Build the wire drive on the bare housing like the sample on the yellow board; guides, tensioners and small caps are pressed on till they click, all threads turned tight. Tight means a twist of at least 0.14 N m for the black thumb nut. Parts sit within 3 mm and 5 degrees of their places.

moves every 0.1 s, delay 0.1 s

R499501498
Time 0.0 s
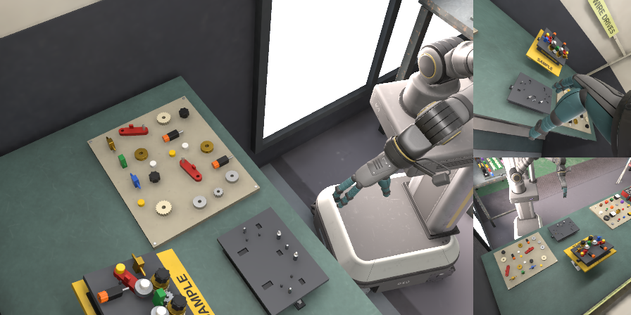C554 R567719391500600500402500478081t513490603i518589604m503590605e646686451

R499498498
R499491498e504489503
R499482498e504480503
R499475498e504473503
R499473498e503472503
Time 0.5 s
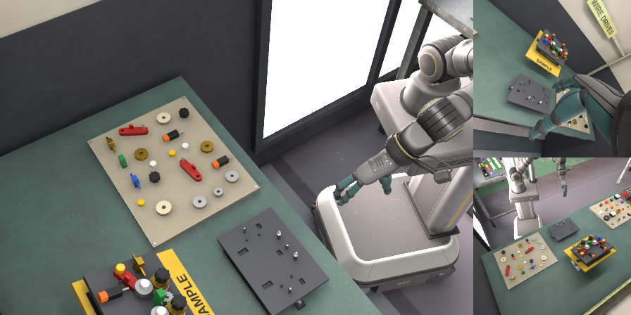C554 R567716391500600500402500478081t513490603i518589604m503590605e646683452

R498476498e504473503
R498483498e505475503
hold
hold
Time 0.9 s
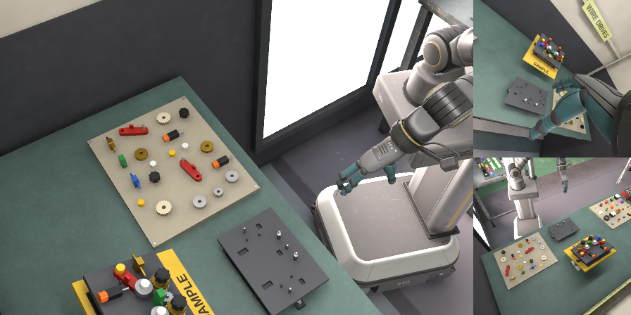C554 R566707391500600500402500478081t513490603i518589604m503590605e646674452

hold
R499500498
hold
hold
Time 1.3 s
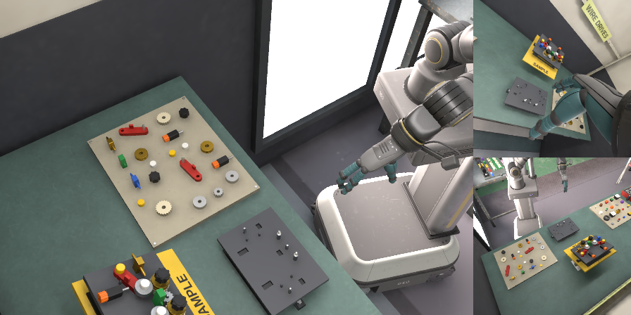C554 R567707391500600500402500478081t513490603i518589604m503590605e646673452

B502499501
B509497507
B520494516
B533491527
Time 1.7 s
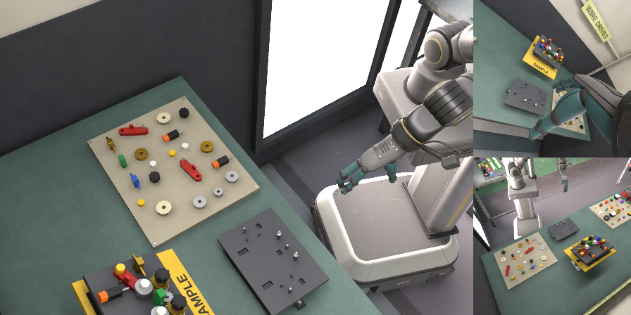C554 R567706390500600500403500478081t513490603i518589604m503590605e645673452

B545489536
B554486542
B560484546
B564484550
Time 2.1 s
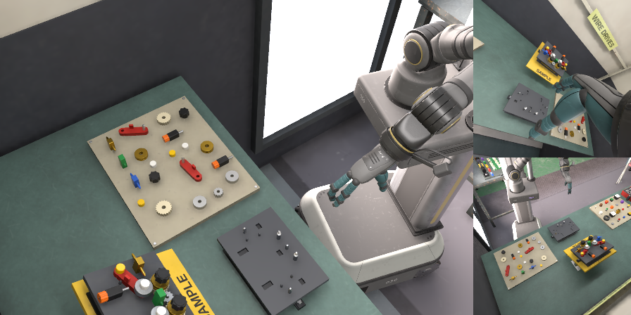C554 R560706384500600499405500469081t513490603i518589604m503590605e631673452

B565484552
B563484551
B559485547
B552486541
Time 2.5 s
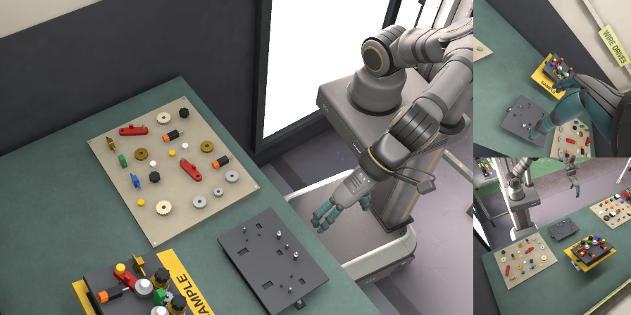C554 R551707371500600500411500455081t513490603i518589604m503590605e612673450

B544488535
B534491527
B522495518
hold
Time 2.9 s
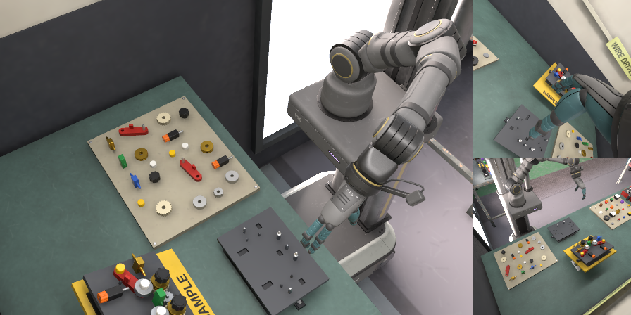C554 R546707362500600500416500446081t513490603i518589604m503590605e598673447

hold
hold
hold
hold
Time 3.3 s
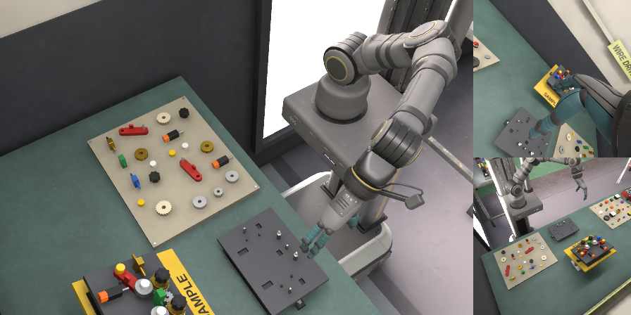C554 R546706361500600500417499445081t513490603i518589604m503590605e597673446

hold
hold
hold
Ri499500500m500494500
Ri497500500m500472495
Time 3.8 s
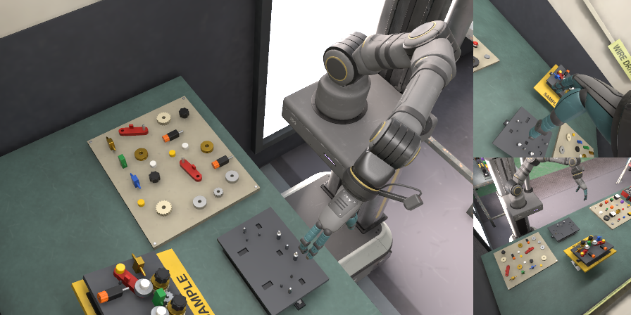C554 R545706361500600500417500445081t513490603i518589604m503590605e596673446

Ri496500500m501453477
Ri496500500m502455463
Rm502473465
hold
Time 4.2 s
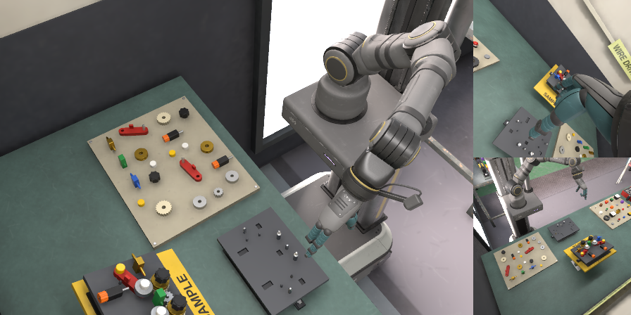C554 R545706361500600500417500445063t513490603i514589604m504541579e596673446

hold
Rm500500495
R497501501t500502501i500497501
R495501507500497500500t500508501i500492501
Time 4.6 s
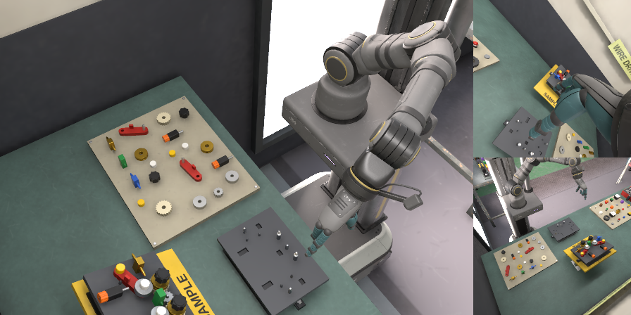C554 R545706361500600500417500445060t513490603i513588604m505537564e596673446

R491502515500493500500t500511501i500488501
R487512527500488500500t500512501i500489500
R482524536500485500500
R478536543500482500500t500506499i500494499
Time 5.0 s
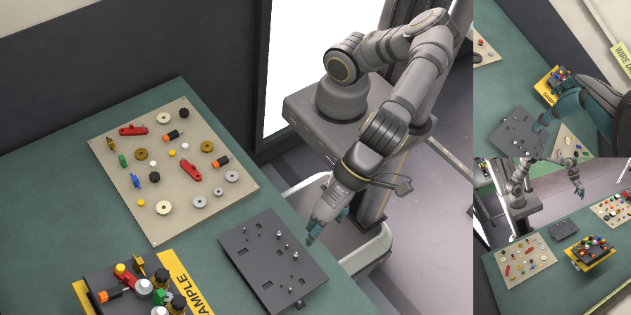C554 R542708367500600499422499437042t513501606i513574606m505537563e597669451

R475542546500480500500t500504498i500497499
R473545547501479500500t500507499i500496500
R471547546501478500500t500501500i500499500
R470547545501478500500t501513499i501484498m500500499
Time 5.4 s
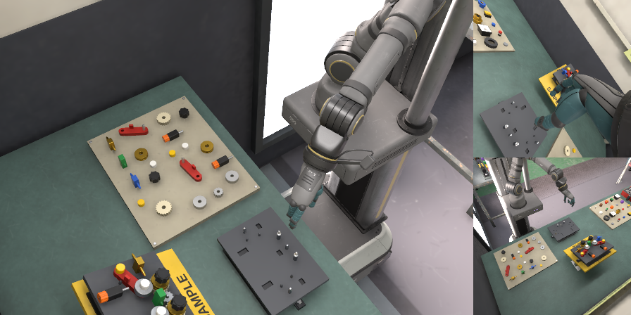C554 R533724386499600499442499418032t513508604i513570605m505537563e585655470

R470547544500478499500t500501500i500498500m500499500
R470548543501479499500t500504500i500499500
R469547543501479500500t499499500i499505501
R467545542501479500500
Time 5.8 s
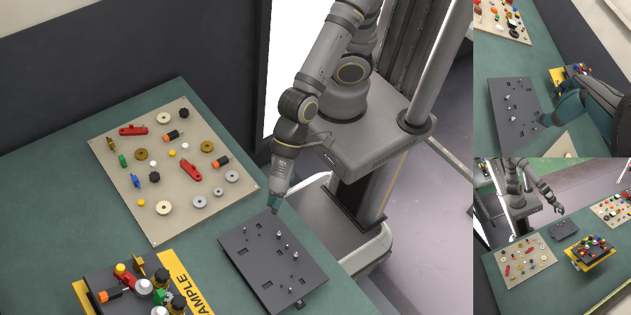C554 R523740402501600499466500406026t513512604i513566605m505536562e566652480

R464543542501478501500m500501500
R462543541501478501500
R462543541500478501500
R461543540500478500500
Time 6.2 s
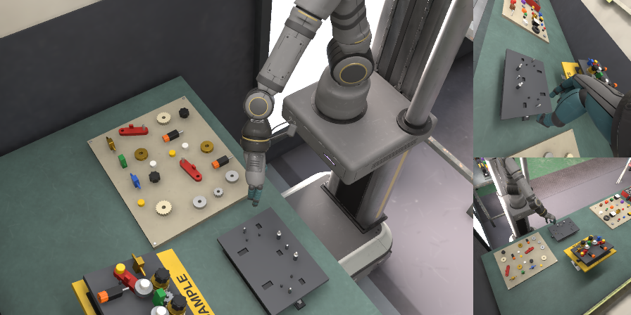C554 R512755417501600500491500400027t513512604i513566606m505537562e548655482

R461542539500478500500
R461541536500479501500
R463540534500481501500
R468537529500483501500
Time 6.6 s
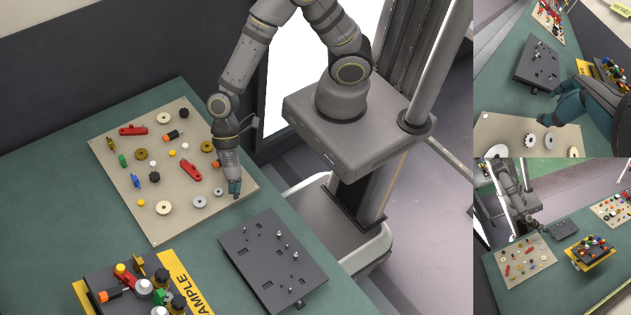C554 R499769430500600500517499401027t513512604i513566606m505537562e530665487

R474533523501486500500
R482526515501490500500
R489520508
R494513503500498500500
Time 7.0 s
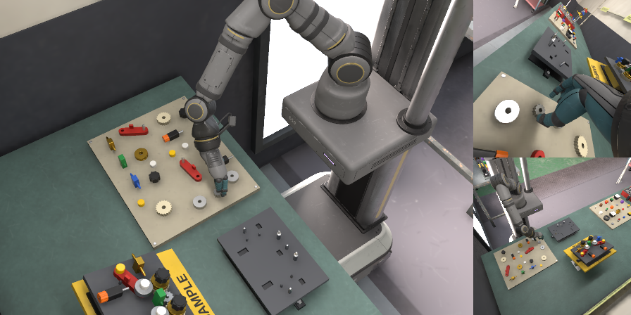C554 R492778437500600500530500405027t513512604i513566606m505537562e522672488

R497507500500499500500
hold
R499501499
hold
hold
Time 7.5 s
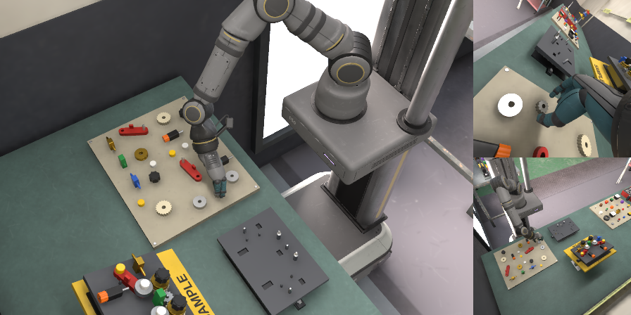C554 R492780437500600500531500405027t513512604i513566606m505537562e520674488

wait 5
R497502499
R496503499
hold
R498502499
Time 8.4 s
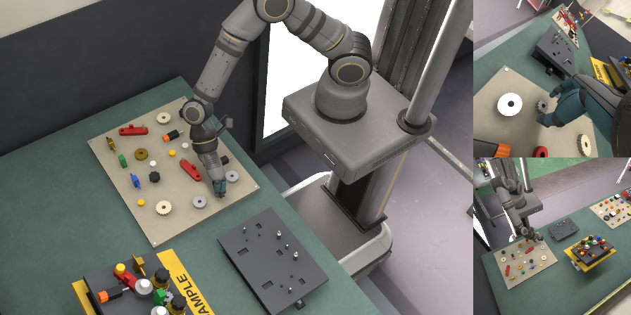C554 R491781437500600500531500405027t513512604i513566606m505537562e519675488

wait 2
R499507498t500505500i500495500
R499512497
R499515497t500505500i500494500
R498513498t500504500i500494500
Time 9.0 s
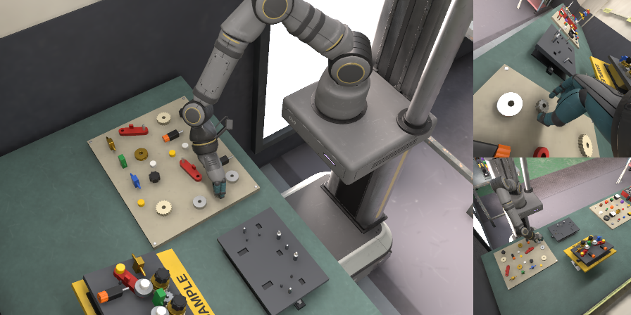C554 R491782437500600500531500405022t513515604i513563606m505537562e518676488

Rt500504500i500494500
Rt500504500i500494500
Rt500504500i500494500
R499502499t500504500i500494500
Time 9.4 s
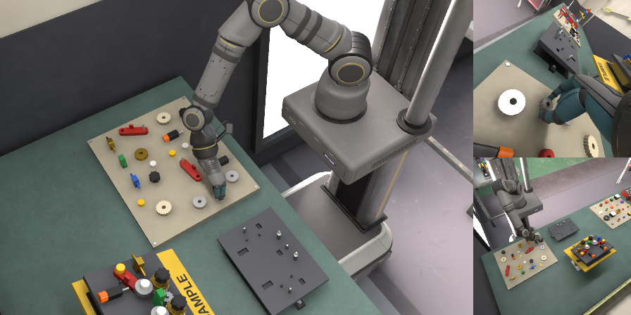C554 R491785437500600500531500405015t513520604i513557606m505537562e517678488

Rt500499500i500498500
R499501499t500504499i501495498m500500499
R498493499500501500500t500508498i501491497m500500497
R498485497500503500500t501511498i502491497
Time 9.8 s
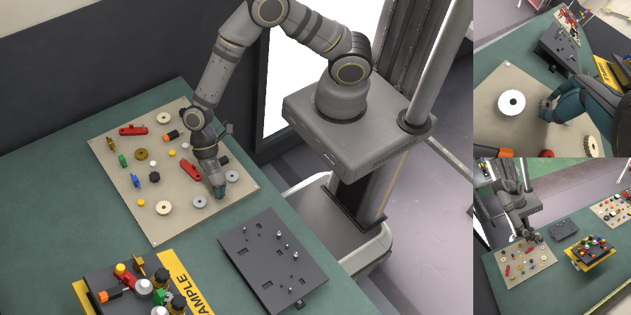C554 R491785436500600500531500405013t513520605i513554606m505537562e517678488

R499478487500509500500t501511497i501491497m500500497
R501477477500515500500m500500497
R502479467500520500500t501507499i500494499
R504483462500522500500t501505499i501496499m500500497
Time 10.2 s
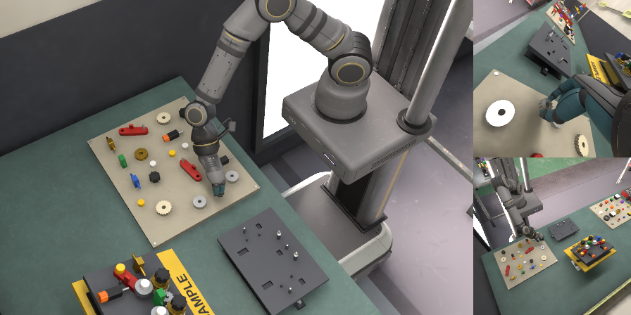C554 R491777432500600500519500402010t513522604i513552605m505537558e522671486

R506485460499522500500
R508486459499522500500
R510486461499522500500
R513487462500522500500
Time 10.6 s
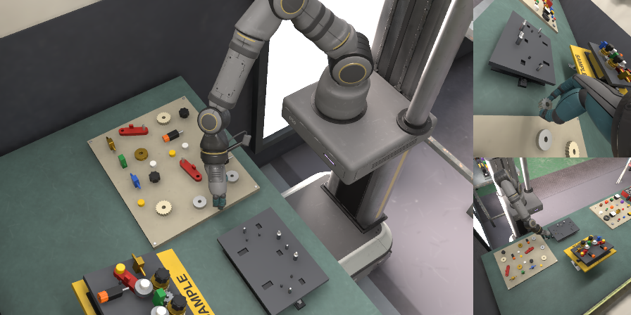C554 R494772419500600500496500400011t513522604i513553605m505537556e526668482

R517488463500522500500
R521489464500522500500
R525490466500522500500
R529492470500522500500
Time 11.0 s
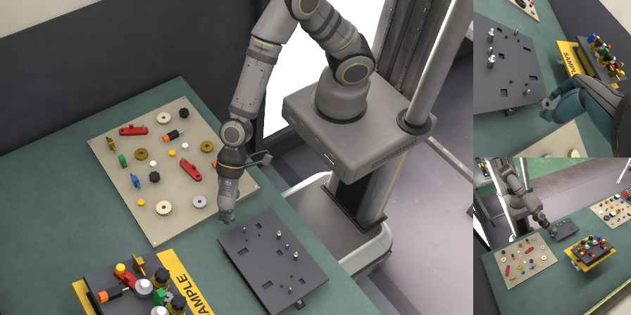C554 R500768407500600500469500405011t513522604i513553605m505537556e532664476

R533494474500522500500t501506499i500494499e516491493
R535495478500522500500t501507499i500493498m500500499e514493495
R537496482500522500500t501508498i501491497m500500498
R539498486500522500500t501509498i501490497
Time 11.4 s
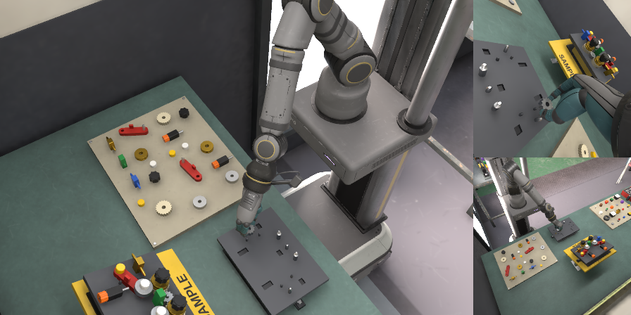C554 R511765398500600500445500417011t513522604i513553606m505537556e537662471

R540499489500522500500t501511497m500501498
R540502491500521500500i501490497
R533510494500518500500
R524517496500514500500m500500499
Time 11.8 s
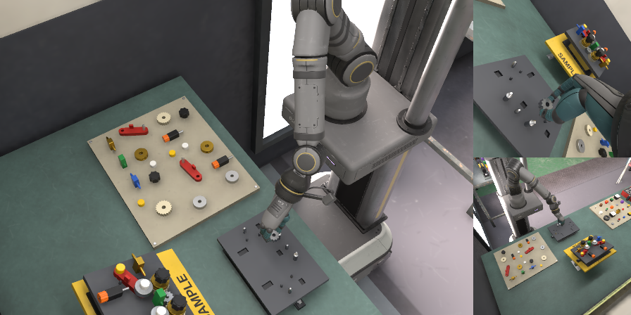C554 R526764393500600500425500434011t513522604i513553605m505538553e541662466

R513520497500509500500t501509498i501491497
R505517498t501506499i501494499
R500511499t501504499i501495499m500499501
R499506500m500499502
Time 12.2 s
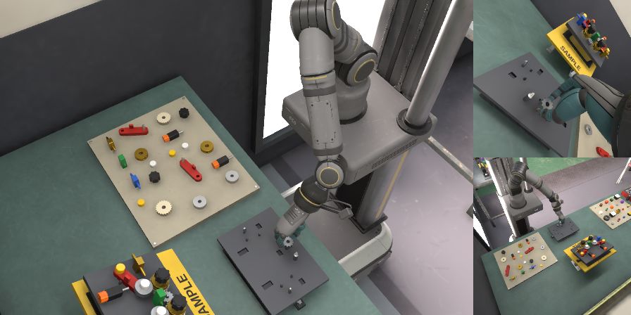C554 R533770392499600500416500445011t513522604i513553605m505538553e539666459

Rm500499503
hold
hold
hold
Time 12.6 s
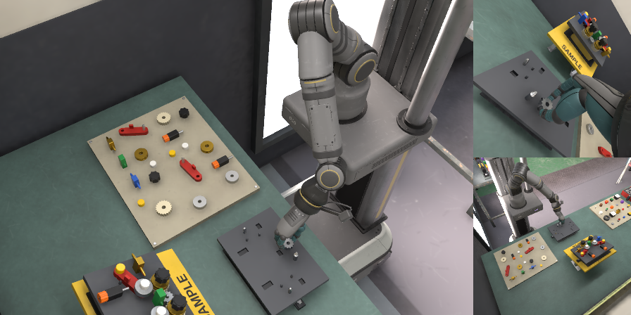C554 R533771392499600500416500445011t513522604i513553606m505537555e539667458

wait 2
R498501500
R497502500500500499500
R497504501
R497505500
R498505500
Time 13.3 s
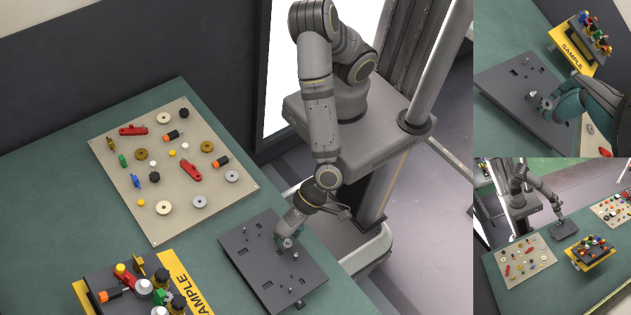C554 R532772393500600500416500445011t513522604i513553606m505537556e539667458

R499505500
R499506500
R499507500
R499508499
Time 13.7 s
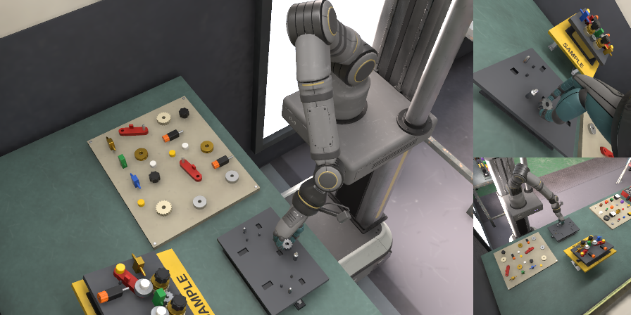C554 R532773393500600500416500445011t513521604i513553606m505537556e538667458

R499508499
R499508500
R498506500
R498504500
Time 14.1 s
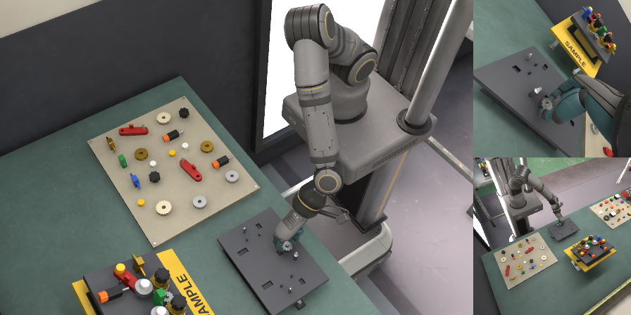C554 R532776393500600500417500445011t513521604i513553606m505537556e537669456

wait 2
Rt500504499i500497499
R499501499t500501500i500499500
Rt500499500i500501500
Rt500498500i500502500
R498501500t500498500i500502500
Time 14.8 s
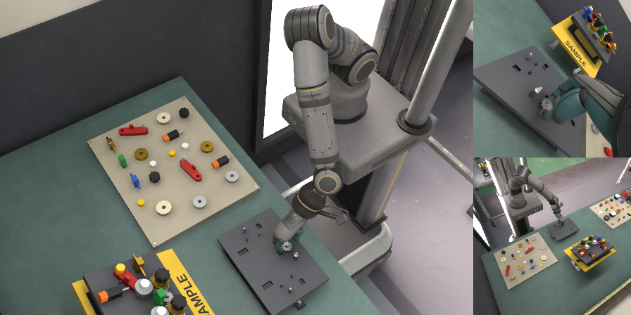C554 R532776392500600500416500445013t513520604i513554606m505537556e537669456

R498499500t500497500i500503500
R499490500t500494500i500509500m500500502
R498480500t500489500i500514500
R491472503t500485500i500517500m500500505
R481470507t500489500m500500505
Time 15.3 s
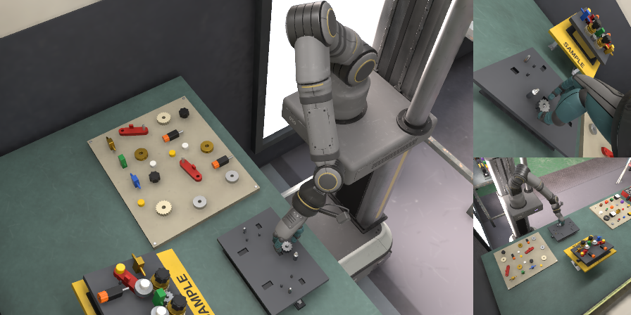C554 R532773393500600500416500445023t513514604i513562606m505537557e538667458

R464479514t500495500
R449490521
R439500525m500500501
R435505526e491497521
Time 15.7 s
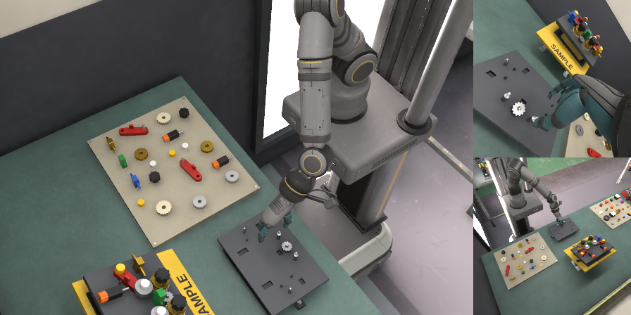C554 R522765397500600500416500445038t513504604i513574606m505537562e541661466

R435508526e487502519
R435511526
R436512526
R436514526
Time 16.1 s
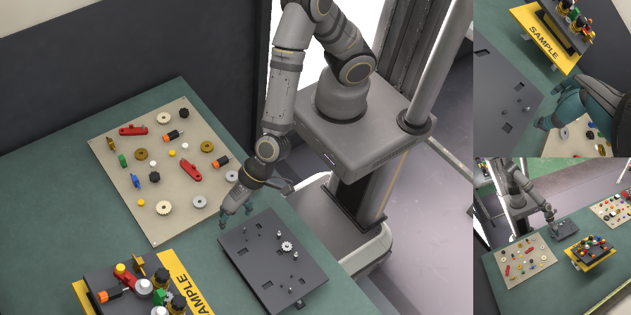C554 R500767406500600500417501445038t513505604i513574606m505537562e535663472

R436515525
R436515525
R437514523499500500500
R440513522e483515506
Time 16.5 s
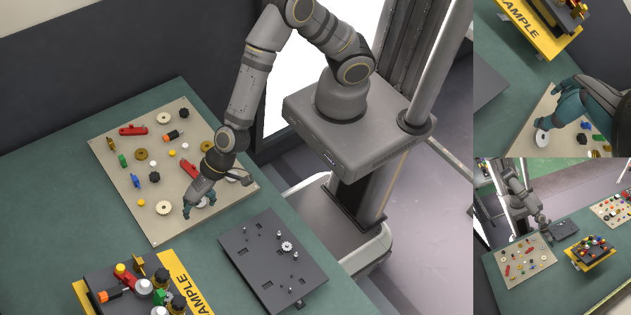C554 R478772416500600500417501445038t513505604i513574606m505537562e527669475

R447514519e484514504
R456514515500501501500e487513503
R469514509e491510501
R481513504e495507501
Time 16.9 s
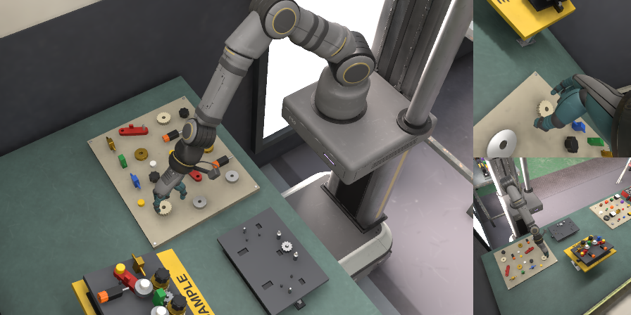C554 R460777423500600499416500445038t513505604i513574606m505537562e520676475

R489508501
R493503499
R495500498
hold
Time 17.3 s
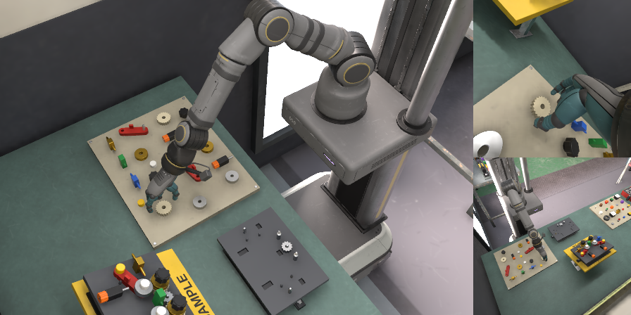C554 R456781425500600499416499445038t513505604i513574606m505537562e518679474

hold
hold
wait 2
R496505499500499499500t500505500i500496500
R496510499
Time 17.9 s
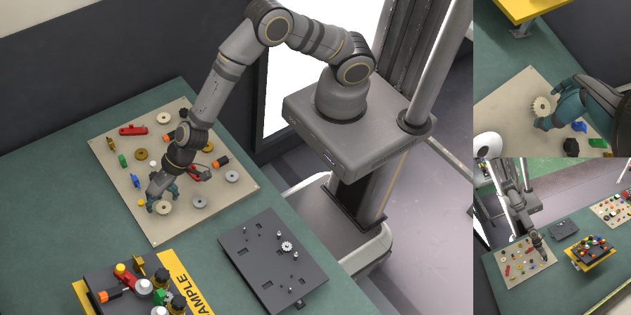C554 R456781425499600500416499446038t513505604i513574606m505537562e518679474

R496513499501499499500
R496511498t500504500i500496500
Rt500504500i500496500
R496503498i500496500
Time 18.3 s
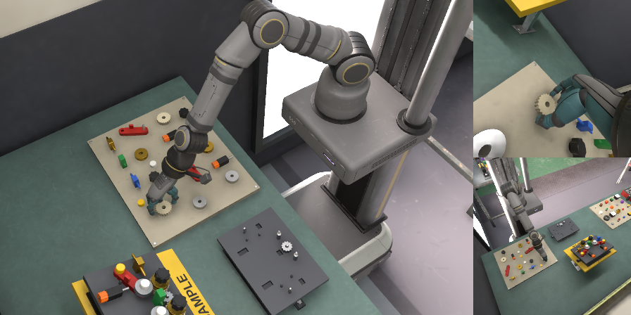C554 R456785425500600500417500445030t513510604i513569606m505537562e516682475

Rt500504500i500495500
Rt500504500i500495500
Rt500504500i500495500
R497499498t500499500i500499500
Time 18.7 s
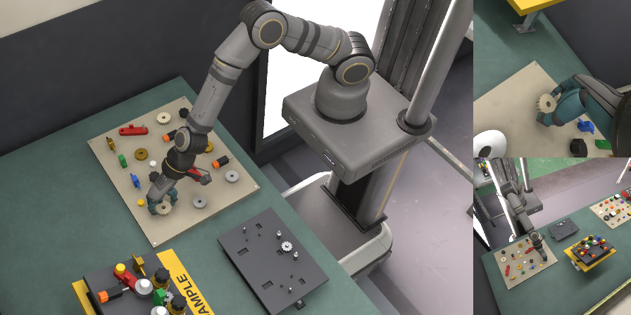C554 R456785425500600500417500445024t513514605i513564606m505537562e515682475

R501492497t500504499i500495499
R507484494t500508499i500491498m500500498
R521478487t501512498i501489498m500500497
R536478480
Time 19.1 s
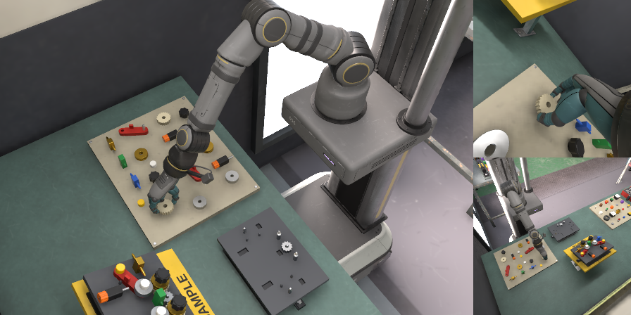C554 R458782424500600500417500445023t513514604i513562605m505537561e517680475

R549479475t500512498i501489498m500500497e522472508
R555480472m500500497e525472504
R557480471e528473499
R558481470e530474495
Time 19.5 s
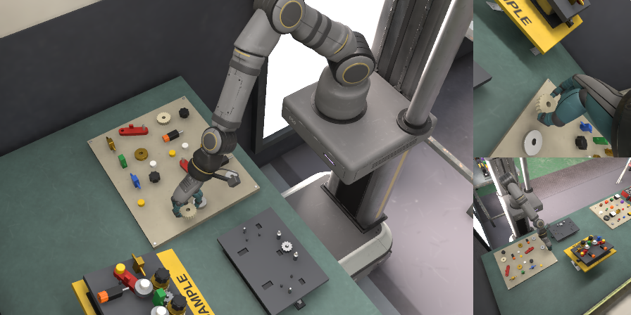C554 R476774415500600500417500445022t512515604i512562605m505537558e523672475

R559483470t501510499i501490499m500500497
R559484470t501509499i501491499
R559486470t501508499i501492499
R560488470t501507499i501493499m500501498
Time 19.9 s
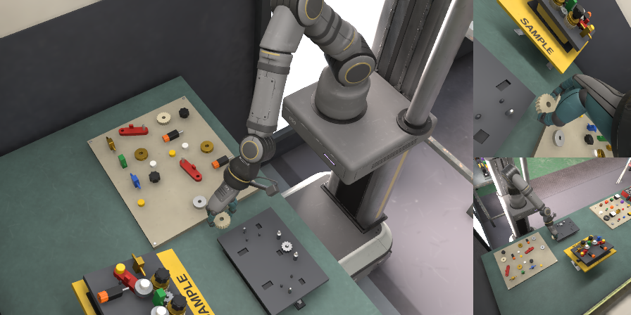C554 R497768405500600500417500445022t512515604i512562606m505537555e532665472

R560491470t501506499i501494499m500501499
R560493470t501505499i501495499
R558495471t501506499i501494499m500500501
R554497473t501508499i501493499
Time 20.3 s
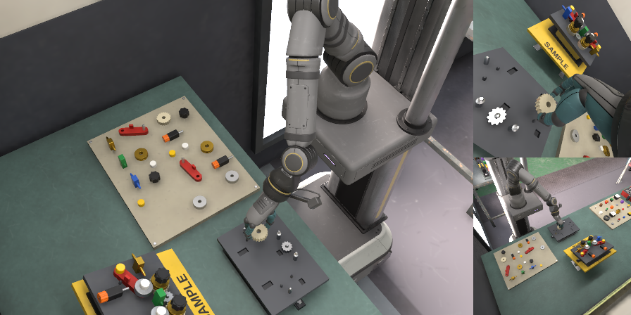C554 R518764395500600500417500445023t513514604i513563605m505538553e539663467

R546502477t500507499i501494499
R538506481t500508499i501493499
R525510487i501492499
R514512492m500500499
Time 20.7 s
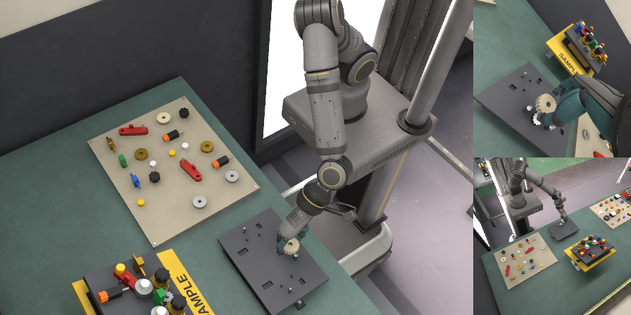C554 R535764387500600500417500445023t513514604i513563605m505537554e541664459

R504510497t501508499e498503496
R500506499t501506500i500494499
Rt501505500i500495499m500500501
hold
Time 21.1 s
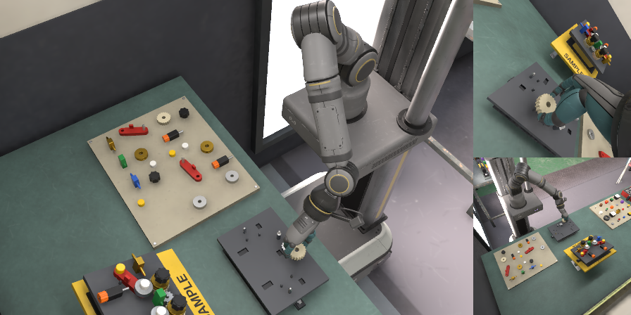C554 R537767386500600500417500445023t513514604i513562605m505537554e540667456

Rm500500502
hold
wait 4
R498503499
R498505499
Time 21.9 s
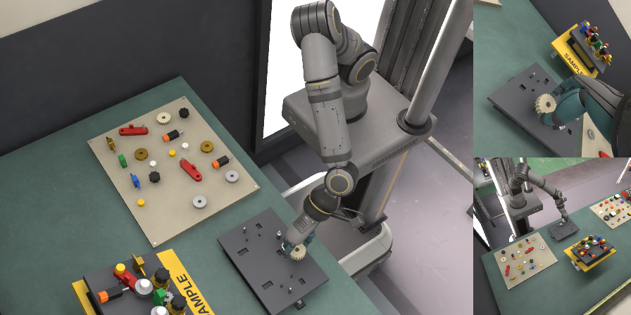C554 R537767386500600500417500445024t513514605i513562605m505537556e540667456

R498506500
R499505500
R499505500
R499505500
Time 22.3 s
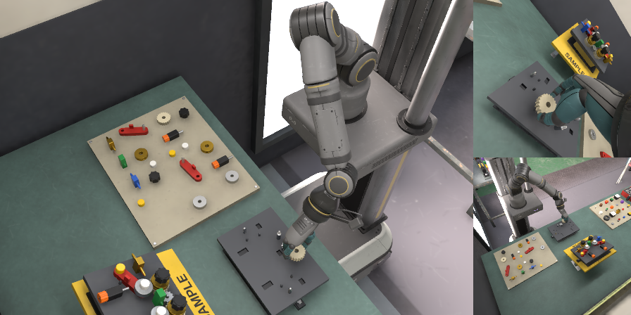C554 R537769386500600500417500445024t513514605i513562605m505537556e539668455

R499506500
R499507500
R499506500
R498506499
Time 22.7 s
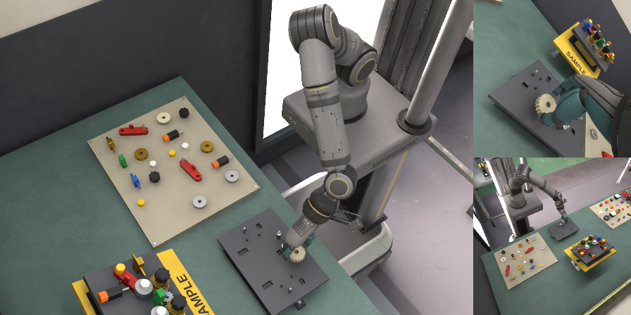C554 R537771386500600500417500445024t513514605i513562605m505537556e539669454

R499506499
R499508499
R499508500
R498509500
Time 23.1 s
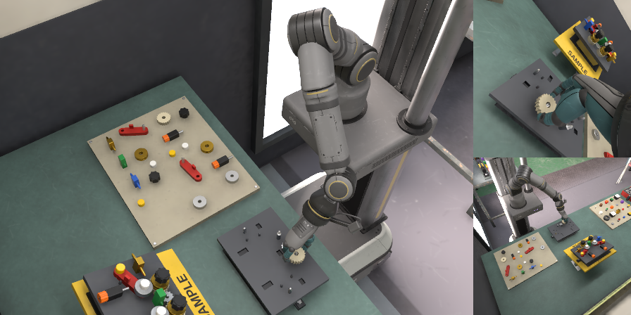C554 R537772385500600500417500445024t513514605i513562605m505537556e538670453

R498508500
R499508500
R499508500
R499509500
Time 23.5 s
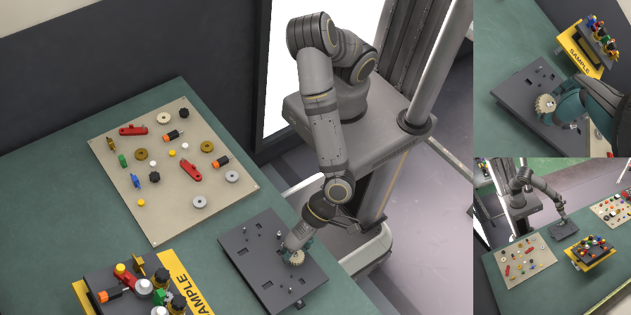C554 R537775386500600500417500445024t513514605i513562605m505537556e538671452

R499507499
hold
hold
hold
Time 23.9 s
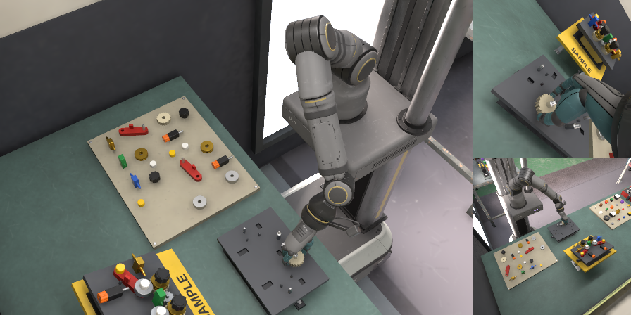C554 R537776385500600500417500445024t513514605i513562605m505537556e537672451

Rt500503500i500498500
R498501500t500499500i500499500
Ri500501500
Rt500498500i500502500
Rt500498500i500503500
R499499500t500497500i500503500
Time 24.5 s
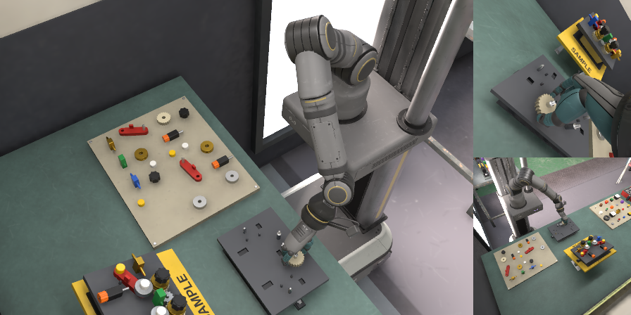C554 R537776386500600500417500445027t513511605i512564605m505537556e537672451

R499490500t500492500i500509500m500499503
R498480501t500493500i500509500m500499504
R493472507499502500500t500495500m500500505
R487471515500504500500m500500504
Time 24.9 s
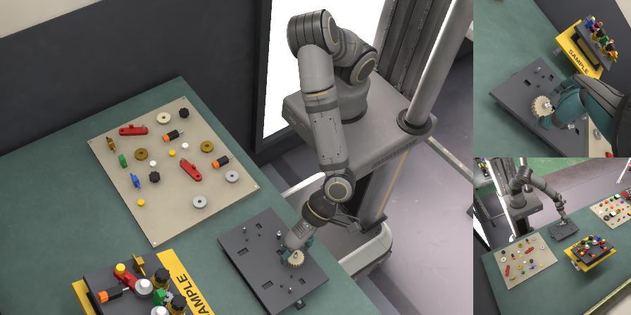C554 R537772386500600500417500445037t513505605i512572605m505536559e538670453

R475479530500507500500
R466489543500509500500m500500502
R459497552500510499500
R457501555500511499500
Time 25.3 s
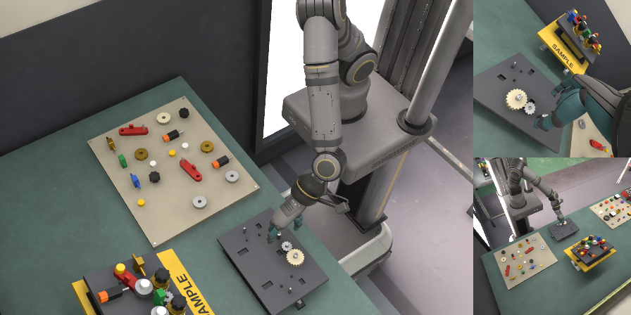C554 R528765397500600499412500452039t513504605i512574605m505537562e542662463

R456504555501511500500
R457505555501511500500
R457506555501511500500
R457507554500511500500
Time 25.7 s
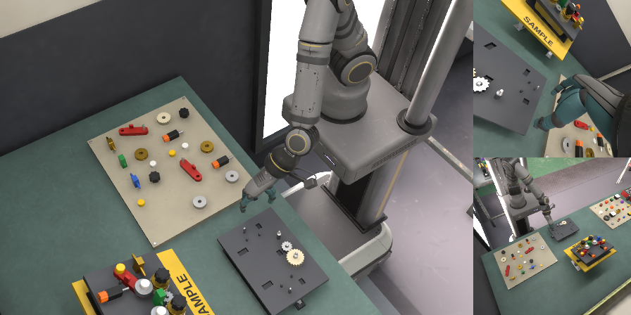C554 R512765419501600500406501465039t513504605i512574605m505537562e547656474

R457508554500511500500
R457508554500511500500
R457508554500510500500e499498519
R457508554501510500500e495500519
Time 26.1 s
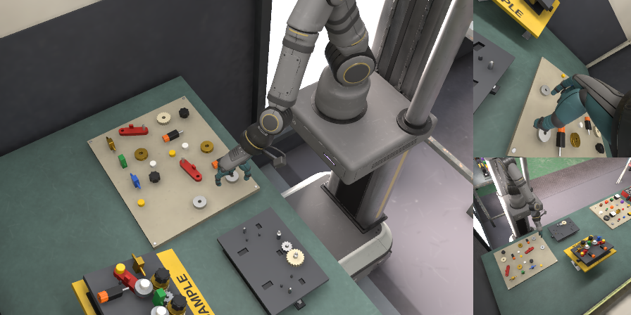C554 R499768436501600499403500476039t513504605i512574605m505537562e547656478

R457508554501511500500
R457507554501511500500
R457508554500511500500
R457507554500511501500
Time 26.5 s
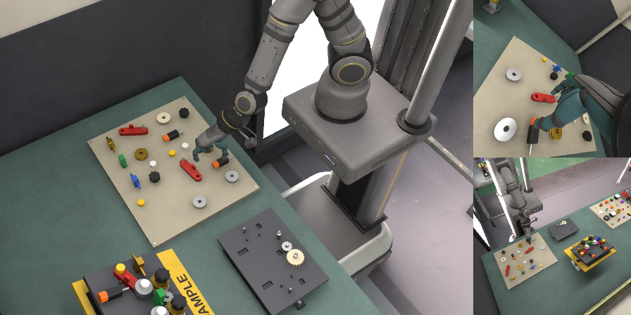C554 R484770455501600500401501489039t513504605i512574605m505537562e542657484

R456508554500511501500
R456507553500511500500
R456508554500511500500
R457507553500511500500e486511520
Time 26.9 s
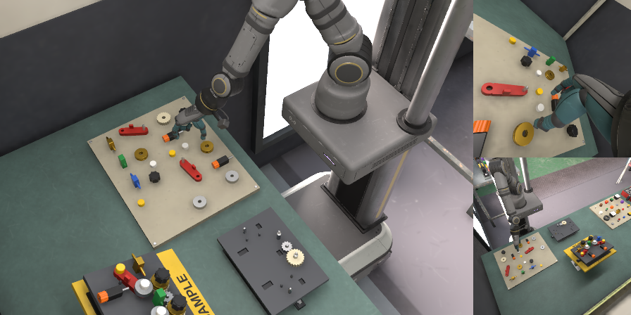C554 R468773477501600499400501504039t513504605i512574605m505537562e534662491

R458507552501510500500
R460508549501510500500
R465511541501508500500
R472514532500507501500
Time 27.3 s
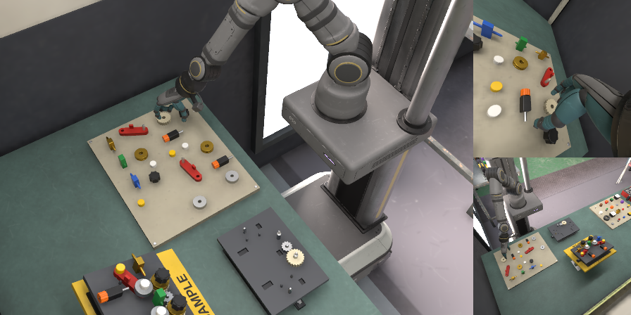C554 R456775493501600499401501515039t513504605i512574605m505537562e528666494

R482516521500505501500
R489516511
R494511503
hold
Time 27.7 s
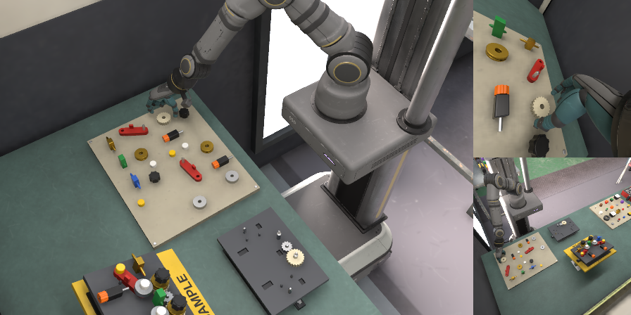C554 R450780501500600499402500520039t513504605i512574605m505537562e523672497

hold
hold
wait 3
R499506498t500504500i500495500
R499511498
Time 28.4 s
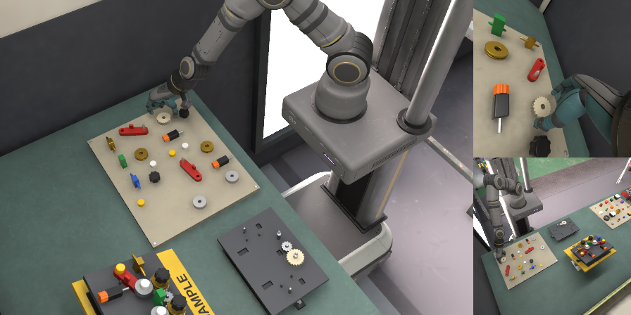C554 R450781501500600499402500520039t513504605i512574605m505537562e522673498

R499513498i500495500
R498511499t500503500i500495500
R498508499t500503500i500495500
Rt500503500i500495500
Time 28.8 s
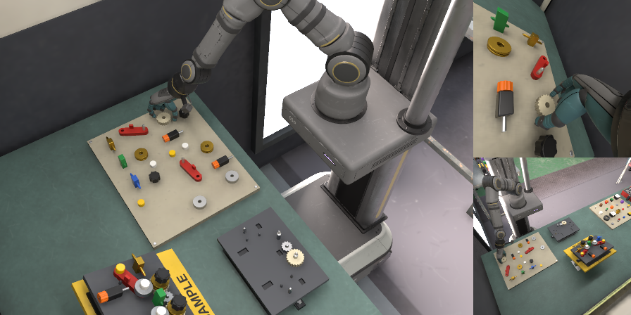C554 R450784500500600499402500520032t513508605i512568605m505537562e521675500

Rt500504500i500495500
Rt500504500i500495500
Rt500504500i500495500
Rt500504500i500495500
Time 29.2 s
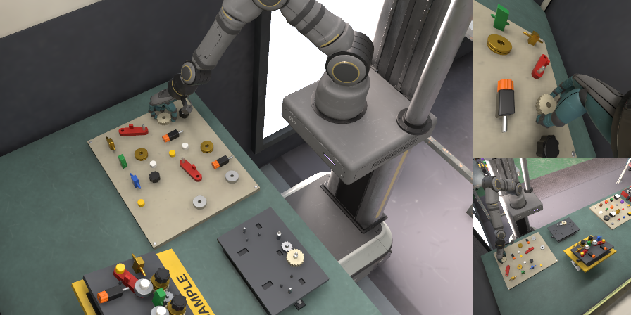C554 R450785500500600499402500520025t513512605i512562605m505537562e520676501

R498500499t500505500i500494500
R498492499t500503499i501497499
R499483497t500507499i501493498m500500498
R507475488501498499500t501511498i502489497m500500497
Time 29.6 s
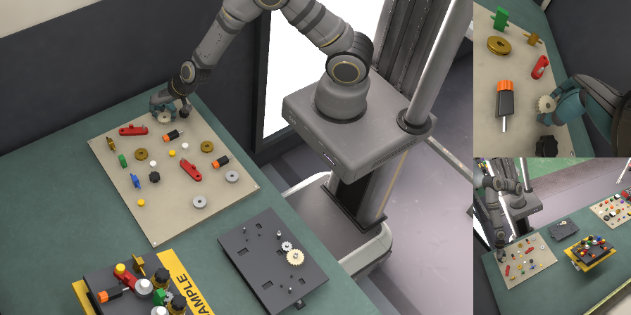C554 R450784500500600499402500520022t513513605i513560605m505537562e521675500

R515473477501495499500
R526478464500491499500t501512498m500500497
R533486455500489500500i501489498m500500497
R537492450500489500500e528480502
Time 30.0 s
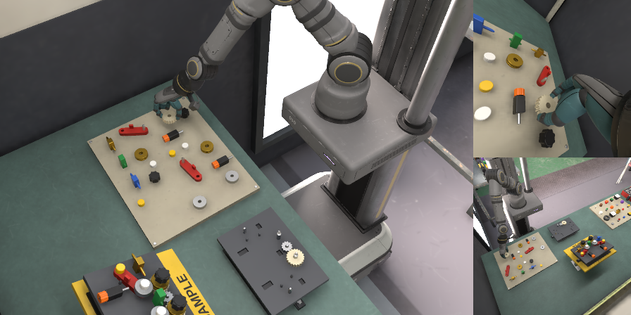C554 R457775492500600500401500513021t513514604i513559605m505537559e527667494

R537494447500489500500e526482498
R538494447500489499500m500500497e525483493
R538495447500488499500
R538495447500488499500
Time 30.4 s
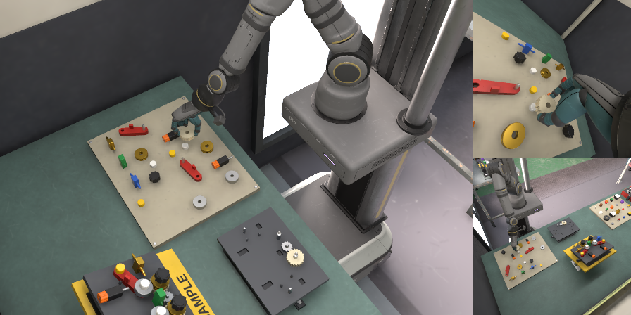C554 R471772474500600500400500500021t513515604i513559605m505537556e534662493

R538495447500488499500m500500498
R538494447500489499500
R538494448500489500500
R538495448499489500500
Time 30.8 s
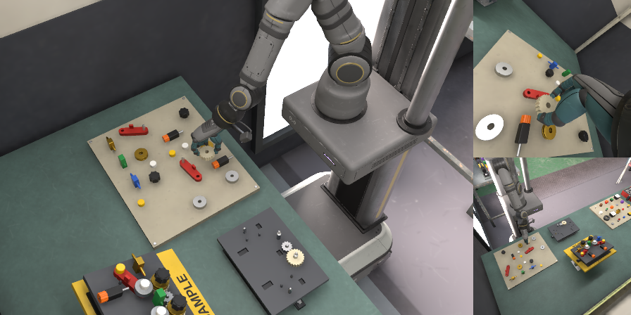C554 R485770456500600501401500485021t513515604i513559605m506537554e540658487

R538495447499488500500
R538495447500488499500
R538494447500488499500
R539495447500489499500e516496490
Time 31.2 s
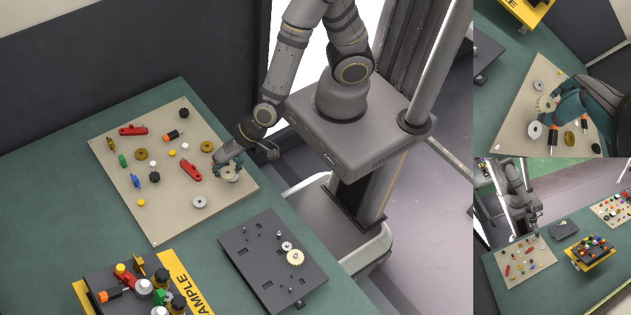C554 R499768437500600501404500471021t513515604i513559605m506537553e546656481

R539495448499489500500e512498490
R538495448500489500500e508499490
R538494448500488500500
R536495450500489499500
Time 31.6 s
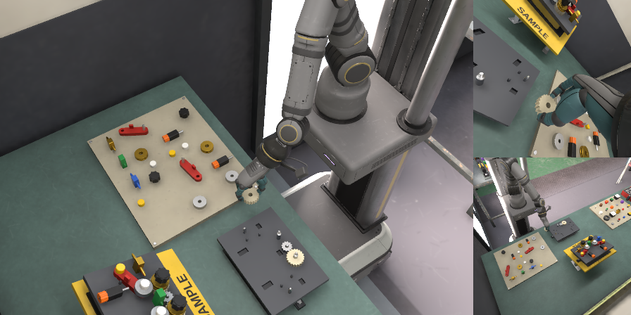C554 R513766419500600501409500459021t513515604i513559605m506537553e547656476

R534497454499490499500
R529500460499491499500
R523503468499493500500
R515507478500495500500
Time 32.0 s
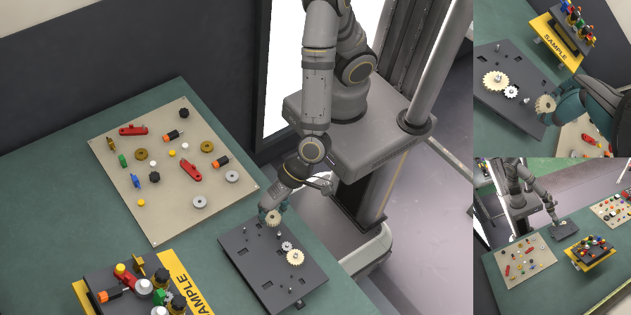C554 R525765404500600501415500448021t513515604i513559605m506537553e545658470

R509509486500497500500
R504508493
hold
hold
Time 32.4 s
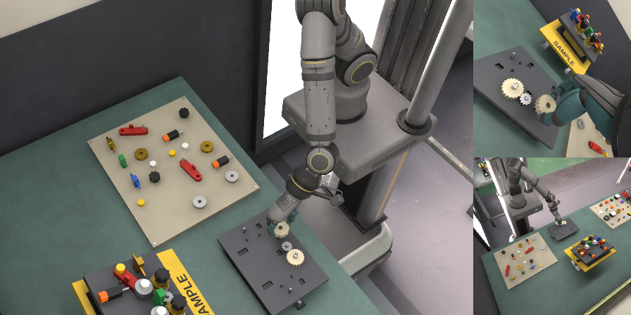C554 R528767399500600501416500445021t513515604i513559605m506537553e542661466

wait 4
R498502499
R497503499499500500500
R496505499
R497506500
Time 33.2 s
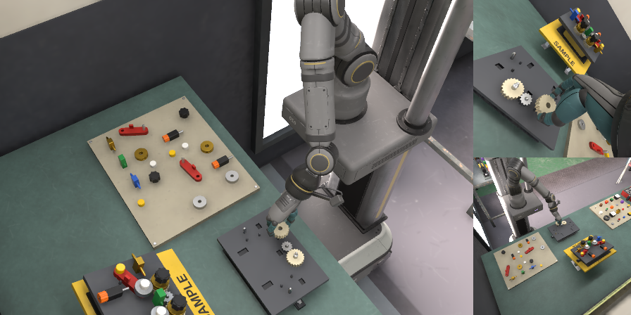C554 R528767399500600500416500445021t513515604i513559605m506537553e541662465

R498506500t502511498m500501499
R499505499
R499505499
R499506499
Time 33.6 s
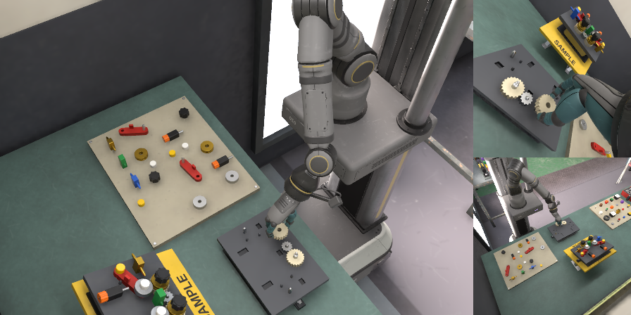C554 R528769399500600500416500445021t514515604i513559605m505538553e541662465

R498506500
R498506500
R498506500
R499507499
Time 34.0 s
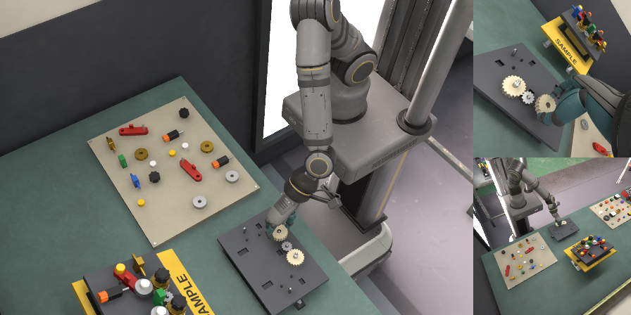C554 R528771399500600500416500445021t514515604i513559605m505538552e540663464

R499508499
R498501500
hold
hold
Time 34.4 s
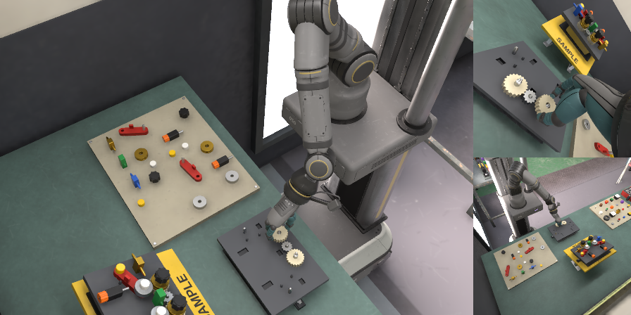C554 R528771399500600500416500445022t514514604i513559605m505538552e539664463

hold
R499501499
hold
hold
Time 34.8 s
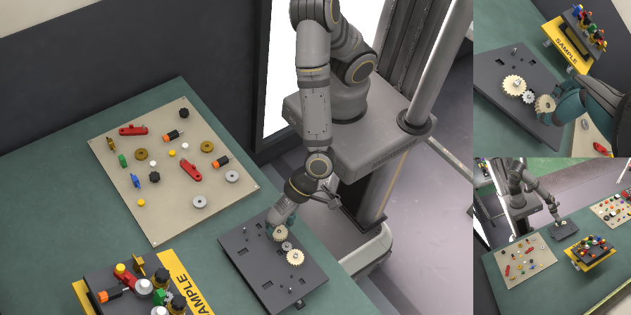C554 R528771399500600500416500445022t514514604i513559605m505538552e539664463

R499503499t499511498
R500506499
R500508499
R499508500500500499500
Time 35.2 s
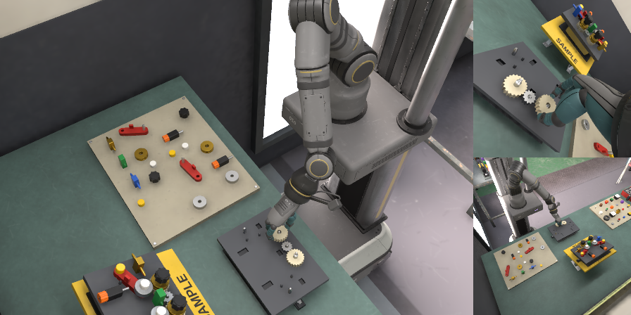C554 R528772399500600500416500445022t513514604i513559605m505538552e539664462

R499508500
R499508500
R499508499
R499508499
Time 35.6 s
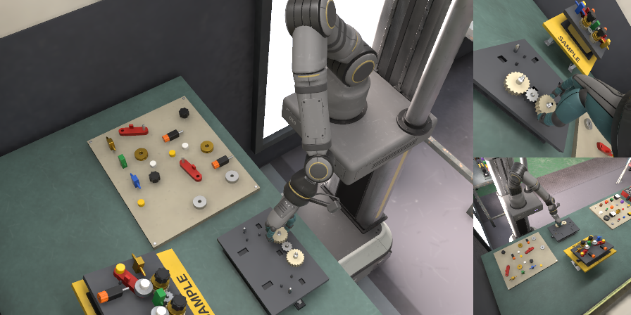C554 R528774399500600500416500445022t513514604i513559605m505538552e537666461

R499508499
R499507500
Rt502511499i501489497
hold
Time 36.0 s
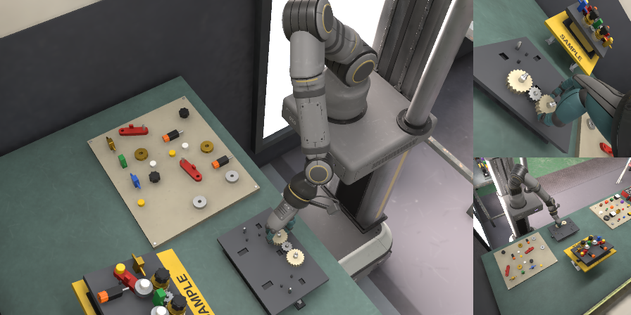C554 R528776399500600500417500445022t513514604i513559605m505538552e536667460

hold
hold
R499501500i501491498
Rt500505499i500496499
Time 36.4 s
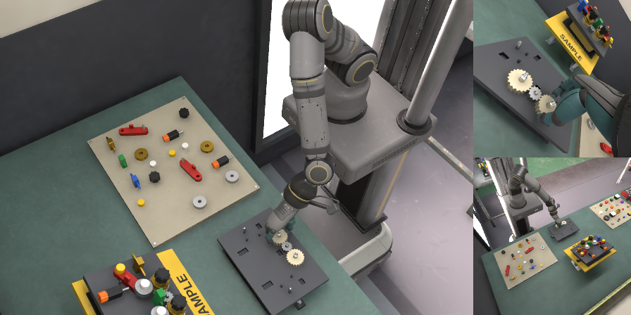C554 R528776399500600500416500445022t513514604i512558605m505538552e536667460

Rt500499500i501500500
Ri500501500
Rt500498500i500501500
R499499499t500498500i500502500
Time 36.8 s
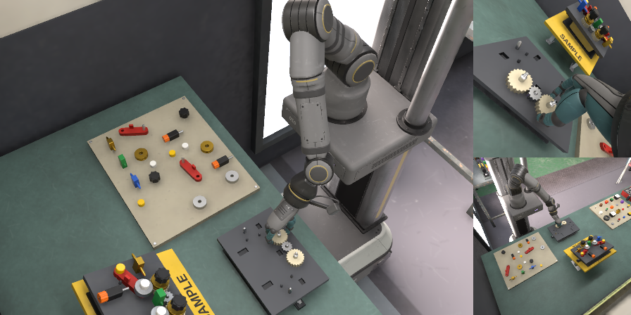C554 R528776399500600500416500445024t513512604i512560605m505538552e536667460

R499490499t500496500i500504500
R498480500t500491500i501512500m500499504
R495472506500504500500t499494500i500511500m500498506
R490471514500508500500t499497500i500508500m500499506
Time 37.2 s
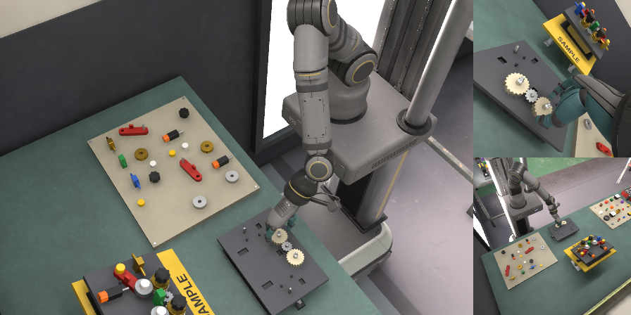C554 R528772399501600500416500445033t513507605i513568605m505537554e538665462

R482479526501514500500m500500506
R476490537501519500500
R472500544500522500500m500500503
R470505547500523500500
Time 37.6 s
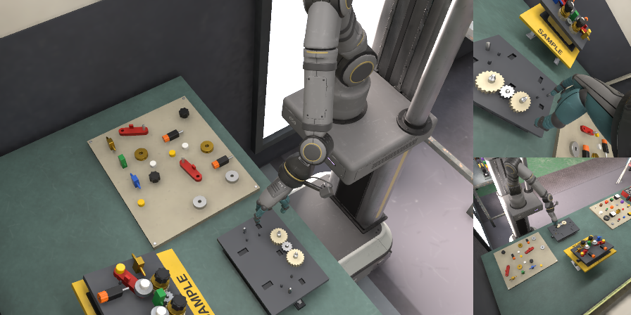C554 R521765411500600500407500464036t512506605i512573605m505537561e547657471

R470508547500523500500m500500501
R470510547501523500500
R470511546501524500500
R470511546500524500500
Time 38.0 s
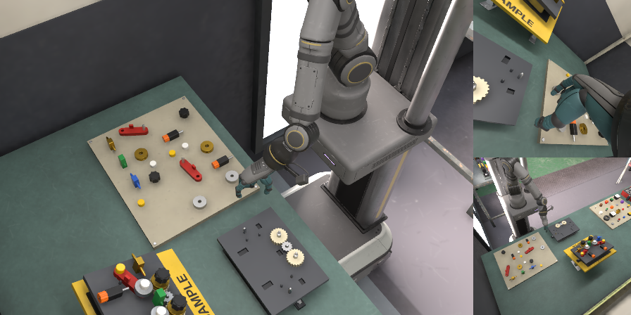C554 R512767426500600500401500488036t512506605i512573605m505537562e548657473

R471511546500523500500
R471511546500523500500
R471511546500523500500e493501511
R470510546500523500500
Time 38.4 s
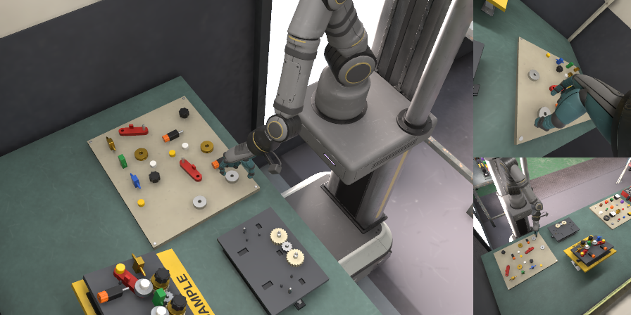C554 R502770442500600499401500516036t512506605i512573605m505537562e545657476

R470510546501523500500
R471510546501523500500
R471511546501522500500
R472511545500522500500
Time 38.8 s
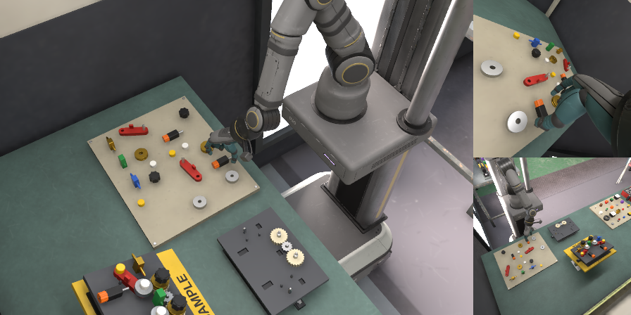C554 R492774459500600500410501543036t512506605i512573605m505537562e539659479

R475513540500520500500
R479515532500517500500
R485516521501512500500
R490515512501507500500
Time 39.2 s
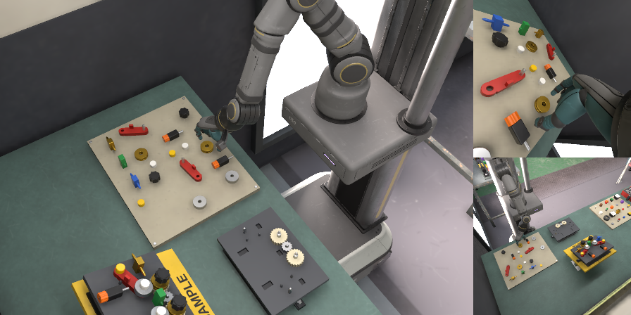C554 R484778472500600499422501563036t512506605i512573605m505537562e533663482

R495510505
hold
hold
R499502499
hold
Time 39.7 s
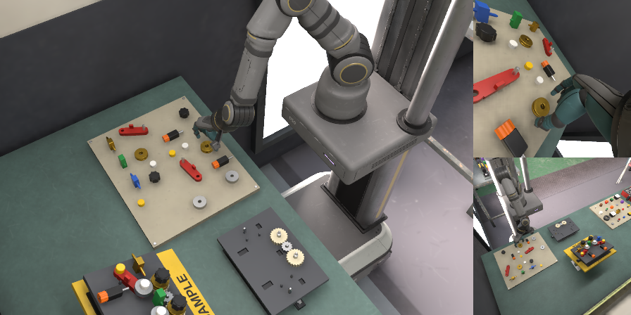C554 R483781475500600500425500566036t512506605i512573605m505537562e529665482

hold
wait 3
R498506499t500504500i500495500
R498511499500501501500
R498513499t500504500i500495500
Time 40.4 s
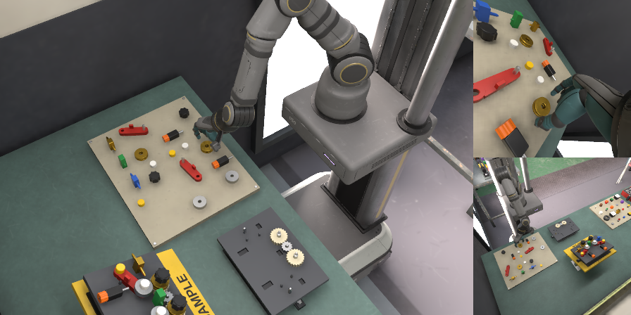C554 R483782475500600500425500566034t512507605i512571605m505537562e529666482

R498512499t500504500i500495500
Rt500504500i500495500
Rt500504500i500495500
Rt500504500i500495500
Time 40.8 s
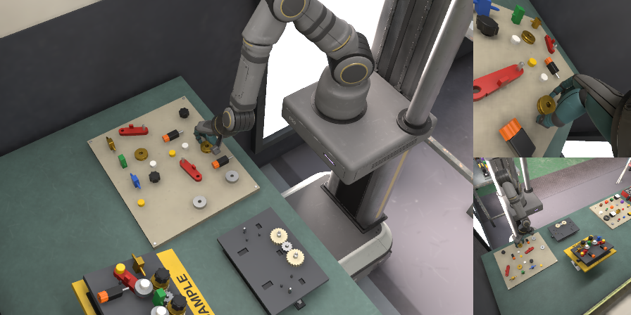C554 R482785474499600500426500567026t513512605i513564605m505537562e526668481

Rt500504500i500495500
Rt500504500i500495500
R499500499t500504500i500499500
R499492499500499499500i500495499
R501483496500497499500t500508499i501491498m500500498
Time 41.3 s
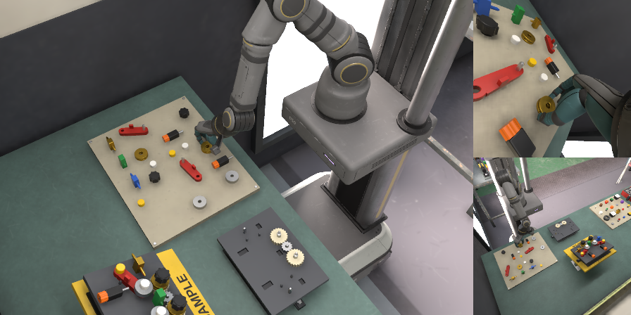C554 R483785474499600500426500567021t513515605i512561606m505537562e526668481

R507474485500492500500t501512498i502486497m500500497
R516471472500486500500i502488497
R524472458500481500500t501514497i502487497m500500497
R529476450500478500500m500500497
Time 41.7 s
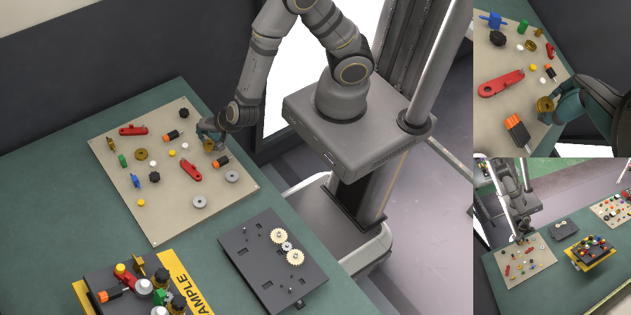C554 R486776468500600500419500558020t513516605i513559605m506537559e537661480

R532481446500477500500
R533485445500476499500m500500497
R533487444500477499500
R533489443500477499500
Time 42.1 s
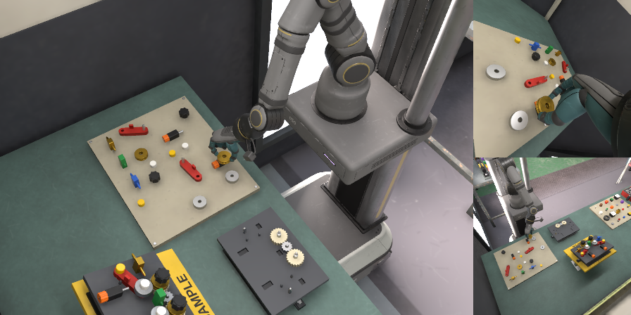C554 R496769452500600500407500537019t513516604i513559605m506537557e544657478

R534490443500477500500m500500498e519494496
R534491443500477500500
R533491443499477499500
R533492443499477499500m500501499
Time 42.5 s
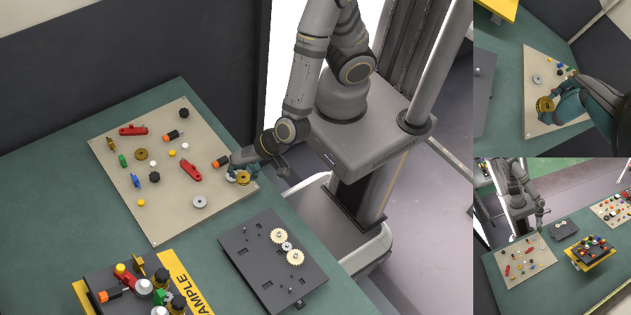C554 R509765432499600500400499509019t512516604i513559605m506537554e549656475

R533492443499476499500
R534493443500476500500
R534494442500477500500
R534495442500477500500
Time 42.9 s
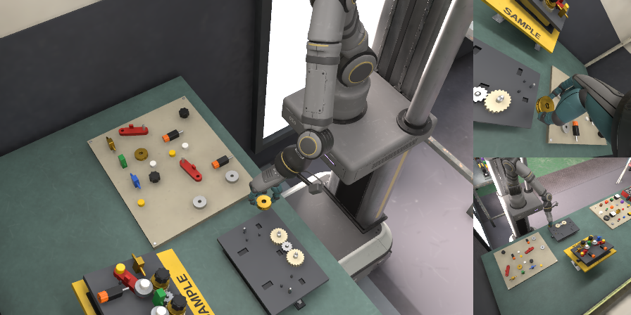C554 R522761410500600500403500477020t512516604i513559605m506538553e547658469

R532497445499478499500
R530501450499479499500
R524509460499483499500
R517516471499487500500
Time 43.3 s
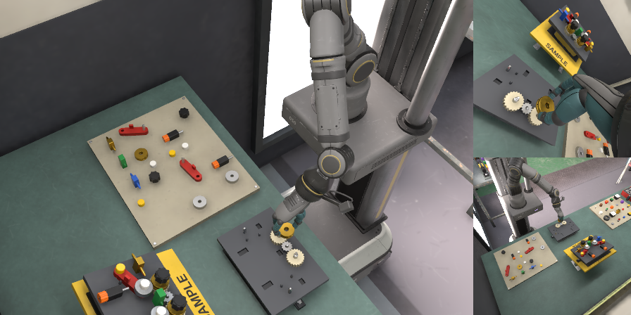C554 R533760393500600500411500455020t512516604i513559605m506538553e544661463

R508519484
R503517493t502513497i501487497
R499512498
hold
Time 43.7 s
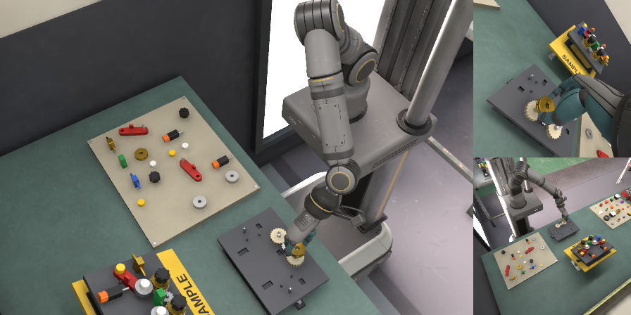C554 R537766385500600500416500445020t513516604i513559605m506538553e541666457

hold
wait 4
R498501500
R497502500501499500500
R497503500
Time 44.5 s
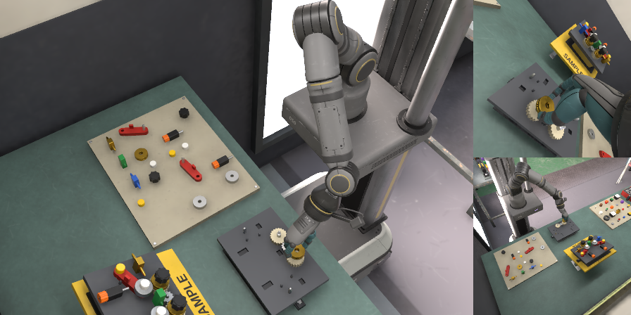C554 R537767385500600499416500445020t513516604i512559605m506538553e541667456

R497504500
R498505500
R499505500
R499506500
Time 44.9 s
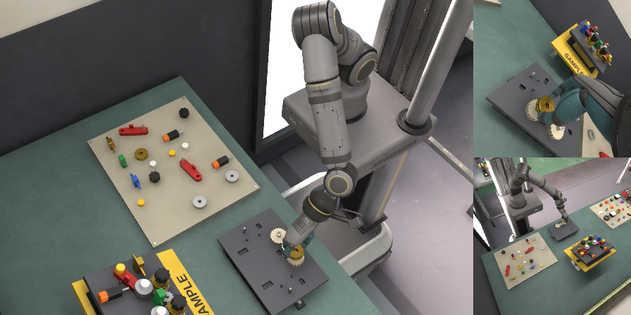C554 R537768385500600500417500445020t513516604i512559605m506538553e540667456

R499506500
R499506500
R499505499
R498506500
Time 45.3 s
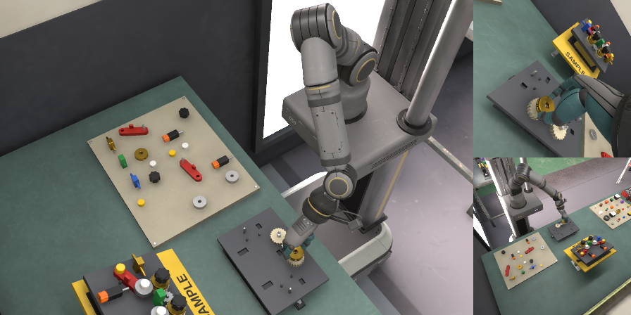C554 R537770386500600500417500445020t513516604i512559605m506538553e540668454

R498507500
R498501500
Rt500513498
hold
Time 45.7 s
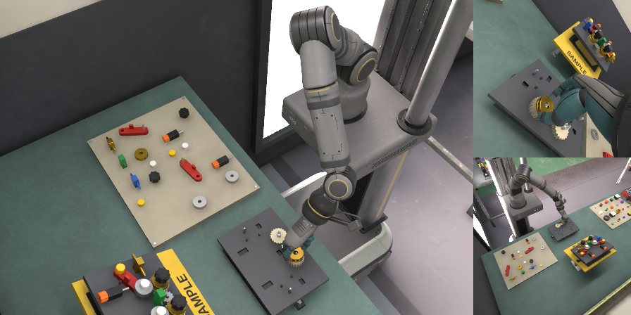C554 R537771386500600500417500445020t514516604i512559605m506538553e539669454

hold
hold
hold
hold
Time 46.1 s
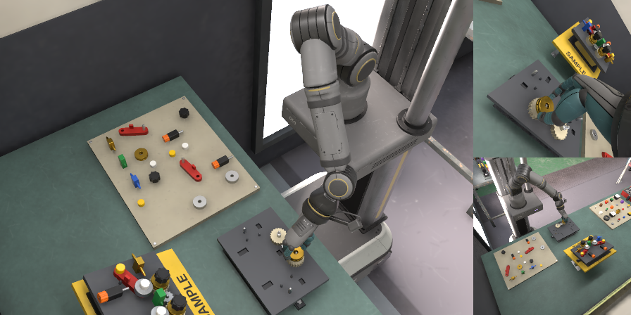C554 R537770386500600500417500445020t513515604i513559605m506538553e540669454

R499502500
R499504499
R498506499500501499500
R498507499
R498508500
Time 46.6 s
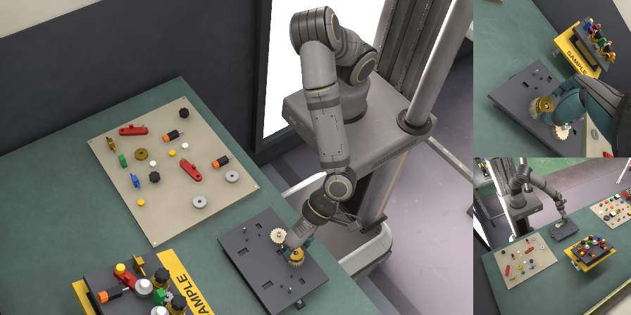C554 R537771385500600500416501445020t513515604i513558605m506538553e539669454

R498507500
hold
R498503500
hold
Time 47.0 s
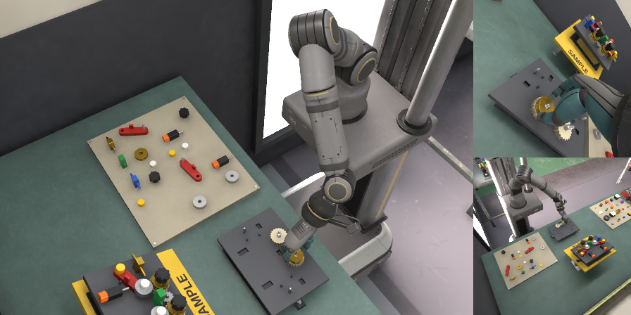C554 R537773385501600500416501445021t513515605i513558605m506538553e539670453

hold
Rt499509499i501493499
Rt500501500i500499500
Rt500499500i500501500
Rt500499500i500502500
R499501500t500499500i500502500
R499499500t500498500i500503500
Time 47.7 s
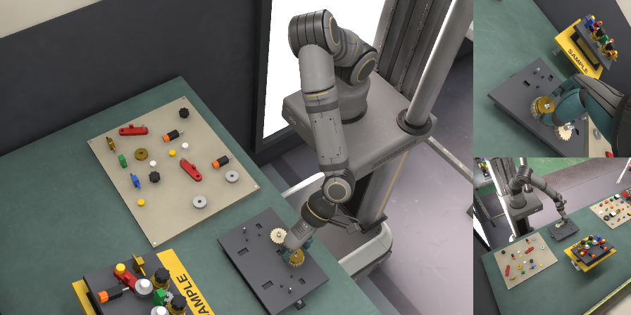C554 R537773385501600500416501445023t513512605i513559605m506538553e539670453

R499490500t500493500i500509500m500499503
R498481501t500491500i500512500m500499506
R489477509500501500500t499494500m500499506
R476481518500504500500t499498500m500500505
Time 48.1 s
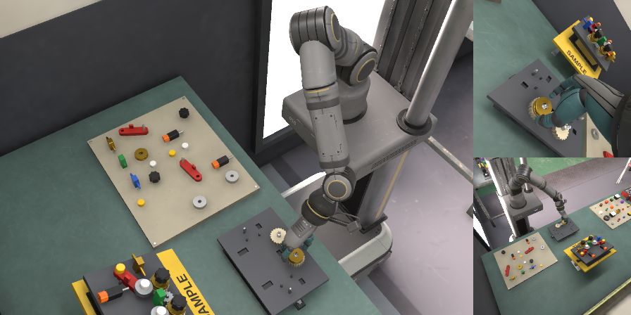C554 R537770385501600500416501445032t513507605i513567605m506537556e540668455

R462489529500506500500t500501500m500500504
R453496537500507500500
R448501542500507500500
R446503544500508500500
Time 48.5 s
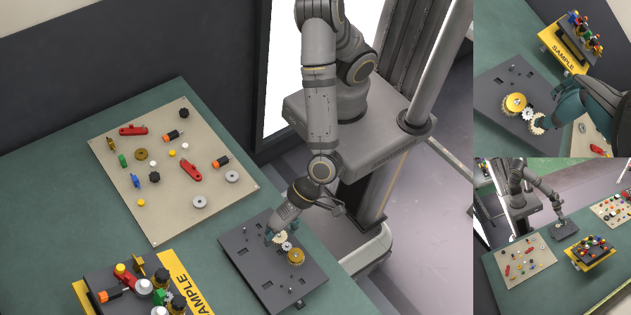C554 R526765394500600500413500450036t513506605i513572605m506536561e542662463

R446504544500508500500
R446504544500508500500
R446505543500508500500
R446505543500508500500
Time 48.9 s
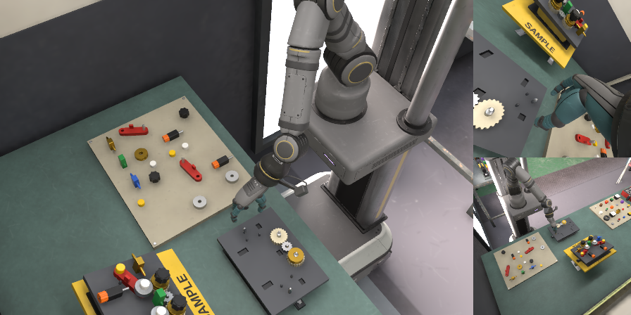C554 R507765410500600500409500459036t513506605i513572605m506536562e542660471

R446506543501508500500e494499519
R446506543501508500500
R446506543500508500500
R446506543500508500500
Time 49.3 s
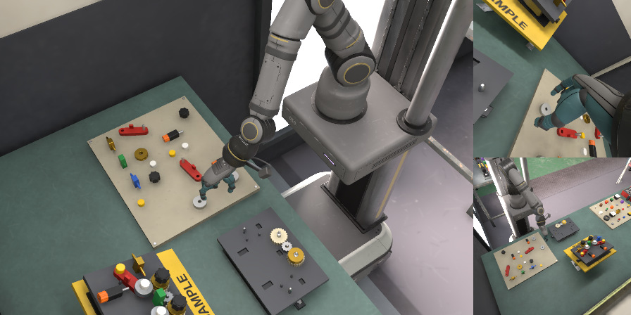C554 R489767425501600500405501468036t513506605i513572605m506536562e538660477

R446505543500508500500
R445505542500508500500
R445505542500508501500
R444505542500508501500e486509513
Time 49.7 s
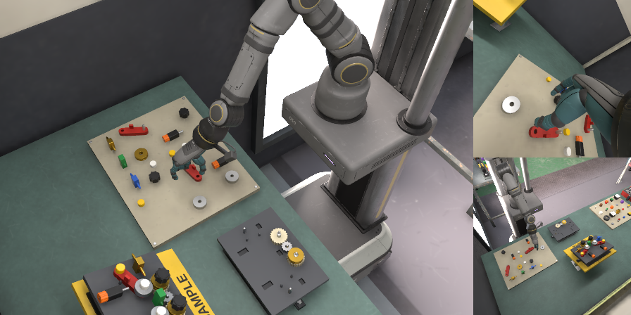C554 R471769441501600500403501477036t513506605i513572605m506536562e532663481

R445504543500508501500e485511514
R445504543500508500500e484513516
R447506541500507500500
R450509538500507500500
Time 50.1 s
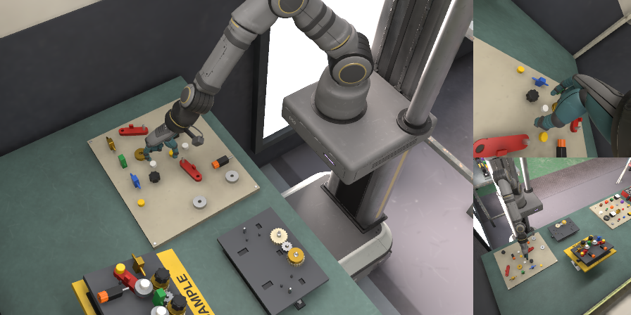C554 R452771456500600499401500486036t513506605i513572605m506536562e525669485

R461516529501505500500
R473523519501504501500
R485524509
R492520503
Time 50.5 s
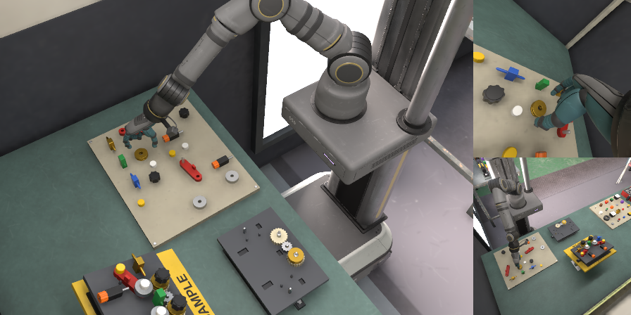C554 R439776467501600500400501494036t513506605i513572605m506536562e517678491

R495512500500500500500
hold
hold
hold
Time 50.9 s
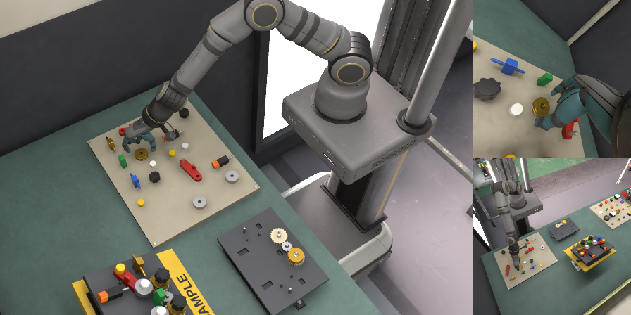C554 R437781468500600500400500494036t513506605i513572605m506536562e515681489

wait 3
R497505499t500504500i500495500
R496510498
R496512498i500495500
R496510498t500503500i500495500
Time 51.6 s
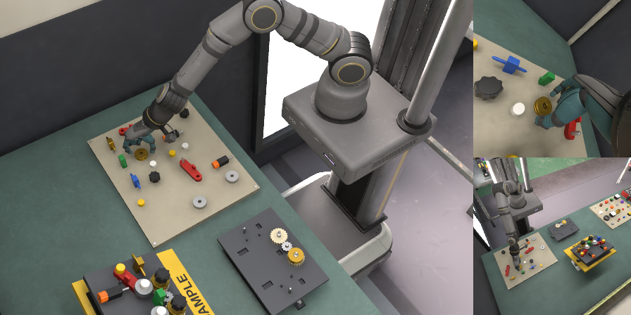C554 R437783468500600500400500494031t513509605i513568605m506536562e514681488

R496506499t500503500i500495500e502497495
Rt500503500i500495500e503495497
Rt500504500i500495500
R496500500500500500500t499504500i500495500
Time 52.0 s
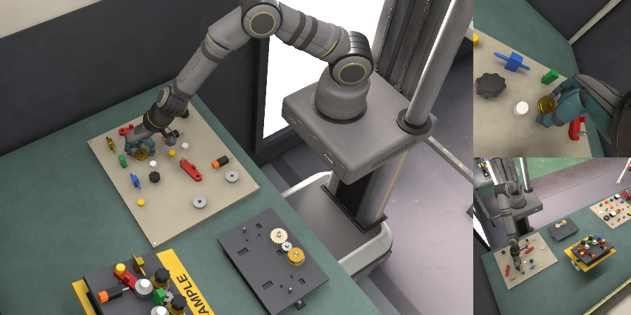C554 R437785468500600500400500494025t513512605i513563605m506536562e514683485

Rt499504500i500495500
Rt500505500i500495500
Rt500502499i500497499
R496498499t501507499i501493499m500500499
R496491499t501511498i502489497m500500497
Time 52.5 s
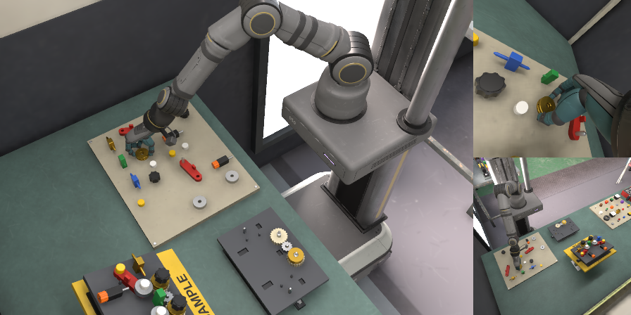C554 R437785468500600500400500494021t513515605i512560606m506536562e514683485

R497481499t501513498i502488497
R502469495500499500500t501514498i502487497m500500497
R509462488500497500500i501488497m500500497
R522468475500495500500e528466496
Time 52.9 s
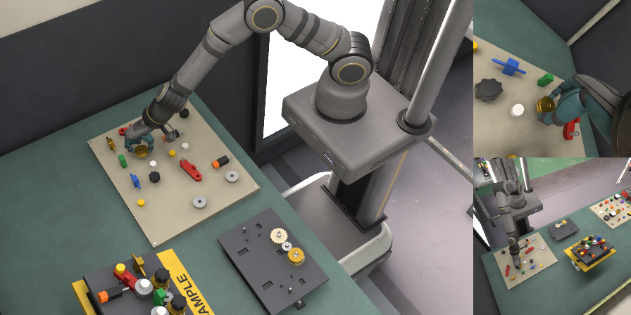C554 R438780468500600500400500494020t513515605i513558605m506537559e516679488

R534479464500493499500m500500497e530467480
R542489455500492499500e532470471
R545493453500491499500e531474475
R547496455500491500500m500500498e529477484
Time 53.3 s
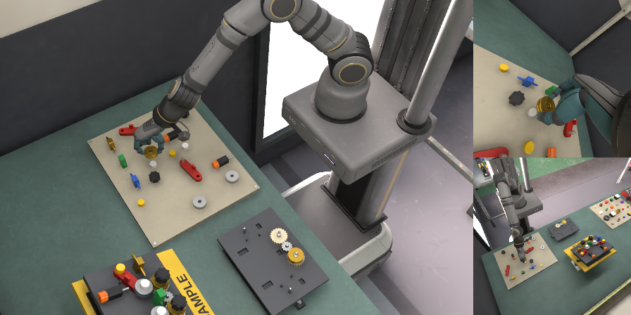C554 R450770455500600500401500485020t513515605i513559605m506537555e526668481

R548497456500491500500e527480491
R549497457500492499500e526482494
R550496456500492499500
R550496458500492499500m500501499
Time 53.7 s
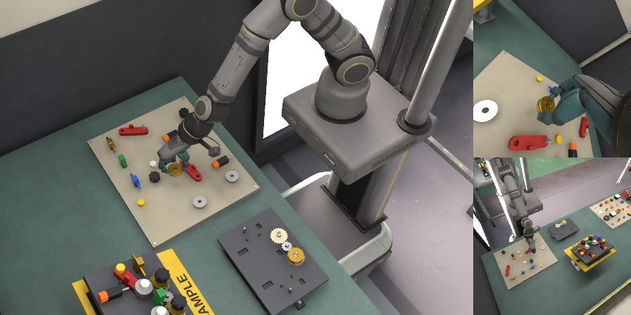C554 R466769441499600500403499476020t513515605i513559605m506537554e532664477

R551496459500491499500
R551496460500491499500
R552496461500491500500
R553496462500491500500
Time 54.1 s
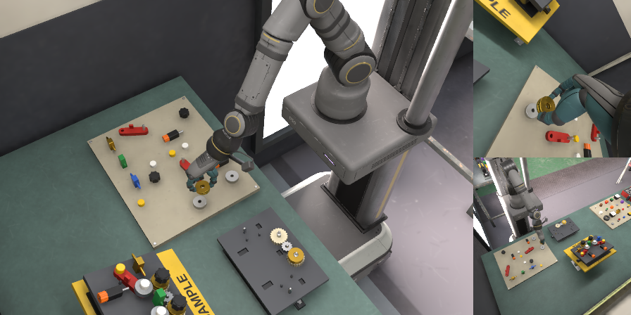C554 R484767427500600500406500466020t513515605i513559605m506538553e539660474

R554496463500491500500
R554496464500491499500
R555497465500492499500
R552497467500492499500
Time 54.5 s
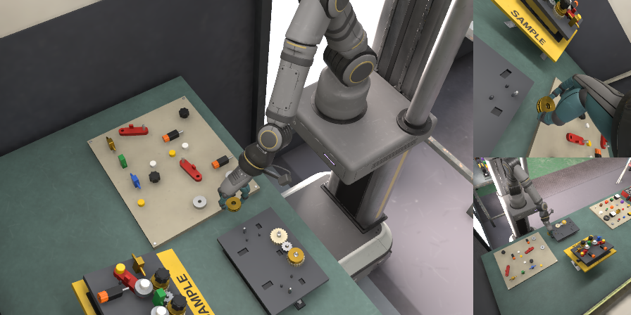C554 R504765414500600500410500456020t513515605i513559605m506538553e545658471

R549498470500493500500
R542500475500493500500
R535503480500494499500
R523507486e501502495
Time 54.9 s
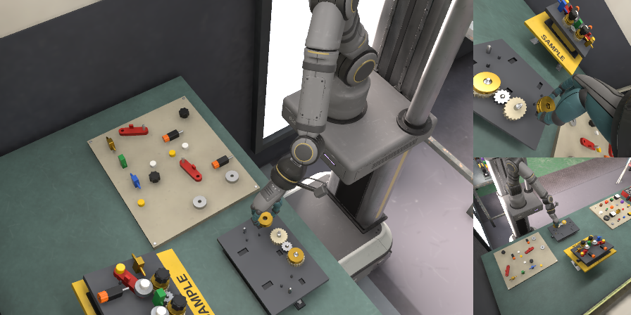C554 R523764402499600500415500447020t513516605i513559605m506538553e549658466

R514509491500498499500
R505508496
hold
hold
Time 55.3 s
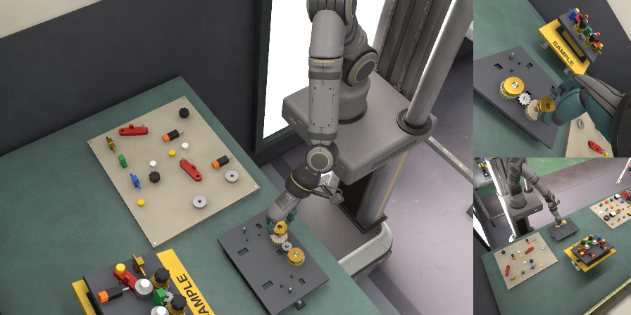C554 R528766399500600500416500445020t513516605i513559605m506538553e547659464

hold
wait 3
R498502499
R497503498
R497504498
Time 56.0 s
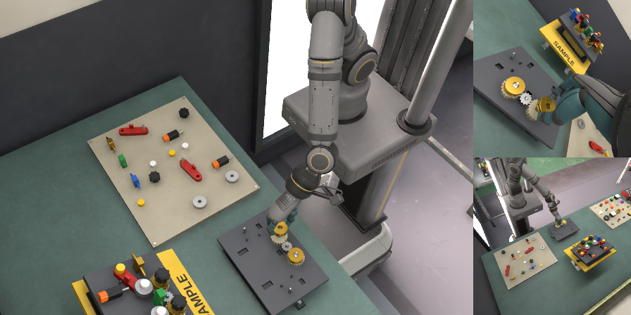C554 R528767399500600500416500445020t513516605i513559605m506538553e547660464

R498505498
R499505499
R499505500
R499505500
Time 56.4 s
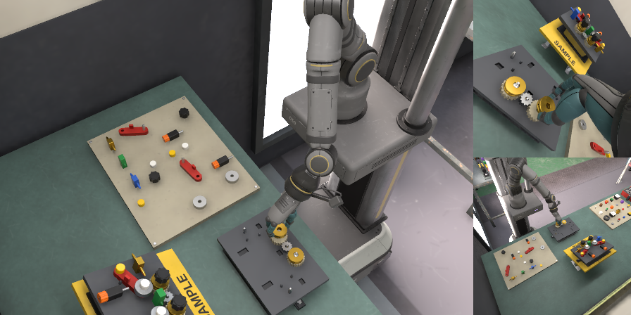C554 R528768399500600500416500445020t513516605i513559605m506538553e546661463

R499506500
R499506499
R499506499
R499506499
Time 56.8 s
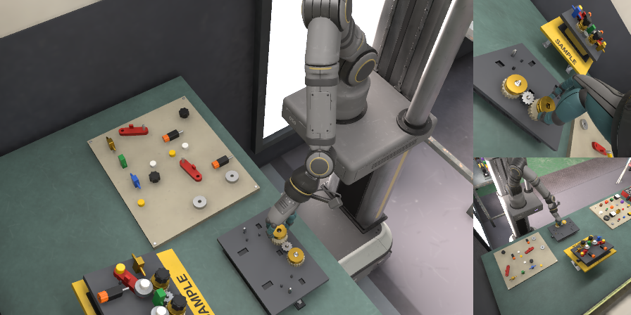C554 R528770399500600500416500445020t513516605i513559605m506538553e545662462

R499507500
R498508500
R498508500
R498507499
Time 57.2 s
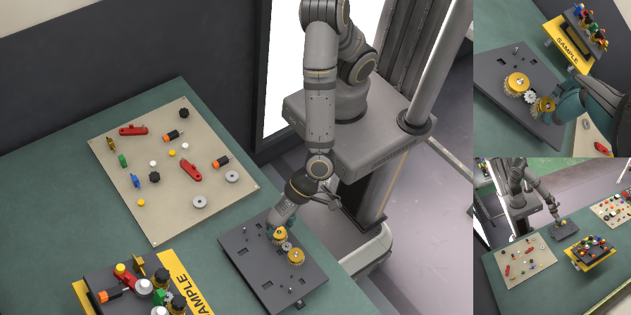C554 R528772399500600500416500445020t513515605i513559605m506538553e543663461

R499505500
hold
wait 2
Rt500508499i501492499
R498501499t500501500i500499500
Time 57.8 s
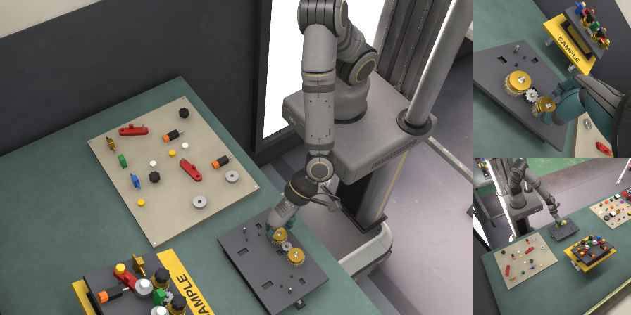C554 R528773399500600500416500445021t513515605i513559606m506538553e543663460

Rt500499500i500501500
Rt500498500i500501500
Rt500498500i500502500
R499500500t500498500i500503500
R499496500t500494500i500508500m500499503
R499491500t500495500m500499506
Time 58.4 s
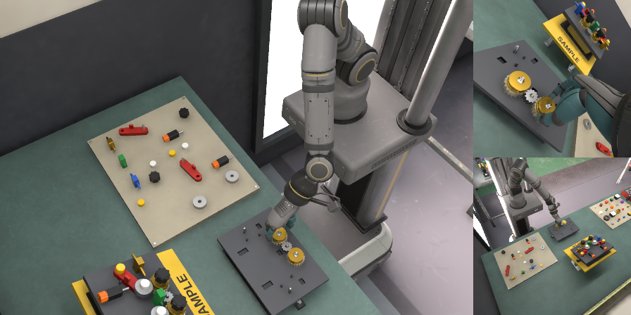C554 R528773399500600500416500445025t513512605i513562605m506538553e543663460

R499485500t500498500i500506500m500499506
R499484500m500500505
R499488499m500500504
hold
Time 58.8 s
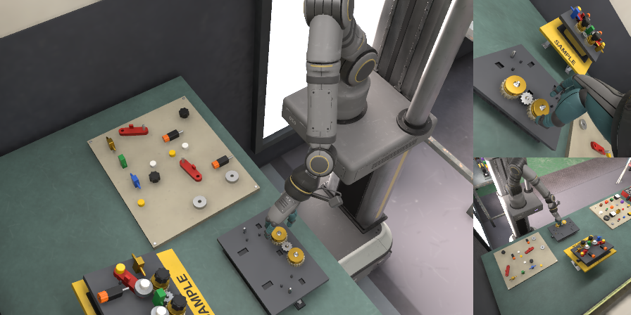C554 R528768399500600500416500445031t513509605i512569605m506536560e546661463

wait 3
Ri500501500m500500501
Rt500496500i502506500m499501510
Rt500488500i504513500m498509528
Rt500483499i505515500m499533540
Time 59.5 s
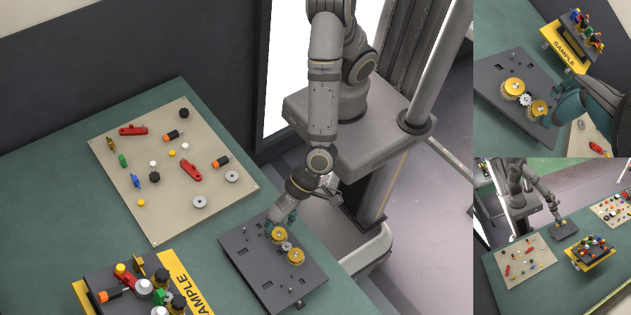C554 R528767399500600500416500445032t513509605i513570606m505536564e547660464

Rt500484498i505514499m500551533
Ri504509498m501542517
Ri503504499m502527503
Rm501511500
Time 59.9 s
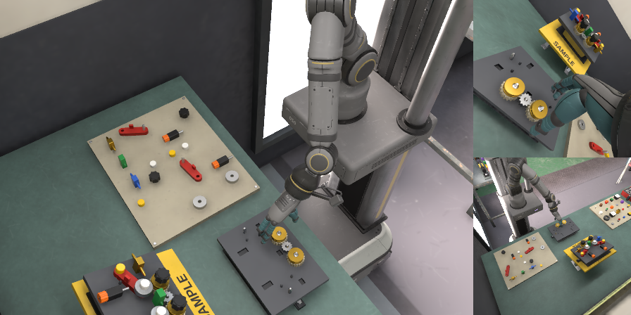C554 R528767399500600500416500445079t513492604i519588605m504579606e547660464

hold
Rm500502500
hold
R497499501500501500500t500509501i500496501m500496499
R491495504500505500500t500515501i500490501m500490500
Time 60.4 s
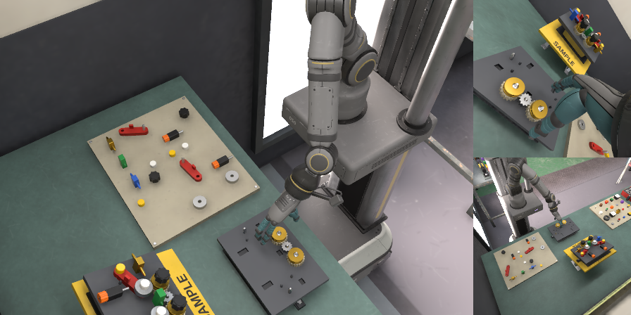C554 R528767399500600500416500445081t513491603i520588605m505589605e547660464

R483492509500510500500t500516501i500488501m500488500
R471495516500515500500t500513500i500489500m500488500
R462500522500519500500t500506500i500490500m500488500
R456504526500521500500t500503500i500501500m500499500
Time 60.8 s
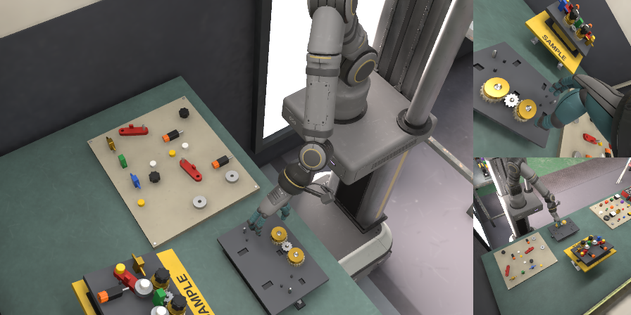C554 R522765403500600500410500456056t513507604i520575606m505576605e548659466

R454506527500523500500t500509500i500498500m500497500
R454507527500523500500t500502500i500498500m500497500
R454508527500523500500i500497500m500495500
R454508527500523500500i500496500m500496500
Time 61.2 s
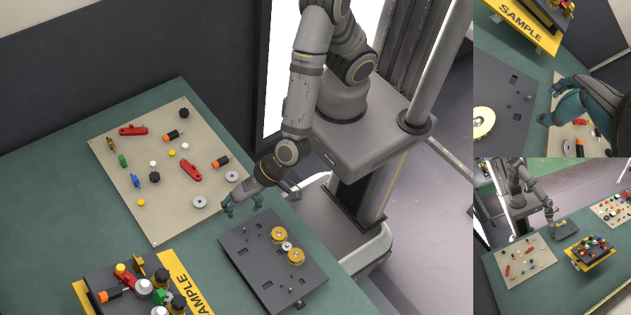C554 R506766412500600500402500482047t513512604i520572606m505571605e544660467

R454507527500523500500t500501500i500501500m500499500
R454507526500522500500t500506500i500499500m500498500
R454507526501522500500t500499500i500498500m500499500
R454507527501523501500t500503500i500498500m500497500
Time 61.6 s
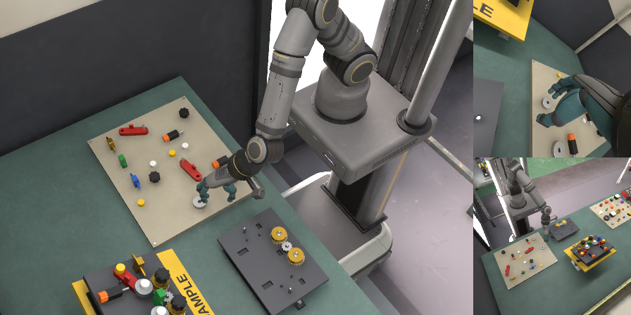C554 R490768422500600500400501510044t513513604i520571606m505568605e538663467

R454507527500523501500t500497500i500497500m501500500
R454507527500523501500m500501500
R454507526500522500500m500501500
R454507527500522500500
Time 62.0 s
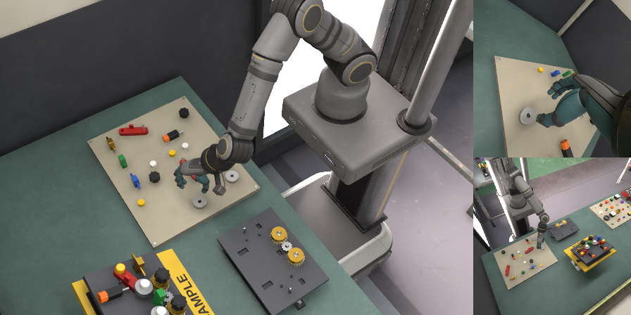C554 R475770432500600500407500537044t513512604i520568606m506568605e531667467

R454508527500522500500
R454508527500523500500
R456509524500522500500
R461510522500519500500
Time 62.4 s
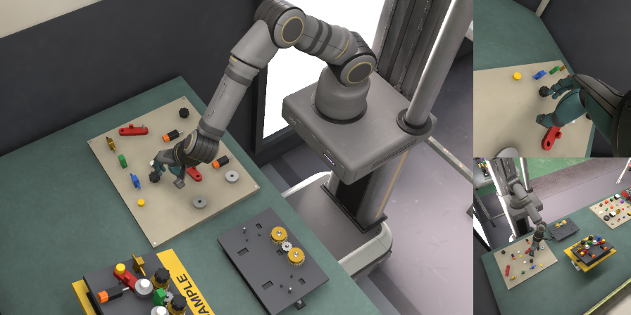C554 R459773441500600500421500561044t513511604i520568606m505568605e523675468

R469513517500515501500
R479514511500510501500
R488514506500506501500
hold
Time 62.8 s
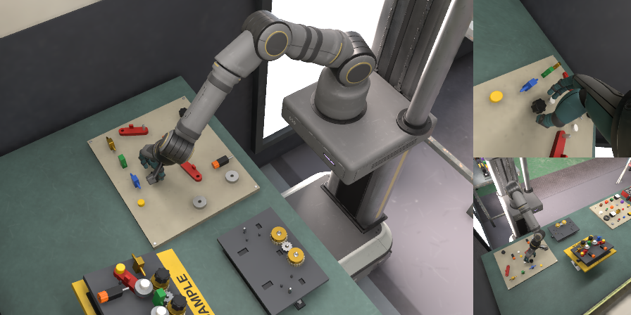C554 R449776447500600500433500574044t513511604i520568606m505568605e517683468

R497505500
hold
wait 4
R498508499500500499500t500505500i500495500m500495500
R498515499
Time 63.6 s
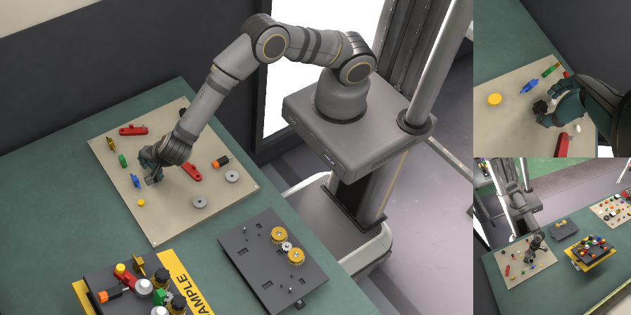C554 R449778448499600500434500575044t513511604i520568606m505568605e516685467

R498518499i500495500m500495500
R499516499t500504500i500493500m500495500
R498510499t500504500i500494500m500495500
Rt500504500i500493500m500495500
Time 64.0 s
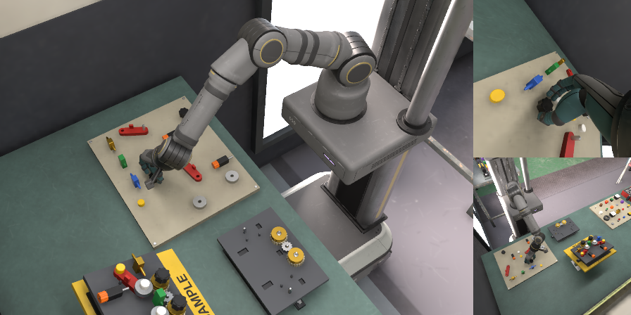C554 R449782448500600500434500575034t513516604i520562606m505562605e514688467

Rt500504500i500493500m500495500
Rt500504500i500493500m500495500
Rt500504500i500493500m500495500
R499500499t500499500i500499499m500495500
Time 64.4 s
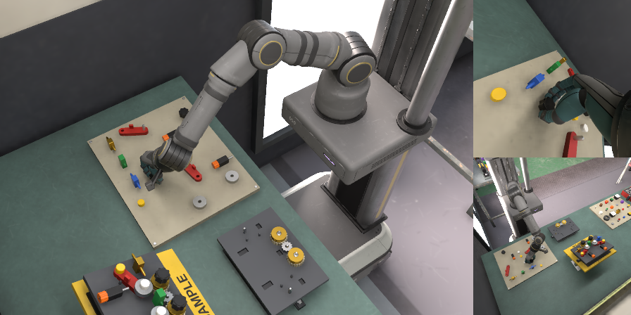C554 R449783448500600500434500575024t513519605i520555606m505556605e514689466

R499493499m500494500
R500483498501499500500t500508498i499493498m500498499
R506473494501495500500t501516497i499490498m500497498
R515468487500490500500t501514497i499492499m500499498
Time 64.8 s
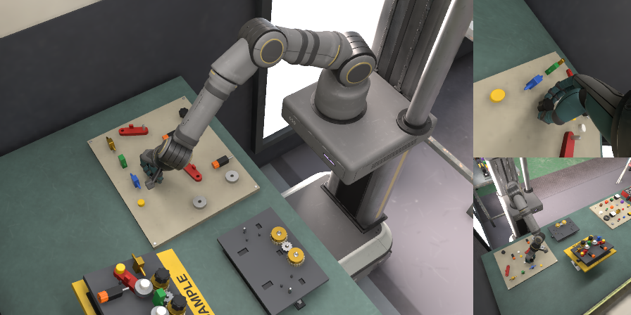C554 R449781447500600500434500575023t513517605i520553605m505552606e515687467

R528473478500484499500t501514497i498492498m500497498
R539482471500480499500t502514497i498491497m500495498
R546490466501478499500t502515496i498489496m499494497
R548494465500478500500t503517495m499493497
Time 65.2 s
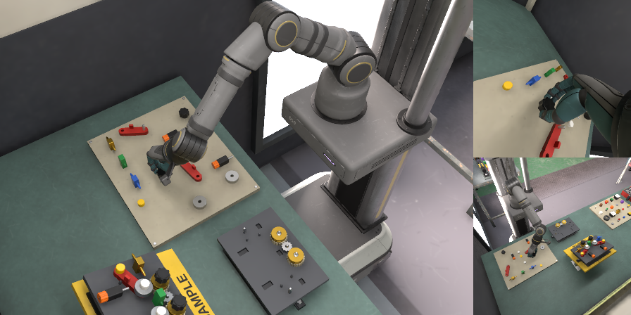C554 R457771441500600500422500563020t512520604i520553606m506554605e522676468

R549495464500477500500t503518495i498489496
R549496465500477499500m500494498
R549495465500477499500i497488496
R548495465500478499500
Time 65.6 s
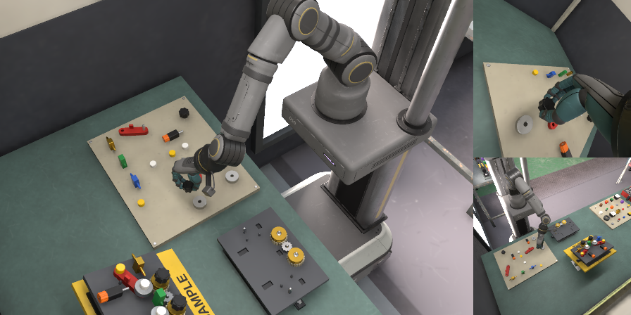C554 R475768429500600501408499539020t512520604i521552606m505553605e531668466

R549495464500477500500
R549495464500477500500
R548495465500477499500
R548495465500478499500
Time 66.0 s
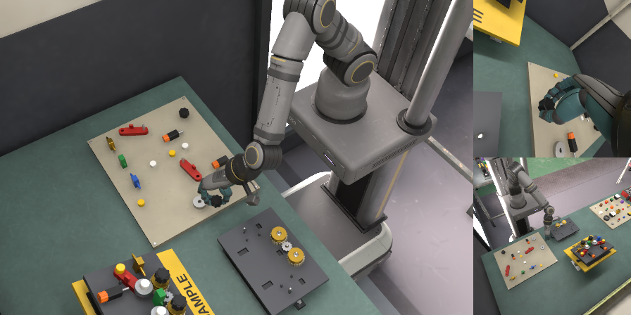C554 R493766417499600501401499512020t512520604i520552606m505553605e538664465

R548495465500478499500
R549495465500478500500
R549496465500477500500
R549496465500477499500
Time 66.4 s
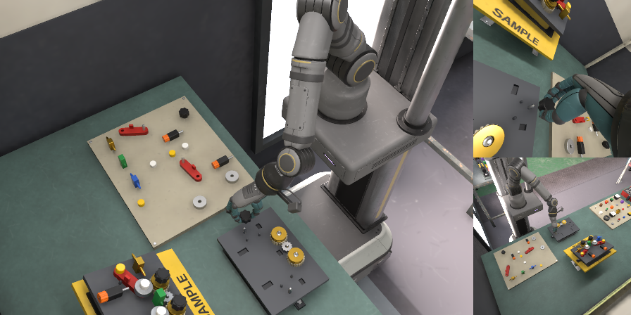C554 R510764404500600501401500485020t512520604i520552606m505553605e543661463

R547497466500478499500
R545498467500479499500t504518495m500495498
R539502471500481500500
R532505476499485500500
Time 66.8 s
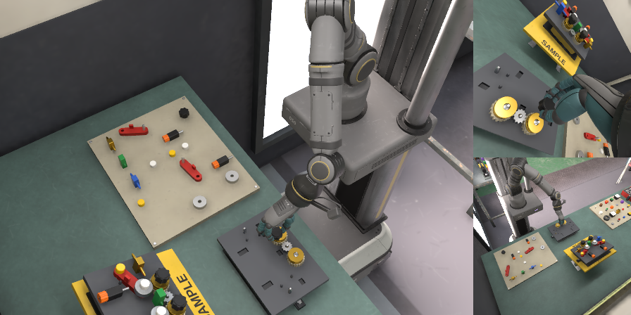C554 R527762392499600501409500459020t512520604i520552606m505553605e547661460

R521509485499490499500
R512511491500494499500
hold
R501505498
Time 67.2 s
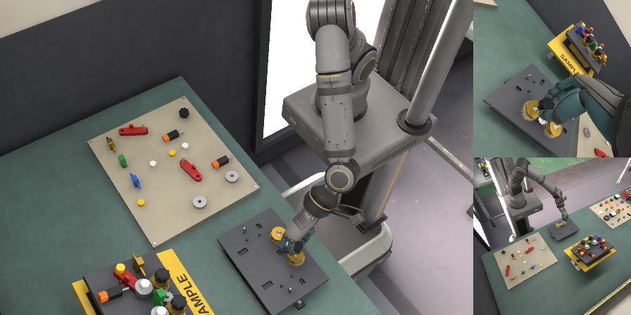C554 R537764386500600501416500446020t513520604i520552606m505553605e547663457

hold
hold
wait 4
R498501499499500500500i498486495
R497502499
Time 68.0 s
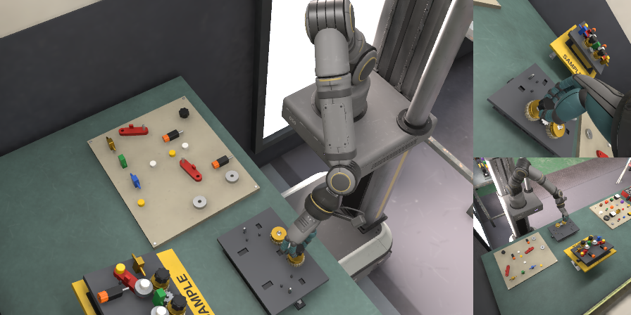C554 R537765385500600501416500445020t513520604i520552606m505553605e546664456

R497503500
R497505500
R498506500
R499506499
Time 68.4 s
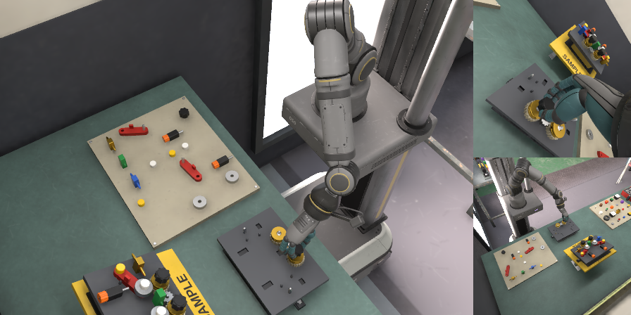C554 R537766385500600500416500445020t513520604i521552606m505553605e546664456

R499505500
hold
hold
R498502499t502513497i497490497m500497500
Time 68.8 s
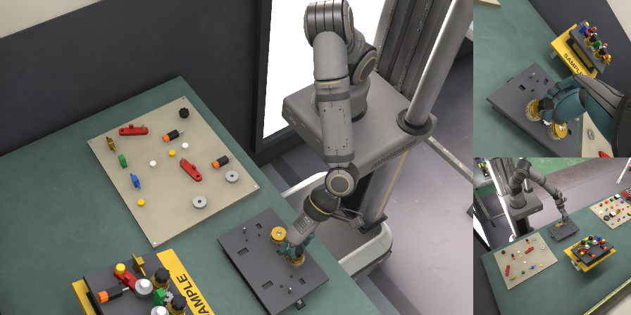C554 R537767385499600500416500445020t513519605i521552606m505552605e546665455

R498503499t501505499i499497499m500499500
Rt500499500i500501500m500501500
R499503500t500499500i501502500m500502500
R498503502t500499500i500502500m500503500
R498502505t500499500i500503500m500503500
R495502507t500495500i500507500m500506500
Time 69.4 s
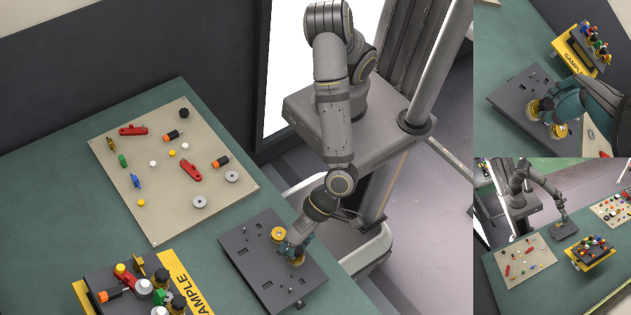C554 R537768386500600500416500445024t513517605i521554606m505554605e545665455

R491502508i500513499m500508500
R485502504t500497500i499511499m500507500
R482501497t500501500i499505499
R495501481t500501500i499499500
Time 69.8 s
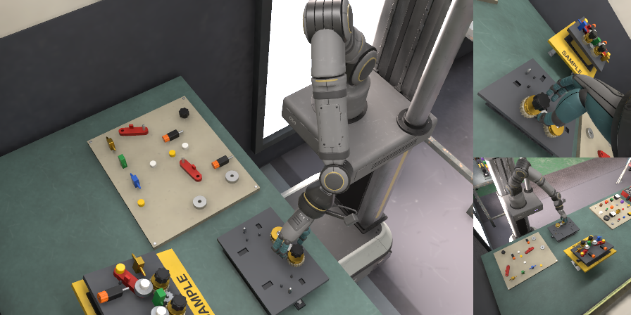C554 R534768388500600500416500445038t513513605i521566605m505562605e545664456

R513501470t500501500
R530501480e505505488
R535501500t509506500
R515502526499500500500t508508500
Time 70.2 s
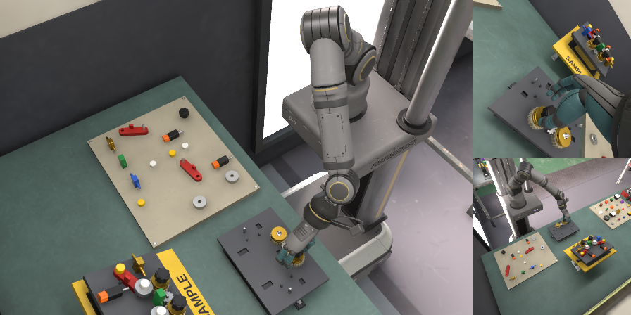C554 R538768381500600500417500445040t510511605i520564605m505563605e544667452

R491501537t502503500
R470501522
R465502499t499499500m499494499
R482502473i498495499
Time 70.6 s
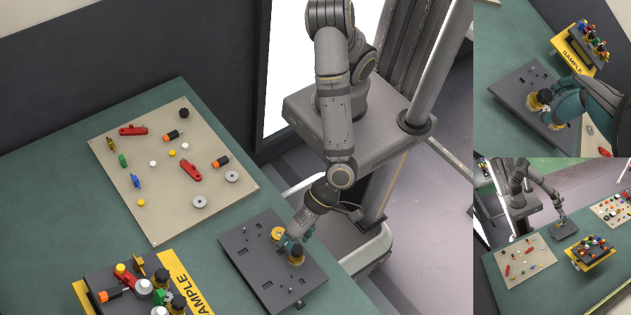C554 R536768390500600499417499444037t513516605i521566606m505564605e546663457

R506502463i499499500
R528501479
R535500500t509506500
R516501525t507508500
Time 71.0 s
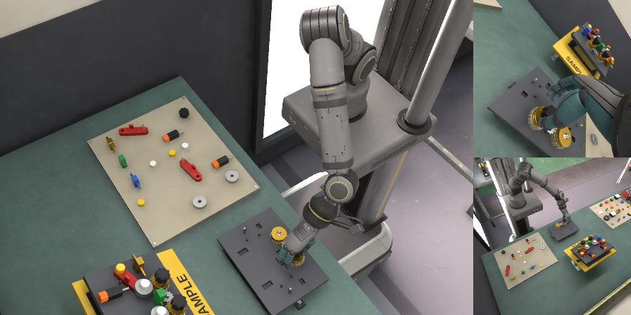C554 R538768381500600499417500445040t510511604i520564605m505563605e544667452

R491501537t502503500
R469502523t500501500
R465502500
R482501473i499495499
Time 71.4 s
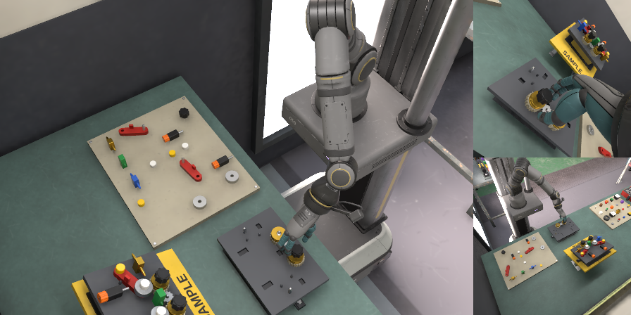C554 R534768389500600499417499445036t513516604i520565606m505564605e545664457

R506502463i500499499
R527501478
R534501500t509506501i500501500
R516501525t507508500
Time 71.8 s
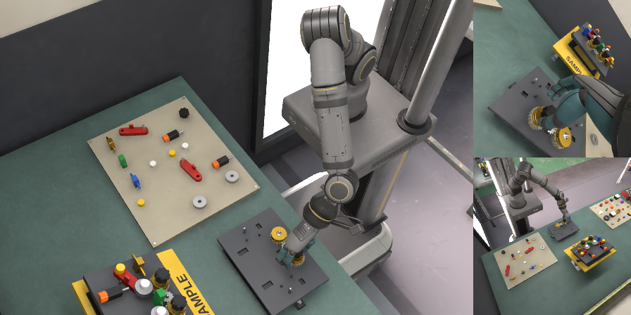C554 R540768382500600499417500445038t511513604i520564605m505563605e545667452

R491501537t502502500
R469501523m500498500
R465502500t499499500i500497500m499493499
R483501473m500498500
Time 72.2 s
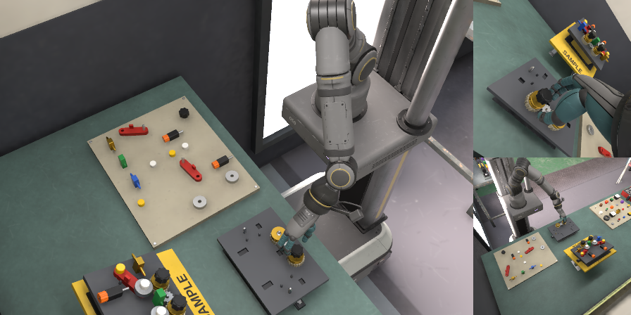C554 R536768390500600499417499445037t514516604i520566605m506564605e547663457

R506502463
R528501478m500501500
R534501500t509506501
R515501525t507508500
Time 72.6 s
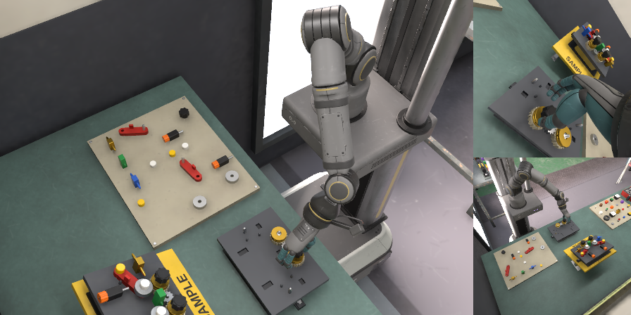C554 R539768381500600499417500445039t510511604i520563605m506563605e545667452

R490500537t502503500
R470501522t500501500e498489520
R465502499i499498500m499493499
R483502473t499499500i499496500m500498500
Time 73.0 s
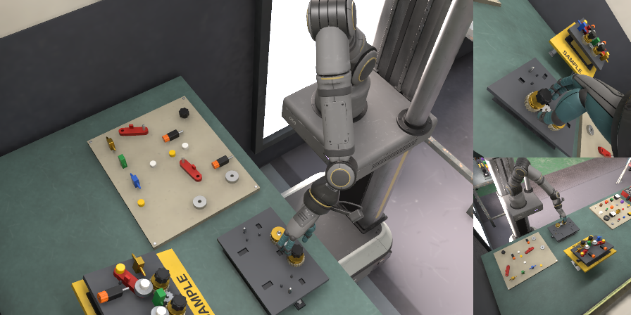C554 R536768390500600499417499445037t514516604i521565605m506565605e547663457

R506502463
R528501479
R535500500t509506501
R516501525t507508500
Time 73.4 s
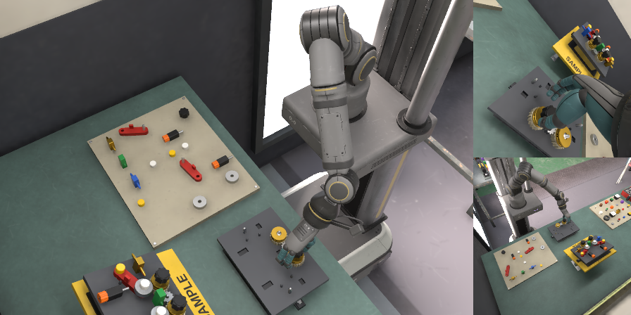C554 R539768381500600499417500445040t510511604i520563605m506564605e544667452

R490501537t502503500
R469502523t500501500
R464502500m498493499
R483501474m499498499
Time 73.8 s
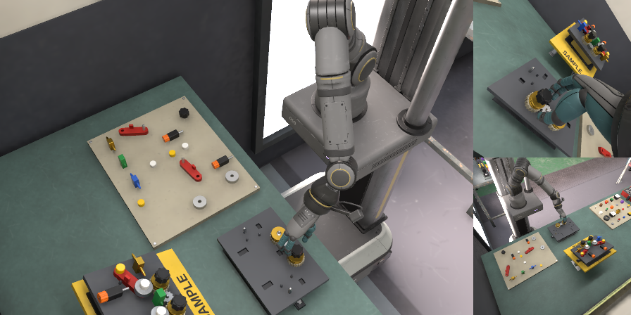C554 R536768390500600499417499445037t513515605i521565606m506565606e547663457

R506502463
R528501478
R534501499t509506500
R515501525t507507500
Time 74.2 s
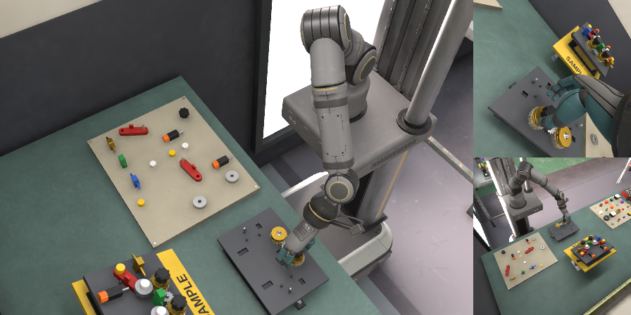C554 R539768381500600499417500445039t510512605i520563605m505563605e544667452

R491501537t502502500
R469501523
R465502500t499500500m499494499
R483501473m500498500
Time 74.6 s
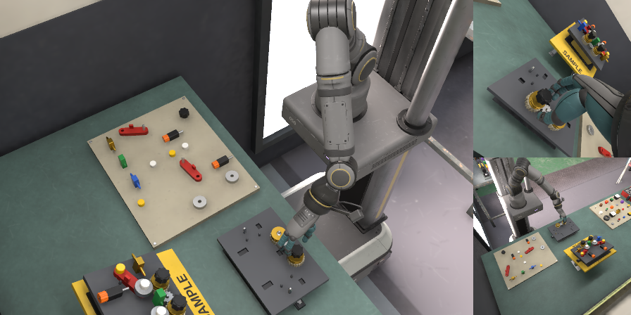C554 R536768390500600499417499445037t514515605i521565606m505564605e547663457

R506502463t499500500
R528501478
R534501500t509506501
R515501525t507507500
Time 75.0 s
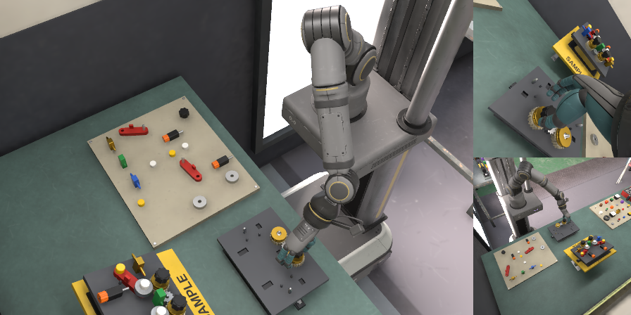C554 R539768381500600499417500445039t510512605i520563605m505563605e545667452

R490501537t502502500
R469501523
R465502500t499500500m499494499
R483501473
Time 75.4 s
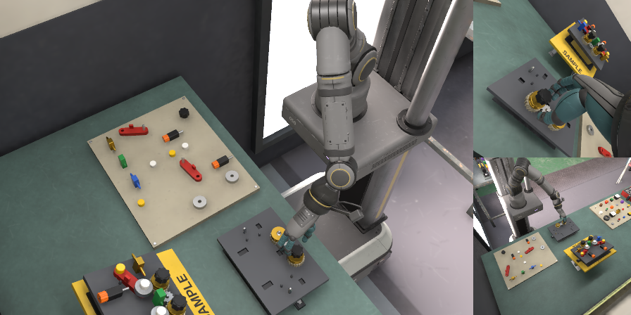C554 R534768389500600499417499445036t513515605i520564606m505564605e546663457

R507502463
R528501478e504506487
R535501500t509506500
R515501525t507507500
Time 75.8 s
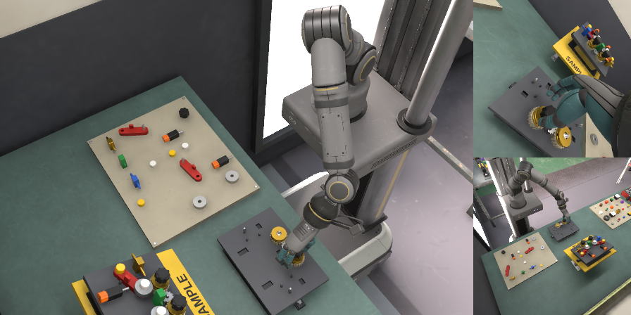C554 R539768381500600499417500445039t510512605i520563605m505563605e545667452

R491501537t502502500
R469501523m500498500
R465502500m499493499
R482501474t499500500m500498499
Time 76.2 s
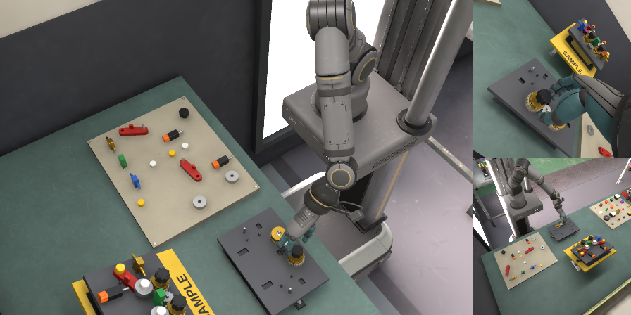C554 R536768390499600499417499445037t513515604i521565606m505564605e547663457

R506502463
R527501478m500501500
R534501500t509506501
R515501525t507507500
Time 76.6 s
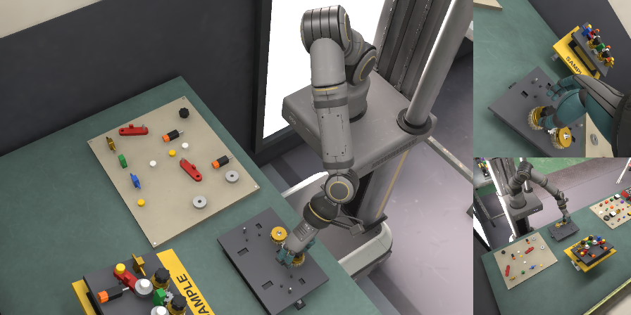C554 R538768381500600499417500445039t510512604i520563605m505563605e544667452

R493501539t502502500
R484502532
R489502520m499493499
R497501507501500499500i498493499m500498500
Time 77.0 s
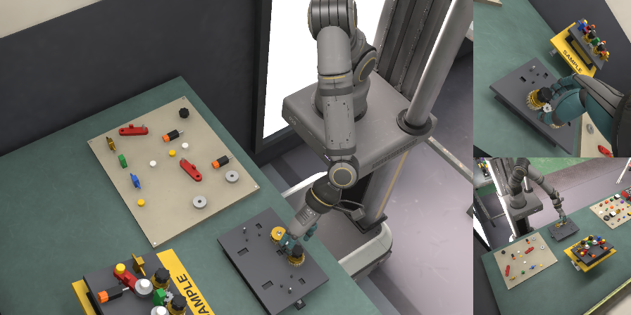C554 R538768391499600499417499445039t513515605i521569606m505565605e548663457

Ri498492499
hold
Ri499493499
Ri500493499
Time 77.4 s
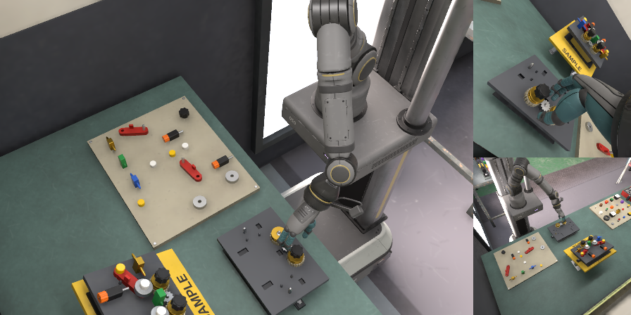C554 R538768392500600500417500445037t513515605i519565605m505564605e548662458

R499501499
R489501492
R477501482
R481501470
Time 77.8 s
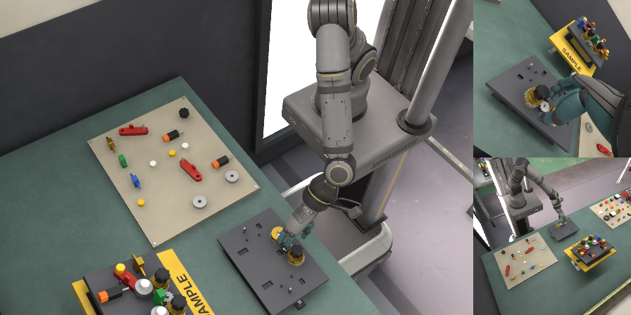C554 R536768391500600500417500445034t513515605i519561605m506564605e547662458

R500501461i500502501
R523501473i500504501
R536501493
R522501518t508509500
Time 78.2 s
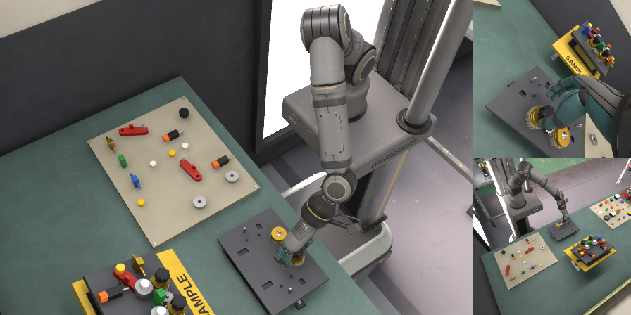C554 R538768381500600500417500444040t509511605i519562605m506564605e544667453

R498501537t502503500
R474501528
R463502507m499493499
R476502480
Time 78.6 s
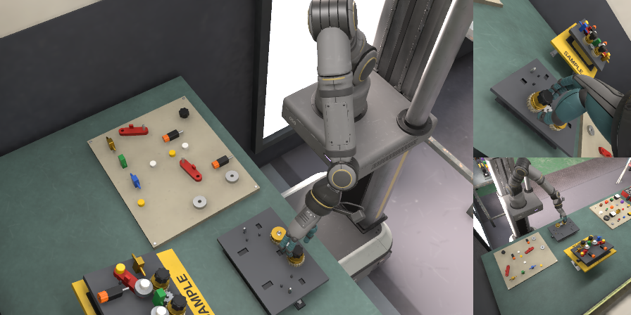C554 R537768390500600499417500444038t513515605i520566606m506565606e547663457

R499501463
R523502473
R536501493
R524500516t513509501
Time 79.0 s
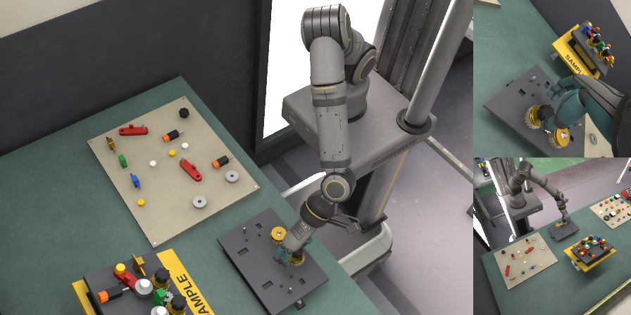C554 R537768382500600500417500444041t507510604i520563605m506563606e545667453

R498500536t504503500
R474501528t500501500
R461503509
R475502482m499496499e489508495
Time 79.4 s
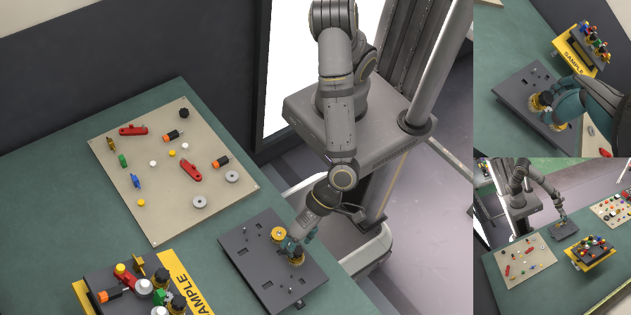C554 R537768390500600499417500444037t513516605i520566606m506565606e548663456

R499501463
R523501472m499500500
R536501493t507504500m500501500
R523501517t512509500
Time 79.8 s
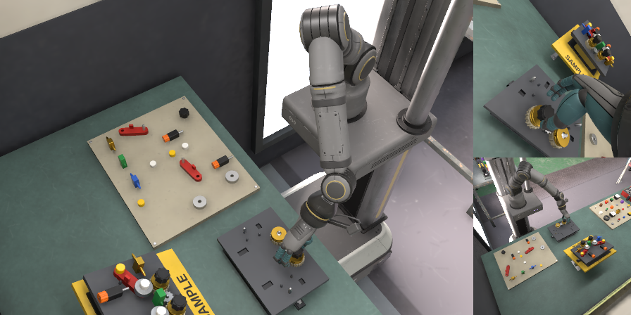C554 R537768381500600500417500444041t507510604i520563605m505563605e544667453

R499501537t504503500
R481500529t501501500
R477502511m498492499
R487502493m499495499
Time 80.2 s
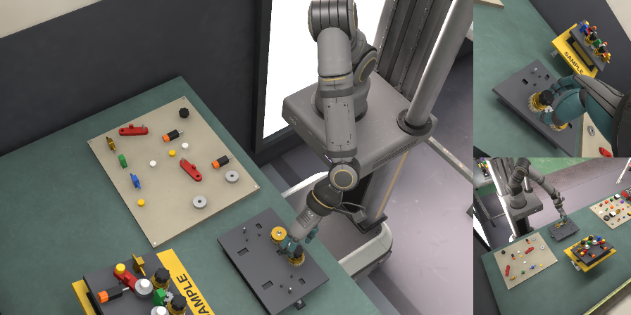C554 R538768390500600499417500444039t514515604i521568606m506566606e547663457

R497502483t499500500i500496500m500498500
R503502487i500499500
Rm500501500
Ri500501500
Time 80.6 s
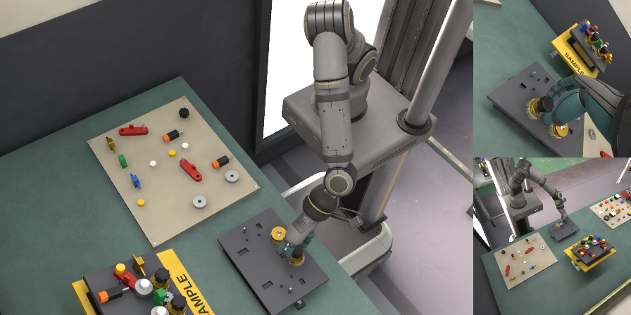C554 R537768386500600500417500445035t513515604i520563605m506563605e546665455

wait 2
Rt500504500i500495500m500496500
R498502499t500505500m500495500
Ri500494500
Rt500504500i500494500m500495500
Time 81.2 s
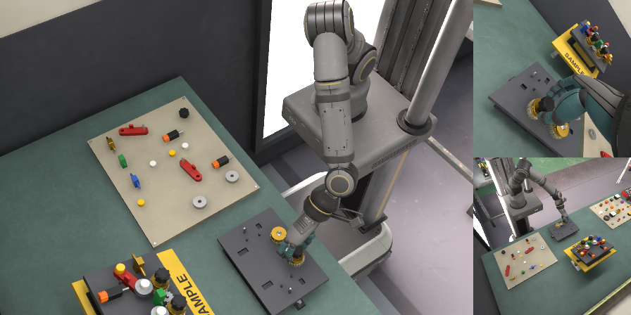C554 R537768386500600500417500445031t513518604i520560606m505561605e546665454

Rt500501500i500494500m500495500
R499501500500502500500t500499500i500494500m500495500
R499501500500511500500m500495500
R499501500500522500500i500499500m500495500
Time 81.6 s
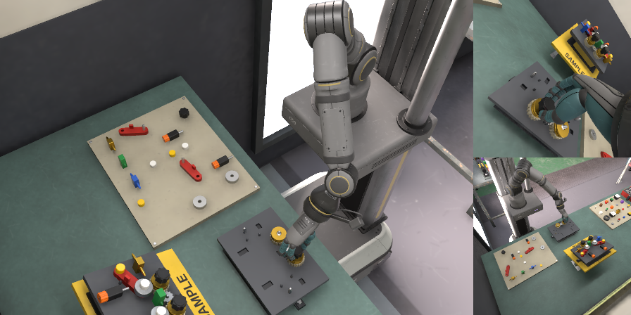C554 R537768386500600500416500445024t513519605i520555606m505556605e546665454

R499501500500531500500t500506499i499496499m500498499
R499501500500534500500t501516496i499491497m499494497
R499501500500536500500t502525492i498487495m499489494
R499501501500536500500t504525492i498486495m499487494
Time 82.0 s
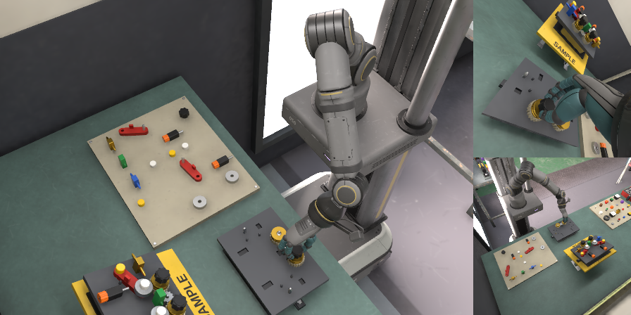C554 R537768385500600499404500473021t512520604i520553606m506555606e546668450

R499501501500537500500t506525492
R499501501500534500500
R499501500500524500500t509524492
Rt511524492i496487495
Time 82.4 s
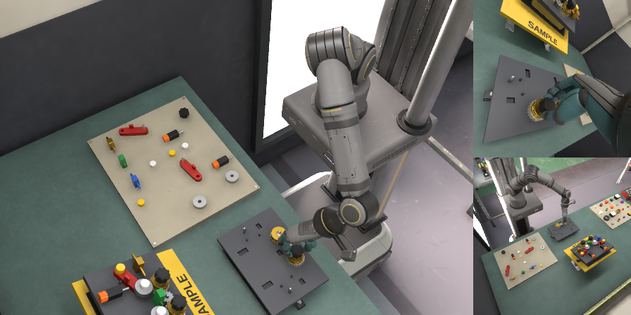C554 R537768385500600499401500517018t507522604i521551605m505553605e547674443

hold
Rt513524492
hold
R499501500500502500500t514525491
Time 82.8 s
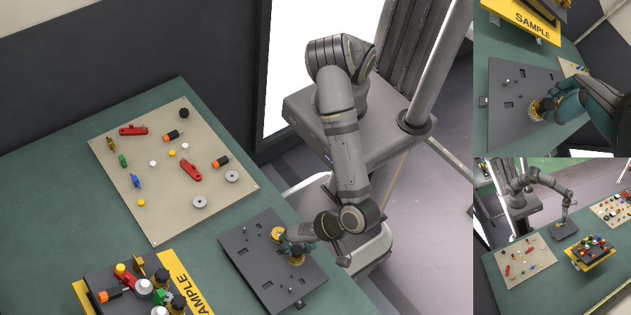C554 R537768385499600499404499527018t506522604i520551605m505554605e547676441

R499501500500512499500
R499501500500522499500
R499501500500530499500
R499501500500533500500t515525490i497486494
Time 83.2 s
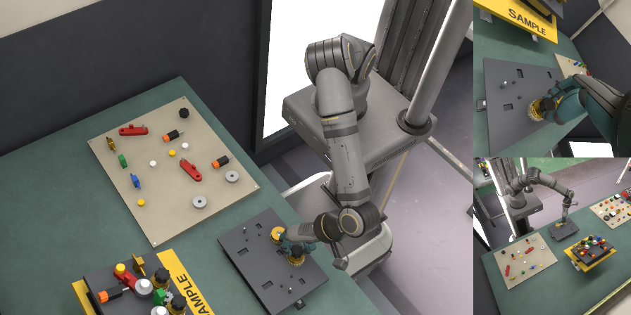C554 R537768385500600500409500541018t507522604i520552605m505554605e547679439

R499501500500533500500
R499501499500532500500
R500501499500522500500t520525491m499487495
R499501500500495500500
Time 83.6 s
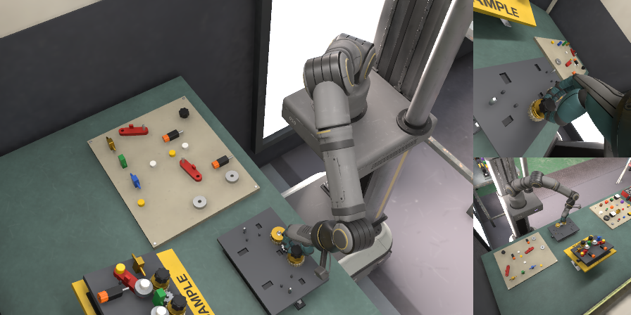C554 R537768386499600500428500569017t503523603i521551605m505555605e546683436

hold
hold
hold
hold
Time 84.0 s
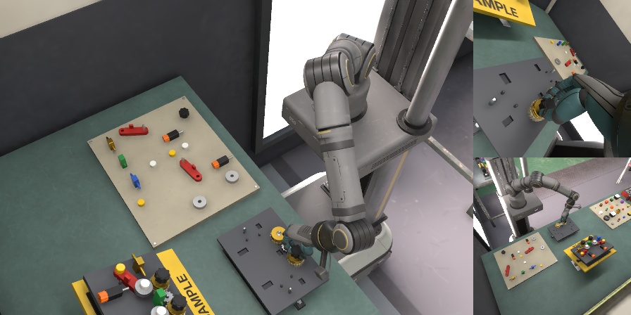C554 R537768386499600500425499566018t514522604i520551605m504554605e546683436

Rt507518494i498490496m500491496
R499500500t502505499i499497499m500497499
Rt500499500i500501500m500501500
Rt500499500i500501500m500501500
Rt500498500i500502500m500502500
R499499500t500498500i500502500m500502500
R498488500t500495500i500508500m500506500
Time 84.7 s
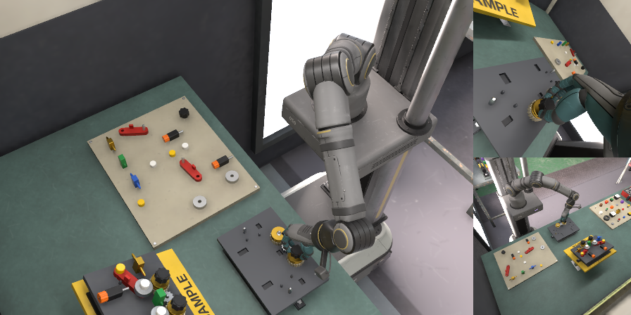C554 R537768386499600500425499566024t514519604i521554605m504557606e546682436

R497477502t499491500i500515500m500511500
R491477512i499514500m501510500
R483486525i499508500
R474497539
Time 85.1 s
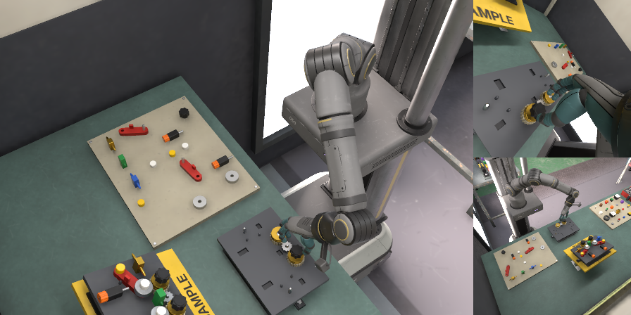C554 R535761389499600500425500566044t513511604i520568605m505568606e546677441

R469502548
R466506553500501499500
R465507555
R465508556
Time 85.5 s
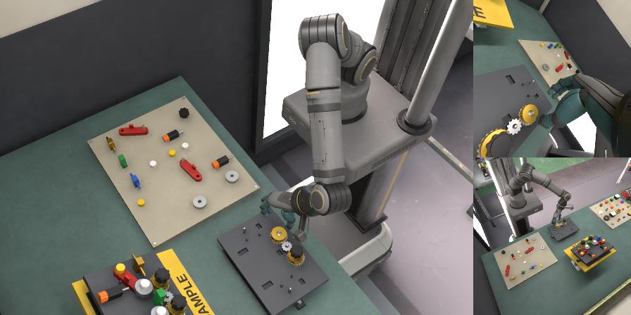C554 R525761405499600499425500566046t513510604i520568605m505568606e543670450

R465507556501501500500
R465507556
R465508555
R465508555500501500500
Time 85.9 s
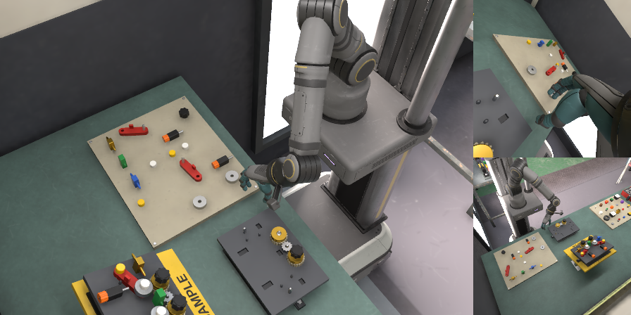C554 R514764424500600499426500567046t513510604i520568605m505568606e543663461

R465509555
R465508555500501500500
R465508554501501500500
R465508554
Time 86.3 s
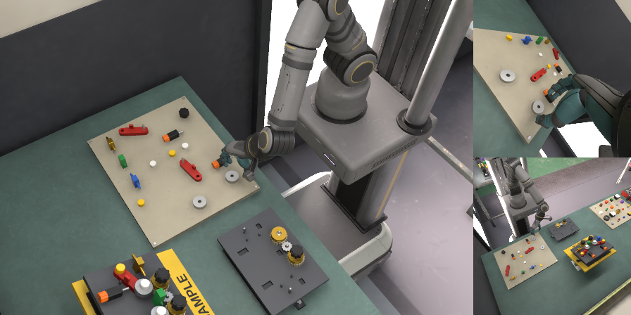C554 R502766444500600499426500568046t513510604i520568605m505568606e544659469

R465508555501501500500
R465509555500501500500
R465508555
R465508555500501500500
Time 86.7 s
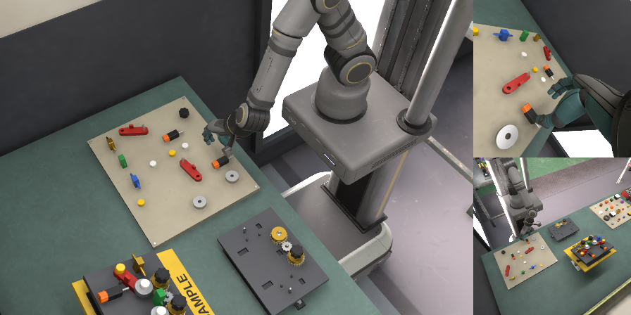C554 R490769464500600500427500569046t513510604i520568605m505568606e542658475

R465508555
R465508555
R465508554
R467508552500501500500
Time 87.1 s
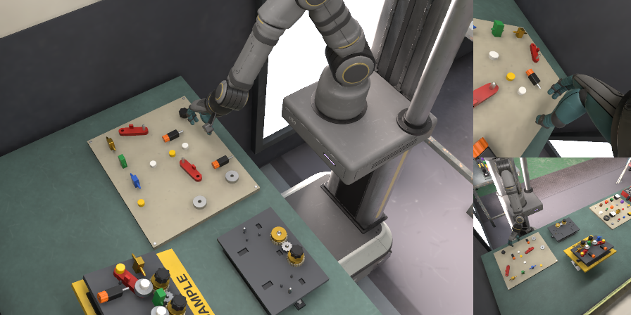C554 R478771483500600499428501569046t513510604i520568605m505568606e538660481

R469508549
R473510542
R478511533
R485513522
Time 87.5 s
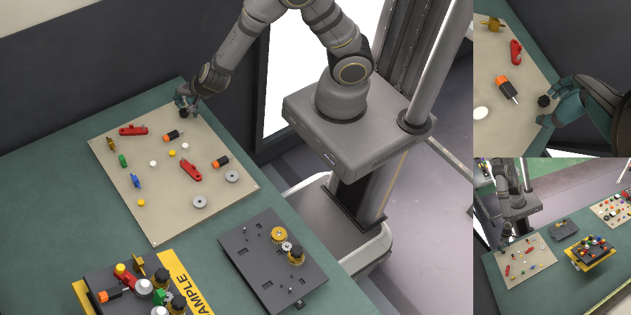C554 R468774500501600499428501570046t513510604i520568605m505568606e532663486

R490513513
hold
R497505501
hold
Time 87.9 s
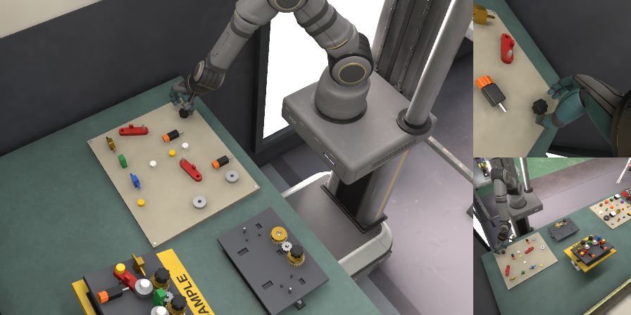C554 R465778505501600499428501570046t513510604i520568605m505568606e527667488

hold
hold
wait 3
R497507499501501500500t500506500i500495500m500494500
R497513499
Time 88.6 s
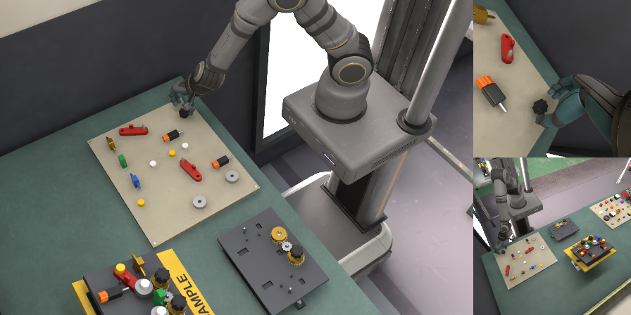C554 R465778504500600499428501570046t513510604i520568605m505568606e527667488

R497516499i500495500
R498514499t500504500i500495500m500494500
R498509500t500504500i500495500m500494500
Ri500495500m500494500
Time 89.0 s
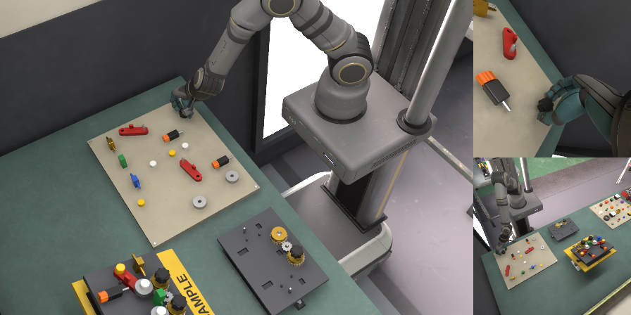C554 R465783504500600500429500570033t513516604i520562605m505561606e524669487

Rt500504500i500495500m500494500
R498501499t500504500i500495500m500494500
Rt499504500i500495500m500494500
R499500499t499500500i500495500m500499499
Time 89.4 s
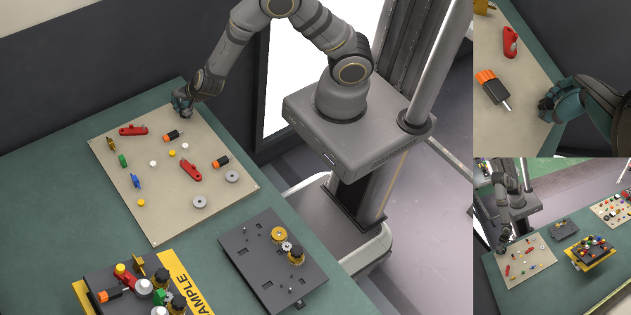C554 R465783504500600500429500570023t513519605i520555606m505554606e524670487

R499492497500499500500i500494500
R501484493500496500500t500506499i499498499m500496498
R507477478500491500500t501513497i499497498m500493498
R515476463500486500500t502516496i499497498m500492498
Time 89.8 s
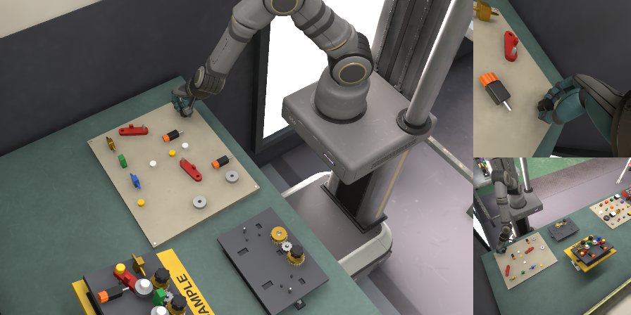C554 R465780503500600500427500568022t512519605i520553606m505553605e525668487

R521479449500482500500t502514497i499495499
R524482444501480500500
R526486440500479500500t501514497i499493498m499492497
R528488439500479500500t501515496i499492497m499491496
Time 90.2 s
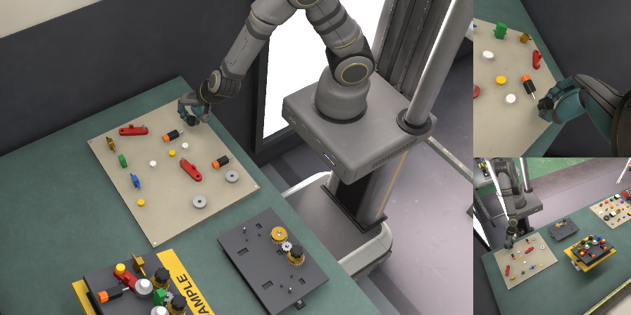C554 R474771483499600501412499548020t513521605i520554606m506553606e538660482

R529491439500479499500t501517495
R530492440500479499500
R531493440500479499500
R532493441500479500500
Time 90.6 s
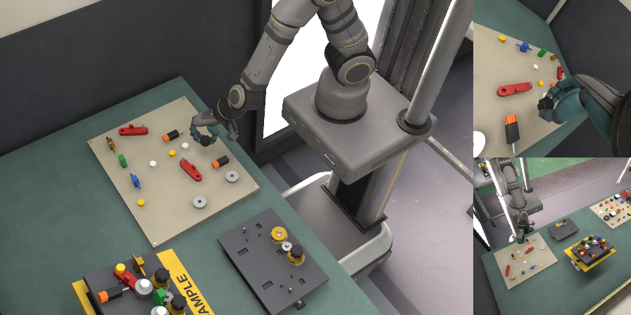C554 R485768462499600501403499525019t513521604i520554605m505552605e546656479

R533493441500479500500
R534493441499479500500
R535494442499479499500
R535494442500478499500
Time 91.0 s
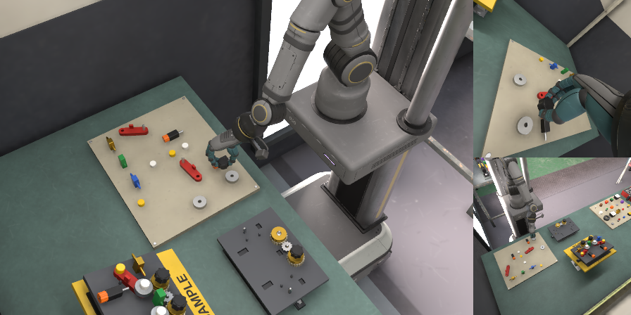C554 R496765444499600501400499502019t513521604i520554605m505552605e550655477

R536494443500478499500
R537493444500479499500
R539493445499479499500
R539493445499479500500
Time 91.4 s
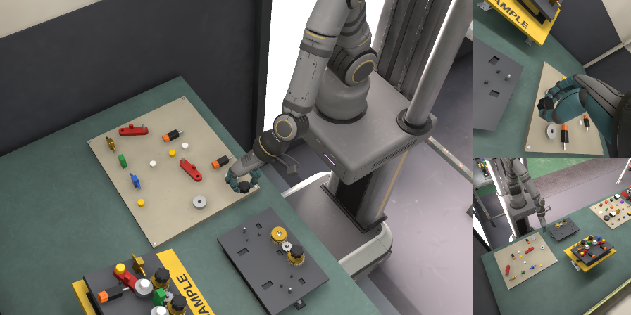C554 R509762424499600501403499476019t513521604i520554605m505552605e554654474

R539494448500479500500
R536496451500481500500
R531502459500484499500
R524508468499487499500e494505490
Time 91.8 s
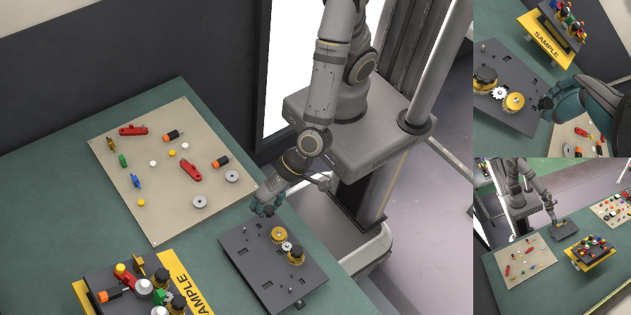C554 R523760406499600501411499453019t514521604i520554605m505552605e555655470

R514513481499492499500
R506514490
R501511497
hold
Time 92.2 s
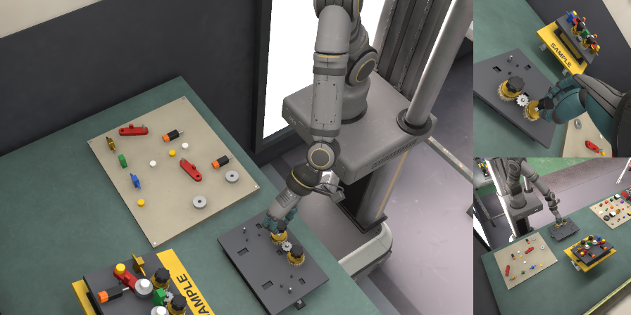C554 R528764399499600500416500446019t514521604i520554605m505552605e551658466

hold
hold
Rt500517495m500491496
hold
hold
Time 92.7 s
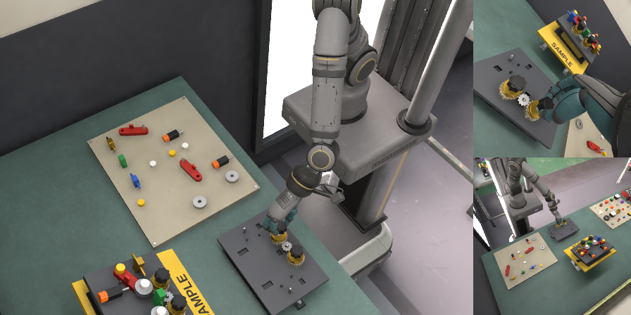C554 R528765399500600500416499446019t513521604i520554605m505552605e550658465

hold
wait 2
R499502499
R498504499501499500500
R497505499
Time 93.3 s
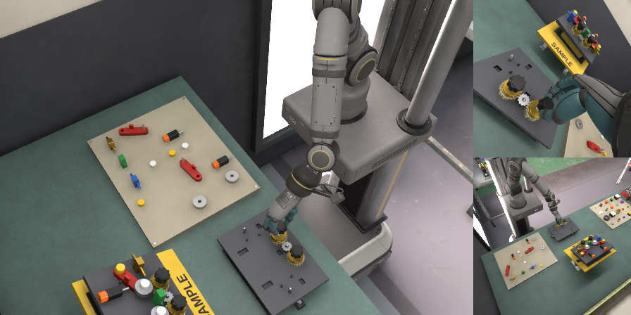C554 R528765399500600500416499446019t513521604i520553605m506552605e550658465

R497505500
R498505500
R499506500
R499506499
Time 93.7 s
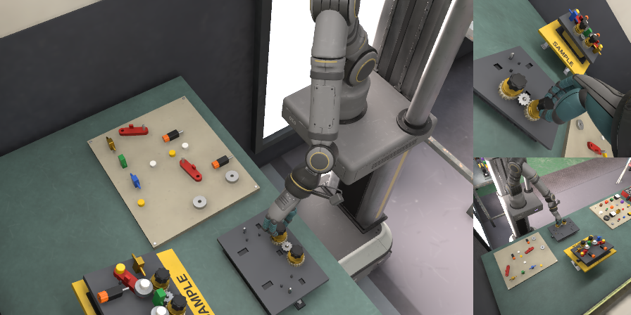C554 R528766399499600501417500445019t513521604i520553605m506552605e549659464

hold
hold
R498501500
hold
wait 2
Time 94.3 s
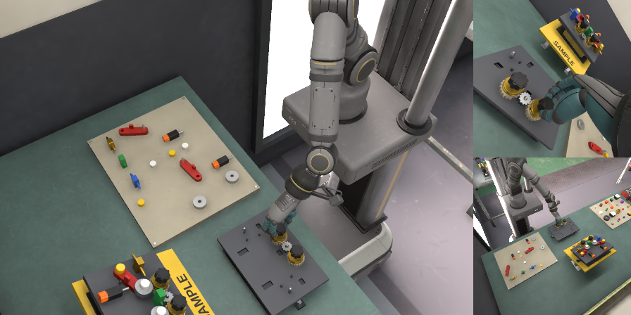C554 R528767399499600501417500445020t513521604i520553605m506552605e548660463

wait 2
R499502499t501511497i499496499m499493497
Rt500503500i500499500m500498500
Rt500499500i500501500m500501500
R499503500t500499500i500502500m500502500
R499503502499500499500t500499500i500502500m500502500
R498503504t500498500i500503500m500503500
R495503506t500494500i500507500m500510500
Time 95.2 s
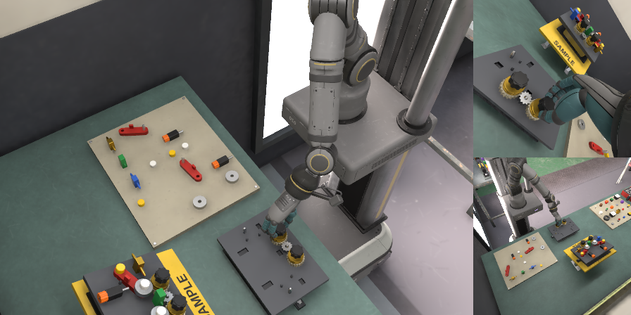C554 R528768400500600500417500445024t513518605i520556605m506554605e548660463

R491503507t500496500i500507500
R485503504t500498500
R483502497
R495501481
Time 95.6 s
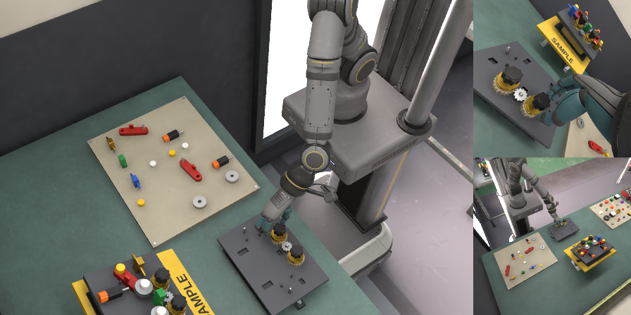C554 R524768401500600500417500445036t513514605i520563605m506564605e547660464

R513501470
R530501480
R535500500t509506500
R516501525t507507500
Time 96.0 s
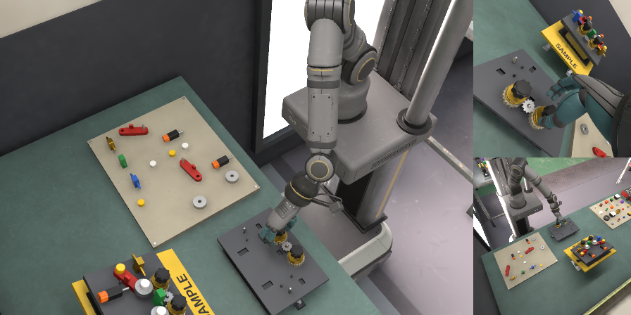C554 R530768395500600500417500445039t510512605i520563605m506564605e546662460

R491501537t502502500
R470502522
R465502500t499500500i499498500m498492499
R483502474t499500500i498495500
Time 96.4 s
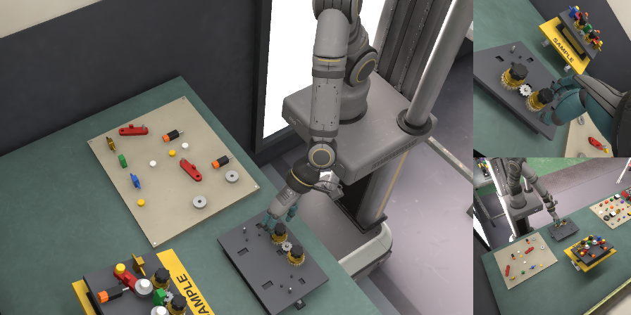C554 R527768404500600499417500445038t514515605i521566605m506565606e550658465

R506502463i499499500m500499500
R528501478
R534500499t508506500
R515501525t505506500
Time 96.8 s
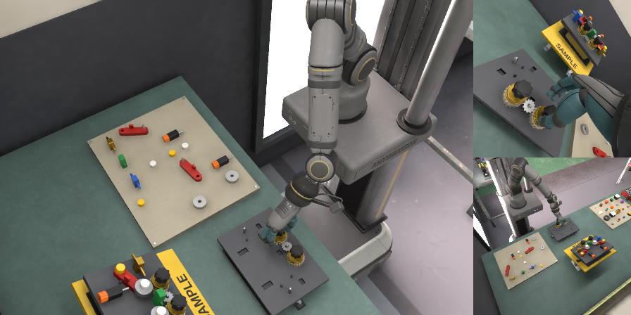C554 R530768395500600500417500445038t511512605i520563605m505563605e547661460

R490501537t501502500
R469502523
R465503500m498493499
R483502474i499495499
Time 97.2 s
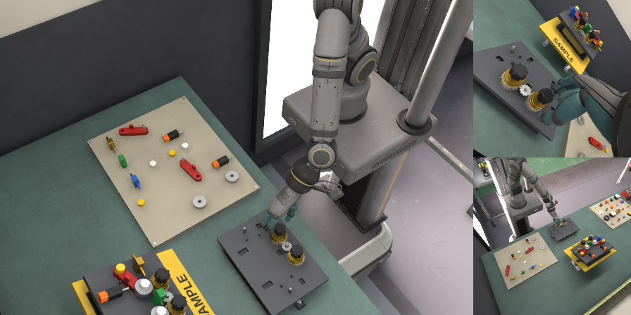C554 R527768404500600499417500445037t513516604i520566605m506565606e550658465

R506501463i500499500
R527501479
R534500500t508506500
R515501525t506506500
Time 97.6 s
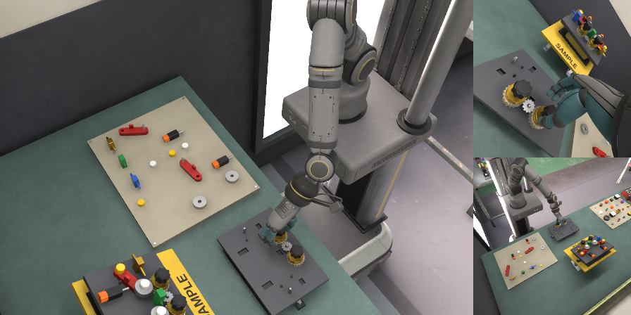C554 R530768395500600500417500445039t511512605i520564605m505563605e547661460

R491501537t502502500
R469502522t500500501m500498499
R465502500t499500500m500493498
R483501473i499495500e488508491
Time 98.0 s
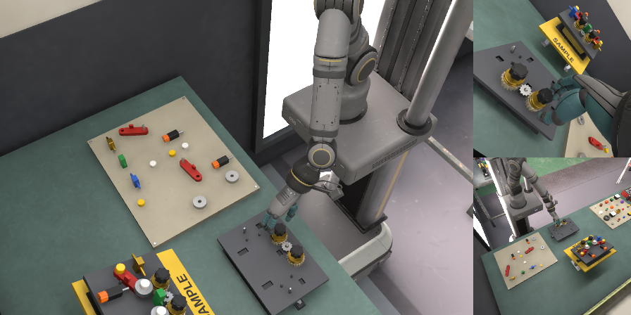C554 R526768403500600500417500445037t513515605i520565605m505564605e549659464

R506502463m500499500
R528501478
R534501500t508506501m500501501
R515501526t506507500
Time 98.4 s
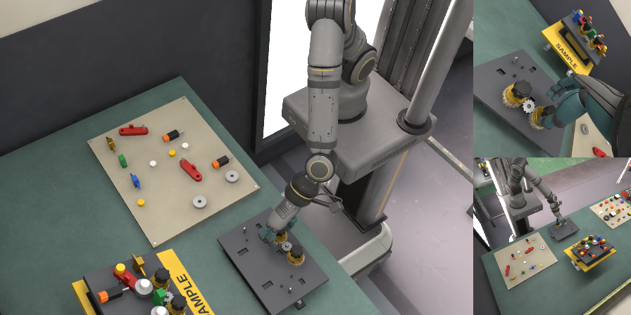C554 R530768395500600500417500445038t510512604i520563606m505563605e547661460

R490501537t502502500
R469502522
R465503500t499499500i499498499m498493498
R483502474i498495499m499497499
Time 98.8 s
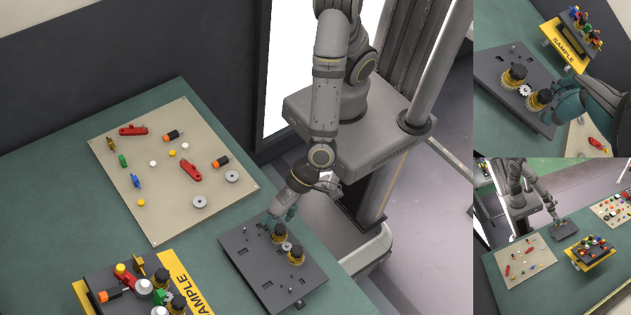C554 R527768404500600499417500445037t513516605i521565606m506565606e550658465

R506501463i500499500m500499500
R528501478
R535500500t508506500
R516501525t506507500
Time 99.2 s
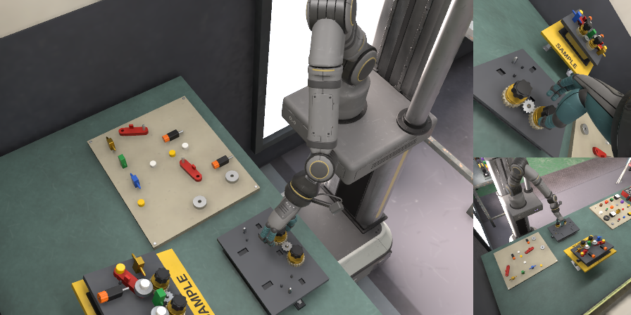C554 R530768395500600500417500445039t510512605i520563606m505563605e547661460

R490501537t502502500
R469502522
R465502500m498492498
R483501474i498495499m499498499
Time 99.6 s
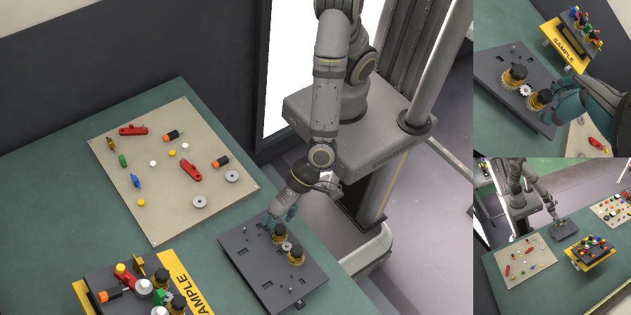C554 R527768404500600500417500445037t513515604i521566606m506565606e551658465

R506502463i499499500
R528501478
R533501500
R515501526t504506500
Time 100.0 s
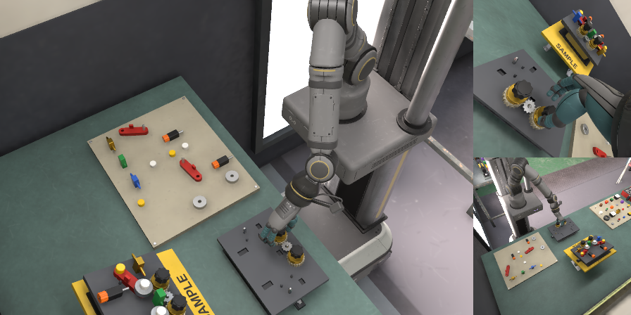C554 R530768395500600500417500445039t511512605i520564606m505563605e548661460

R490501538t501502500
R469502523m500498500
R465502500m499493499
R483501473i499495499
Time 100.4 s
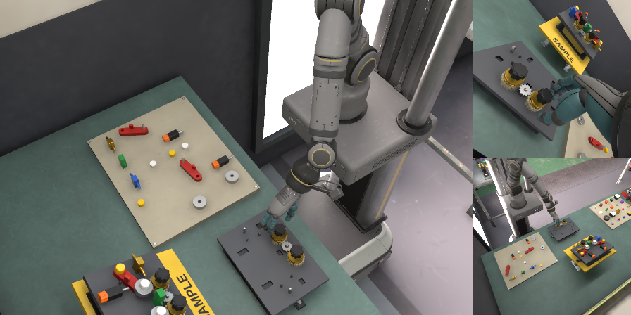C554 R527768404500600499417500445038t513515605i520566606m505565605e551658465

R506501462m500499500
R528501478
R534501500i500501500
R515501526t505506500
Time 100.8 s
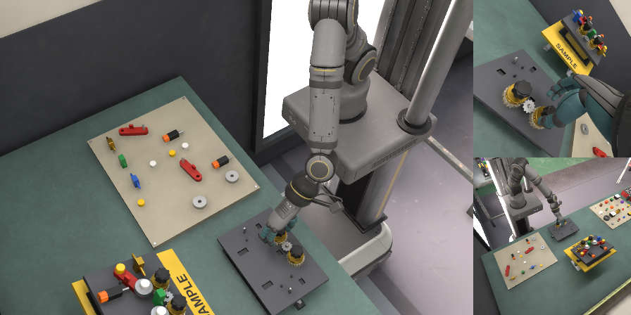C554 R530768395500600500417500445038t511512605i520563605m505563605e548661460

R490501537t501502500
R469502522
R465503500m499493499
R483502474i499495500e488508492
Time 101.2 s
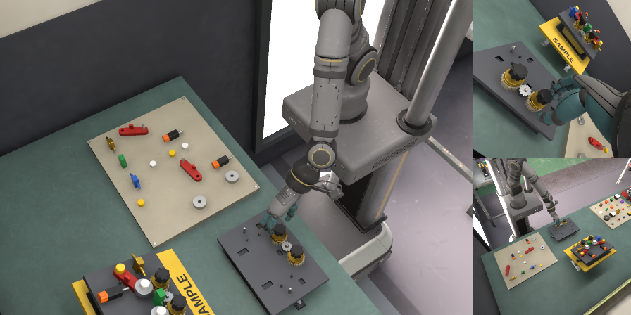C554 R527768404500600500417500445037t513515605i520566605m505564605e551658464

R506501463i500498500e492509486
R527501479i500499500m500501500
R534500500t508506500m500501500
R516501525t506507500
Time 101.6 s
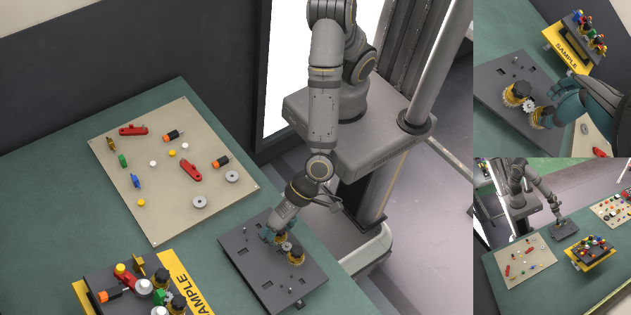C554 R531768396500600500417500445037t512513605i520563605m505564605e548661460

R491501537t502502500
R469502522t500501500
R465502500t499499500m499492499
R482501474i499495500m500497500
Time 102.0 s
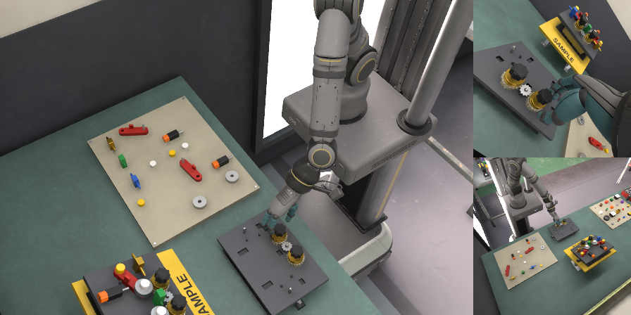C554 R527768404500600500417500445037t513516605i520566605m505565606e551658465

R506502463i500499500m500499500
R528502478
R534501500t508506501
R515501526t506507500
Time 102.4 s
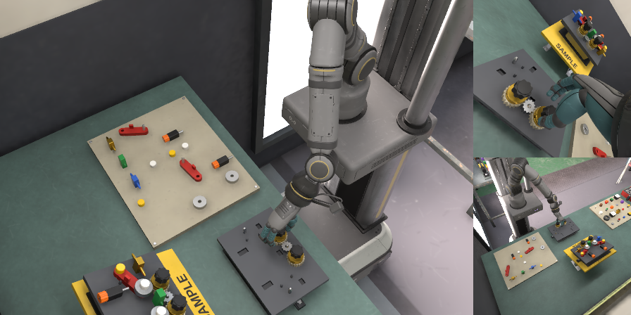C554 R530768395500600500417500445039t510512605i520563605m505563606e548661460

R493500539t502502500
R483502533t500501500
Rm499492499
Ri498491499m500497499
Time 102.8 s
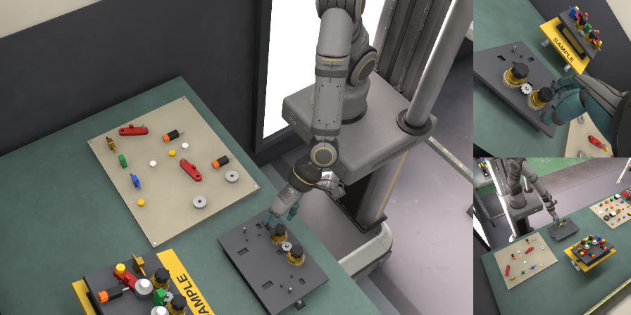C554 R529768405500600499417499445040t513515605i521570606m506565606e552658465

Ri498491500m500499500
Ri499491499m500501500
Rm500501500
R499501499i500492499
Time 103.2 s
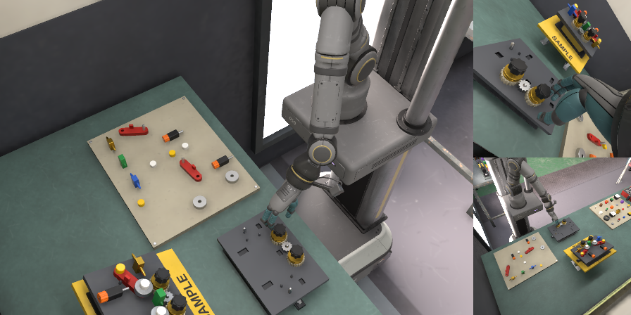C554 R529768406500600500416500445036t513515605i520565605m506564605e552657466

R488501492
R476501481i500493499
R483501468
R502501461i500502500
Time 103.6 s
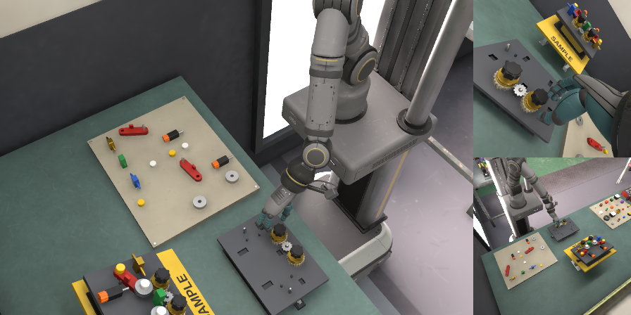C554 R525768403500600500416500445033t513515605i520559605m506564605e550658465

R524501475i500505501
R535501495
R520501521t507508500
R496501537t502502500
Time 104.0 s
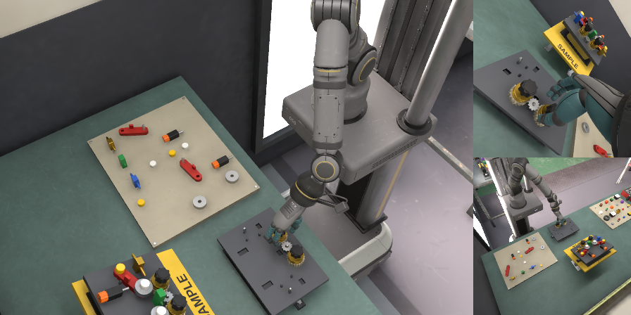C554 R532768396500600500417500445037t512514605i520563605m506564605e549661460

R473501526
R463502505m498492499
R478501479i499494499
R501501463t499500500i500498500m500499500
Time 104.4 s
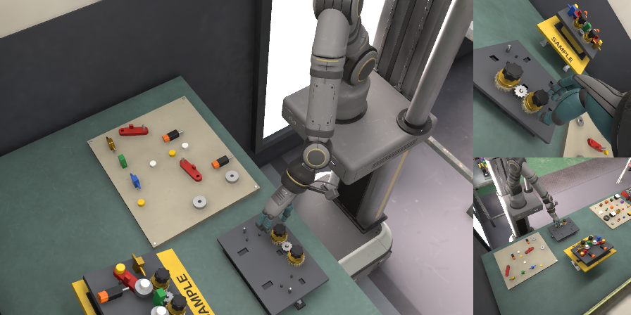C554 R524768401500600500417500445036t513515605i520564605m505563605e549659463

R524501474
R536501495t506505500i500501500
R521501519t511508500
R496501537t503503500
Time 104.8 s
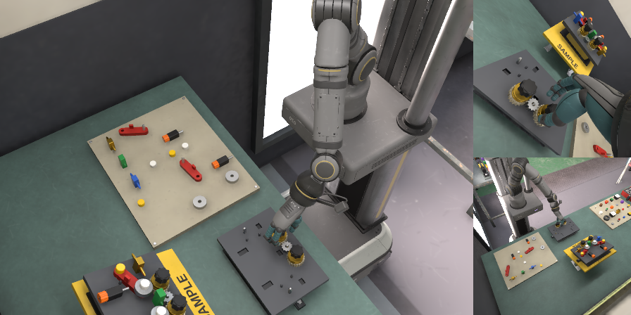C554 R532768396500600500417500445037t511514605i520563605m506563605e549661460

R472501526t501500500
R462502506
R478502480i498494500m499496499
R501502463t499500500
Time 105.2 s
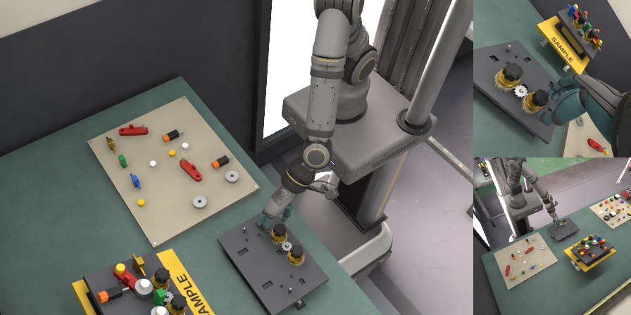C554 R524768401500600500417500445036t513515605i520564605m506564605e549659463

R524502474i500499500
R535500495t506506500m500501500
R520501520t508508500
R496501537t502502500
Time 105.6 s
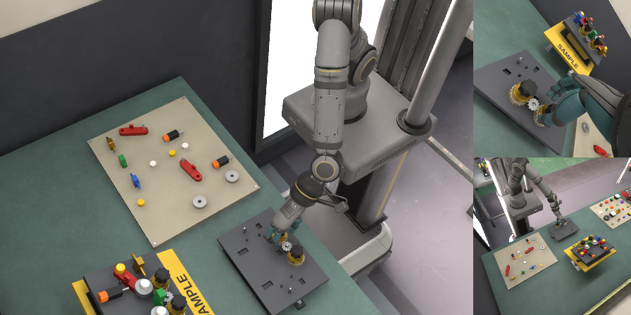C554 R533768397500600500417500445036t513515604i520563605m506564605e551660461

R480501527m500499500
R478502509m498491499
R488502493
R498502484m500499500
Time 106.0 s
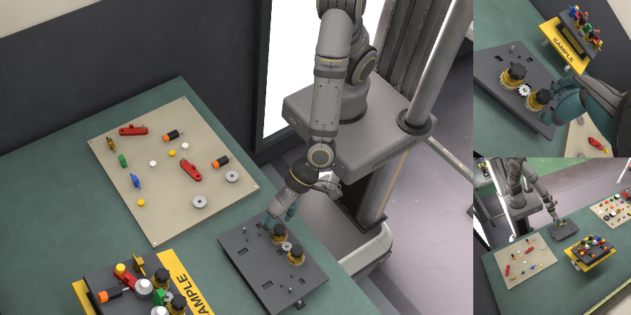C554 R528768403500600499417500445037t513515605i520565605m506564605e552658464

R502501487
R502501493
hold
hold
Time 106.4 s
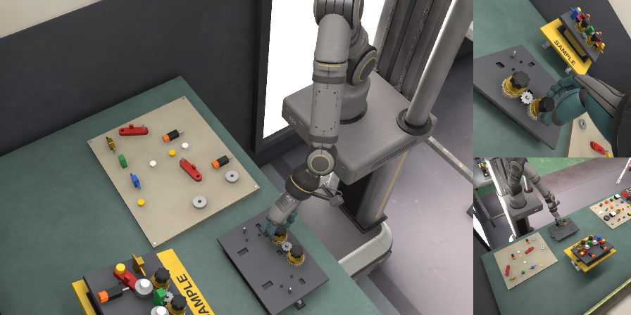C554 R528768399500600500417500445036t513515605i520563605m506563605e551659462

hold
Rt500504500i500496500m500495500
R499502500t500505500i500495500
Ri500495500m500495500
Rt500505500i500495500m500495500
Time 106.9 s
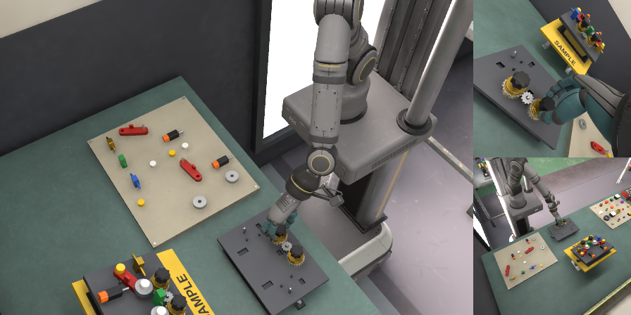C554 R528768399500600500417500445028t513519605i520559605m506559605e550659462

Rt499504500i500495500m500495500
R498501499500502500500t499505500i500495500m500495500
R498501499500511500500t500499500i500495500m500499500e501500500
R498501499500522500500t500506498i500498499m500497498
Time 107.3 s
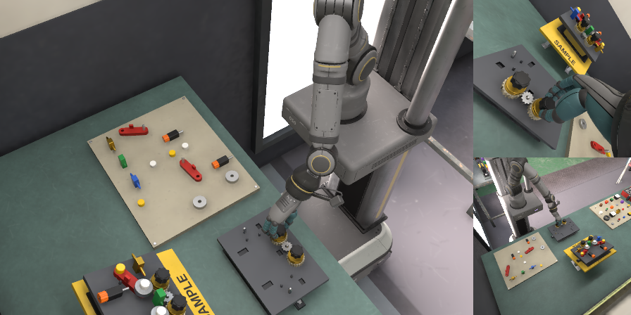C554 R528768399500600500415500448023t513520605i520555606m506556606e550660461

R499502500500530499500t501517495i499494498m499493497
R499501500500534499500t503526491i498491496m499489495
R499501500500536500500t504526490i498490496m499488495
R498501501500537500500t506525491i498490497m499486495
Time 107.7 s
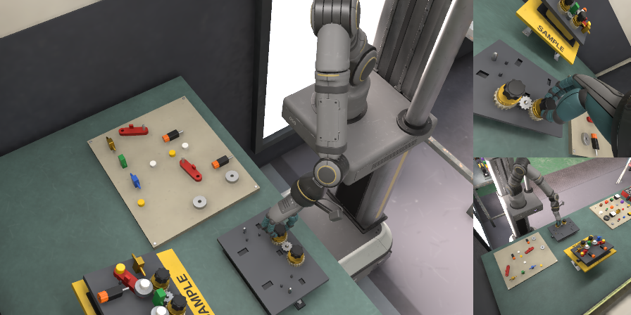C554 R528768399500600499402500479019t510523604i520553605m505556605e549662458

R498501501500537500500
R499501502500534500500t509525491m499485494
R499501501500524500500t510525491
hold
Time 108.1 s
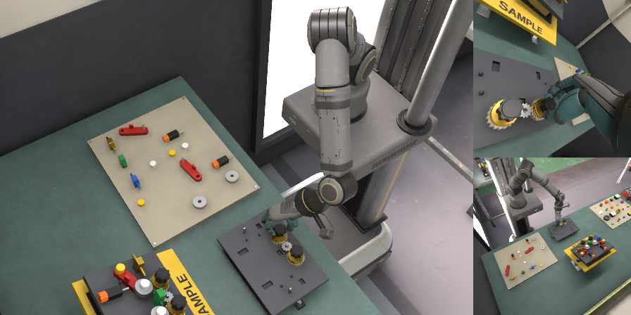C554 R528768399500600499402500521018t507524604i521553605m505556606e547667451

Rt512524491i497490496
R499501501500498500500
hold
Rt514524491
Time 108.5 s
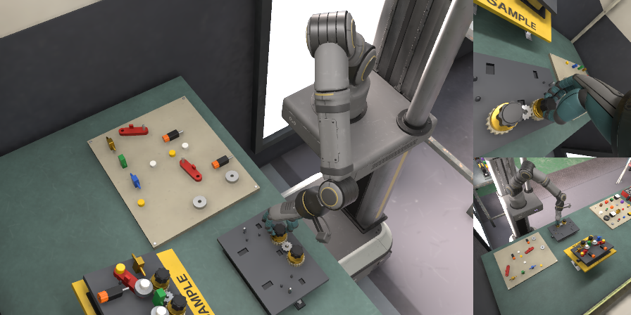C554 R528768399499600499403500525018t507524604i521553605m505556606e547668450

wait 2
Rt508513497i498494498m500492497
R498500500t499500500i500499500m500499500
Rt500499500i500501500m500501500
Rt500499500i500502500m500501500
Rt501498500i500503500m500502500
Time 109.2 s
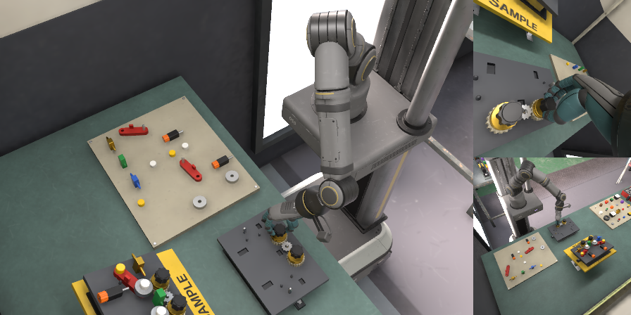C554 R528768399499600499403500524021t506522604i522553605m505557606e547668450

R499499500t501498500i500502500m500503500
R499488500t503491500i499509500m500508500
R497477501t504492500i499509500
R488476510500504500500t504494500m500505499
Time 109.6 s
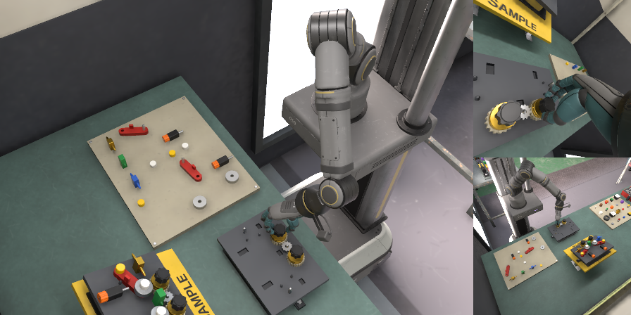C554 R528767399499600499403500524028t508519604i522558605m505561606e547667451

R476485521500509500500i499503500
R463495533500514499500t502500500
R455502540500516499500
R451505545500518500500
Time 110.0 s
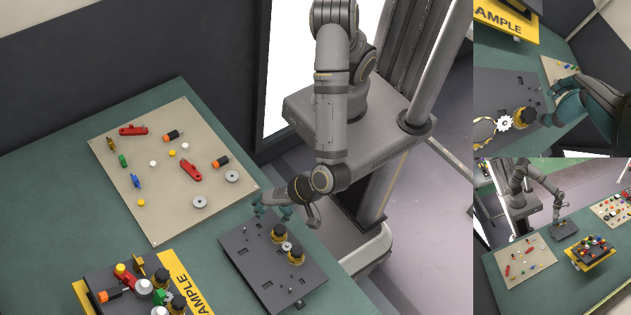C554 R522760405499600499406500533039t512513604i520565605m505565605e548663457

R450506546500518500500
R449508546500519500500
R449508546500519500500m501500500
R449509546500519500500
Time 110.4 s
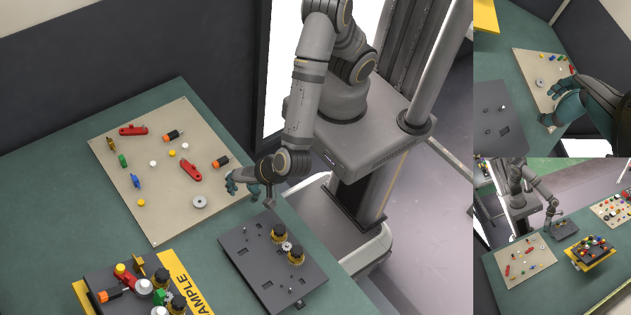C554 R505762421500600499415500552039t512514604i520565605m505566605e544662463

R450508546501518500500
R450509546501518500500
R450509545500518500500
R450509546500519500500
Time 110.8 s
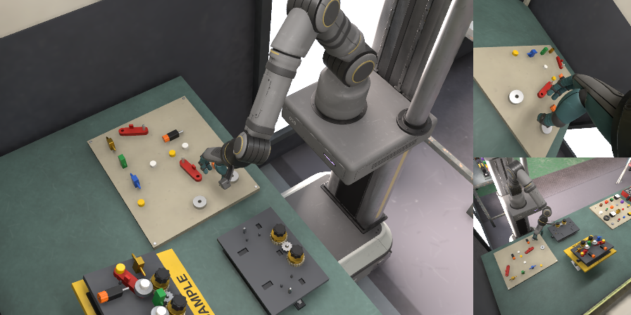C554 R488764437500600499429500570039t512514604i520565605m506566605e538663466

R449509546500519500500
R449509546500519500500
R449509545500518500500
R450509545500518500500
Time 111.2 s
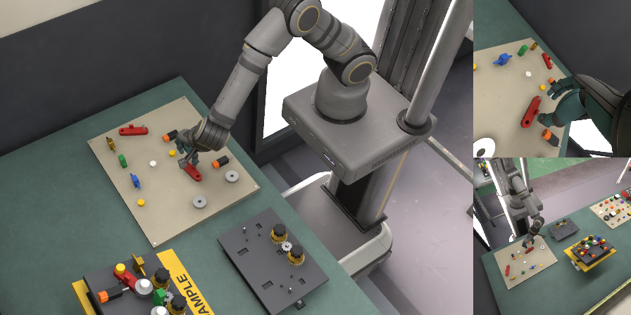C554 R468768456500600499450501586039t512514604i520565605m506566605e527670470

R450509546500518500500
R449509546500519501500
R449509546501518501500
R451509544501518501500
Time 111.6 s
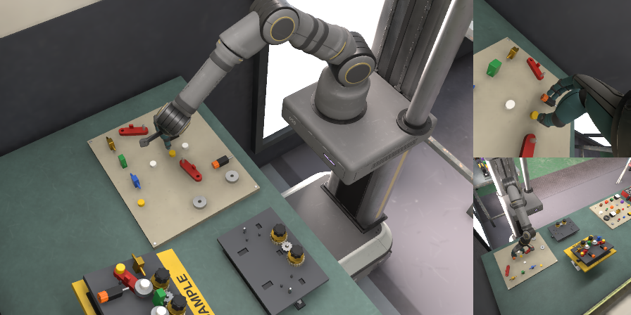C554 R453770470501600499468501595039t512514604i520565605m506566605e519678473

R454510541500516500500
R461513534500514500500
R468516526500511501500
R479518515500507501500
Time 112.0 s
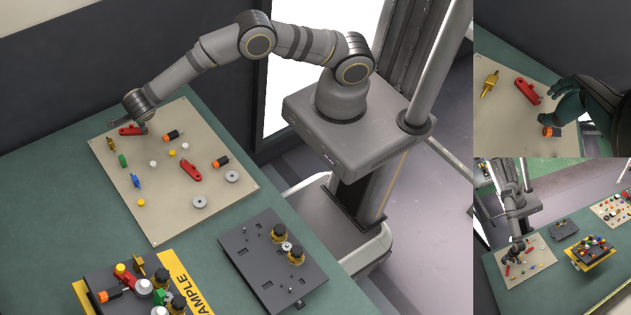C554 R438773485501600499488501599039t512514604i520565605m506566605e510693477

R487517507
R494512501
hold
hold
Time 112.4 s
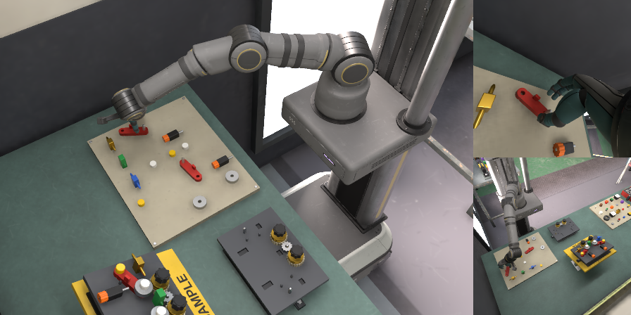C554 R433778489500600499494501600039t512514604i520565605m506566605e506702478

hold
hold
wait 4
R496510499501501500500t500504500i500496500m500495500
R496517498
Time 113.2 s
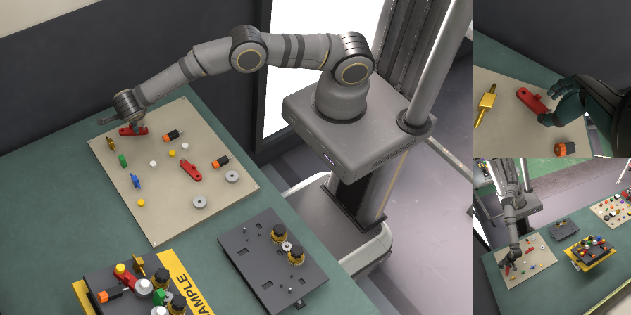C554 R433779489500600499494501600039t512514604i520565605m506566605e506702478

R496521498t500504500i500496500
R496518499t500504500i500496500m500495500
R496512499i500496500m500495500
R496507499t500503500i500496500
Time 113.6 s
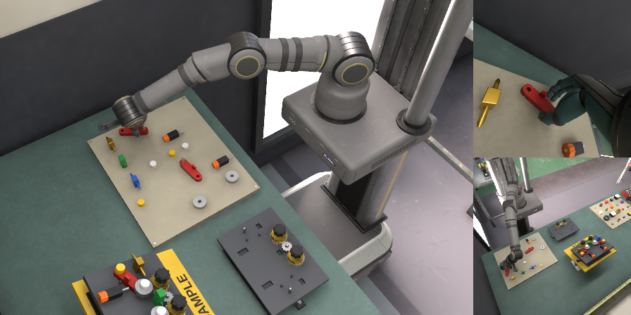C554 R433784489500600500495500600029t512518604i520560605m506559605e505708478

Rt500503500i500496500m500495500
Rt500503500i500496500m500495500
Rt500503500i500496500m500495500
Rt500504500i500496500m500495500
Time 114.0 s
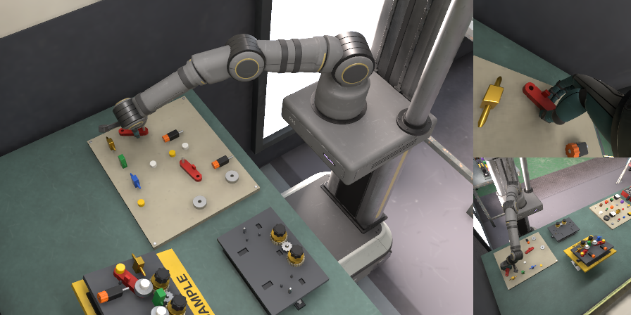C554 R433785489500600500495500600021t513521604i520555605m506554605e505708477

Rt500499500i500496500m500501500
Rt500503499i500499499m499498499
R497502499t501511497i499496498m499495497
Rt502520494i498493497m499491496
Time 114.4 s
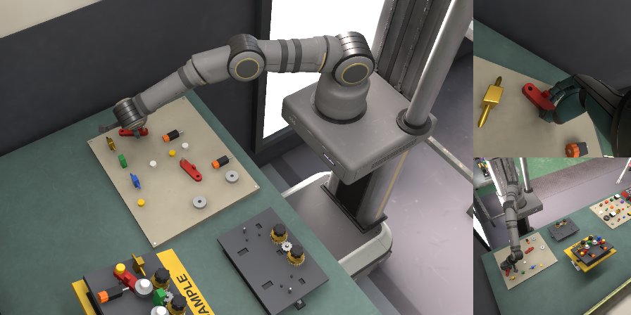C554 R433785489500600500495500600020t512520604i520553605m506553605e505708477

R497500499t502521494i498492498m500490496
R497492499501499500500t502519494
R499483496501498500500i499491497
R508475484500492500500m499490496
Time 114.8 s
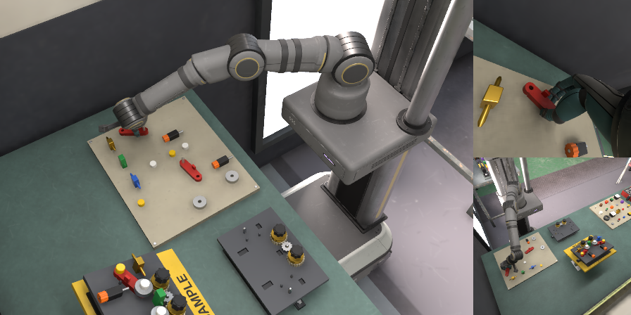C554 R433784489500600500494500600017t513523604i519553605m506552605e506707478

R518473470500487499500t501518494e520441492
R528475457500482499500
R533479450500480499500
R536483446500478500500
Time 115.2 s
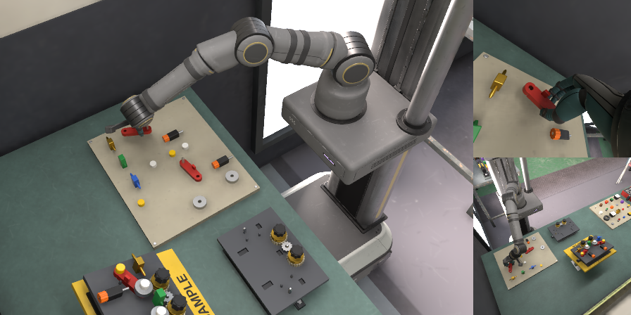C554 R440774478500600500478499598017t513523604i520553605m505552605e512688473

R538485445500478500500
R539488445500478499500
R540490446500478499500
R540491446500478499500
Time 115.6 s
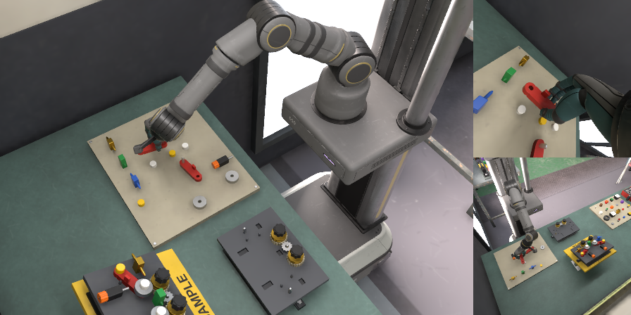C554 R452769462499600500456499590017t513523604i520553605m505552605e520678470

R540491446500478499500
R541492447500478499500
R541492448500478499500
R542492448500478500500
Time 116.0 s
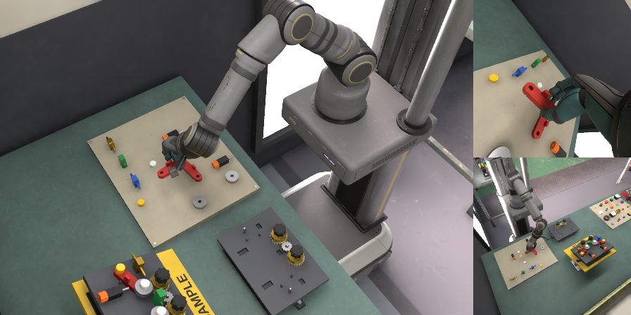C554 R469765441500600500431500572017t513523604i520553605m505552605e530669465

R542492448500479500500
R543492449500479500500
R543492450500479499500
R544492450500478499500
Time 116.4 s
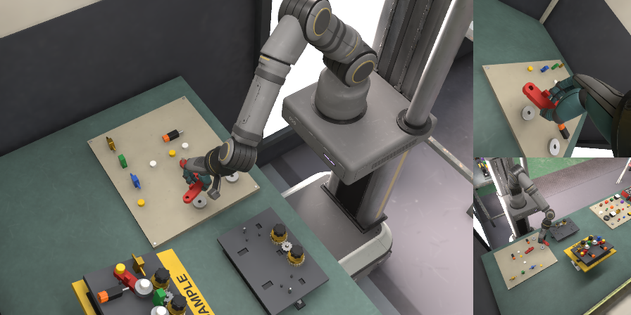C554 R482762425499600500416499554017t513523604i520553605m505552605e536666463

R545492450500478499500
R546493450500478500500
R546493451500478500500
R546495452500478500500
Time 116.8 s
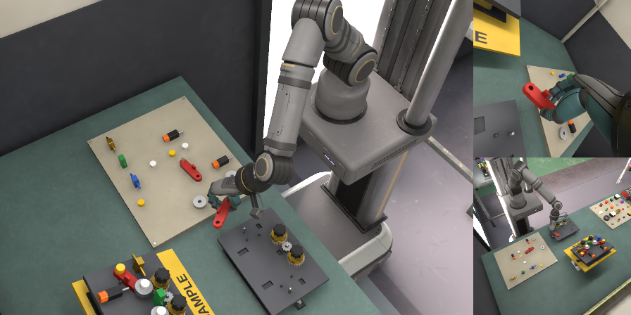C554 R498759407499600501405499530017t513523604i520553605m505552605e541665459

R547496452500478499500
R547498452499478499500
R547501454499478499500
R544508457499479500500
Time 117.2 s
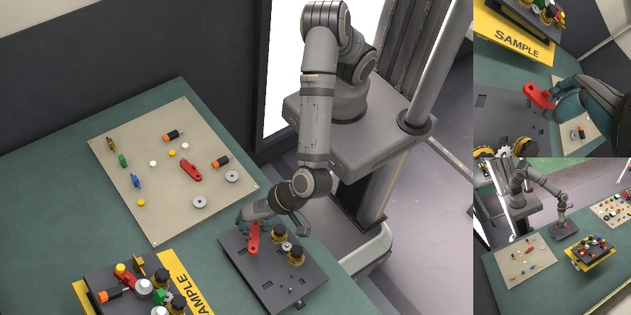C554 R515757390499600501400499503017t513523604i520553605m505552605e545666455

R539516463500481500500
R525526475500487500500
R512532488
R502530497
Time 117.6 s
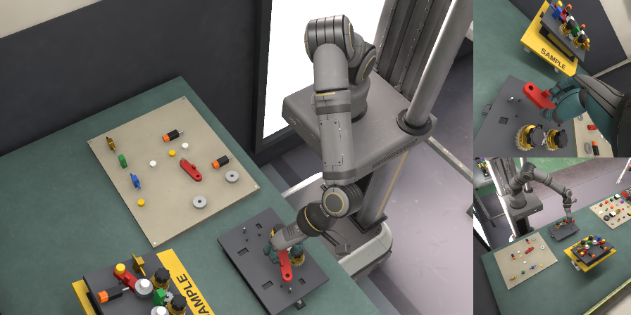C554 R529761377499600501402499481017t513523604i520553605m505552605e546670447

R499523500499499499500
R498513500
hold
hold
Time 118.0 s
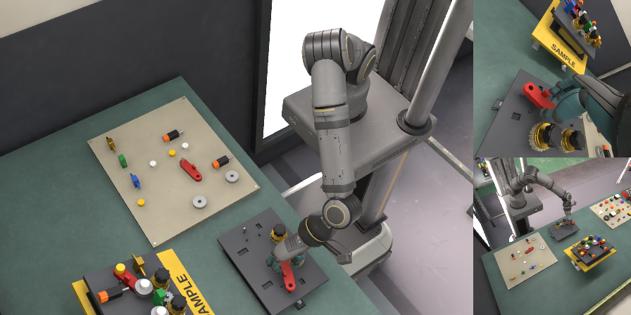C554 R530770376500600500402500478017t513523604i520553605m505552605e545674444

hold
R499501500e507495501
hold
hold
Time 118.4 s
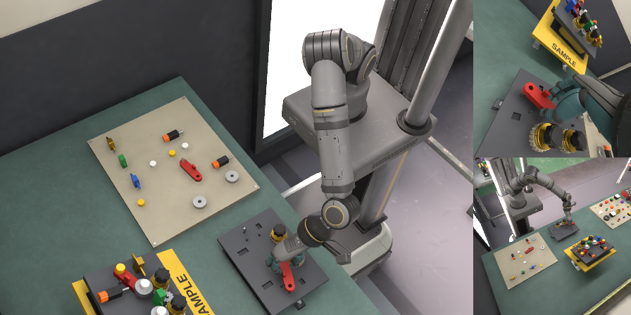C554 R530770376500600500402500478017t513523604i520553605m505552605e545674444

hold
hold
R499502500500499500500t500518494i499492498
R499503500
R499504500
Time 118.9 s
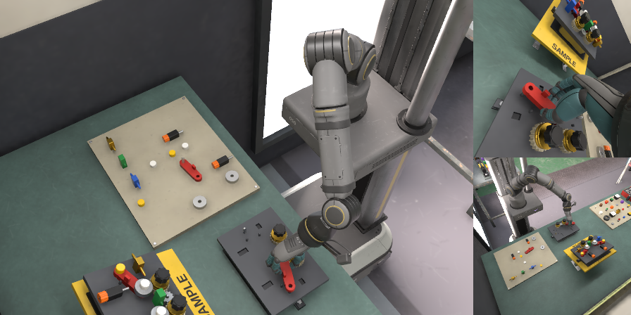C554 R530770376500600500402500478017t512523604i520553605m505552605e546674444

R498505500500499499500
R498505500
R498505500
R499506500
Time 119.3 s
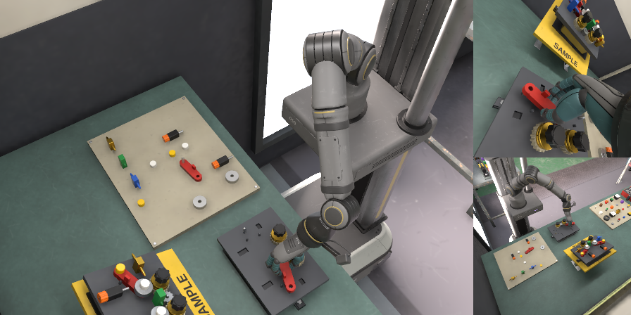C554 R530772376500600500403500477017t512523604i520553605m505553605e545674443

R499507499
R499508499
R499508500
R499509500
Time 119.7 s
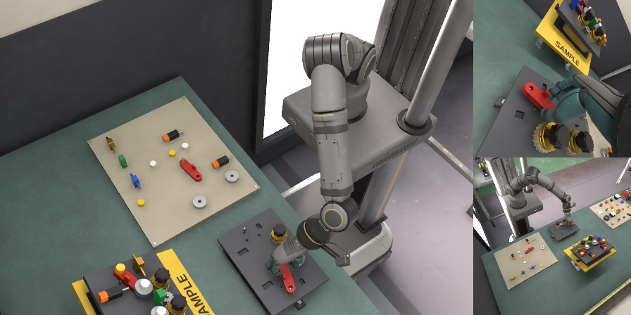C554 R530773376500600500403500477017t512523604i520553605m505553605e545675442

R499508500
R499508500
R499506500
hold
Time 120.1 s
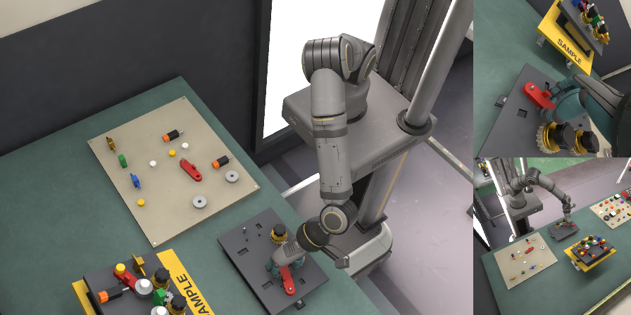C554 R530776376500600500403500477017t512523604i520553605m505553605e545677441

hold
Rt501516495m499491496
Rt501507498i500496499m500496498
Rt500499500i500501500m501500500
Rm500501500
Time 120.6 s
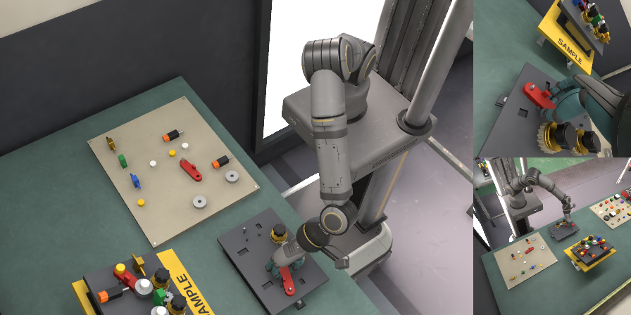C554 R530776376500600500403500477017t512523604i520553605m505553605e545677441

Rt500499500i500502500m500502500
R498498500t500498500i500502500m500503500
R498484500t500496500i500504500m500504500
R498468500500501500500t500491500i500510500m500511500
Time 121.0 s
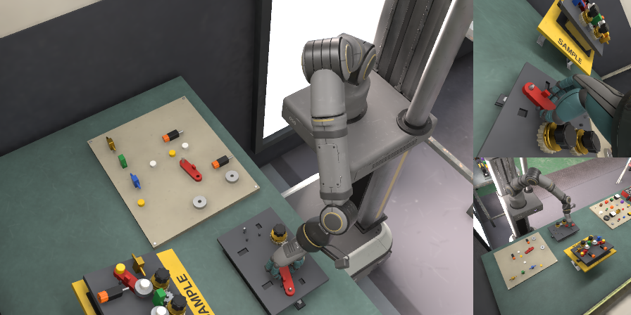C554 R530775376500600500403500477024t512520604i520556605m506556605e545676442

R494460500500504500500t500493500m500509500
R487464501501509500500
R476476501501515500500
R467488501500519500500t501500500
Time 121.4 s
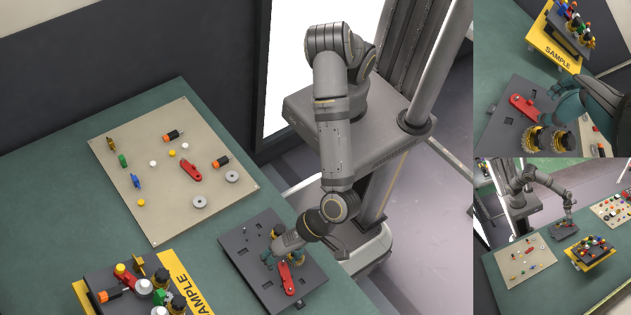C554 R528763377500600500401500483039t512513604i520565605m506565605e546672446

R461496501500522500500
R459500502500523500500
R459502502500524500500
R458503503500524500500
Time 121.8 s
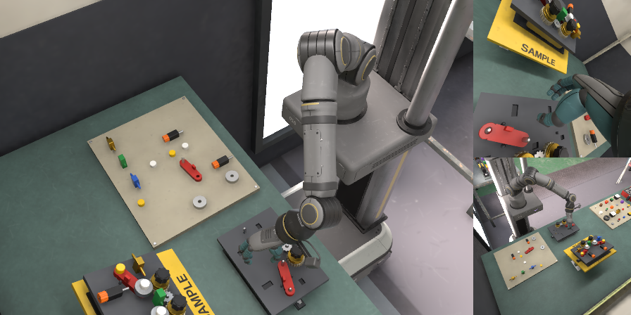C554 R515761377500600500400500510039t513513604i520565605m506565605e543675445

R459503504500523500500
R459503505500523500500
R459503507500523500500
R459503508500524500500
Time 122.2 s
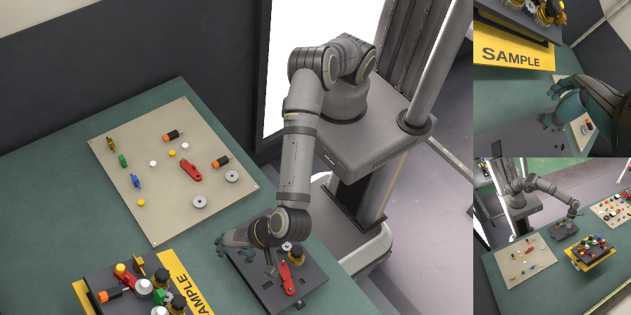C554 R501761379500600500407500538039t513514604i520565605m506565605e539682441

R459503511500523500500
R461504512500523500500
R461504515500523501500
R462504516500523501500
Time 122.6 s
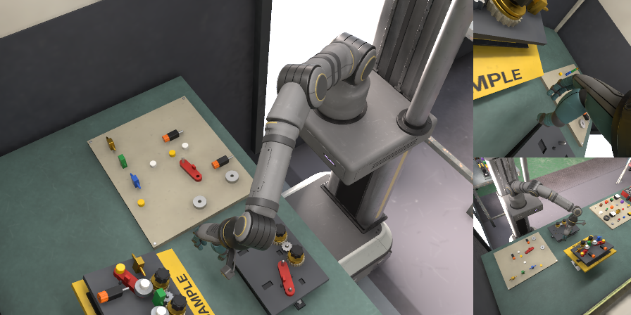C554 R488762383501600500422500562039t513514604i520565605m506565605e534691438

R463504518500523501500
R465504521500523500500
R467504523499523500500
R469505526499523500500
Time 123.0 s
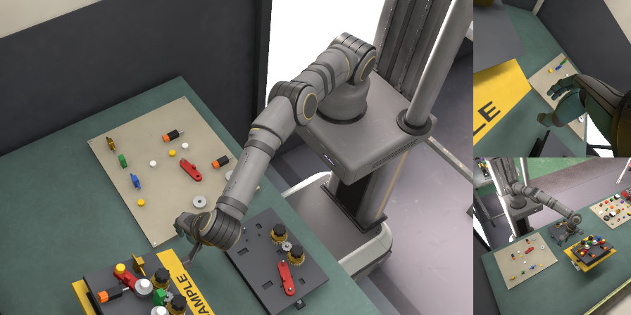C554 R476763391500600500442500582039t513514604i520565605m506565605e530702437

R472505528499523500500
R475506530500523500500
R479506532500523500500
R482507533501524500500
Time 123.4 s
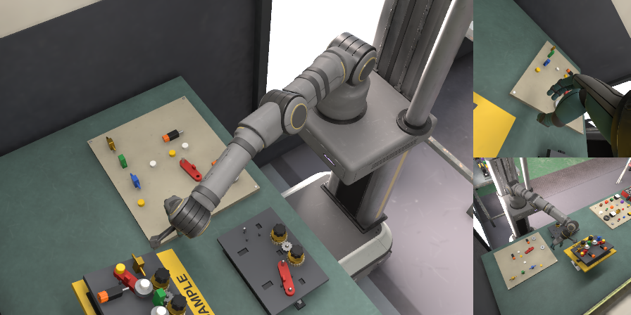C554 R468764402500600499468501595039t513514604i520565605m506565605e526711438

R485508535501524500500
R488509535501524500500
R491509536500523500500
R494509536500523499500
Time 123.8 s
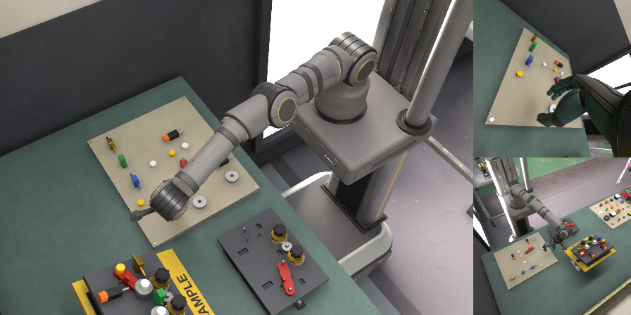C554 R464767416499600500496500600039t513514604i520565605m506565605e521711443

R496508537500523499500e486471527
R498508538500524499500e489471526
R501508539500524499500
R503508539500524499500
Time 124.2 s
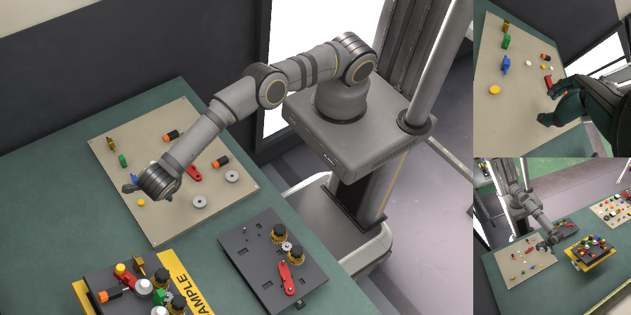C554 R464769429500600499525501597039t513514604i520565605m506565605e516705451

R505507538501523499500
R505507538501523500500
R506508537500523500500
R506509537500524500500e494480536
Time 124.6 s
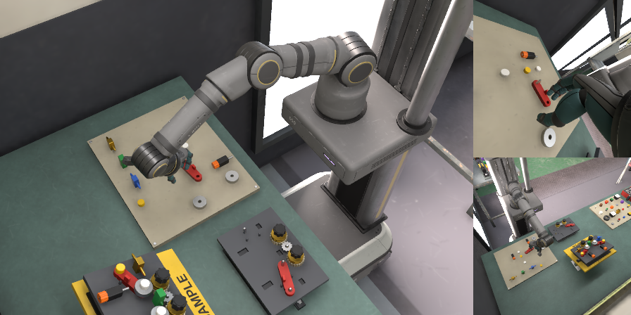C554 R467771443499600500551500586039t513514604i520565605m506565605e513698460

R506512535500523499500e492487539
R505516530500521499500e492493536
R502518520500514499500
R500518510
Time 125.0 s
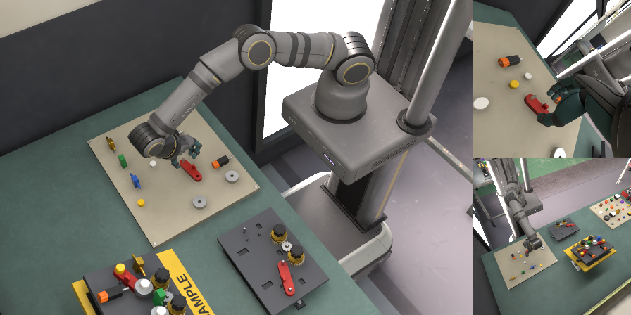C554 R470775456500600500572500569039t513514604i520565605m506565605e510695472

R499513503500502500500
hold
hold
hold
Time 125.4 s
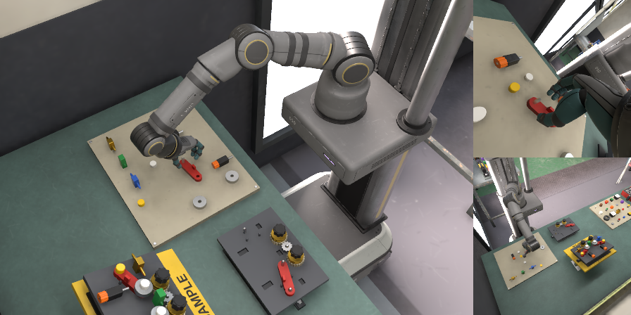C554 R470779457500600500575500566039t513514604i520565605m506565605e509697474

hold
hold
hold
R497502498
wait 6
R497509499t500505500i500495500m500495500
R497516499
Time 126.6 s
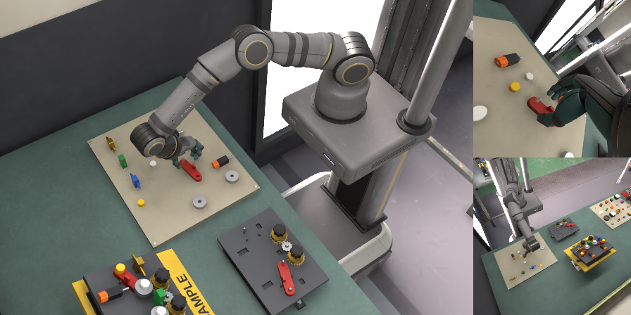C554 R470779457500600500575500566039t513514604i520565605m506565605e509697474

R497520499501499499500i500495500m500495500e498506505
R498517499t500504500i500495500m500494500e497505507
R498512499t500503500i500495500m500495500
Rt500503500i500495500m500494500
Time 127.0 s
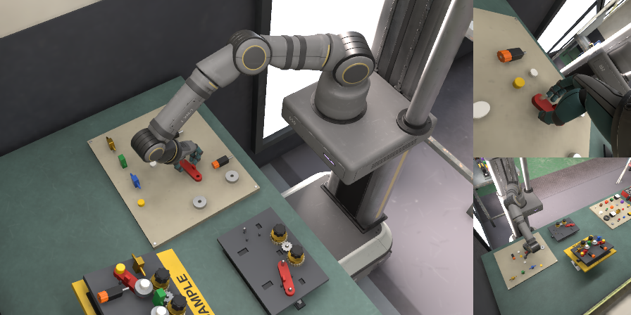C554 R470784457500600501574499567029t513518604i520559605m506559605e507701474

Rt500503500i500495500m500494500
Rt500504500i500495500m500494500
Ri500495500m500496500
Rt500499500m500500499
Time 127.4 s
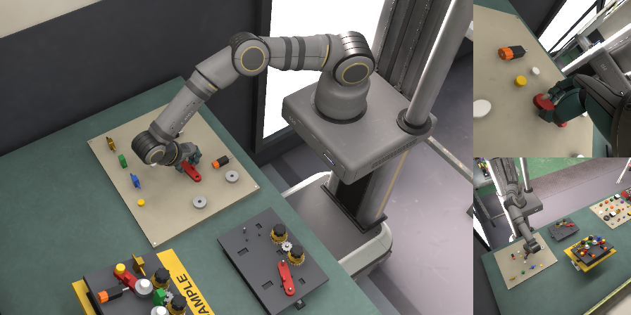C554 R470785457500600501574499567020t513521604i520554606m506553606e507702474

Rt500508499i499497499m499496498
Rt501516496i498494498m499492497
Rt502522493i498492497m499490496
R498500499i499491496
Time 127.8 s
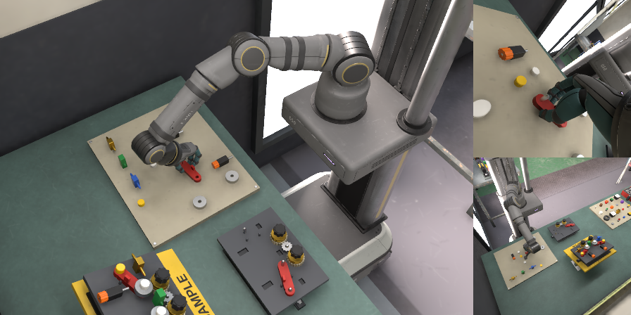C554 R470785457500600501574499567018t513521605i520552606m505552605e507702474

R498492499t502521493i499489496m500489495
R498483499500499500500
R499479497500493500500m499488495
R502480494500486500500
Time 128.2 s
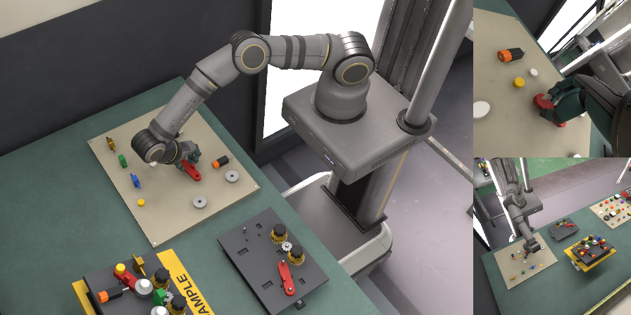C554 R470782457500600500574500567017t513522604i520551605m506552605e507700475

R505484490500480500500
R507488487500478500500
R509492486500477499500
R509494485500477499500
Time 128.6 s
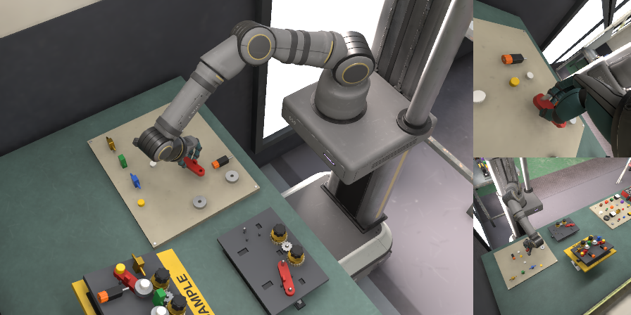C554 R472776455500600500559500581017t513522604i520551605m505551606e510693474

R510495485500476499500
R510496484500476500500
R510497484500476500500
R510497483500477500500
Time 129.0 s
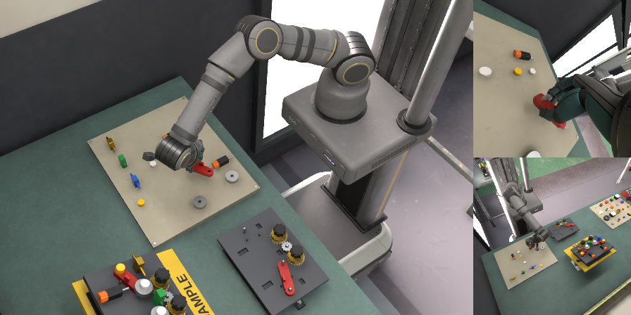C554 R476773450500600501533499594017t513522604i520551605m505551606e513688472

R510497484500477500500
R510497484500477500500
R510496484500477500500
R511497484500477500500
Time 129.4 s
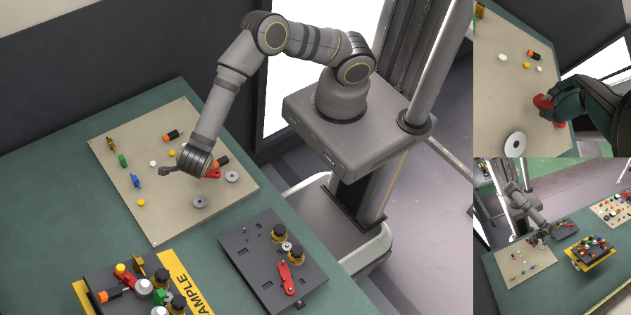C554 R480772444500600500505500600017t513522604i520551605m505551606e516683470

R510496484500477500500
R511497484500476499500
R510496484500477499500
R511497484500477500500
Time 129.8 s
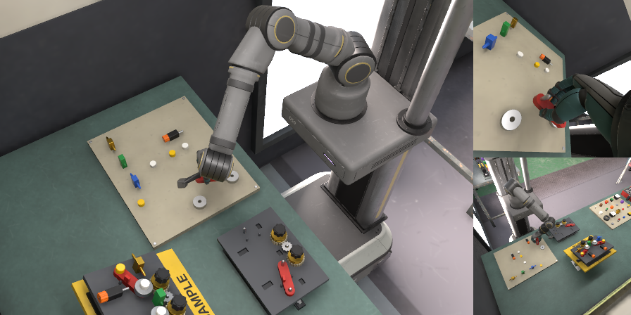C554 R484770439500600501477499597017t513522604i520551605m505551606e520679469

R511497484500477500500
R511497484500476500500
R510496484500476499500
R510496484500477500500
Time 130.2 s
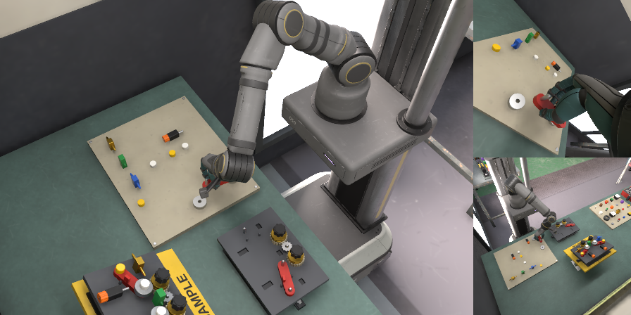C554 R488768433500600501450499587017t513522604i520551605m505551606e523675468

R510496484500477500500
R511497484500477500500
R511497484500477499500
R511497485500477499500
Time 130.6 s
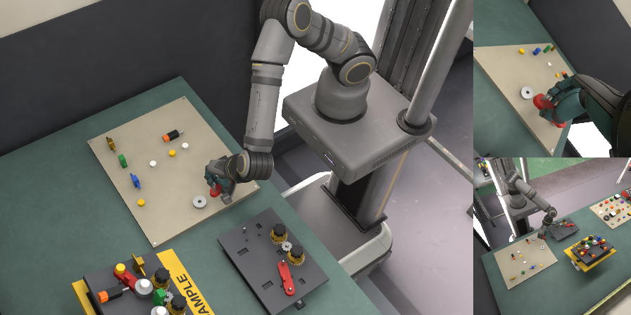C554 R493767428499600501428499569017t513522604i520551605m505551606e527671468

R510496484499476500500
R510496484499476500500
R510497484500477500500
R511497484500477500500
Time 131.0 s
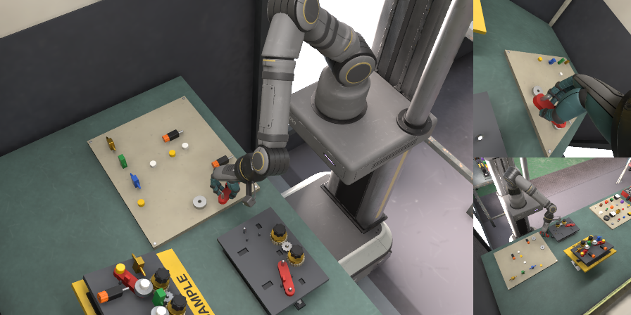C554 R497765422499600500411499545017t513522604i520551605m505551606e530667469

R511497484500477500500
R511496485500476499500
R511496485500476499500t501521493m500489496
R510497484500477499500
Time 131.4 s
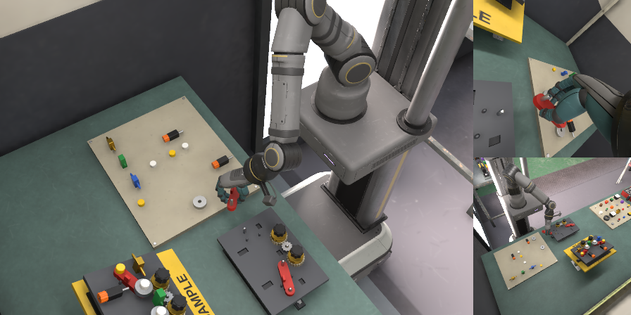C554 R502763416500600500401500515017t513522604i520551605m505551606e534664471

R510497484500477500500
R510497484500477500500e512491509
R511497484500477500500e511492509
R511498484499477500500
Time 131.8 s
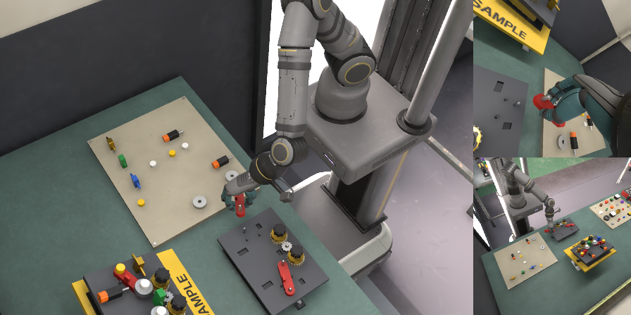C554 R505762412500600501401500490017t513522604i521551605m506551606e536662472

R511498484499476500500
R511499484500476500500
R511499483500476499500
R511500483500477499500
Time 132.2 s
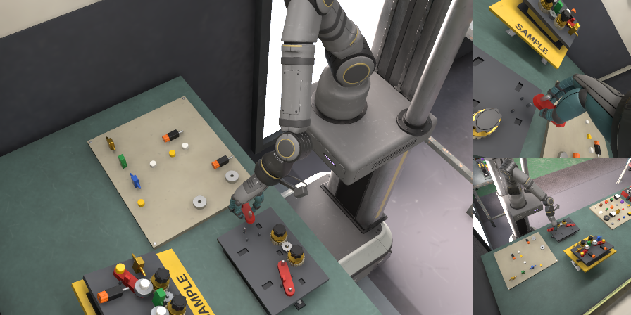C554 R510761406499600500408499462017t513522604i521551605m506551606e538661474

R510501484500477499500
R510502484500477500500
R510505485499477500500
R509508486499477500500
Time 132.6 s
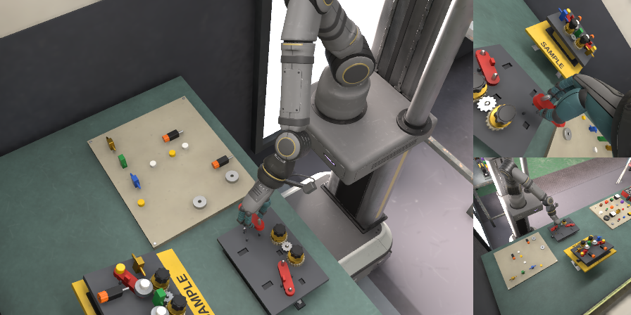C554 R514761401500600500422500437017t513522604i521551605m506551606e537661475

R507516490500481500500
R503522493500486500500e484511499
R501523496
R498519498499497499500
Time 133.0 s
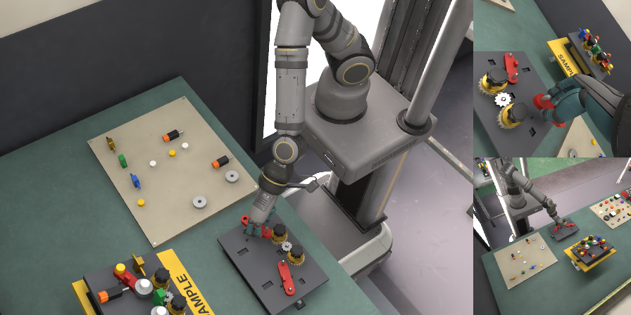C554 R517765397499600500439500421017t513522604i521551605m506551606e533664474

R498511499
hold
R499502499500500500500
hold
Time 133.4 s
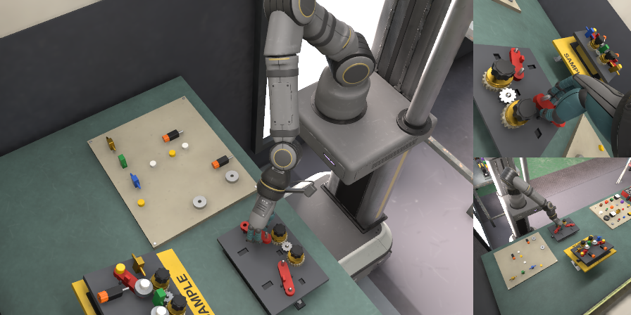C554 R517770397500600499441499419017t513522604i521551605m506551606e528668474

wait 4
R499500500
hold
hold
Rt503521493i498490497m499488494
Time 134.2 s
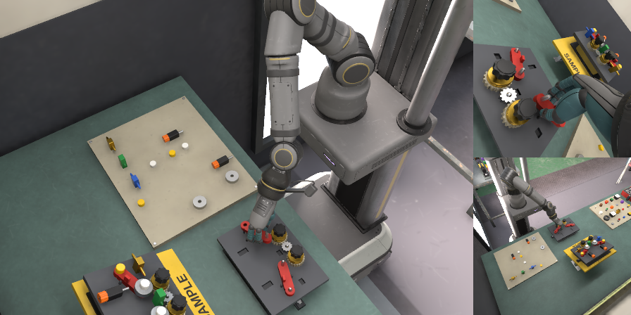C554 R517770397500600499441499419017t513522604i521551605m506551606e528668474

hold
hold
hold
hold
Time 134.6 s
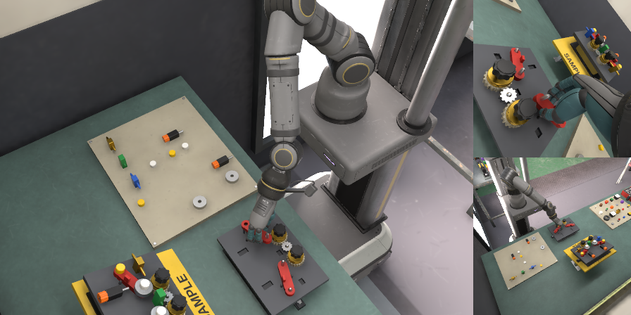C554 R517770397500600499441499419017t514522605i520551606m506551606e528668474

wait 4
R498501498501499501500
R497501496502497502500
R497501496503497503500
R498502497
R498503498
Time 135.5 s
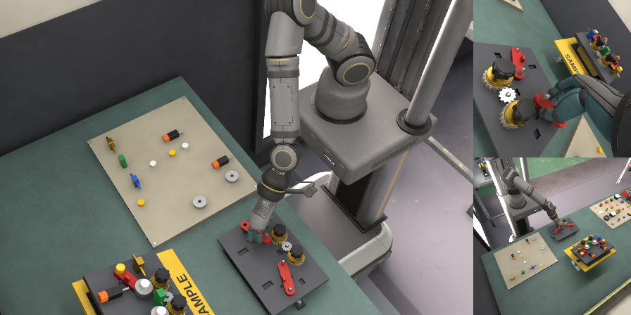C554 R517770396498600501444500417017t514522605i520551606m506551606e529668472

R498504499
R499505499
R499505499
R499505499
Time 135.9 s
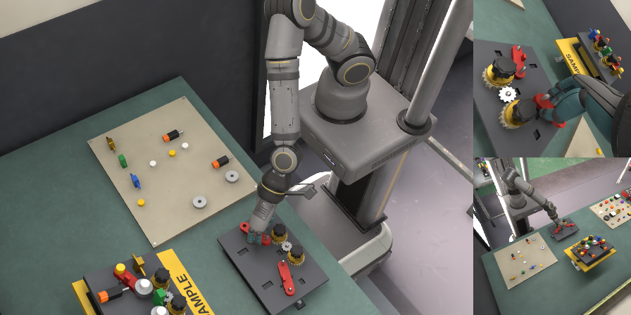C554 R517771396497600502444500417017t514522605i520551606m506551606e528668472

R498506499t501522493
R499507499
R499508499
R499508499
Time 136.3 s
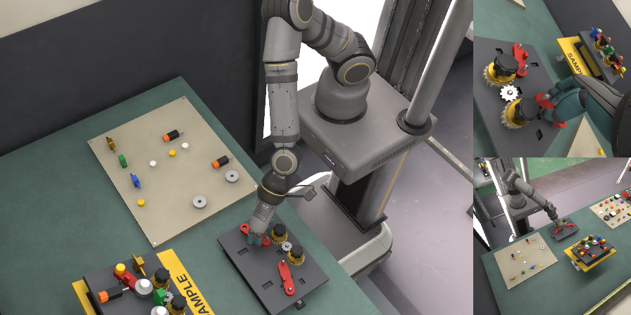C554 R517773396497600502444500417017t514522605i520551606m506551606e526670471

R498508499
R498508499
R499508499
hold
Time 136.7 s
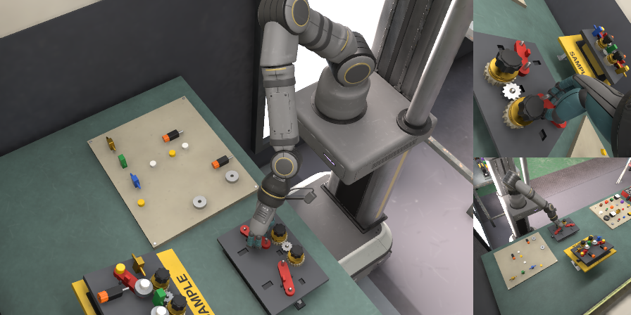C554 R517775396497600502444500417017t514522605i520551606m506551606e525672470

R499503500
hold
hold
R498501499t500520494i498492497m499490496
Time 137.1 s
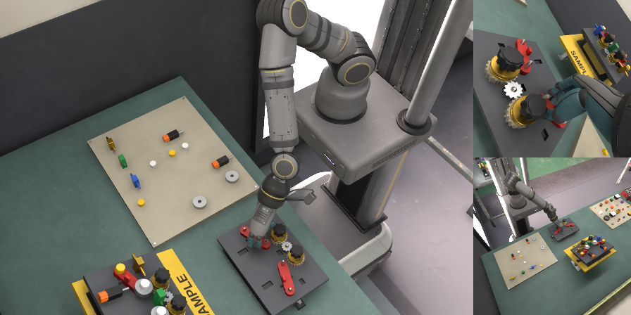C554 R517776396497600502444500417017t514522605i520551605m506551606e524672470

Rt500509498i499496499m499496498
Rt500499500i500501500m500501500
hold
Rt500499500i500502500m500502500
R499500499t500498500i500502500m500502500
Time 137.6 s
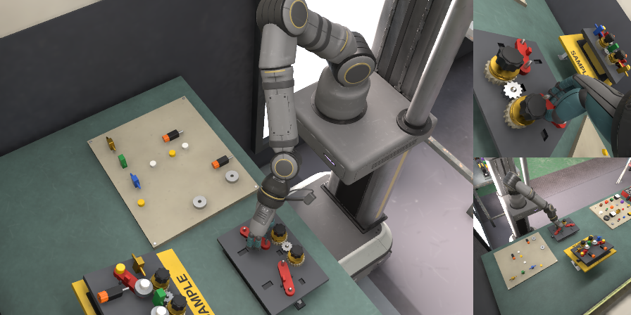C554 R517776396497600502444500417020t513520605i520553606m506552606e525672470

R499494499499500499500t500497500i500504500m500504500
R499487499499500498500t500493500i500508500m500509500
R498480500499500497500t500496500e517481512
R498478500499500497500t499500500
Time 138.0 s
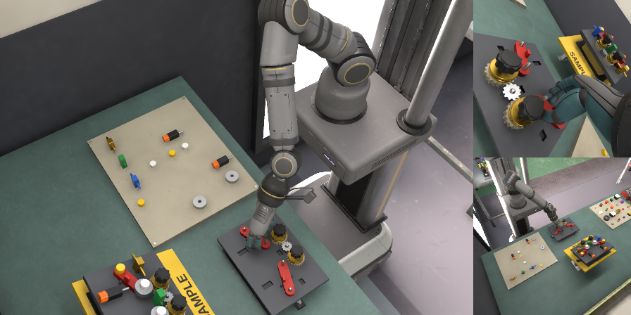C554 R517774396498600501444500417027t513517605i520557606m506556606e526671471

R498484499
hold
hold
hold
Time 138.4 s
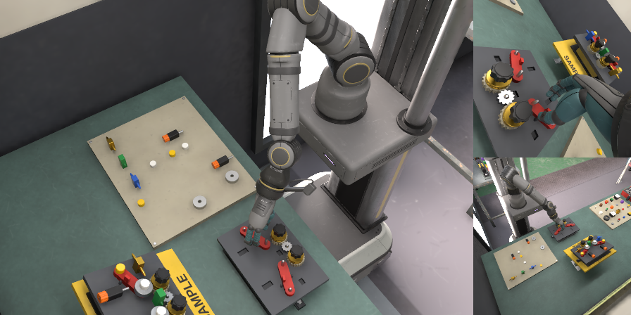C554 R517768396500600501444500417033t513517605i520561606m506562606e530666473

Rm499500499
Rt500497500i499504500m499496498
Rt500489501i497513501m498485489
Rt500479500i496522500m499477474
Rt500476498i495523498m500478466
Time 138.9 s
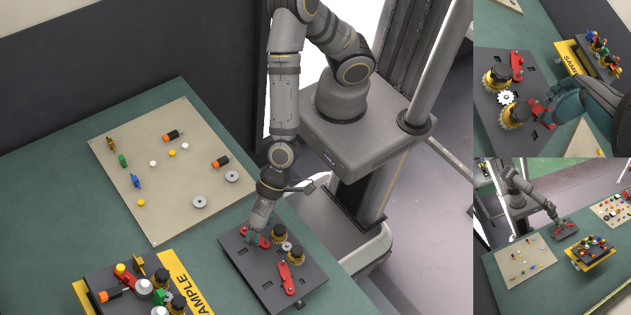C554 R517768396500600501444500417035t512514605i519566606m505557603e530666473

Rt500482498i495516497m501488470
Rt500490498m501496483
hold
Rm500500496
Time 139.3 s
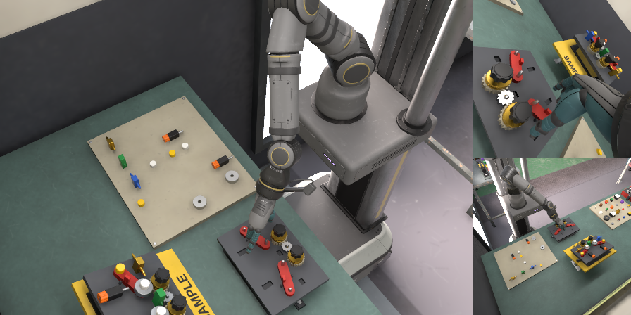C554 R517768396500600501444500417059t512491604i514589604m505536567e530666473

R499499499t500503501i499498501m500501497
R499492500t500508501i499492501
R498485502500499500500t500511501i500489501
R491482512500496500500t500512501i500489501
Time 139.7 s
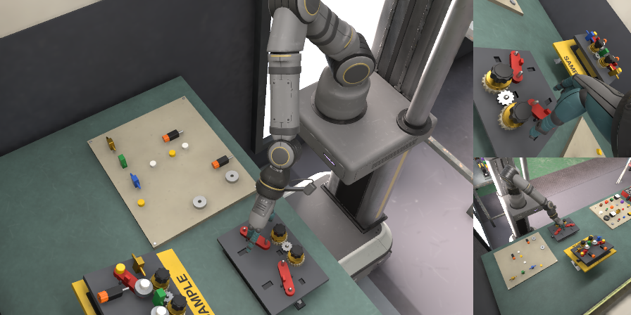C554 R517767396500600501444500417056t512493604i512586605m505537563e531666473

R484485524500493500500t500503500i500498500
R474495536500490500500t500508501i500491501m500500498
R468506543500489500500t500502500i500495500m500500499
R462516544500488500500i500496500
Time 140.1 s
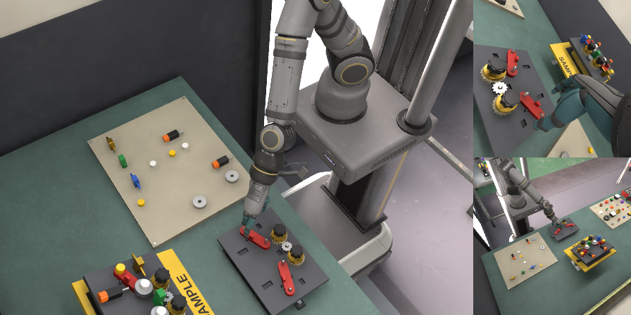C554 R513762403499600500450500414042t513502605i512577605m505537562e538660479

R459521542500488499500t500500499i500499499m500500501
R455522537500488499500
R452522532500488500500t500502500
R452522527500489500500t500505500i500494500
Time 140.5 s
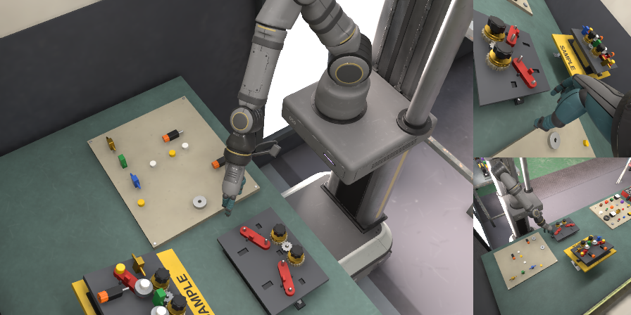C554 R500768419500600500463500407037t512505605i513572605m505537562e532663487

R453521522500490500500t500501500i500500501e482515501
R461520516501491500500e484515499
R469520510501493500500t500499500i500503500e485515500
R480519506500495500500e488513505
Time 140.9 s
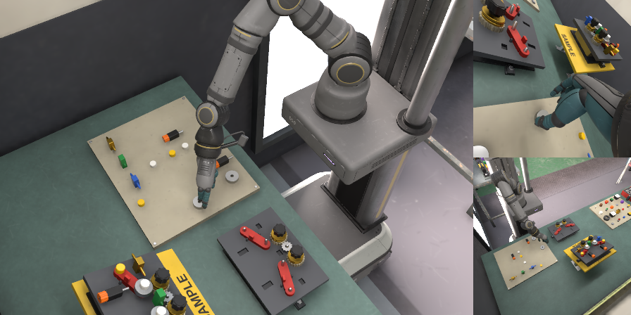C554 R484775427500600500476500403034t513507605i513571606m505537562e524670487

R488516503e492509506
R495510500e497503507
R497505499e501499506
Re503497506
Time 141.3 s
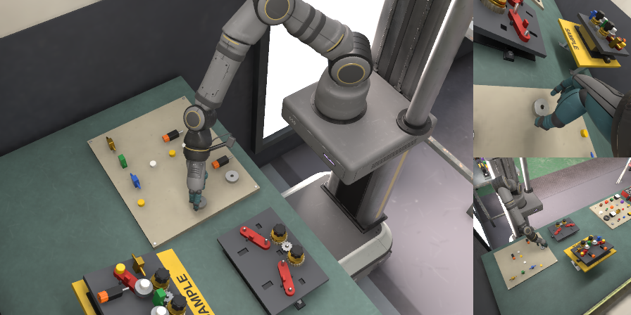C554 R479780429500600500480500402035t512507605i513572605m505537562e519675486

R498502499
hold
hold
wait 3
R499506499t500504500i500495500
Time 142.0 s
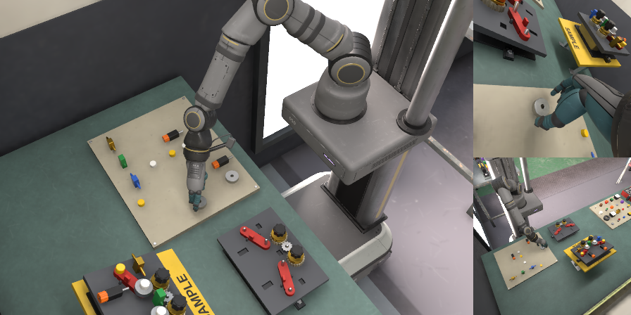C554 R479781429500600500480500402035t513507605i513572605m505537562e519676487

R499511499
R499514499t500504500i500495500
R498512499t500504500i500495500
R498508500t500504500i500495500
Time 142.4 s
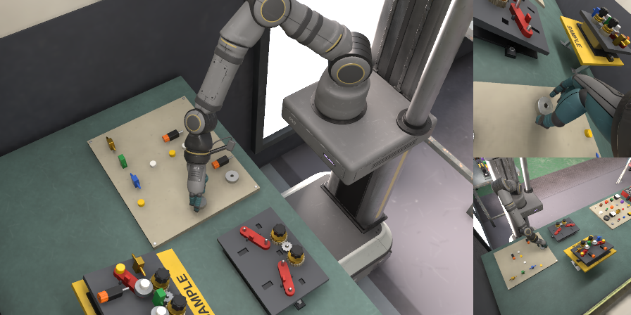C554 R480784429500600500480500402029t513510605i513567605m505537562e517677487

Rt500504500i500495500
Rt500504500i500495500
R499502499t500504500i500495500
Rt500505500i500495500
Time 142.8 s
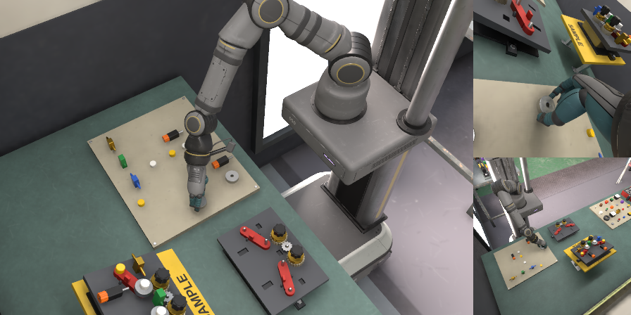C554 R479785429500600500480500402022t513515605i513561605m505537562e516679488

Rt500500499i500499500
Rt500505499i500495499m500500499
R498500499t500509498i501491498m500500497
R500493497500498500500t501513498i502488497
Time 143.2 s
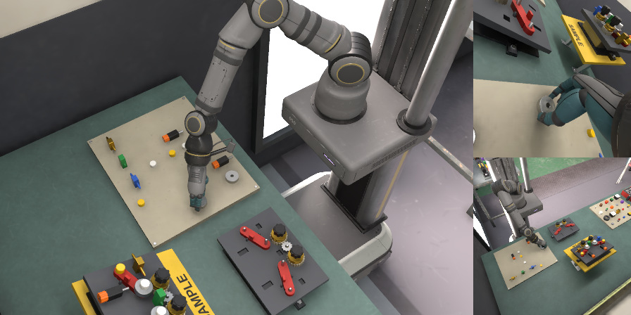C554 R480785429500600500480500402020t513515604i513560605m505537562e516679488

R504484493500495500500m500500497
R515476484500490500500t501513498i501488497m500500497
R525472474500486500500
R534470464500483500500m500500497
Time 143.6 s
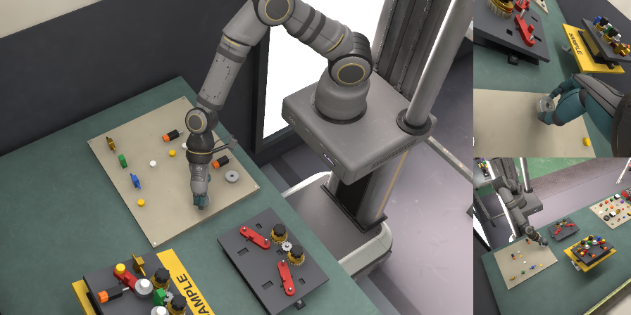C554 R483779426500600500487500401019t512517604i513559605m505537558e519675486

R539470459500481499500
R542471457500480499500
R543473457500480499500m500500498
R544476456500480500500
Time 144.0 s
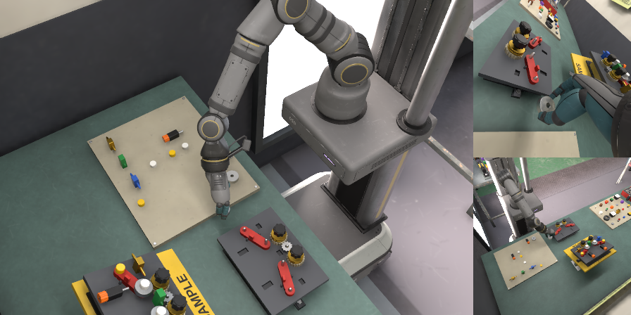C554 R497768412500600500510500401018t512517604i512559605m505537556e526669479

R545480455500480500500
R546484453500480500500m500501498
R546488453500480499500
R544493454500481499500
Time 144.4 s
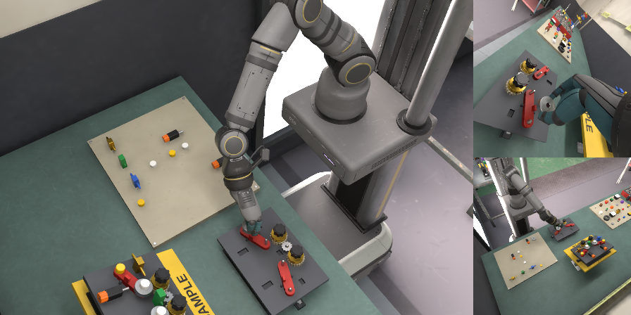C554 R516760394499600500537501407019t512517604i512559605m505538553e532666469

R541499458500483499500
R533509467500486500500
R523517476499490500500
R511520487499494500500
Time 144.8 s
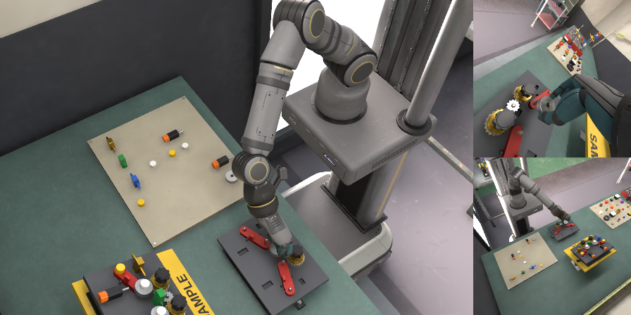C554 R528761383499600501552501415019t512517604i512559605m505538553e532669462

R503518494
R499511498
hold
hold
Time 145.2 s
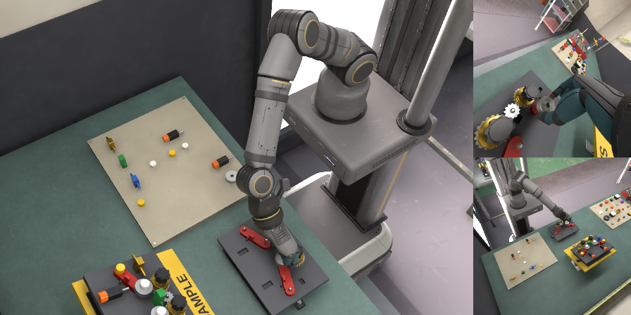C554 R530766380500600500555500417019t512517604i512559605m505538553e530673459

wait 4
R499502499
R500503499
R500505499500500499500
R500505499
R499505499
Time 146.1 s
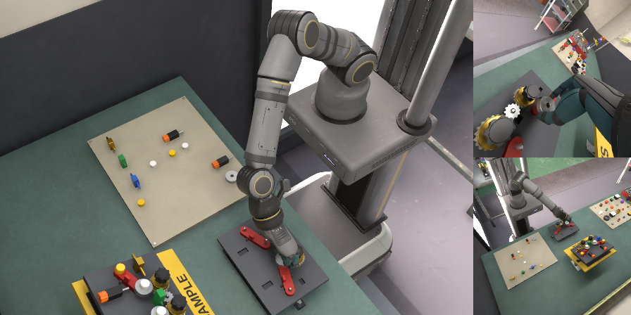C554 R530767380500600500555500417019t512517604i512559605m505538553e530674458

R499505499
R499505500
R498506500
R498507500
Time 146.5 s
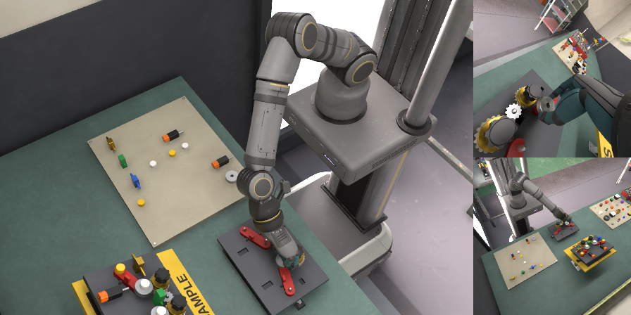C554 R530769380500600500555500417019t512517604i512559605m505538553e529675458

R498508499
R499508499
R499508499
R498508499
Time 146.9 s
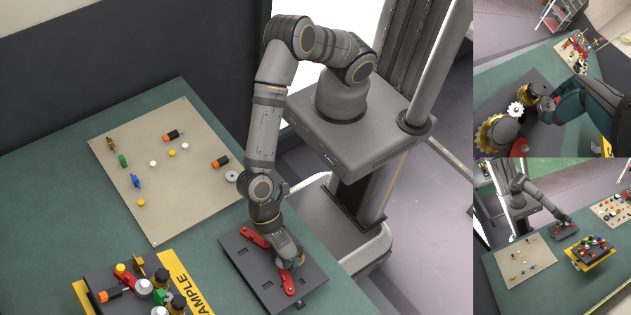C554 R530771380500600500555500417019t512517604i512559605m505538553e528676457

R498507499
hold
hold
R499502500
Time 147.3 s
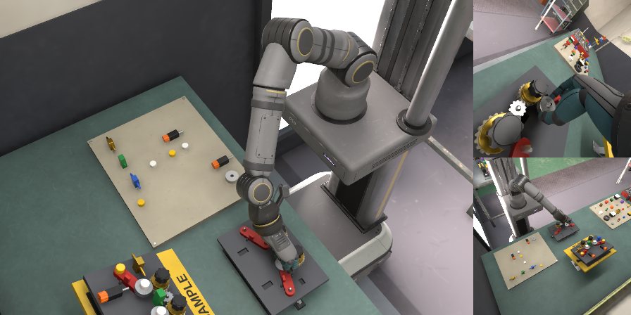C554 R530773380500600500555500417019t512517604i512559605m505538553e527677457

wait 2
Rt501508499i502493499
R498501499t500501500i500499500
Rt500499500i500501500
Rt500498500i499501500
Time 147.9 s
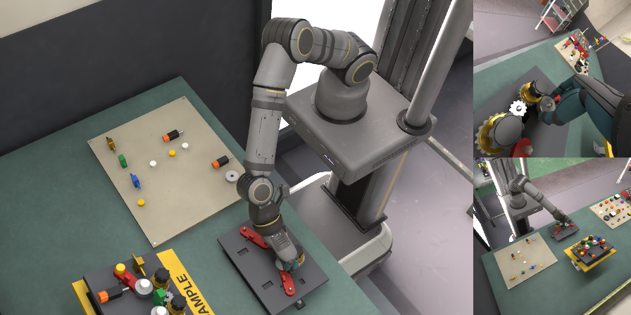C554 R530773380500600500555500417020t512516605i513559605m505538553e527677457

Ri500502500
R499499499t500497500i500502500
R499490499t500493500i500508500m500499503
R498479500t500492500i500510500m500500505e515480508
R497470504500502500500t501494500m500500505
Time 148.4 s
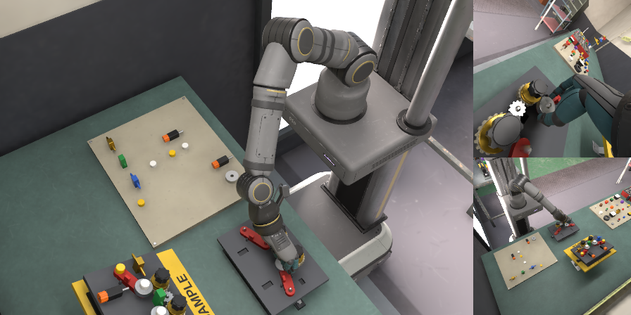C554 R530771380500600500555500417027t512511605i512565605m505537554e529675458

R494466511500503500500m500500505
R486474528500507500500i501502500m500499504
R479485545500509500500m500499504
R473496557500512500500
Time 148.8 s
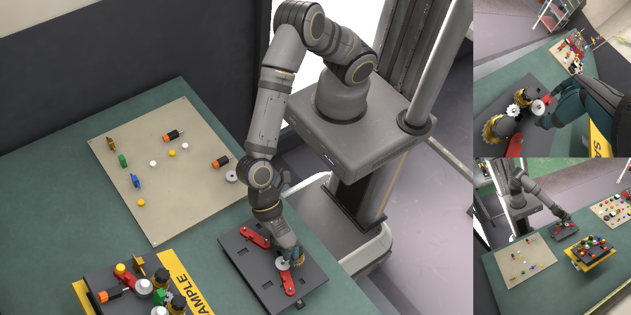C554 R529761384500600500552500415035t513507605i512571605m505537560e533669462

R472501560500512499500
R472506561501513499500
R472511560501512499500
R473516559501512500500
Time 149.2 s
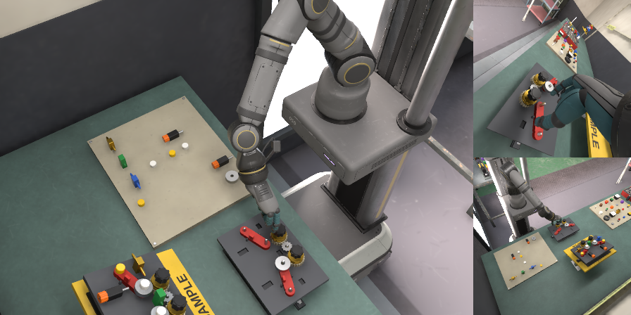C554 R520760405500600499539499408035t513507605i513572605m505537562e535662476

R473520558500512500500
R473522557500513500500
R473524557501513500500
R474524554501512500500
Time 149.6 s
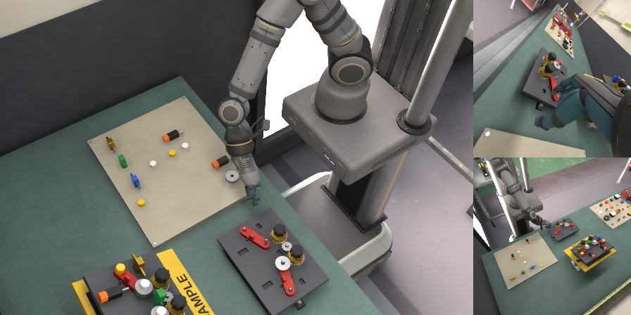C554 R511766426500600499524499403035t513507605i513572605m505537562e535661485

R476524550501511500500
R480524542500510500500
R485524532500508500500
R490523519
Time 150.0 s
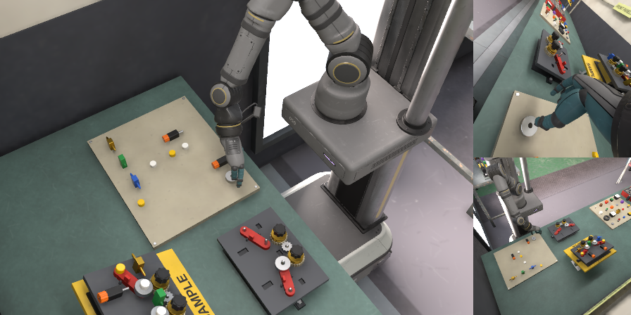C554 R503774444500600500510500401035t513507605i513572605m505537562e532664494

R494519509501502500500
R497513503501501500500
hold
hold
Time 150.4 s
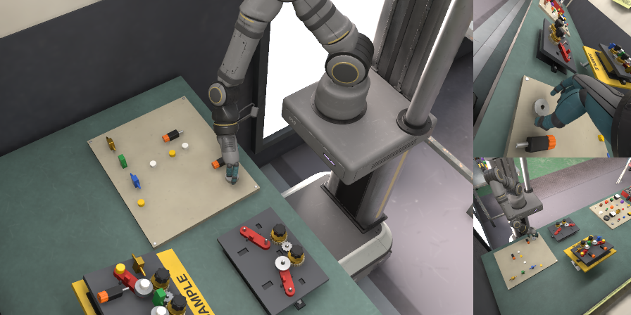C554 R500781449500600500506500400035t513507605i513572605m505537562e527668497

hold
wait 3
R497506499t500505500i500495500
R497511498
R497514498i500495500
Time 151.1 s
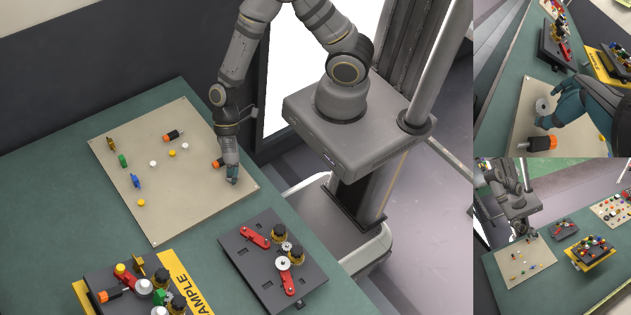C554 R500781449500600500506500400034t513507605i513571605m505537562e527668497

R498512499t500504500i500495500
Rt500504500i500495500
R498504500t500504500i500495500
Rt500504500i500495500
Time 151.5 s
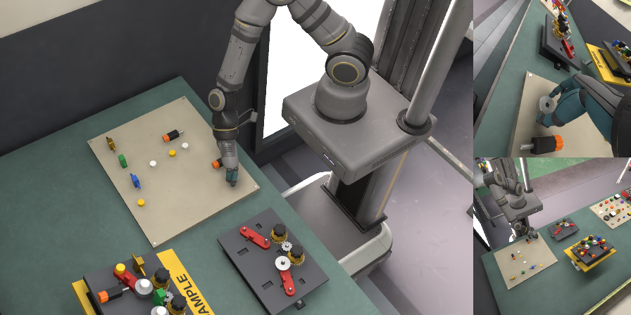C554 R500785449500600500506500400025t513513605i513564605m505537562e524671498

Rt500504500i500495500
Rt500504500i500495500
Rt500501500i500498500
Rt500506499i500494499m500500499
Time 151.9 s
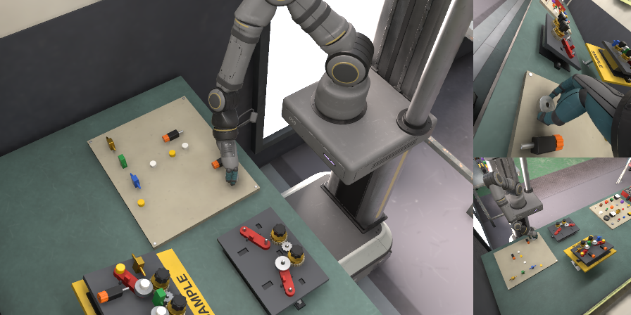C554 R500785449500600500506500400020t513516605i513560606m505537562e524671498

R499500499t500511498i501490498m500500497
R500493496500498500500t500513497i501488497
R502485490500495500500t501514497i502486496m500500497
R507478476500492500500m500500497
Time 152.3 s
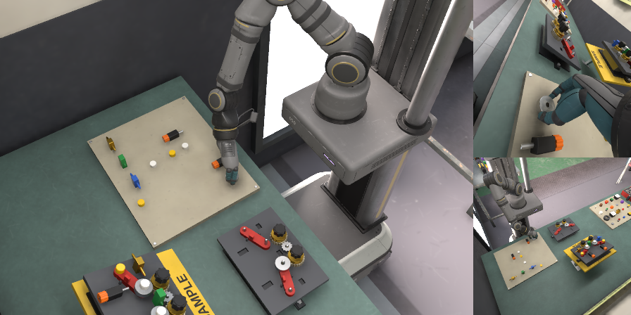C554 R500784449500600500506500400018t512517604i513559606m505537560e524671498

R512474463500489499500
R517473451500487499500i501487497m500500497
R519472445500485499500
R520473442499485500500
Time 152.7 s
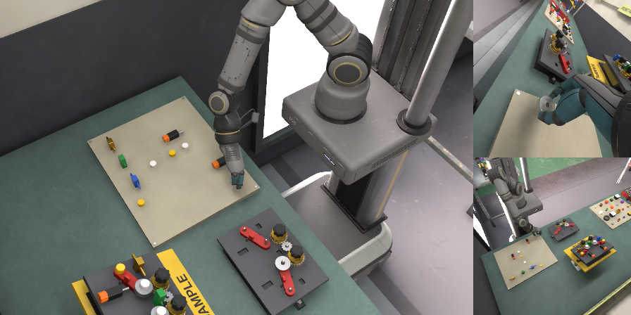C554 R504775438500600500518500402018t512517604i513559605m505537557e529666491

R520473442499485500500m500500498
R520474441499485500500
R520475441500484500500
R520481442500485500500m500501499
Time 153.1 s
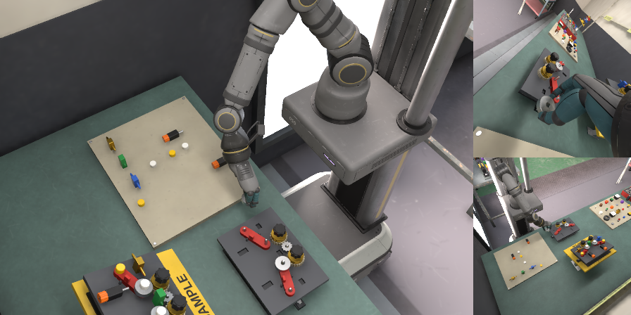C554 R512766418500600500536500407018t512517604i512559605m505537554e532663481

R519489445500486499500
R515502455499489499500e497508476
R510513467499492500500
R505518481499495500500
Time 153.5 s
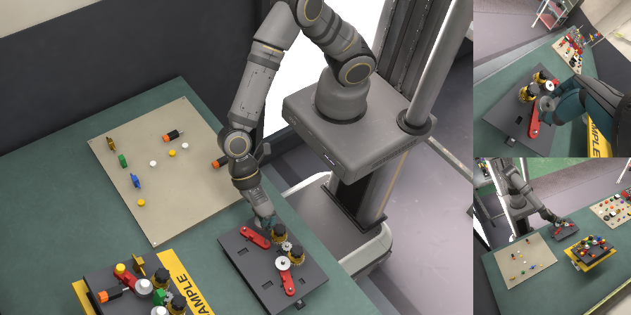C554 R519761399500600501552500414018t512517604i512559605m505538553e531666471

R501518492
hold
R499506500
hold
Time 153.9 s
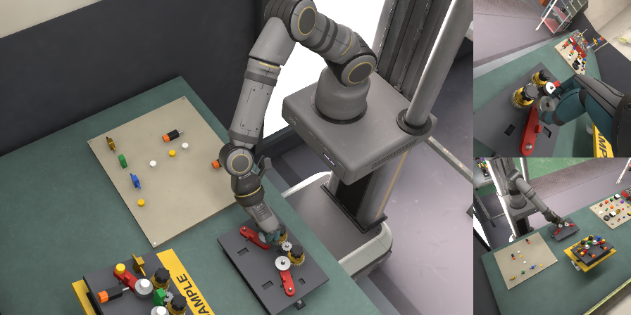C554 R520766394500600500555500417018t512517604i512559605m505538553e528670466

hold
R498501499
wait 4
R498502499
R499503498
R499504498500501500500
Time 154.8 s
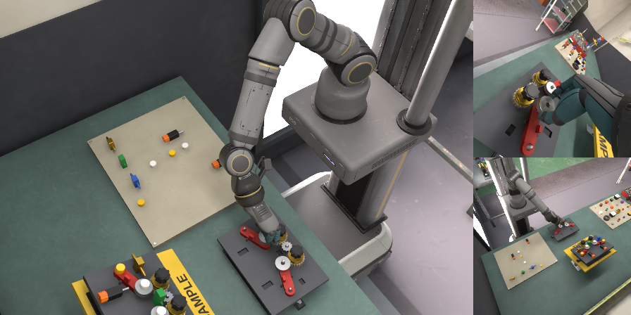C554 R521767394500600500555500417018t512517604i512559605m505538553e528671466

R499505498
R498505499
R498505499
R498505500
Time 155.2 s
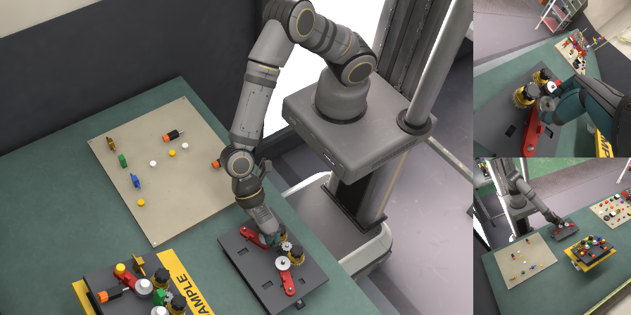C554 R521768394500600500555500416018t512517604i512559605m505538553e528671466

R499507500
R499508500
R499508499
R498508499
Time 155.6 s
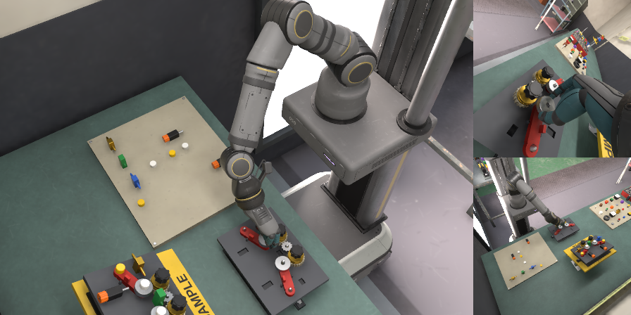C554 R521770394500600500555500416018t512517604i512559605m505538553e527672466

R498508499
R498508500
R499507500
hold
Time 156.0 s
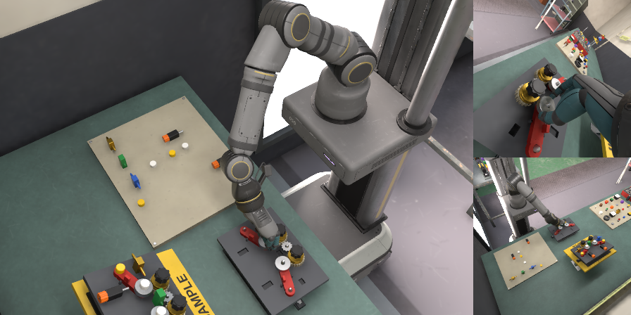C554 R521772394500600500555500416018t512517604i512559605m505538553e526674465

hold
hold
Rt501508499i502492499
R498501499t500501500i500499500
Rt500499500i500501500
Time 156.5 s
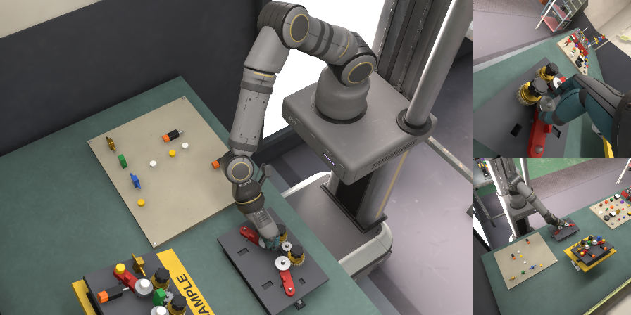C554 R521773394500600500555500416019t512517604i512559605m505538553e525674465

Rt500498500i499501500
R499501499t500498500i500502500
R499499499t500498500i500502500
R499490499t500495500i500507500m500499503
R498480500i500506500m500500505
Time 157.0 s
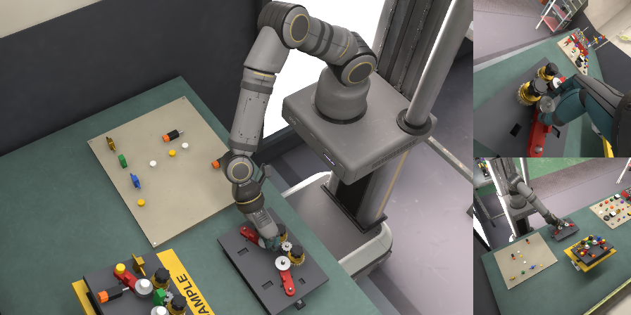C554 R521773394500600500555500416023t512514605i512562606m505538553e525674465

R496471504500501500500t500498500m500500505
R491469510500502500500m500500505
R481477525500505500500m500500504
R472490539500507500500m500499504
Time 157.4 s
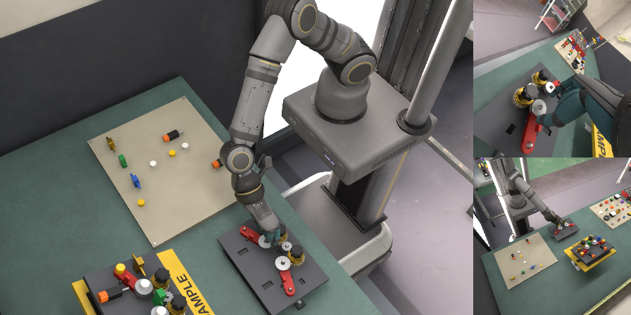C554 R520764395500600500554500416029t512511605i512567606m505537559e529669468

R465501550500509499500
R463507553501510499500m500500501
R463510553501510499500
R463512553501510500500
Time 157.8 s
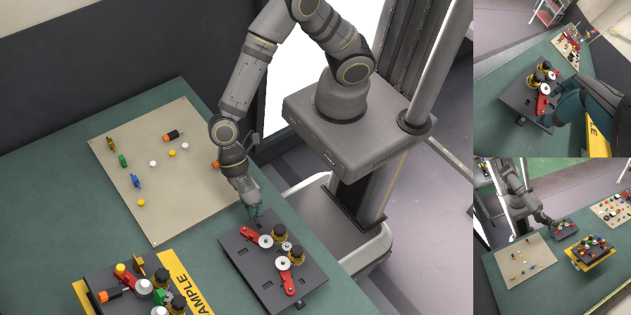C554 R510762411500600500545500411028t512511605i512567606m505536562e531665477

R463513553500509500500
R463514553500510500500
R463514552500510500500
R463513552500510500500
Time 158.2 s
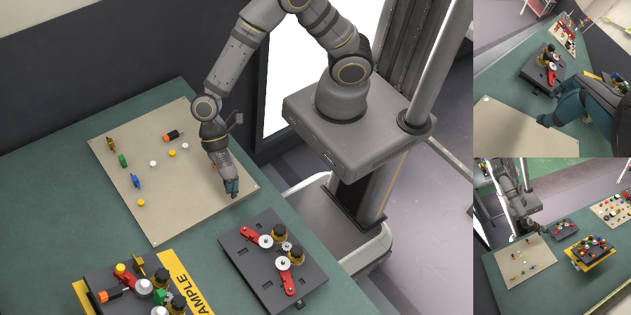C554 R497766430500600500534500406028t512511605i512567606m505537562e529666485

R463513552500509500500
R463513553501509500500
R463514553501510500500e495508518
R464513553501510500500
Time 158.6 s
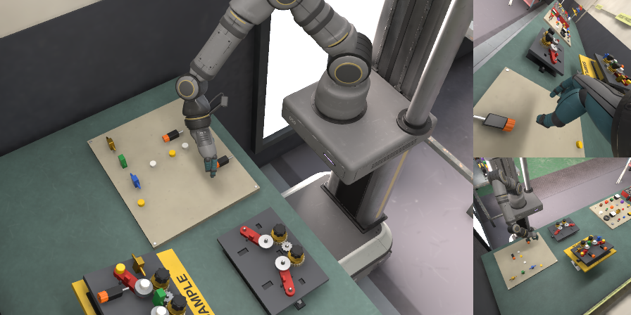C554 R485770448500600500523500403028t512511605i512567606m505537562e525669493

R465513550500510500500
R468514546500509500500
R473516538500507500500
R479517530500506501500
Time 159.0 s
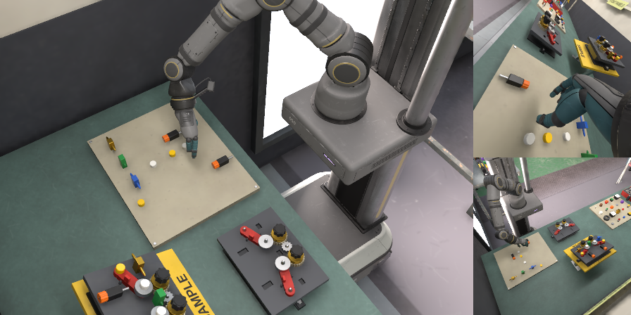C554 R473774466501600500511500401028t512511605i512567606m505537562e521675499

R486517519
R492516510
R496512503501501500500
hold
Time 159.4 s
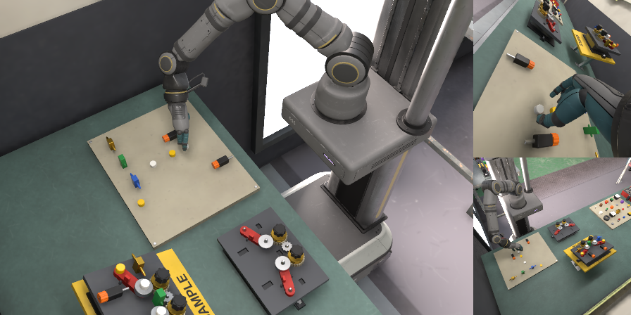C554 R467779475500600499506499400028t512511605i512567606m505537562e518680502

hold
hold
hold
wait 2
R499507499t501505500i501494500
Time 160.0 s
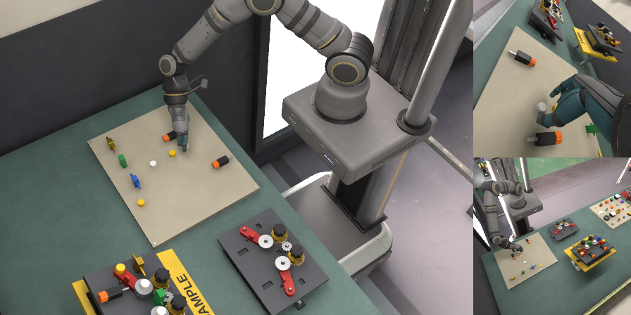C554 R467781475500600500505500400028t512511605i512567606m505537562e517681502

R499511499499499500500
R499514499
R498512500t500504500i500494500
Rt500504500i500494500
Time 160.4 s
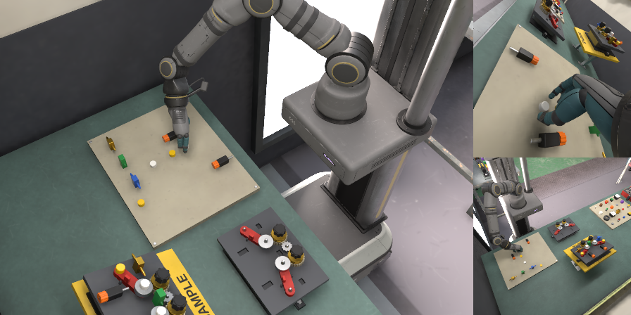C554 R467784475500600499506499400021t513516605i513562606m505537562e516683503

R498505500t500504500i500494500
Rt500504500i500493500
Rt500505500i500494500
Rt500505500i500493500
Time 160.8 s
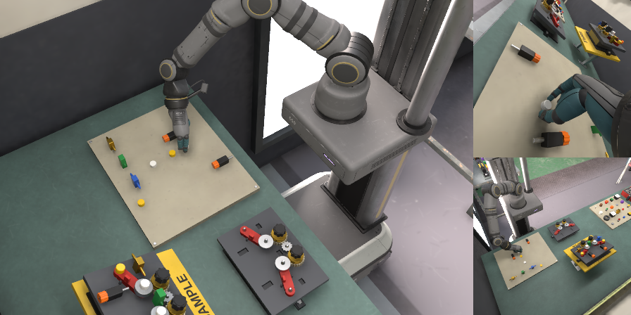C554 R467785475500600499506499400013t513520605i513555606m505537562e515684503

R499501499t500505500i501493500
Rt500505500i501493500
Rt500503499i501495498
Rt500507498i501492497m500500498
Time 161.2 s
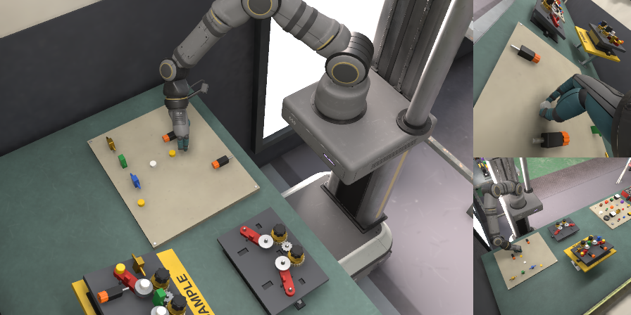C554 R467785475500600499506499400008t513523605i513550607m505537562e516684503

Rt501512496i502489495m500500497
hold
Rt502513497i502488496m500500497
R499496499m500500497
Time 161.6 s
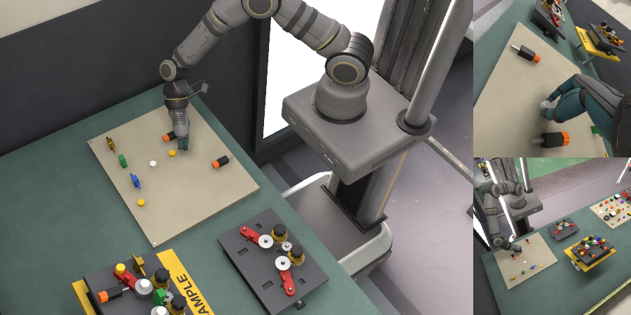C554 R467785475500600499506499400006t513524604i514549606m505537559e516684503

R500487498
R506480488500498500500
R515477475500496499500m500500497
R524479461500493499500
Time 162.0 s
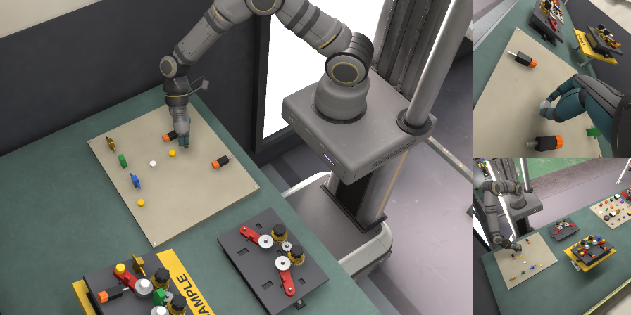C554 R469780473500600499507499400006t513524605i514549606m505537557e517681502

R529483453500492500500
R533487448500492500500m500500498
R534488447500492500500
R534489446500491499500
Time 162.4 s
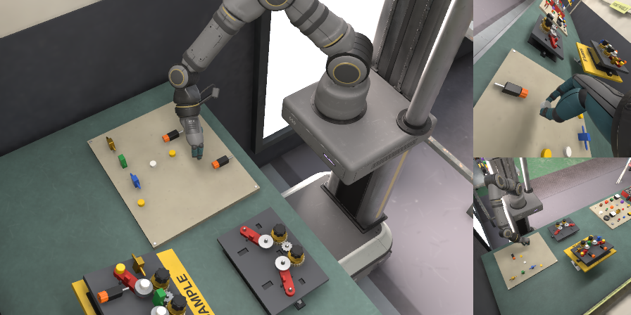C554 R479773457500600500516500401006t513524605i514549606m506537554e522673497

R534489446500491499500
R534489446500491499500
R534488447500492500500
R534488447500492500500
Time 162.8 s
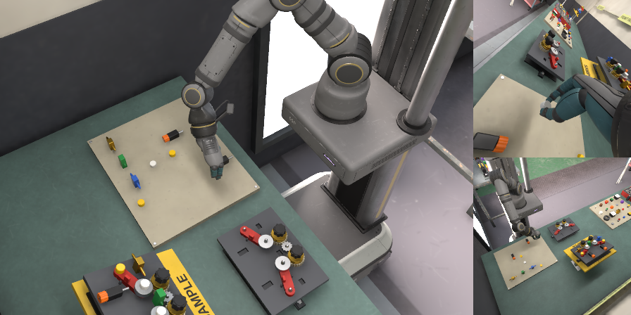C554 R492769438500600500527500404006t513524605i514549606m506537553e526668490

R533488447500492500500
R534489446500491499500
R534489446499491499500
R534489446499492500500
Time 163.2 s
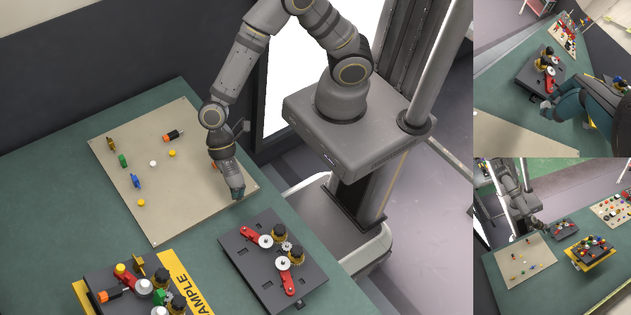C554 R504764419500600500537500407006t513524605i514549606m506537553e530665482

R534490446499492500500
R534492445500492500500
R534495445500491500500t503512497m500501499
R533498447500492500500e508503472
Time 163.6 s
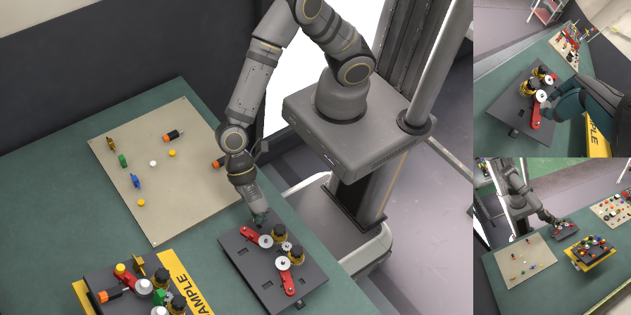C554 R517761400500600500546500411006t513524605i514549606m506537553e532665474

R530501451499493500500e507505473
R525507459499494499500
R519514468499495499500
R511517480
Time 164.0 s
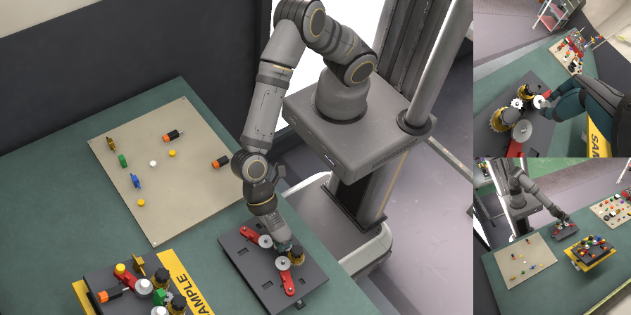C554 R527761384500600500553500415007t514524605i514549606m506538552e532669463

R505517490
R500512497
hold
hold
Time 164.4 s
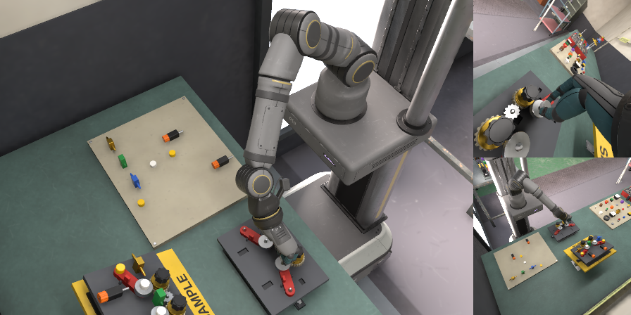C554 R530766380501600500555500416007t514524605i514549606m506538552e530673458

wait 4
R498501498
R498501496500499501500
R498503496
R498504497
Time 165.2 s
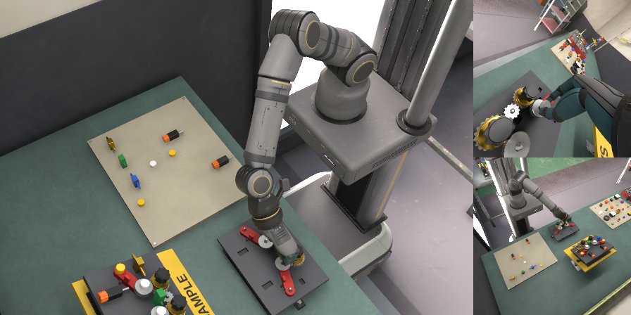C554 R530767380500600500555500417007t514524605i514549606m506538552e530673458

R498506498
R498506499
R498506499
R498505499
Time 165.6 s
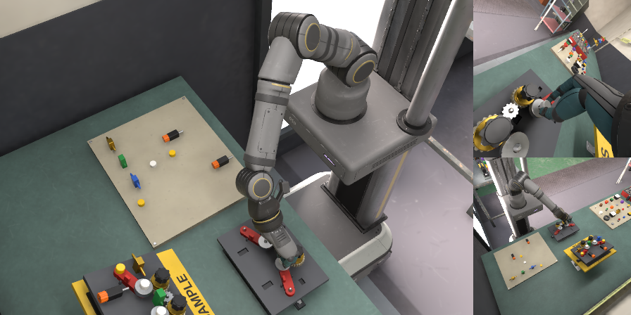C554 R530768379500600500556500417007t514524605i514549606m506538552e530674457

R498505499
R499506500
R499506500
hold
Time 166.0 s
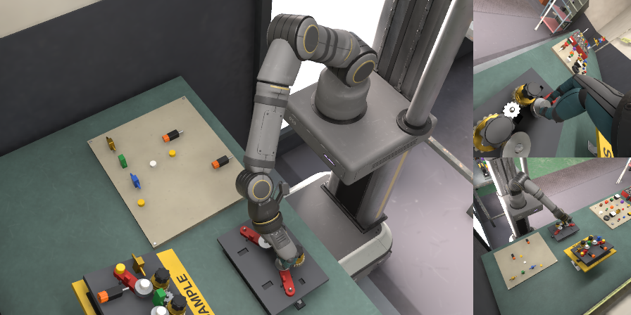C554 R530770379500600500556500417007t514524605i514549606m506538552e529675457

hold
hold
Rt500506498i500494498
Rt501500500i500499500
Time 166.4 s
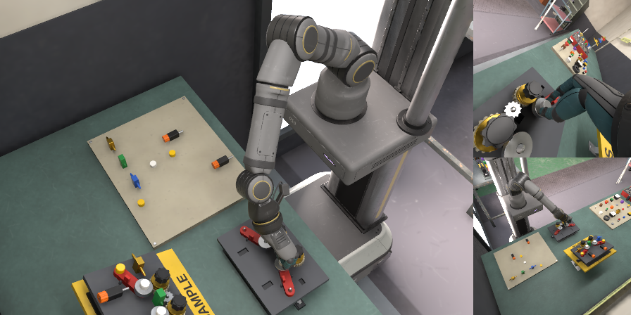C554 R530770379500600500556500417007t514524605i514549606m506538552e529675457

R498501499t500499500i500501500
Rt500499500i500502500
Rt500498500i500502500
R499499499t500497500i500503500
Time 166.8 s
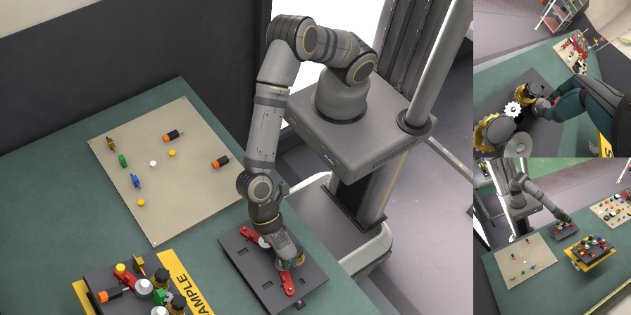C554 R530770379500600500556500417010t514522605i514550606m506538552e529675457

R499490499t500492500i500510500m500499504
R498481501t499492499i500512499
R490476508500502500500t498495499i499510499m500499507
R480479517500504500500t498499500m500499506
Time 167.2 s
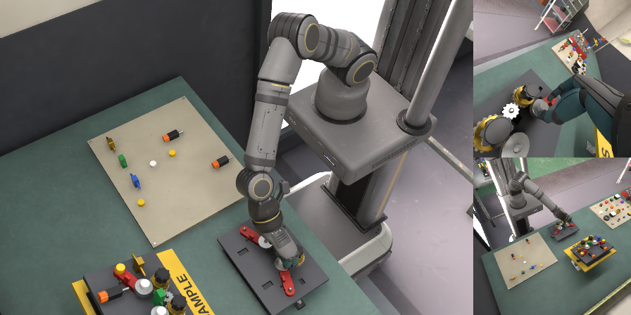C554 R529766380499600500556500417021t514515605i514560606m506537556e531672459

R467487529500506500500t499501500m500500505
R458495538500507499500m500500503
R453502543500508499500
R451506545500508499500
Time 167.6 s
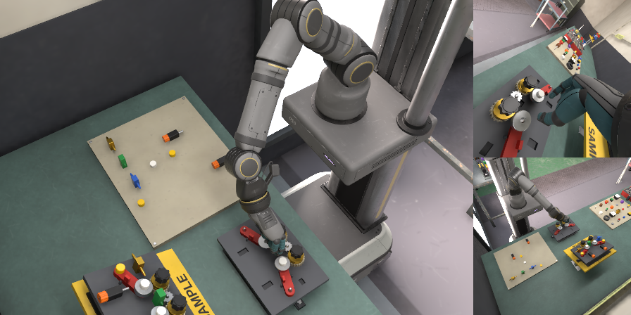C554 R520761388499600500550500414022t513515604i513563605m506536561e531669465

R451509545501508500500
R451511545501509500500
R451512544501509500500
R451512544500509500500m500500501
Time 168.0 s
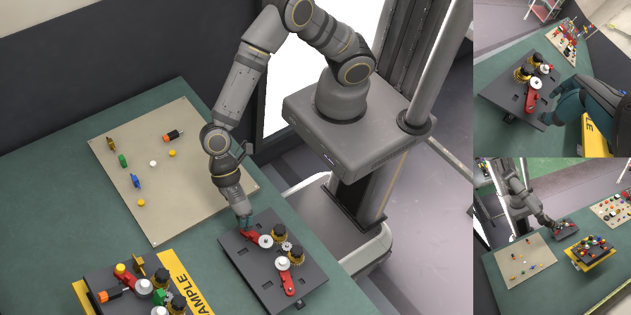C554 R504763404500600500541500409022t513515604i513563605m506536562e527669473

R451512544500508500500e492503519
R451513545500508500500
R451513544500508500500
R451513544500509500500
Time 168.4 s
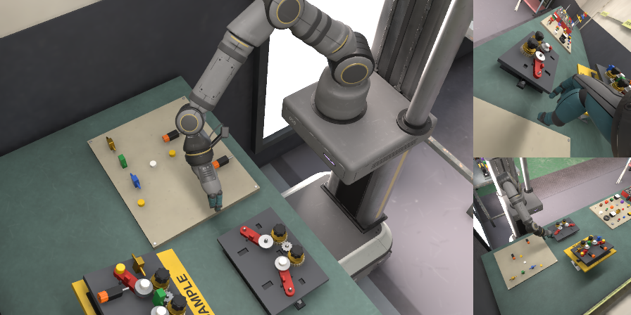C554 R485767422500600500530500405022t513515604i513563605m506536563e521673481

R451513544500509500500
R451513545500508500500
R451513545501508500500
R451513544501508501500
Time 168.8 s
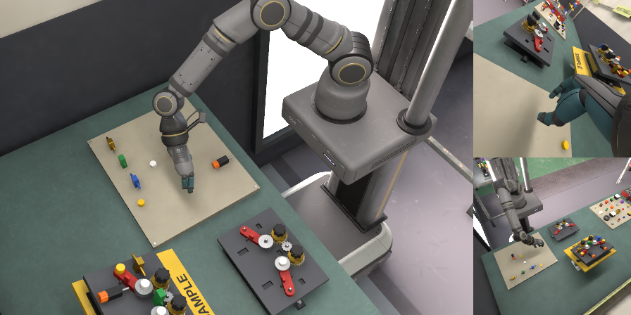C554 R471771436500600500522499402022t513515604i513563605m506536563e517678486

R453512542500508501500
R456512539500508501500
R463514534500507500500
R470515527500506500500
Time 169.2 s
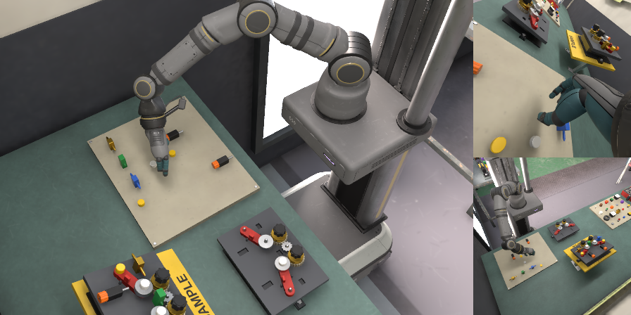C554 R455775451500600500512500401022t513515604i513563605m506536563e511688490

R479516518
R487515510
R493511504
hold
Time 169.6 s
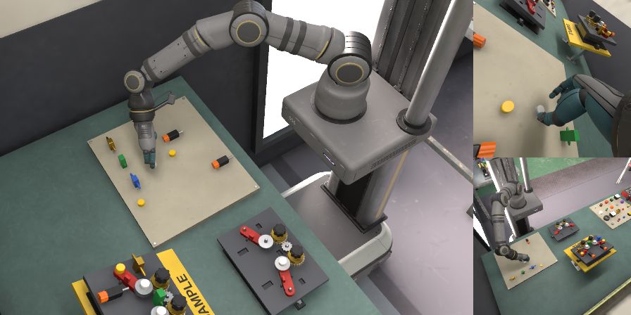C554 R447780459500600500507500400022t513515604i513563605m506536563e508696493

hold
hold
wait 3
R498507499501501500500t500505500i500495500
R498512498
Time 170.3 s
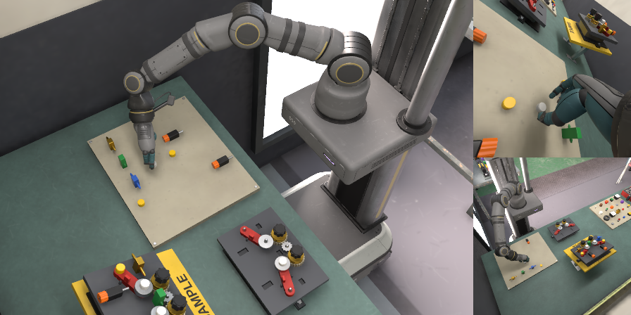C554 R446781460500600500507500400022t513515604i513563605m506536563e507697493

R498515498
R497513499500501500500t500504500i500495500
Rt500503500
Rt500503500i500496500
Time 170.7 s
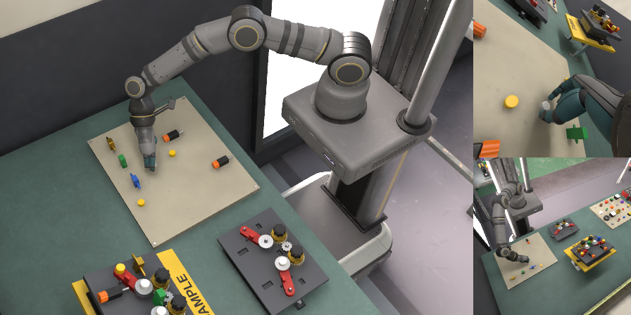C554 R446785459500600501506501400014t513521604i513558605m506536563e507699492

R498503499t500504500i500495500
Rt500504500i500495500
Rt500504500i501495500
Rt500504500i501495500
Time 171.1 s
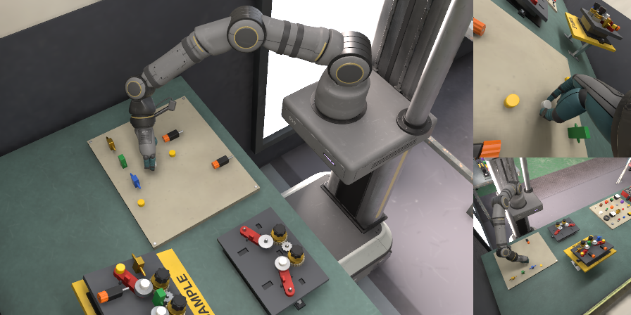C554 R446785459500600500505500400008t513524604i513553605m506536563e507700492

Rt500502499i501497499m500500499
R500497498500499499500t500506498i501493498m500500498
R504490495500498499500t500510497i501490496m500500497
R513484487500496500500t501510497
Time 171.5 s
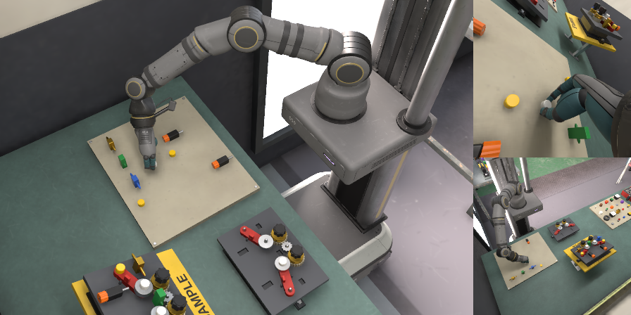C554 R446785459500600500506500400006t513525604i514551605m506536562e507699492

R524482476500494500500t501511497i501490497m500500497
R536483466500492500500
R544485459500491499500m500500497
R548486456500490499500
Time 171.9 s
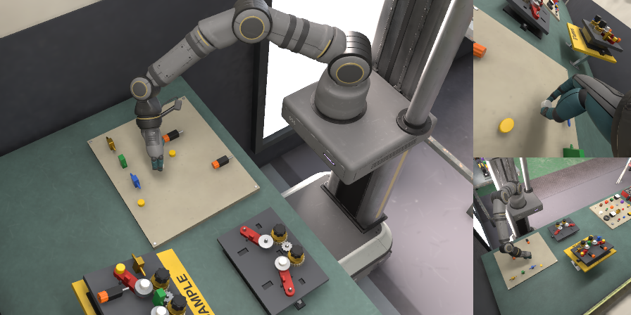C554 R454779452500600500512500401005t513526604i513550605m506537559e510690491

R549486456500490499500e523463487
R549486456500490500500m500500497
R549486456500490500500
R548487455500490500500
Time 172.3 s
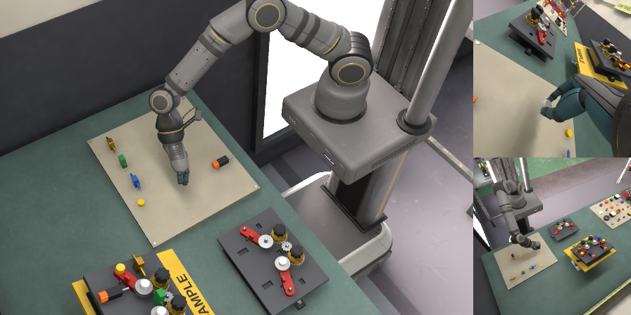C554 R472773437500600500524501403005t513526604i513550605m506537556e516679486

R548487455500490499500m500501498
R548487455500490499500
R549486456500490499500
R549487456500490499500
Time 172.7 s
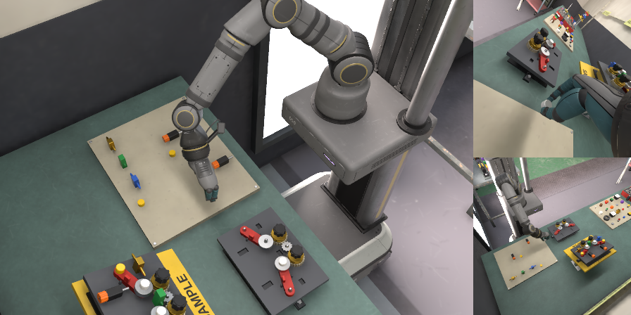C554 R489768421499600501535501406005t513526604i513550605m506538554e523672480

R549487455500490499500
R548489456500490500500
R545490458499490500500
R540496463499491500500
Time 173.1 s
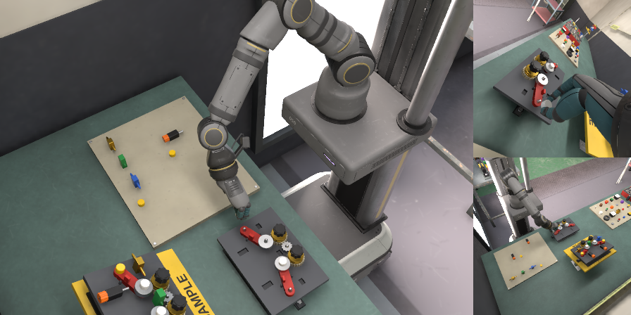C554 R507763406500600501546501411006t513526604i513550605m506538553e528668474

R531506471499493499500
R520513480500496499500
R509517489
R502514495
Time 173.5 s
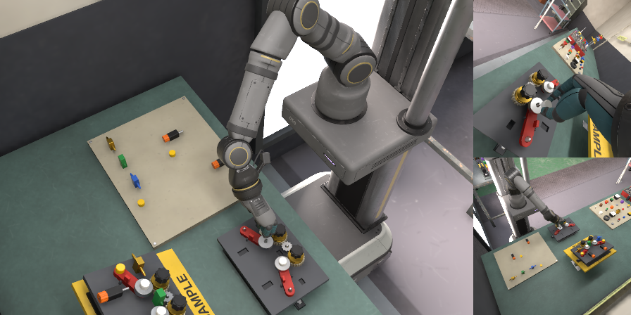C554 R520764394500600501554501416006t513526604i513550605m506538553e529670467

hold
hold
hold
hold
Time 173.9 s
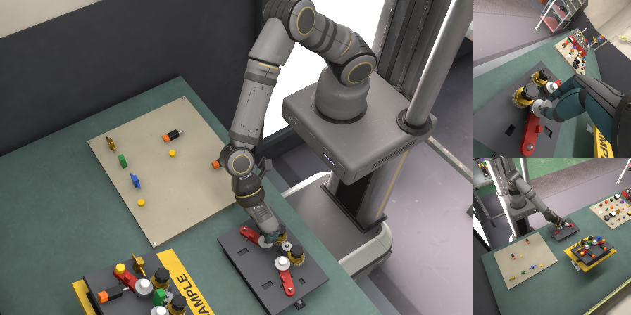C554 R520767394500600500554500416006t513526604i513550605m506538553e528671467

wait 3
R498502500
R498504500500499500500
R498506499
R499506499499499500500
R499506499t502510497
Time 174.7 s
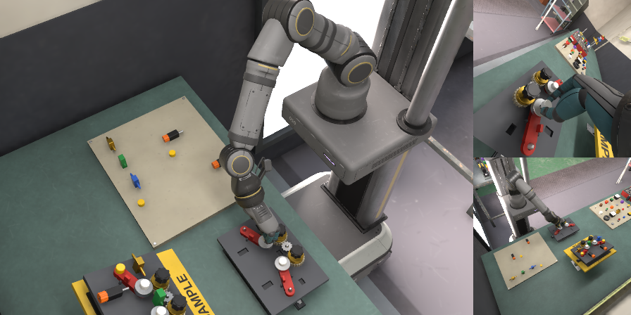C554 R520768394500600500555500417006t513526604i513550605m506538553e527671467

R499505500
R498506499
R499506499
R499506499
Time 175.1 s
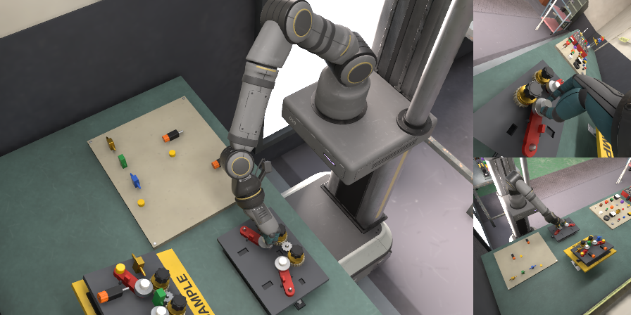C554 R520769394500600500555500417005t514526604i513551605m506538553e527672466

hold
hold
hold
Rt501505499i501495498
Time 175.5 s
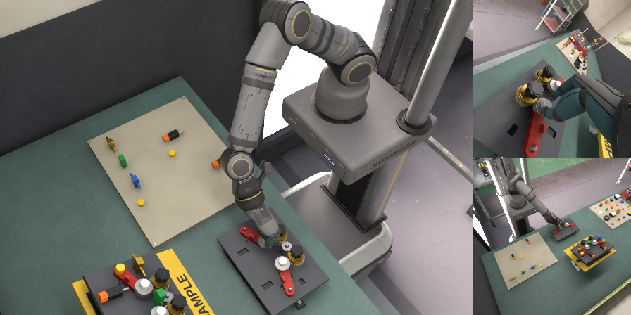C554 R521770394500600500555500417005t514526604i513551605m506538553e526673466

R498501499t500499500i500499500
Ri500501500
Rt500498500i500502500
Rt500498500i500502500
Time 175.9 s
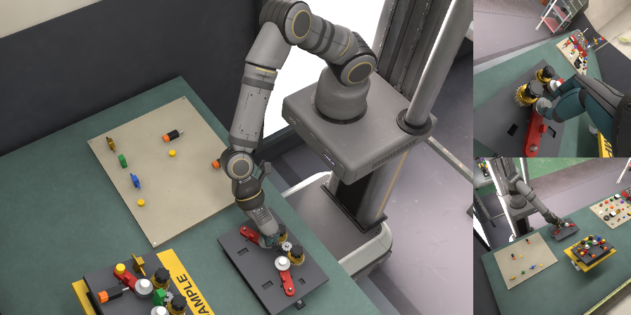C554 R521770394500600500555500417008t514524604i513552606m506538553e526673466

R499500499t500498500i500503500
R499490499t500492500i500510500m500500502
R498480501t500494500i500509500m500497504
R495475509t499495500m500498506
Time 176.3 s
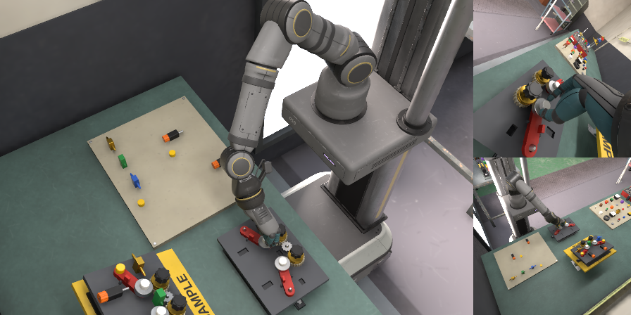C554 R521768394500600500555500417015t514520604i513558606m506538554e527672466

R490478520m500499506
R484488534m499501505
R479498546e513484525
R477507553e510487526
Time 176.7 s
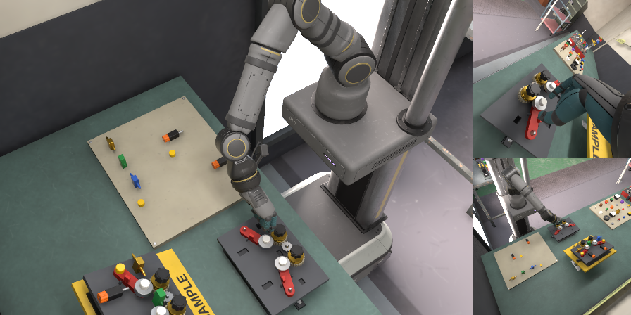C554 R517761402500600499555500417020t513517604i513562606m505536561e530667472

R476511555501501500500m500500501
R476514556
R476516555
R476516555
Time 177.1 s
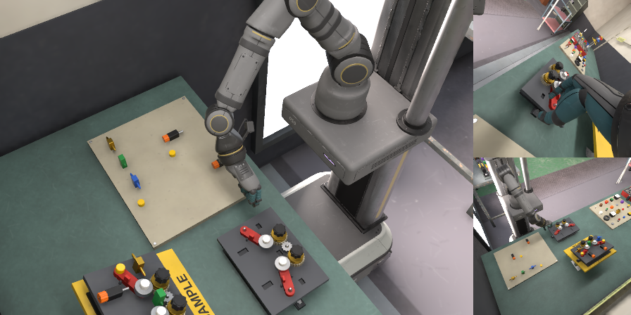C554 R509764422499600500554500416020t513517604i513563606m505536562e531665480

R476516555
R476516555
R476516555500501500500
R478515552
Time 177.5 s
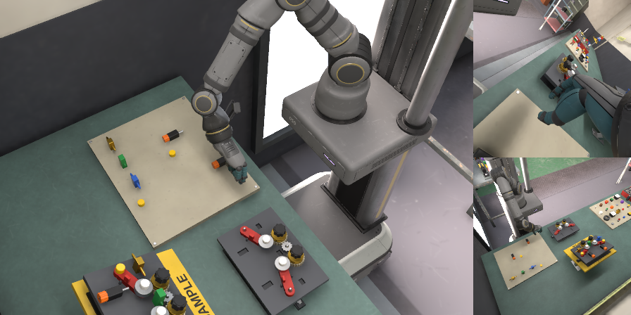C554 R501770444499600500554500416020t513517604i513563606m505536562e528667489

R480515547
R483515539
R486516530
R490516519
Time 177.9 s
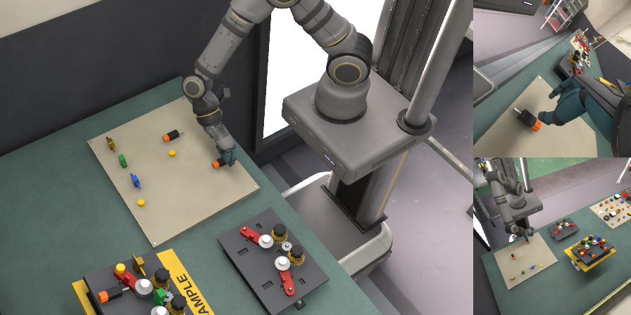C554 R495774458499600499554500416020t513517604i513563606m505536562e525669494

R494515510
R497511504
hold
hold
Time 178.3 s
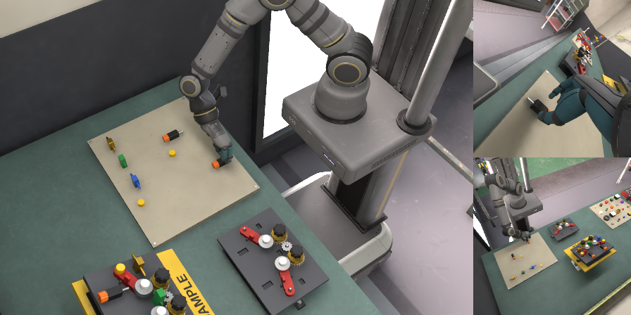C554 R494779462499600500554500416020t513517604i513563606m505536562e522672496

hold
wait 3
R498508500500499499500t500505500i500494500
R498514500
R498518500i500494500
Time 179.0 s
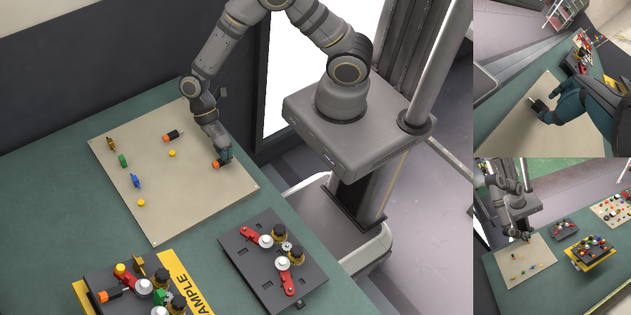C554 R494781462500600500554500416015t513520604i513559606m505536562e521674496

R498515500501499499500t500504500i500494500
R499510499t500503500i500494500
Rt500503500i500494500
R499503499500500500500t499504500i500493500
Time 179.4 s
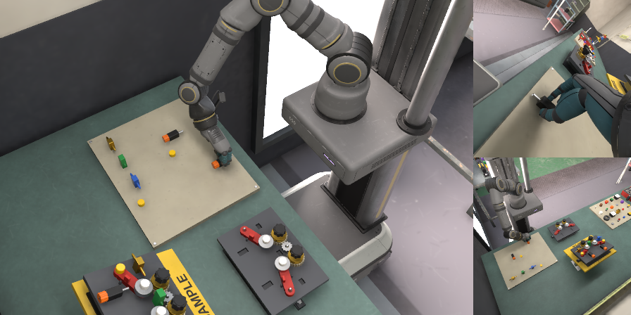C554 R494784462501600500555500417009t513523604i513553606m505536562e519676496

Rt499501500
Rt500503499i501495498
Rt501507498i502491496m500500498
Rt501511497i502489495m500500497
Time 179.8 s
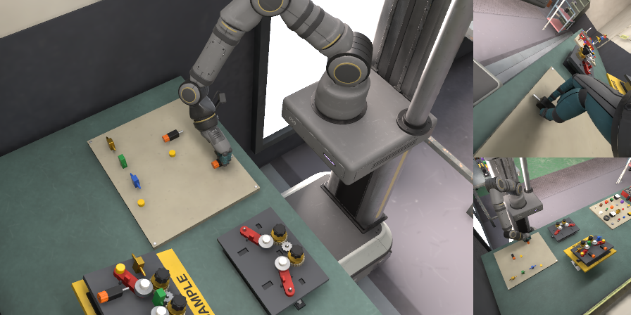C554 R494784461501600500555500417007t513523604i513551606m505536562e519677496

R498500500
R498493500t501511497m500500497
R499485498m500500497
R503476487
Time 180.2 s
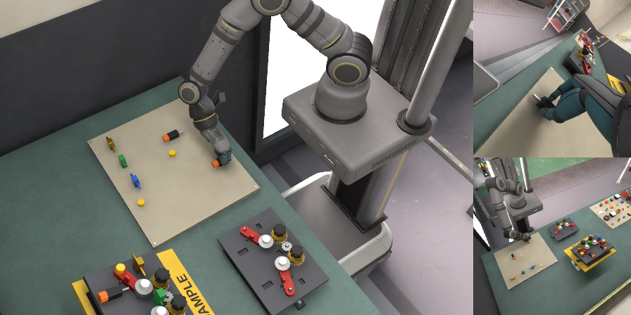C554 R493783462501600500555500417006t513524604i513550605m505536559e519676496

R507472472
R511473456m500500497
R514478446
R516481440
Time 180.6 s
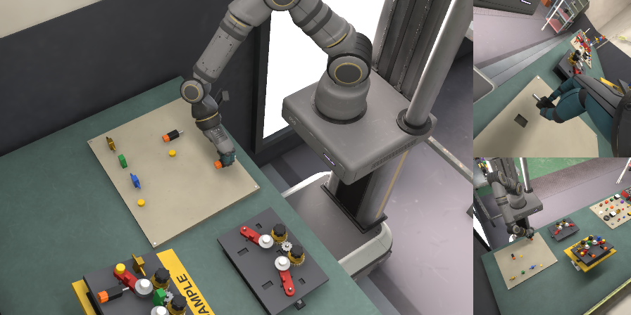C554 R496773451501600500555500417006t513524604i513550605m505537556e524670493

R517482438m500501498
R517482438
R516482439
R517482439
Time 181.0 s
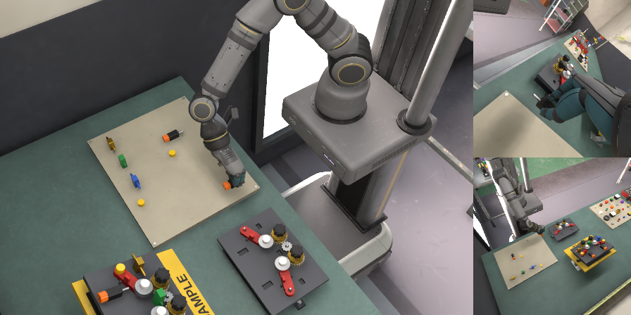C554 R503766430501600501555500417007t513524604i513550605m505537553e527667485

R517483438
R517485437
R516489437
R517493436
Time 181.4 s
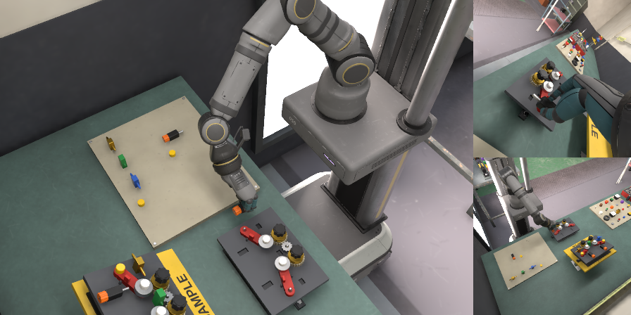C554 R509760408501600501555500417007t513524604i513550605m505538553e529667476

R517497436
R517501436
R517506437
R515512441
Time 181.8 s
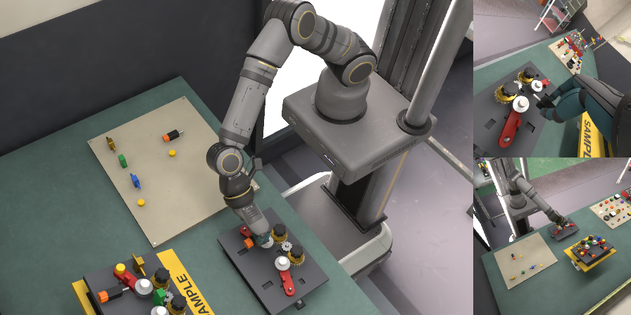C554 R516759386501600501555500417007t513524604i513550605m505538553e528671465

R513519449
R508526465
R503531482
R499529494
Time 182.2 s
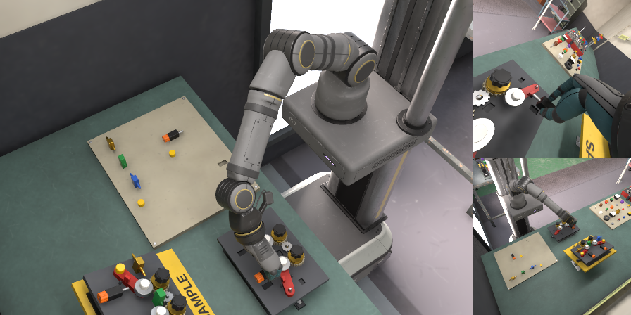C554 R521767369501600501555500417007t513524604i513550605m505538553e527682451

R498522499
R498513500
hold
hold
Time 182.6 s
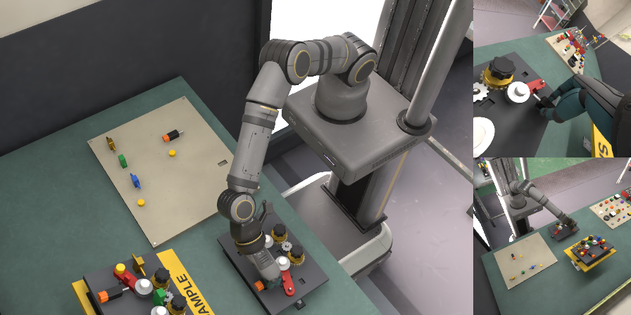C554 R521772369501600500555500417007t513524604i513550605m505538553e526685450

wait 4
R499502498499500501500
R499503498499500502500
R500504497
R499505498
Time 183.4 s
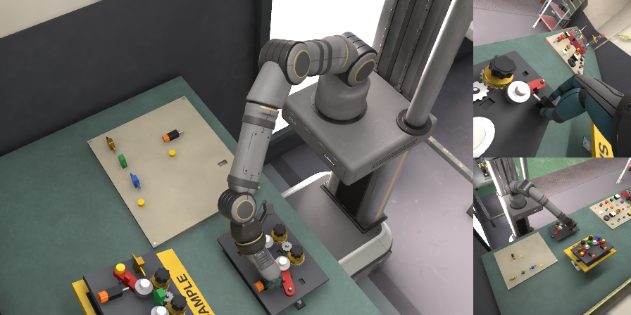C554 R521773369500600500555500417007t513524604i513550605m505538553e526685450

R499505499
R498505499
R498505499
R498505499
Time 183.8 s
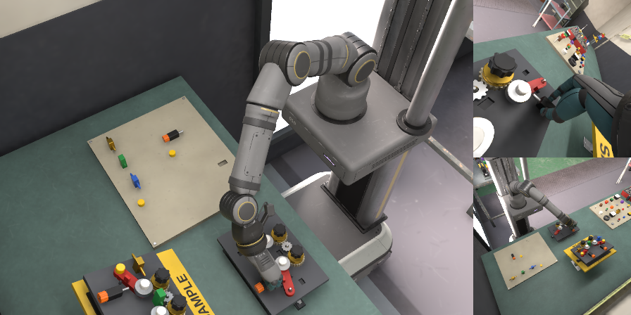C554 R521774369499600500555500417007t513524604i513550605m505538553e526686450

R498505499
hold
R498501499
hold
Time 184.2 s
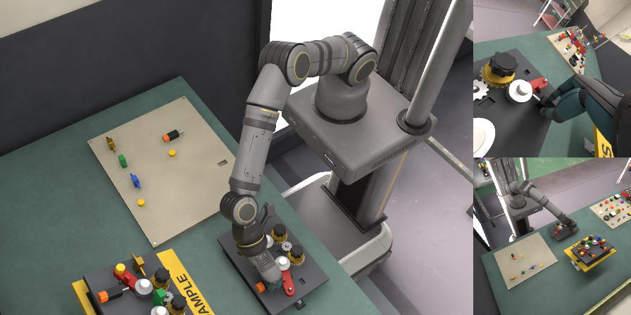C554 R521775369499600500555500417007t514524604i513550605m505538553e526686449

hold
hold
hold
hold
R498502499499499500500
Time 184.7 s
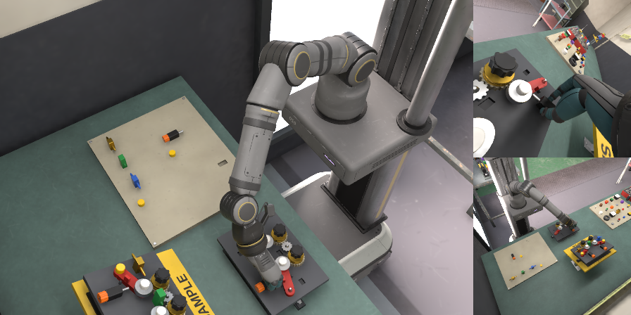C554 R521774369499600500555500417007t514524604i513550605m505538553e526686449

R497503499499497500500
R497504499499498500500
R497504499500503500500
R497504499500505500500
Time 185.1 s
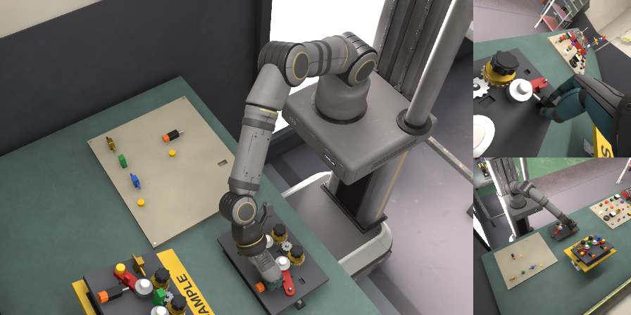C554 R521775369498600499557500418007t514524604i513550605m505538553e525687450

R498503499500502500500
hold
R498502499500498499500
hold
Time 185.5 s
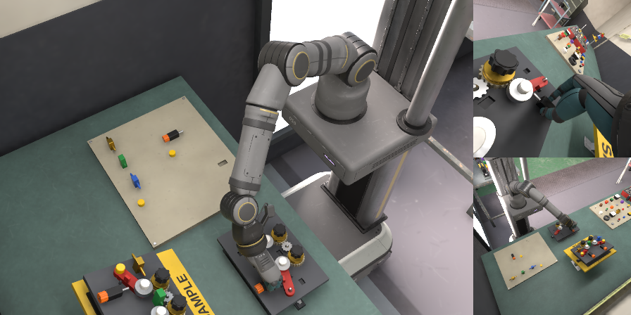C554 R521775369498600499555500416007t514524604i513550605m505538553e525686450

hold
hold
Rt500506499i501495499
R498501499t500501500i500499500
Rt500499500i500501500
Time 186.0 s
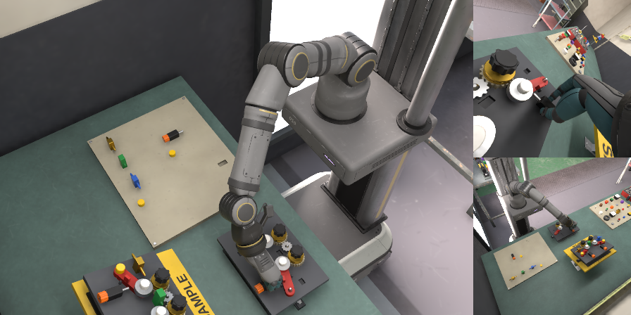C554 R521775369499600499555500417007t514524604i513550605m505538553e525687450

Rt500498500i500501500
Rt500498500i500502500
R499499499t500497500i500502500
R499488499t500493500i500509500m500499502
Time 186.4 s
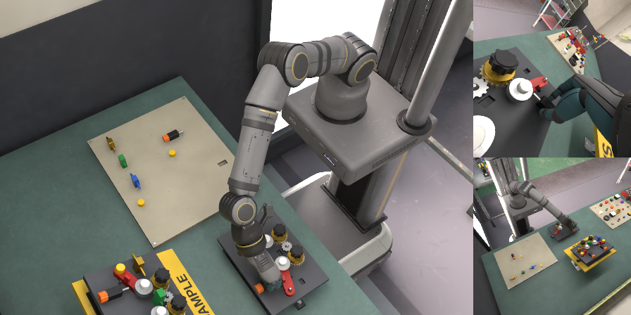C554 R521775369499600499555500417011t514522604i513553605m505538553e525687450

R498475501t500495500m500500504
R493470510i499507500m500500503
R486472522t499499500m500500505
R477480537m500500505
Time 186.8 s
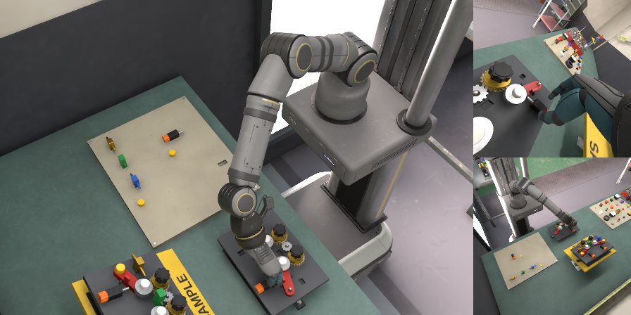C554 R520767371499600499555500417019t513517604i513561605m505537557e527682452

R471487549i500501500
R467494557m500499503
R466498560m500500502
R465502560
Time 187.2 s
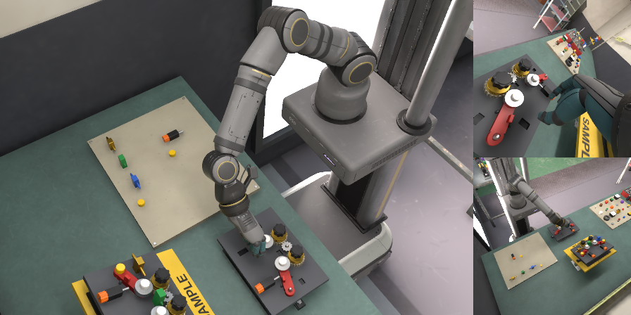C554 R510762388499600498555499417020t513517604i513562606m505536561e525675463

R465504559
R466507559
R465508559
R466509559
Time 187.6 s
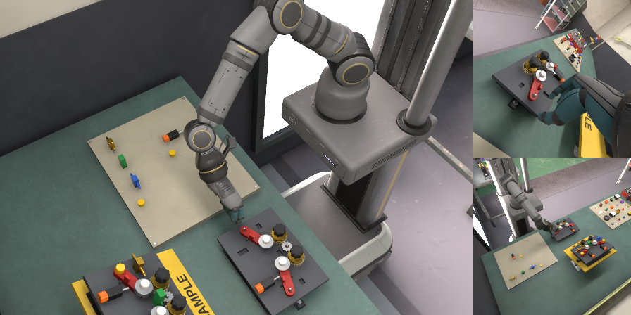C554 R499763409499600498555499417020t513517604i513562606m505537562e523673475

R465509559
R465509559e499499524
R465509559
R466509559
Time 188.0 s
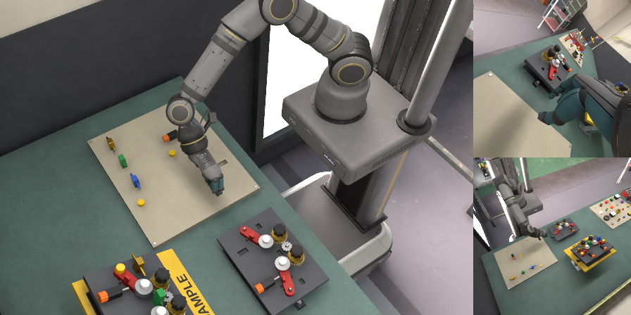C554 R486766433499600498555499417020t513517604i513562606m505537562e520674486

R466510559
R465510560501500500500
R465510559
R465509560
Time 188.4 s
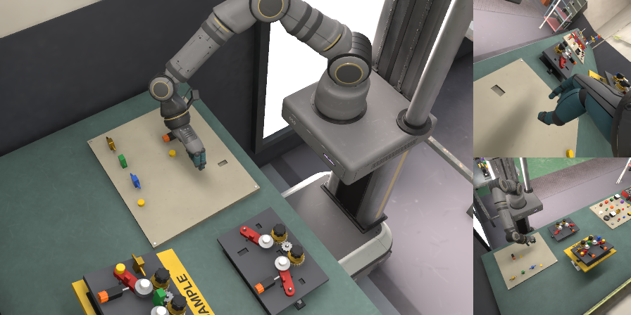C554 R476769452499600499555499417020t513517604i513562606m505537562e518678492

R466509559
R467510557
R469511553501500499500
R473514545
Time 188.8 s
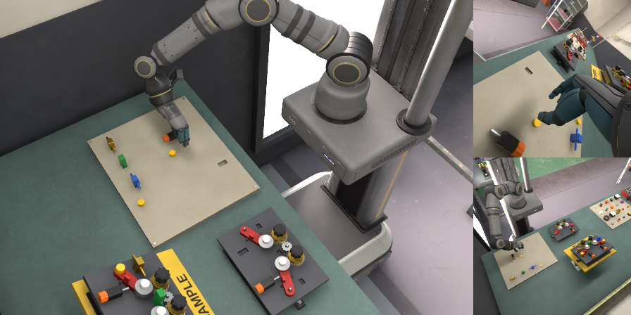C554 R464771472499600499555499417020t513517604i513562606m505537562e513686499

R479518535
R487520521
R493518509
R496513502
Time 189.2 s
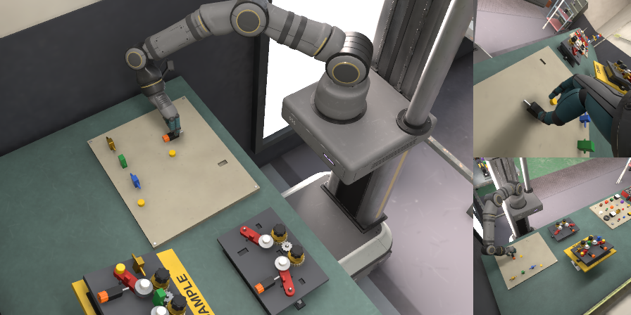C554 R458778484500600499555499417020t513517604i513562606m505537562e509698502

hold
hold
hold
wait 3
R498508500t500505500i500494500
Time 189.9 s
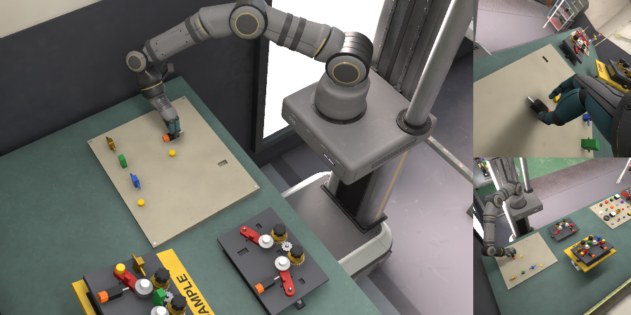C554 R458779484500600500555500417020t513517604i513562606m505537562e509699502

R498514501
R498518501t500505500i500494500
R498516500t500504500i500494500
Rt500504500i500494500
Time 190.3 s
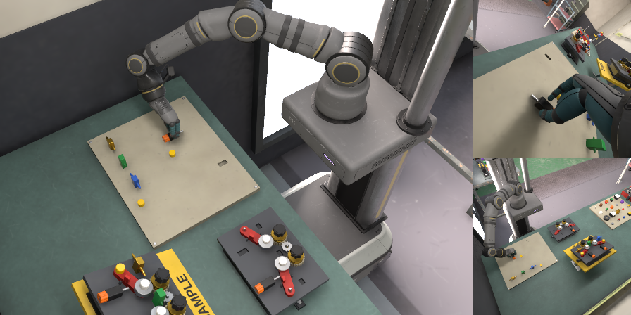C554 R458783485500600500555500417013t513521604i513556606m505537562e508701502

Rt500504500i501494500
Rt500504500i501493500
R498502500t499500500i500498499
Rt500504499i500494498m500500499
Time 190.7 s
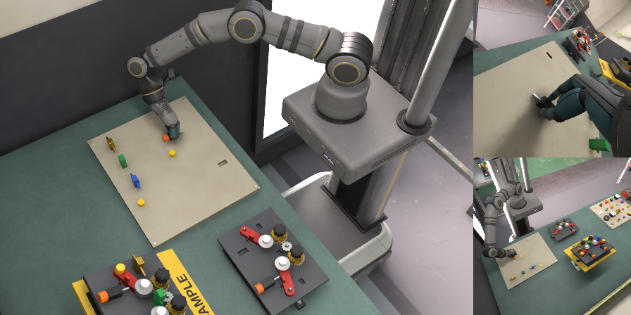C554 R458784484500600500555500417008t513524605i513552606m505537562e508702502

Rt501508497i502490496m500500497
Rt501511497i502488496
R498501500m500500497
R498494500m500500497
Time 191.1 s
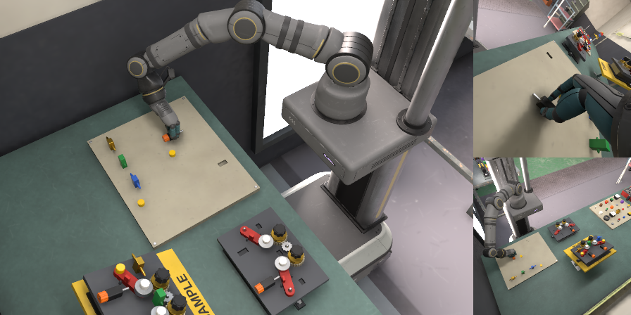C554 R458784484500600500555500417006t513525604i513551605m505537560e508702502

R499486498t501510497
R504478487m500500497
R511475474
R518476460
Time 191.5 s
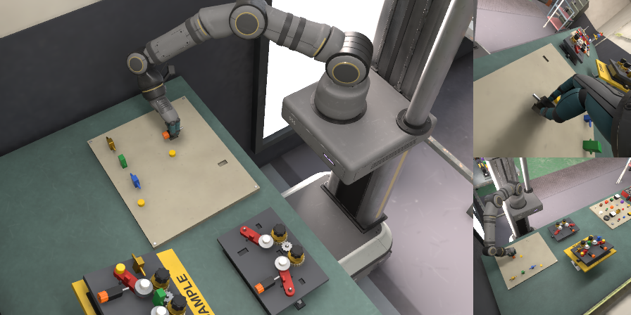C554 R459779482500600500555500417006t513525604i513551605m506537557e509698502

R524481451t501511497m500500498
R527485445
R528488443
R528490443m500500498
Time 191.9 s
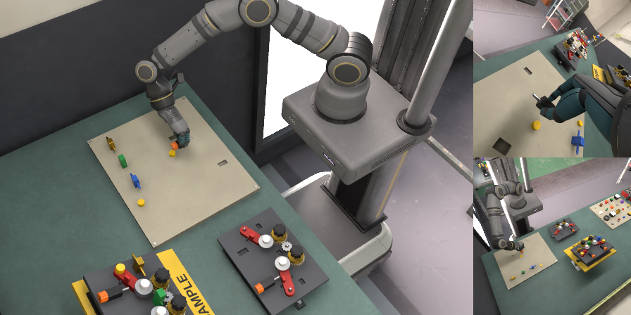C554 R468772466500600500555500417006t513525604i513551605m506537555e513686498

R528492443
R528493443
R528493443
R528493443
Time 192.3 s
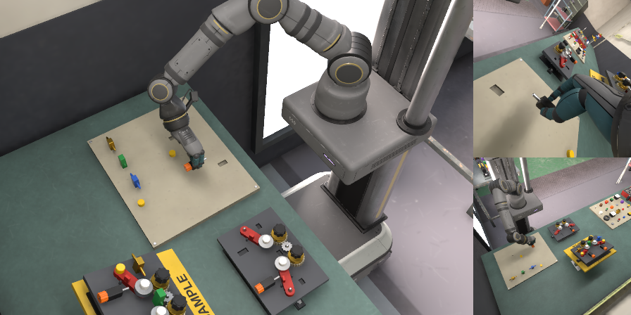C554 R478768446500600500555500417006t513525604i513551605m506537553e517678491

R528492443
R528492443500500500500
R528492443
R527493443e513489477
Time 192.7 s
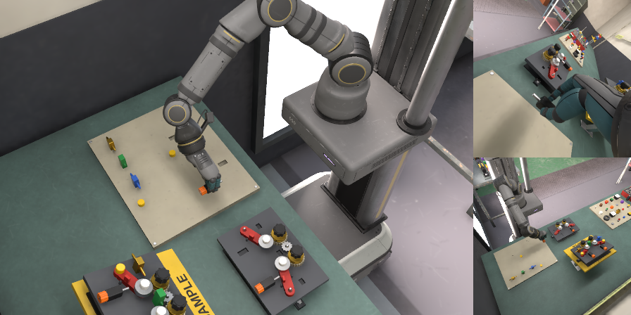C554 R488765426500600500555500417006t513525604i513551605m506537553e520675484

R528494442
R528495442
R528496443
R525502447
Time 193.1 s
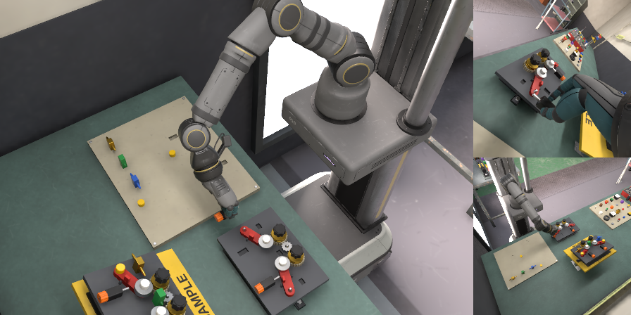C554 R499763405500600500555500417006t513525604i513551605m506537553e522673474

R522509453
R514519468
R507526483
R500526495
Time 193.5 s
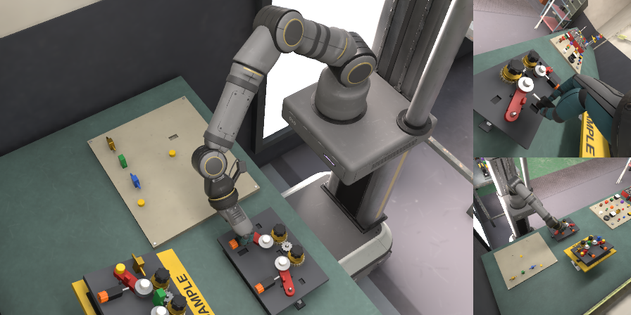C554 R506766391500600500555500417006t513525604i513551605m506537553e523677465

R499521499
R498512500
hold
hold
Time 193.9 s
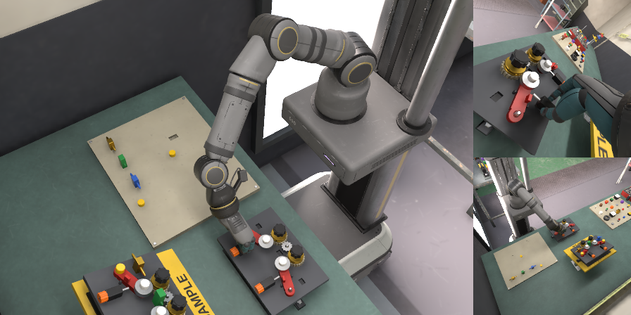C554 R507772390500600500555500417006t513525604i513551605m506537553e520681464

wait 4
R499502498
R499503498
R500505497499500500500
R499505498
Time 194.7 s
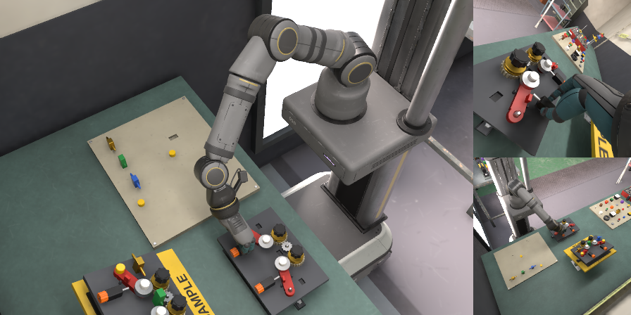C554 R507773390500600500555500417006t513525604i513551605m506537553e520681463

R499506499
R498505499
R498505499
R498505499
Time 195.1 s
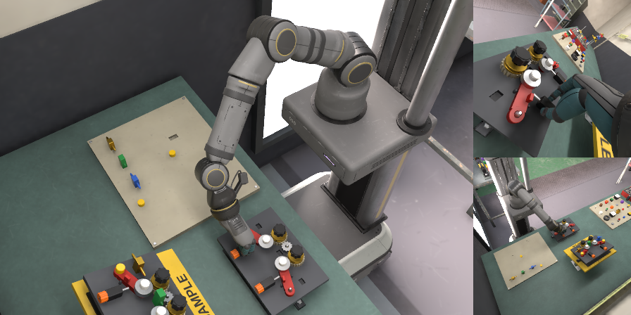C554 R507774390500600499555499417006t513525604i513551605m506537553e520682463

hold
hold
hold
Rt501508498i501492498
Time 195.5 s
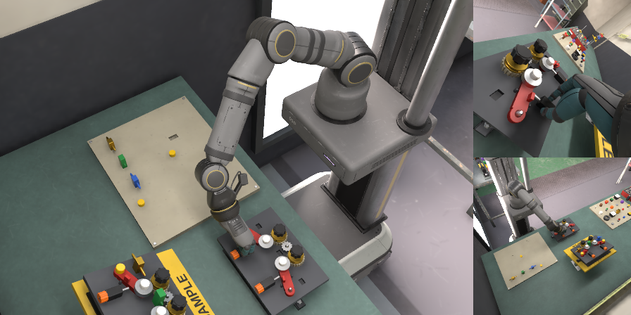C554 R507775390500600499555499417006t513525604i513551605m506537553e519683463

Rt500503499i500497499
Rt500499500i500501500
Rt500499500i500501500
Rt500498500i500502500
R499499499t500498500i500502500
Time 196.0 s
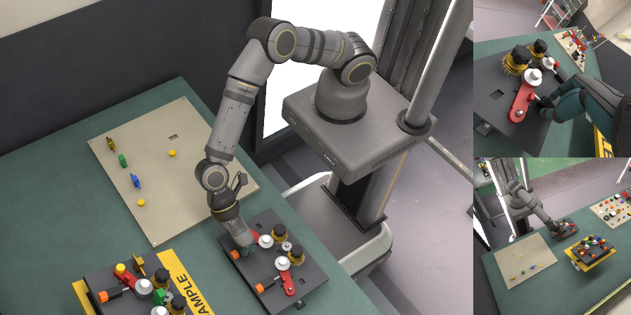C554 R507775390500600499555499417009t513523604i513552606m506537553e519683463

R499488499t500494500i500507500m500500501
R497476501500501500500t500492500i500510500m500498503
R486475507500506500500t500494500m500499506
R474483514500512500500m500499506
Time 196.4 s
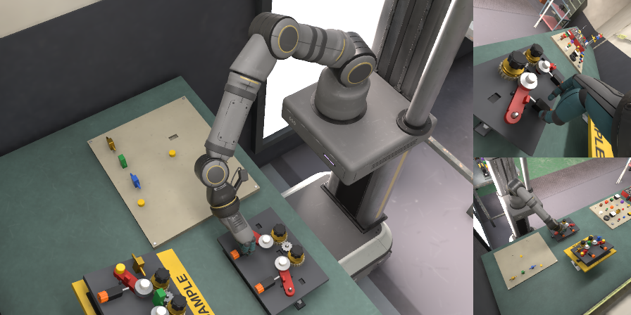C554 R507770390499600499555500416018t513517604i513560606m506536555e521680464

R460495522500518500500m500500505
R451502526500521500500m500501504
R447507529500523499500
R447509529500523499500
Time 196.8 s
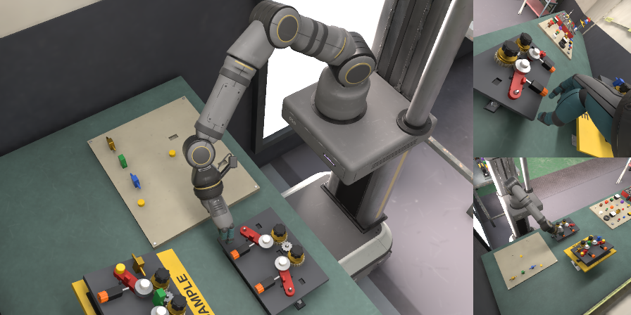C554 R493767398499600499536500407022t513515604i513563606m506536561e521677469

R447510530500523500500
R447510530500523500500
R447510530500523500500
R447511529500523500500
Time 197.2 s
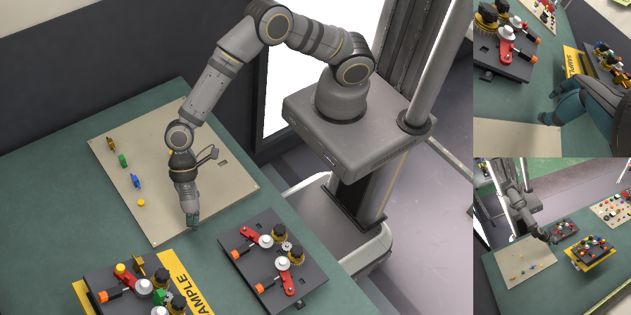C554 R473770410500600499505499400022t513515604i513563606m506537562e517680475

R446511530500523500500
R447511529500523500500
R447510529500523500500
R450510527500522500500
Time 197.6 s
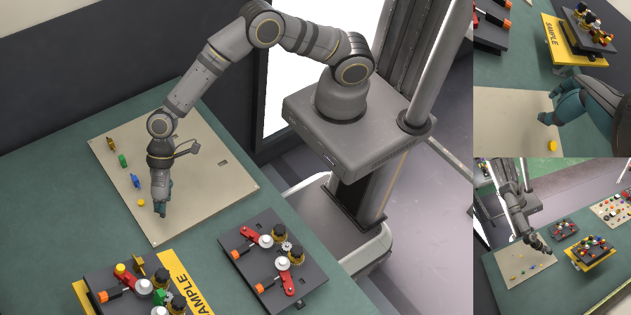C554 R455774421500600499477499403022t513515604i513563606m506537562e513685478

R457513523500520500500
R465516519500517500500
R476517512500511501500
R486516506
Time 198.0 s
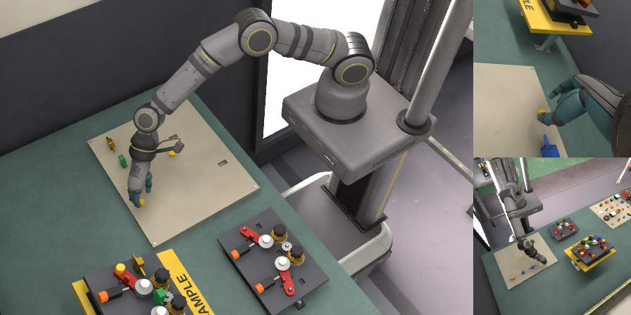C554 R443777428500600499458500409022t513515604i513563606m506537562e511690478

R493512501500502501500
hold
R498503499
hold
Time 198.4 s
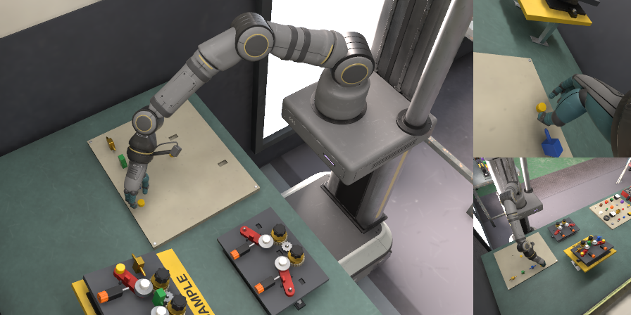C554 R441781429500600499455499411022t513515604i513563606m506537562e509693478

hold
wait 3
R498507499501500499500t500505500i500494499
R498512500
R497514499i500495500
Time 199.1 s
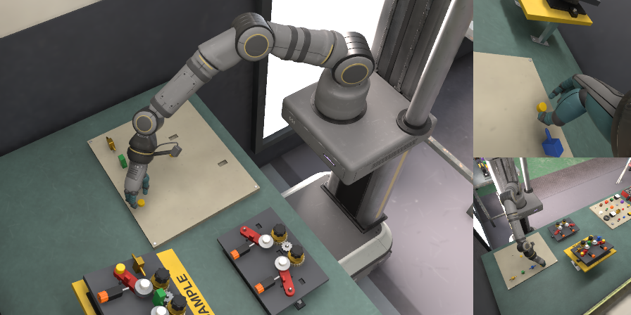C554 R442782429500600500455500411019t513517604i513561605m506537562e509693478

R497512500t500504500i500496500
R497508499t500503500
Rt500503500i500495500
R498503499t500504500i500496500
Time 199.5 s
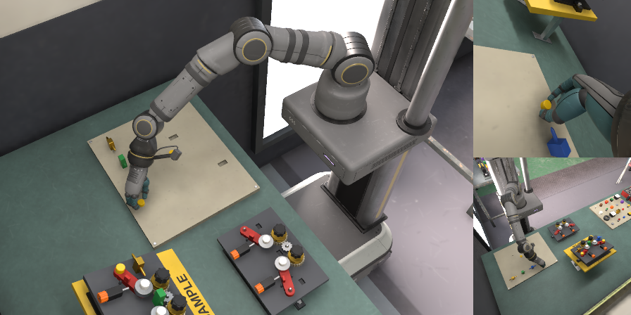C554 R441785429500600500455500411012t513522604i513556605m506537562e508696478

Rt500504500i500496500
Rt500504500i500495500
Rt500499500i500498500
Rt500503499i500496499
Rt500508498i501493497m500500498
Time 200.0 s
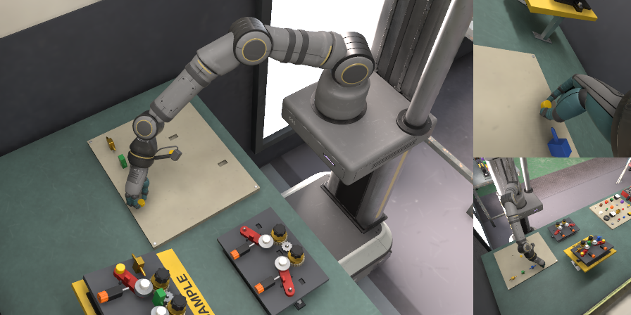C554 R441785429500600500455500411008t513524605i513552606m506537562e508696478

R498503499t501511497i502491497m500500497
hold
Rt501511497i501491497m500500497
Rm500500497
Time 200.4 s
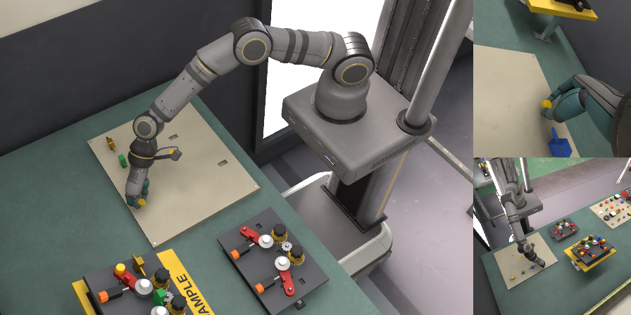C554 R441785429500600500455500411006t513526604i514551605m506537559e508696478

Ri501490497
Rm500500497
R497496500e504488501
R497487500
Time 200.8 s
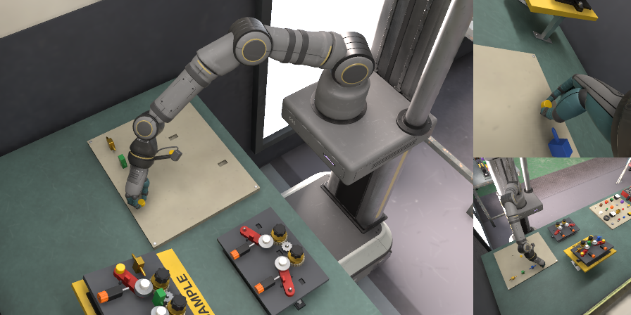C554 R441785429500600500455500411006t513526604i513551605m506537556e508696478

R504478493500499500500m500500498
R516474482500498500500
R530476469500496499500
R541482460500496499500m500501498
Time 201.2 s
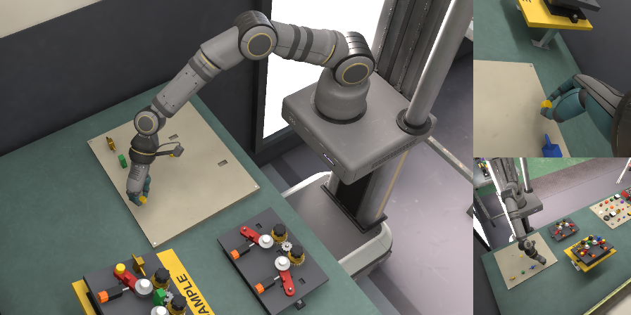C554 R445778425500600500456500410006t513526604i513551605m506537554e511691476

R547488456501495499500
R550491455500495500500
R551492455500495500500
R551492457500496500500
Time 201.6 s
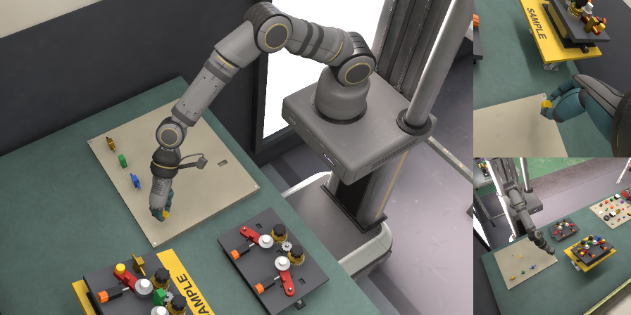C554 R462772410500600500462500408006t513526604i513551605m506538552e517681471

R552492457500496499500
R553492458500495499500
R554493460500495499500
R555494461500495500500
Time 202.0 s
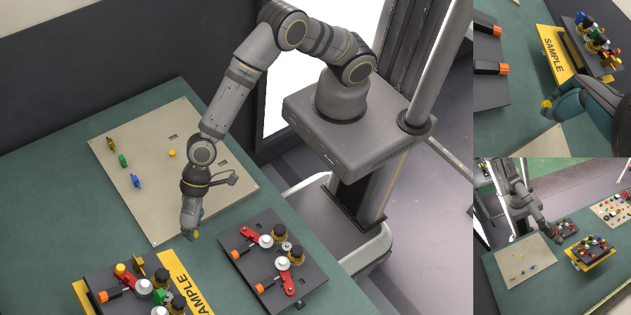C554 R481769396500600500467500406006t513526604i513551605m506538552e525675465

R556495462500495500500
R556496462500495500500
R557497463500496499500
R558498464500496499500
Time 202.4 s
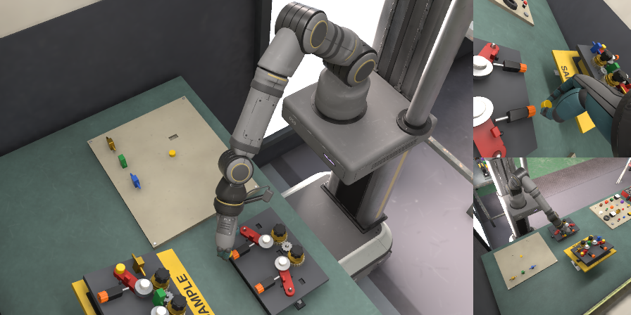C554 R501767382500600501472501404006t513526604i513551605m506538552e533670458

R558499467500496499500
R556500469500496500500
R550502473500496500500
R542505478500496500500
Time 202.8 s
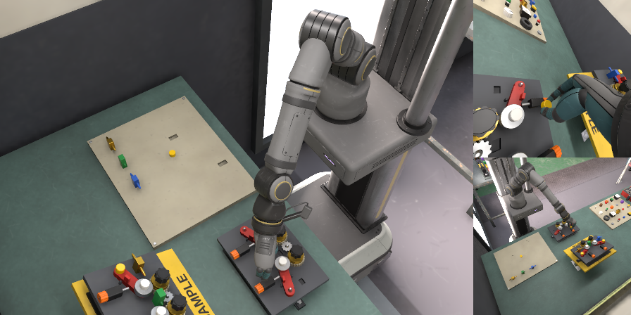C554 R521766371500600501477501403006t513526604i513551605m506538552e544669451

R530509484
R519512490
R509511494
hold
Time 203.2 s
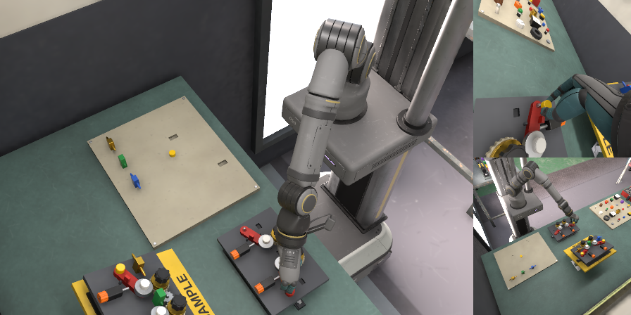C554 R533770365500600501480501402006t513526604i513551605m506538552e551670445

hold
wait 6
R499502500
R499503499499500500500
R499504499
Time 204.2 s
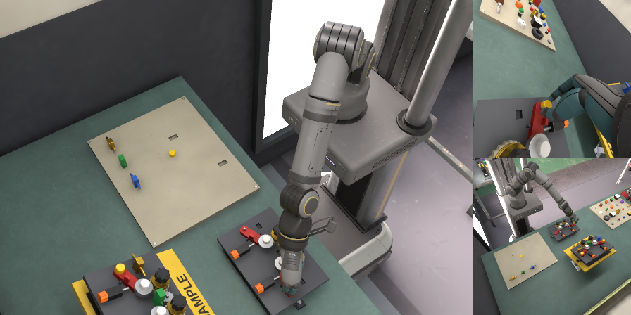C554 R533770365500600501480501402006t513526604i513551605m506538552e550671445

R499505499
R499506500
R498506500
R498506500
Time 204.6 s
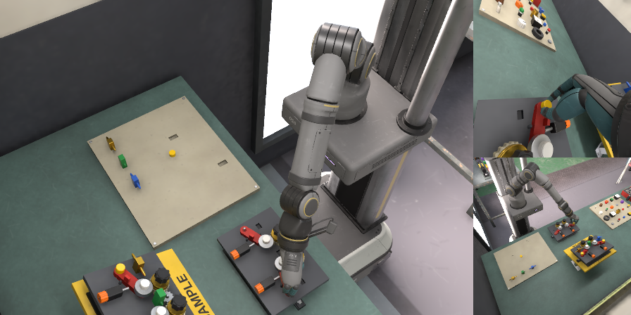C554 R533771365500600500480500402006t513526604i513551605m506538552e549671444

R498506500
R499505499
hold
R499502499t502510498
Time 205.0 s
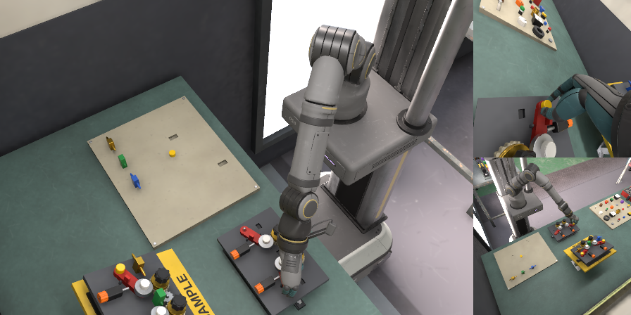C554 R533773365500600500480500402006t513526604i513551605m506538552e548672444

hold
hold
Rt501505499i501495499
R499501500t499500500i500501500
Rt500499500
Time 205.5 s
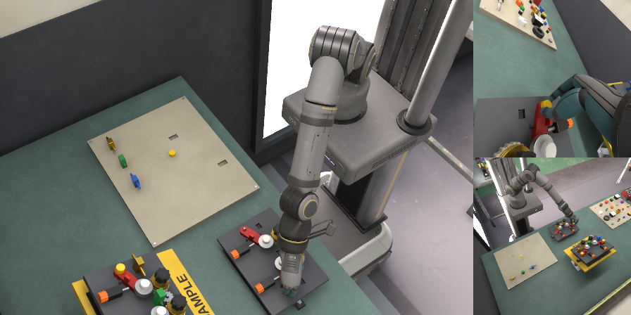C554 R533773365500600500480500402007t513525605i513551605m506538552e548672444

Rt500498500i500502500
Ri500502500
R498499500t500497500i500503500
R498490500t500492500i500509500m500499504
R497480501i500509500m500498506
R491476510500505500500m499499507
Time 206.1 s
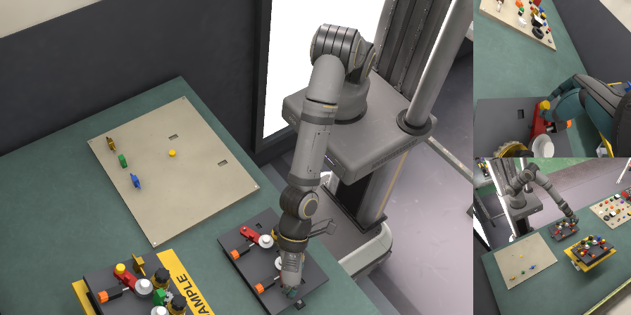C554 R533771365500600500480500402016t513519605i513558605m506537554e549672444

R483477521500511500500m499500506
R473483535500517500500
R466489545500520500500m500500503
R461495552500522500500
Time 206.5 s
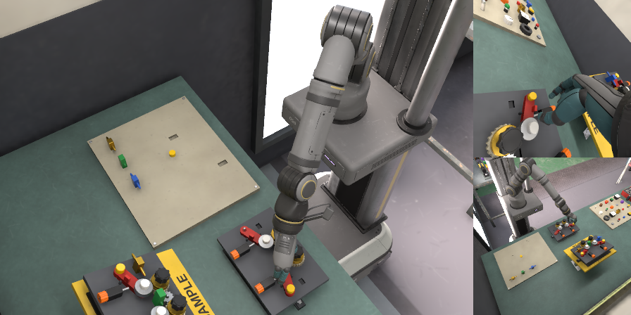C554 R527763373500600500467500406022t513516605i513563605m505537561e554665450

R459498555500523500500
R459501555500523500500
R459504555501523500500
R459507555501523500500
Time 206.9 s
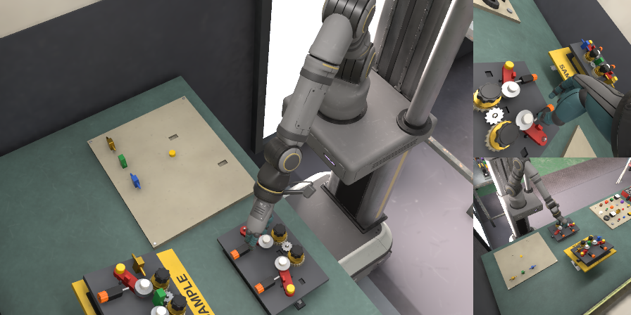C554 R514761392500600499442499418022t513515605i513563605m505536562e555660458

R459508554501523500500
R459510554501523500500
R459511554500523500500
R460513554500523500500e490497514
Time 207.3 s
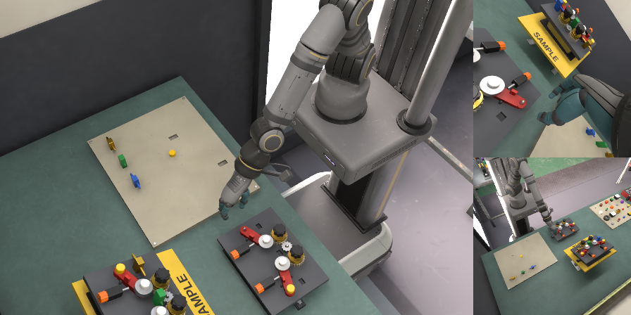C554 R500763411500600500422500438022t513515605i513563605m505536562e554658463

R460513554500523500500e488499513
R460513554501523500500e488500511
R460513554501523500500
R460512554501523500500
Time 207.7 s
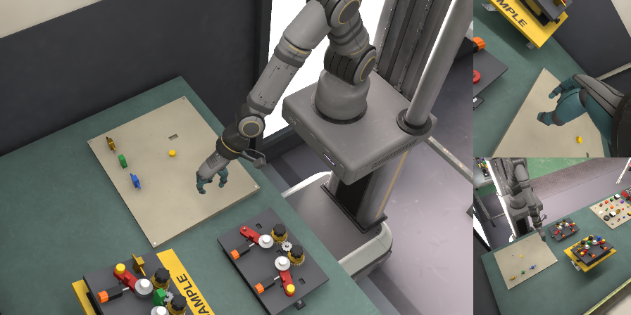C554 R486767430500600499407500462022t513515605i513563605m505536562e549659466

R460512553500523500500
R460512552500523500500
R460512552500523500500
R462512550501523500500
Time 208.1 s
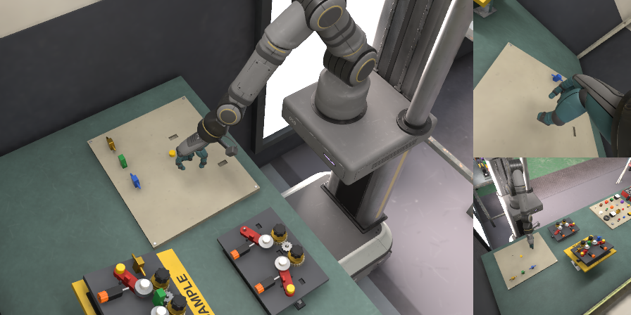C554 R473771449500600499401500489022t513515605i513563605m505536562e542661466

R464512547501521501500
R470515539501518501500
R476518530500514501500
R485519518500509500500
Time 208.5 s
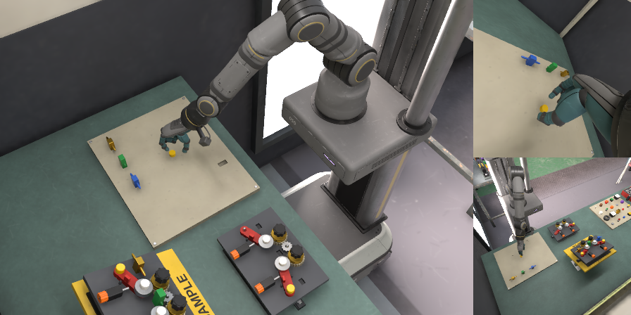C554 R460776467500600500401500516022t513515605i513563605m505536562e532668464

R492517508
R497512501
R498506499
hold
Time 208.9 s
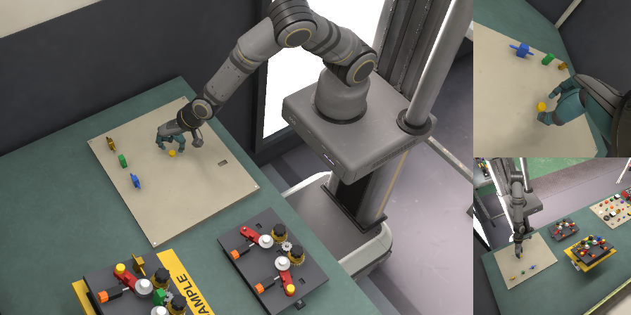C554 R459781469500600500402500519022t513515605i513563605m505536562e529671464

hold
hold
hold
hold
R499500499
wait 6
R498507499500501500500t500506500i500495500
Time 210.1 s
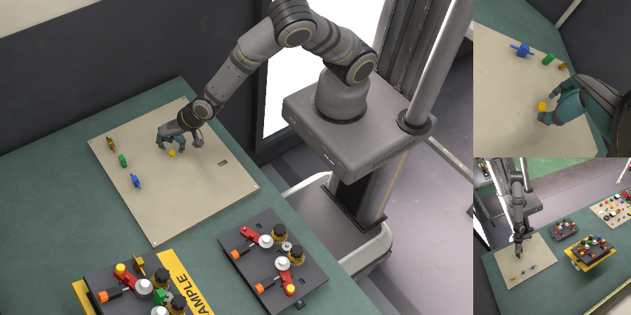C554 R459781469500600500402500519022t513515605i513563605m505536562e529671464

R498512499500502499500
R497514499t500506500i500495500
R498512498t500505500i500495500
R498508499t500505500i500495500
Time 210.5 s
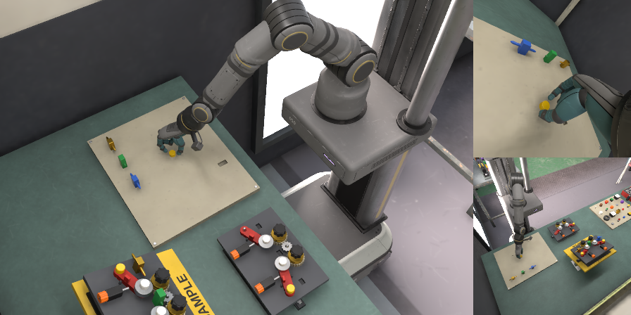C554 R459784469500600500402500521014t513521605i513558605m505536562e527673464

Rt500505500i500495500
Rt500505500i500495500
Rt500505500i500495500
Rt500502499i500498499
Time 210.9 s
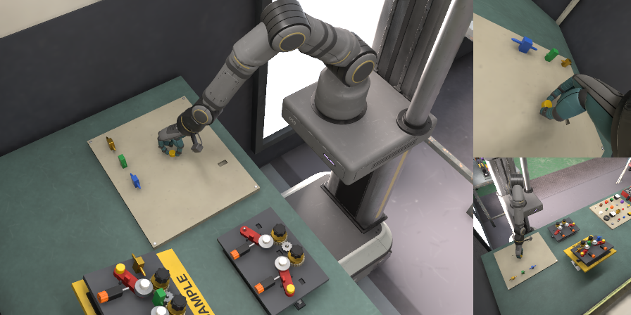C554 R459785469500600500402500521006t513526605i513553606m505536562e526674464

R499500498t500505498i501494498m500500499
R501495495500498500500t500509497i501491497m500500497
R505489490500495500500t501511496i502489496
R514485479500491500500t501511497m500500497
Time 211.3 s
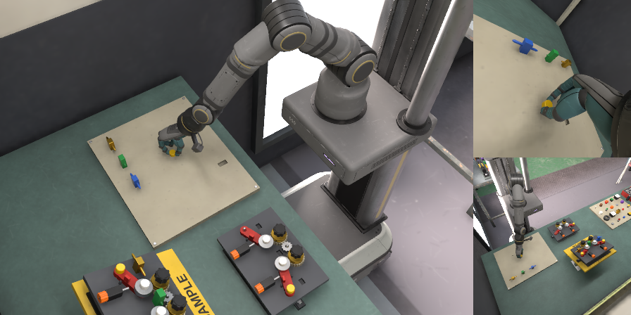C554 R459784468500600500402500520005t513527604i513552605m505537561e526673464

R523485468500488500500m500500497
R530487458500486500500i501490497
R534488453501485500500m500500497
R535489450501484499500
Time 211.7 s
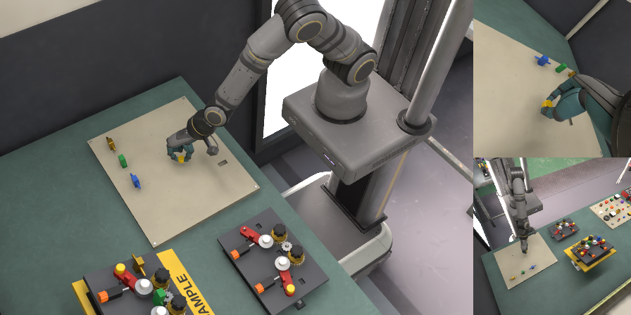C554 R467778457499600500400499505005t513527604i514551605m505537557e533668464

R536489449500483499500
R536490450500483499500m500500498
R537490450500483499500
R537490450500483500500e528487502
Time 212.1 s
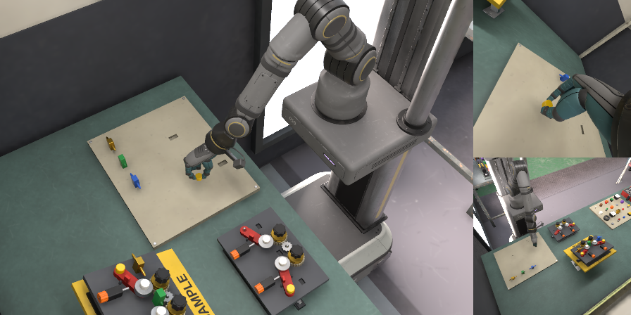C554 R481774440500600501401500485005t513527604i513552605m505537555e543663461

R536489449500483500500m500501498
R536489450500483500500
R536489450500483499500
R534490452499484499500
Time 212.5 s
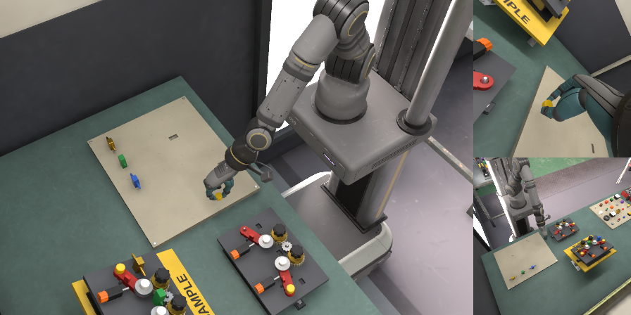C554 R494770422499600501406500465005t513527604i513552605m505538553e551661459

R531492456499486499500
R526497463500488499500
R520501470500490500500
R513506480500493500500
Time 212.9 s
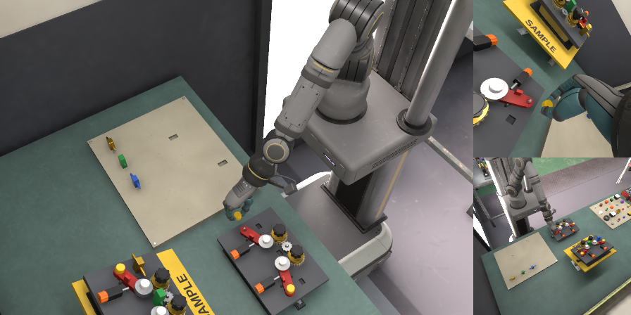C554 R505768407500600501414500449005t513527604i513552605m505538553e558660456

R507508488
R502508495
hold
hold
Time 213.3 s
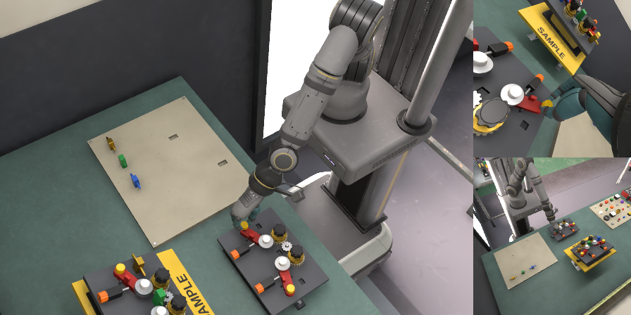C554 R508770403500600500416500445005t513527604i513552605m505538553e558661454

hold
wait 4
R499503499500499499500
R499504499
R499505499
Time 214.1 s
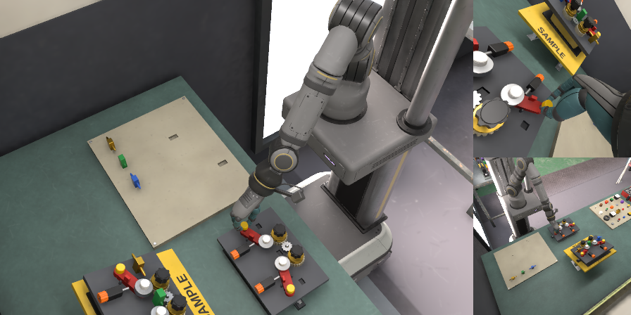C554 R508770403500600500416500445005t513527604i513552605m505538553e558662454

R498505499
R498505499
R498506499
R499506499
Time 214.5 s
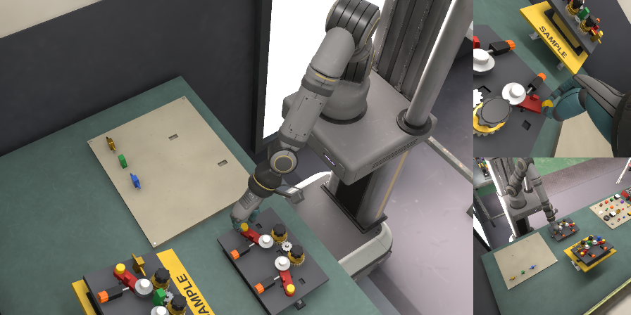C554 R508771403500600500417500445005t513527604i513552605m505538553e556662453

R499506500
hold
hold
hold
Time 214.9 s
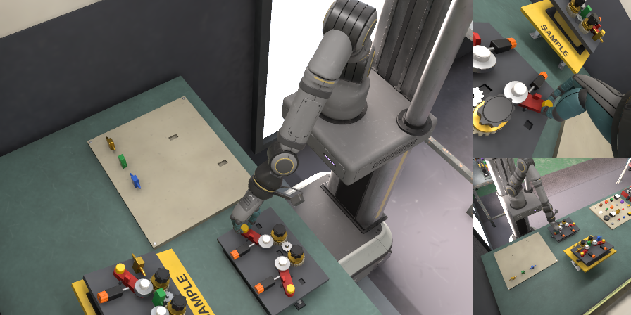C554 R508773403500600500417500445005t513527604i513552605m505538553e555663453

Rt501508498i501492498
R498500499t500503499i500497499
Rt500499500i500501500
Rt500499500i500501500
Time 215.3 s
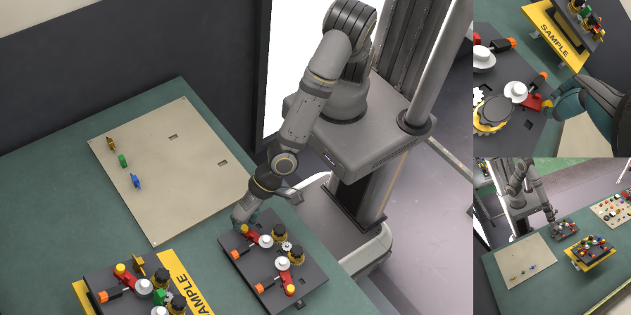C554 R508773403500600500417500445006t513526604i513552605m505538553e555663453

Rt500498500i500502500
R499499500t500498500i500502500
R499491500t500494500i500506500m500500501
R496482500t500493500i500507500m500500503
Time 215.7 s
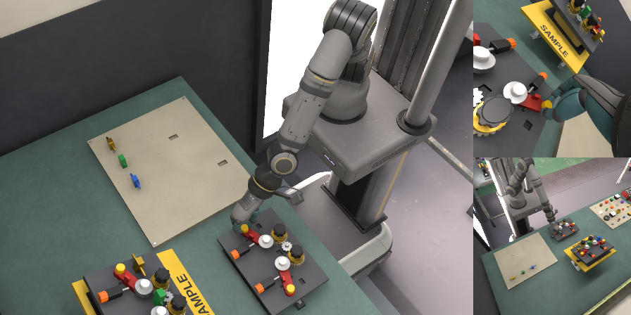C554 R508772403500600500417500445010t513524604i513554605m505538553e555663453

R484481502m500500505
R468487504m500500505
R450496507m500500505
R440501510500500500500m500499504
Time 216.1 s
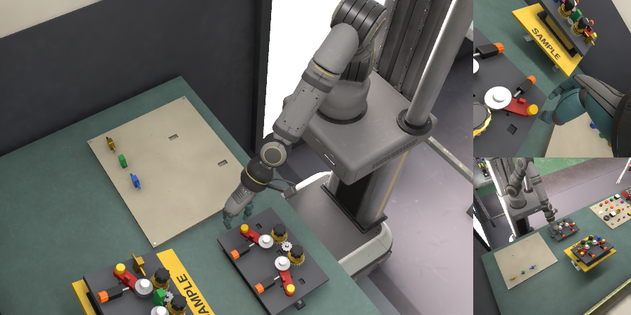C554 R502767404500600500417500445019t513518604i513561605m505538558e559661454

R435503514m500499504
R434504518
R435504522
R436504525e463509517
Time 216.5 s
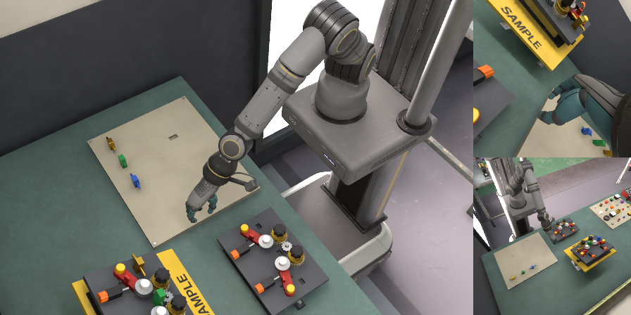C554 R480768410500600500417500445019t513517604i513561605m505536562e547666453

R438504530e466510519
R440505534e468511520
R443505538e471511520
R446505541e473511520
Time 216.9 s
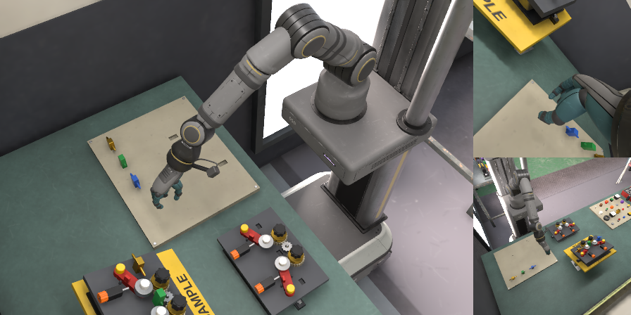C554 R459770421501600500417501445019t513517604i513561605m505536562e533671457

R451505543
R456506543
R463508538
R470510531
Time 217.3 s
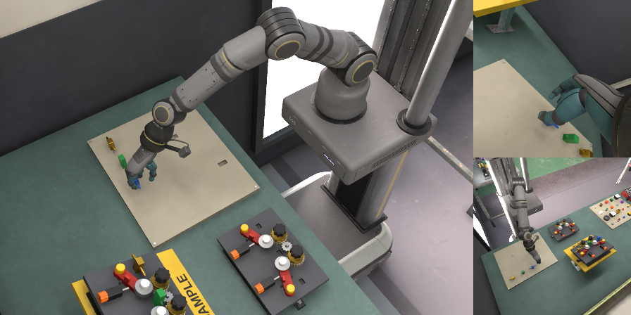C554 R442772438501600500417501445019t513517604i513561605m505536562e521679464

R480512521
R487513512
R493510505
hold
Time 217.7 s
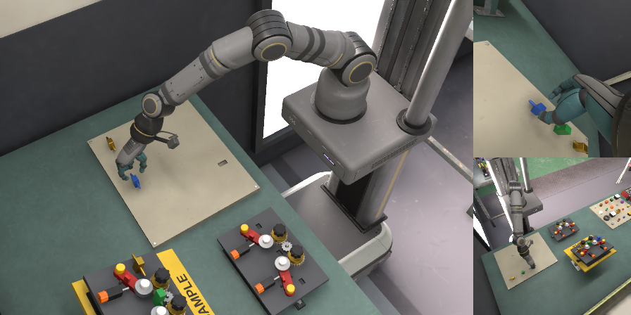C554 R437775444500600500417500445019t513517604i513561605m505536562e518683467

hold
hold
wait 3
R498508499t500505500i500495500
R497515499
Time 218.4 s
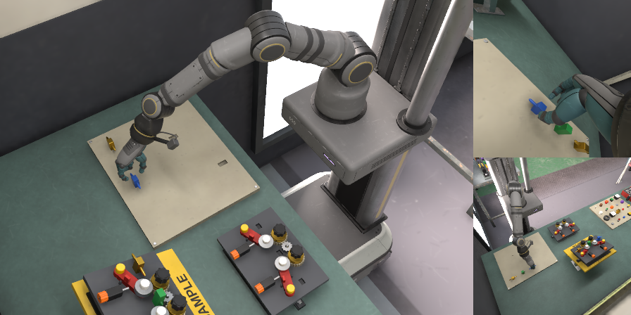C554 R436776444500600500417500445019t513518604i513561605m505536562e517683467

R497519499t500505500i500495500
R497516499t500505500i500495500
R498510499t500504500i500495500
Rt500504500i500495500
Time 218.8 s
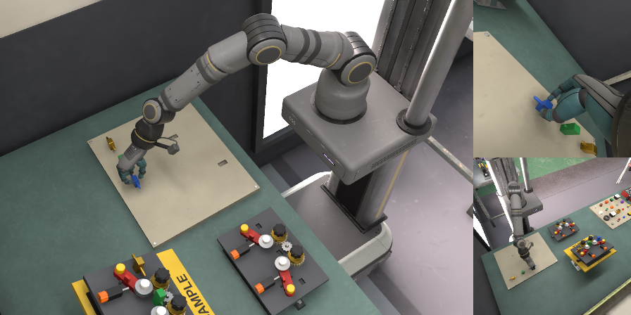C554 R436781444500600500417500445009t513524605i513554605m505536562e515686468

R498503499t500504500i500495500
Rt500504500i501495500
Rt500505500i501494500
Rt500503499i500496499
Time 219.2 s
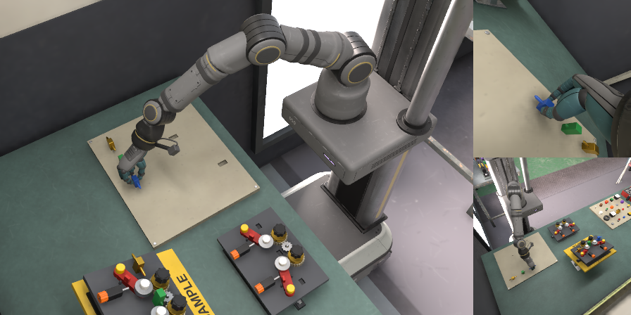C554 R436781444500600500417500445004t513527605i513551606m505537562e515686468

Rt501507497i501492497m500500498
Rt501511496i502489495m500500497
Ri502490496
R498497499t501512496i502489496m500500497
R498489499t501512497m500500497
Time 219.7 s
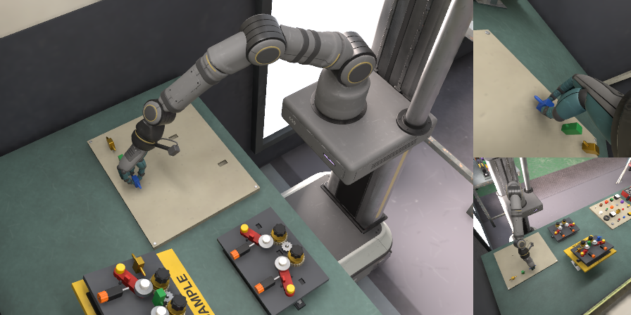C554 R436782444500600500417500445003t513527604i514549605m505537560e515687468

R507481496
R521477492
R537477487m500500497e531458504
R549480483
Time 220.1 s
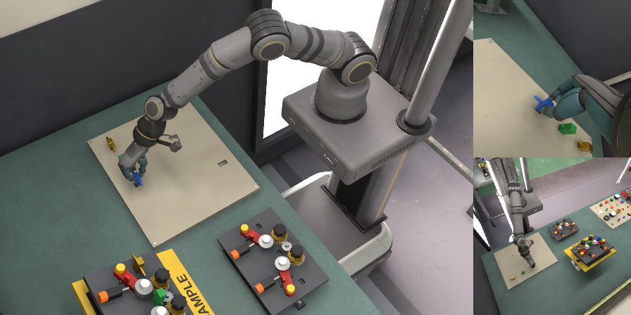C554 R439776443500600500417500445003t513528605i514549605m505537557e518681468

R555484480
R557485478500500500500m500500498
R558485476e538466515
R558486475e543470503
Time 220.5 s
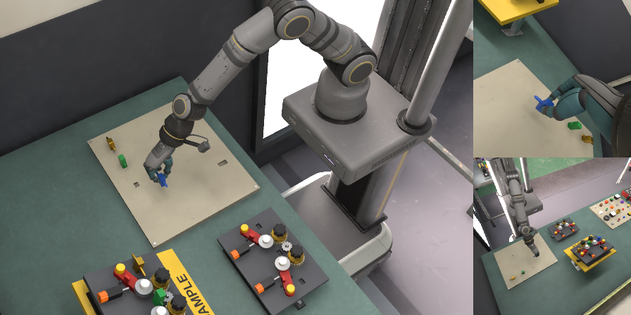C554 R458769436499600500417499445003t513528605i514549605m506537555e529668470

R558487472m500501499e549474490
R556487471501500499500e553478486
R554486469
R552486467
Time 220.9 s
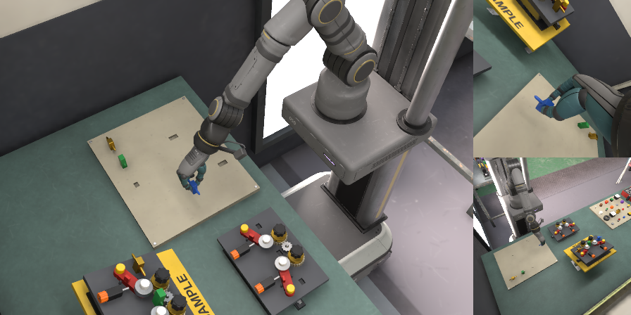C554 R479764427499600500417499445003t513528605i514549605m506538553e543660468

R551486464
R550487461e546491499
R549487459
R548488457
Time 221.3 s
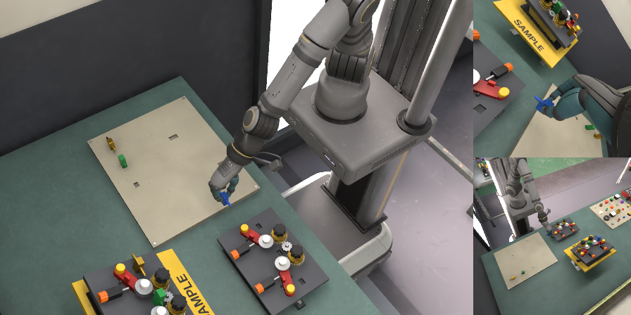C554 R498759415499600500416500445003t513528605i514549605m506538553e559657464

R547490456
R546493454
R544494452
R543496451e519505490
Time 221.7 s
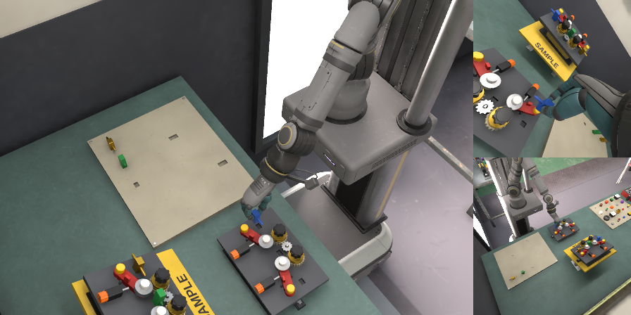C554 R518755398500600500416500445003t513528605i514549605m506538553e570657461

R541497449e519508485
R541500448e519511481
R536507452t502511496e517514478
R530518459
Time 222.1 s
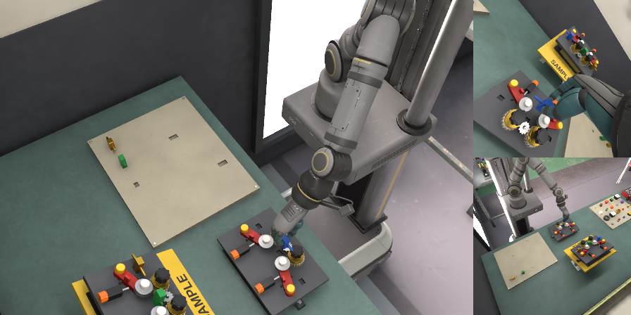C554 R531754383499600501416500445003t513528605i514549605m506538553e574660455

R520528472
R510533484
R502531494499500499500
R499526499
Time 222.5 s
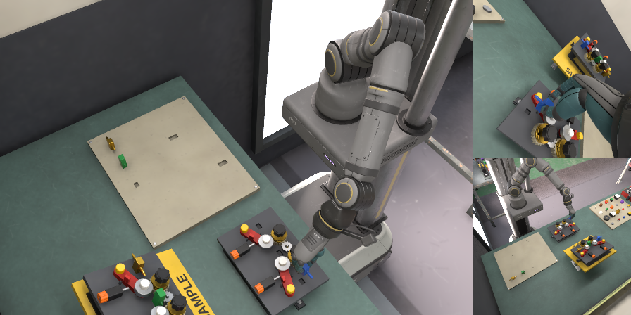C554 R540762372499600501416500445003t513528604i514549605m506538553e578667445

R498517500
R498509500
hold
hold
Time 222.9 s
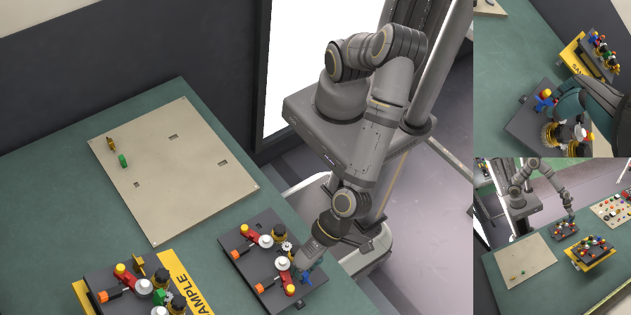C554 R540769372500600500416500445003t513528604i514549605m506538553e579670442

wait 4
R498502499
R498504500500500501500
R498507500500500502500
R499507500
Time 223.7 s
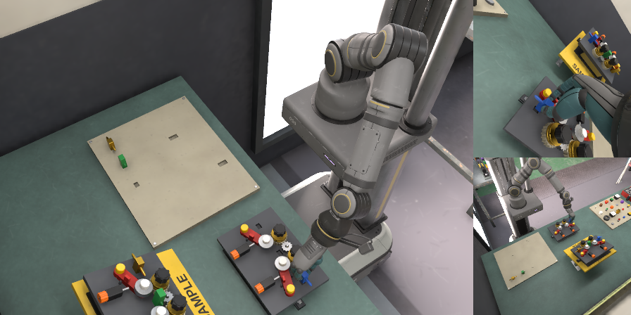C554 R540769372500600500416500445003t513528604i514549605m506538553e579670442

R499507499
R499506499
R499505499
R499505500
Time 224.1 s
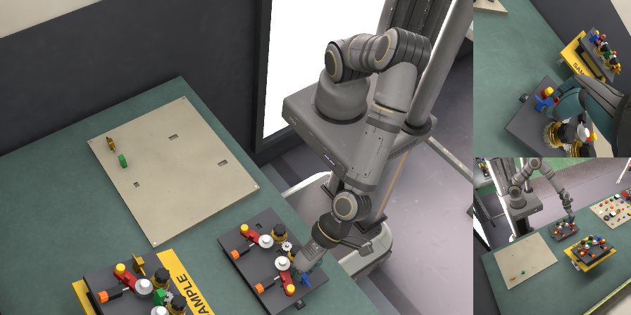C554 R540771372498600500416499445003t513528604i514549605m506538553e581672441

R498505500
hold
hold
hold
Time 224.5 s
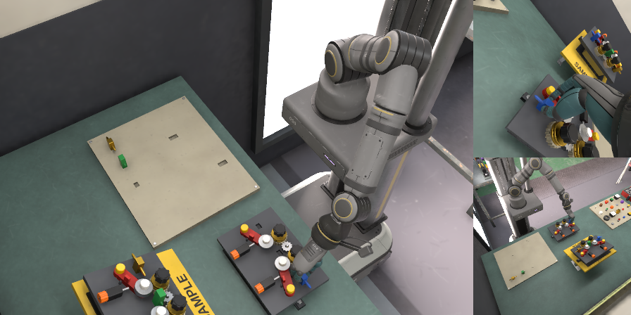C554 R540772372498600500417499445003t514528604i514549605m506538553e581673440

Rt501507498i500493498
R499501499t500502500i500498500
Rt500499500i500501500
Rt500498500i500501500
Rt500498500i500502500
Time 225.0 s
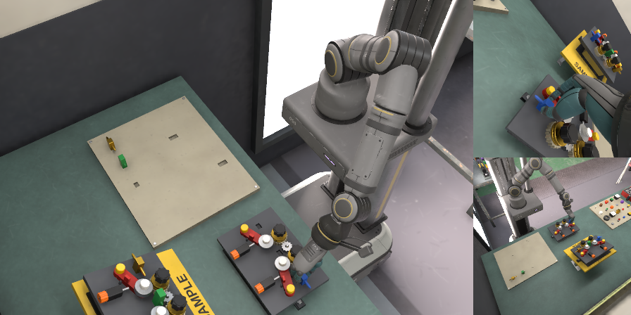C554 R540772372498600500416499445005t513526605i513551606m506538553e581673440

R498498500t500498500i500502500
R498487500t500494500i500508500m500500502
R497474501t500493500i500509500m500500503
R492469508m500500504
R484472519t500496500m500500505
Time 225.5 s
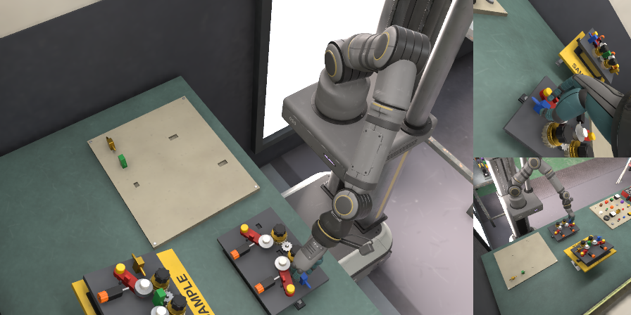C554 R540768372498600500417499445013t513521604i513557606m506538554e580670442

R472482533m500500505
R463491545m500500504
R458498551m500499504
R455501552e495484526
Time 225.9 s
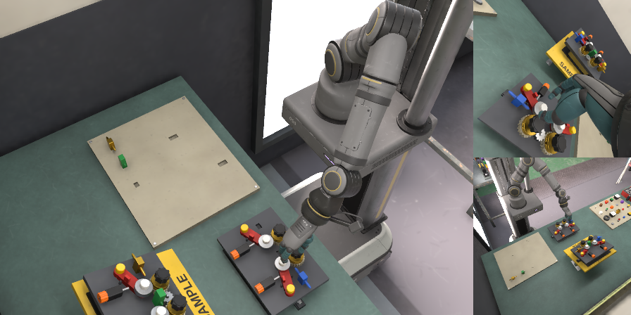C554 R533760382498600500416498445019t513518604i513561606m506538560e575662451

R454503551e496488521
R452503550e497491516
R449504548
R448504547
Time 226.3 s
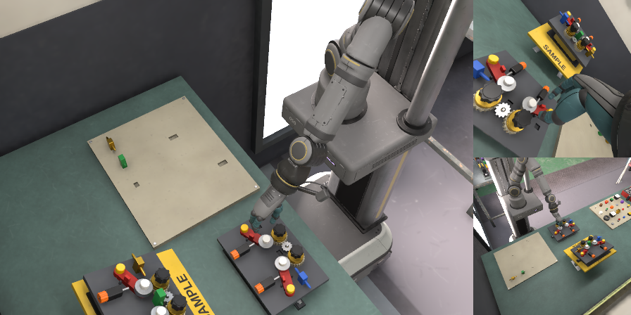C554 R517761400498600500417498445019t513518604i513561606m506537563e572659457

R447505546
R446505545e486502497
R444505543e480504494
R443505542500500500500e474507492
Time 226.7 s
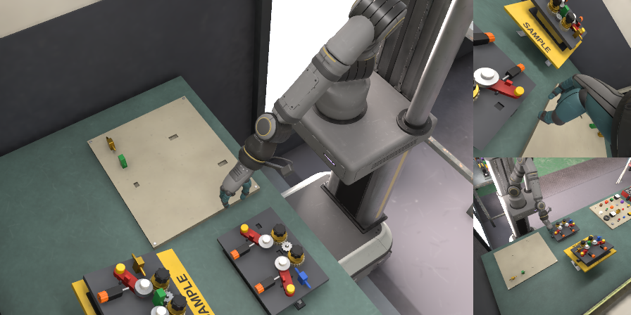C554 R500762417499600500417499445019t513518604i513561606m506537563e567660455

R442506540e472512488
R441507539
R440507537
R439507536500500500500
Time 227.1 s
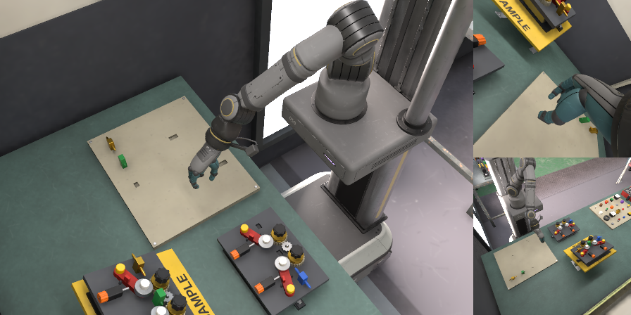C554 R481764432499600500417499445019t513518604i513561606m506537563e556665449

R438507534
R437507533
R436507530
R436507529
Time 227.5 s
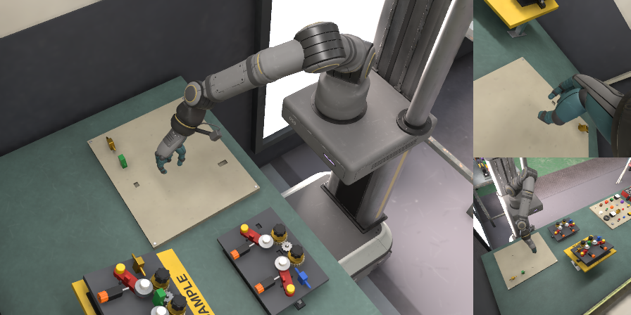C554 R460766445500600500417500445019t513518604i513561606m506537563e540675447

R438507527e460531513
R441508524500500500500
R449510520
R457512516
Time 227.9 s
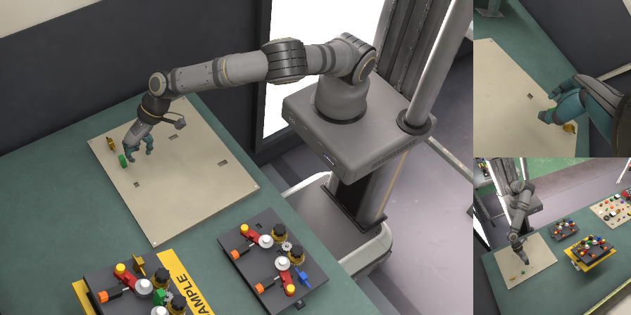C554 R438769454500600500417500445019t513518604i513561606m506537563e524688451

R470513510
R481513505
R491510501
R495506500
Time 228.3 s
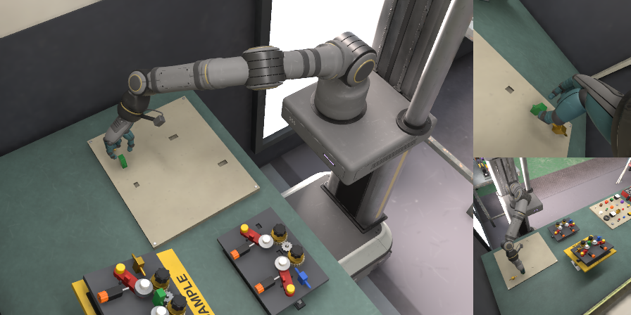C554 R427773459501600500417501445019t513518604i513561606m506537563e515697457

hold
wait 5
R497501500
hold
hold
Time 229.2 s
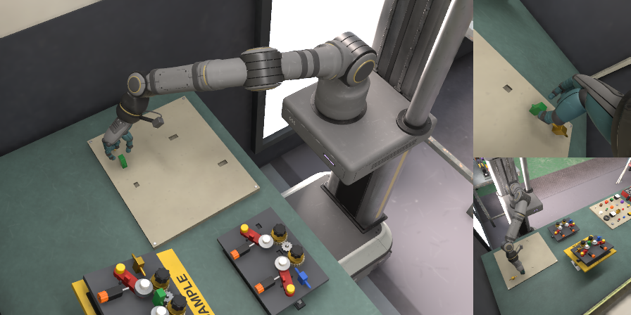C554 R426774459500600500417500445019t513518604i513561606m506537563e514698457

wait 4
R498510500t500505500i500493500
R497518500
R497521500
R497518500t500504500i500493499
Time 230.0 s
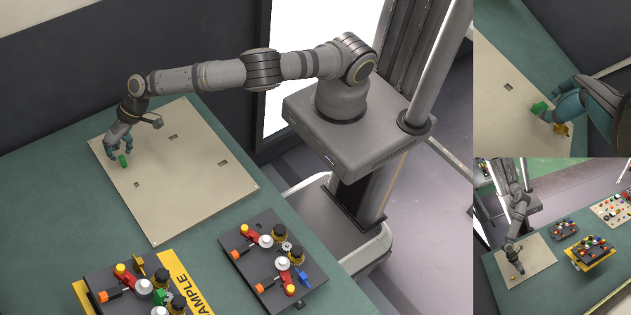C554 R426776460500600500417500445013t513521605i513557606m506537563e514699458

R498512499t499504500i500493500
Ri500494500
Rt500504500i501495500
R498502500t500501500i500497499
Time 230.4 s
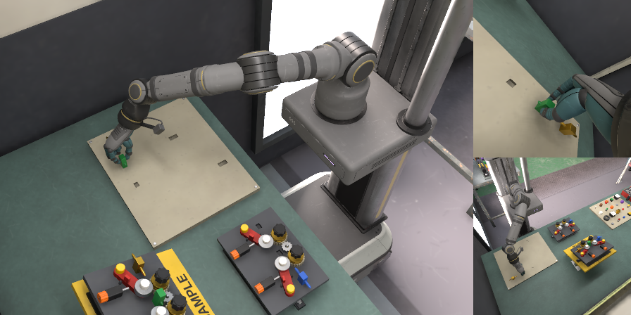C554 R426780459500600500417500445006t513525605i513550606m506537563e513701458

Rt501504499i501494498m500500499
Rt501508497i501490496m500500497
Rt501512497i502488496
Rt501511497i502489496m500500497
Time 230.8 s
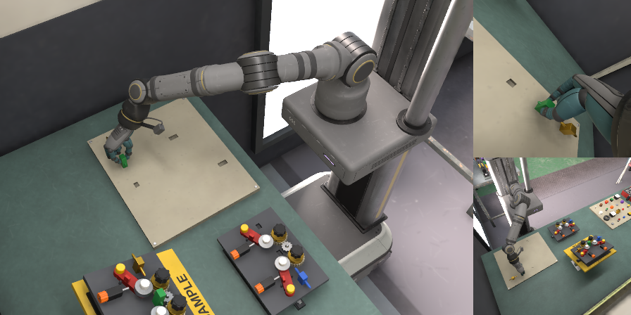C554 R426780460500600500417500445004t513525604i513548605m506537561e513701458

R498502500t501511497m500500497
hold
Rm500500497
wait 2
Rm500500498
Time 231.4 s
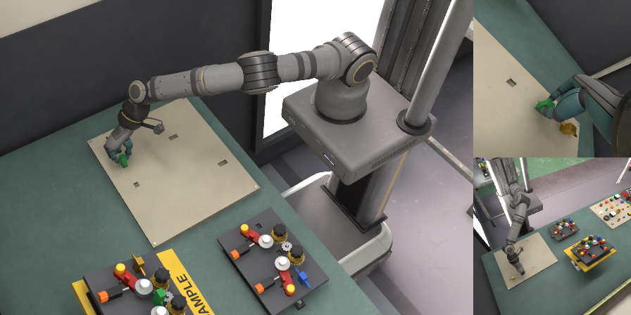C554 R426780460500600500417500445004t513526604i514548605m506537556e513701458

R498501499
R499494499
R501486496m500500498
R511480485e517475485
R522479472e527469476
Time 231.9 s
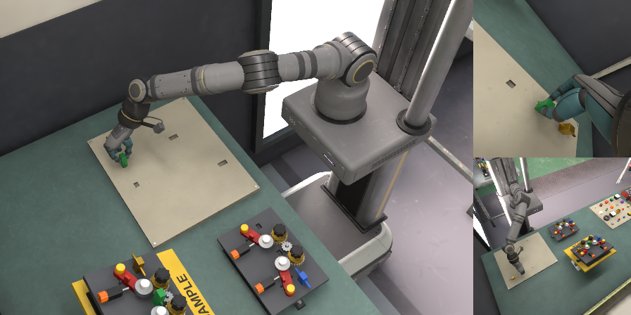C554 R426778459500600500417500445004t513526604i514548605m506537554e514700458

R533482460
R539486454
R543489452
R545490452e546466479
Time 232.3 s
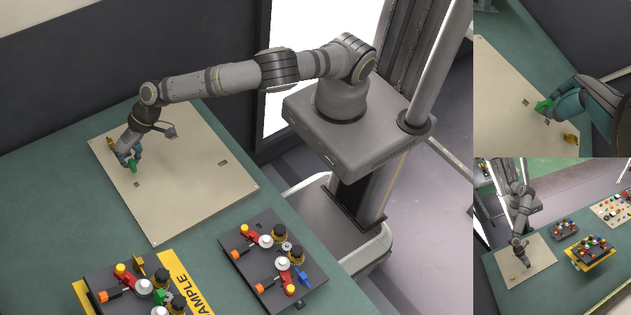C554 R437771448499600500417499445004t513526604i514548605m506537553e523690449

R547490453e548468483
R548490455e549469488
R549490457e549470494
R550489458
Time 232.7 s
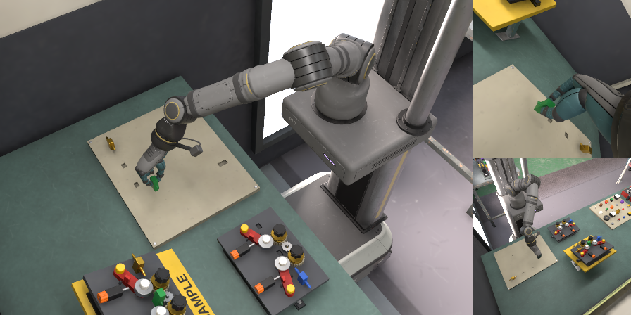C554 R453767431499600500417499445004t513526604i514548605m506537553e538681442

R551489460
R552489461
R553489463e548475511
R554490464e548479512
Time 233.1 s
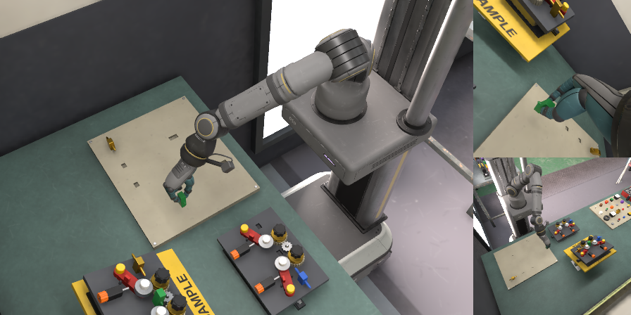C554 R472763417499600500417499445004t513526604i514548605m506537553e554672442

R556490467e550483512
R557490468e553488512
R558490470e558494511
R558491471e562502510
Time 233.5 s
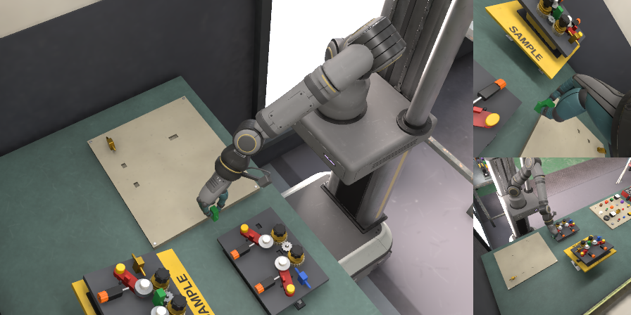C554 R492759405500600500417500445004t513526604i514548605m506537553e570668443

R559492473e566509511
R559494475e567516513
R557499477
R552505480
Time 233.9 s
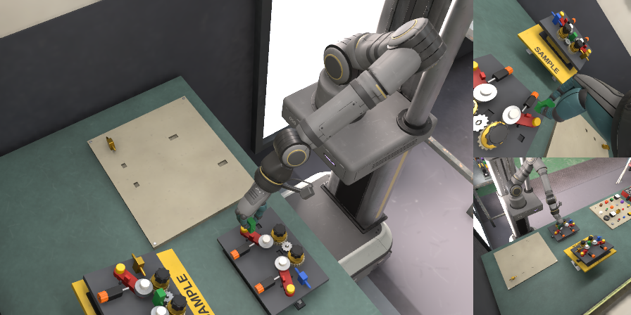C554 R514755395500600500417500445004t513526604i514547605m506537553e591671445

R535517486
R518527492
R504529497
R500523499
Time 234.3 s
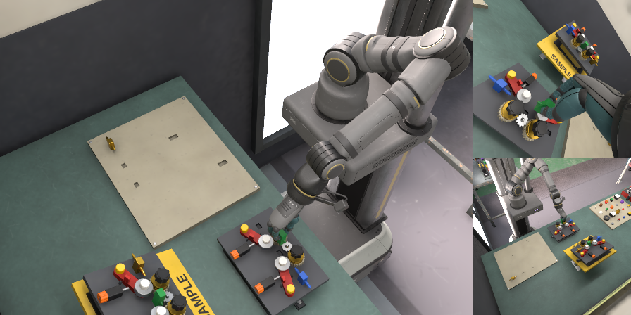C554 R528759390499600500417499445004t513526604i514548605m506537553e603677446

R499513500
hold
R498503500
hold
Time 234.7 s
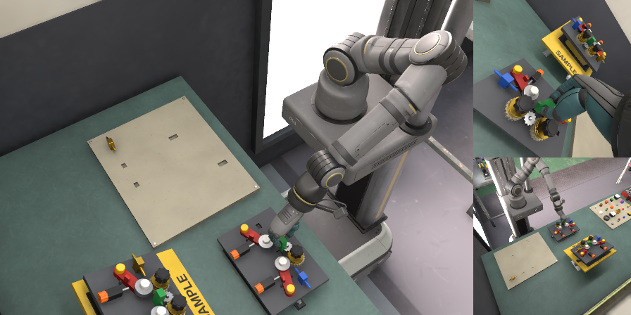C554 R529764390500600500417500445004t513526604i514548605m506537553e601678445

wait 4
R498503500
R498505500
R497508500
R497509500500501499500
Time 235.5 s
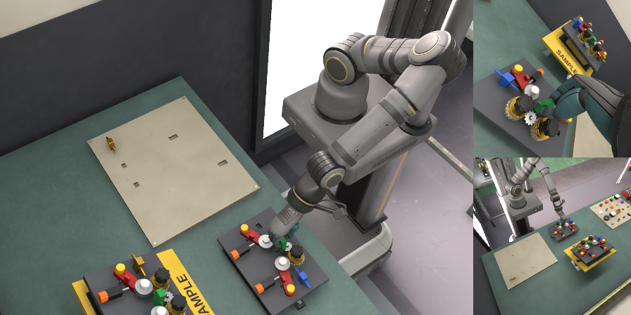C554 R529765390500600500417500445004t513526604i514548605m506537553e600678444

R497509500
R498508500
R498508499
R498508499
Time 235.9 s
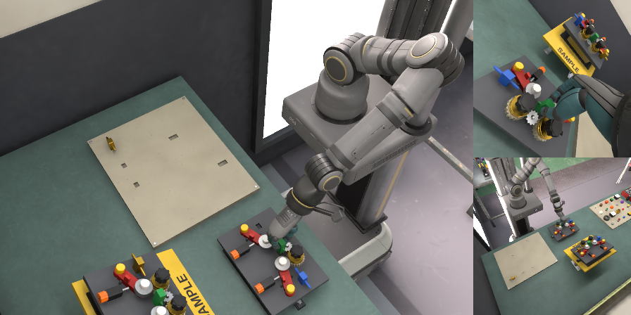C554 R528768390500600500416500445004t513526604i514548605m506537553e599678443

R498508499
R498506500
R498506500
R498505500
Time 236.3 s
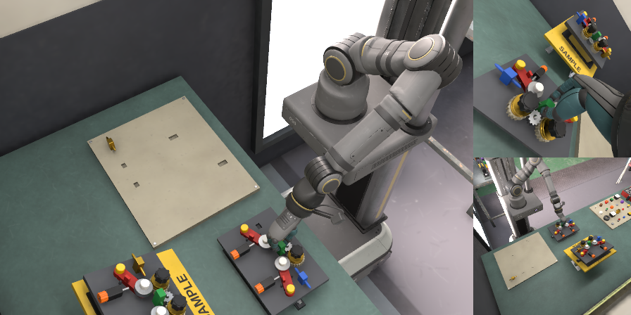C554 R528770389500600500416500445004t513526604i514548605m506537553e598678442

R498505500
R498505500
hold
hold
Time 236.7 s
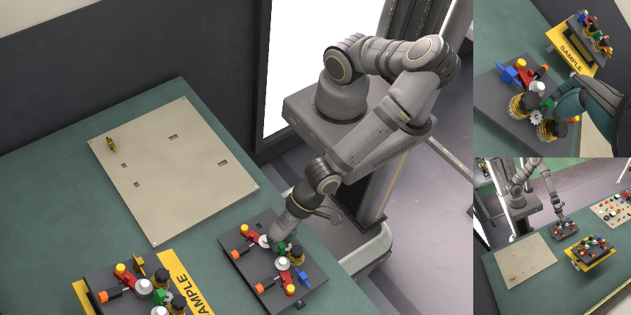C554 R528771389500600500416500445004t513526604i514548605m506537553e597678442

hold
R498501500t501506498i501495498
Rt500499500i500499500
Ri500501500
Rt500498500i500502500
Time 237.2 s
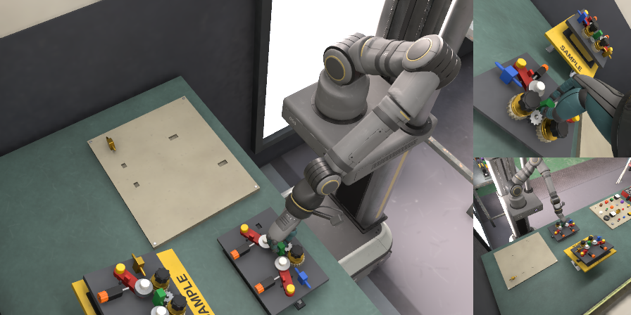C554 R528771389500600500416500445005t513525604i514548606m506537553e597678442

Rt500498500i500502500
R498499500t500497500i499503500
R498486500t500492500i499510500m500500503
R496474501t500493500i499511500e520497516
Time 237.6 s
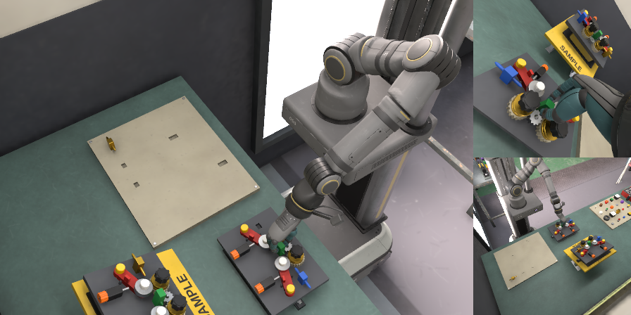C554 R528771389500600500416500445008t513523604i513551606m506537553e597678442

R485472504t500496500m500498505
R471480509m500499506
R454491515m499500505
R442499519m499501504
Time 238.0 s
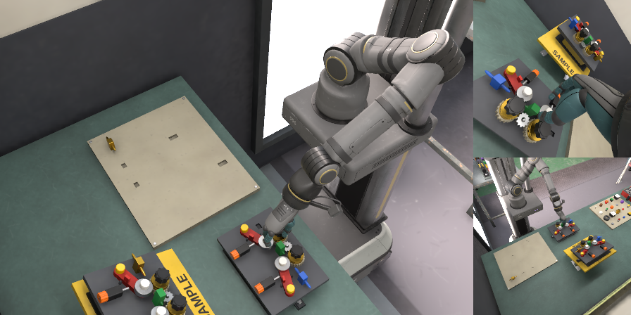C554 R524762391500600500416500445019t513517604i512561606m506535558e598676444

R436503522e444478501
R435505524e443483503
R435506526e446488505
R436506528e450493506
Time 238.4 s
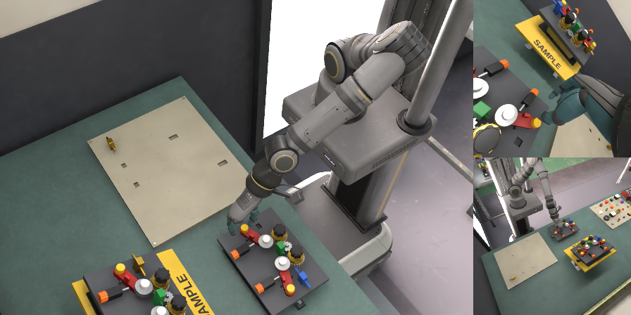C554 R501762399501600500416501445019t513517604i513562606m505536562e573669442

R437506529e455498504
R439506531e460503502
R440506533e462506502
R441506536e463509502
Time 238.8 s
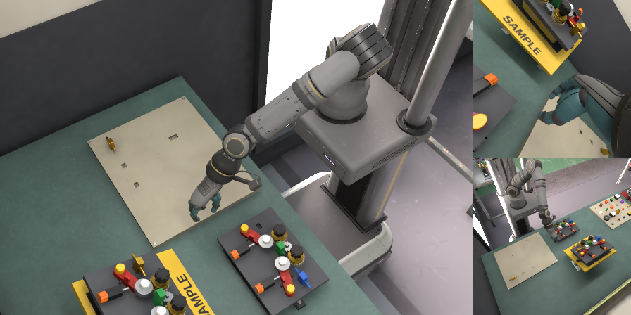C554 R482764408501600500416501445019t513517604i513562606m505536562e560671441

R442506538e463511504
R443506539e463512506
R445507541e463514509
R446507543e463514512
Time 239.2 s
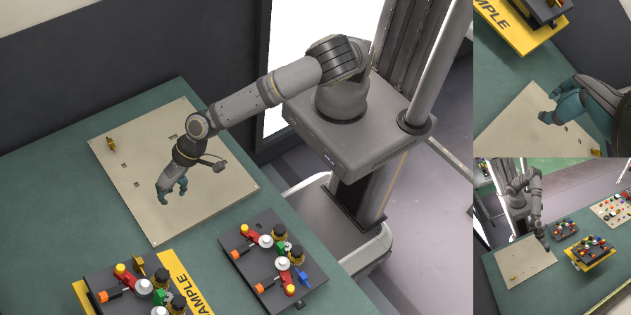C554 R460766423501600500416501445019t513517604i513562606m505536562e542679442

R448507546e463515515
R449506547e463516519
R452507549e464517522
R453507550e465518526
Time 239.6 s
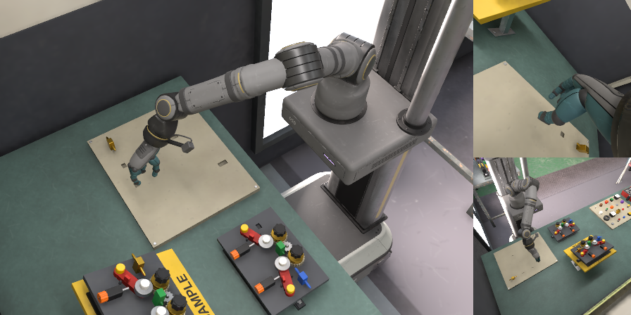C554 R445768438501600500416501445019t513517604i513562606m505536562e531685445

R455507552e466519529
R456507553e468520533
R459507552e470521535
R463508550e474521537
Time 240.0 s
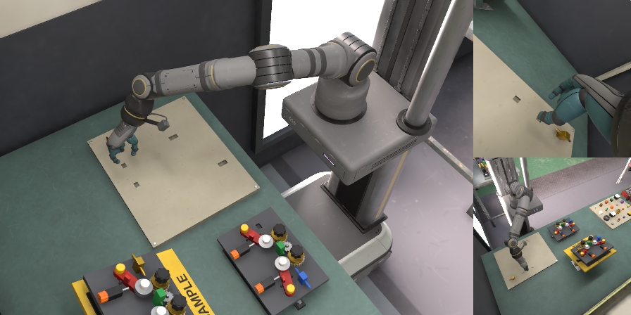C554 R429770456501600500416501445019t513517604i513562606m505536562e517694455

R468510543e479520535
R474512535e484518531
R481514523e490514522
R488514513e495508513
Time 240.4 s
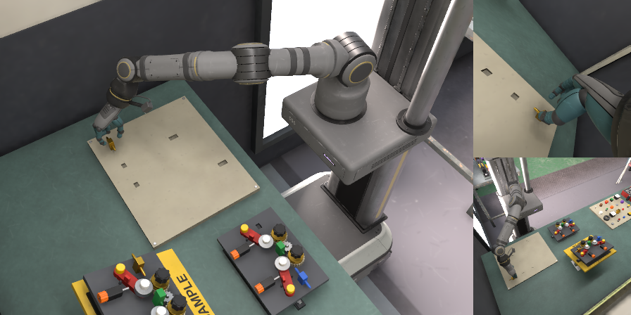C554 R418772472501600500416501445019t513517604i513562606m505536562e508704468

R493510506e499502504
hold
R497503500
hold
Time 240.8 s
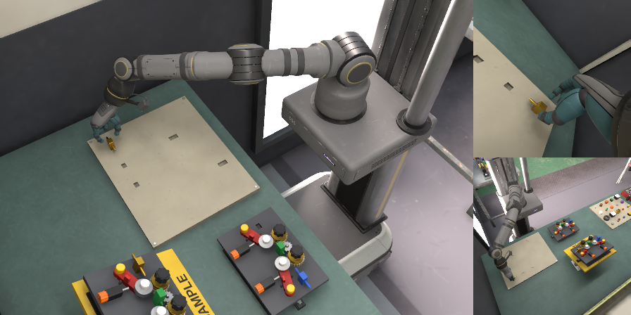C554 R416776475501600500416501445019t513517604i513562606m505536562e506708472

hold
hold
hold
R497501500
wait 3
R497509500500499501500t500503500i500495500
R496515499t500505500i500493500
R496519499t500505500i500493500
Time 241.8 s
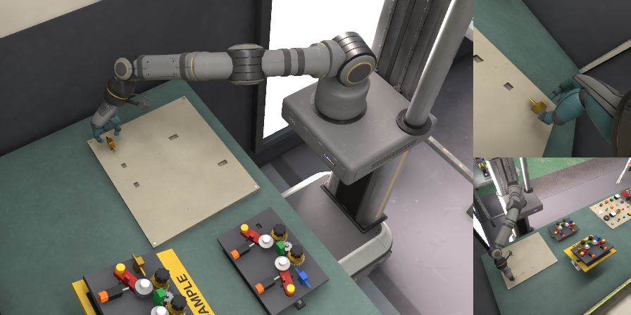C554 R416776475500600500416500445019t513517604i513561606m505536562e506708472

R497516499t500505500i500493499
R497511500t500504500i501493500
Rt500504500i501493500
Rt500504500
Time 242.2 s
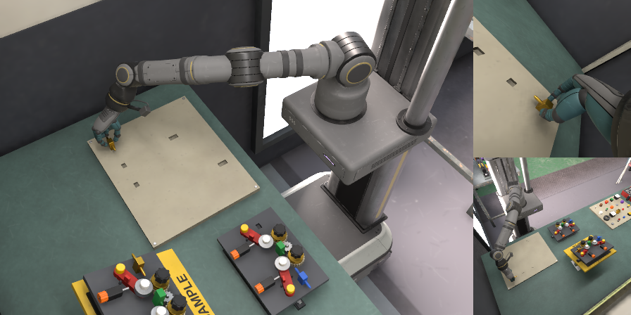C554 R416781475500600500417500445009t513523604i513553605m505536562e506711473

Rt500504500i500498500
Rt500501500i500497499
Rt500504499i501492498
Rt501508497i502488496m500500498
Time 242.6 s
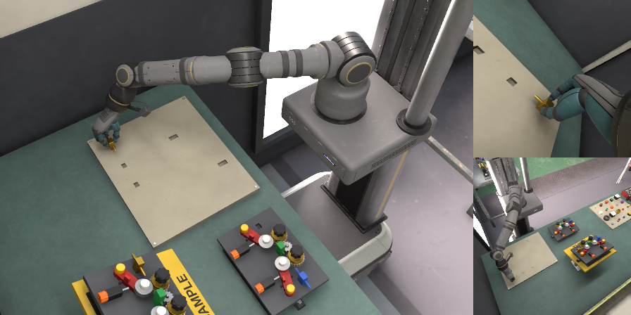C554 R415782475500600500417500445005t513526605i513550606m505536562e506711473

R498500500t501511496i502487495m501500497
R500494499i502489496
R504487496t501512497i502488496m500500497
R517482490m500500497
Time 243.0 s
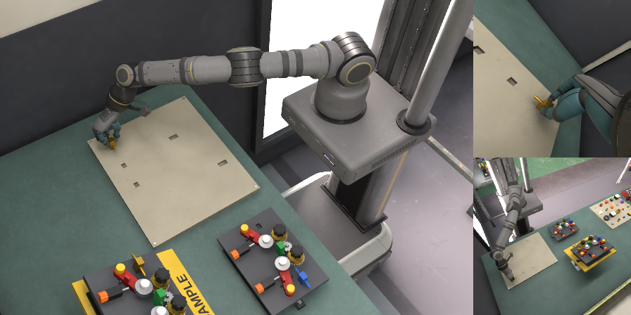C554 R416781475500600500417500445004t513526604i514548605m505536560e506711473

R531482484
R545484477
R553487473m500500497e537446464
R558489471e542448468
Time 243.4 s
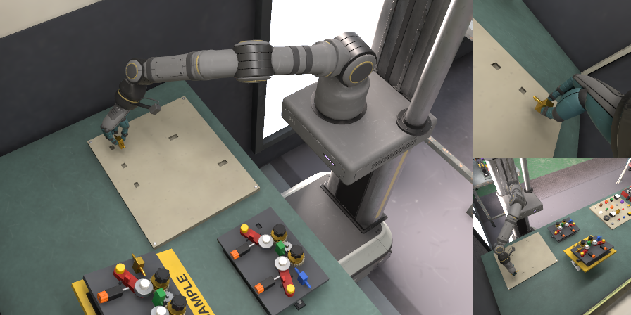C554 R427774470499600500417499445003t513526604i515548606m505536557e515693461

R558490470e544452474
R558491469e546454482
R557491468m500501498e548457488
R556491467
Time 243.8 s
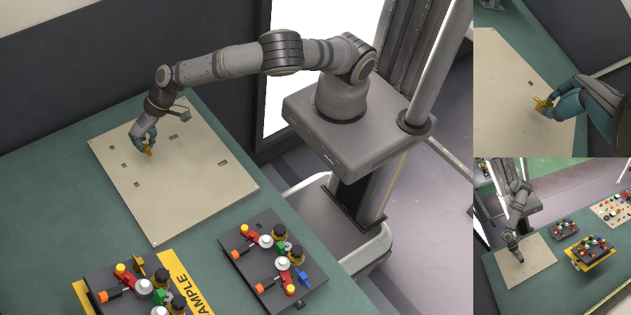C554 R448770459499600500417499445003t513526604i515548606m505537554e529679452

R555490465
R554490464
R554490464
R553490463
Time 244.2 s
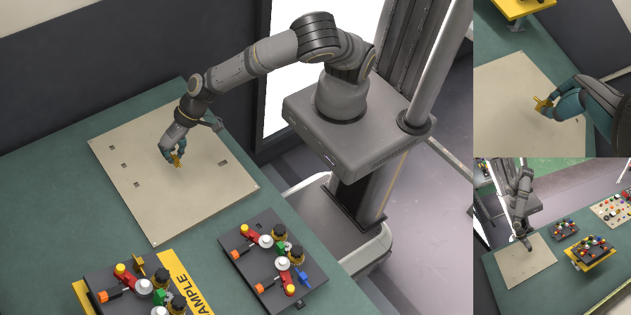C554 R468766447499600500417499445004t513526604i515548606m505538553e546667453

R552491462
R550490460
R548490459t503511496
R546489458
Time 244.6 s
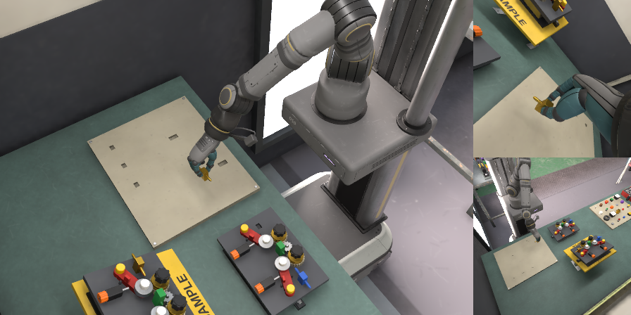C554 R487762433499600500417499445004t513526604i515548606m505538553e559658460

R546489457
R545489456
R545491455e528494511
R540499458e529500498
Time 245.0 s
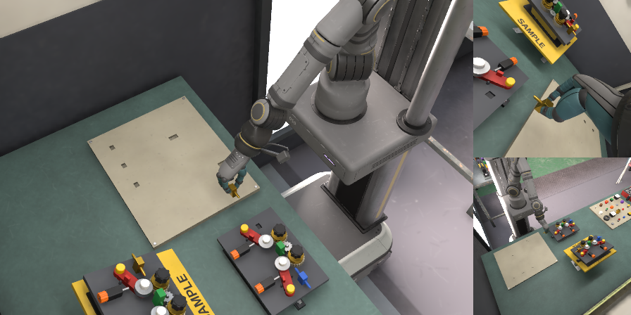C554 R502759421499600500417499445004t514526604i515548606m505538553e565655465

R534508463e530506485
R520521475e531514473
R508528487e531520466
R499528496
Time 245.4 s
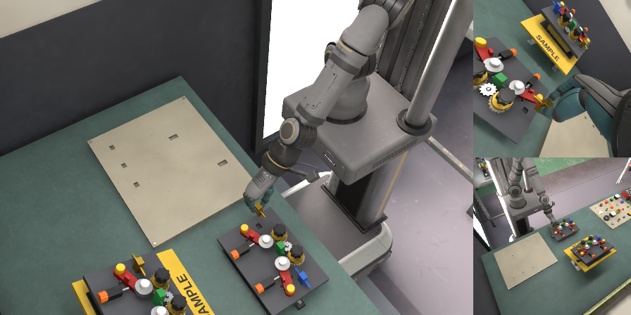C554 R516761409499600500417500445004t514526604i515548606m505538553e574657460

R497521499
R497512499
R498506499
hold
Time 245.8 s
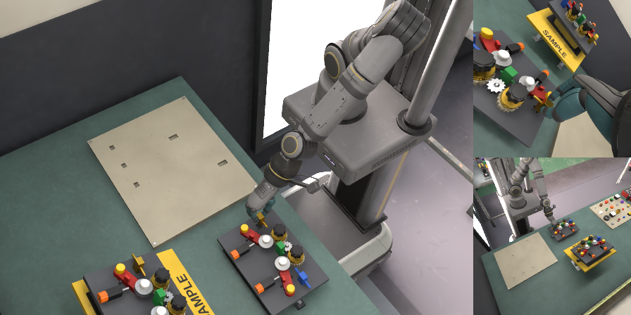C554 R517768408499600500417500445004t514526604i515548606m505538553e580664449

hold
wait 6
R498501498
hold
hold
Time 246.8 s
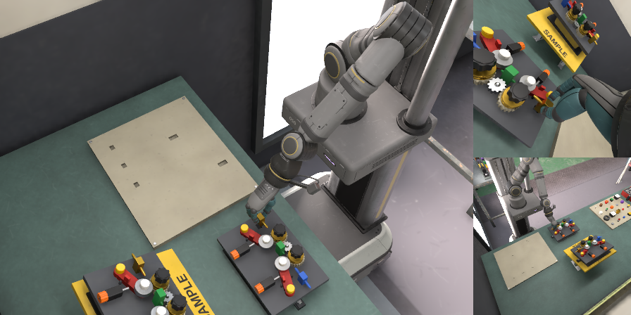C554 R517769408499600500417500445004t514526604i515548606m505538553e580664449

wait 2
R497503499
R496505499500499499500
R496507500
R496507500
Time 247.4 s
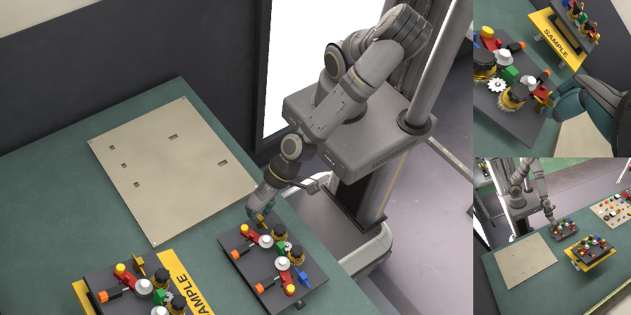C554 R517769407500600500417500444004t514526604i515548606m505538553e580665448

R497506500
R498505499
R498505499
R498505499
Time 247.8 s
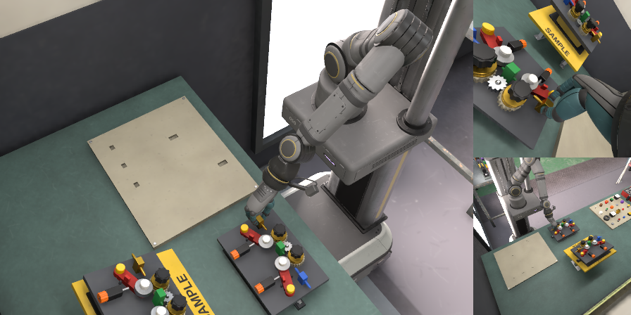C554 R516771407500600500417500444004t514526604i515548606m505538553e581667446

R498501499
hold
hold
hold
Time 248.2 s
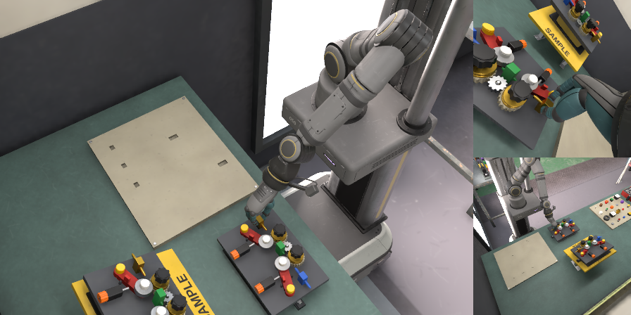C554 R516771407500600500417500444004t514527604i515548606m505538553e581667446

hold
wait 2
R498502500500499500500
R498503500501497500500
R498503500501499500500
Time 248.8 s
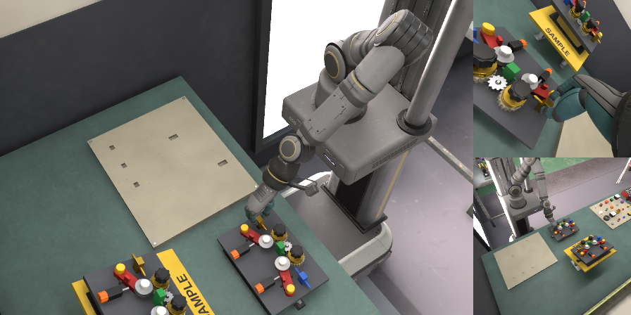C554 R516771408500600500417500443004t514527604i515548606m505538553e581667446

R498504500500504500500
R498505500
R498506500500501500500
Rt501510498i501487495
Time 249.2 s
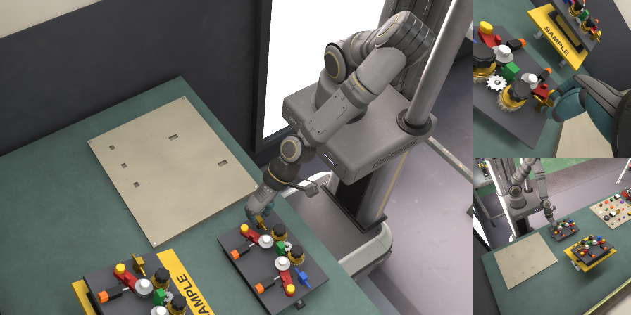C554 R516771408500600500416500446003t514527604i515548606m505538553e581667446

R498501499500500500500
R498501499500502500500
R498501500
hold
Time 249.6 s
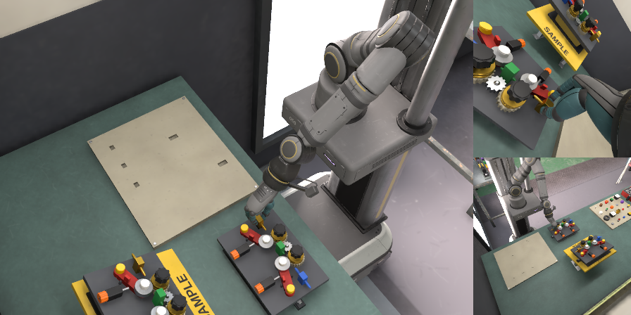C554 R516771407500600500416499446004t514526604i514547606m505538553e582667446

hold
hold
R498500499501500499500
R499497499501498499500
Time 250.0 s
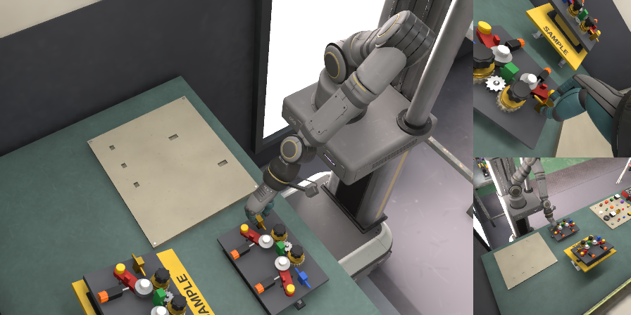C554 R516771408500600500416500446004t514526605i514547606m505537553e581667446

R498494499
R498493499
hold
hold
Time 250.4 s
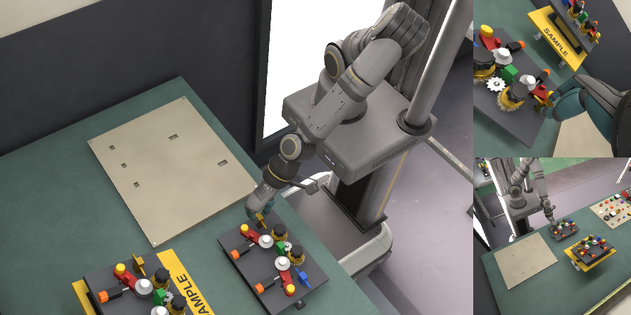C554 R516769408500600500417501445004t514526605i514547606m505537553e579664449

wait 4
R497502499500499500500
R497504499500498500500t500512497
R498506499500497500500
R498507499
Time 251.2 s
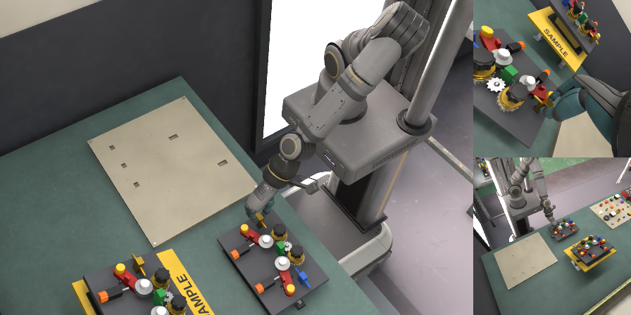C554 R516769408500600501417500444004t514526605i514547606m505537553e579664449

R498506499
R497505499
R498505499
R498505499
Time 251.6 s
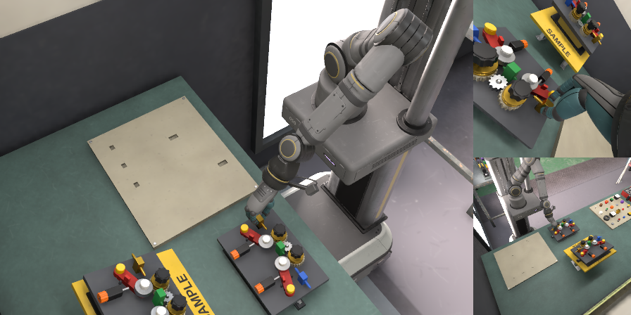C554 R516771407500600501418500442004t513526605i514547606m505537553e581667446

R498501499
hold
hold
hold
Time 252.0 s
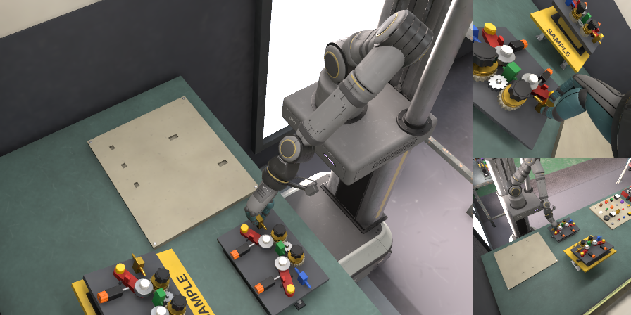C554 R516771407500600500418500442004t513526605i514547606m505537553e581667446

hold
hold
hold
R498502500499498500500
R499502500499496500500
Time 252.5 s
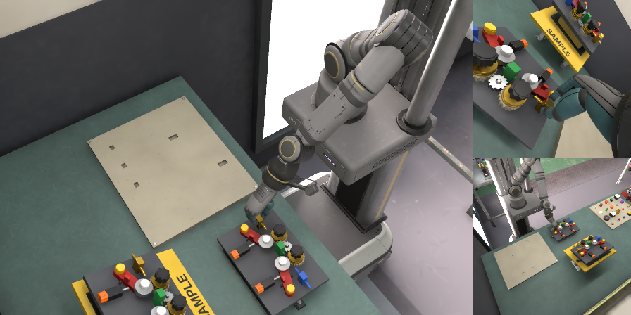C554 R516771407500600500418500442004t513526605i514547606m505537553e581667446

R499503500499498500500
R498504499500503500500
R498505499
R498505499501502500500
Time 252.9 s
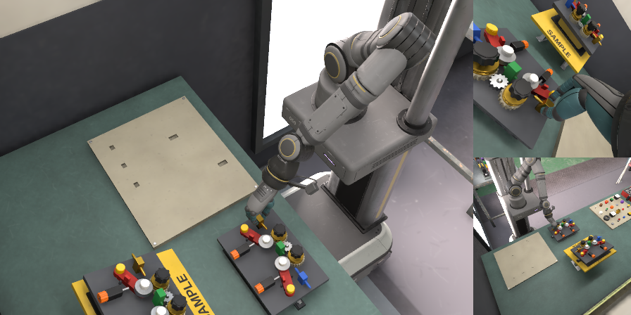C554 R516771408500600499419500442004t513526605i514547606m505537553e582668445

R498505500500499499500
R498505500
hold
R498501499
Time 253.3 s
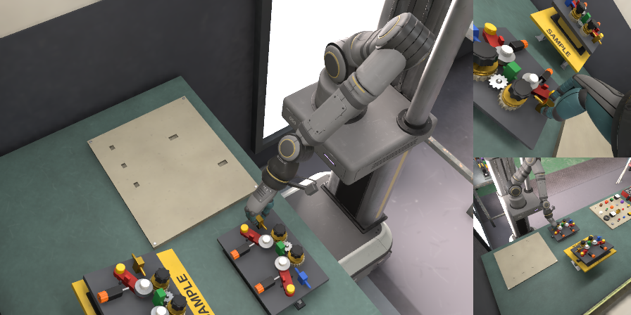C554 R516771407501600499419500442004t513526605i514547606m505537553e582668445

R498501499500502500500
hold
hold
hold
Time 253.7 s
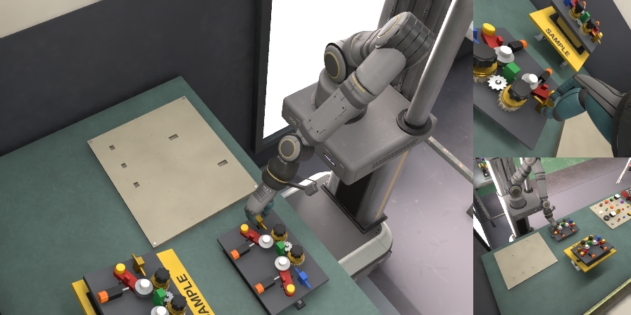C554 R516771407500600499418500443004t513526605i514547606m505537553e582668446

hold
R499499500502500500500
R499496500
R499494500
R498493500
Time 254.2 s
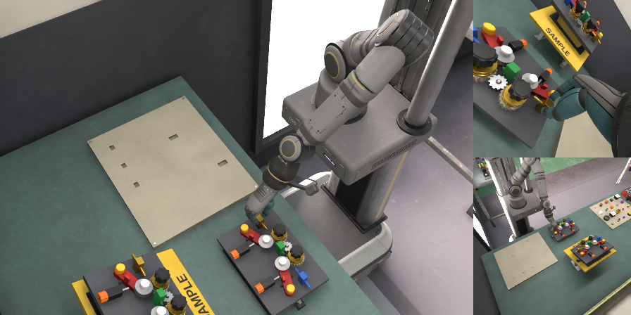C554 R516770408500600500418500443004t513526605i514547606m505537553e580665448

R498495499
hold
hold
hold
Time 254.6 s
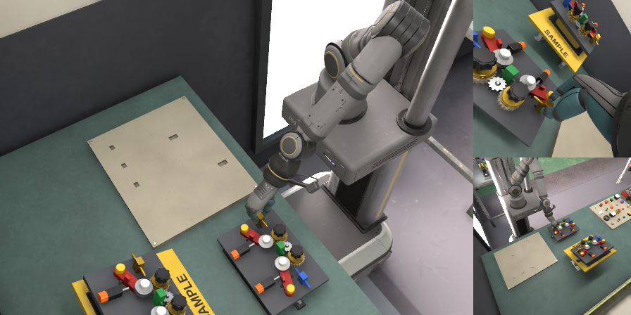C554 R517768408500600501418501443004t513526605i514547606m505537553e579664450

hold
Rt502512496i502489496
hold
hold
R497502499
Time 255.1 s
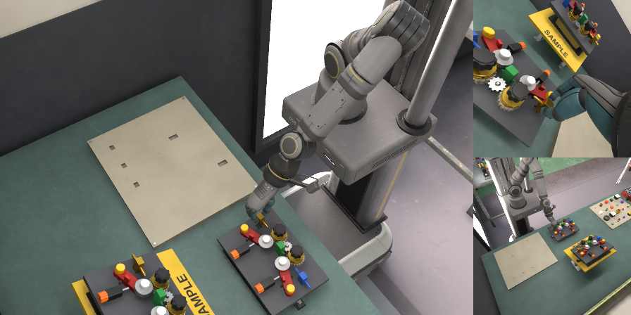C554 R517768408500600501418501443004t513526605i514547606m505537553e579664450

R497504498
R496506497500500501500
R496507497
R497507498
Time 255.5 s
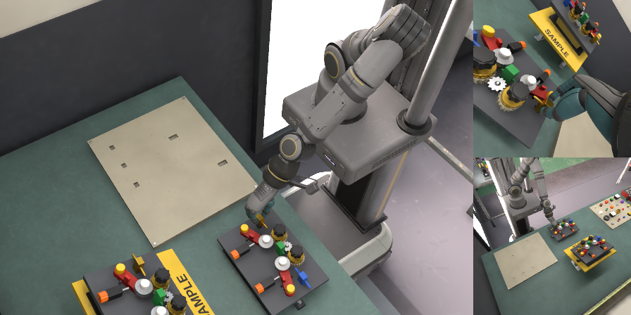C554 R516770407500600501418500443004t513526605i514547606m505537553e580665448

R498506499
R498505499
R498505499
R498505499
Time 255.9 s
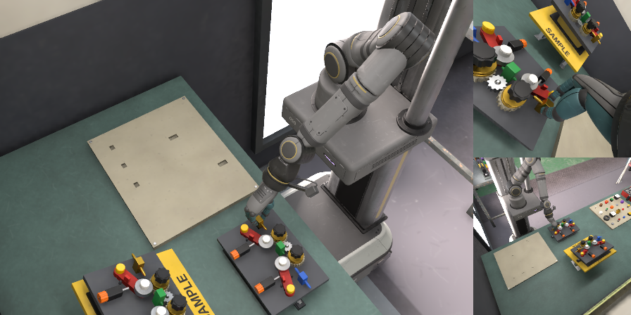C554 R516771407499600501418500443004t513526604i514547606m505537553e582668446

hold
hold
hold
Rt502509498i501491497
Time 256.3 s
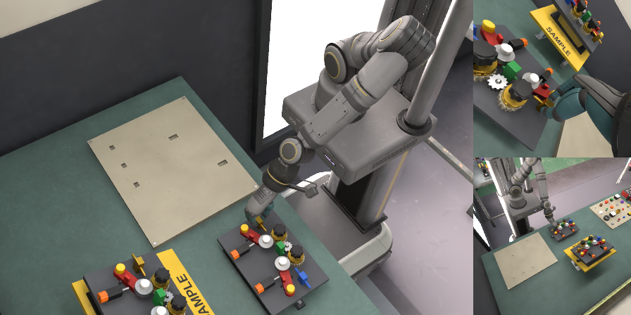C554 R516772407499600500418500443004t513526604i514548606m505537553e583669444

Rt500504499i500496499
Rt500499500i500501500
Rt500499500i500501500
Rt500498500i500502500
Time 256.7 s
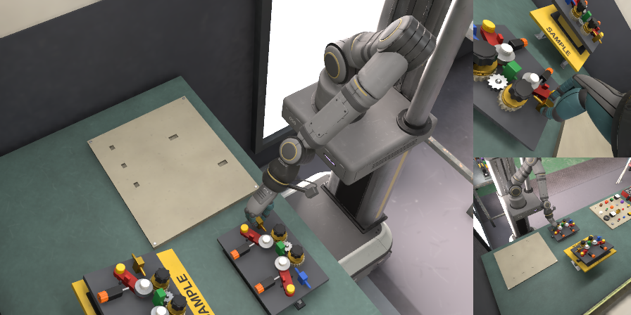C554 R516772407499600500418500443006t513525605i514549606m505537553e583669444

R498500499t500498500i500502500
R498493499t500495500i500506500m500500501
R498484499t500494500i499508500m500499504
R497476499t500497500m500500505
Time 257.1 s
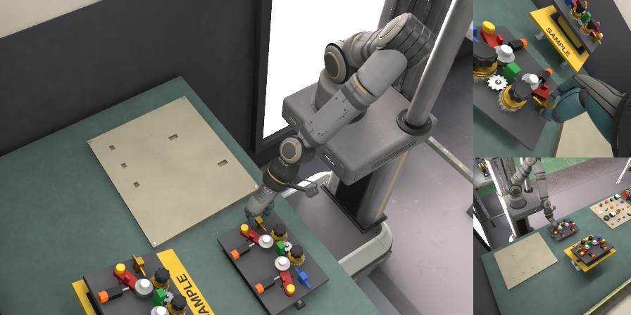C554 R516771407499600500418500443011t513521605i514552606m505537553e582668445

R497474499t500500499i499504499m500500506
R496481498m500500505
Rt499502500m500500504
R496498498500500500500m500499503
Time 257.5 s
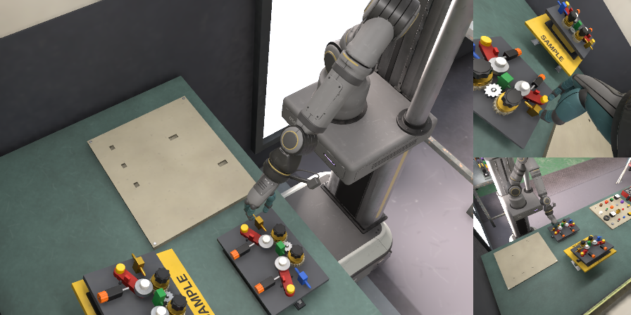C554 R516763407499600500417500443015t513520604i513558605m505537560e575659456

Rm500500502
hold
hold
Rt501500500
Rt513505500i499507501m500500504
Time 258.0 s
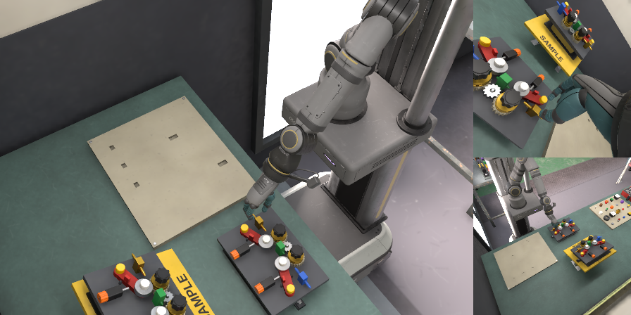C554 R516762407499600500418499443014t512521605i513558605m505537562e574659457

Rt533520493i501531497m498509527
Rt542537481i502549488m496545543
Rt532549467i506550480m498583526
Rt505552461i507533480m500585498
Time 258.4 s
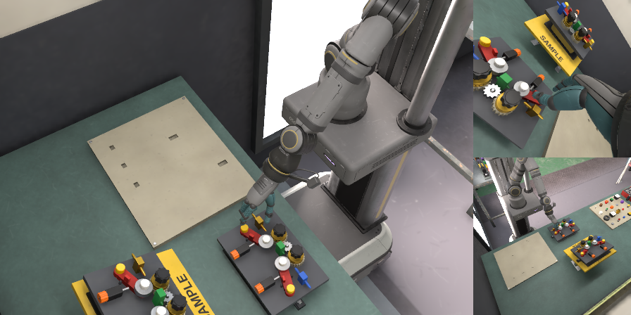C554 R516762407499600500418499443019t550543596i514594601m502556599e574659457

Rt490537472i508518485
Rt488519485i505505495m501513492
Rt493504499i499492508m500496503
Rt498488508i493466522m499462517
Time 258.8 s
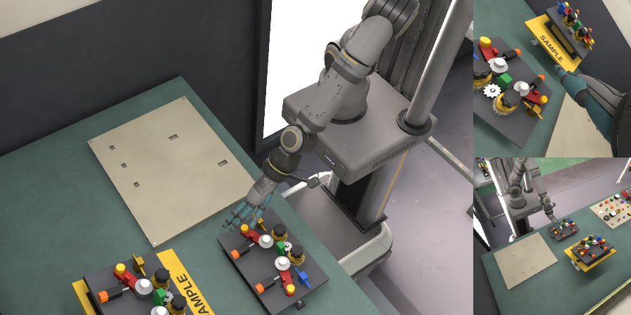C554 R516762407499600500418499443022t548586563i522618584m503624590e574659457

Rt493476511i492440522m500426501
Rt483465508i495434512m502421471
Rt474462498i499455502m503447461
Rt480472495
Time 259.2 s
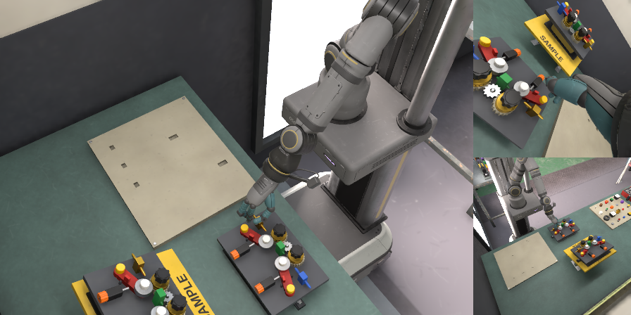C554 R516762407499600500418499443000t536561574i513557608m504544586e574659457

Rt487484496i500493499
Rt495494497i500494499m500499494
R498502498t497496499
R499511502t498497499i500498500
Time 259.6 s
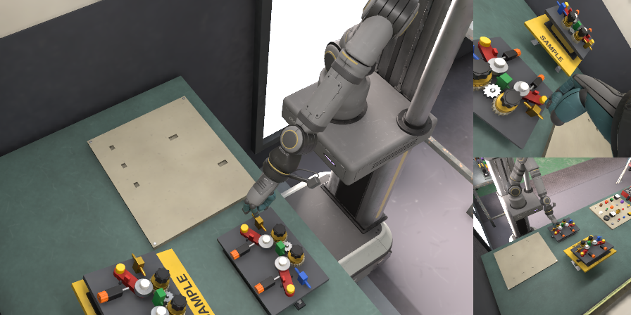C554 R516762407499600500418499443000t520540569i514544606m505536565e575659457

R501519505500501499500i500497499
R500522504500502500500m500500499
R499519501
R498517500
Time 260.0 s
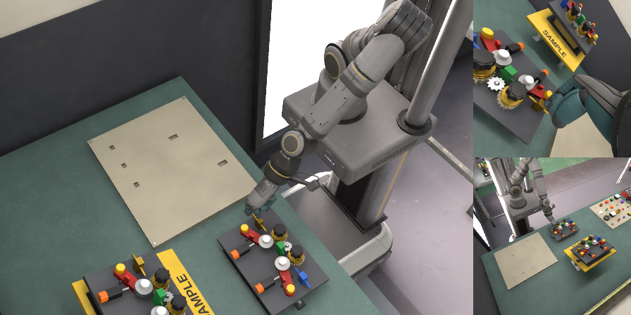C554 R517768409499600500417499445000t518537568i515539604m505536563e582665449

R498517500i500501500
hold
Ri499503501
R502515501502499499500i499505502
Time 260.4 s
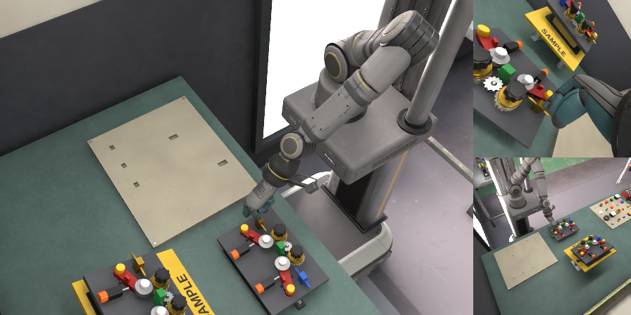C554 R516769408499600499416498445000t518537568i515535602m505536562e584667446

hold
Ri499507503
R502513501e509503499
R502504501i499508503
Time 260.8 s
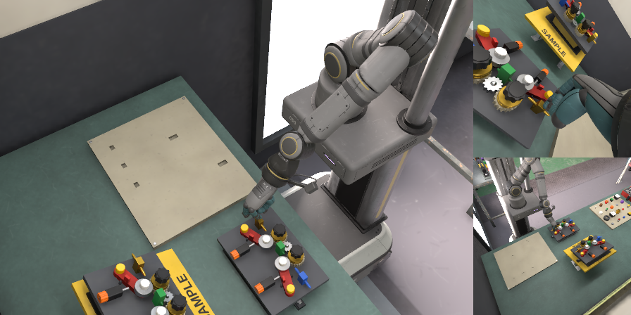C554 R515769408499600499417498445000t518537568i516534602m505536562e584667446

R498495499i498508503
R487492493i498508503
R474493487
R472501486i500499500
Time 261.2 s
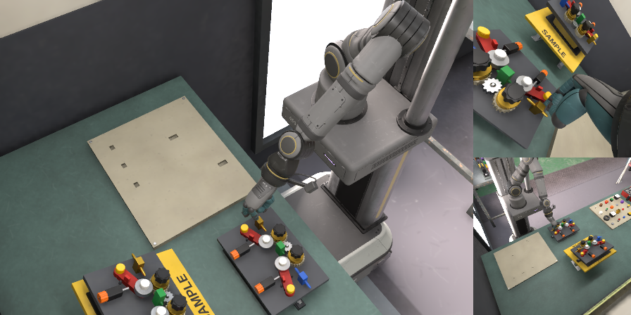C554 R514767407500600500417500444000t518537568i514543605m505536562e579664450

R479509490
R489514494i501497499
R495516497
R497516498i500499500
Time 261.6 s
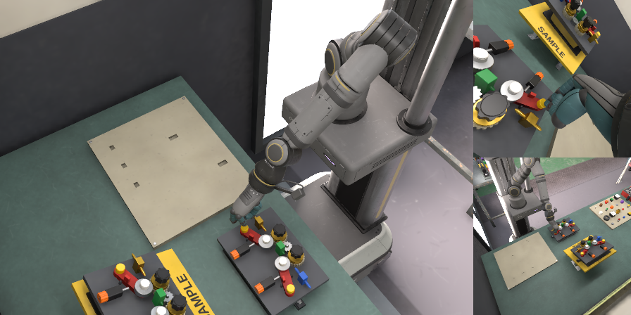C554 R508770405500600501417500444000t518537568i515540605m505536562e573666446

R498516499
R499516500
Ri499504502
Ri499507502
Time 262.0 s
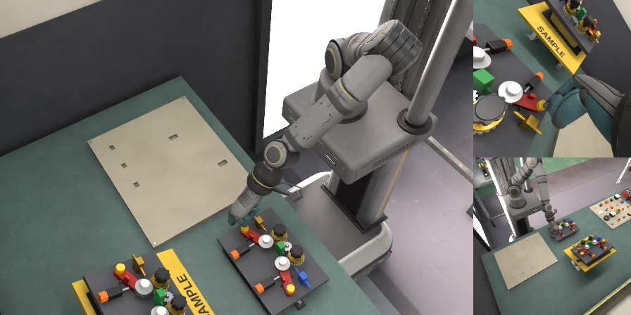C554 R507771404499600499417498445000t518537568i515535603m505536562e575669442

Ri498508503
Ri498509503
R503513501i498510504
R502504499i498511504
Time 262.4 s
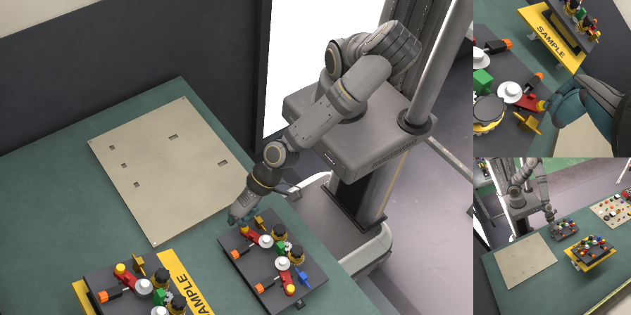C554 R507771404499600499417498445000t518537568i515535602m505536562e575670442

R501494494
R498492479i498510503
R495492465i499508502
R494497463i500498500
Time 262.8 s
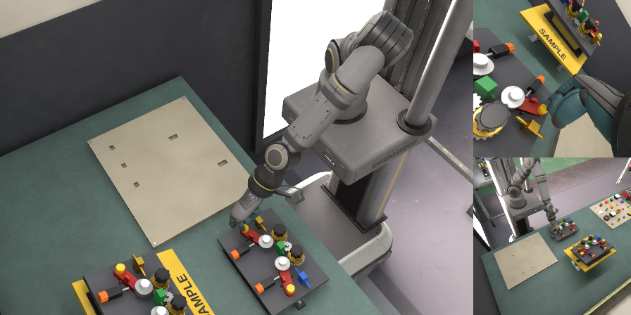C554 R508770401500600500417500444000t518537568i514544606m505536562e571666445

R495503470i501497499
R497510482
R498514491
R497514496i500499500
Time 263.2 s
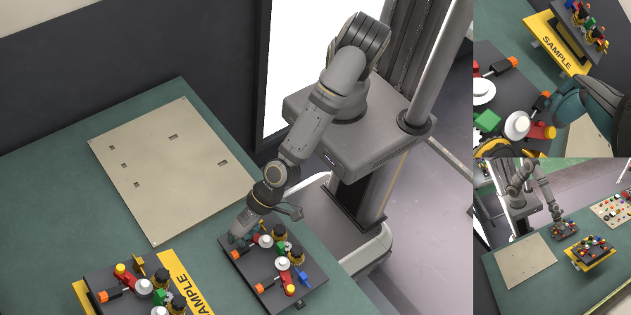C554 R507772392500600501417500445000t518537568i515541605m505536562e561667445

R498514499i500499500
R498514499i500499500
Ri499504501
hold
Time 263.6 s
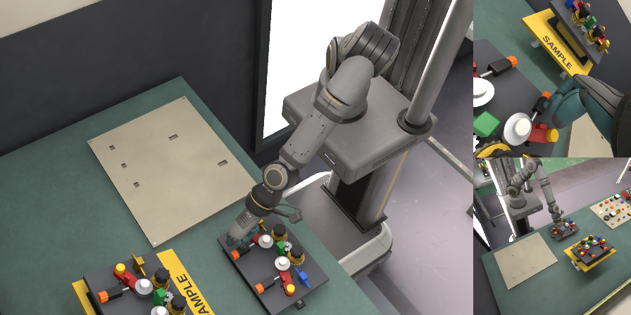C554 R506773391499600499417498445000t518537568i515536603m505536562e565670441

Ri499504501
Ri499505502
R500510499t500501500
R501497499i499506502
R503483500e487477530
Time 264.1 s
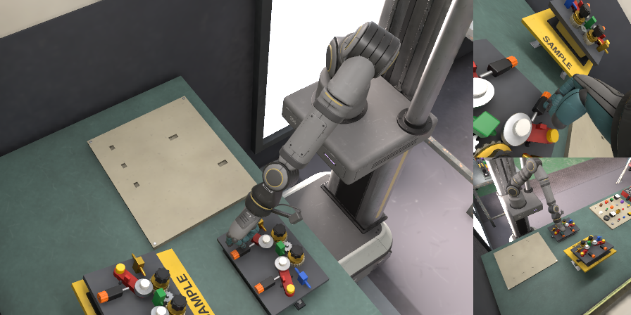C554 R506773391499600499417498445000t518536568i515536603m505536562e565670441

R516476504i499506502e499473535
R530476509i499503501e516473534
R537489511i500502501
R531500509i500499500
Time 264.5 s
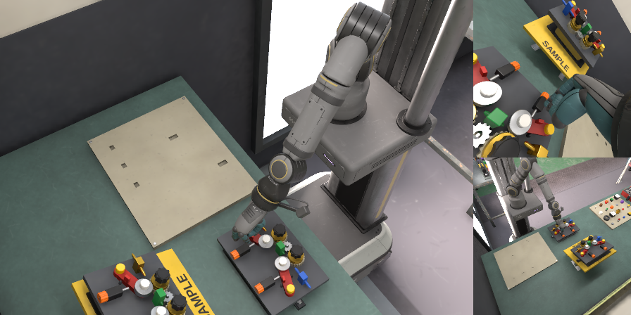C554 R511766393500600500417500445000t518537568i514541605m505536562e563663450

R519510505
R508514501
R501516499
R499516499
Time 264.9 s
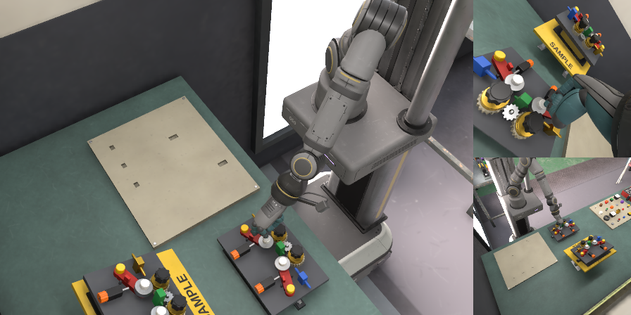C554 R520767395499600500417499445000t518537568i515539604m505536562e570662451

R500515500
R501515500i500502501
hold
hold
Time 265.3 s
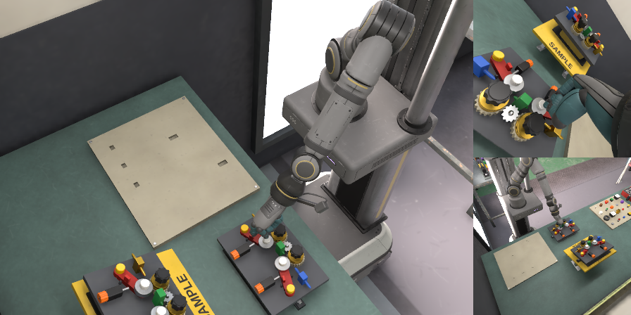C554 R519768395499600498417498445000t518537568i515536603m505536562e572663449

hold
R503504500i499505502
R505494499
R511489494i498506502
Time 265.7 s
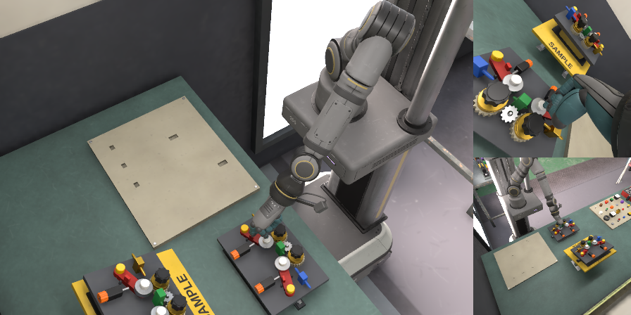C554 R519768395499600498417498445000t518537568i515537603m505536562e572663449

R517488489i499505501
R520493487i500501500
R519501488i500499500
R512509491i500499500
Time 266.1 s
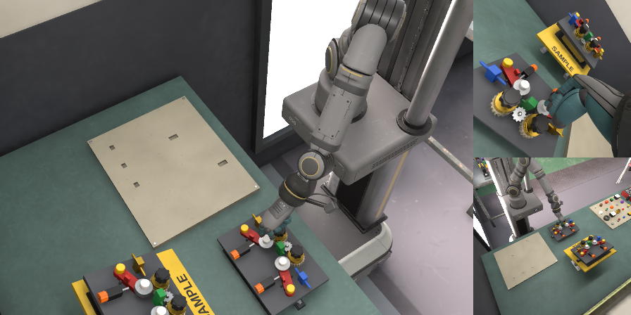C554 R525765393499600500417500444000t518537568i514541605m505536562e569660454

R505514495i500501500
R500515498
R499516500e513505493
R499515500i499505502e512505494
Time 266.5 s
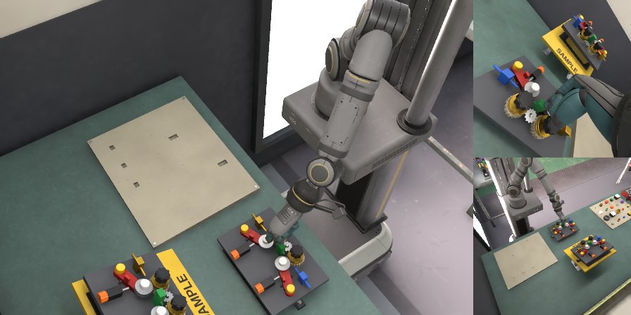C554 R528767391499600500417499445000t518537568i515537603m505536562e571662451

R500515500
Ri499506502
hold
hold
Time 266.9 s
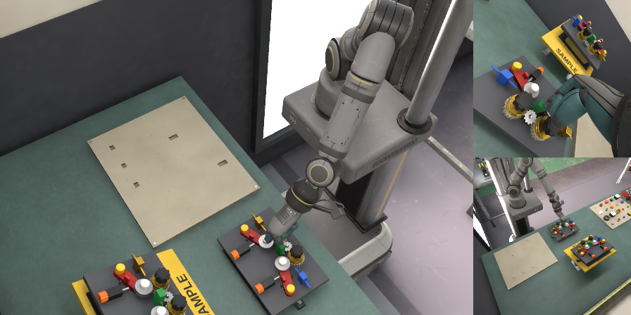C554 R528767390499600498417498445000t518537568i515536603m505536562e572662450

R502503493i499508503
R503493486
R504494476
R503500472i499504501
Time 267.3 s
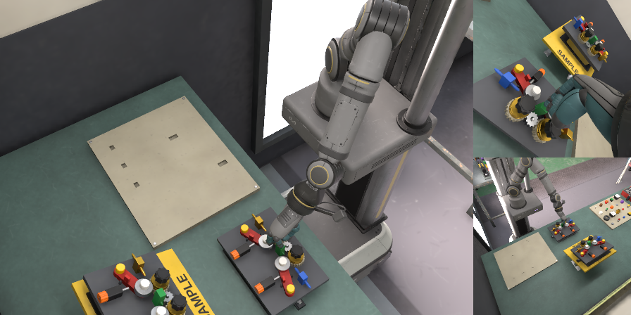C554 R529766388500600500417500445000t518537568i514542605m505536562e570662451

R501509480i500498499
R499514489i500497499
R498515497
R499516499i500502501
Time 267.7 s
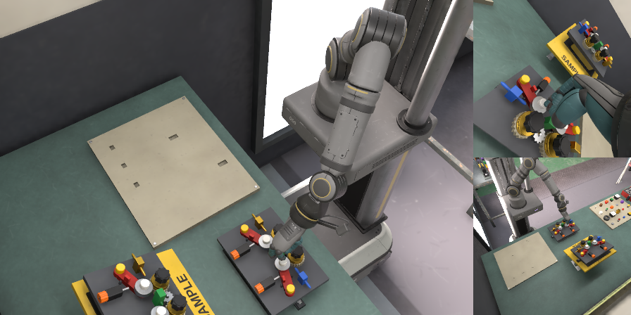C554 R529768382499600500417500445000t518537568i515538604m505536562e569665447

R499515499i499504502
R498513500
Ri498510504
Ri498512505
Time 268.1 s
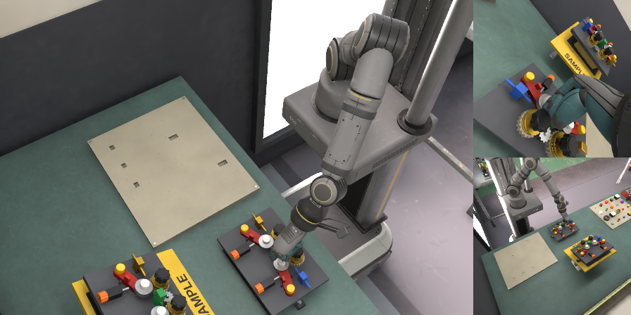C554 R530771382500600500417500444000t518537568i516531601m505536562e570667445

Ri498513505
Ri498514505
R495507499
R495510499i497515505
R495510499i497516505
Ri497518505
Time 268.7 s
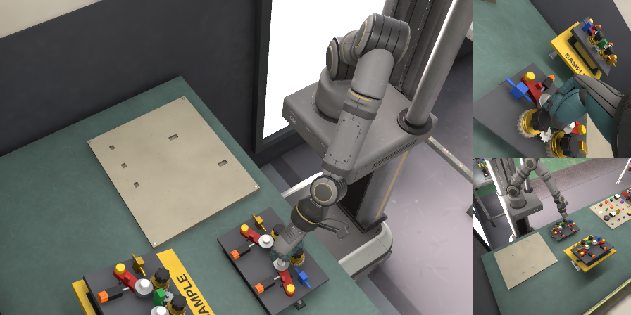C554 R530771382499600500417499444000t518536568i516532601m505536562e570667444

Ri497519506
Rt500501500i496520506
Ri496521506
hold
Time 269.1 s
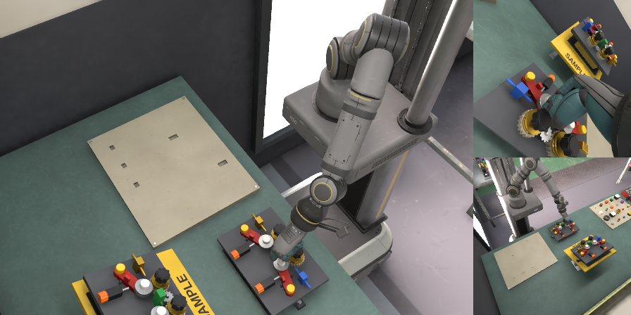C554 R531771381500600500417500444000t518537567i516532601m505536562e570667444

R495510500i496522506
R495512500i496523506
R495515500i496524506
R494516500i495527506
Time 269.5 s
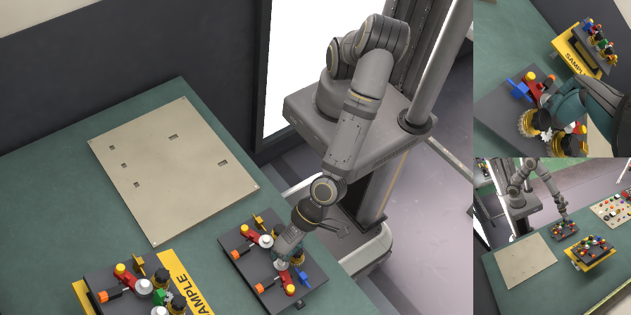C554 R531771382500600500417500444000t517537567i516533602m505536562e570667444

Ri495528506
Rt501500501i495529506
Ri495530506
hold
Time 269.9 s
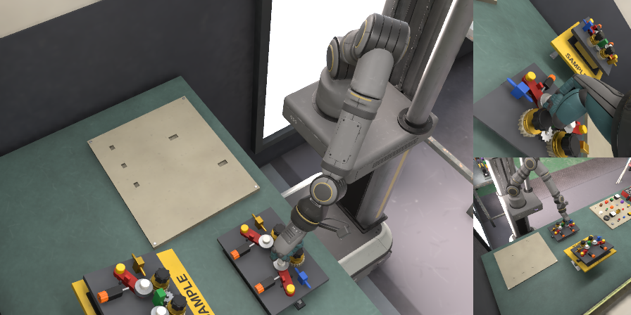C554 R531771382500600499417500444000t518538567i516533602m505536562e570667444

R494516499i495531506
R494517499i495532506
Ri495533506
Rt501499502i495534506
R494517499i494535506
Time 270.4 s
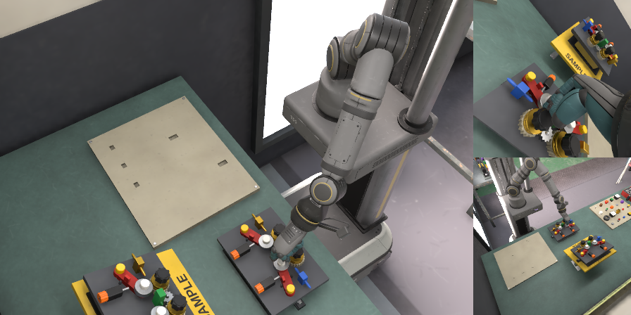C554 R531771382500600499417500444000t518538567i516533602m505536562e570667444

Ri494536506
hold
Ri494535506
Rt501498502i494536506
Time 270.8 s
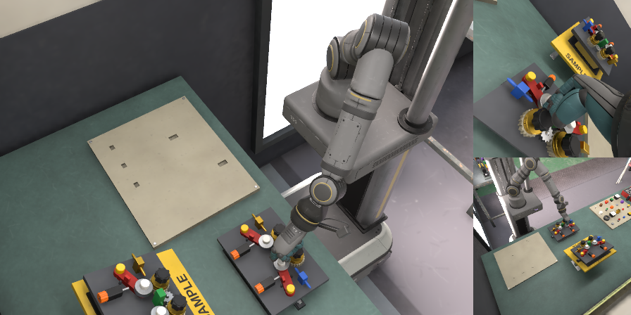C554 R531771381500600499417500444000t518538567i516532601m505536562e570667444

Ri494537506
R495504500e510497504
R496486500t500497503i494538506e503488516
R504479492i494538506e503486518
R513480482i494538504e505491511
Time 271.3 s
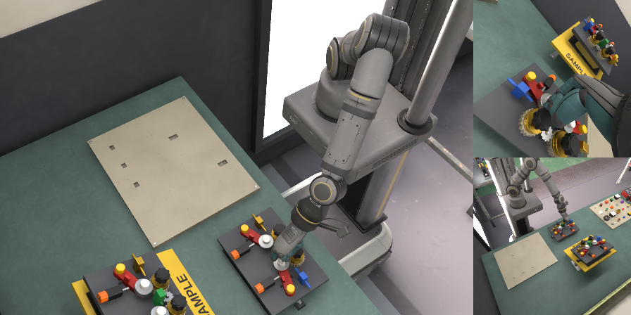C554 R531771382501600500417501444000t518537567i515536603m505536562e570666445

R520490474t500501499i495533501e509499500
R524498470i496527500
R518510481i501494500
R510515491i503477498
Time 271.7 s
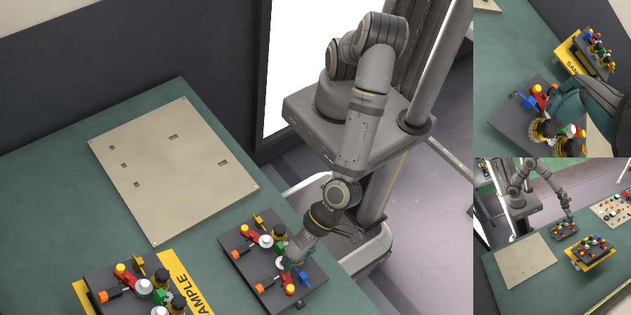C554 R537766375500600501417500445004t518536569i510569608m505536562e570666445

R503516497i504475497
R499515499i503482497
R498512500i502487497
hold
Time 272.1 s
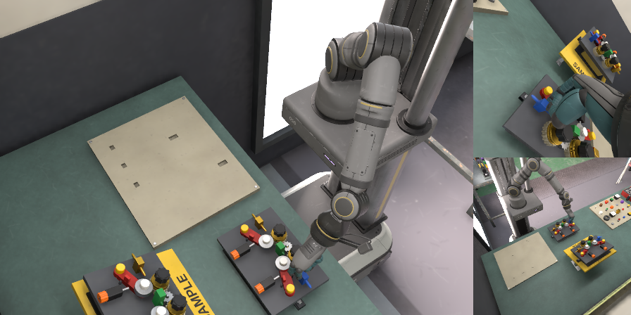C554 R540771372499600500417500445000t518537568i514548607m505536562e572670441

Ri501491497
Ri501491497
Ri501491497
Ri502489497
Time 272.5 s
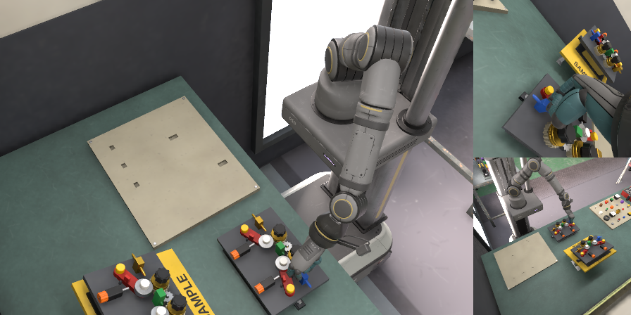C554 R539772372499600500417499445000t518537568i513546606m505536562e572670441

R501506501i502488496
R501509501
R502510501i502490497
Ri502491497
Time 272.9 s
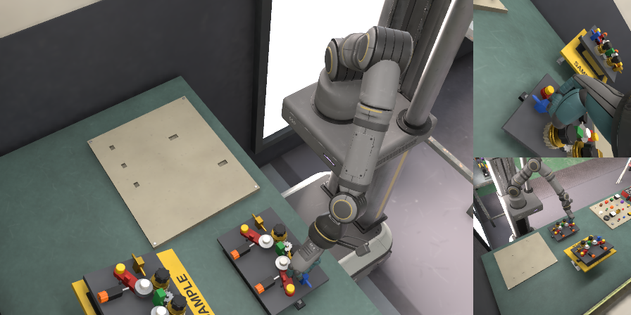C554 R539773372499600500417499445000t518537568i514544606m505536562e572670441

Ri502490497
Ri501488496
R502505501
Ri501487495
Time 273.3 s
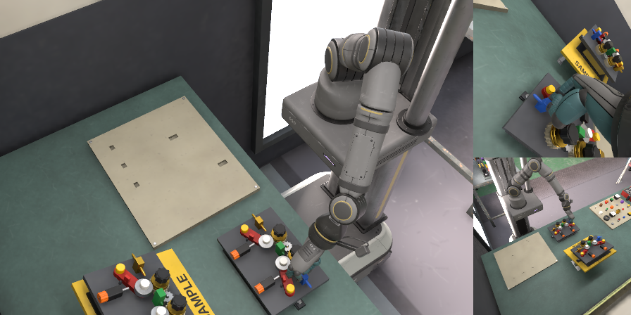C554 R539773372499600500417499445000t518537568i514545606m505536562e573671440

Ri502486495
R502507502i503486495
R502510502
R503511502i503484494
R504509501
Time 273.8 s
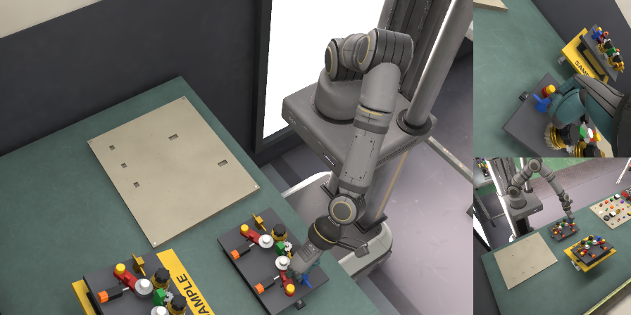C554 R539774372499600500416499445000t518537568i518544606m505536562e573671440

Ri498484493
Ri503483493
hold
Ri504482492
R503508503
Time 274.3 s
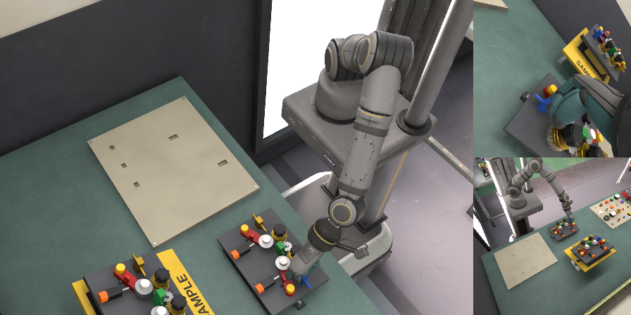C554 R539775372499600500417499445000t518537568i514543606m505536562e573672439

R503512503t499500499i504481492
R504512503
Ri505480491
R503510503
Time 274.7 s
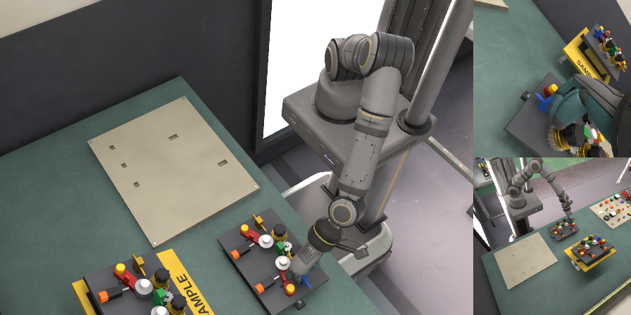C554 R539776372499600499417499445000t517536568i514544606m505536562e573672439

hold
Rt501502499i505479490
hold
Ri505478490
R503495503t501503499
R504475503i506477489
R504469503i506477489e499478523
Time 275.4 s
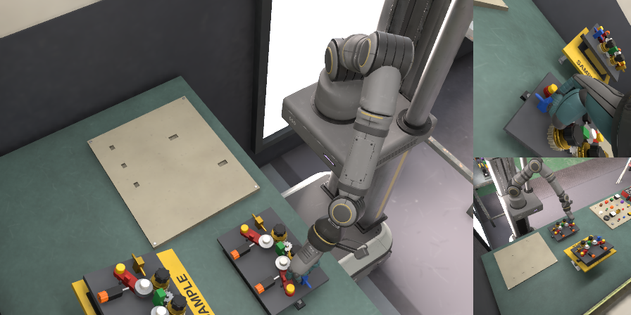C554 R539775372499600500417499445000t518537567i514543605m505536562e573672439

R502477503i504486492
Rt500501500i500501501
Ri499505502
Rt500501500i499505503
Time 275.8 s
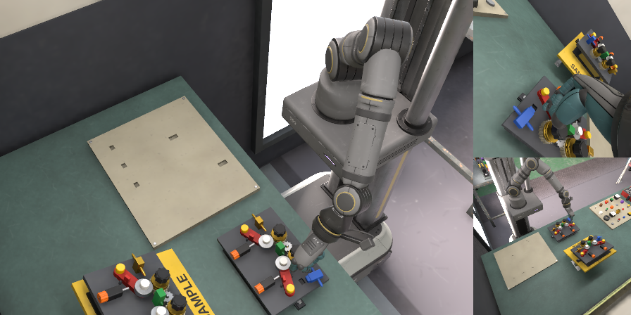C554 R540767373499600500417500444000t518537567i516532601m505536562e572667444

Ri499503501
R499501499i499506502
R499502498i499505502
R499506498i499503501
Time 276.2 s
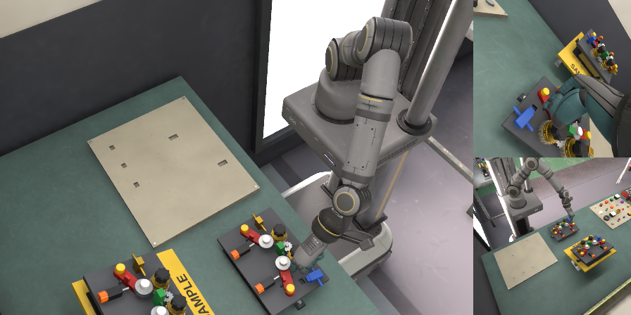C554 R540767373500600500417500444000t518538567i515538603m505536562e572667444

R499512499t500499500
R499516499i500501500
R499516500i500501500
R498512500
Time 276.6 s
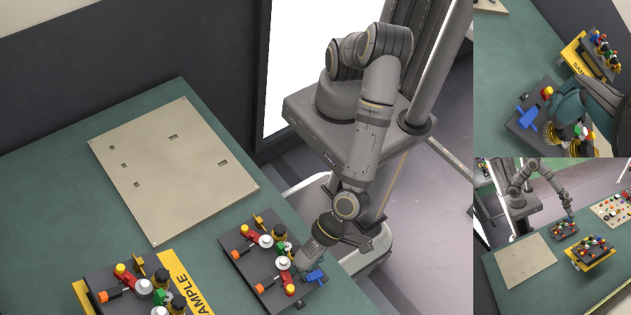C554 R541771372500600500417500445000t518537567i515540604m505536562e572669442

R498507500
hold
hold
R499504499
R499507499
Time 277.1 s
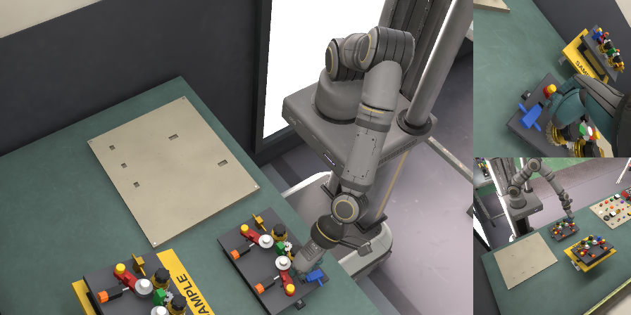C554 R541773373500600500417500444000t518537567i515540604m505536562e573670441

R499507499
hold
R498502500
hold
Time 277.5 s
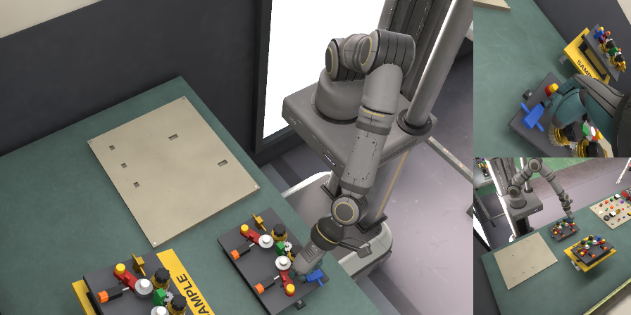C554 R541775372500600500417500444000t518537567i515540604m505536562e573671440

hold
R499505500
R499507500
R499507499
hold
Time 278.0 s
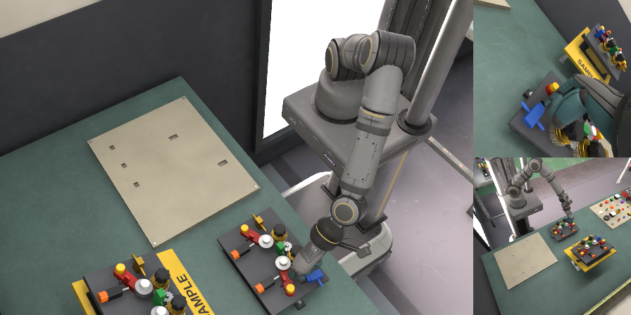C554 R541776373500600500417500445000t518537567i515540604m505536562e574672439

hold
hold
R499483500
R499467500
R499468501
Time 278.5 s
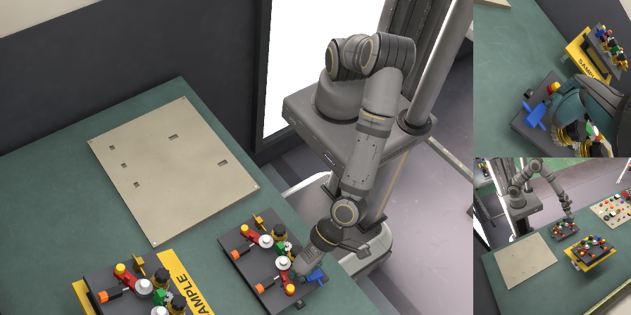C554 R541775372499600500417500444000t518537567i515540604m505536562e573672439

hold
R499497499
hold
hold
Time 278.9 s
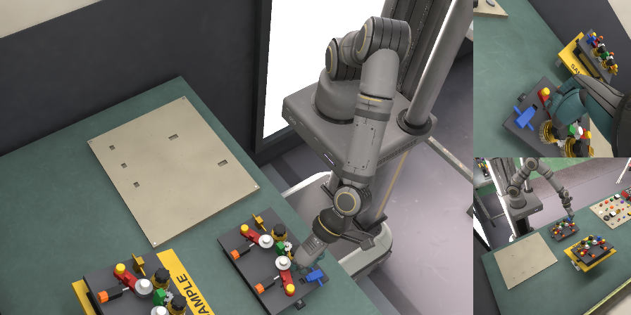C554 R541767373500600500417500445000t518537567i515540604m505536562e571667444

R498501500
R498503499
R498508499
R498514499
R498517499e511506495
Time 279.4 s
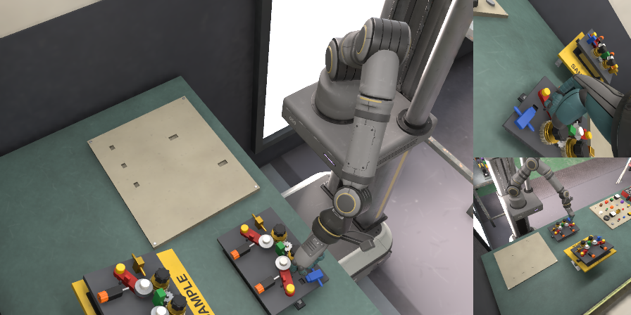C554 R541768373499600500417500444000t518537567i515540604m505536562e571668443

R498517500
R498512500
hold
hold
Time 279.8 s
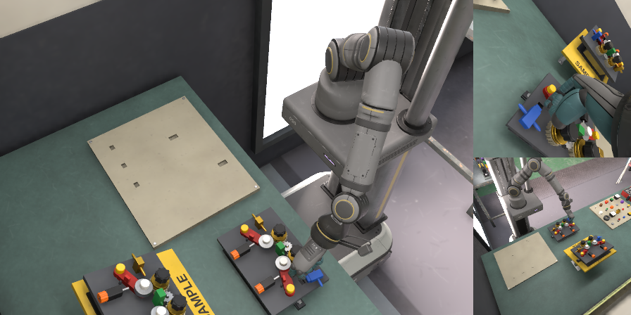C554 R541773373500600500417500445000t518537567i515540604m505536562e573671441

hold
R499504499
R499507499
R499507499
hold
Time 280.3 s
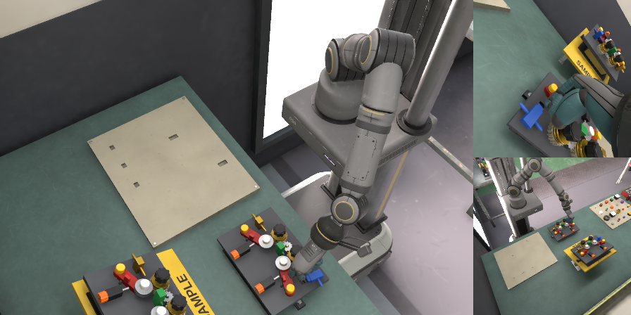C554 R541774373500600500417500444000t518537567i515540604m505536562e573671440

hold
hold
R498504500
R498507500
R499507500
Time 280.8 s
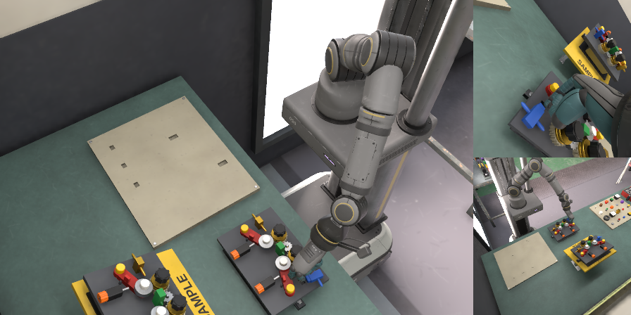C554 R541775373500600500417500444000t518537567i515540604m505536562e574672439

R499504499
hold
hold
R499482500
R499466500
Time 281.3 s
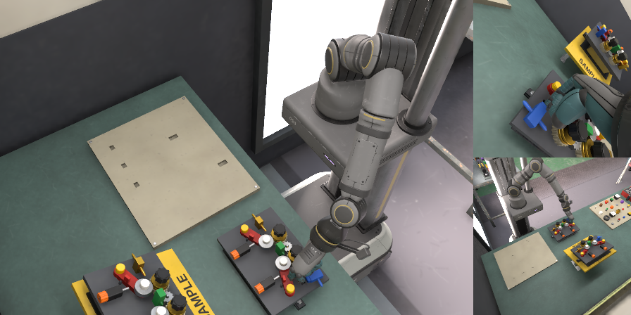C554 R541777373500600500417500445000t518537567i515540604m505536562e574673439

R499466500
hold
R499496499
hold
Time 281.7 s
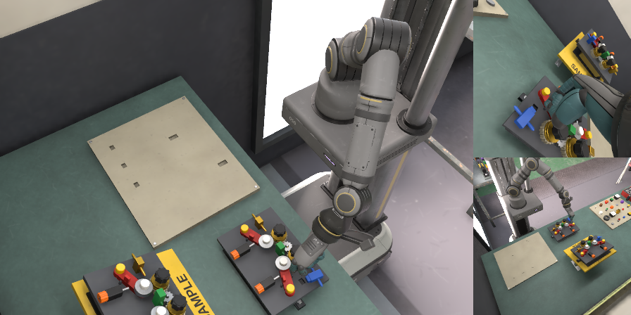C554 R541767373500600500417500445000t518537567i515540604m505536562e571667444

hold
Ri500498500
Rt499501507i499505502
Rt498493525i498522504
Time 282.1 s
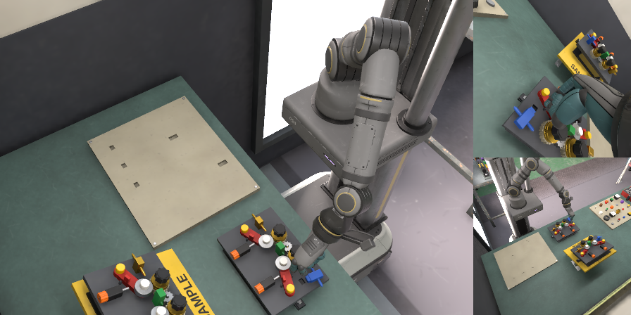C554 R541767373500600500417500445000t518537568i514540604m505536562e571667444

Rt496473536i498539502
Rt496457530i499542498
Rt497459515i500530496
Rt499473501
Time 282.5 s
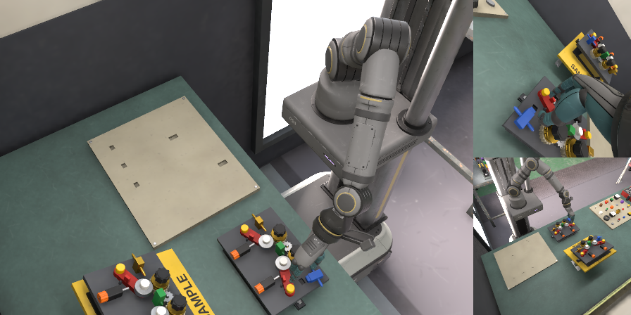C554 R541767373500600500417500444037t514509605i512579607m505536562e571667444

Rt499488497
hold
hold
hold
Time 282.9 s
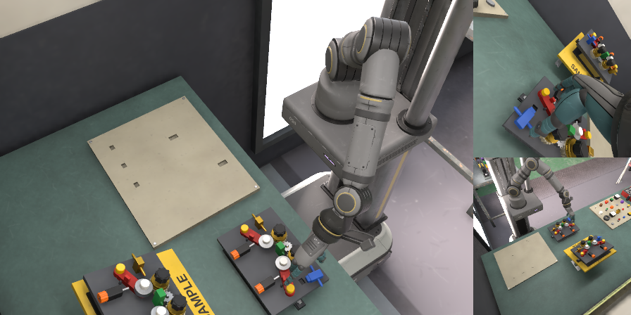C554 R541767373500600500417500444059t513490603i513588604m505536562e571667444

R501495500500498501500t500505501i500499500
R503489501501496503500t500513501i500493501
R506488502502491507500t500517501i500489501
R508491502503486510500t500515501i500486501
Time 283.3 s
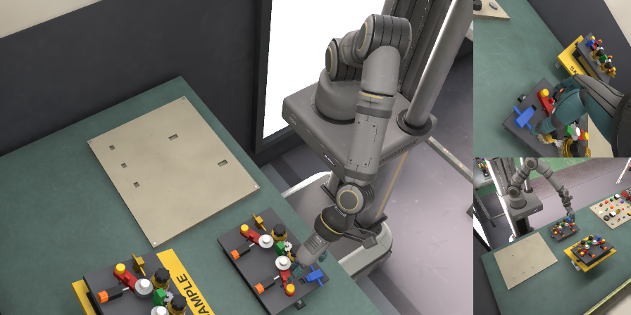C554 R542765373497600501419498442050t512497604i513584605m505536562e572666445

R509496502504483512500t500514500i500487500
R509498502504482513500t500506500i500488500e518495509
R509500503504481514500t500505500i500495500
R510501503504481514500t500503500i500495500
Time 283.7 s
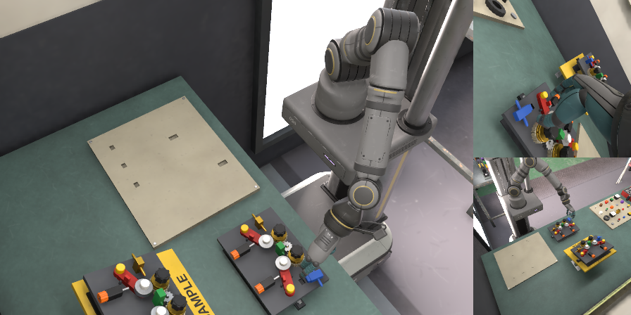C554 R545763374482598503433490427028t512511604i513568605m505536562e575665448

R510501503504481514500i500497500
R510502503504482513500t500499500i500498500
R510503503504482513500t501504500i501494500m500500499
R510503503504481513500t500501500i500498500m500501500
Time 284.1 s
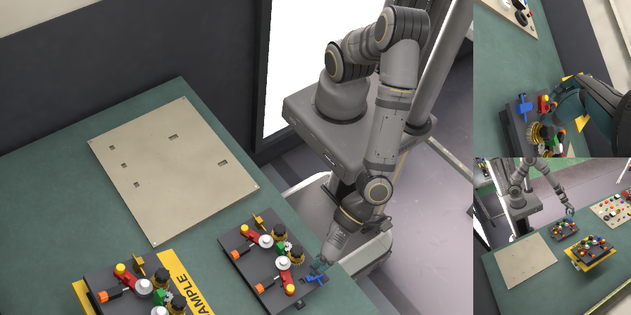C554 R548762375465594502454484413025t512513604i513565605m505536562e580664449

R510503503504481514500t500506499i500494499m500500499
R509503504504481514500t500499500i500502500m500500501
R509504504504481514500t500499500i500502500
R509505504504481513500
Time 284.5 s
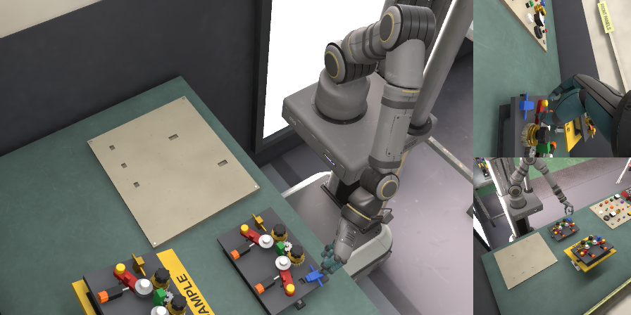C554 R551763376450586497478483404020t513516604i513562605m505536562e583664450

R509506504504481513500
R508506503504482513500
R507508504504481514500
R506509503504481514500
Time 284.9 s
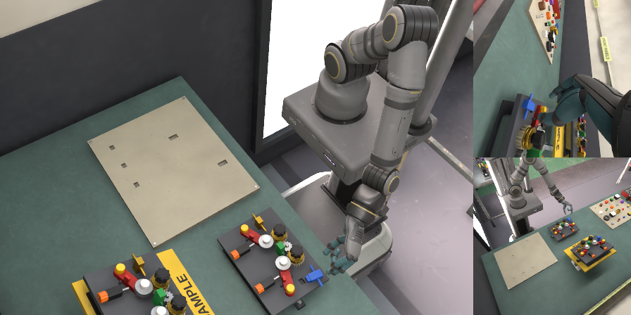C554 R555764377437576487506487401023t513515604i513564605m505536563e584665450

R504511503504481514500
R503512503504482513500
R502512502504482513500
R501513502503483512500
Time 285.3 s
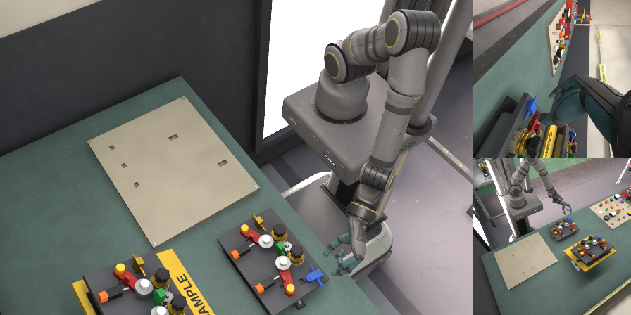C554 R557767378430567476527494404023t513515604i513564605m505536563e585666449

R500514501502488509500
R499516501501494504500
R498512500
hold
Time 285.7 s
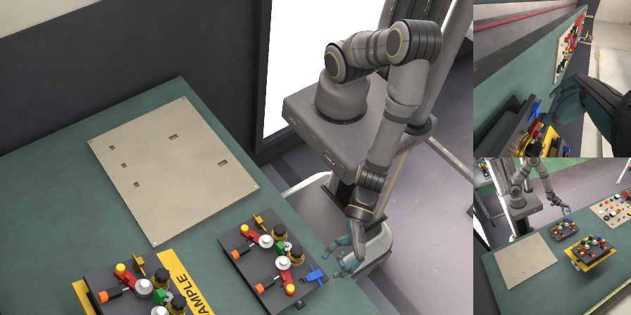C554 R557771378427561468540500408023t513515604i513564605m505536563e586669445

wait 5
R498502500
R496503499
R494505498
R493506497
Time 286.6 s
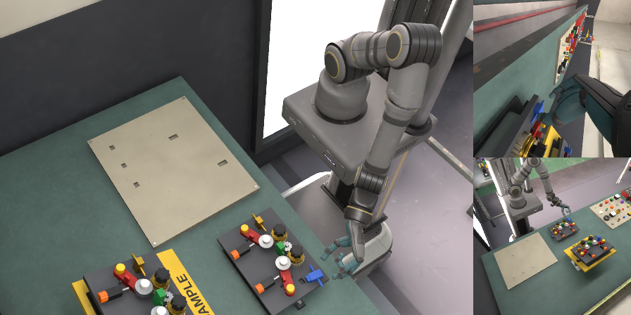C554 R557772378427561468540500408023t513515604i513564605m505536563e586670444

R494506498
R494505498
R494505498
R493506497
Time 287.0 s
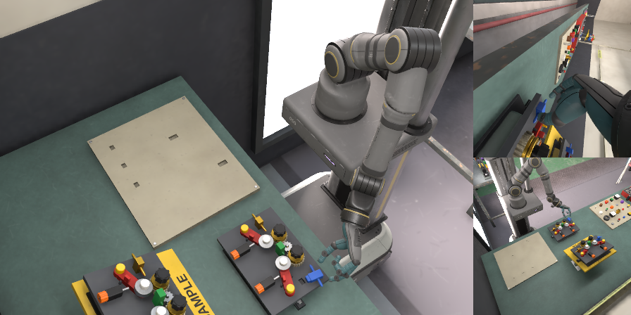C554 R555774377427561468540500408023t513515604i513564605m505536563e586672442

R493506497
R493506498
R494505498
R494505498
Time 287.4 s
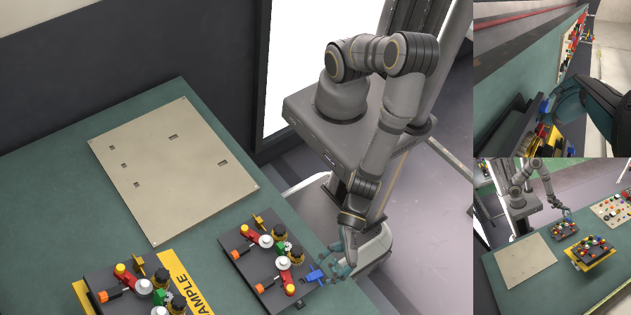C554 R553775376427561468540500408023t513515604i513564605m505536563e585673441

R495504498
hold
hold
hold
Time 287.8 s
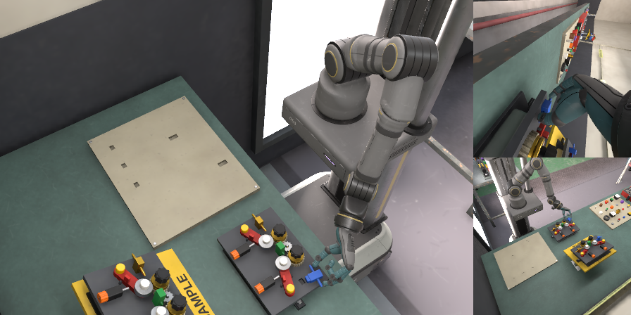C554 R552777376427561468540500408023t513515604i513564605m505536563e585674440

hold
hold
hold
R499501501
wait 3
Rt500503500i500497500
Rt500505500i500495500
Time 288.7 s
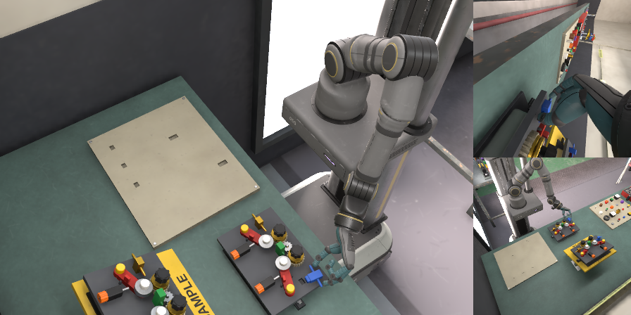C554 R552777376427561468540500408023t513515604i513564605m505536563e585674440

hold
Rt500504500i500496500
Rt500504500i500496500
Ri500496500
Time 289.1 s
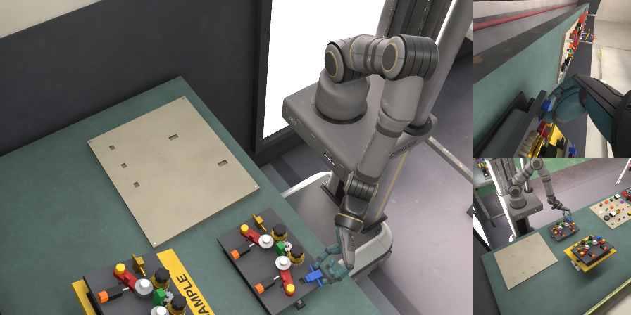C554 R552777376427561468540500408015t513520604i513558605m505536563e585674440

Rt500504500i500496500
Rt500504500i500495500
Rt500504500
Rt500504500i500495500
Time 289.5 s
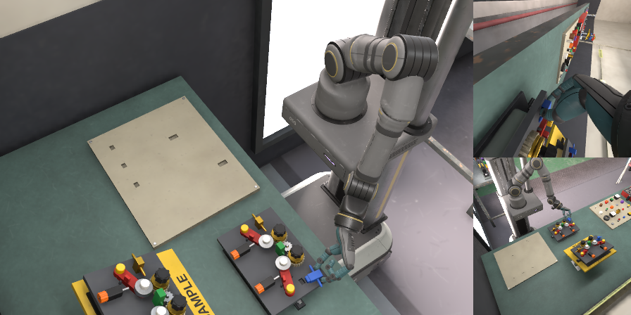C554 R552777376427561468540500408009t513524604i513554605m505536563e585674440

Rt500502500
Rt500504499i500495499m500500499
Rt501509497i502490496m500500497
Rt501513496i502487495
Rm500500497
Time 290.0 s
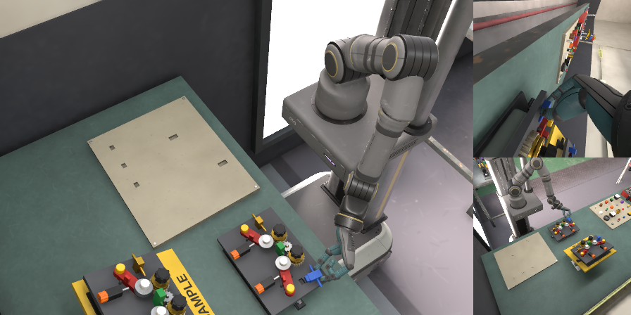C554 R552777376427561468540500408007t513525604i513552605m505537562e585674440

Rt501514496i502488496m500500497
hold
Rm500500497
hold
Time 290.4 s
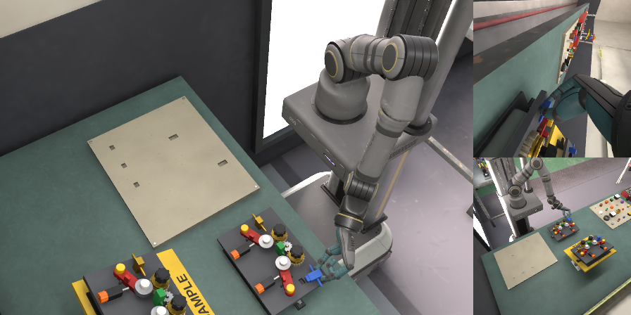C554 R552777376427561468540500408006t513526604i513551605m505537558e585674440

hold
R498495500501499498500m500500498
R498488500502499496500
R498484500505499490500
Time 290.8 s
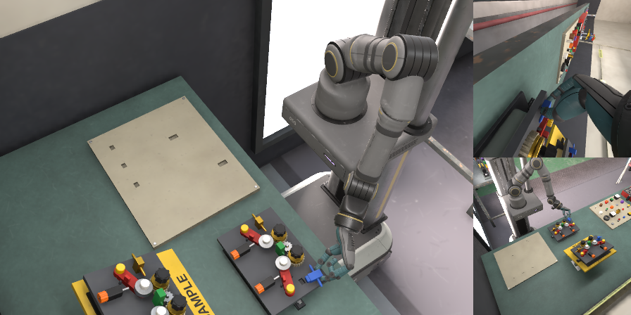C554 R552776376428561468540500408006t513526604i514551605m505537556e584673440

R497486499508499485500m500500498
R497488499511498481500
R496489499511498480500
R496489499512498479500
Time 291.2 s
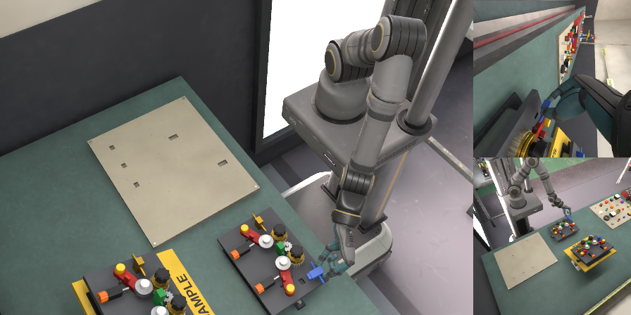C554 R552771376438574473542501409006t513526604i514551605m505537554e577666446

R495489499511498479500t502513496m500501499
R494490499511498481500
R494492499510498483500
R494493499509498485500
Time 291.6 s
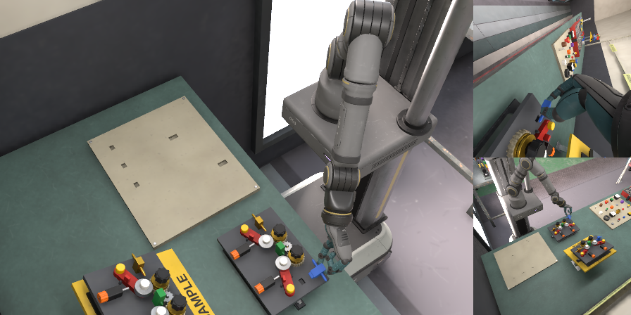C554 R552767376461591484545504411006t513526604i514551605m505538553e557662453

R492493498509498484500
R491492497508498483500
R490491495509498481500e436529521
R489491494509498480500e445534517
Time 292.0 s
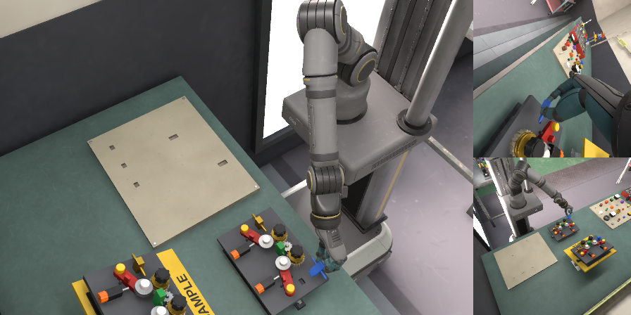C554 R551765376480598495547505412006t513526604i514551605m505538553e534670459

R488492494510498479500e454538512
R487495495511498479500e464538507
R487498495511498479500
R486500495511498479500
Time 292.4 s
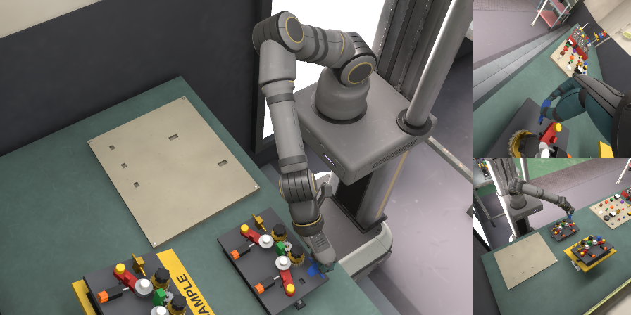C554 R548763375501600505550504413006t513526604i514551605m505538553e521681462

R487501494511498479500
R487502494511498479500
R487504494511498480500
R487505494511498480500
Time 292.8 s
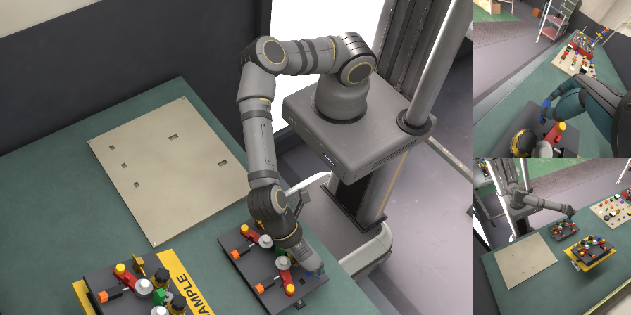C554 R544762373529594520553502415006t513526604i514551605m505538553e514698457

R487507494511498480500
R488509494511498481500
R489512495508499487500
R492514496
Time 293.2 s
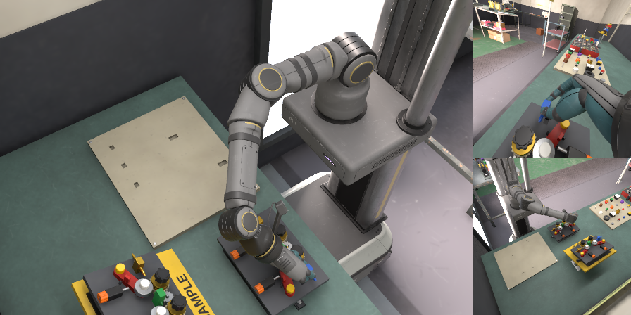C554 R542763372547583532555501417006t513526604i514551605m505538553e516708451

R494511498
hold
hold
hold
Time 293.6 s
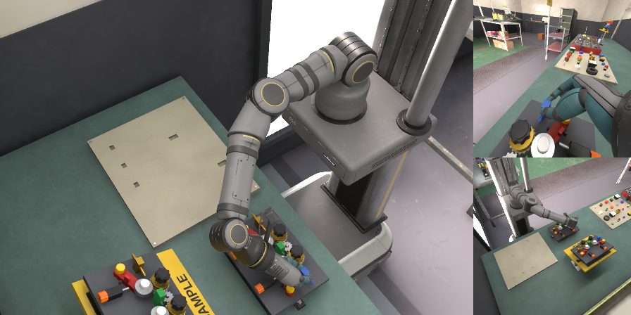C554 R540767372551579535556501417006t513526604i514551605m505538553e517713448

hold
hold
R498501498
R497501497
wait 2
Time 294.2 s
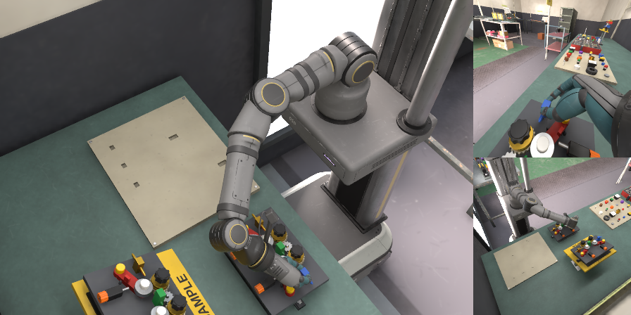C554 R540767371551579535556501417006t513526604i514551605m505538553e517713448

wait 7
R498502499
R498505498500500499500
R497507498
R497508498
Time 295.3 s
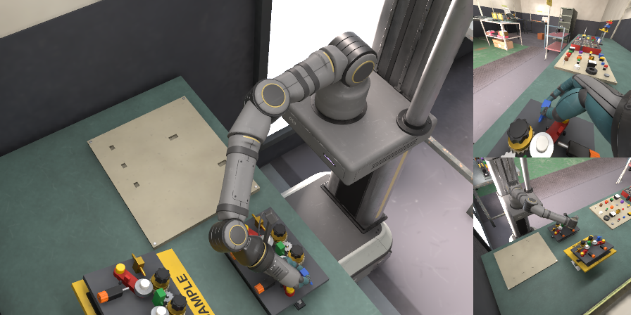C554 R540767371551579535555501417006t513526604i514551605m505538553e518714447

R497508498
R497507498
R498506498
R498505499
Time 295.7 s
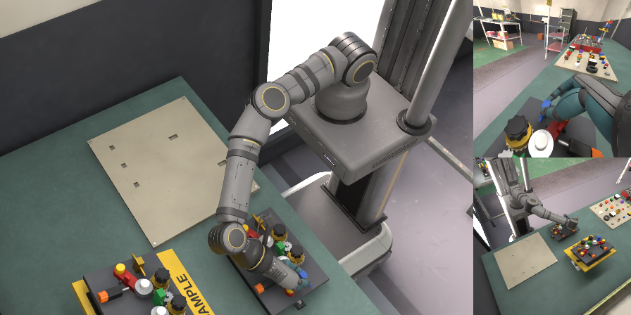C554 R540770371551578535555500417006t513526604i514551605m505538553e518715447

R498505499
R498505499
hold
hold
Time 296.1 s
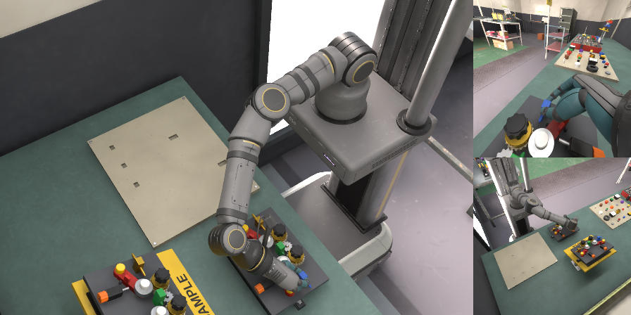C554 R540771371551578535555500417006t513526604i514551605m505538553e518716447

R498501498500500499500
hold
hold
Rt502511497i501490497
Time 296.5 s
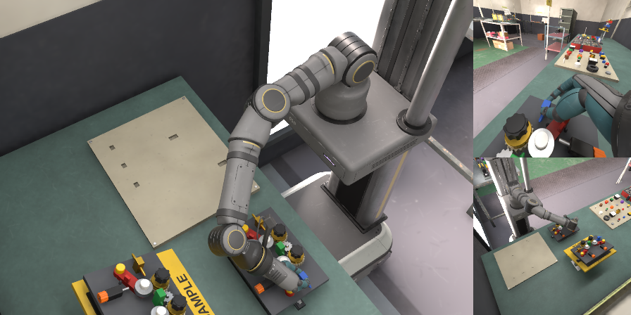C554 R540771371552578535555500417006t513526604i514551605m505538553e518716446

Rt500504499i500496499
Rt500499500i500501500
hold
Rt500498500i500502500
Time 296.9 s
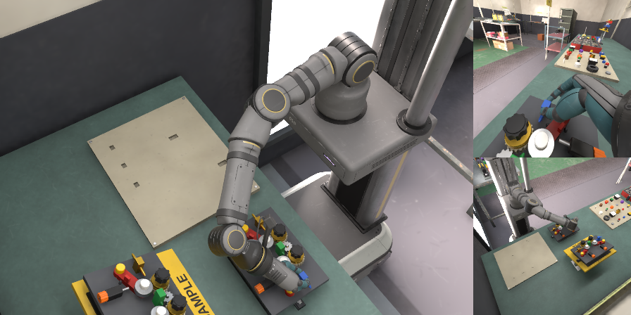C554 R540771371552578535555500417008t513525604i513553605m505538553e518716446

R498501499t500498500i500502500
Rt500495500i500505500m500500501
R497500498t500493500i500508500m500499505
R494496496500501500500
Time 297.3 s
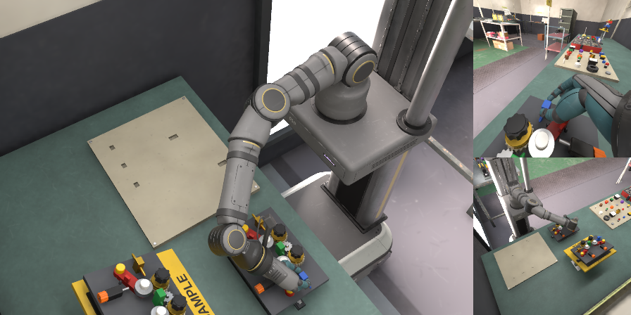C554 R540771371552578535555500417013t513522604i513556605m505538553e518716446

R491491494500503501500m500500505
R490490494500509504500m500500505
R492492496501515507500m500500505
R495495498502519509500
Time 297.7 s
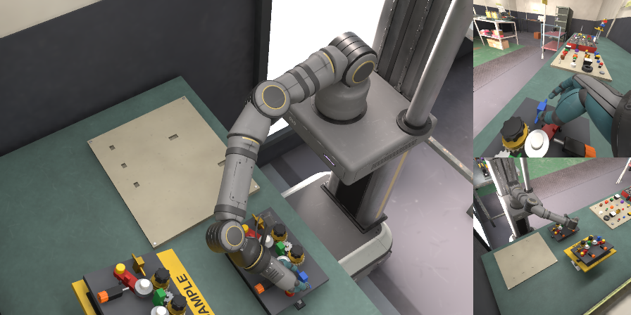C554 R537768369552580530548502412020t513517604i513562605m505537561e517712449

R496496499502520510500
R496496499502520510500
R497495499502520510500
R498495500502520509500
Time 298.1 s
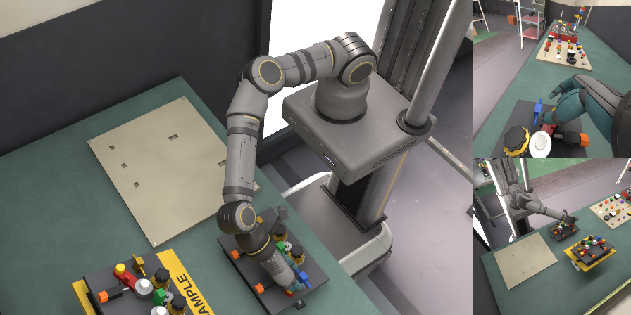C554 R537766369548585521527509404020t513517604i513562605m505537562e514703455

R498494500502520509500
R498495500502520510500
R498495500502520510500
R500495500502520510500
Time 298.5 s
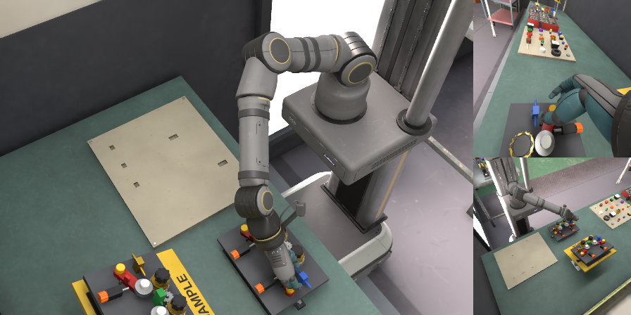C554 R536764369542590513502513401020t513517604i513562605m505537562e517690459

R500494500502520510500
R500494500502520510500
R501495501502520510500
R501496502501520510500
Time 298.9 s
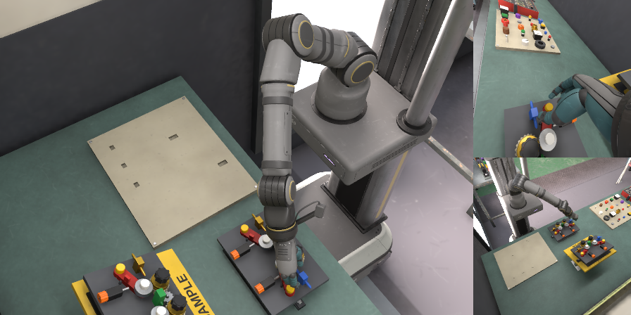C554 R536762369533594506476514404020t513517604i513562605m505537562e527676458

R503496503501520510500
R503497503502520510500
R504498503502521510500
R504499503502521510500
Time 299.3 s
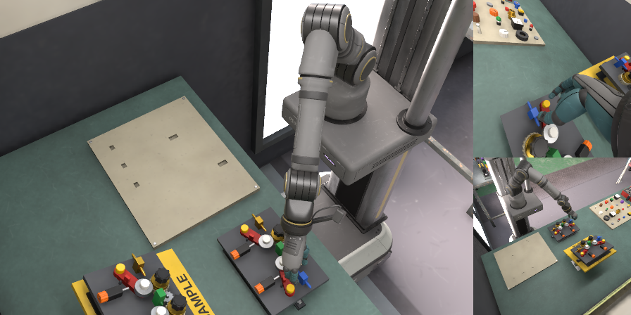C554 R538761370522597501452512413020t513517604i513562605m505537562e545666454

R504499504502520510500
R503500503502520510500
R503501504502520510500e547499495
R503502503502521510500e542502496
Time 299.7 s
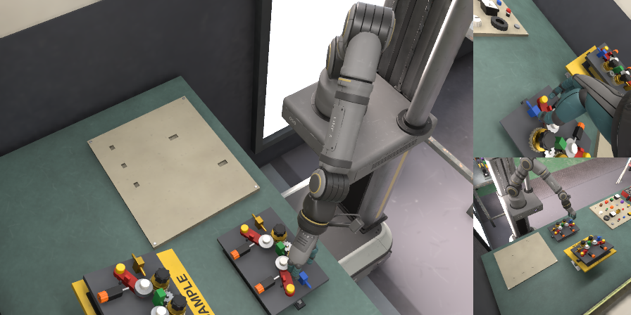C554 R539761371511599499431507428020t513517604i513562605m505537562e564663450

R503502503502520510500
R502501501501514507500
hold
hold
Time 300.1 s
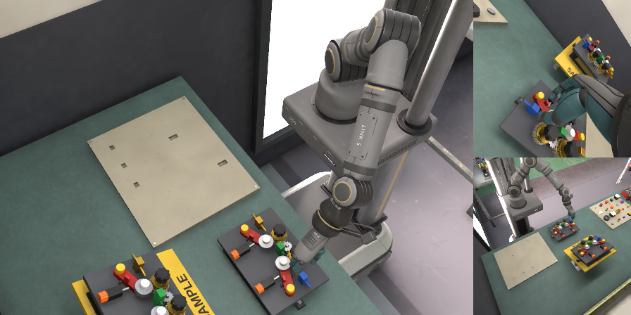C554 R541761372500600500417500444020t513517604i513562605m505537562e575665447

hold
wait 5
Rt503501500i499504500m500500501
Rt524513498i500519499m499499513
Rt541531488i503537493m498524538
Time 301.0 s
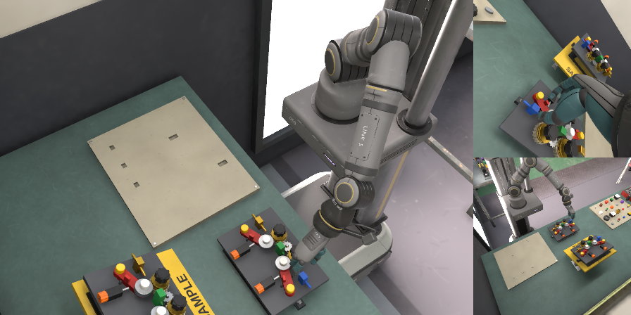C554 R541761373500600500417500444020t513517604i513563605m505537562e576665447

Rt541548474i507546483m498568537
Rt520556463i507538480m499586514
Rt496547465i507524483m500570491
Rt487529479i504511490
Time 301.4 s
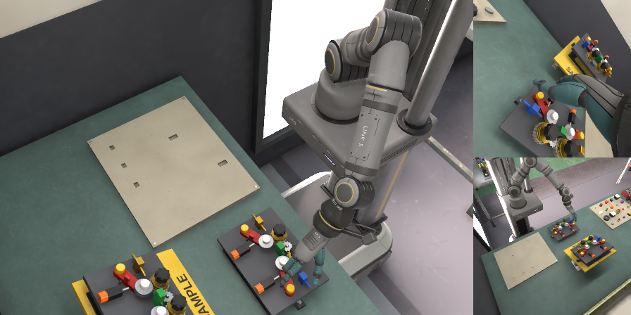C554 R541761373500600500417500444028t561559583i518608593m503591606e576665447

Rt490511493i501501499m500508494
Rt496496504i495482515m500484509
Rt495482511i492454524m500443512
Rt486470511i493432519m501419485
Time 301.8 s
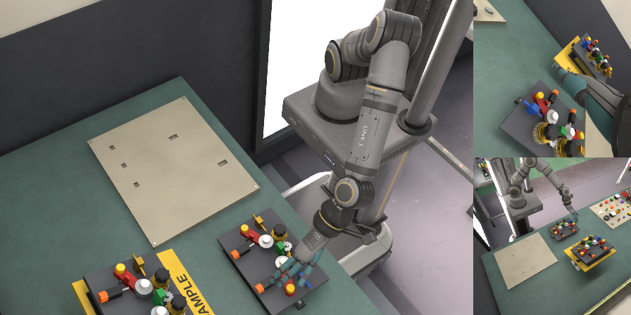C554 R541761373500600500417500444020t549585564i520615588m503620593e576665447

Rt476462503i498439507m502432464
Rt475467495i501462499m502465461
Rt482477495i501485497m501491478
Rt490488496i500496499m500498492
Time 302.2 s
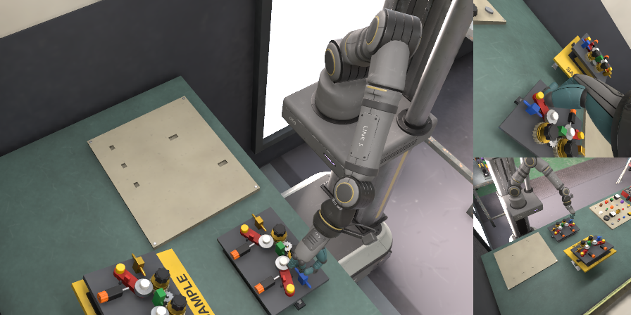C554 R541761373500600500417500444000t529550572i515544606m505538571e576665447

hold
Rt497499498m500500498
Rt499499499
Rt499500499
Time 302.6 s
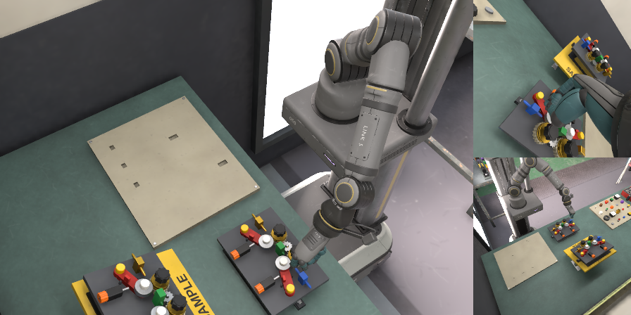C554 R541761373500600500417500444000t519538569i514541605m505537563e576665447

Rt499500499
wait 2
R499509500
R499516500
R498520500
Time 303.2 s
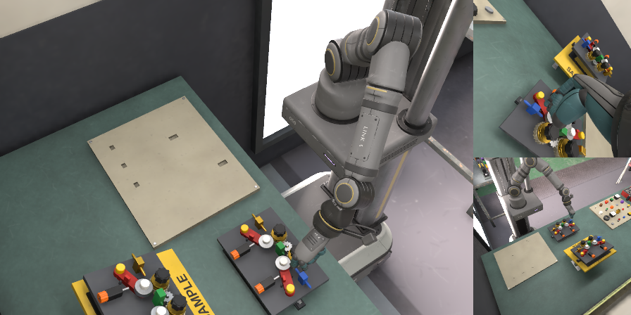C554 R541762373500600500417500444000t517537568i515541605m505537562e576666447

R498517500
R498514500
R499511499
R499510499
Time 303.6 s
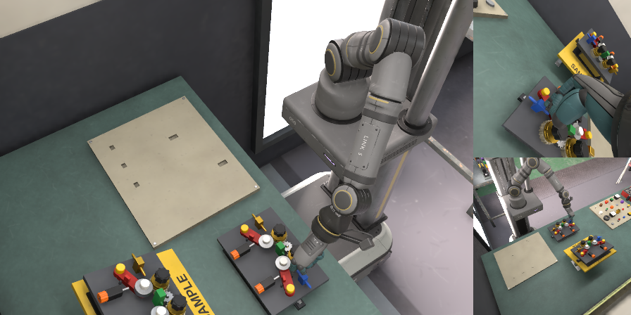C554 R541768373500600500417500444000t517537568i515541605m505537562e578669443

R499508499
hold
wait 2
R500510500
R500512500
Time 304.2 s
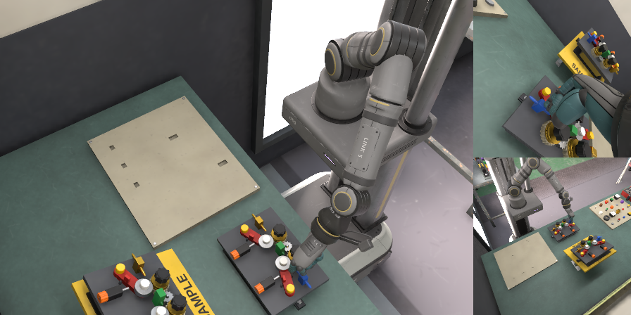C554 R540769373500600499417499445000t517537568i515539604m505537562e578669443

R500515500i499502501
R500516500i499503501
hold
hold
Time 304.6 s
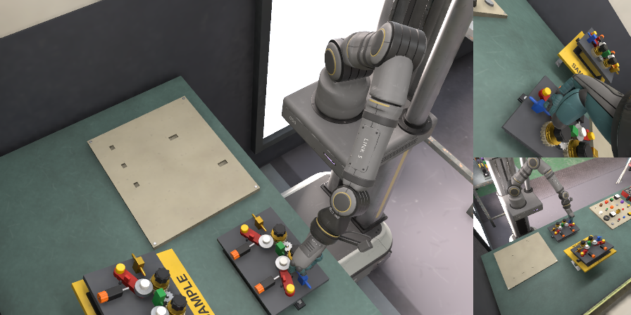C554 R540769372500600498417499445000t517537568i515537604m505537562e578670442

hold
Ri499505502
Ri499506502
R502514501
R501505500i499507502
R498496498
R488493490i499506502
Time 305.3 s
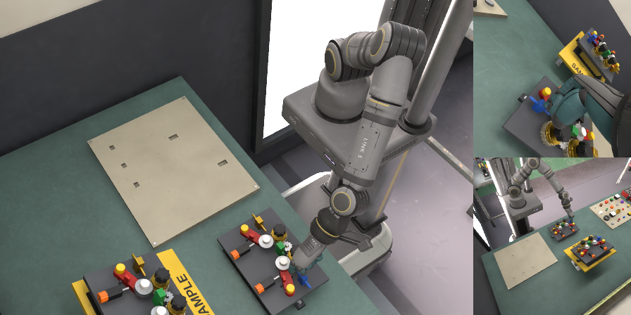C554 R540769373500600499417499445000t517537568i515538604m505537562e578670442

R479493483i499506502
R478501483i500502501
R483509487i500498500
R491511493
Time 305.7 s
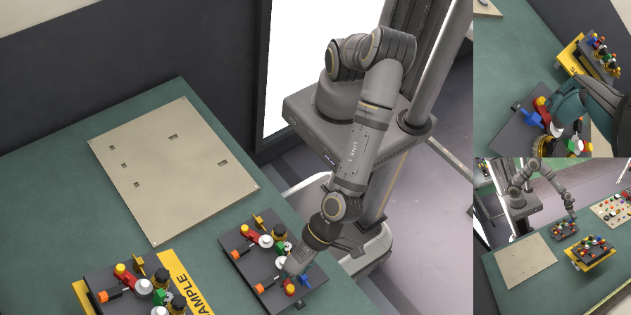C554 R535768368500600500417500444000t517537568i514543606m505537562e574671441

R496509497
R498509499
R498511500
R498513499
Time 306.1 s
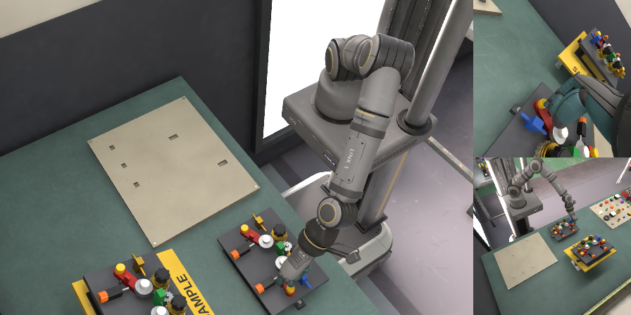C554 R533770367500600500417500444000t517537568i515539604m505537562e573673438

R499516500i500502501
R499516500i500502501
Ri500502501
Ri499504502
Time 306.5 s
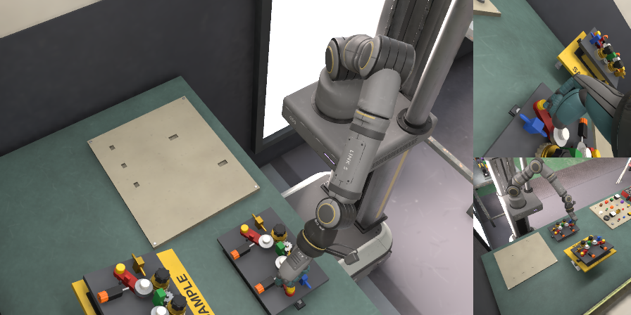C554 R532771366500600498417499445000t517537568i516535603m505537562e573674437

hold
Ri499506502
R501515501i499507503
R501518501i498508503
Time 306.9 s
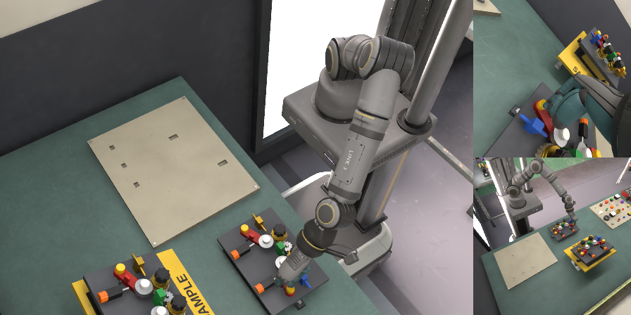C554 R533771366500600498417499444000t517536568i515535603m505537562e573674437

R501521501
Ri498510503
hold
Ri498512504
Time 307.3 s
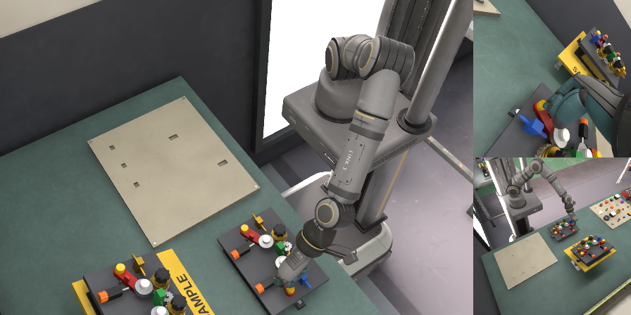C554 R532771366500600498417499445000t517536568i516534602m505537562e573675437

Ri498513504
Ri497513504
R502519501i497514504
R502507501i497515504
R498495502
R482491506i497515504
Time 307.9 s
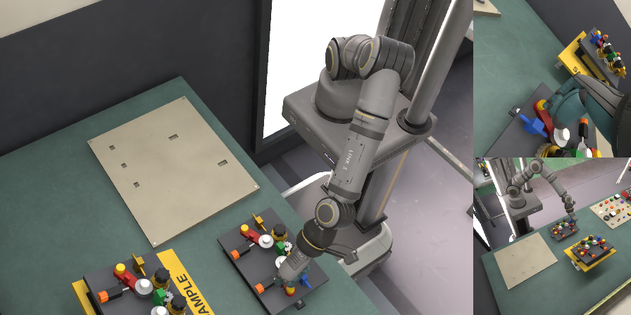C554 R533771366500600498417499444000t517536568i515536603m505537562e573674437

R465491511i497515503
R462498512i500501500
R470506509i501494499
R483509504i501493498
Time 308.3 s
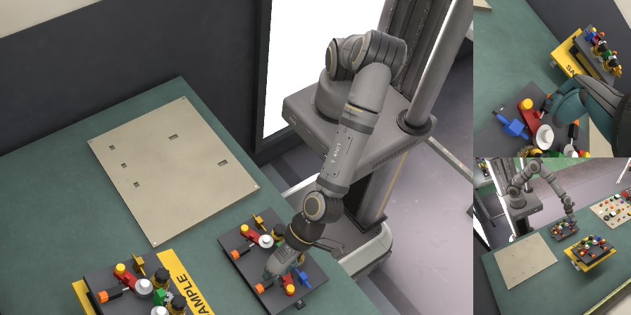C554 R525769370500600500417500445000t517537568i513548607m505537562e568672439

R492509501
R497509500
R498511500i500499500
R498513499
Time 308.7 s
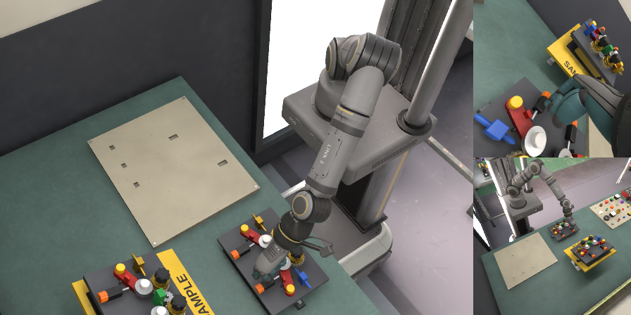C554 R521771371500600500417500444000t517537568i514541605m505537562e567673438

R498515500i500501500
R499515500i500502501
Ri500503501
Ri499505502
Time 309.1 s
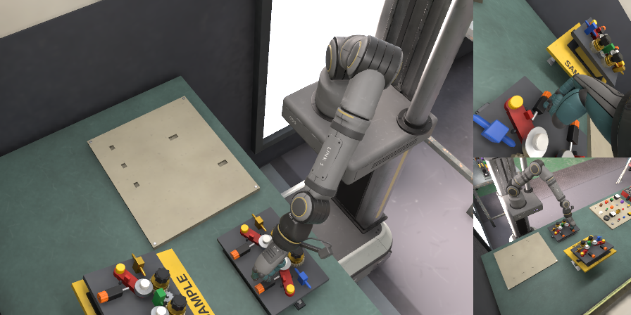C554 R520773370500600499417499444000t517537568i515537603m505537562e567674437

hold
Ri499506502
R501511501i499505502
R501500501
R501486500i499505502
R500466500i499506502
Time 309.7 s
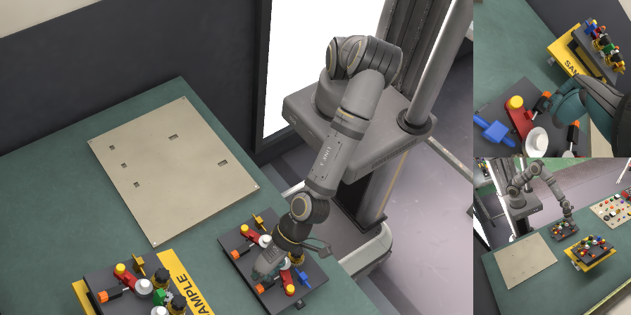C554 R520772371500600499417499444000t517537568i515538604m505537562e567674437

R500449502i500502501
R505445511i500499500
R511450520
R518460529
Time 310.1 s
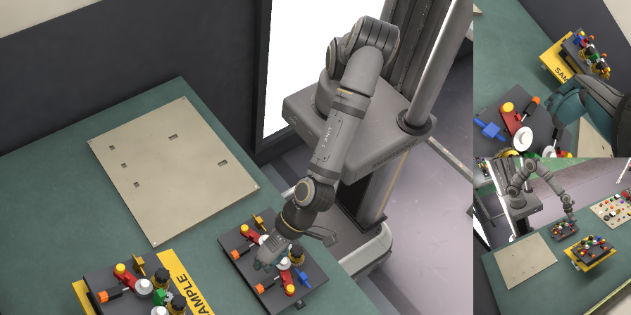C554 R521758372500600499417500444000t517537568i514542605m505537562e566666446

R521470534
R520479533
R516484529
R512489522
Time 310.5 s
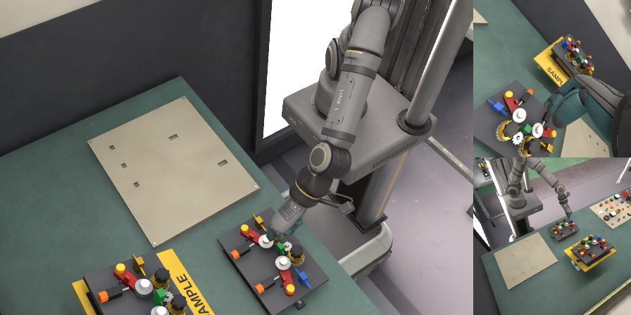C554 R529744384500600499417499444000t517537568i515540604m505537562e569656464

R508493515
R504497508
hold
hold
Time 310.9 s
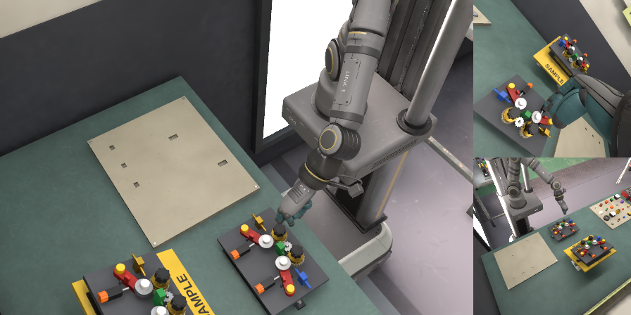C554 R533742389500600499417500444000t517537568i515540604m505537562e569654469

R498501500
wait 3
R498501499
hold
hold
Rt500500502i500503501m500500501
Rt500499513i499515504m500501510
Rt498485531i499531503m499511528
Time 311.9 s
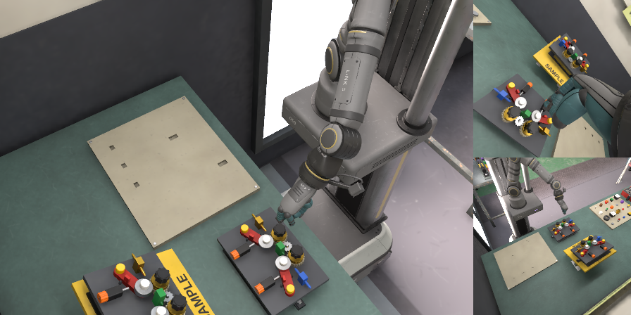C554 R533741389500600500417500444000t517537568i514540605m505537562e569654469

Rt496462535i501542500m498535540
Rt496456524i503538497m499546533
Rt497465508m500543517
Rt499481498i503511497m500524502
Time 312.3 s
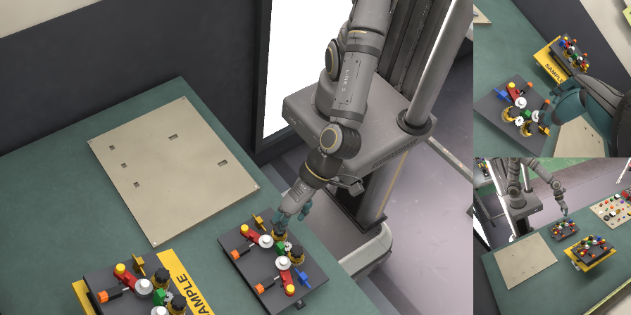C554 R533741389500600500417500444049t514509605i515578607m503563602e569654469

Rm500512499
Rt500496499
hold
hold
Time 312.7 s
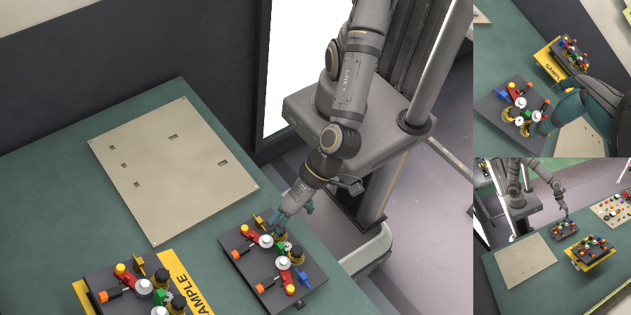C554 R533741389500600500417500444081t513490603i517587605m504589605e569654469

hold
hold
hold
hold
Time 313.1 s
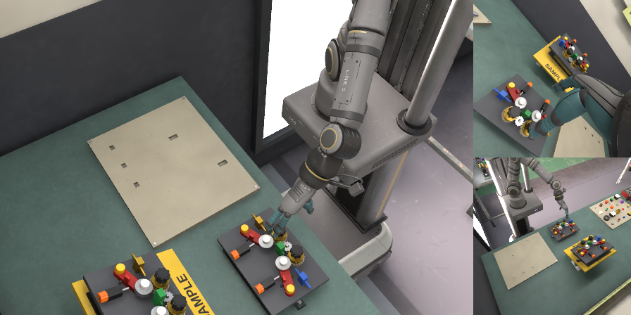C554 R533741389500600500417500444081t513490603i518587605m504589605e569654469

hold
hold
hold
hold
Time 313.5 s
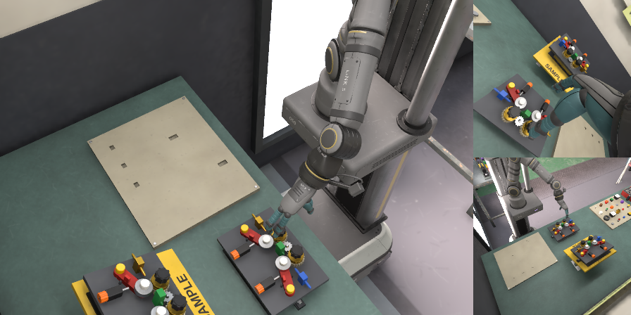C554 R533741389500600500417500444081t513490603i518587605m504589605e569654469

done
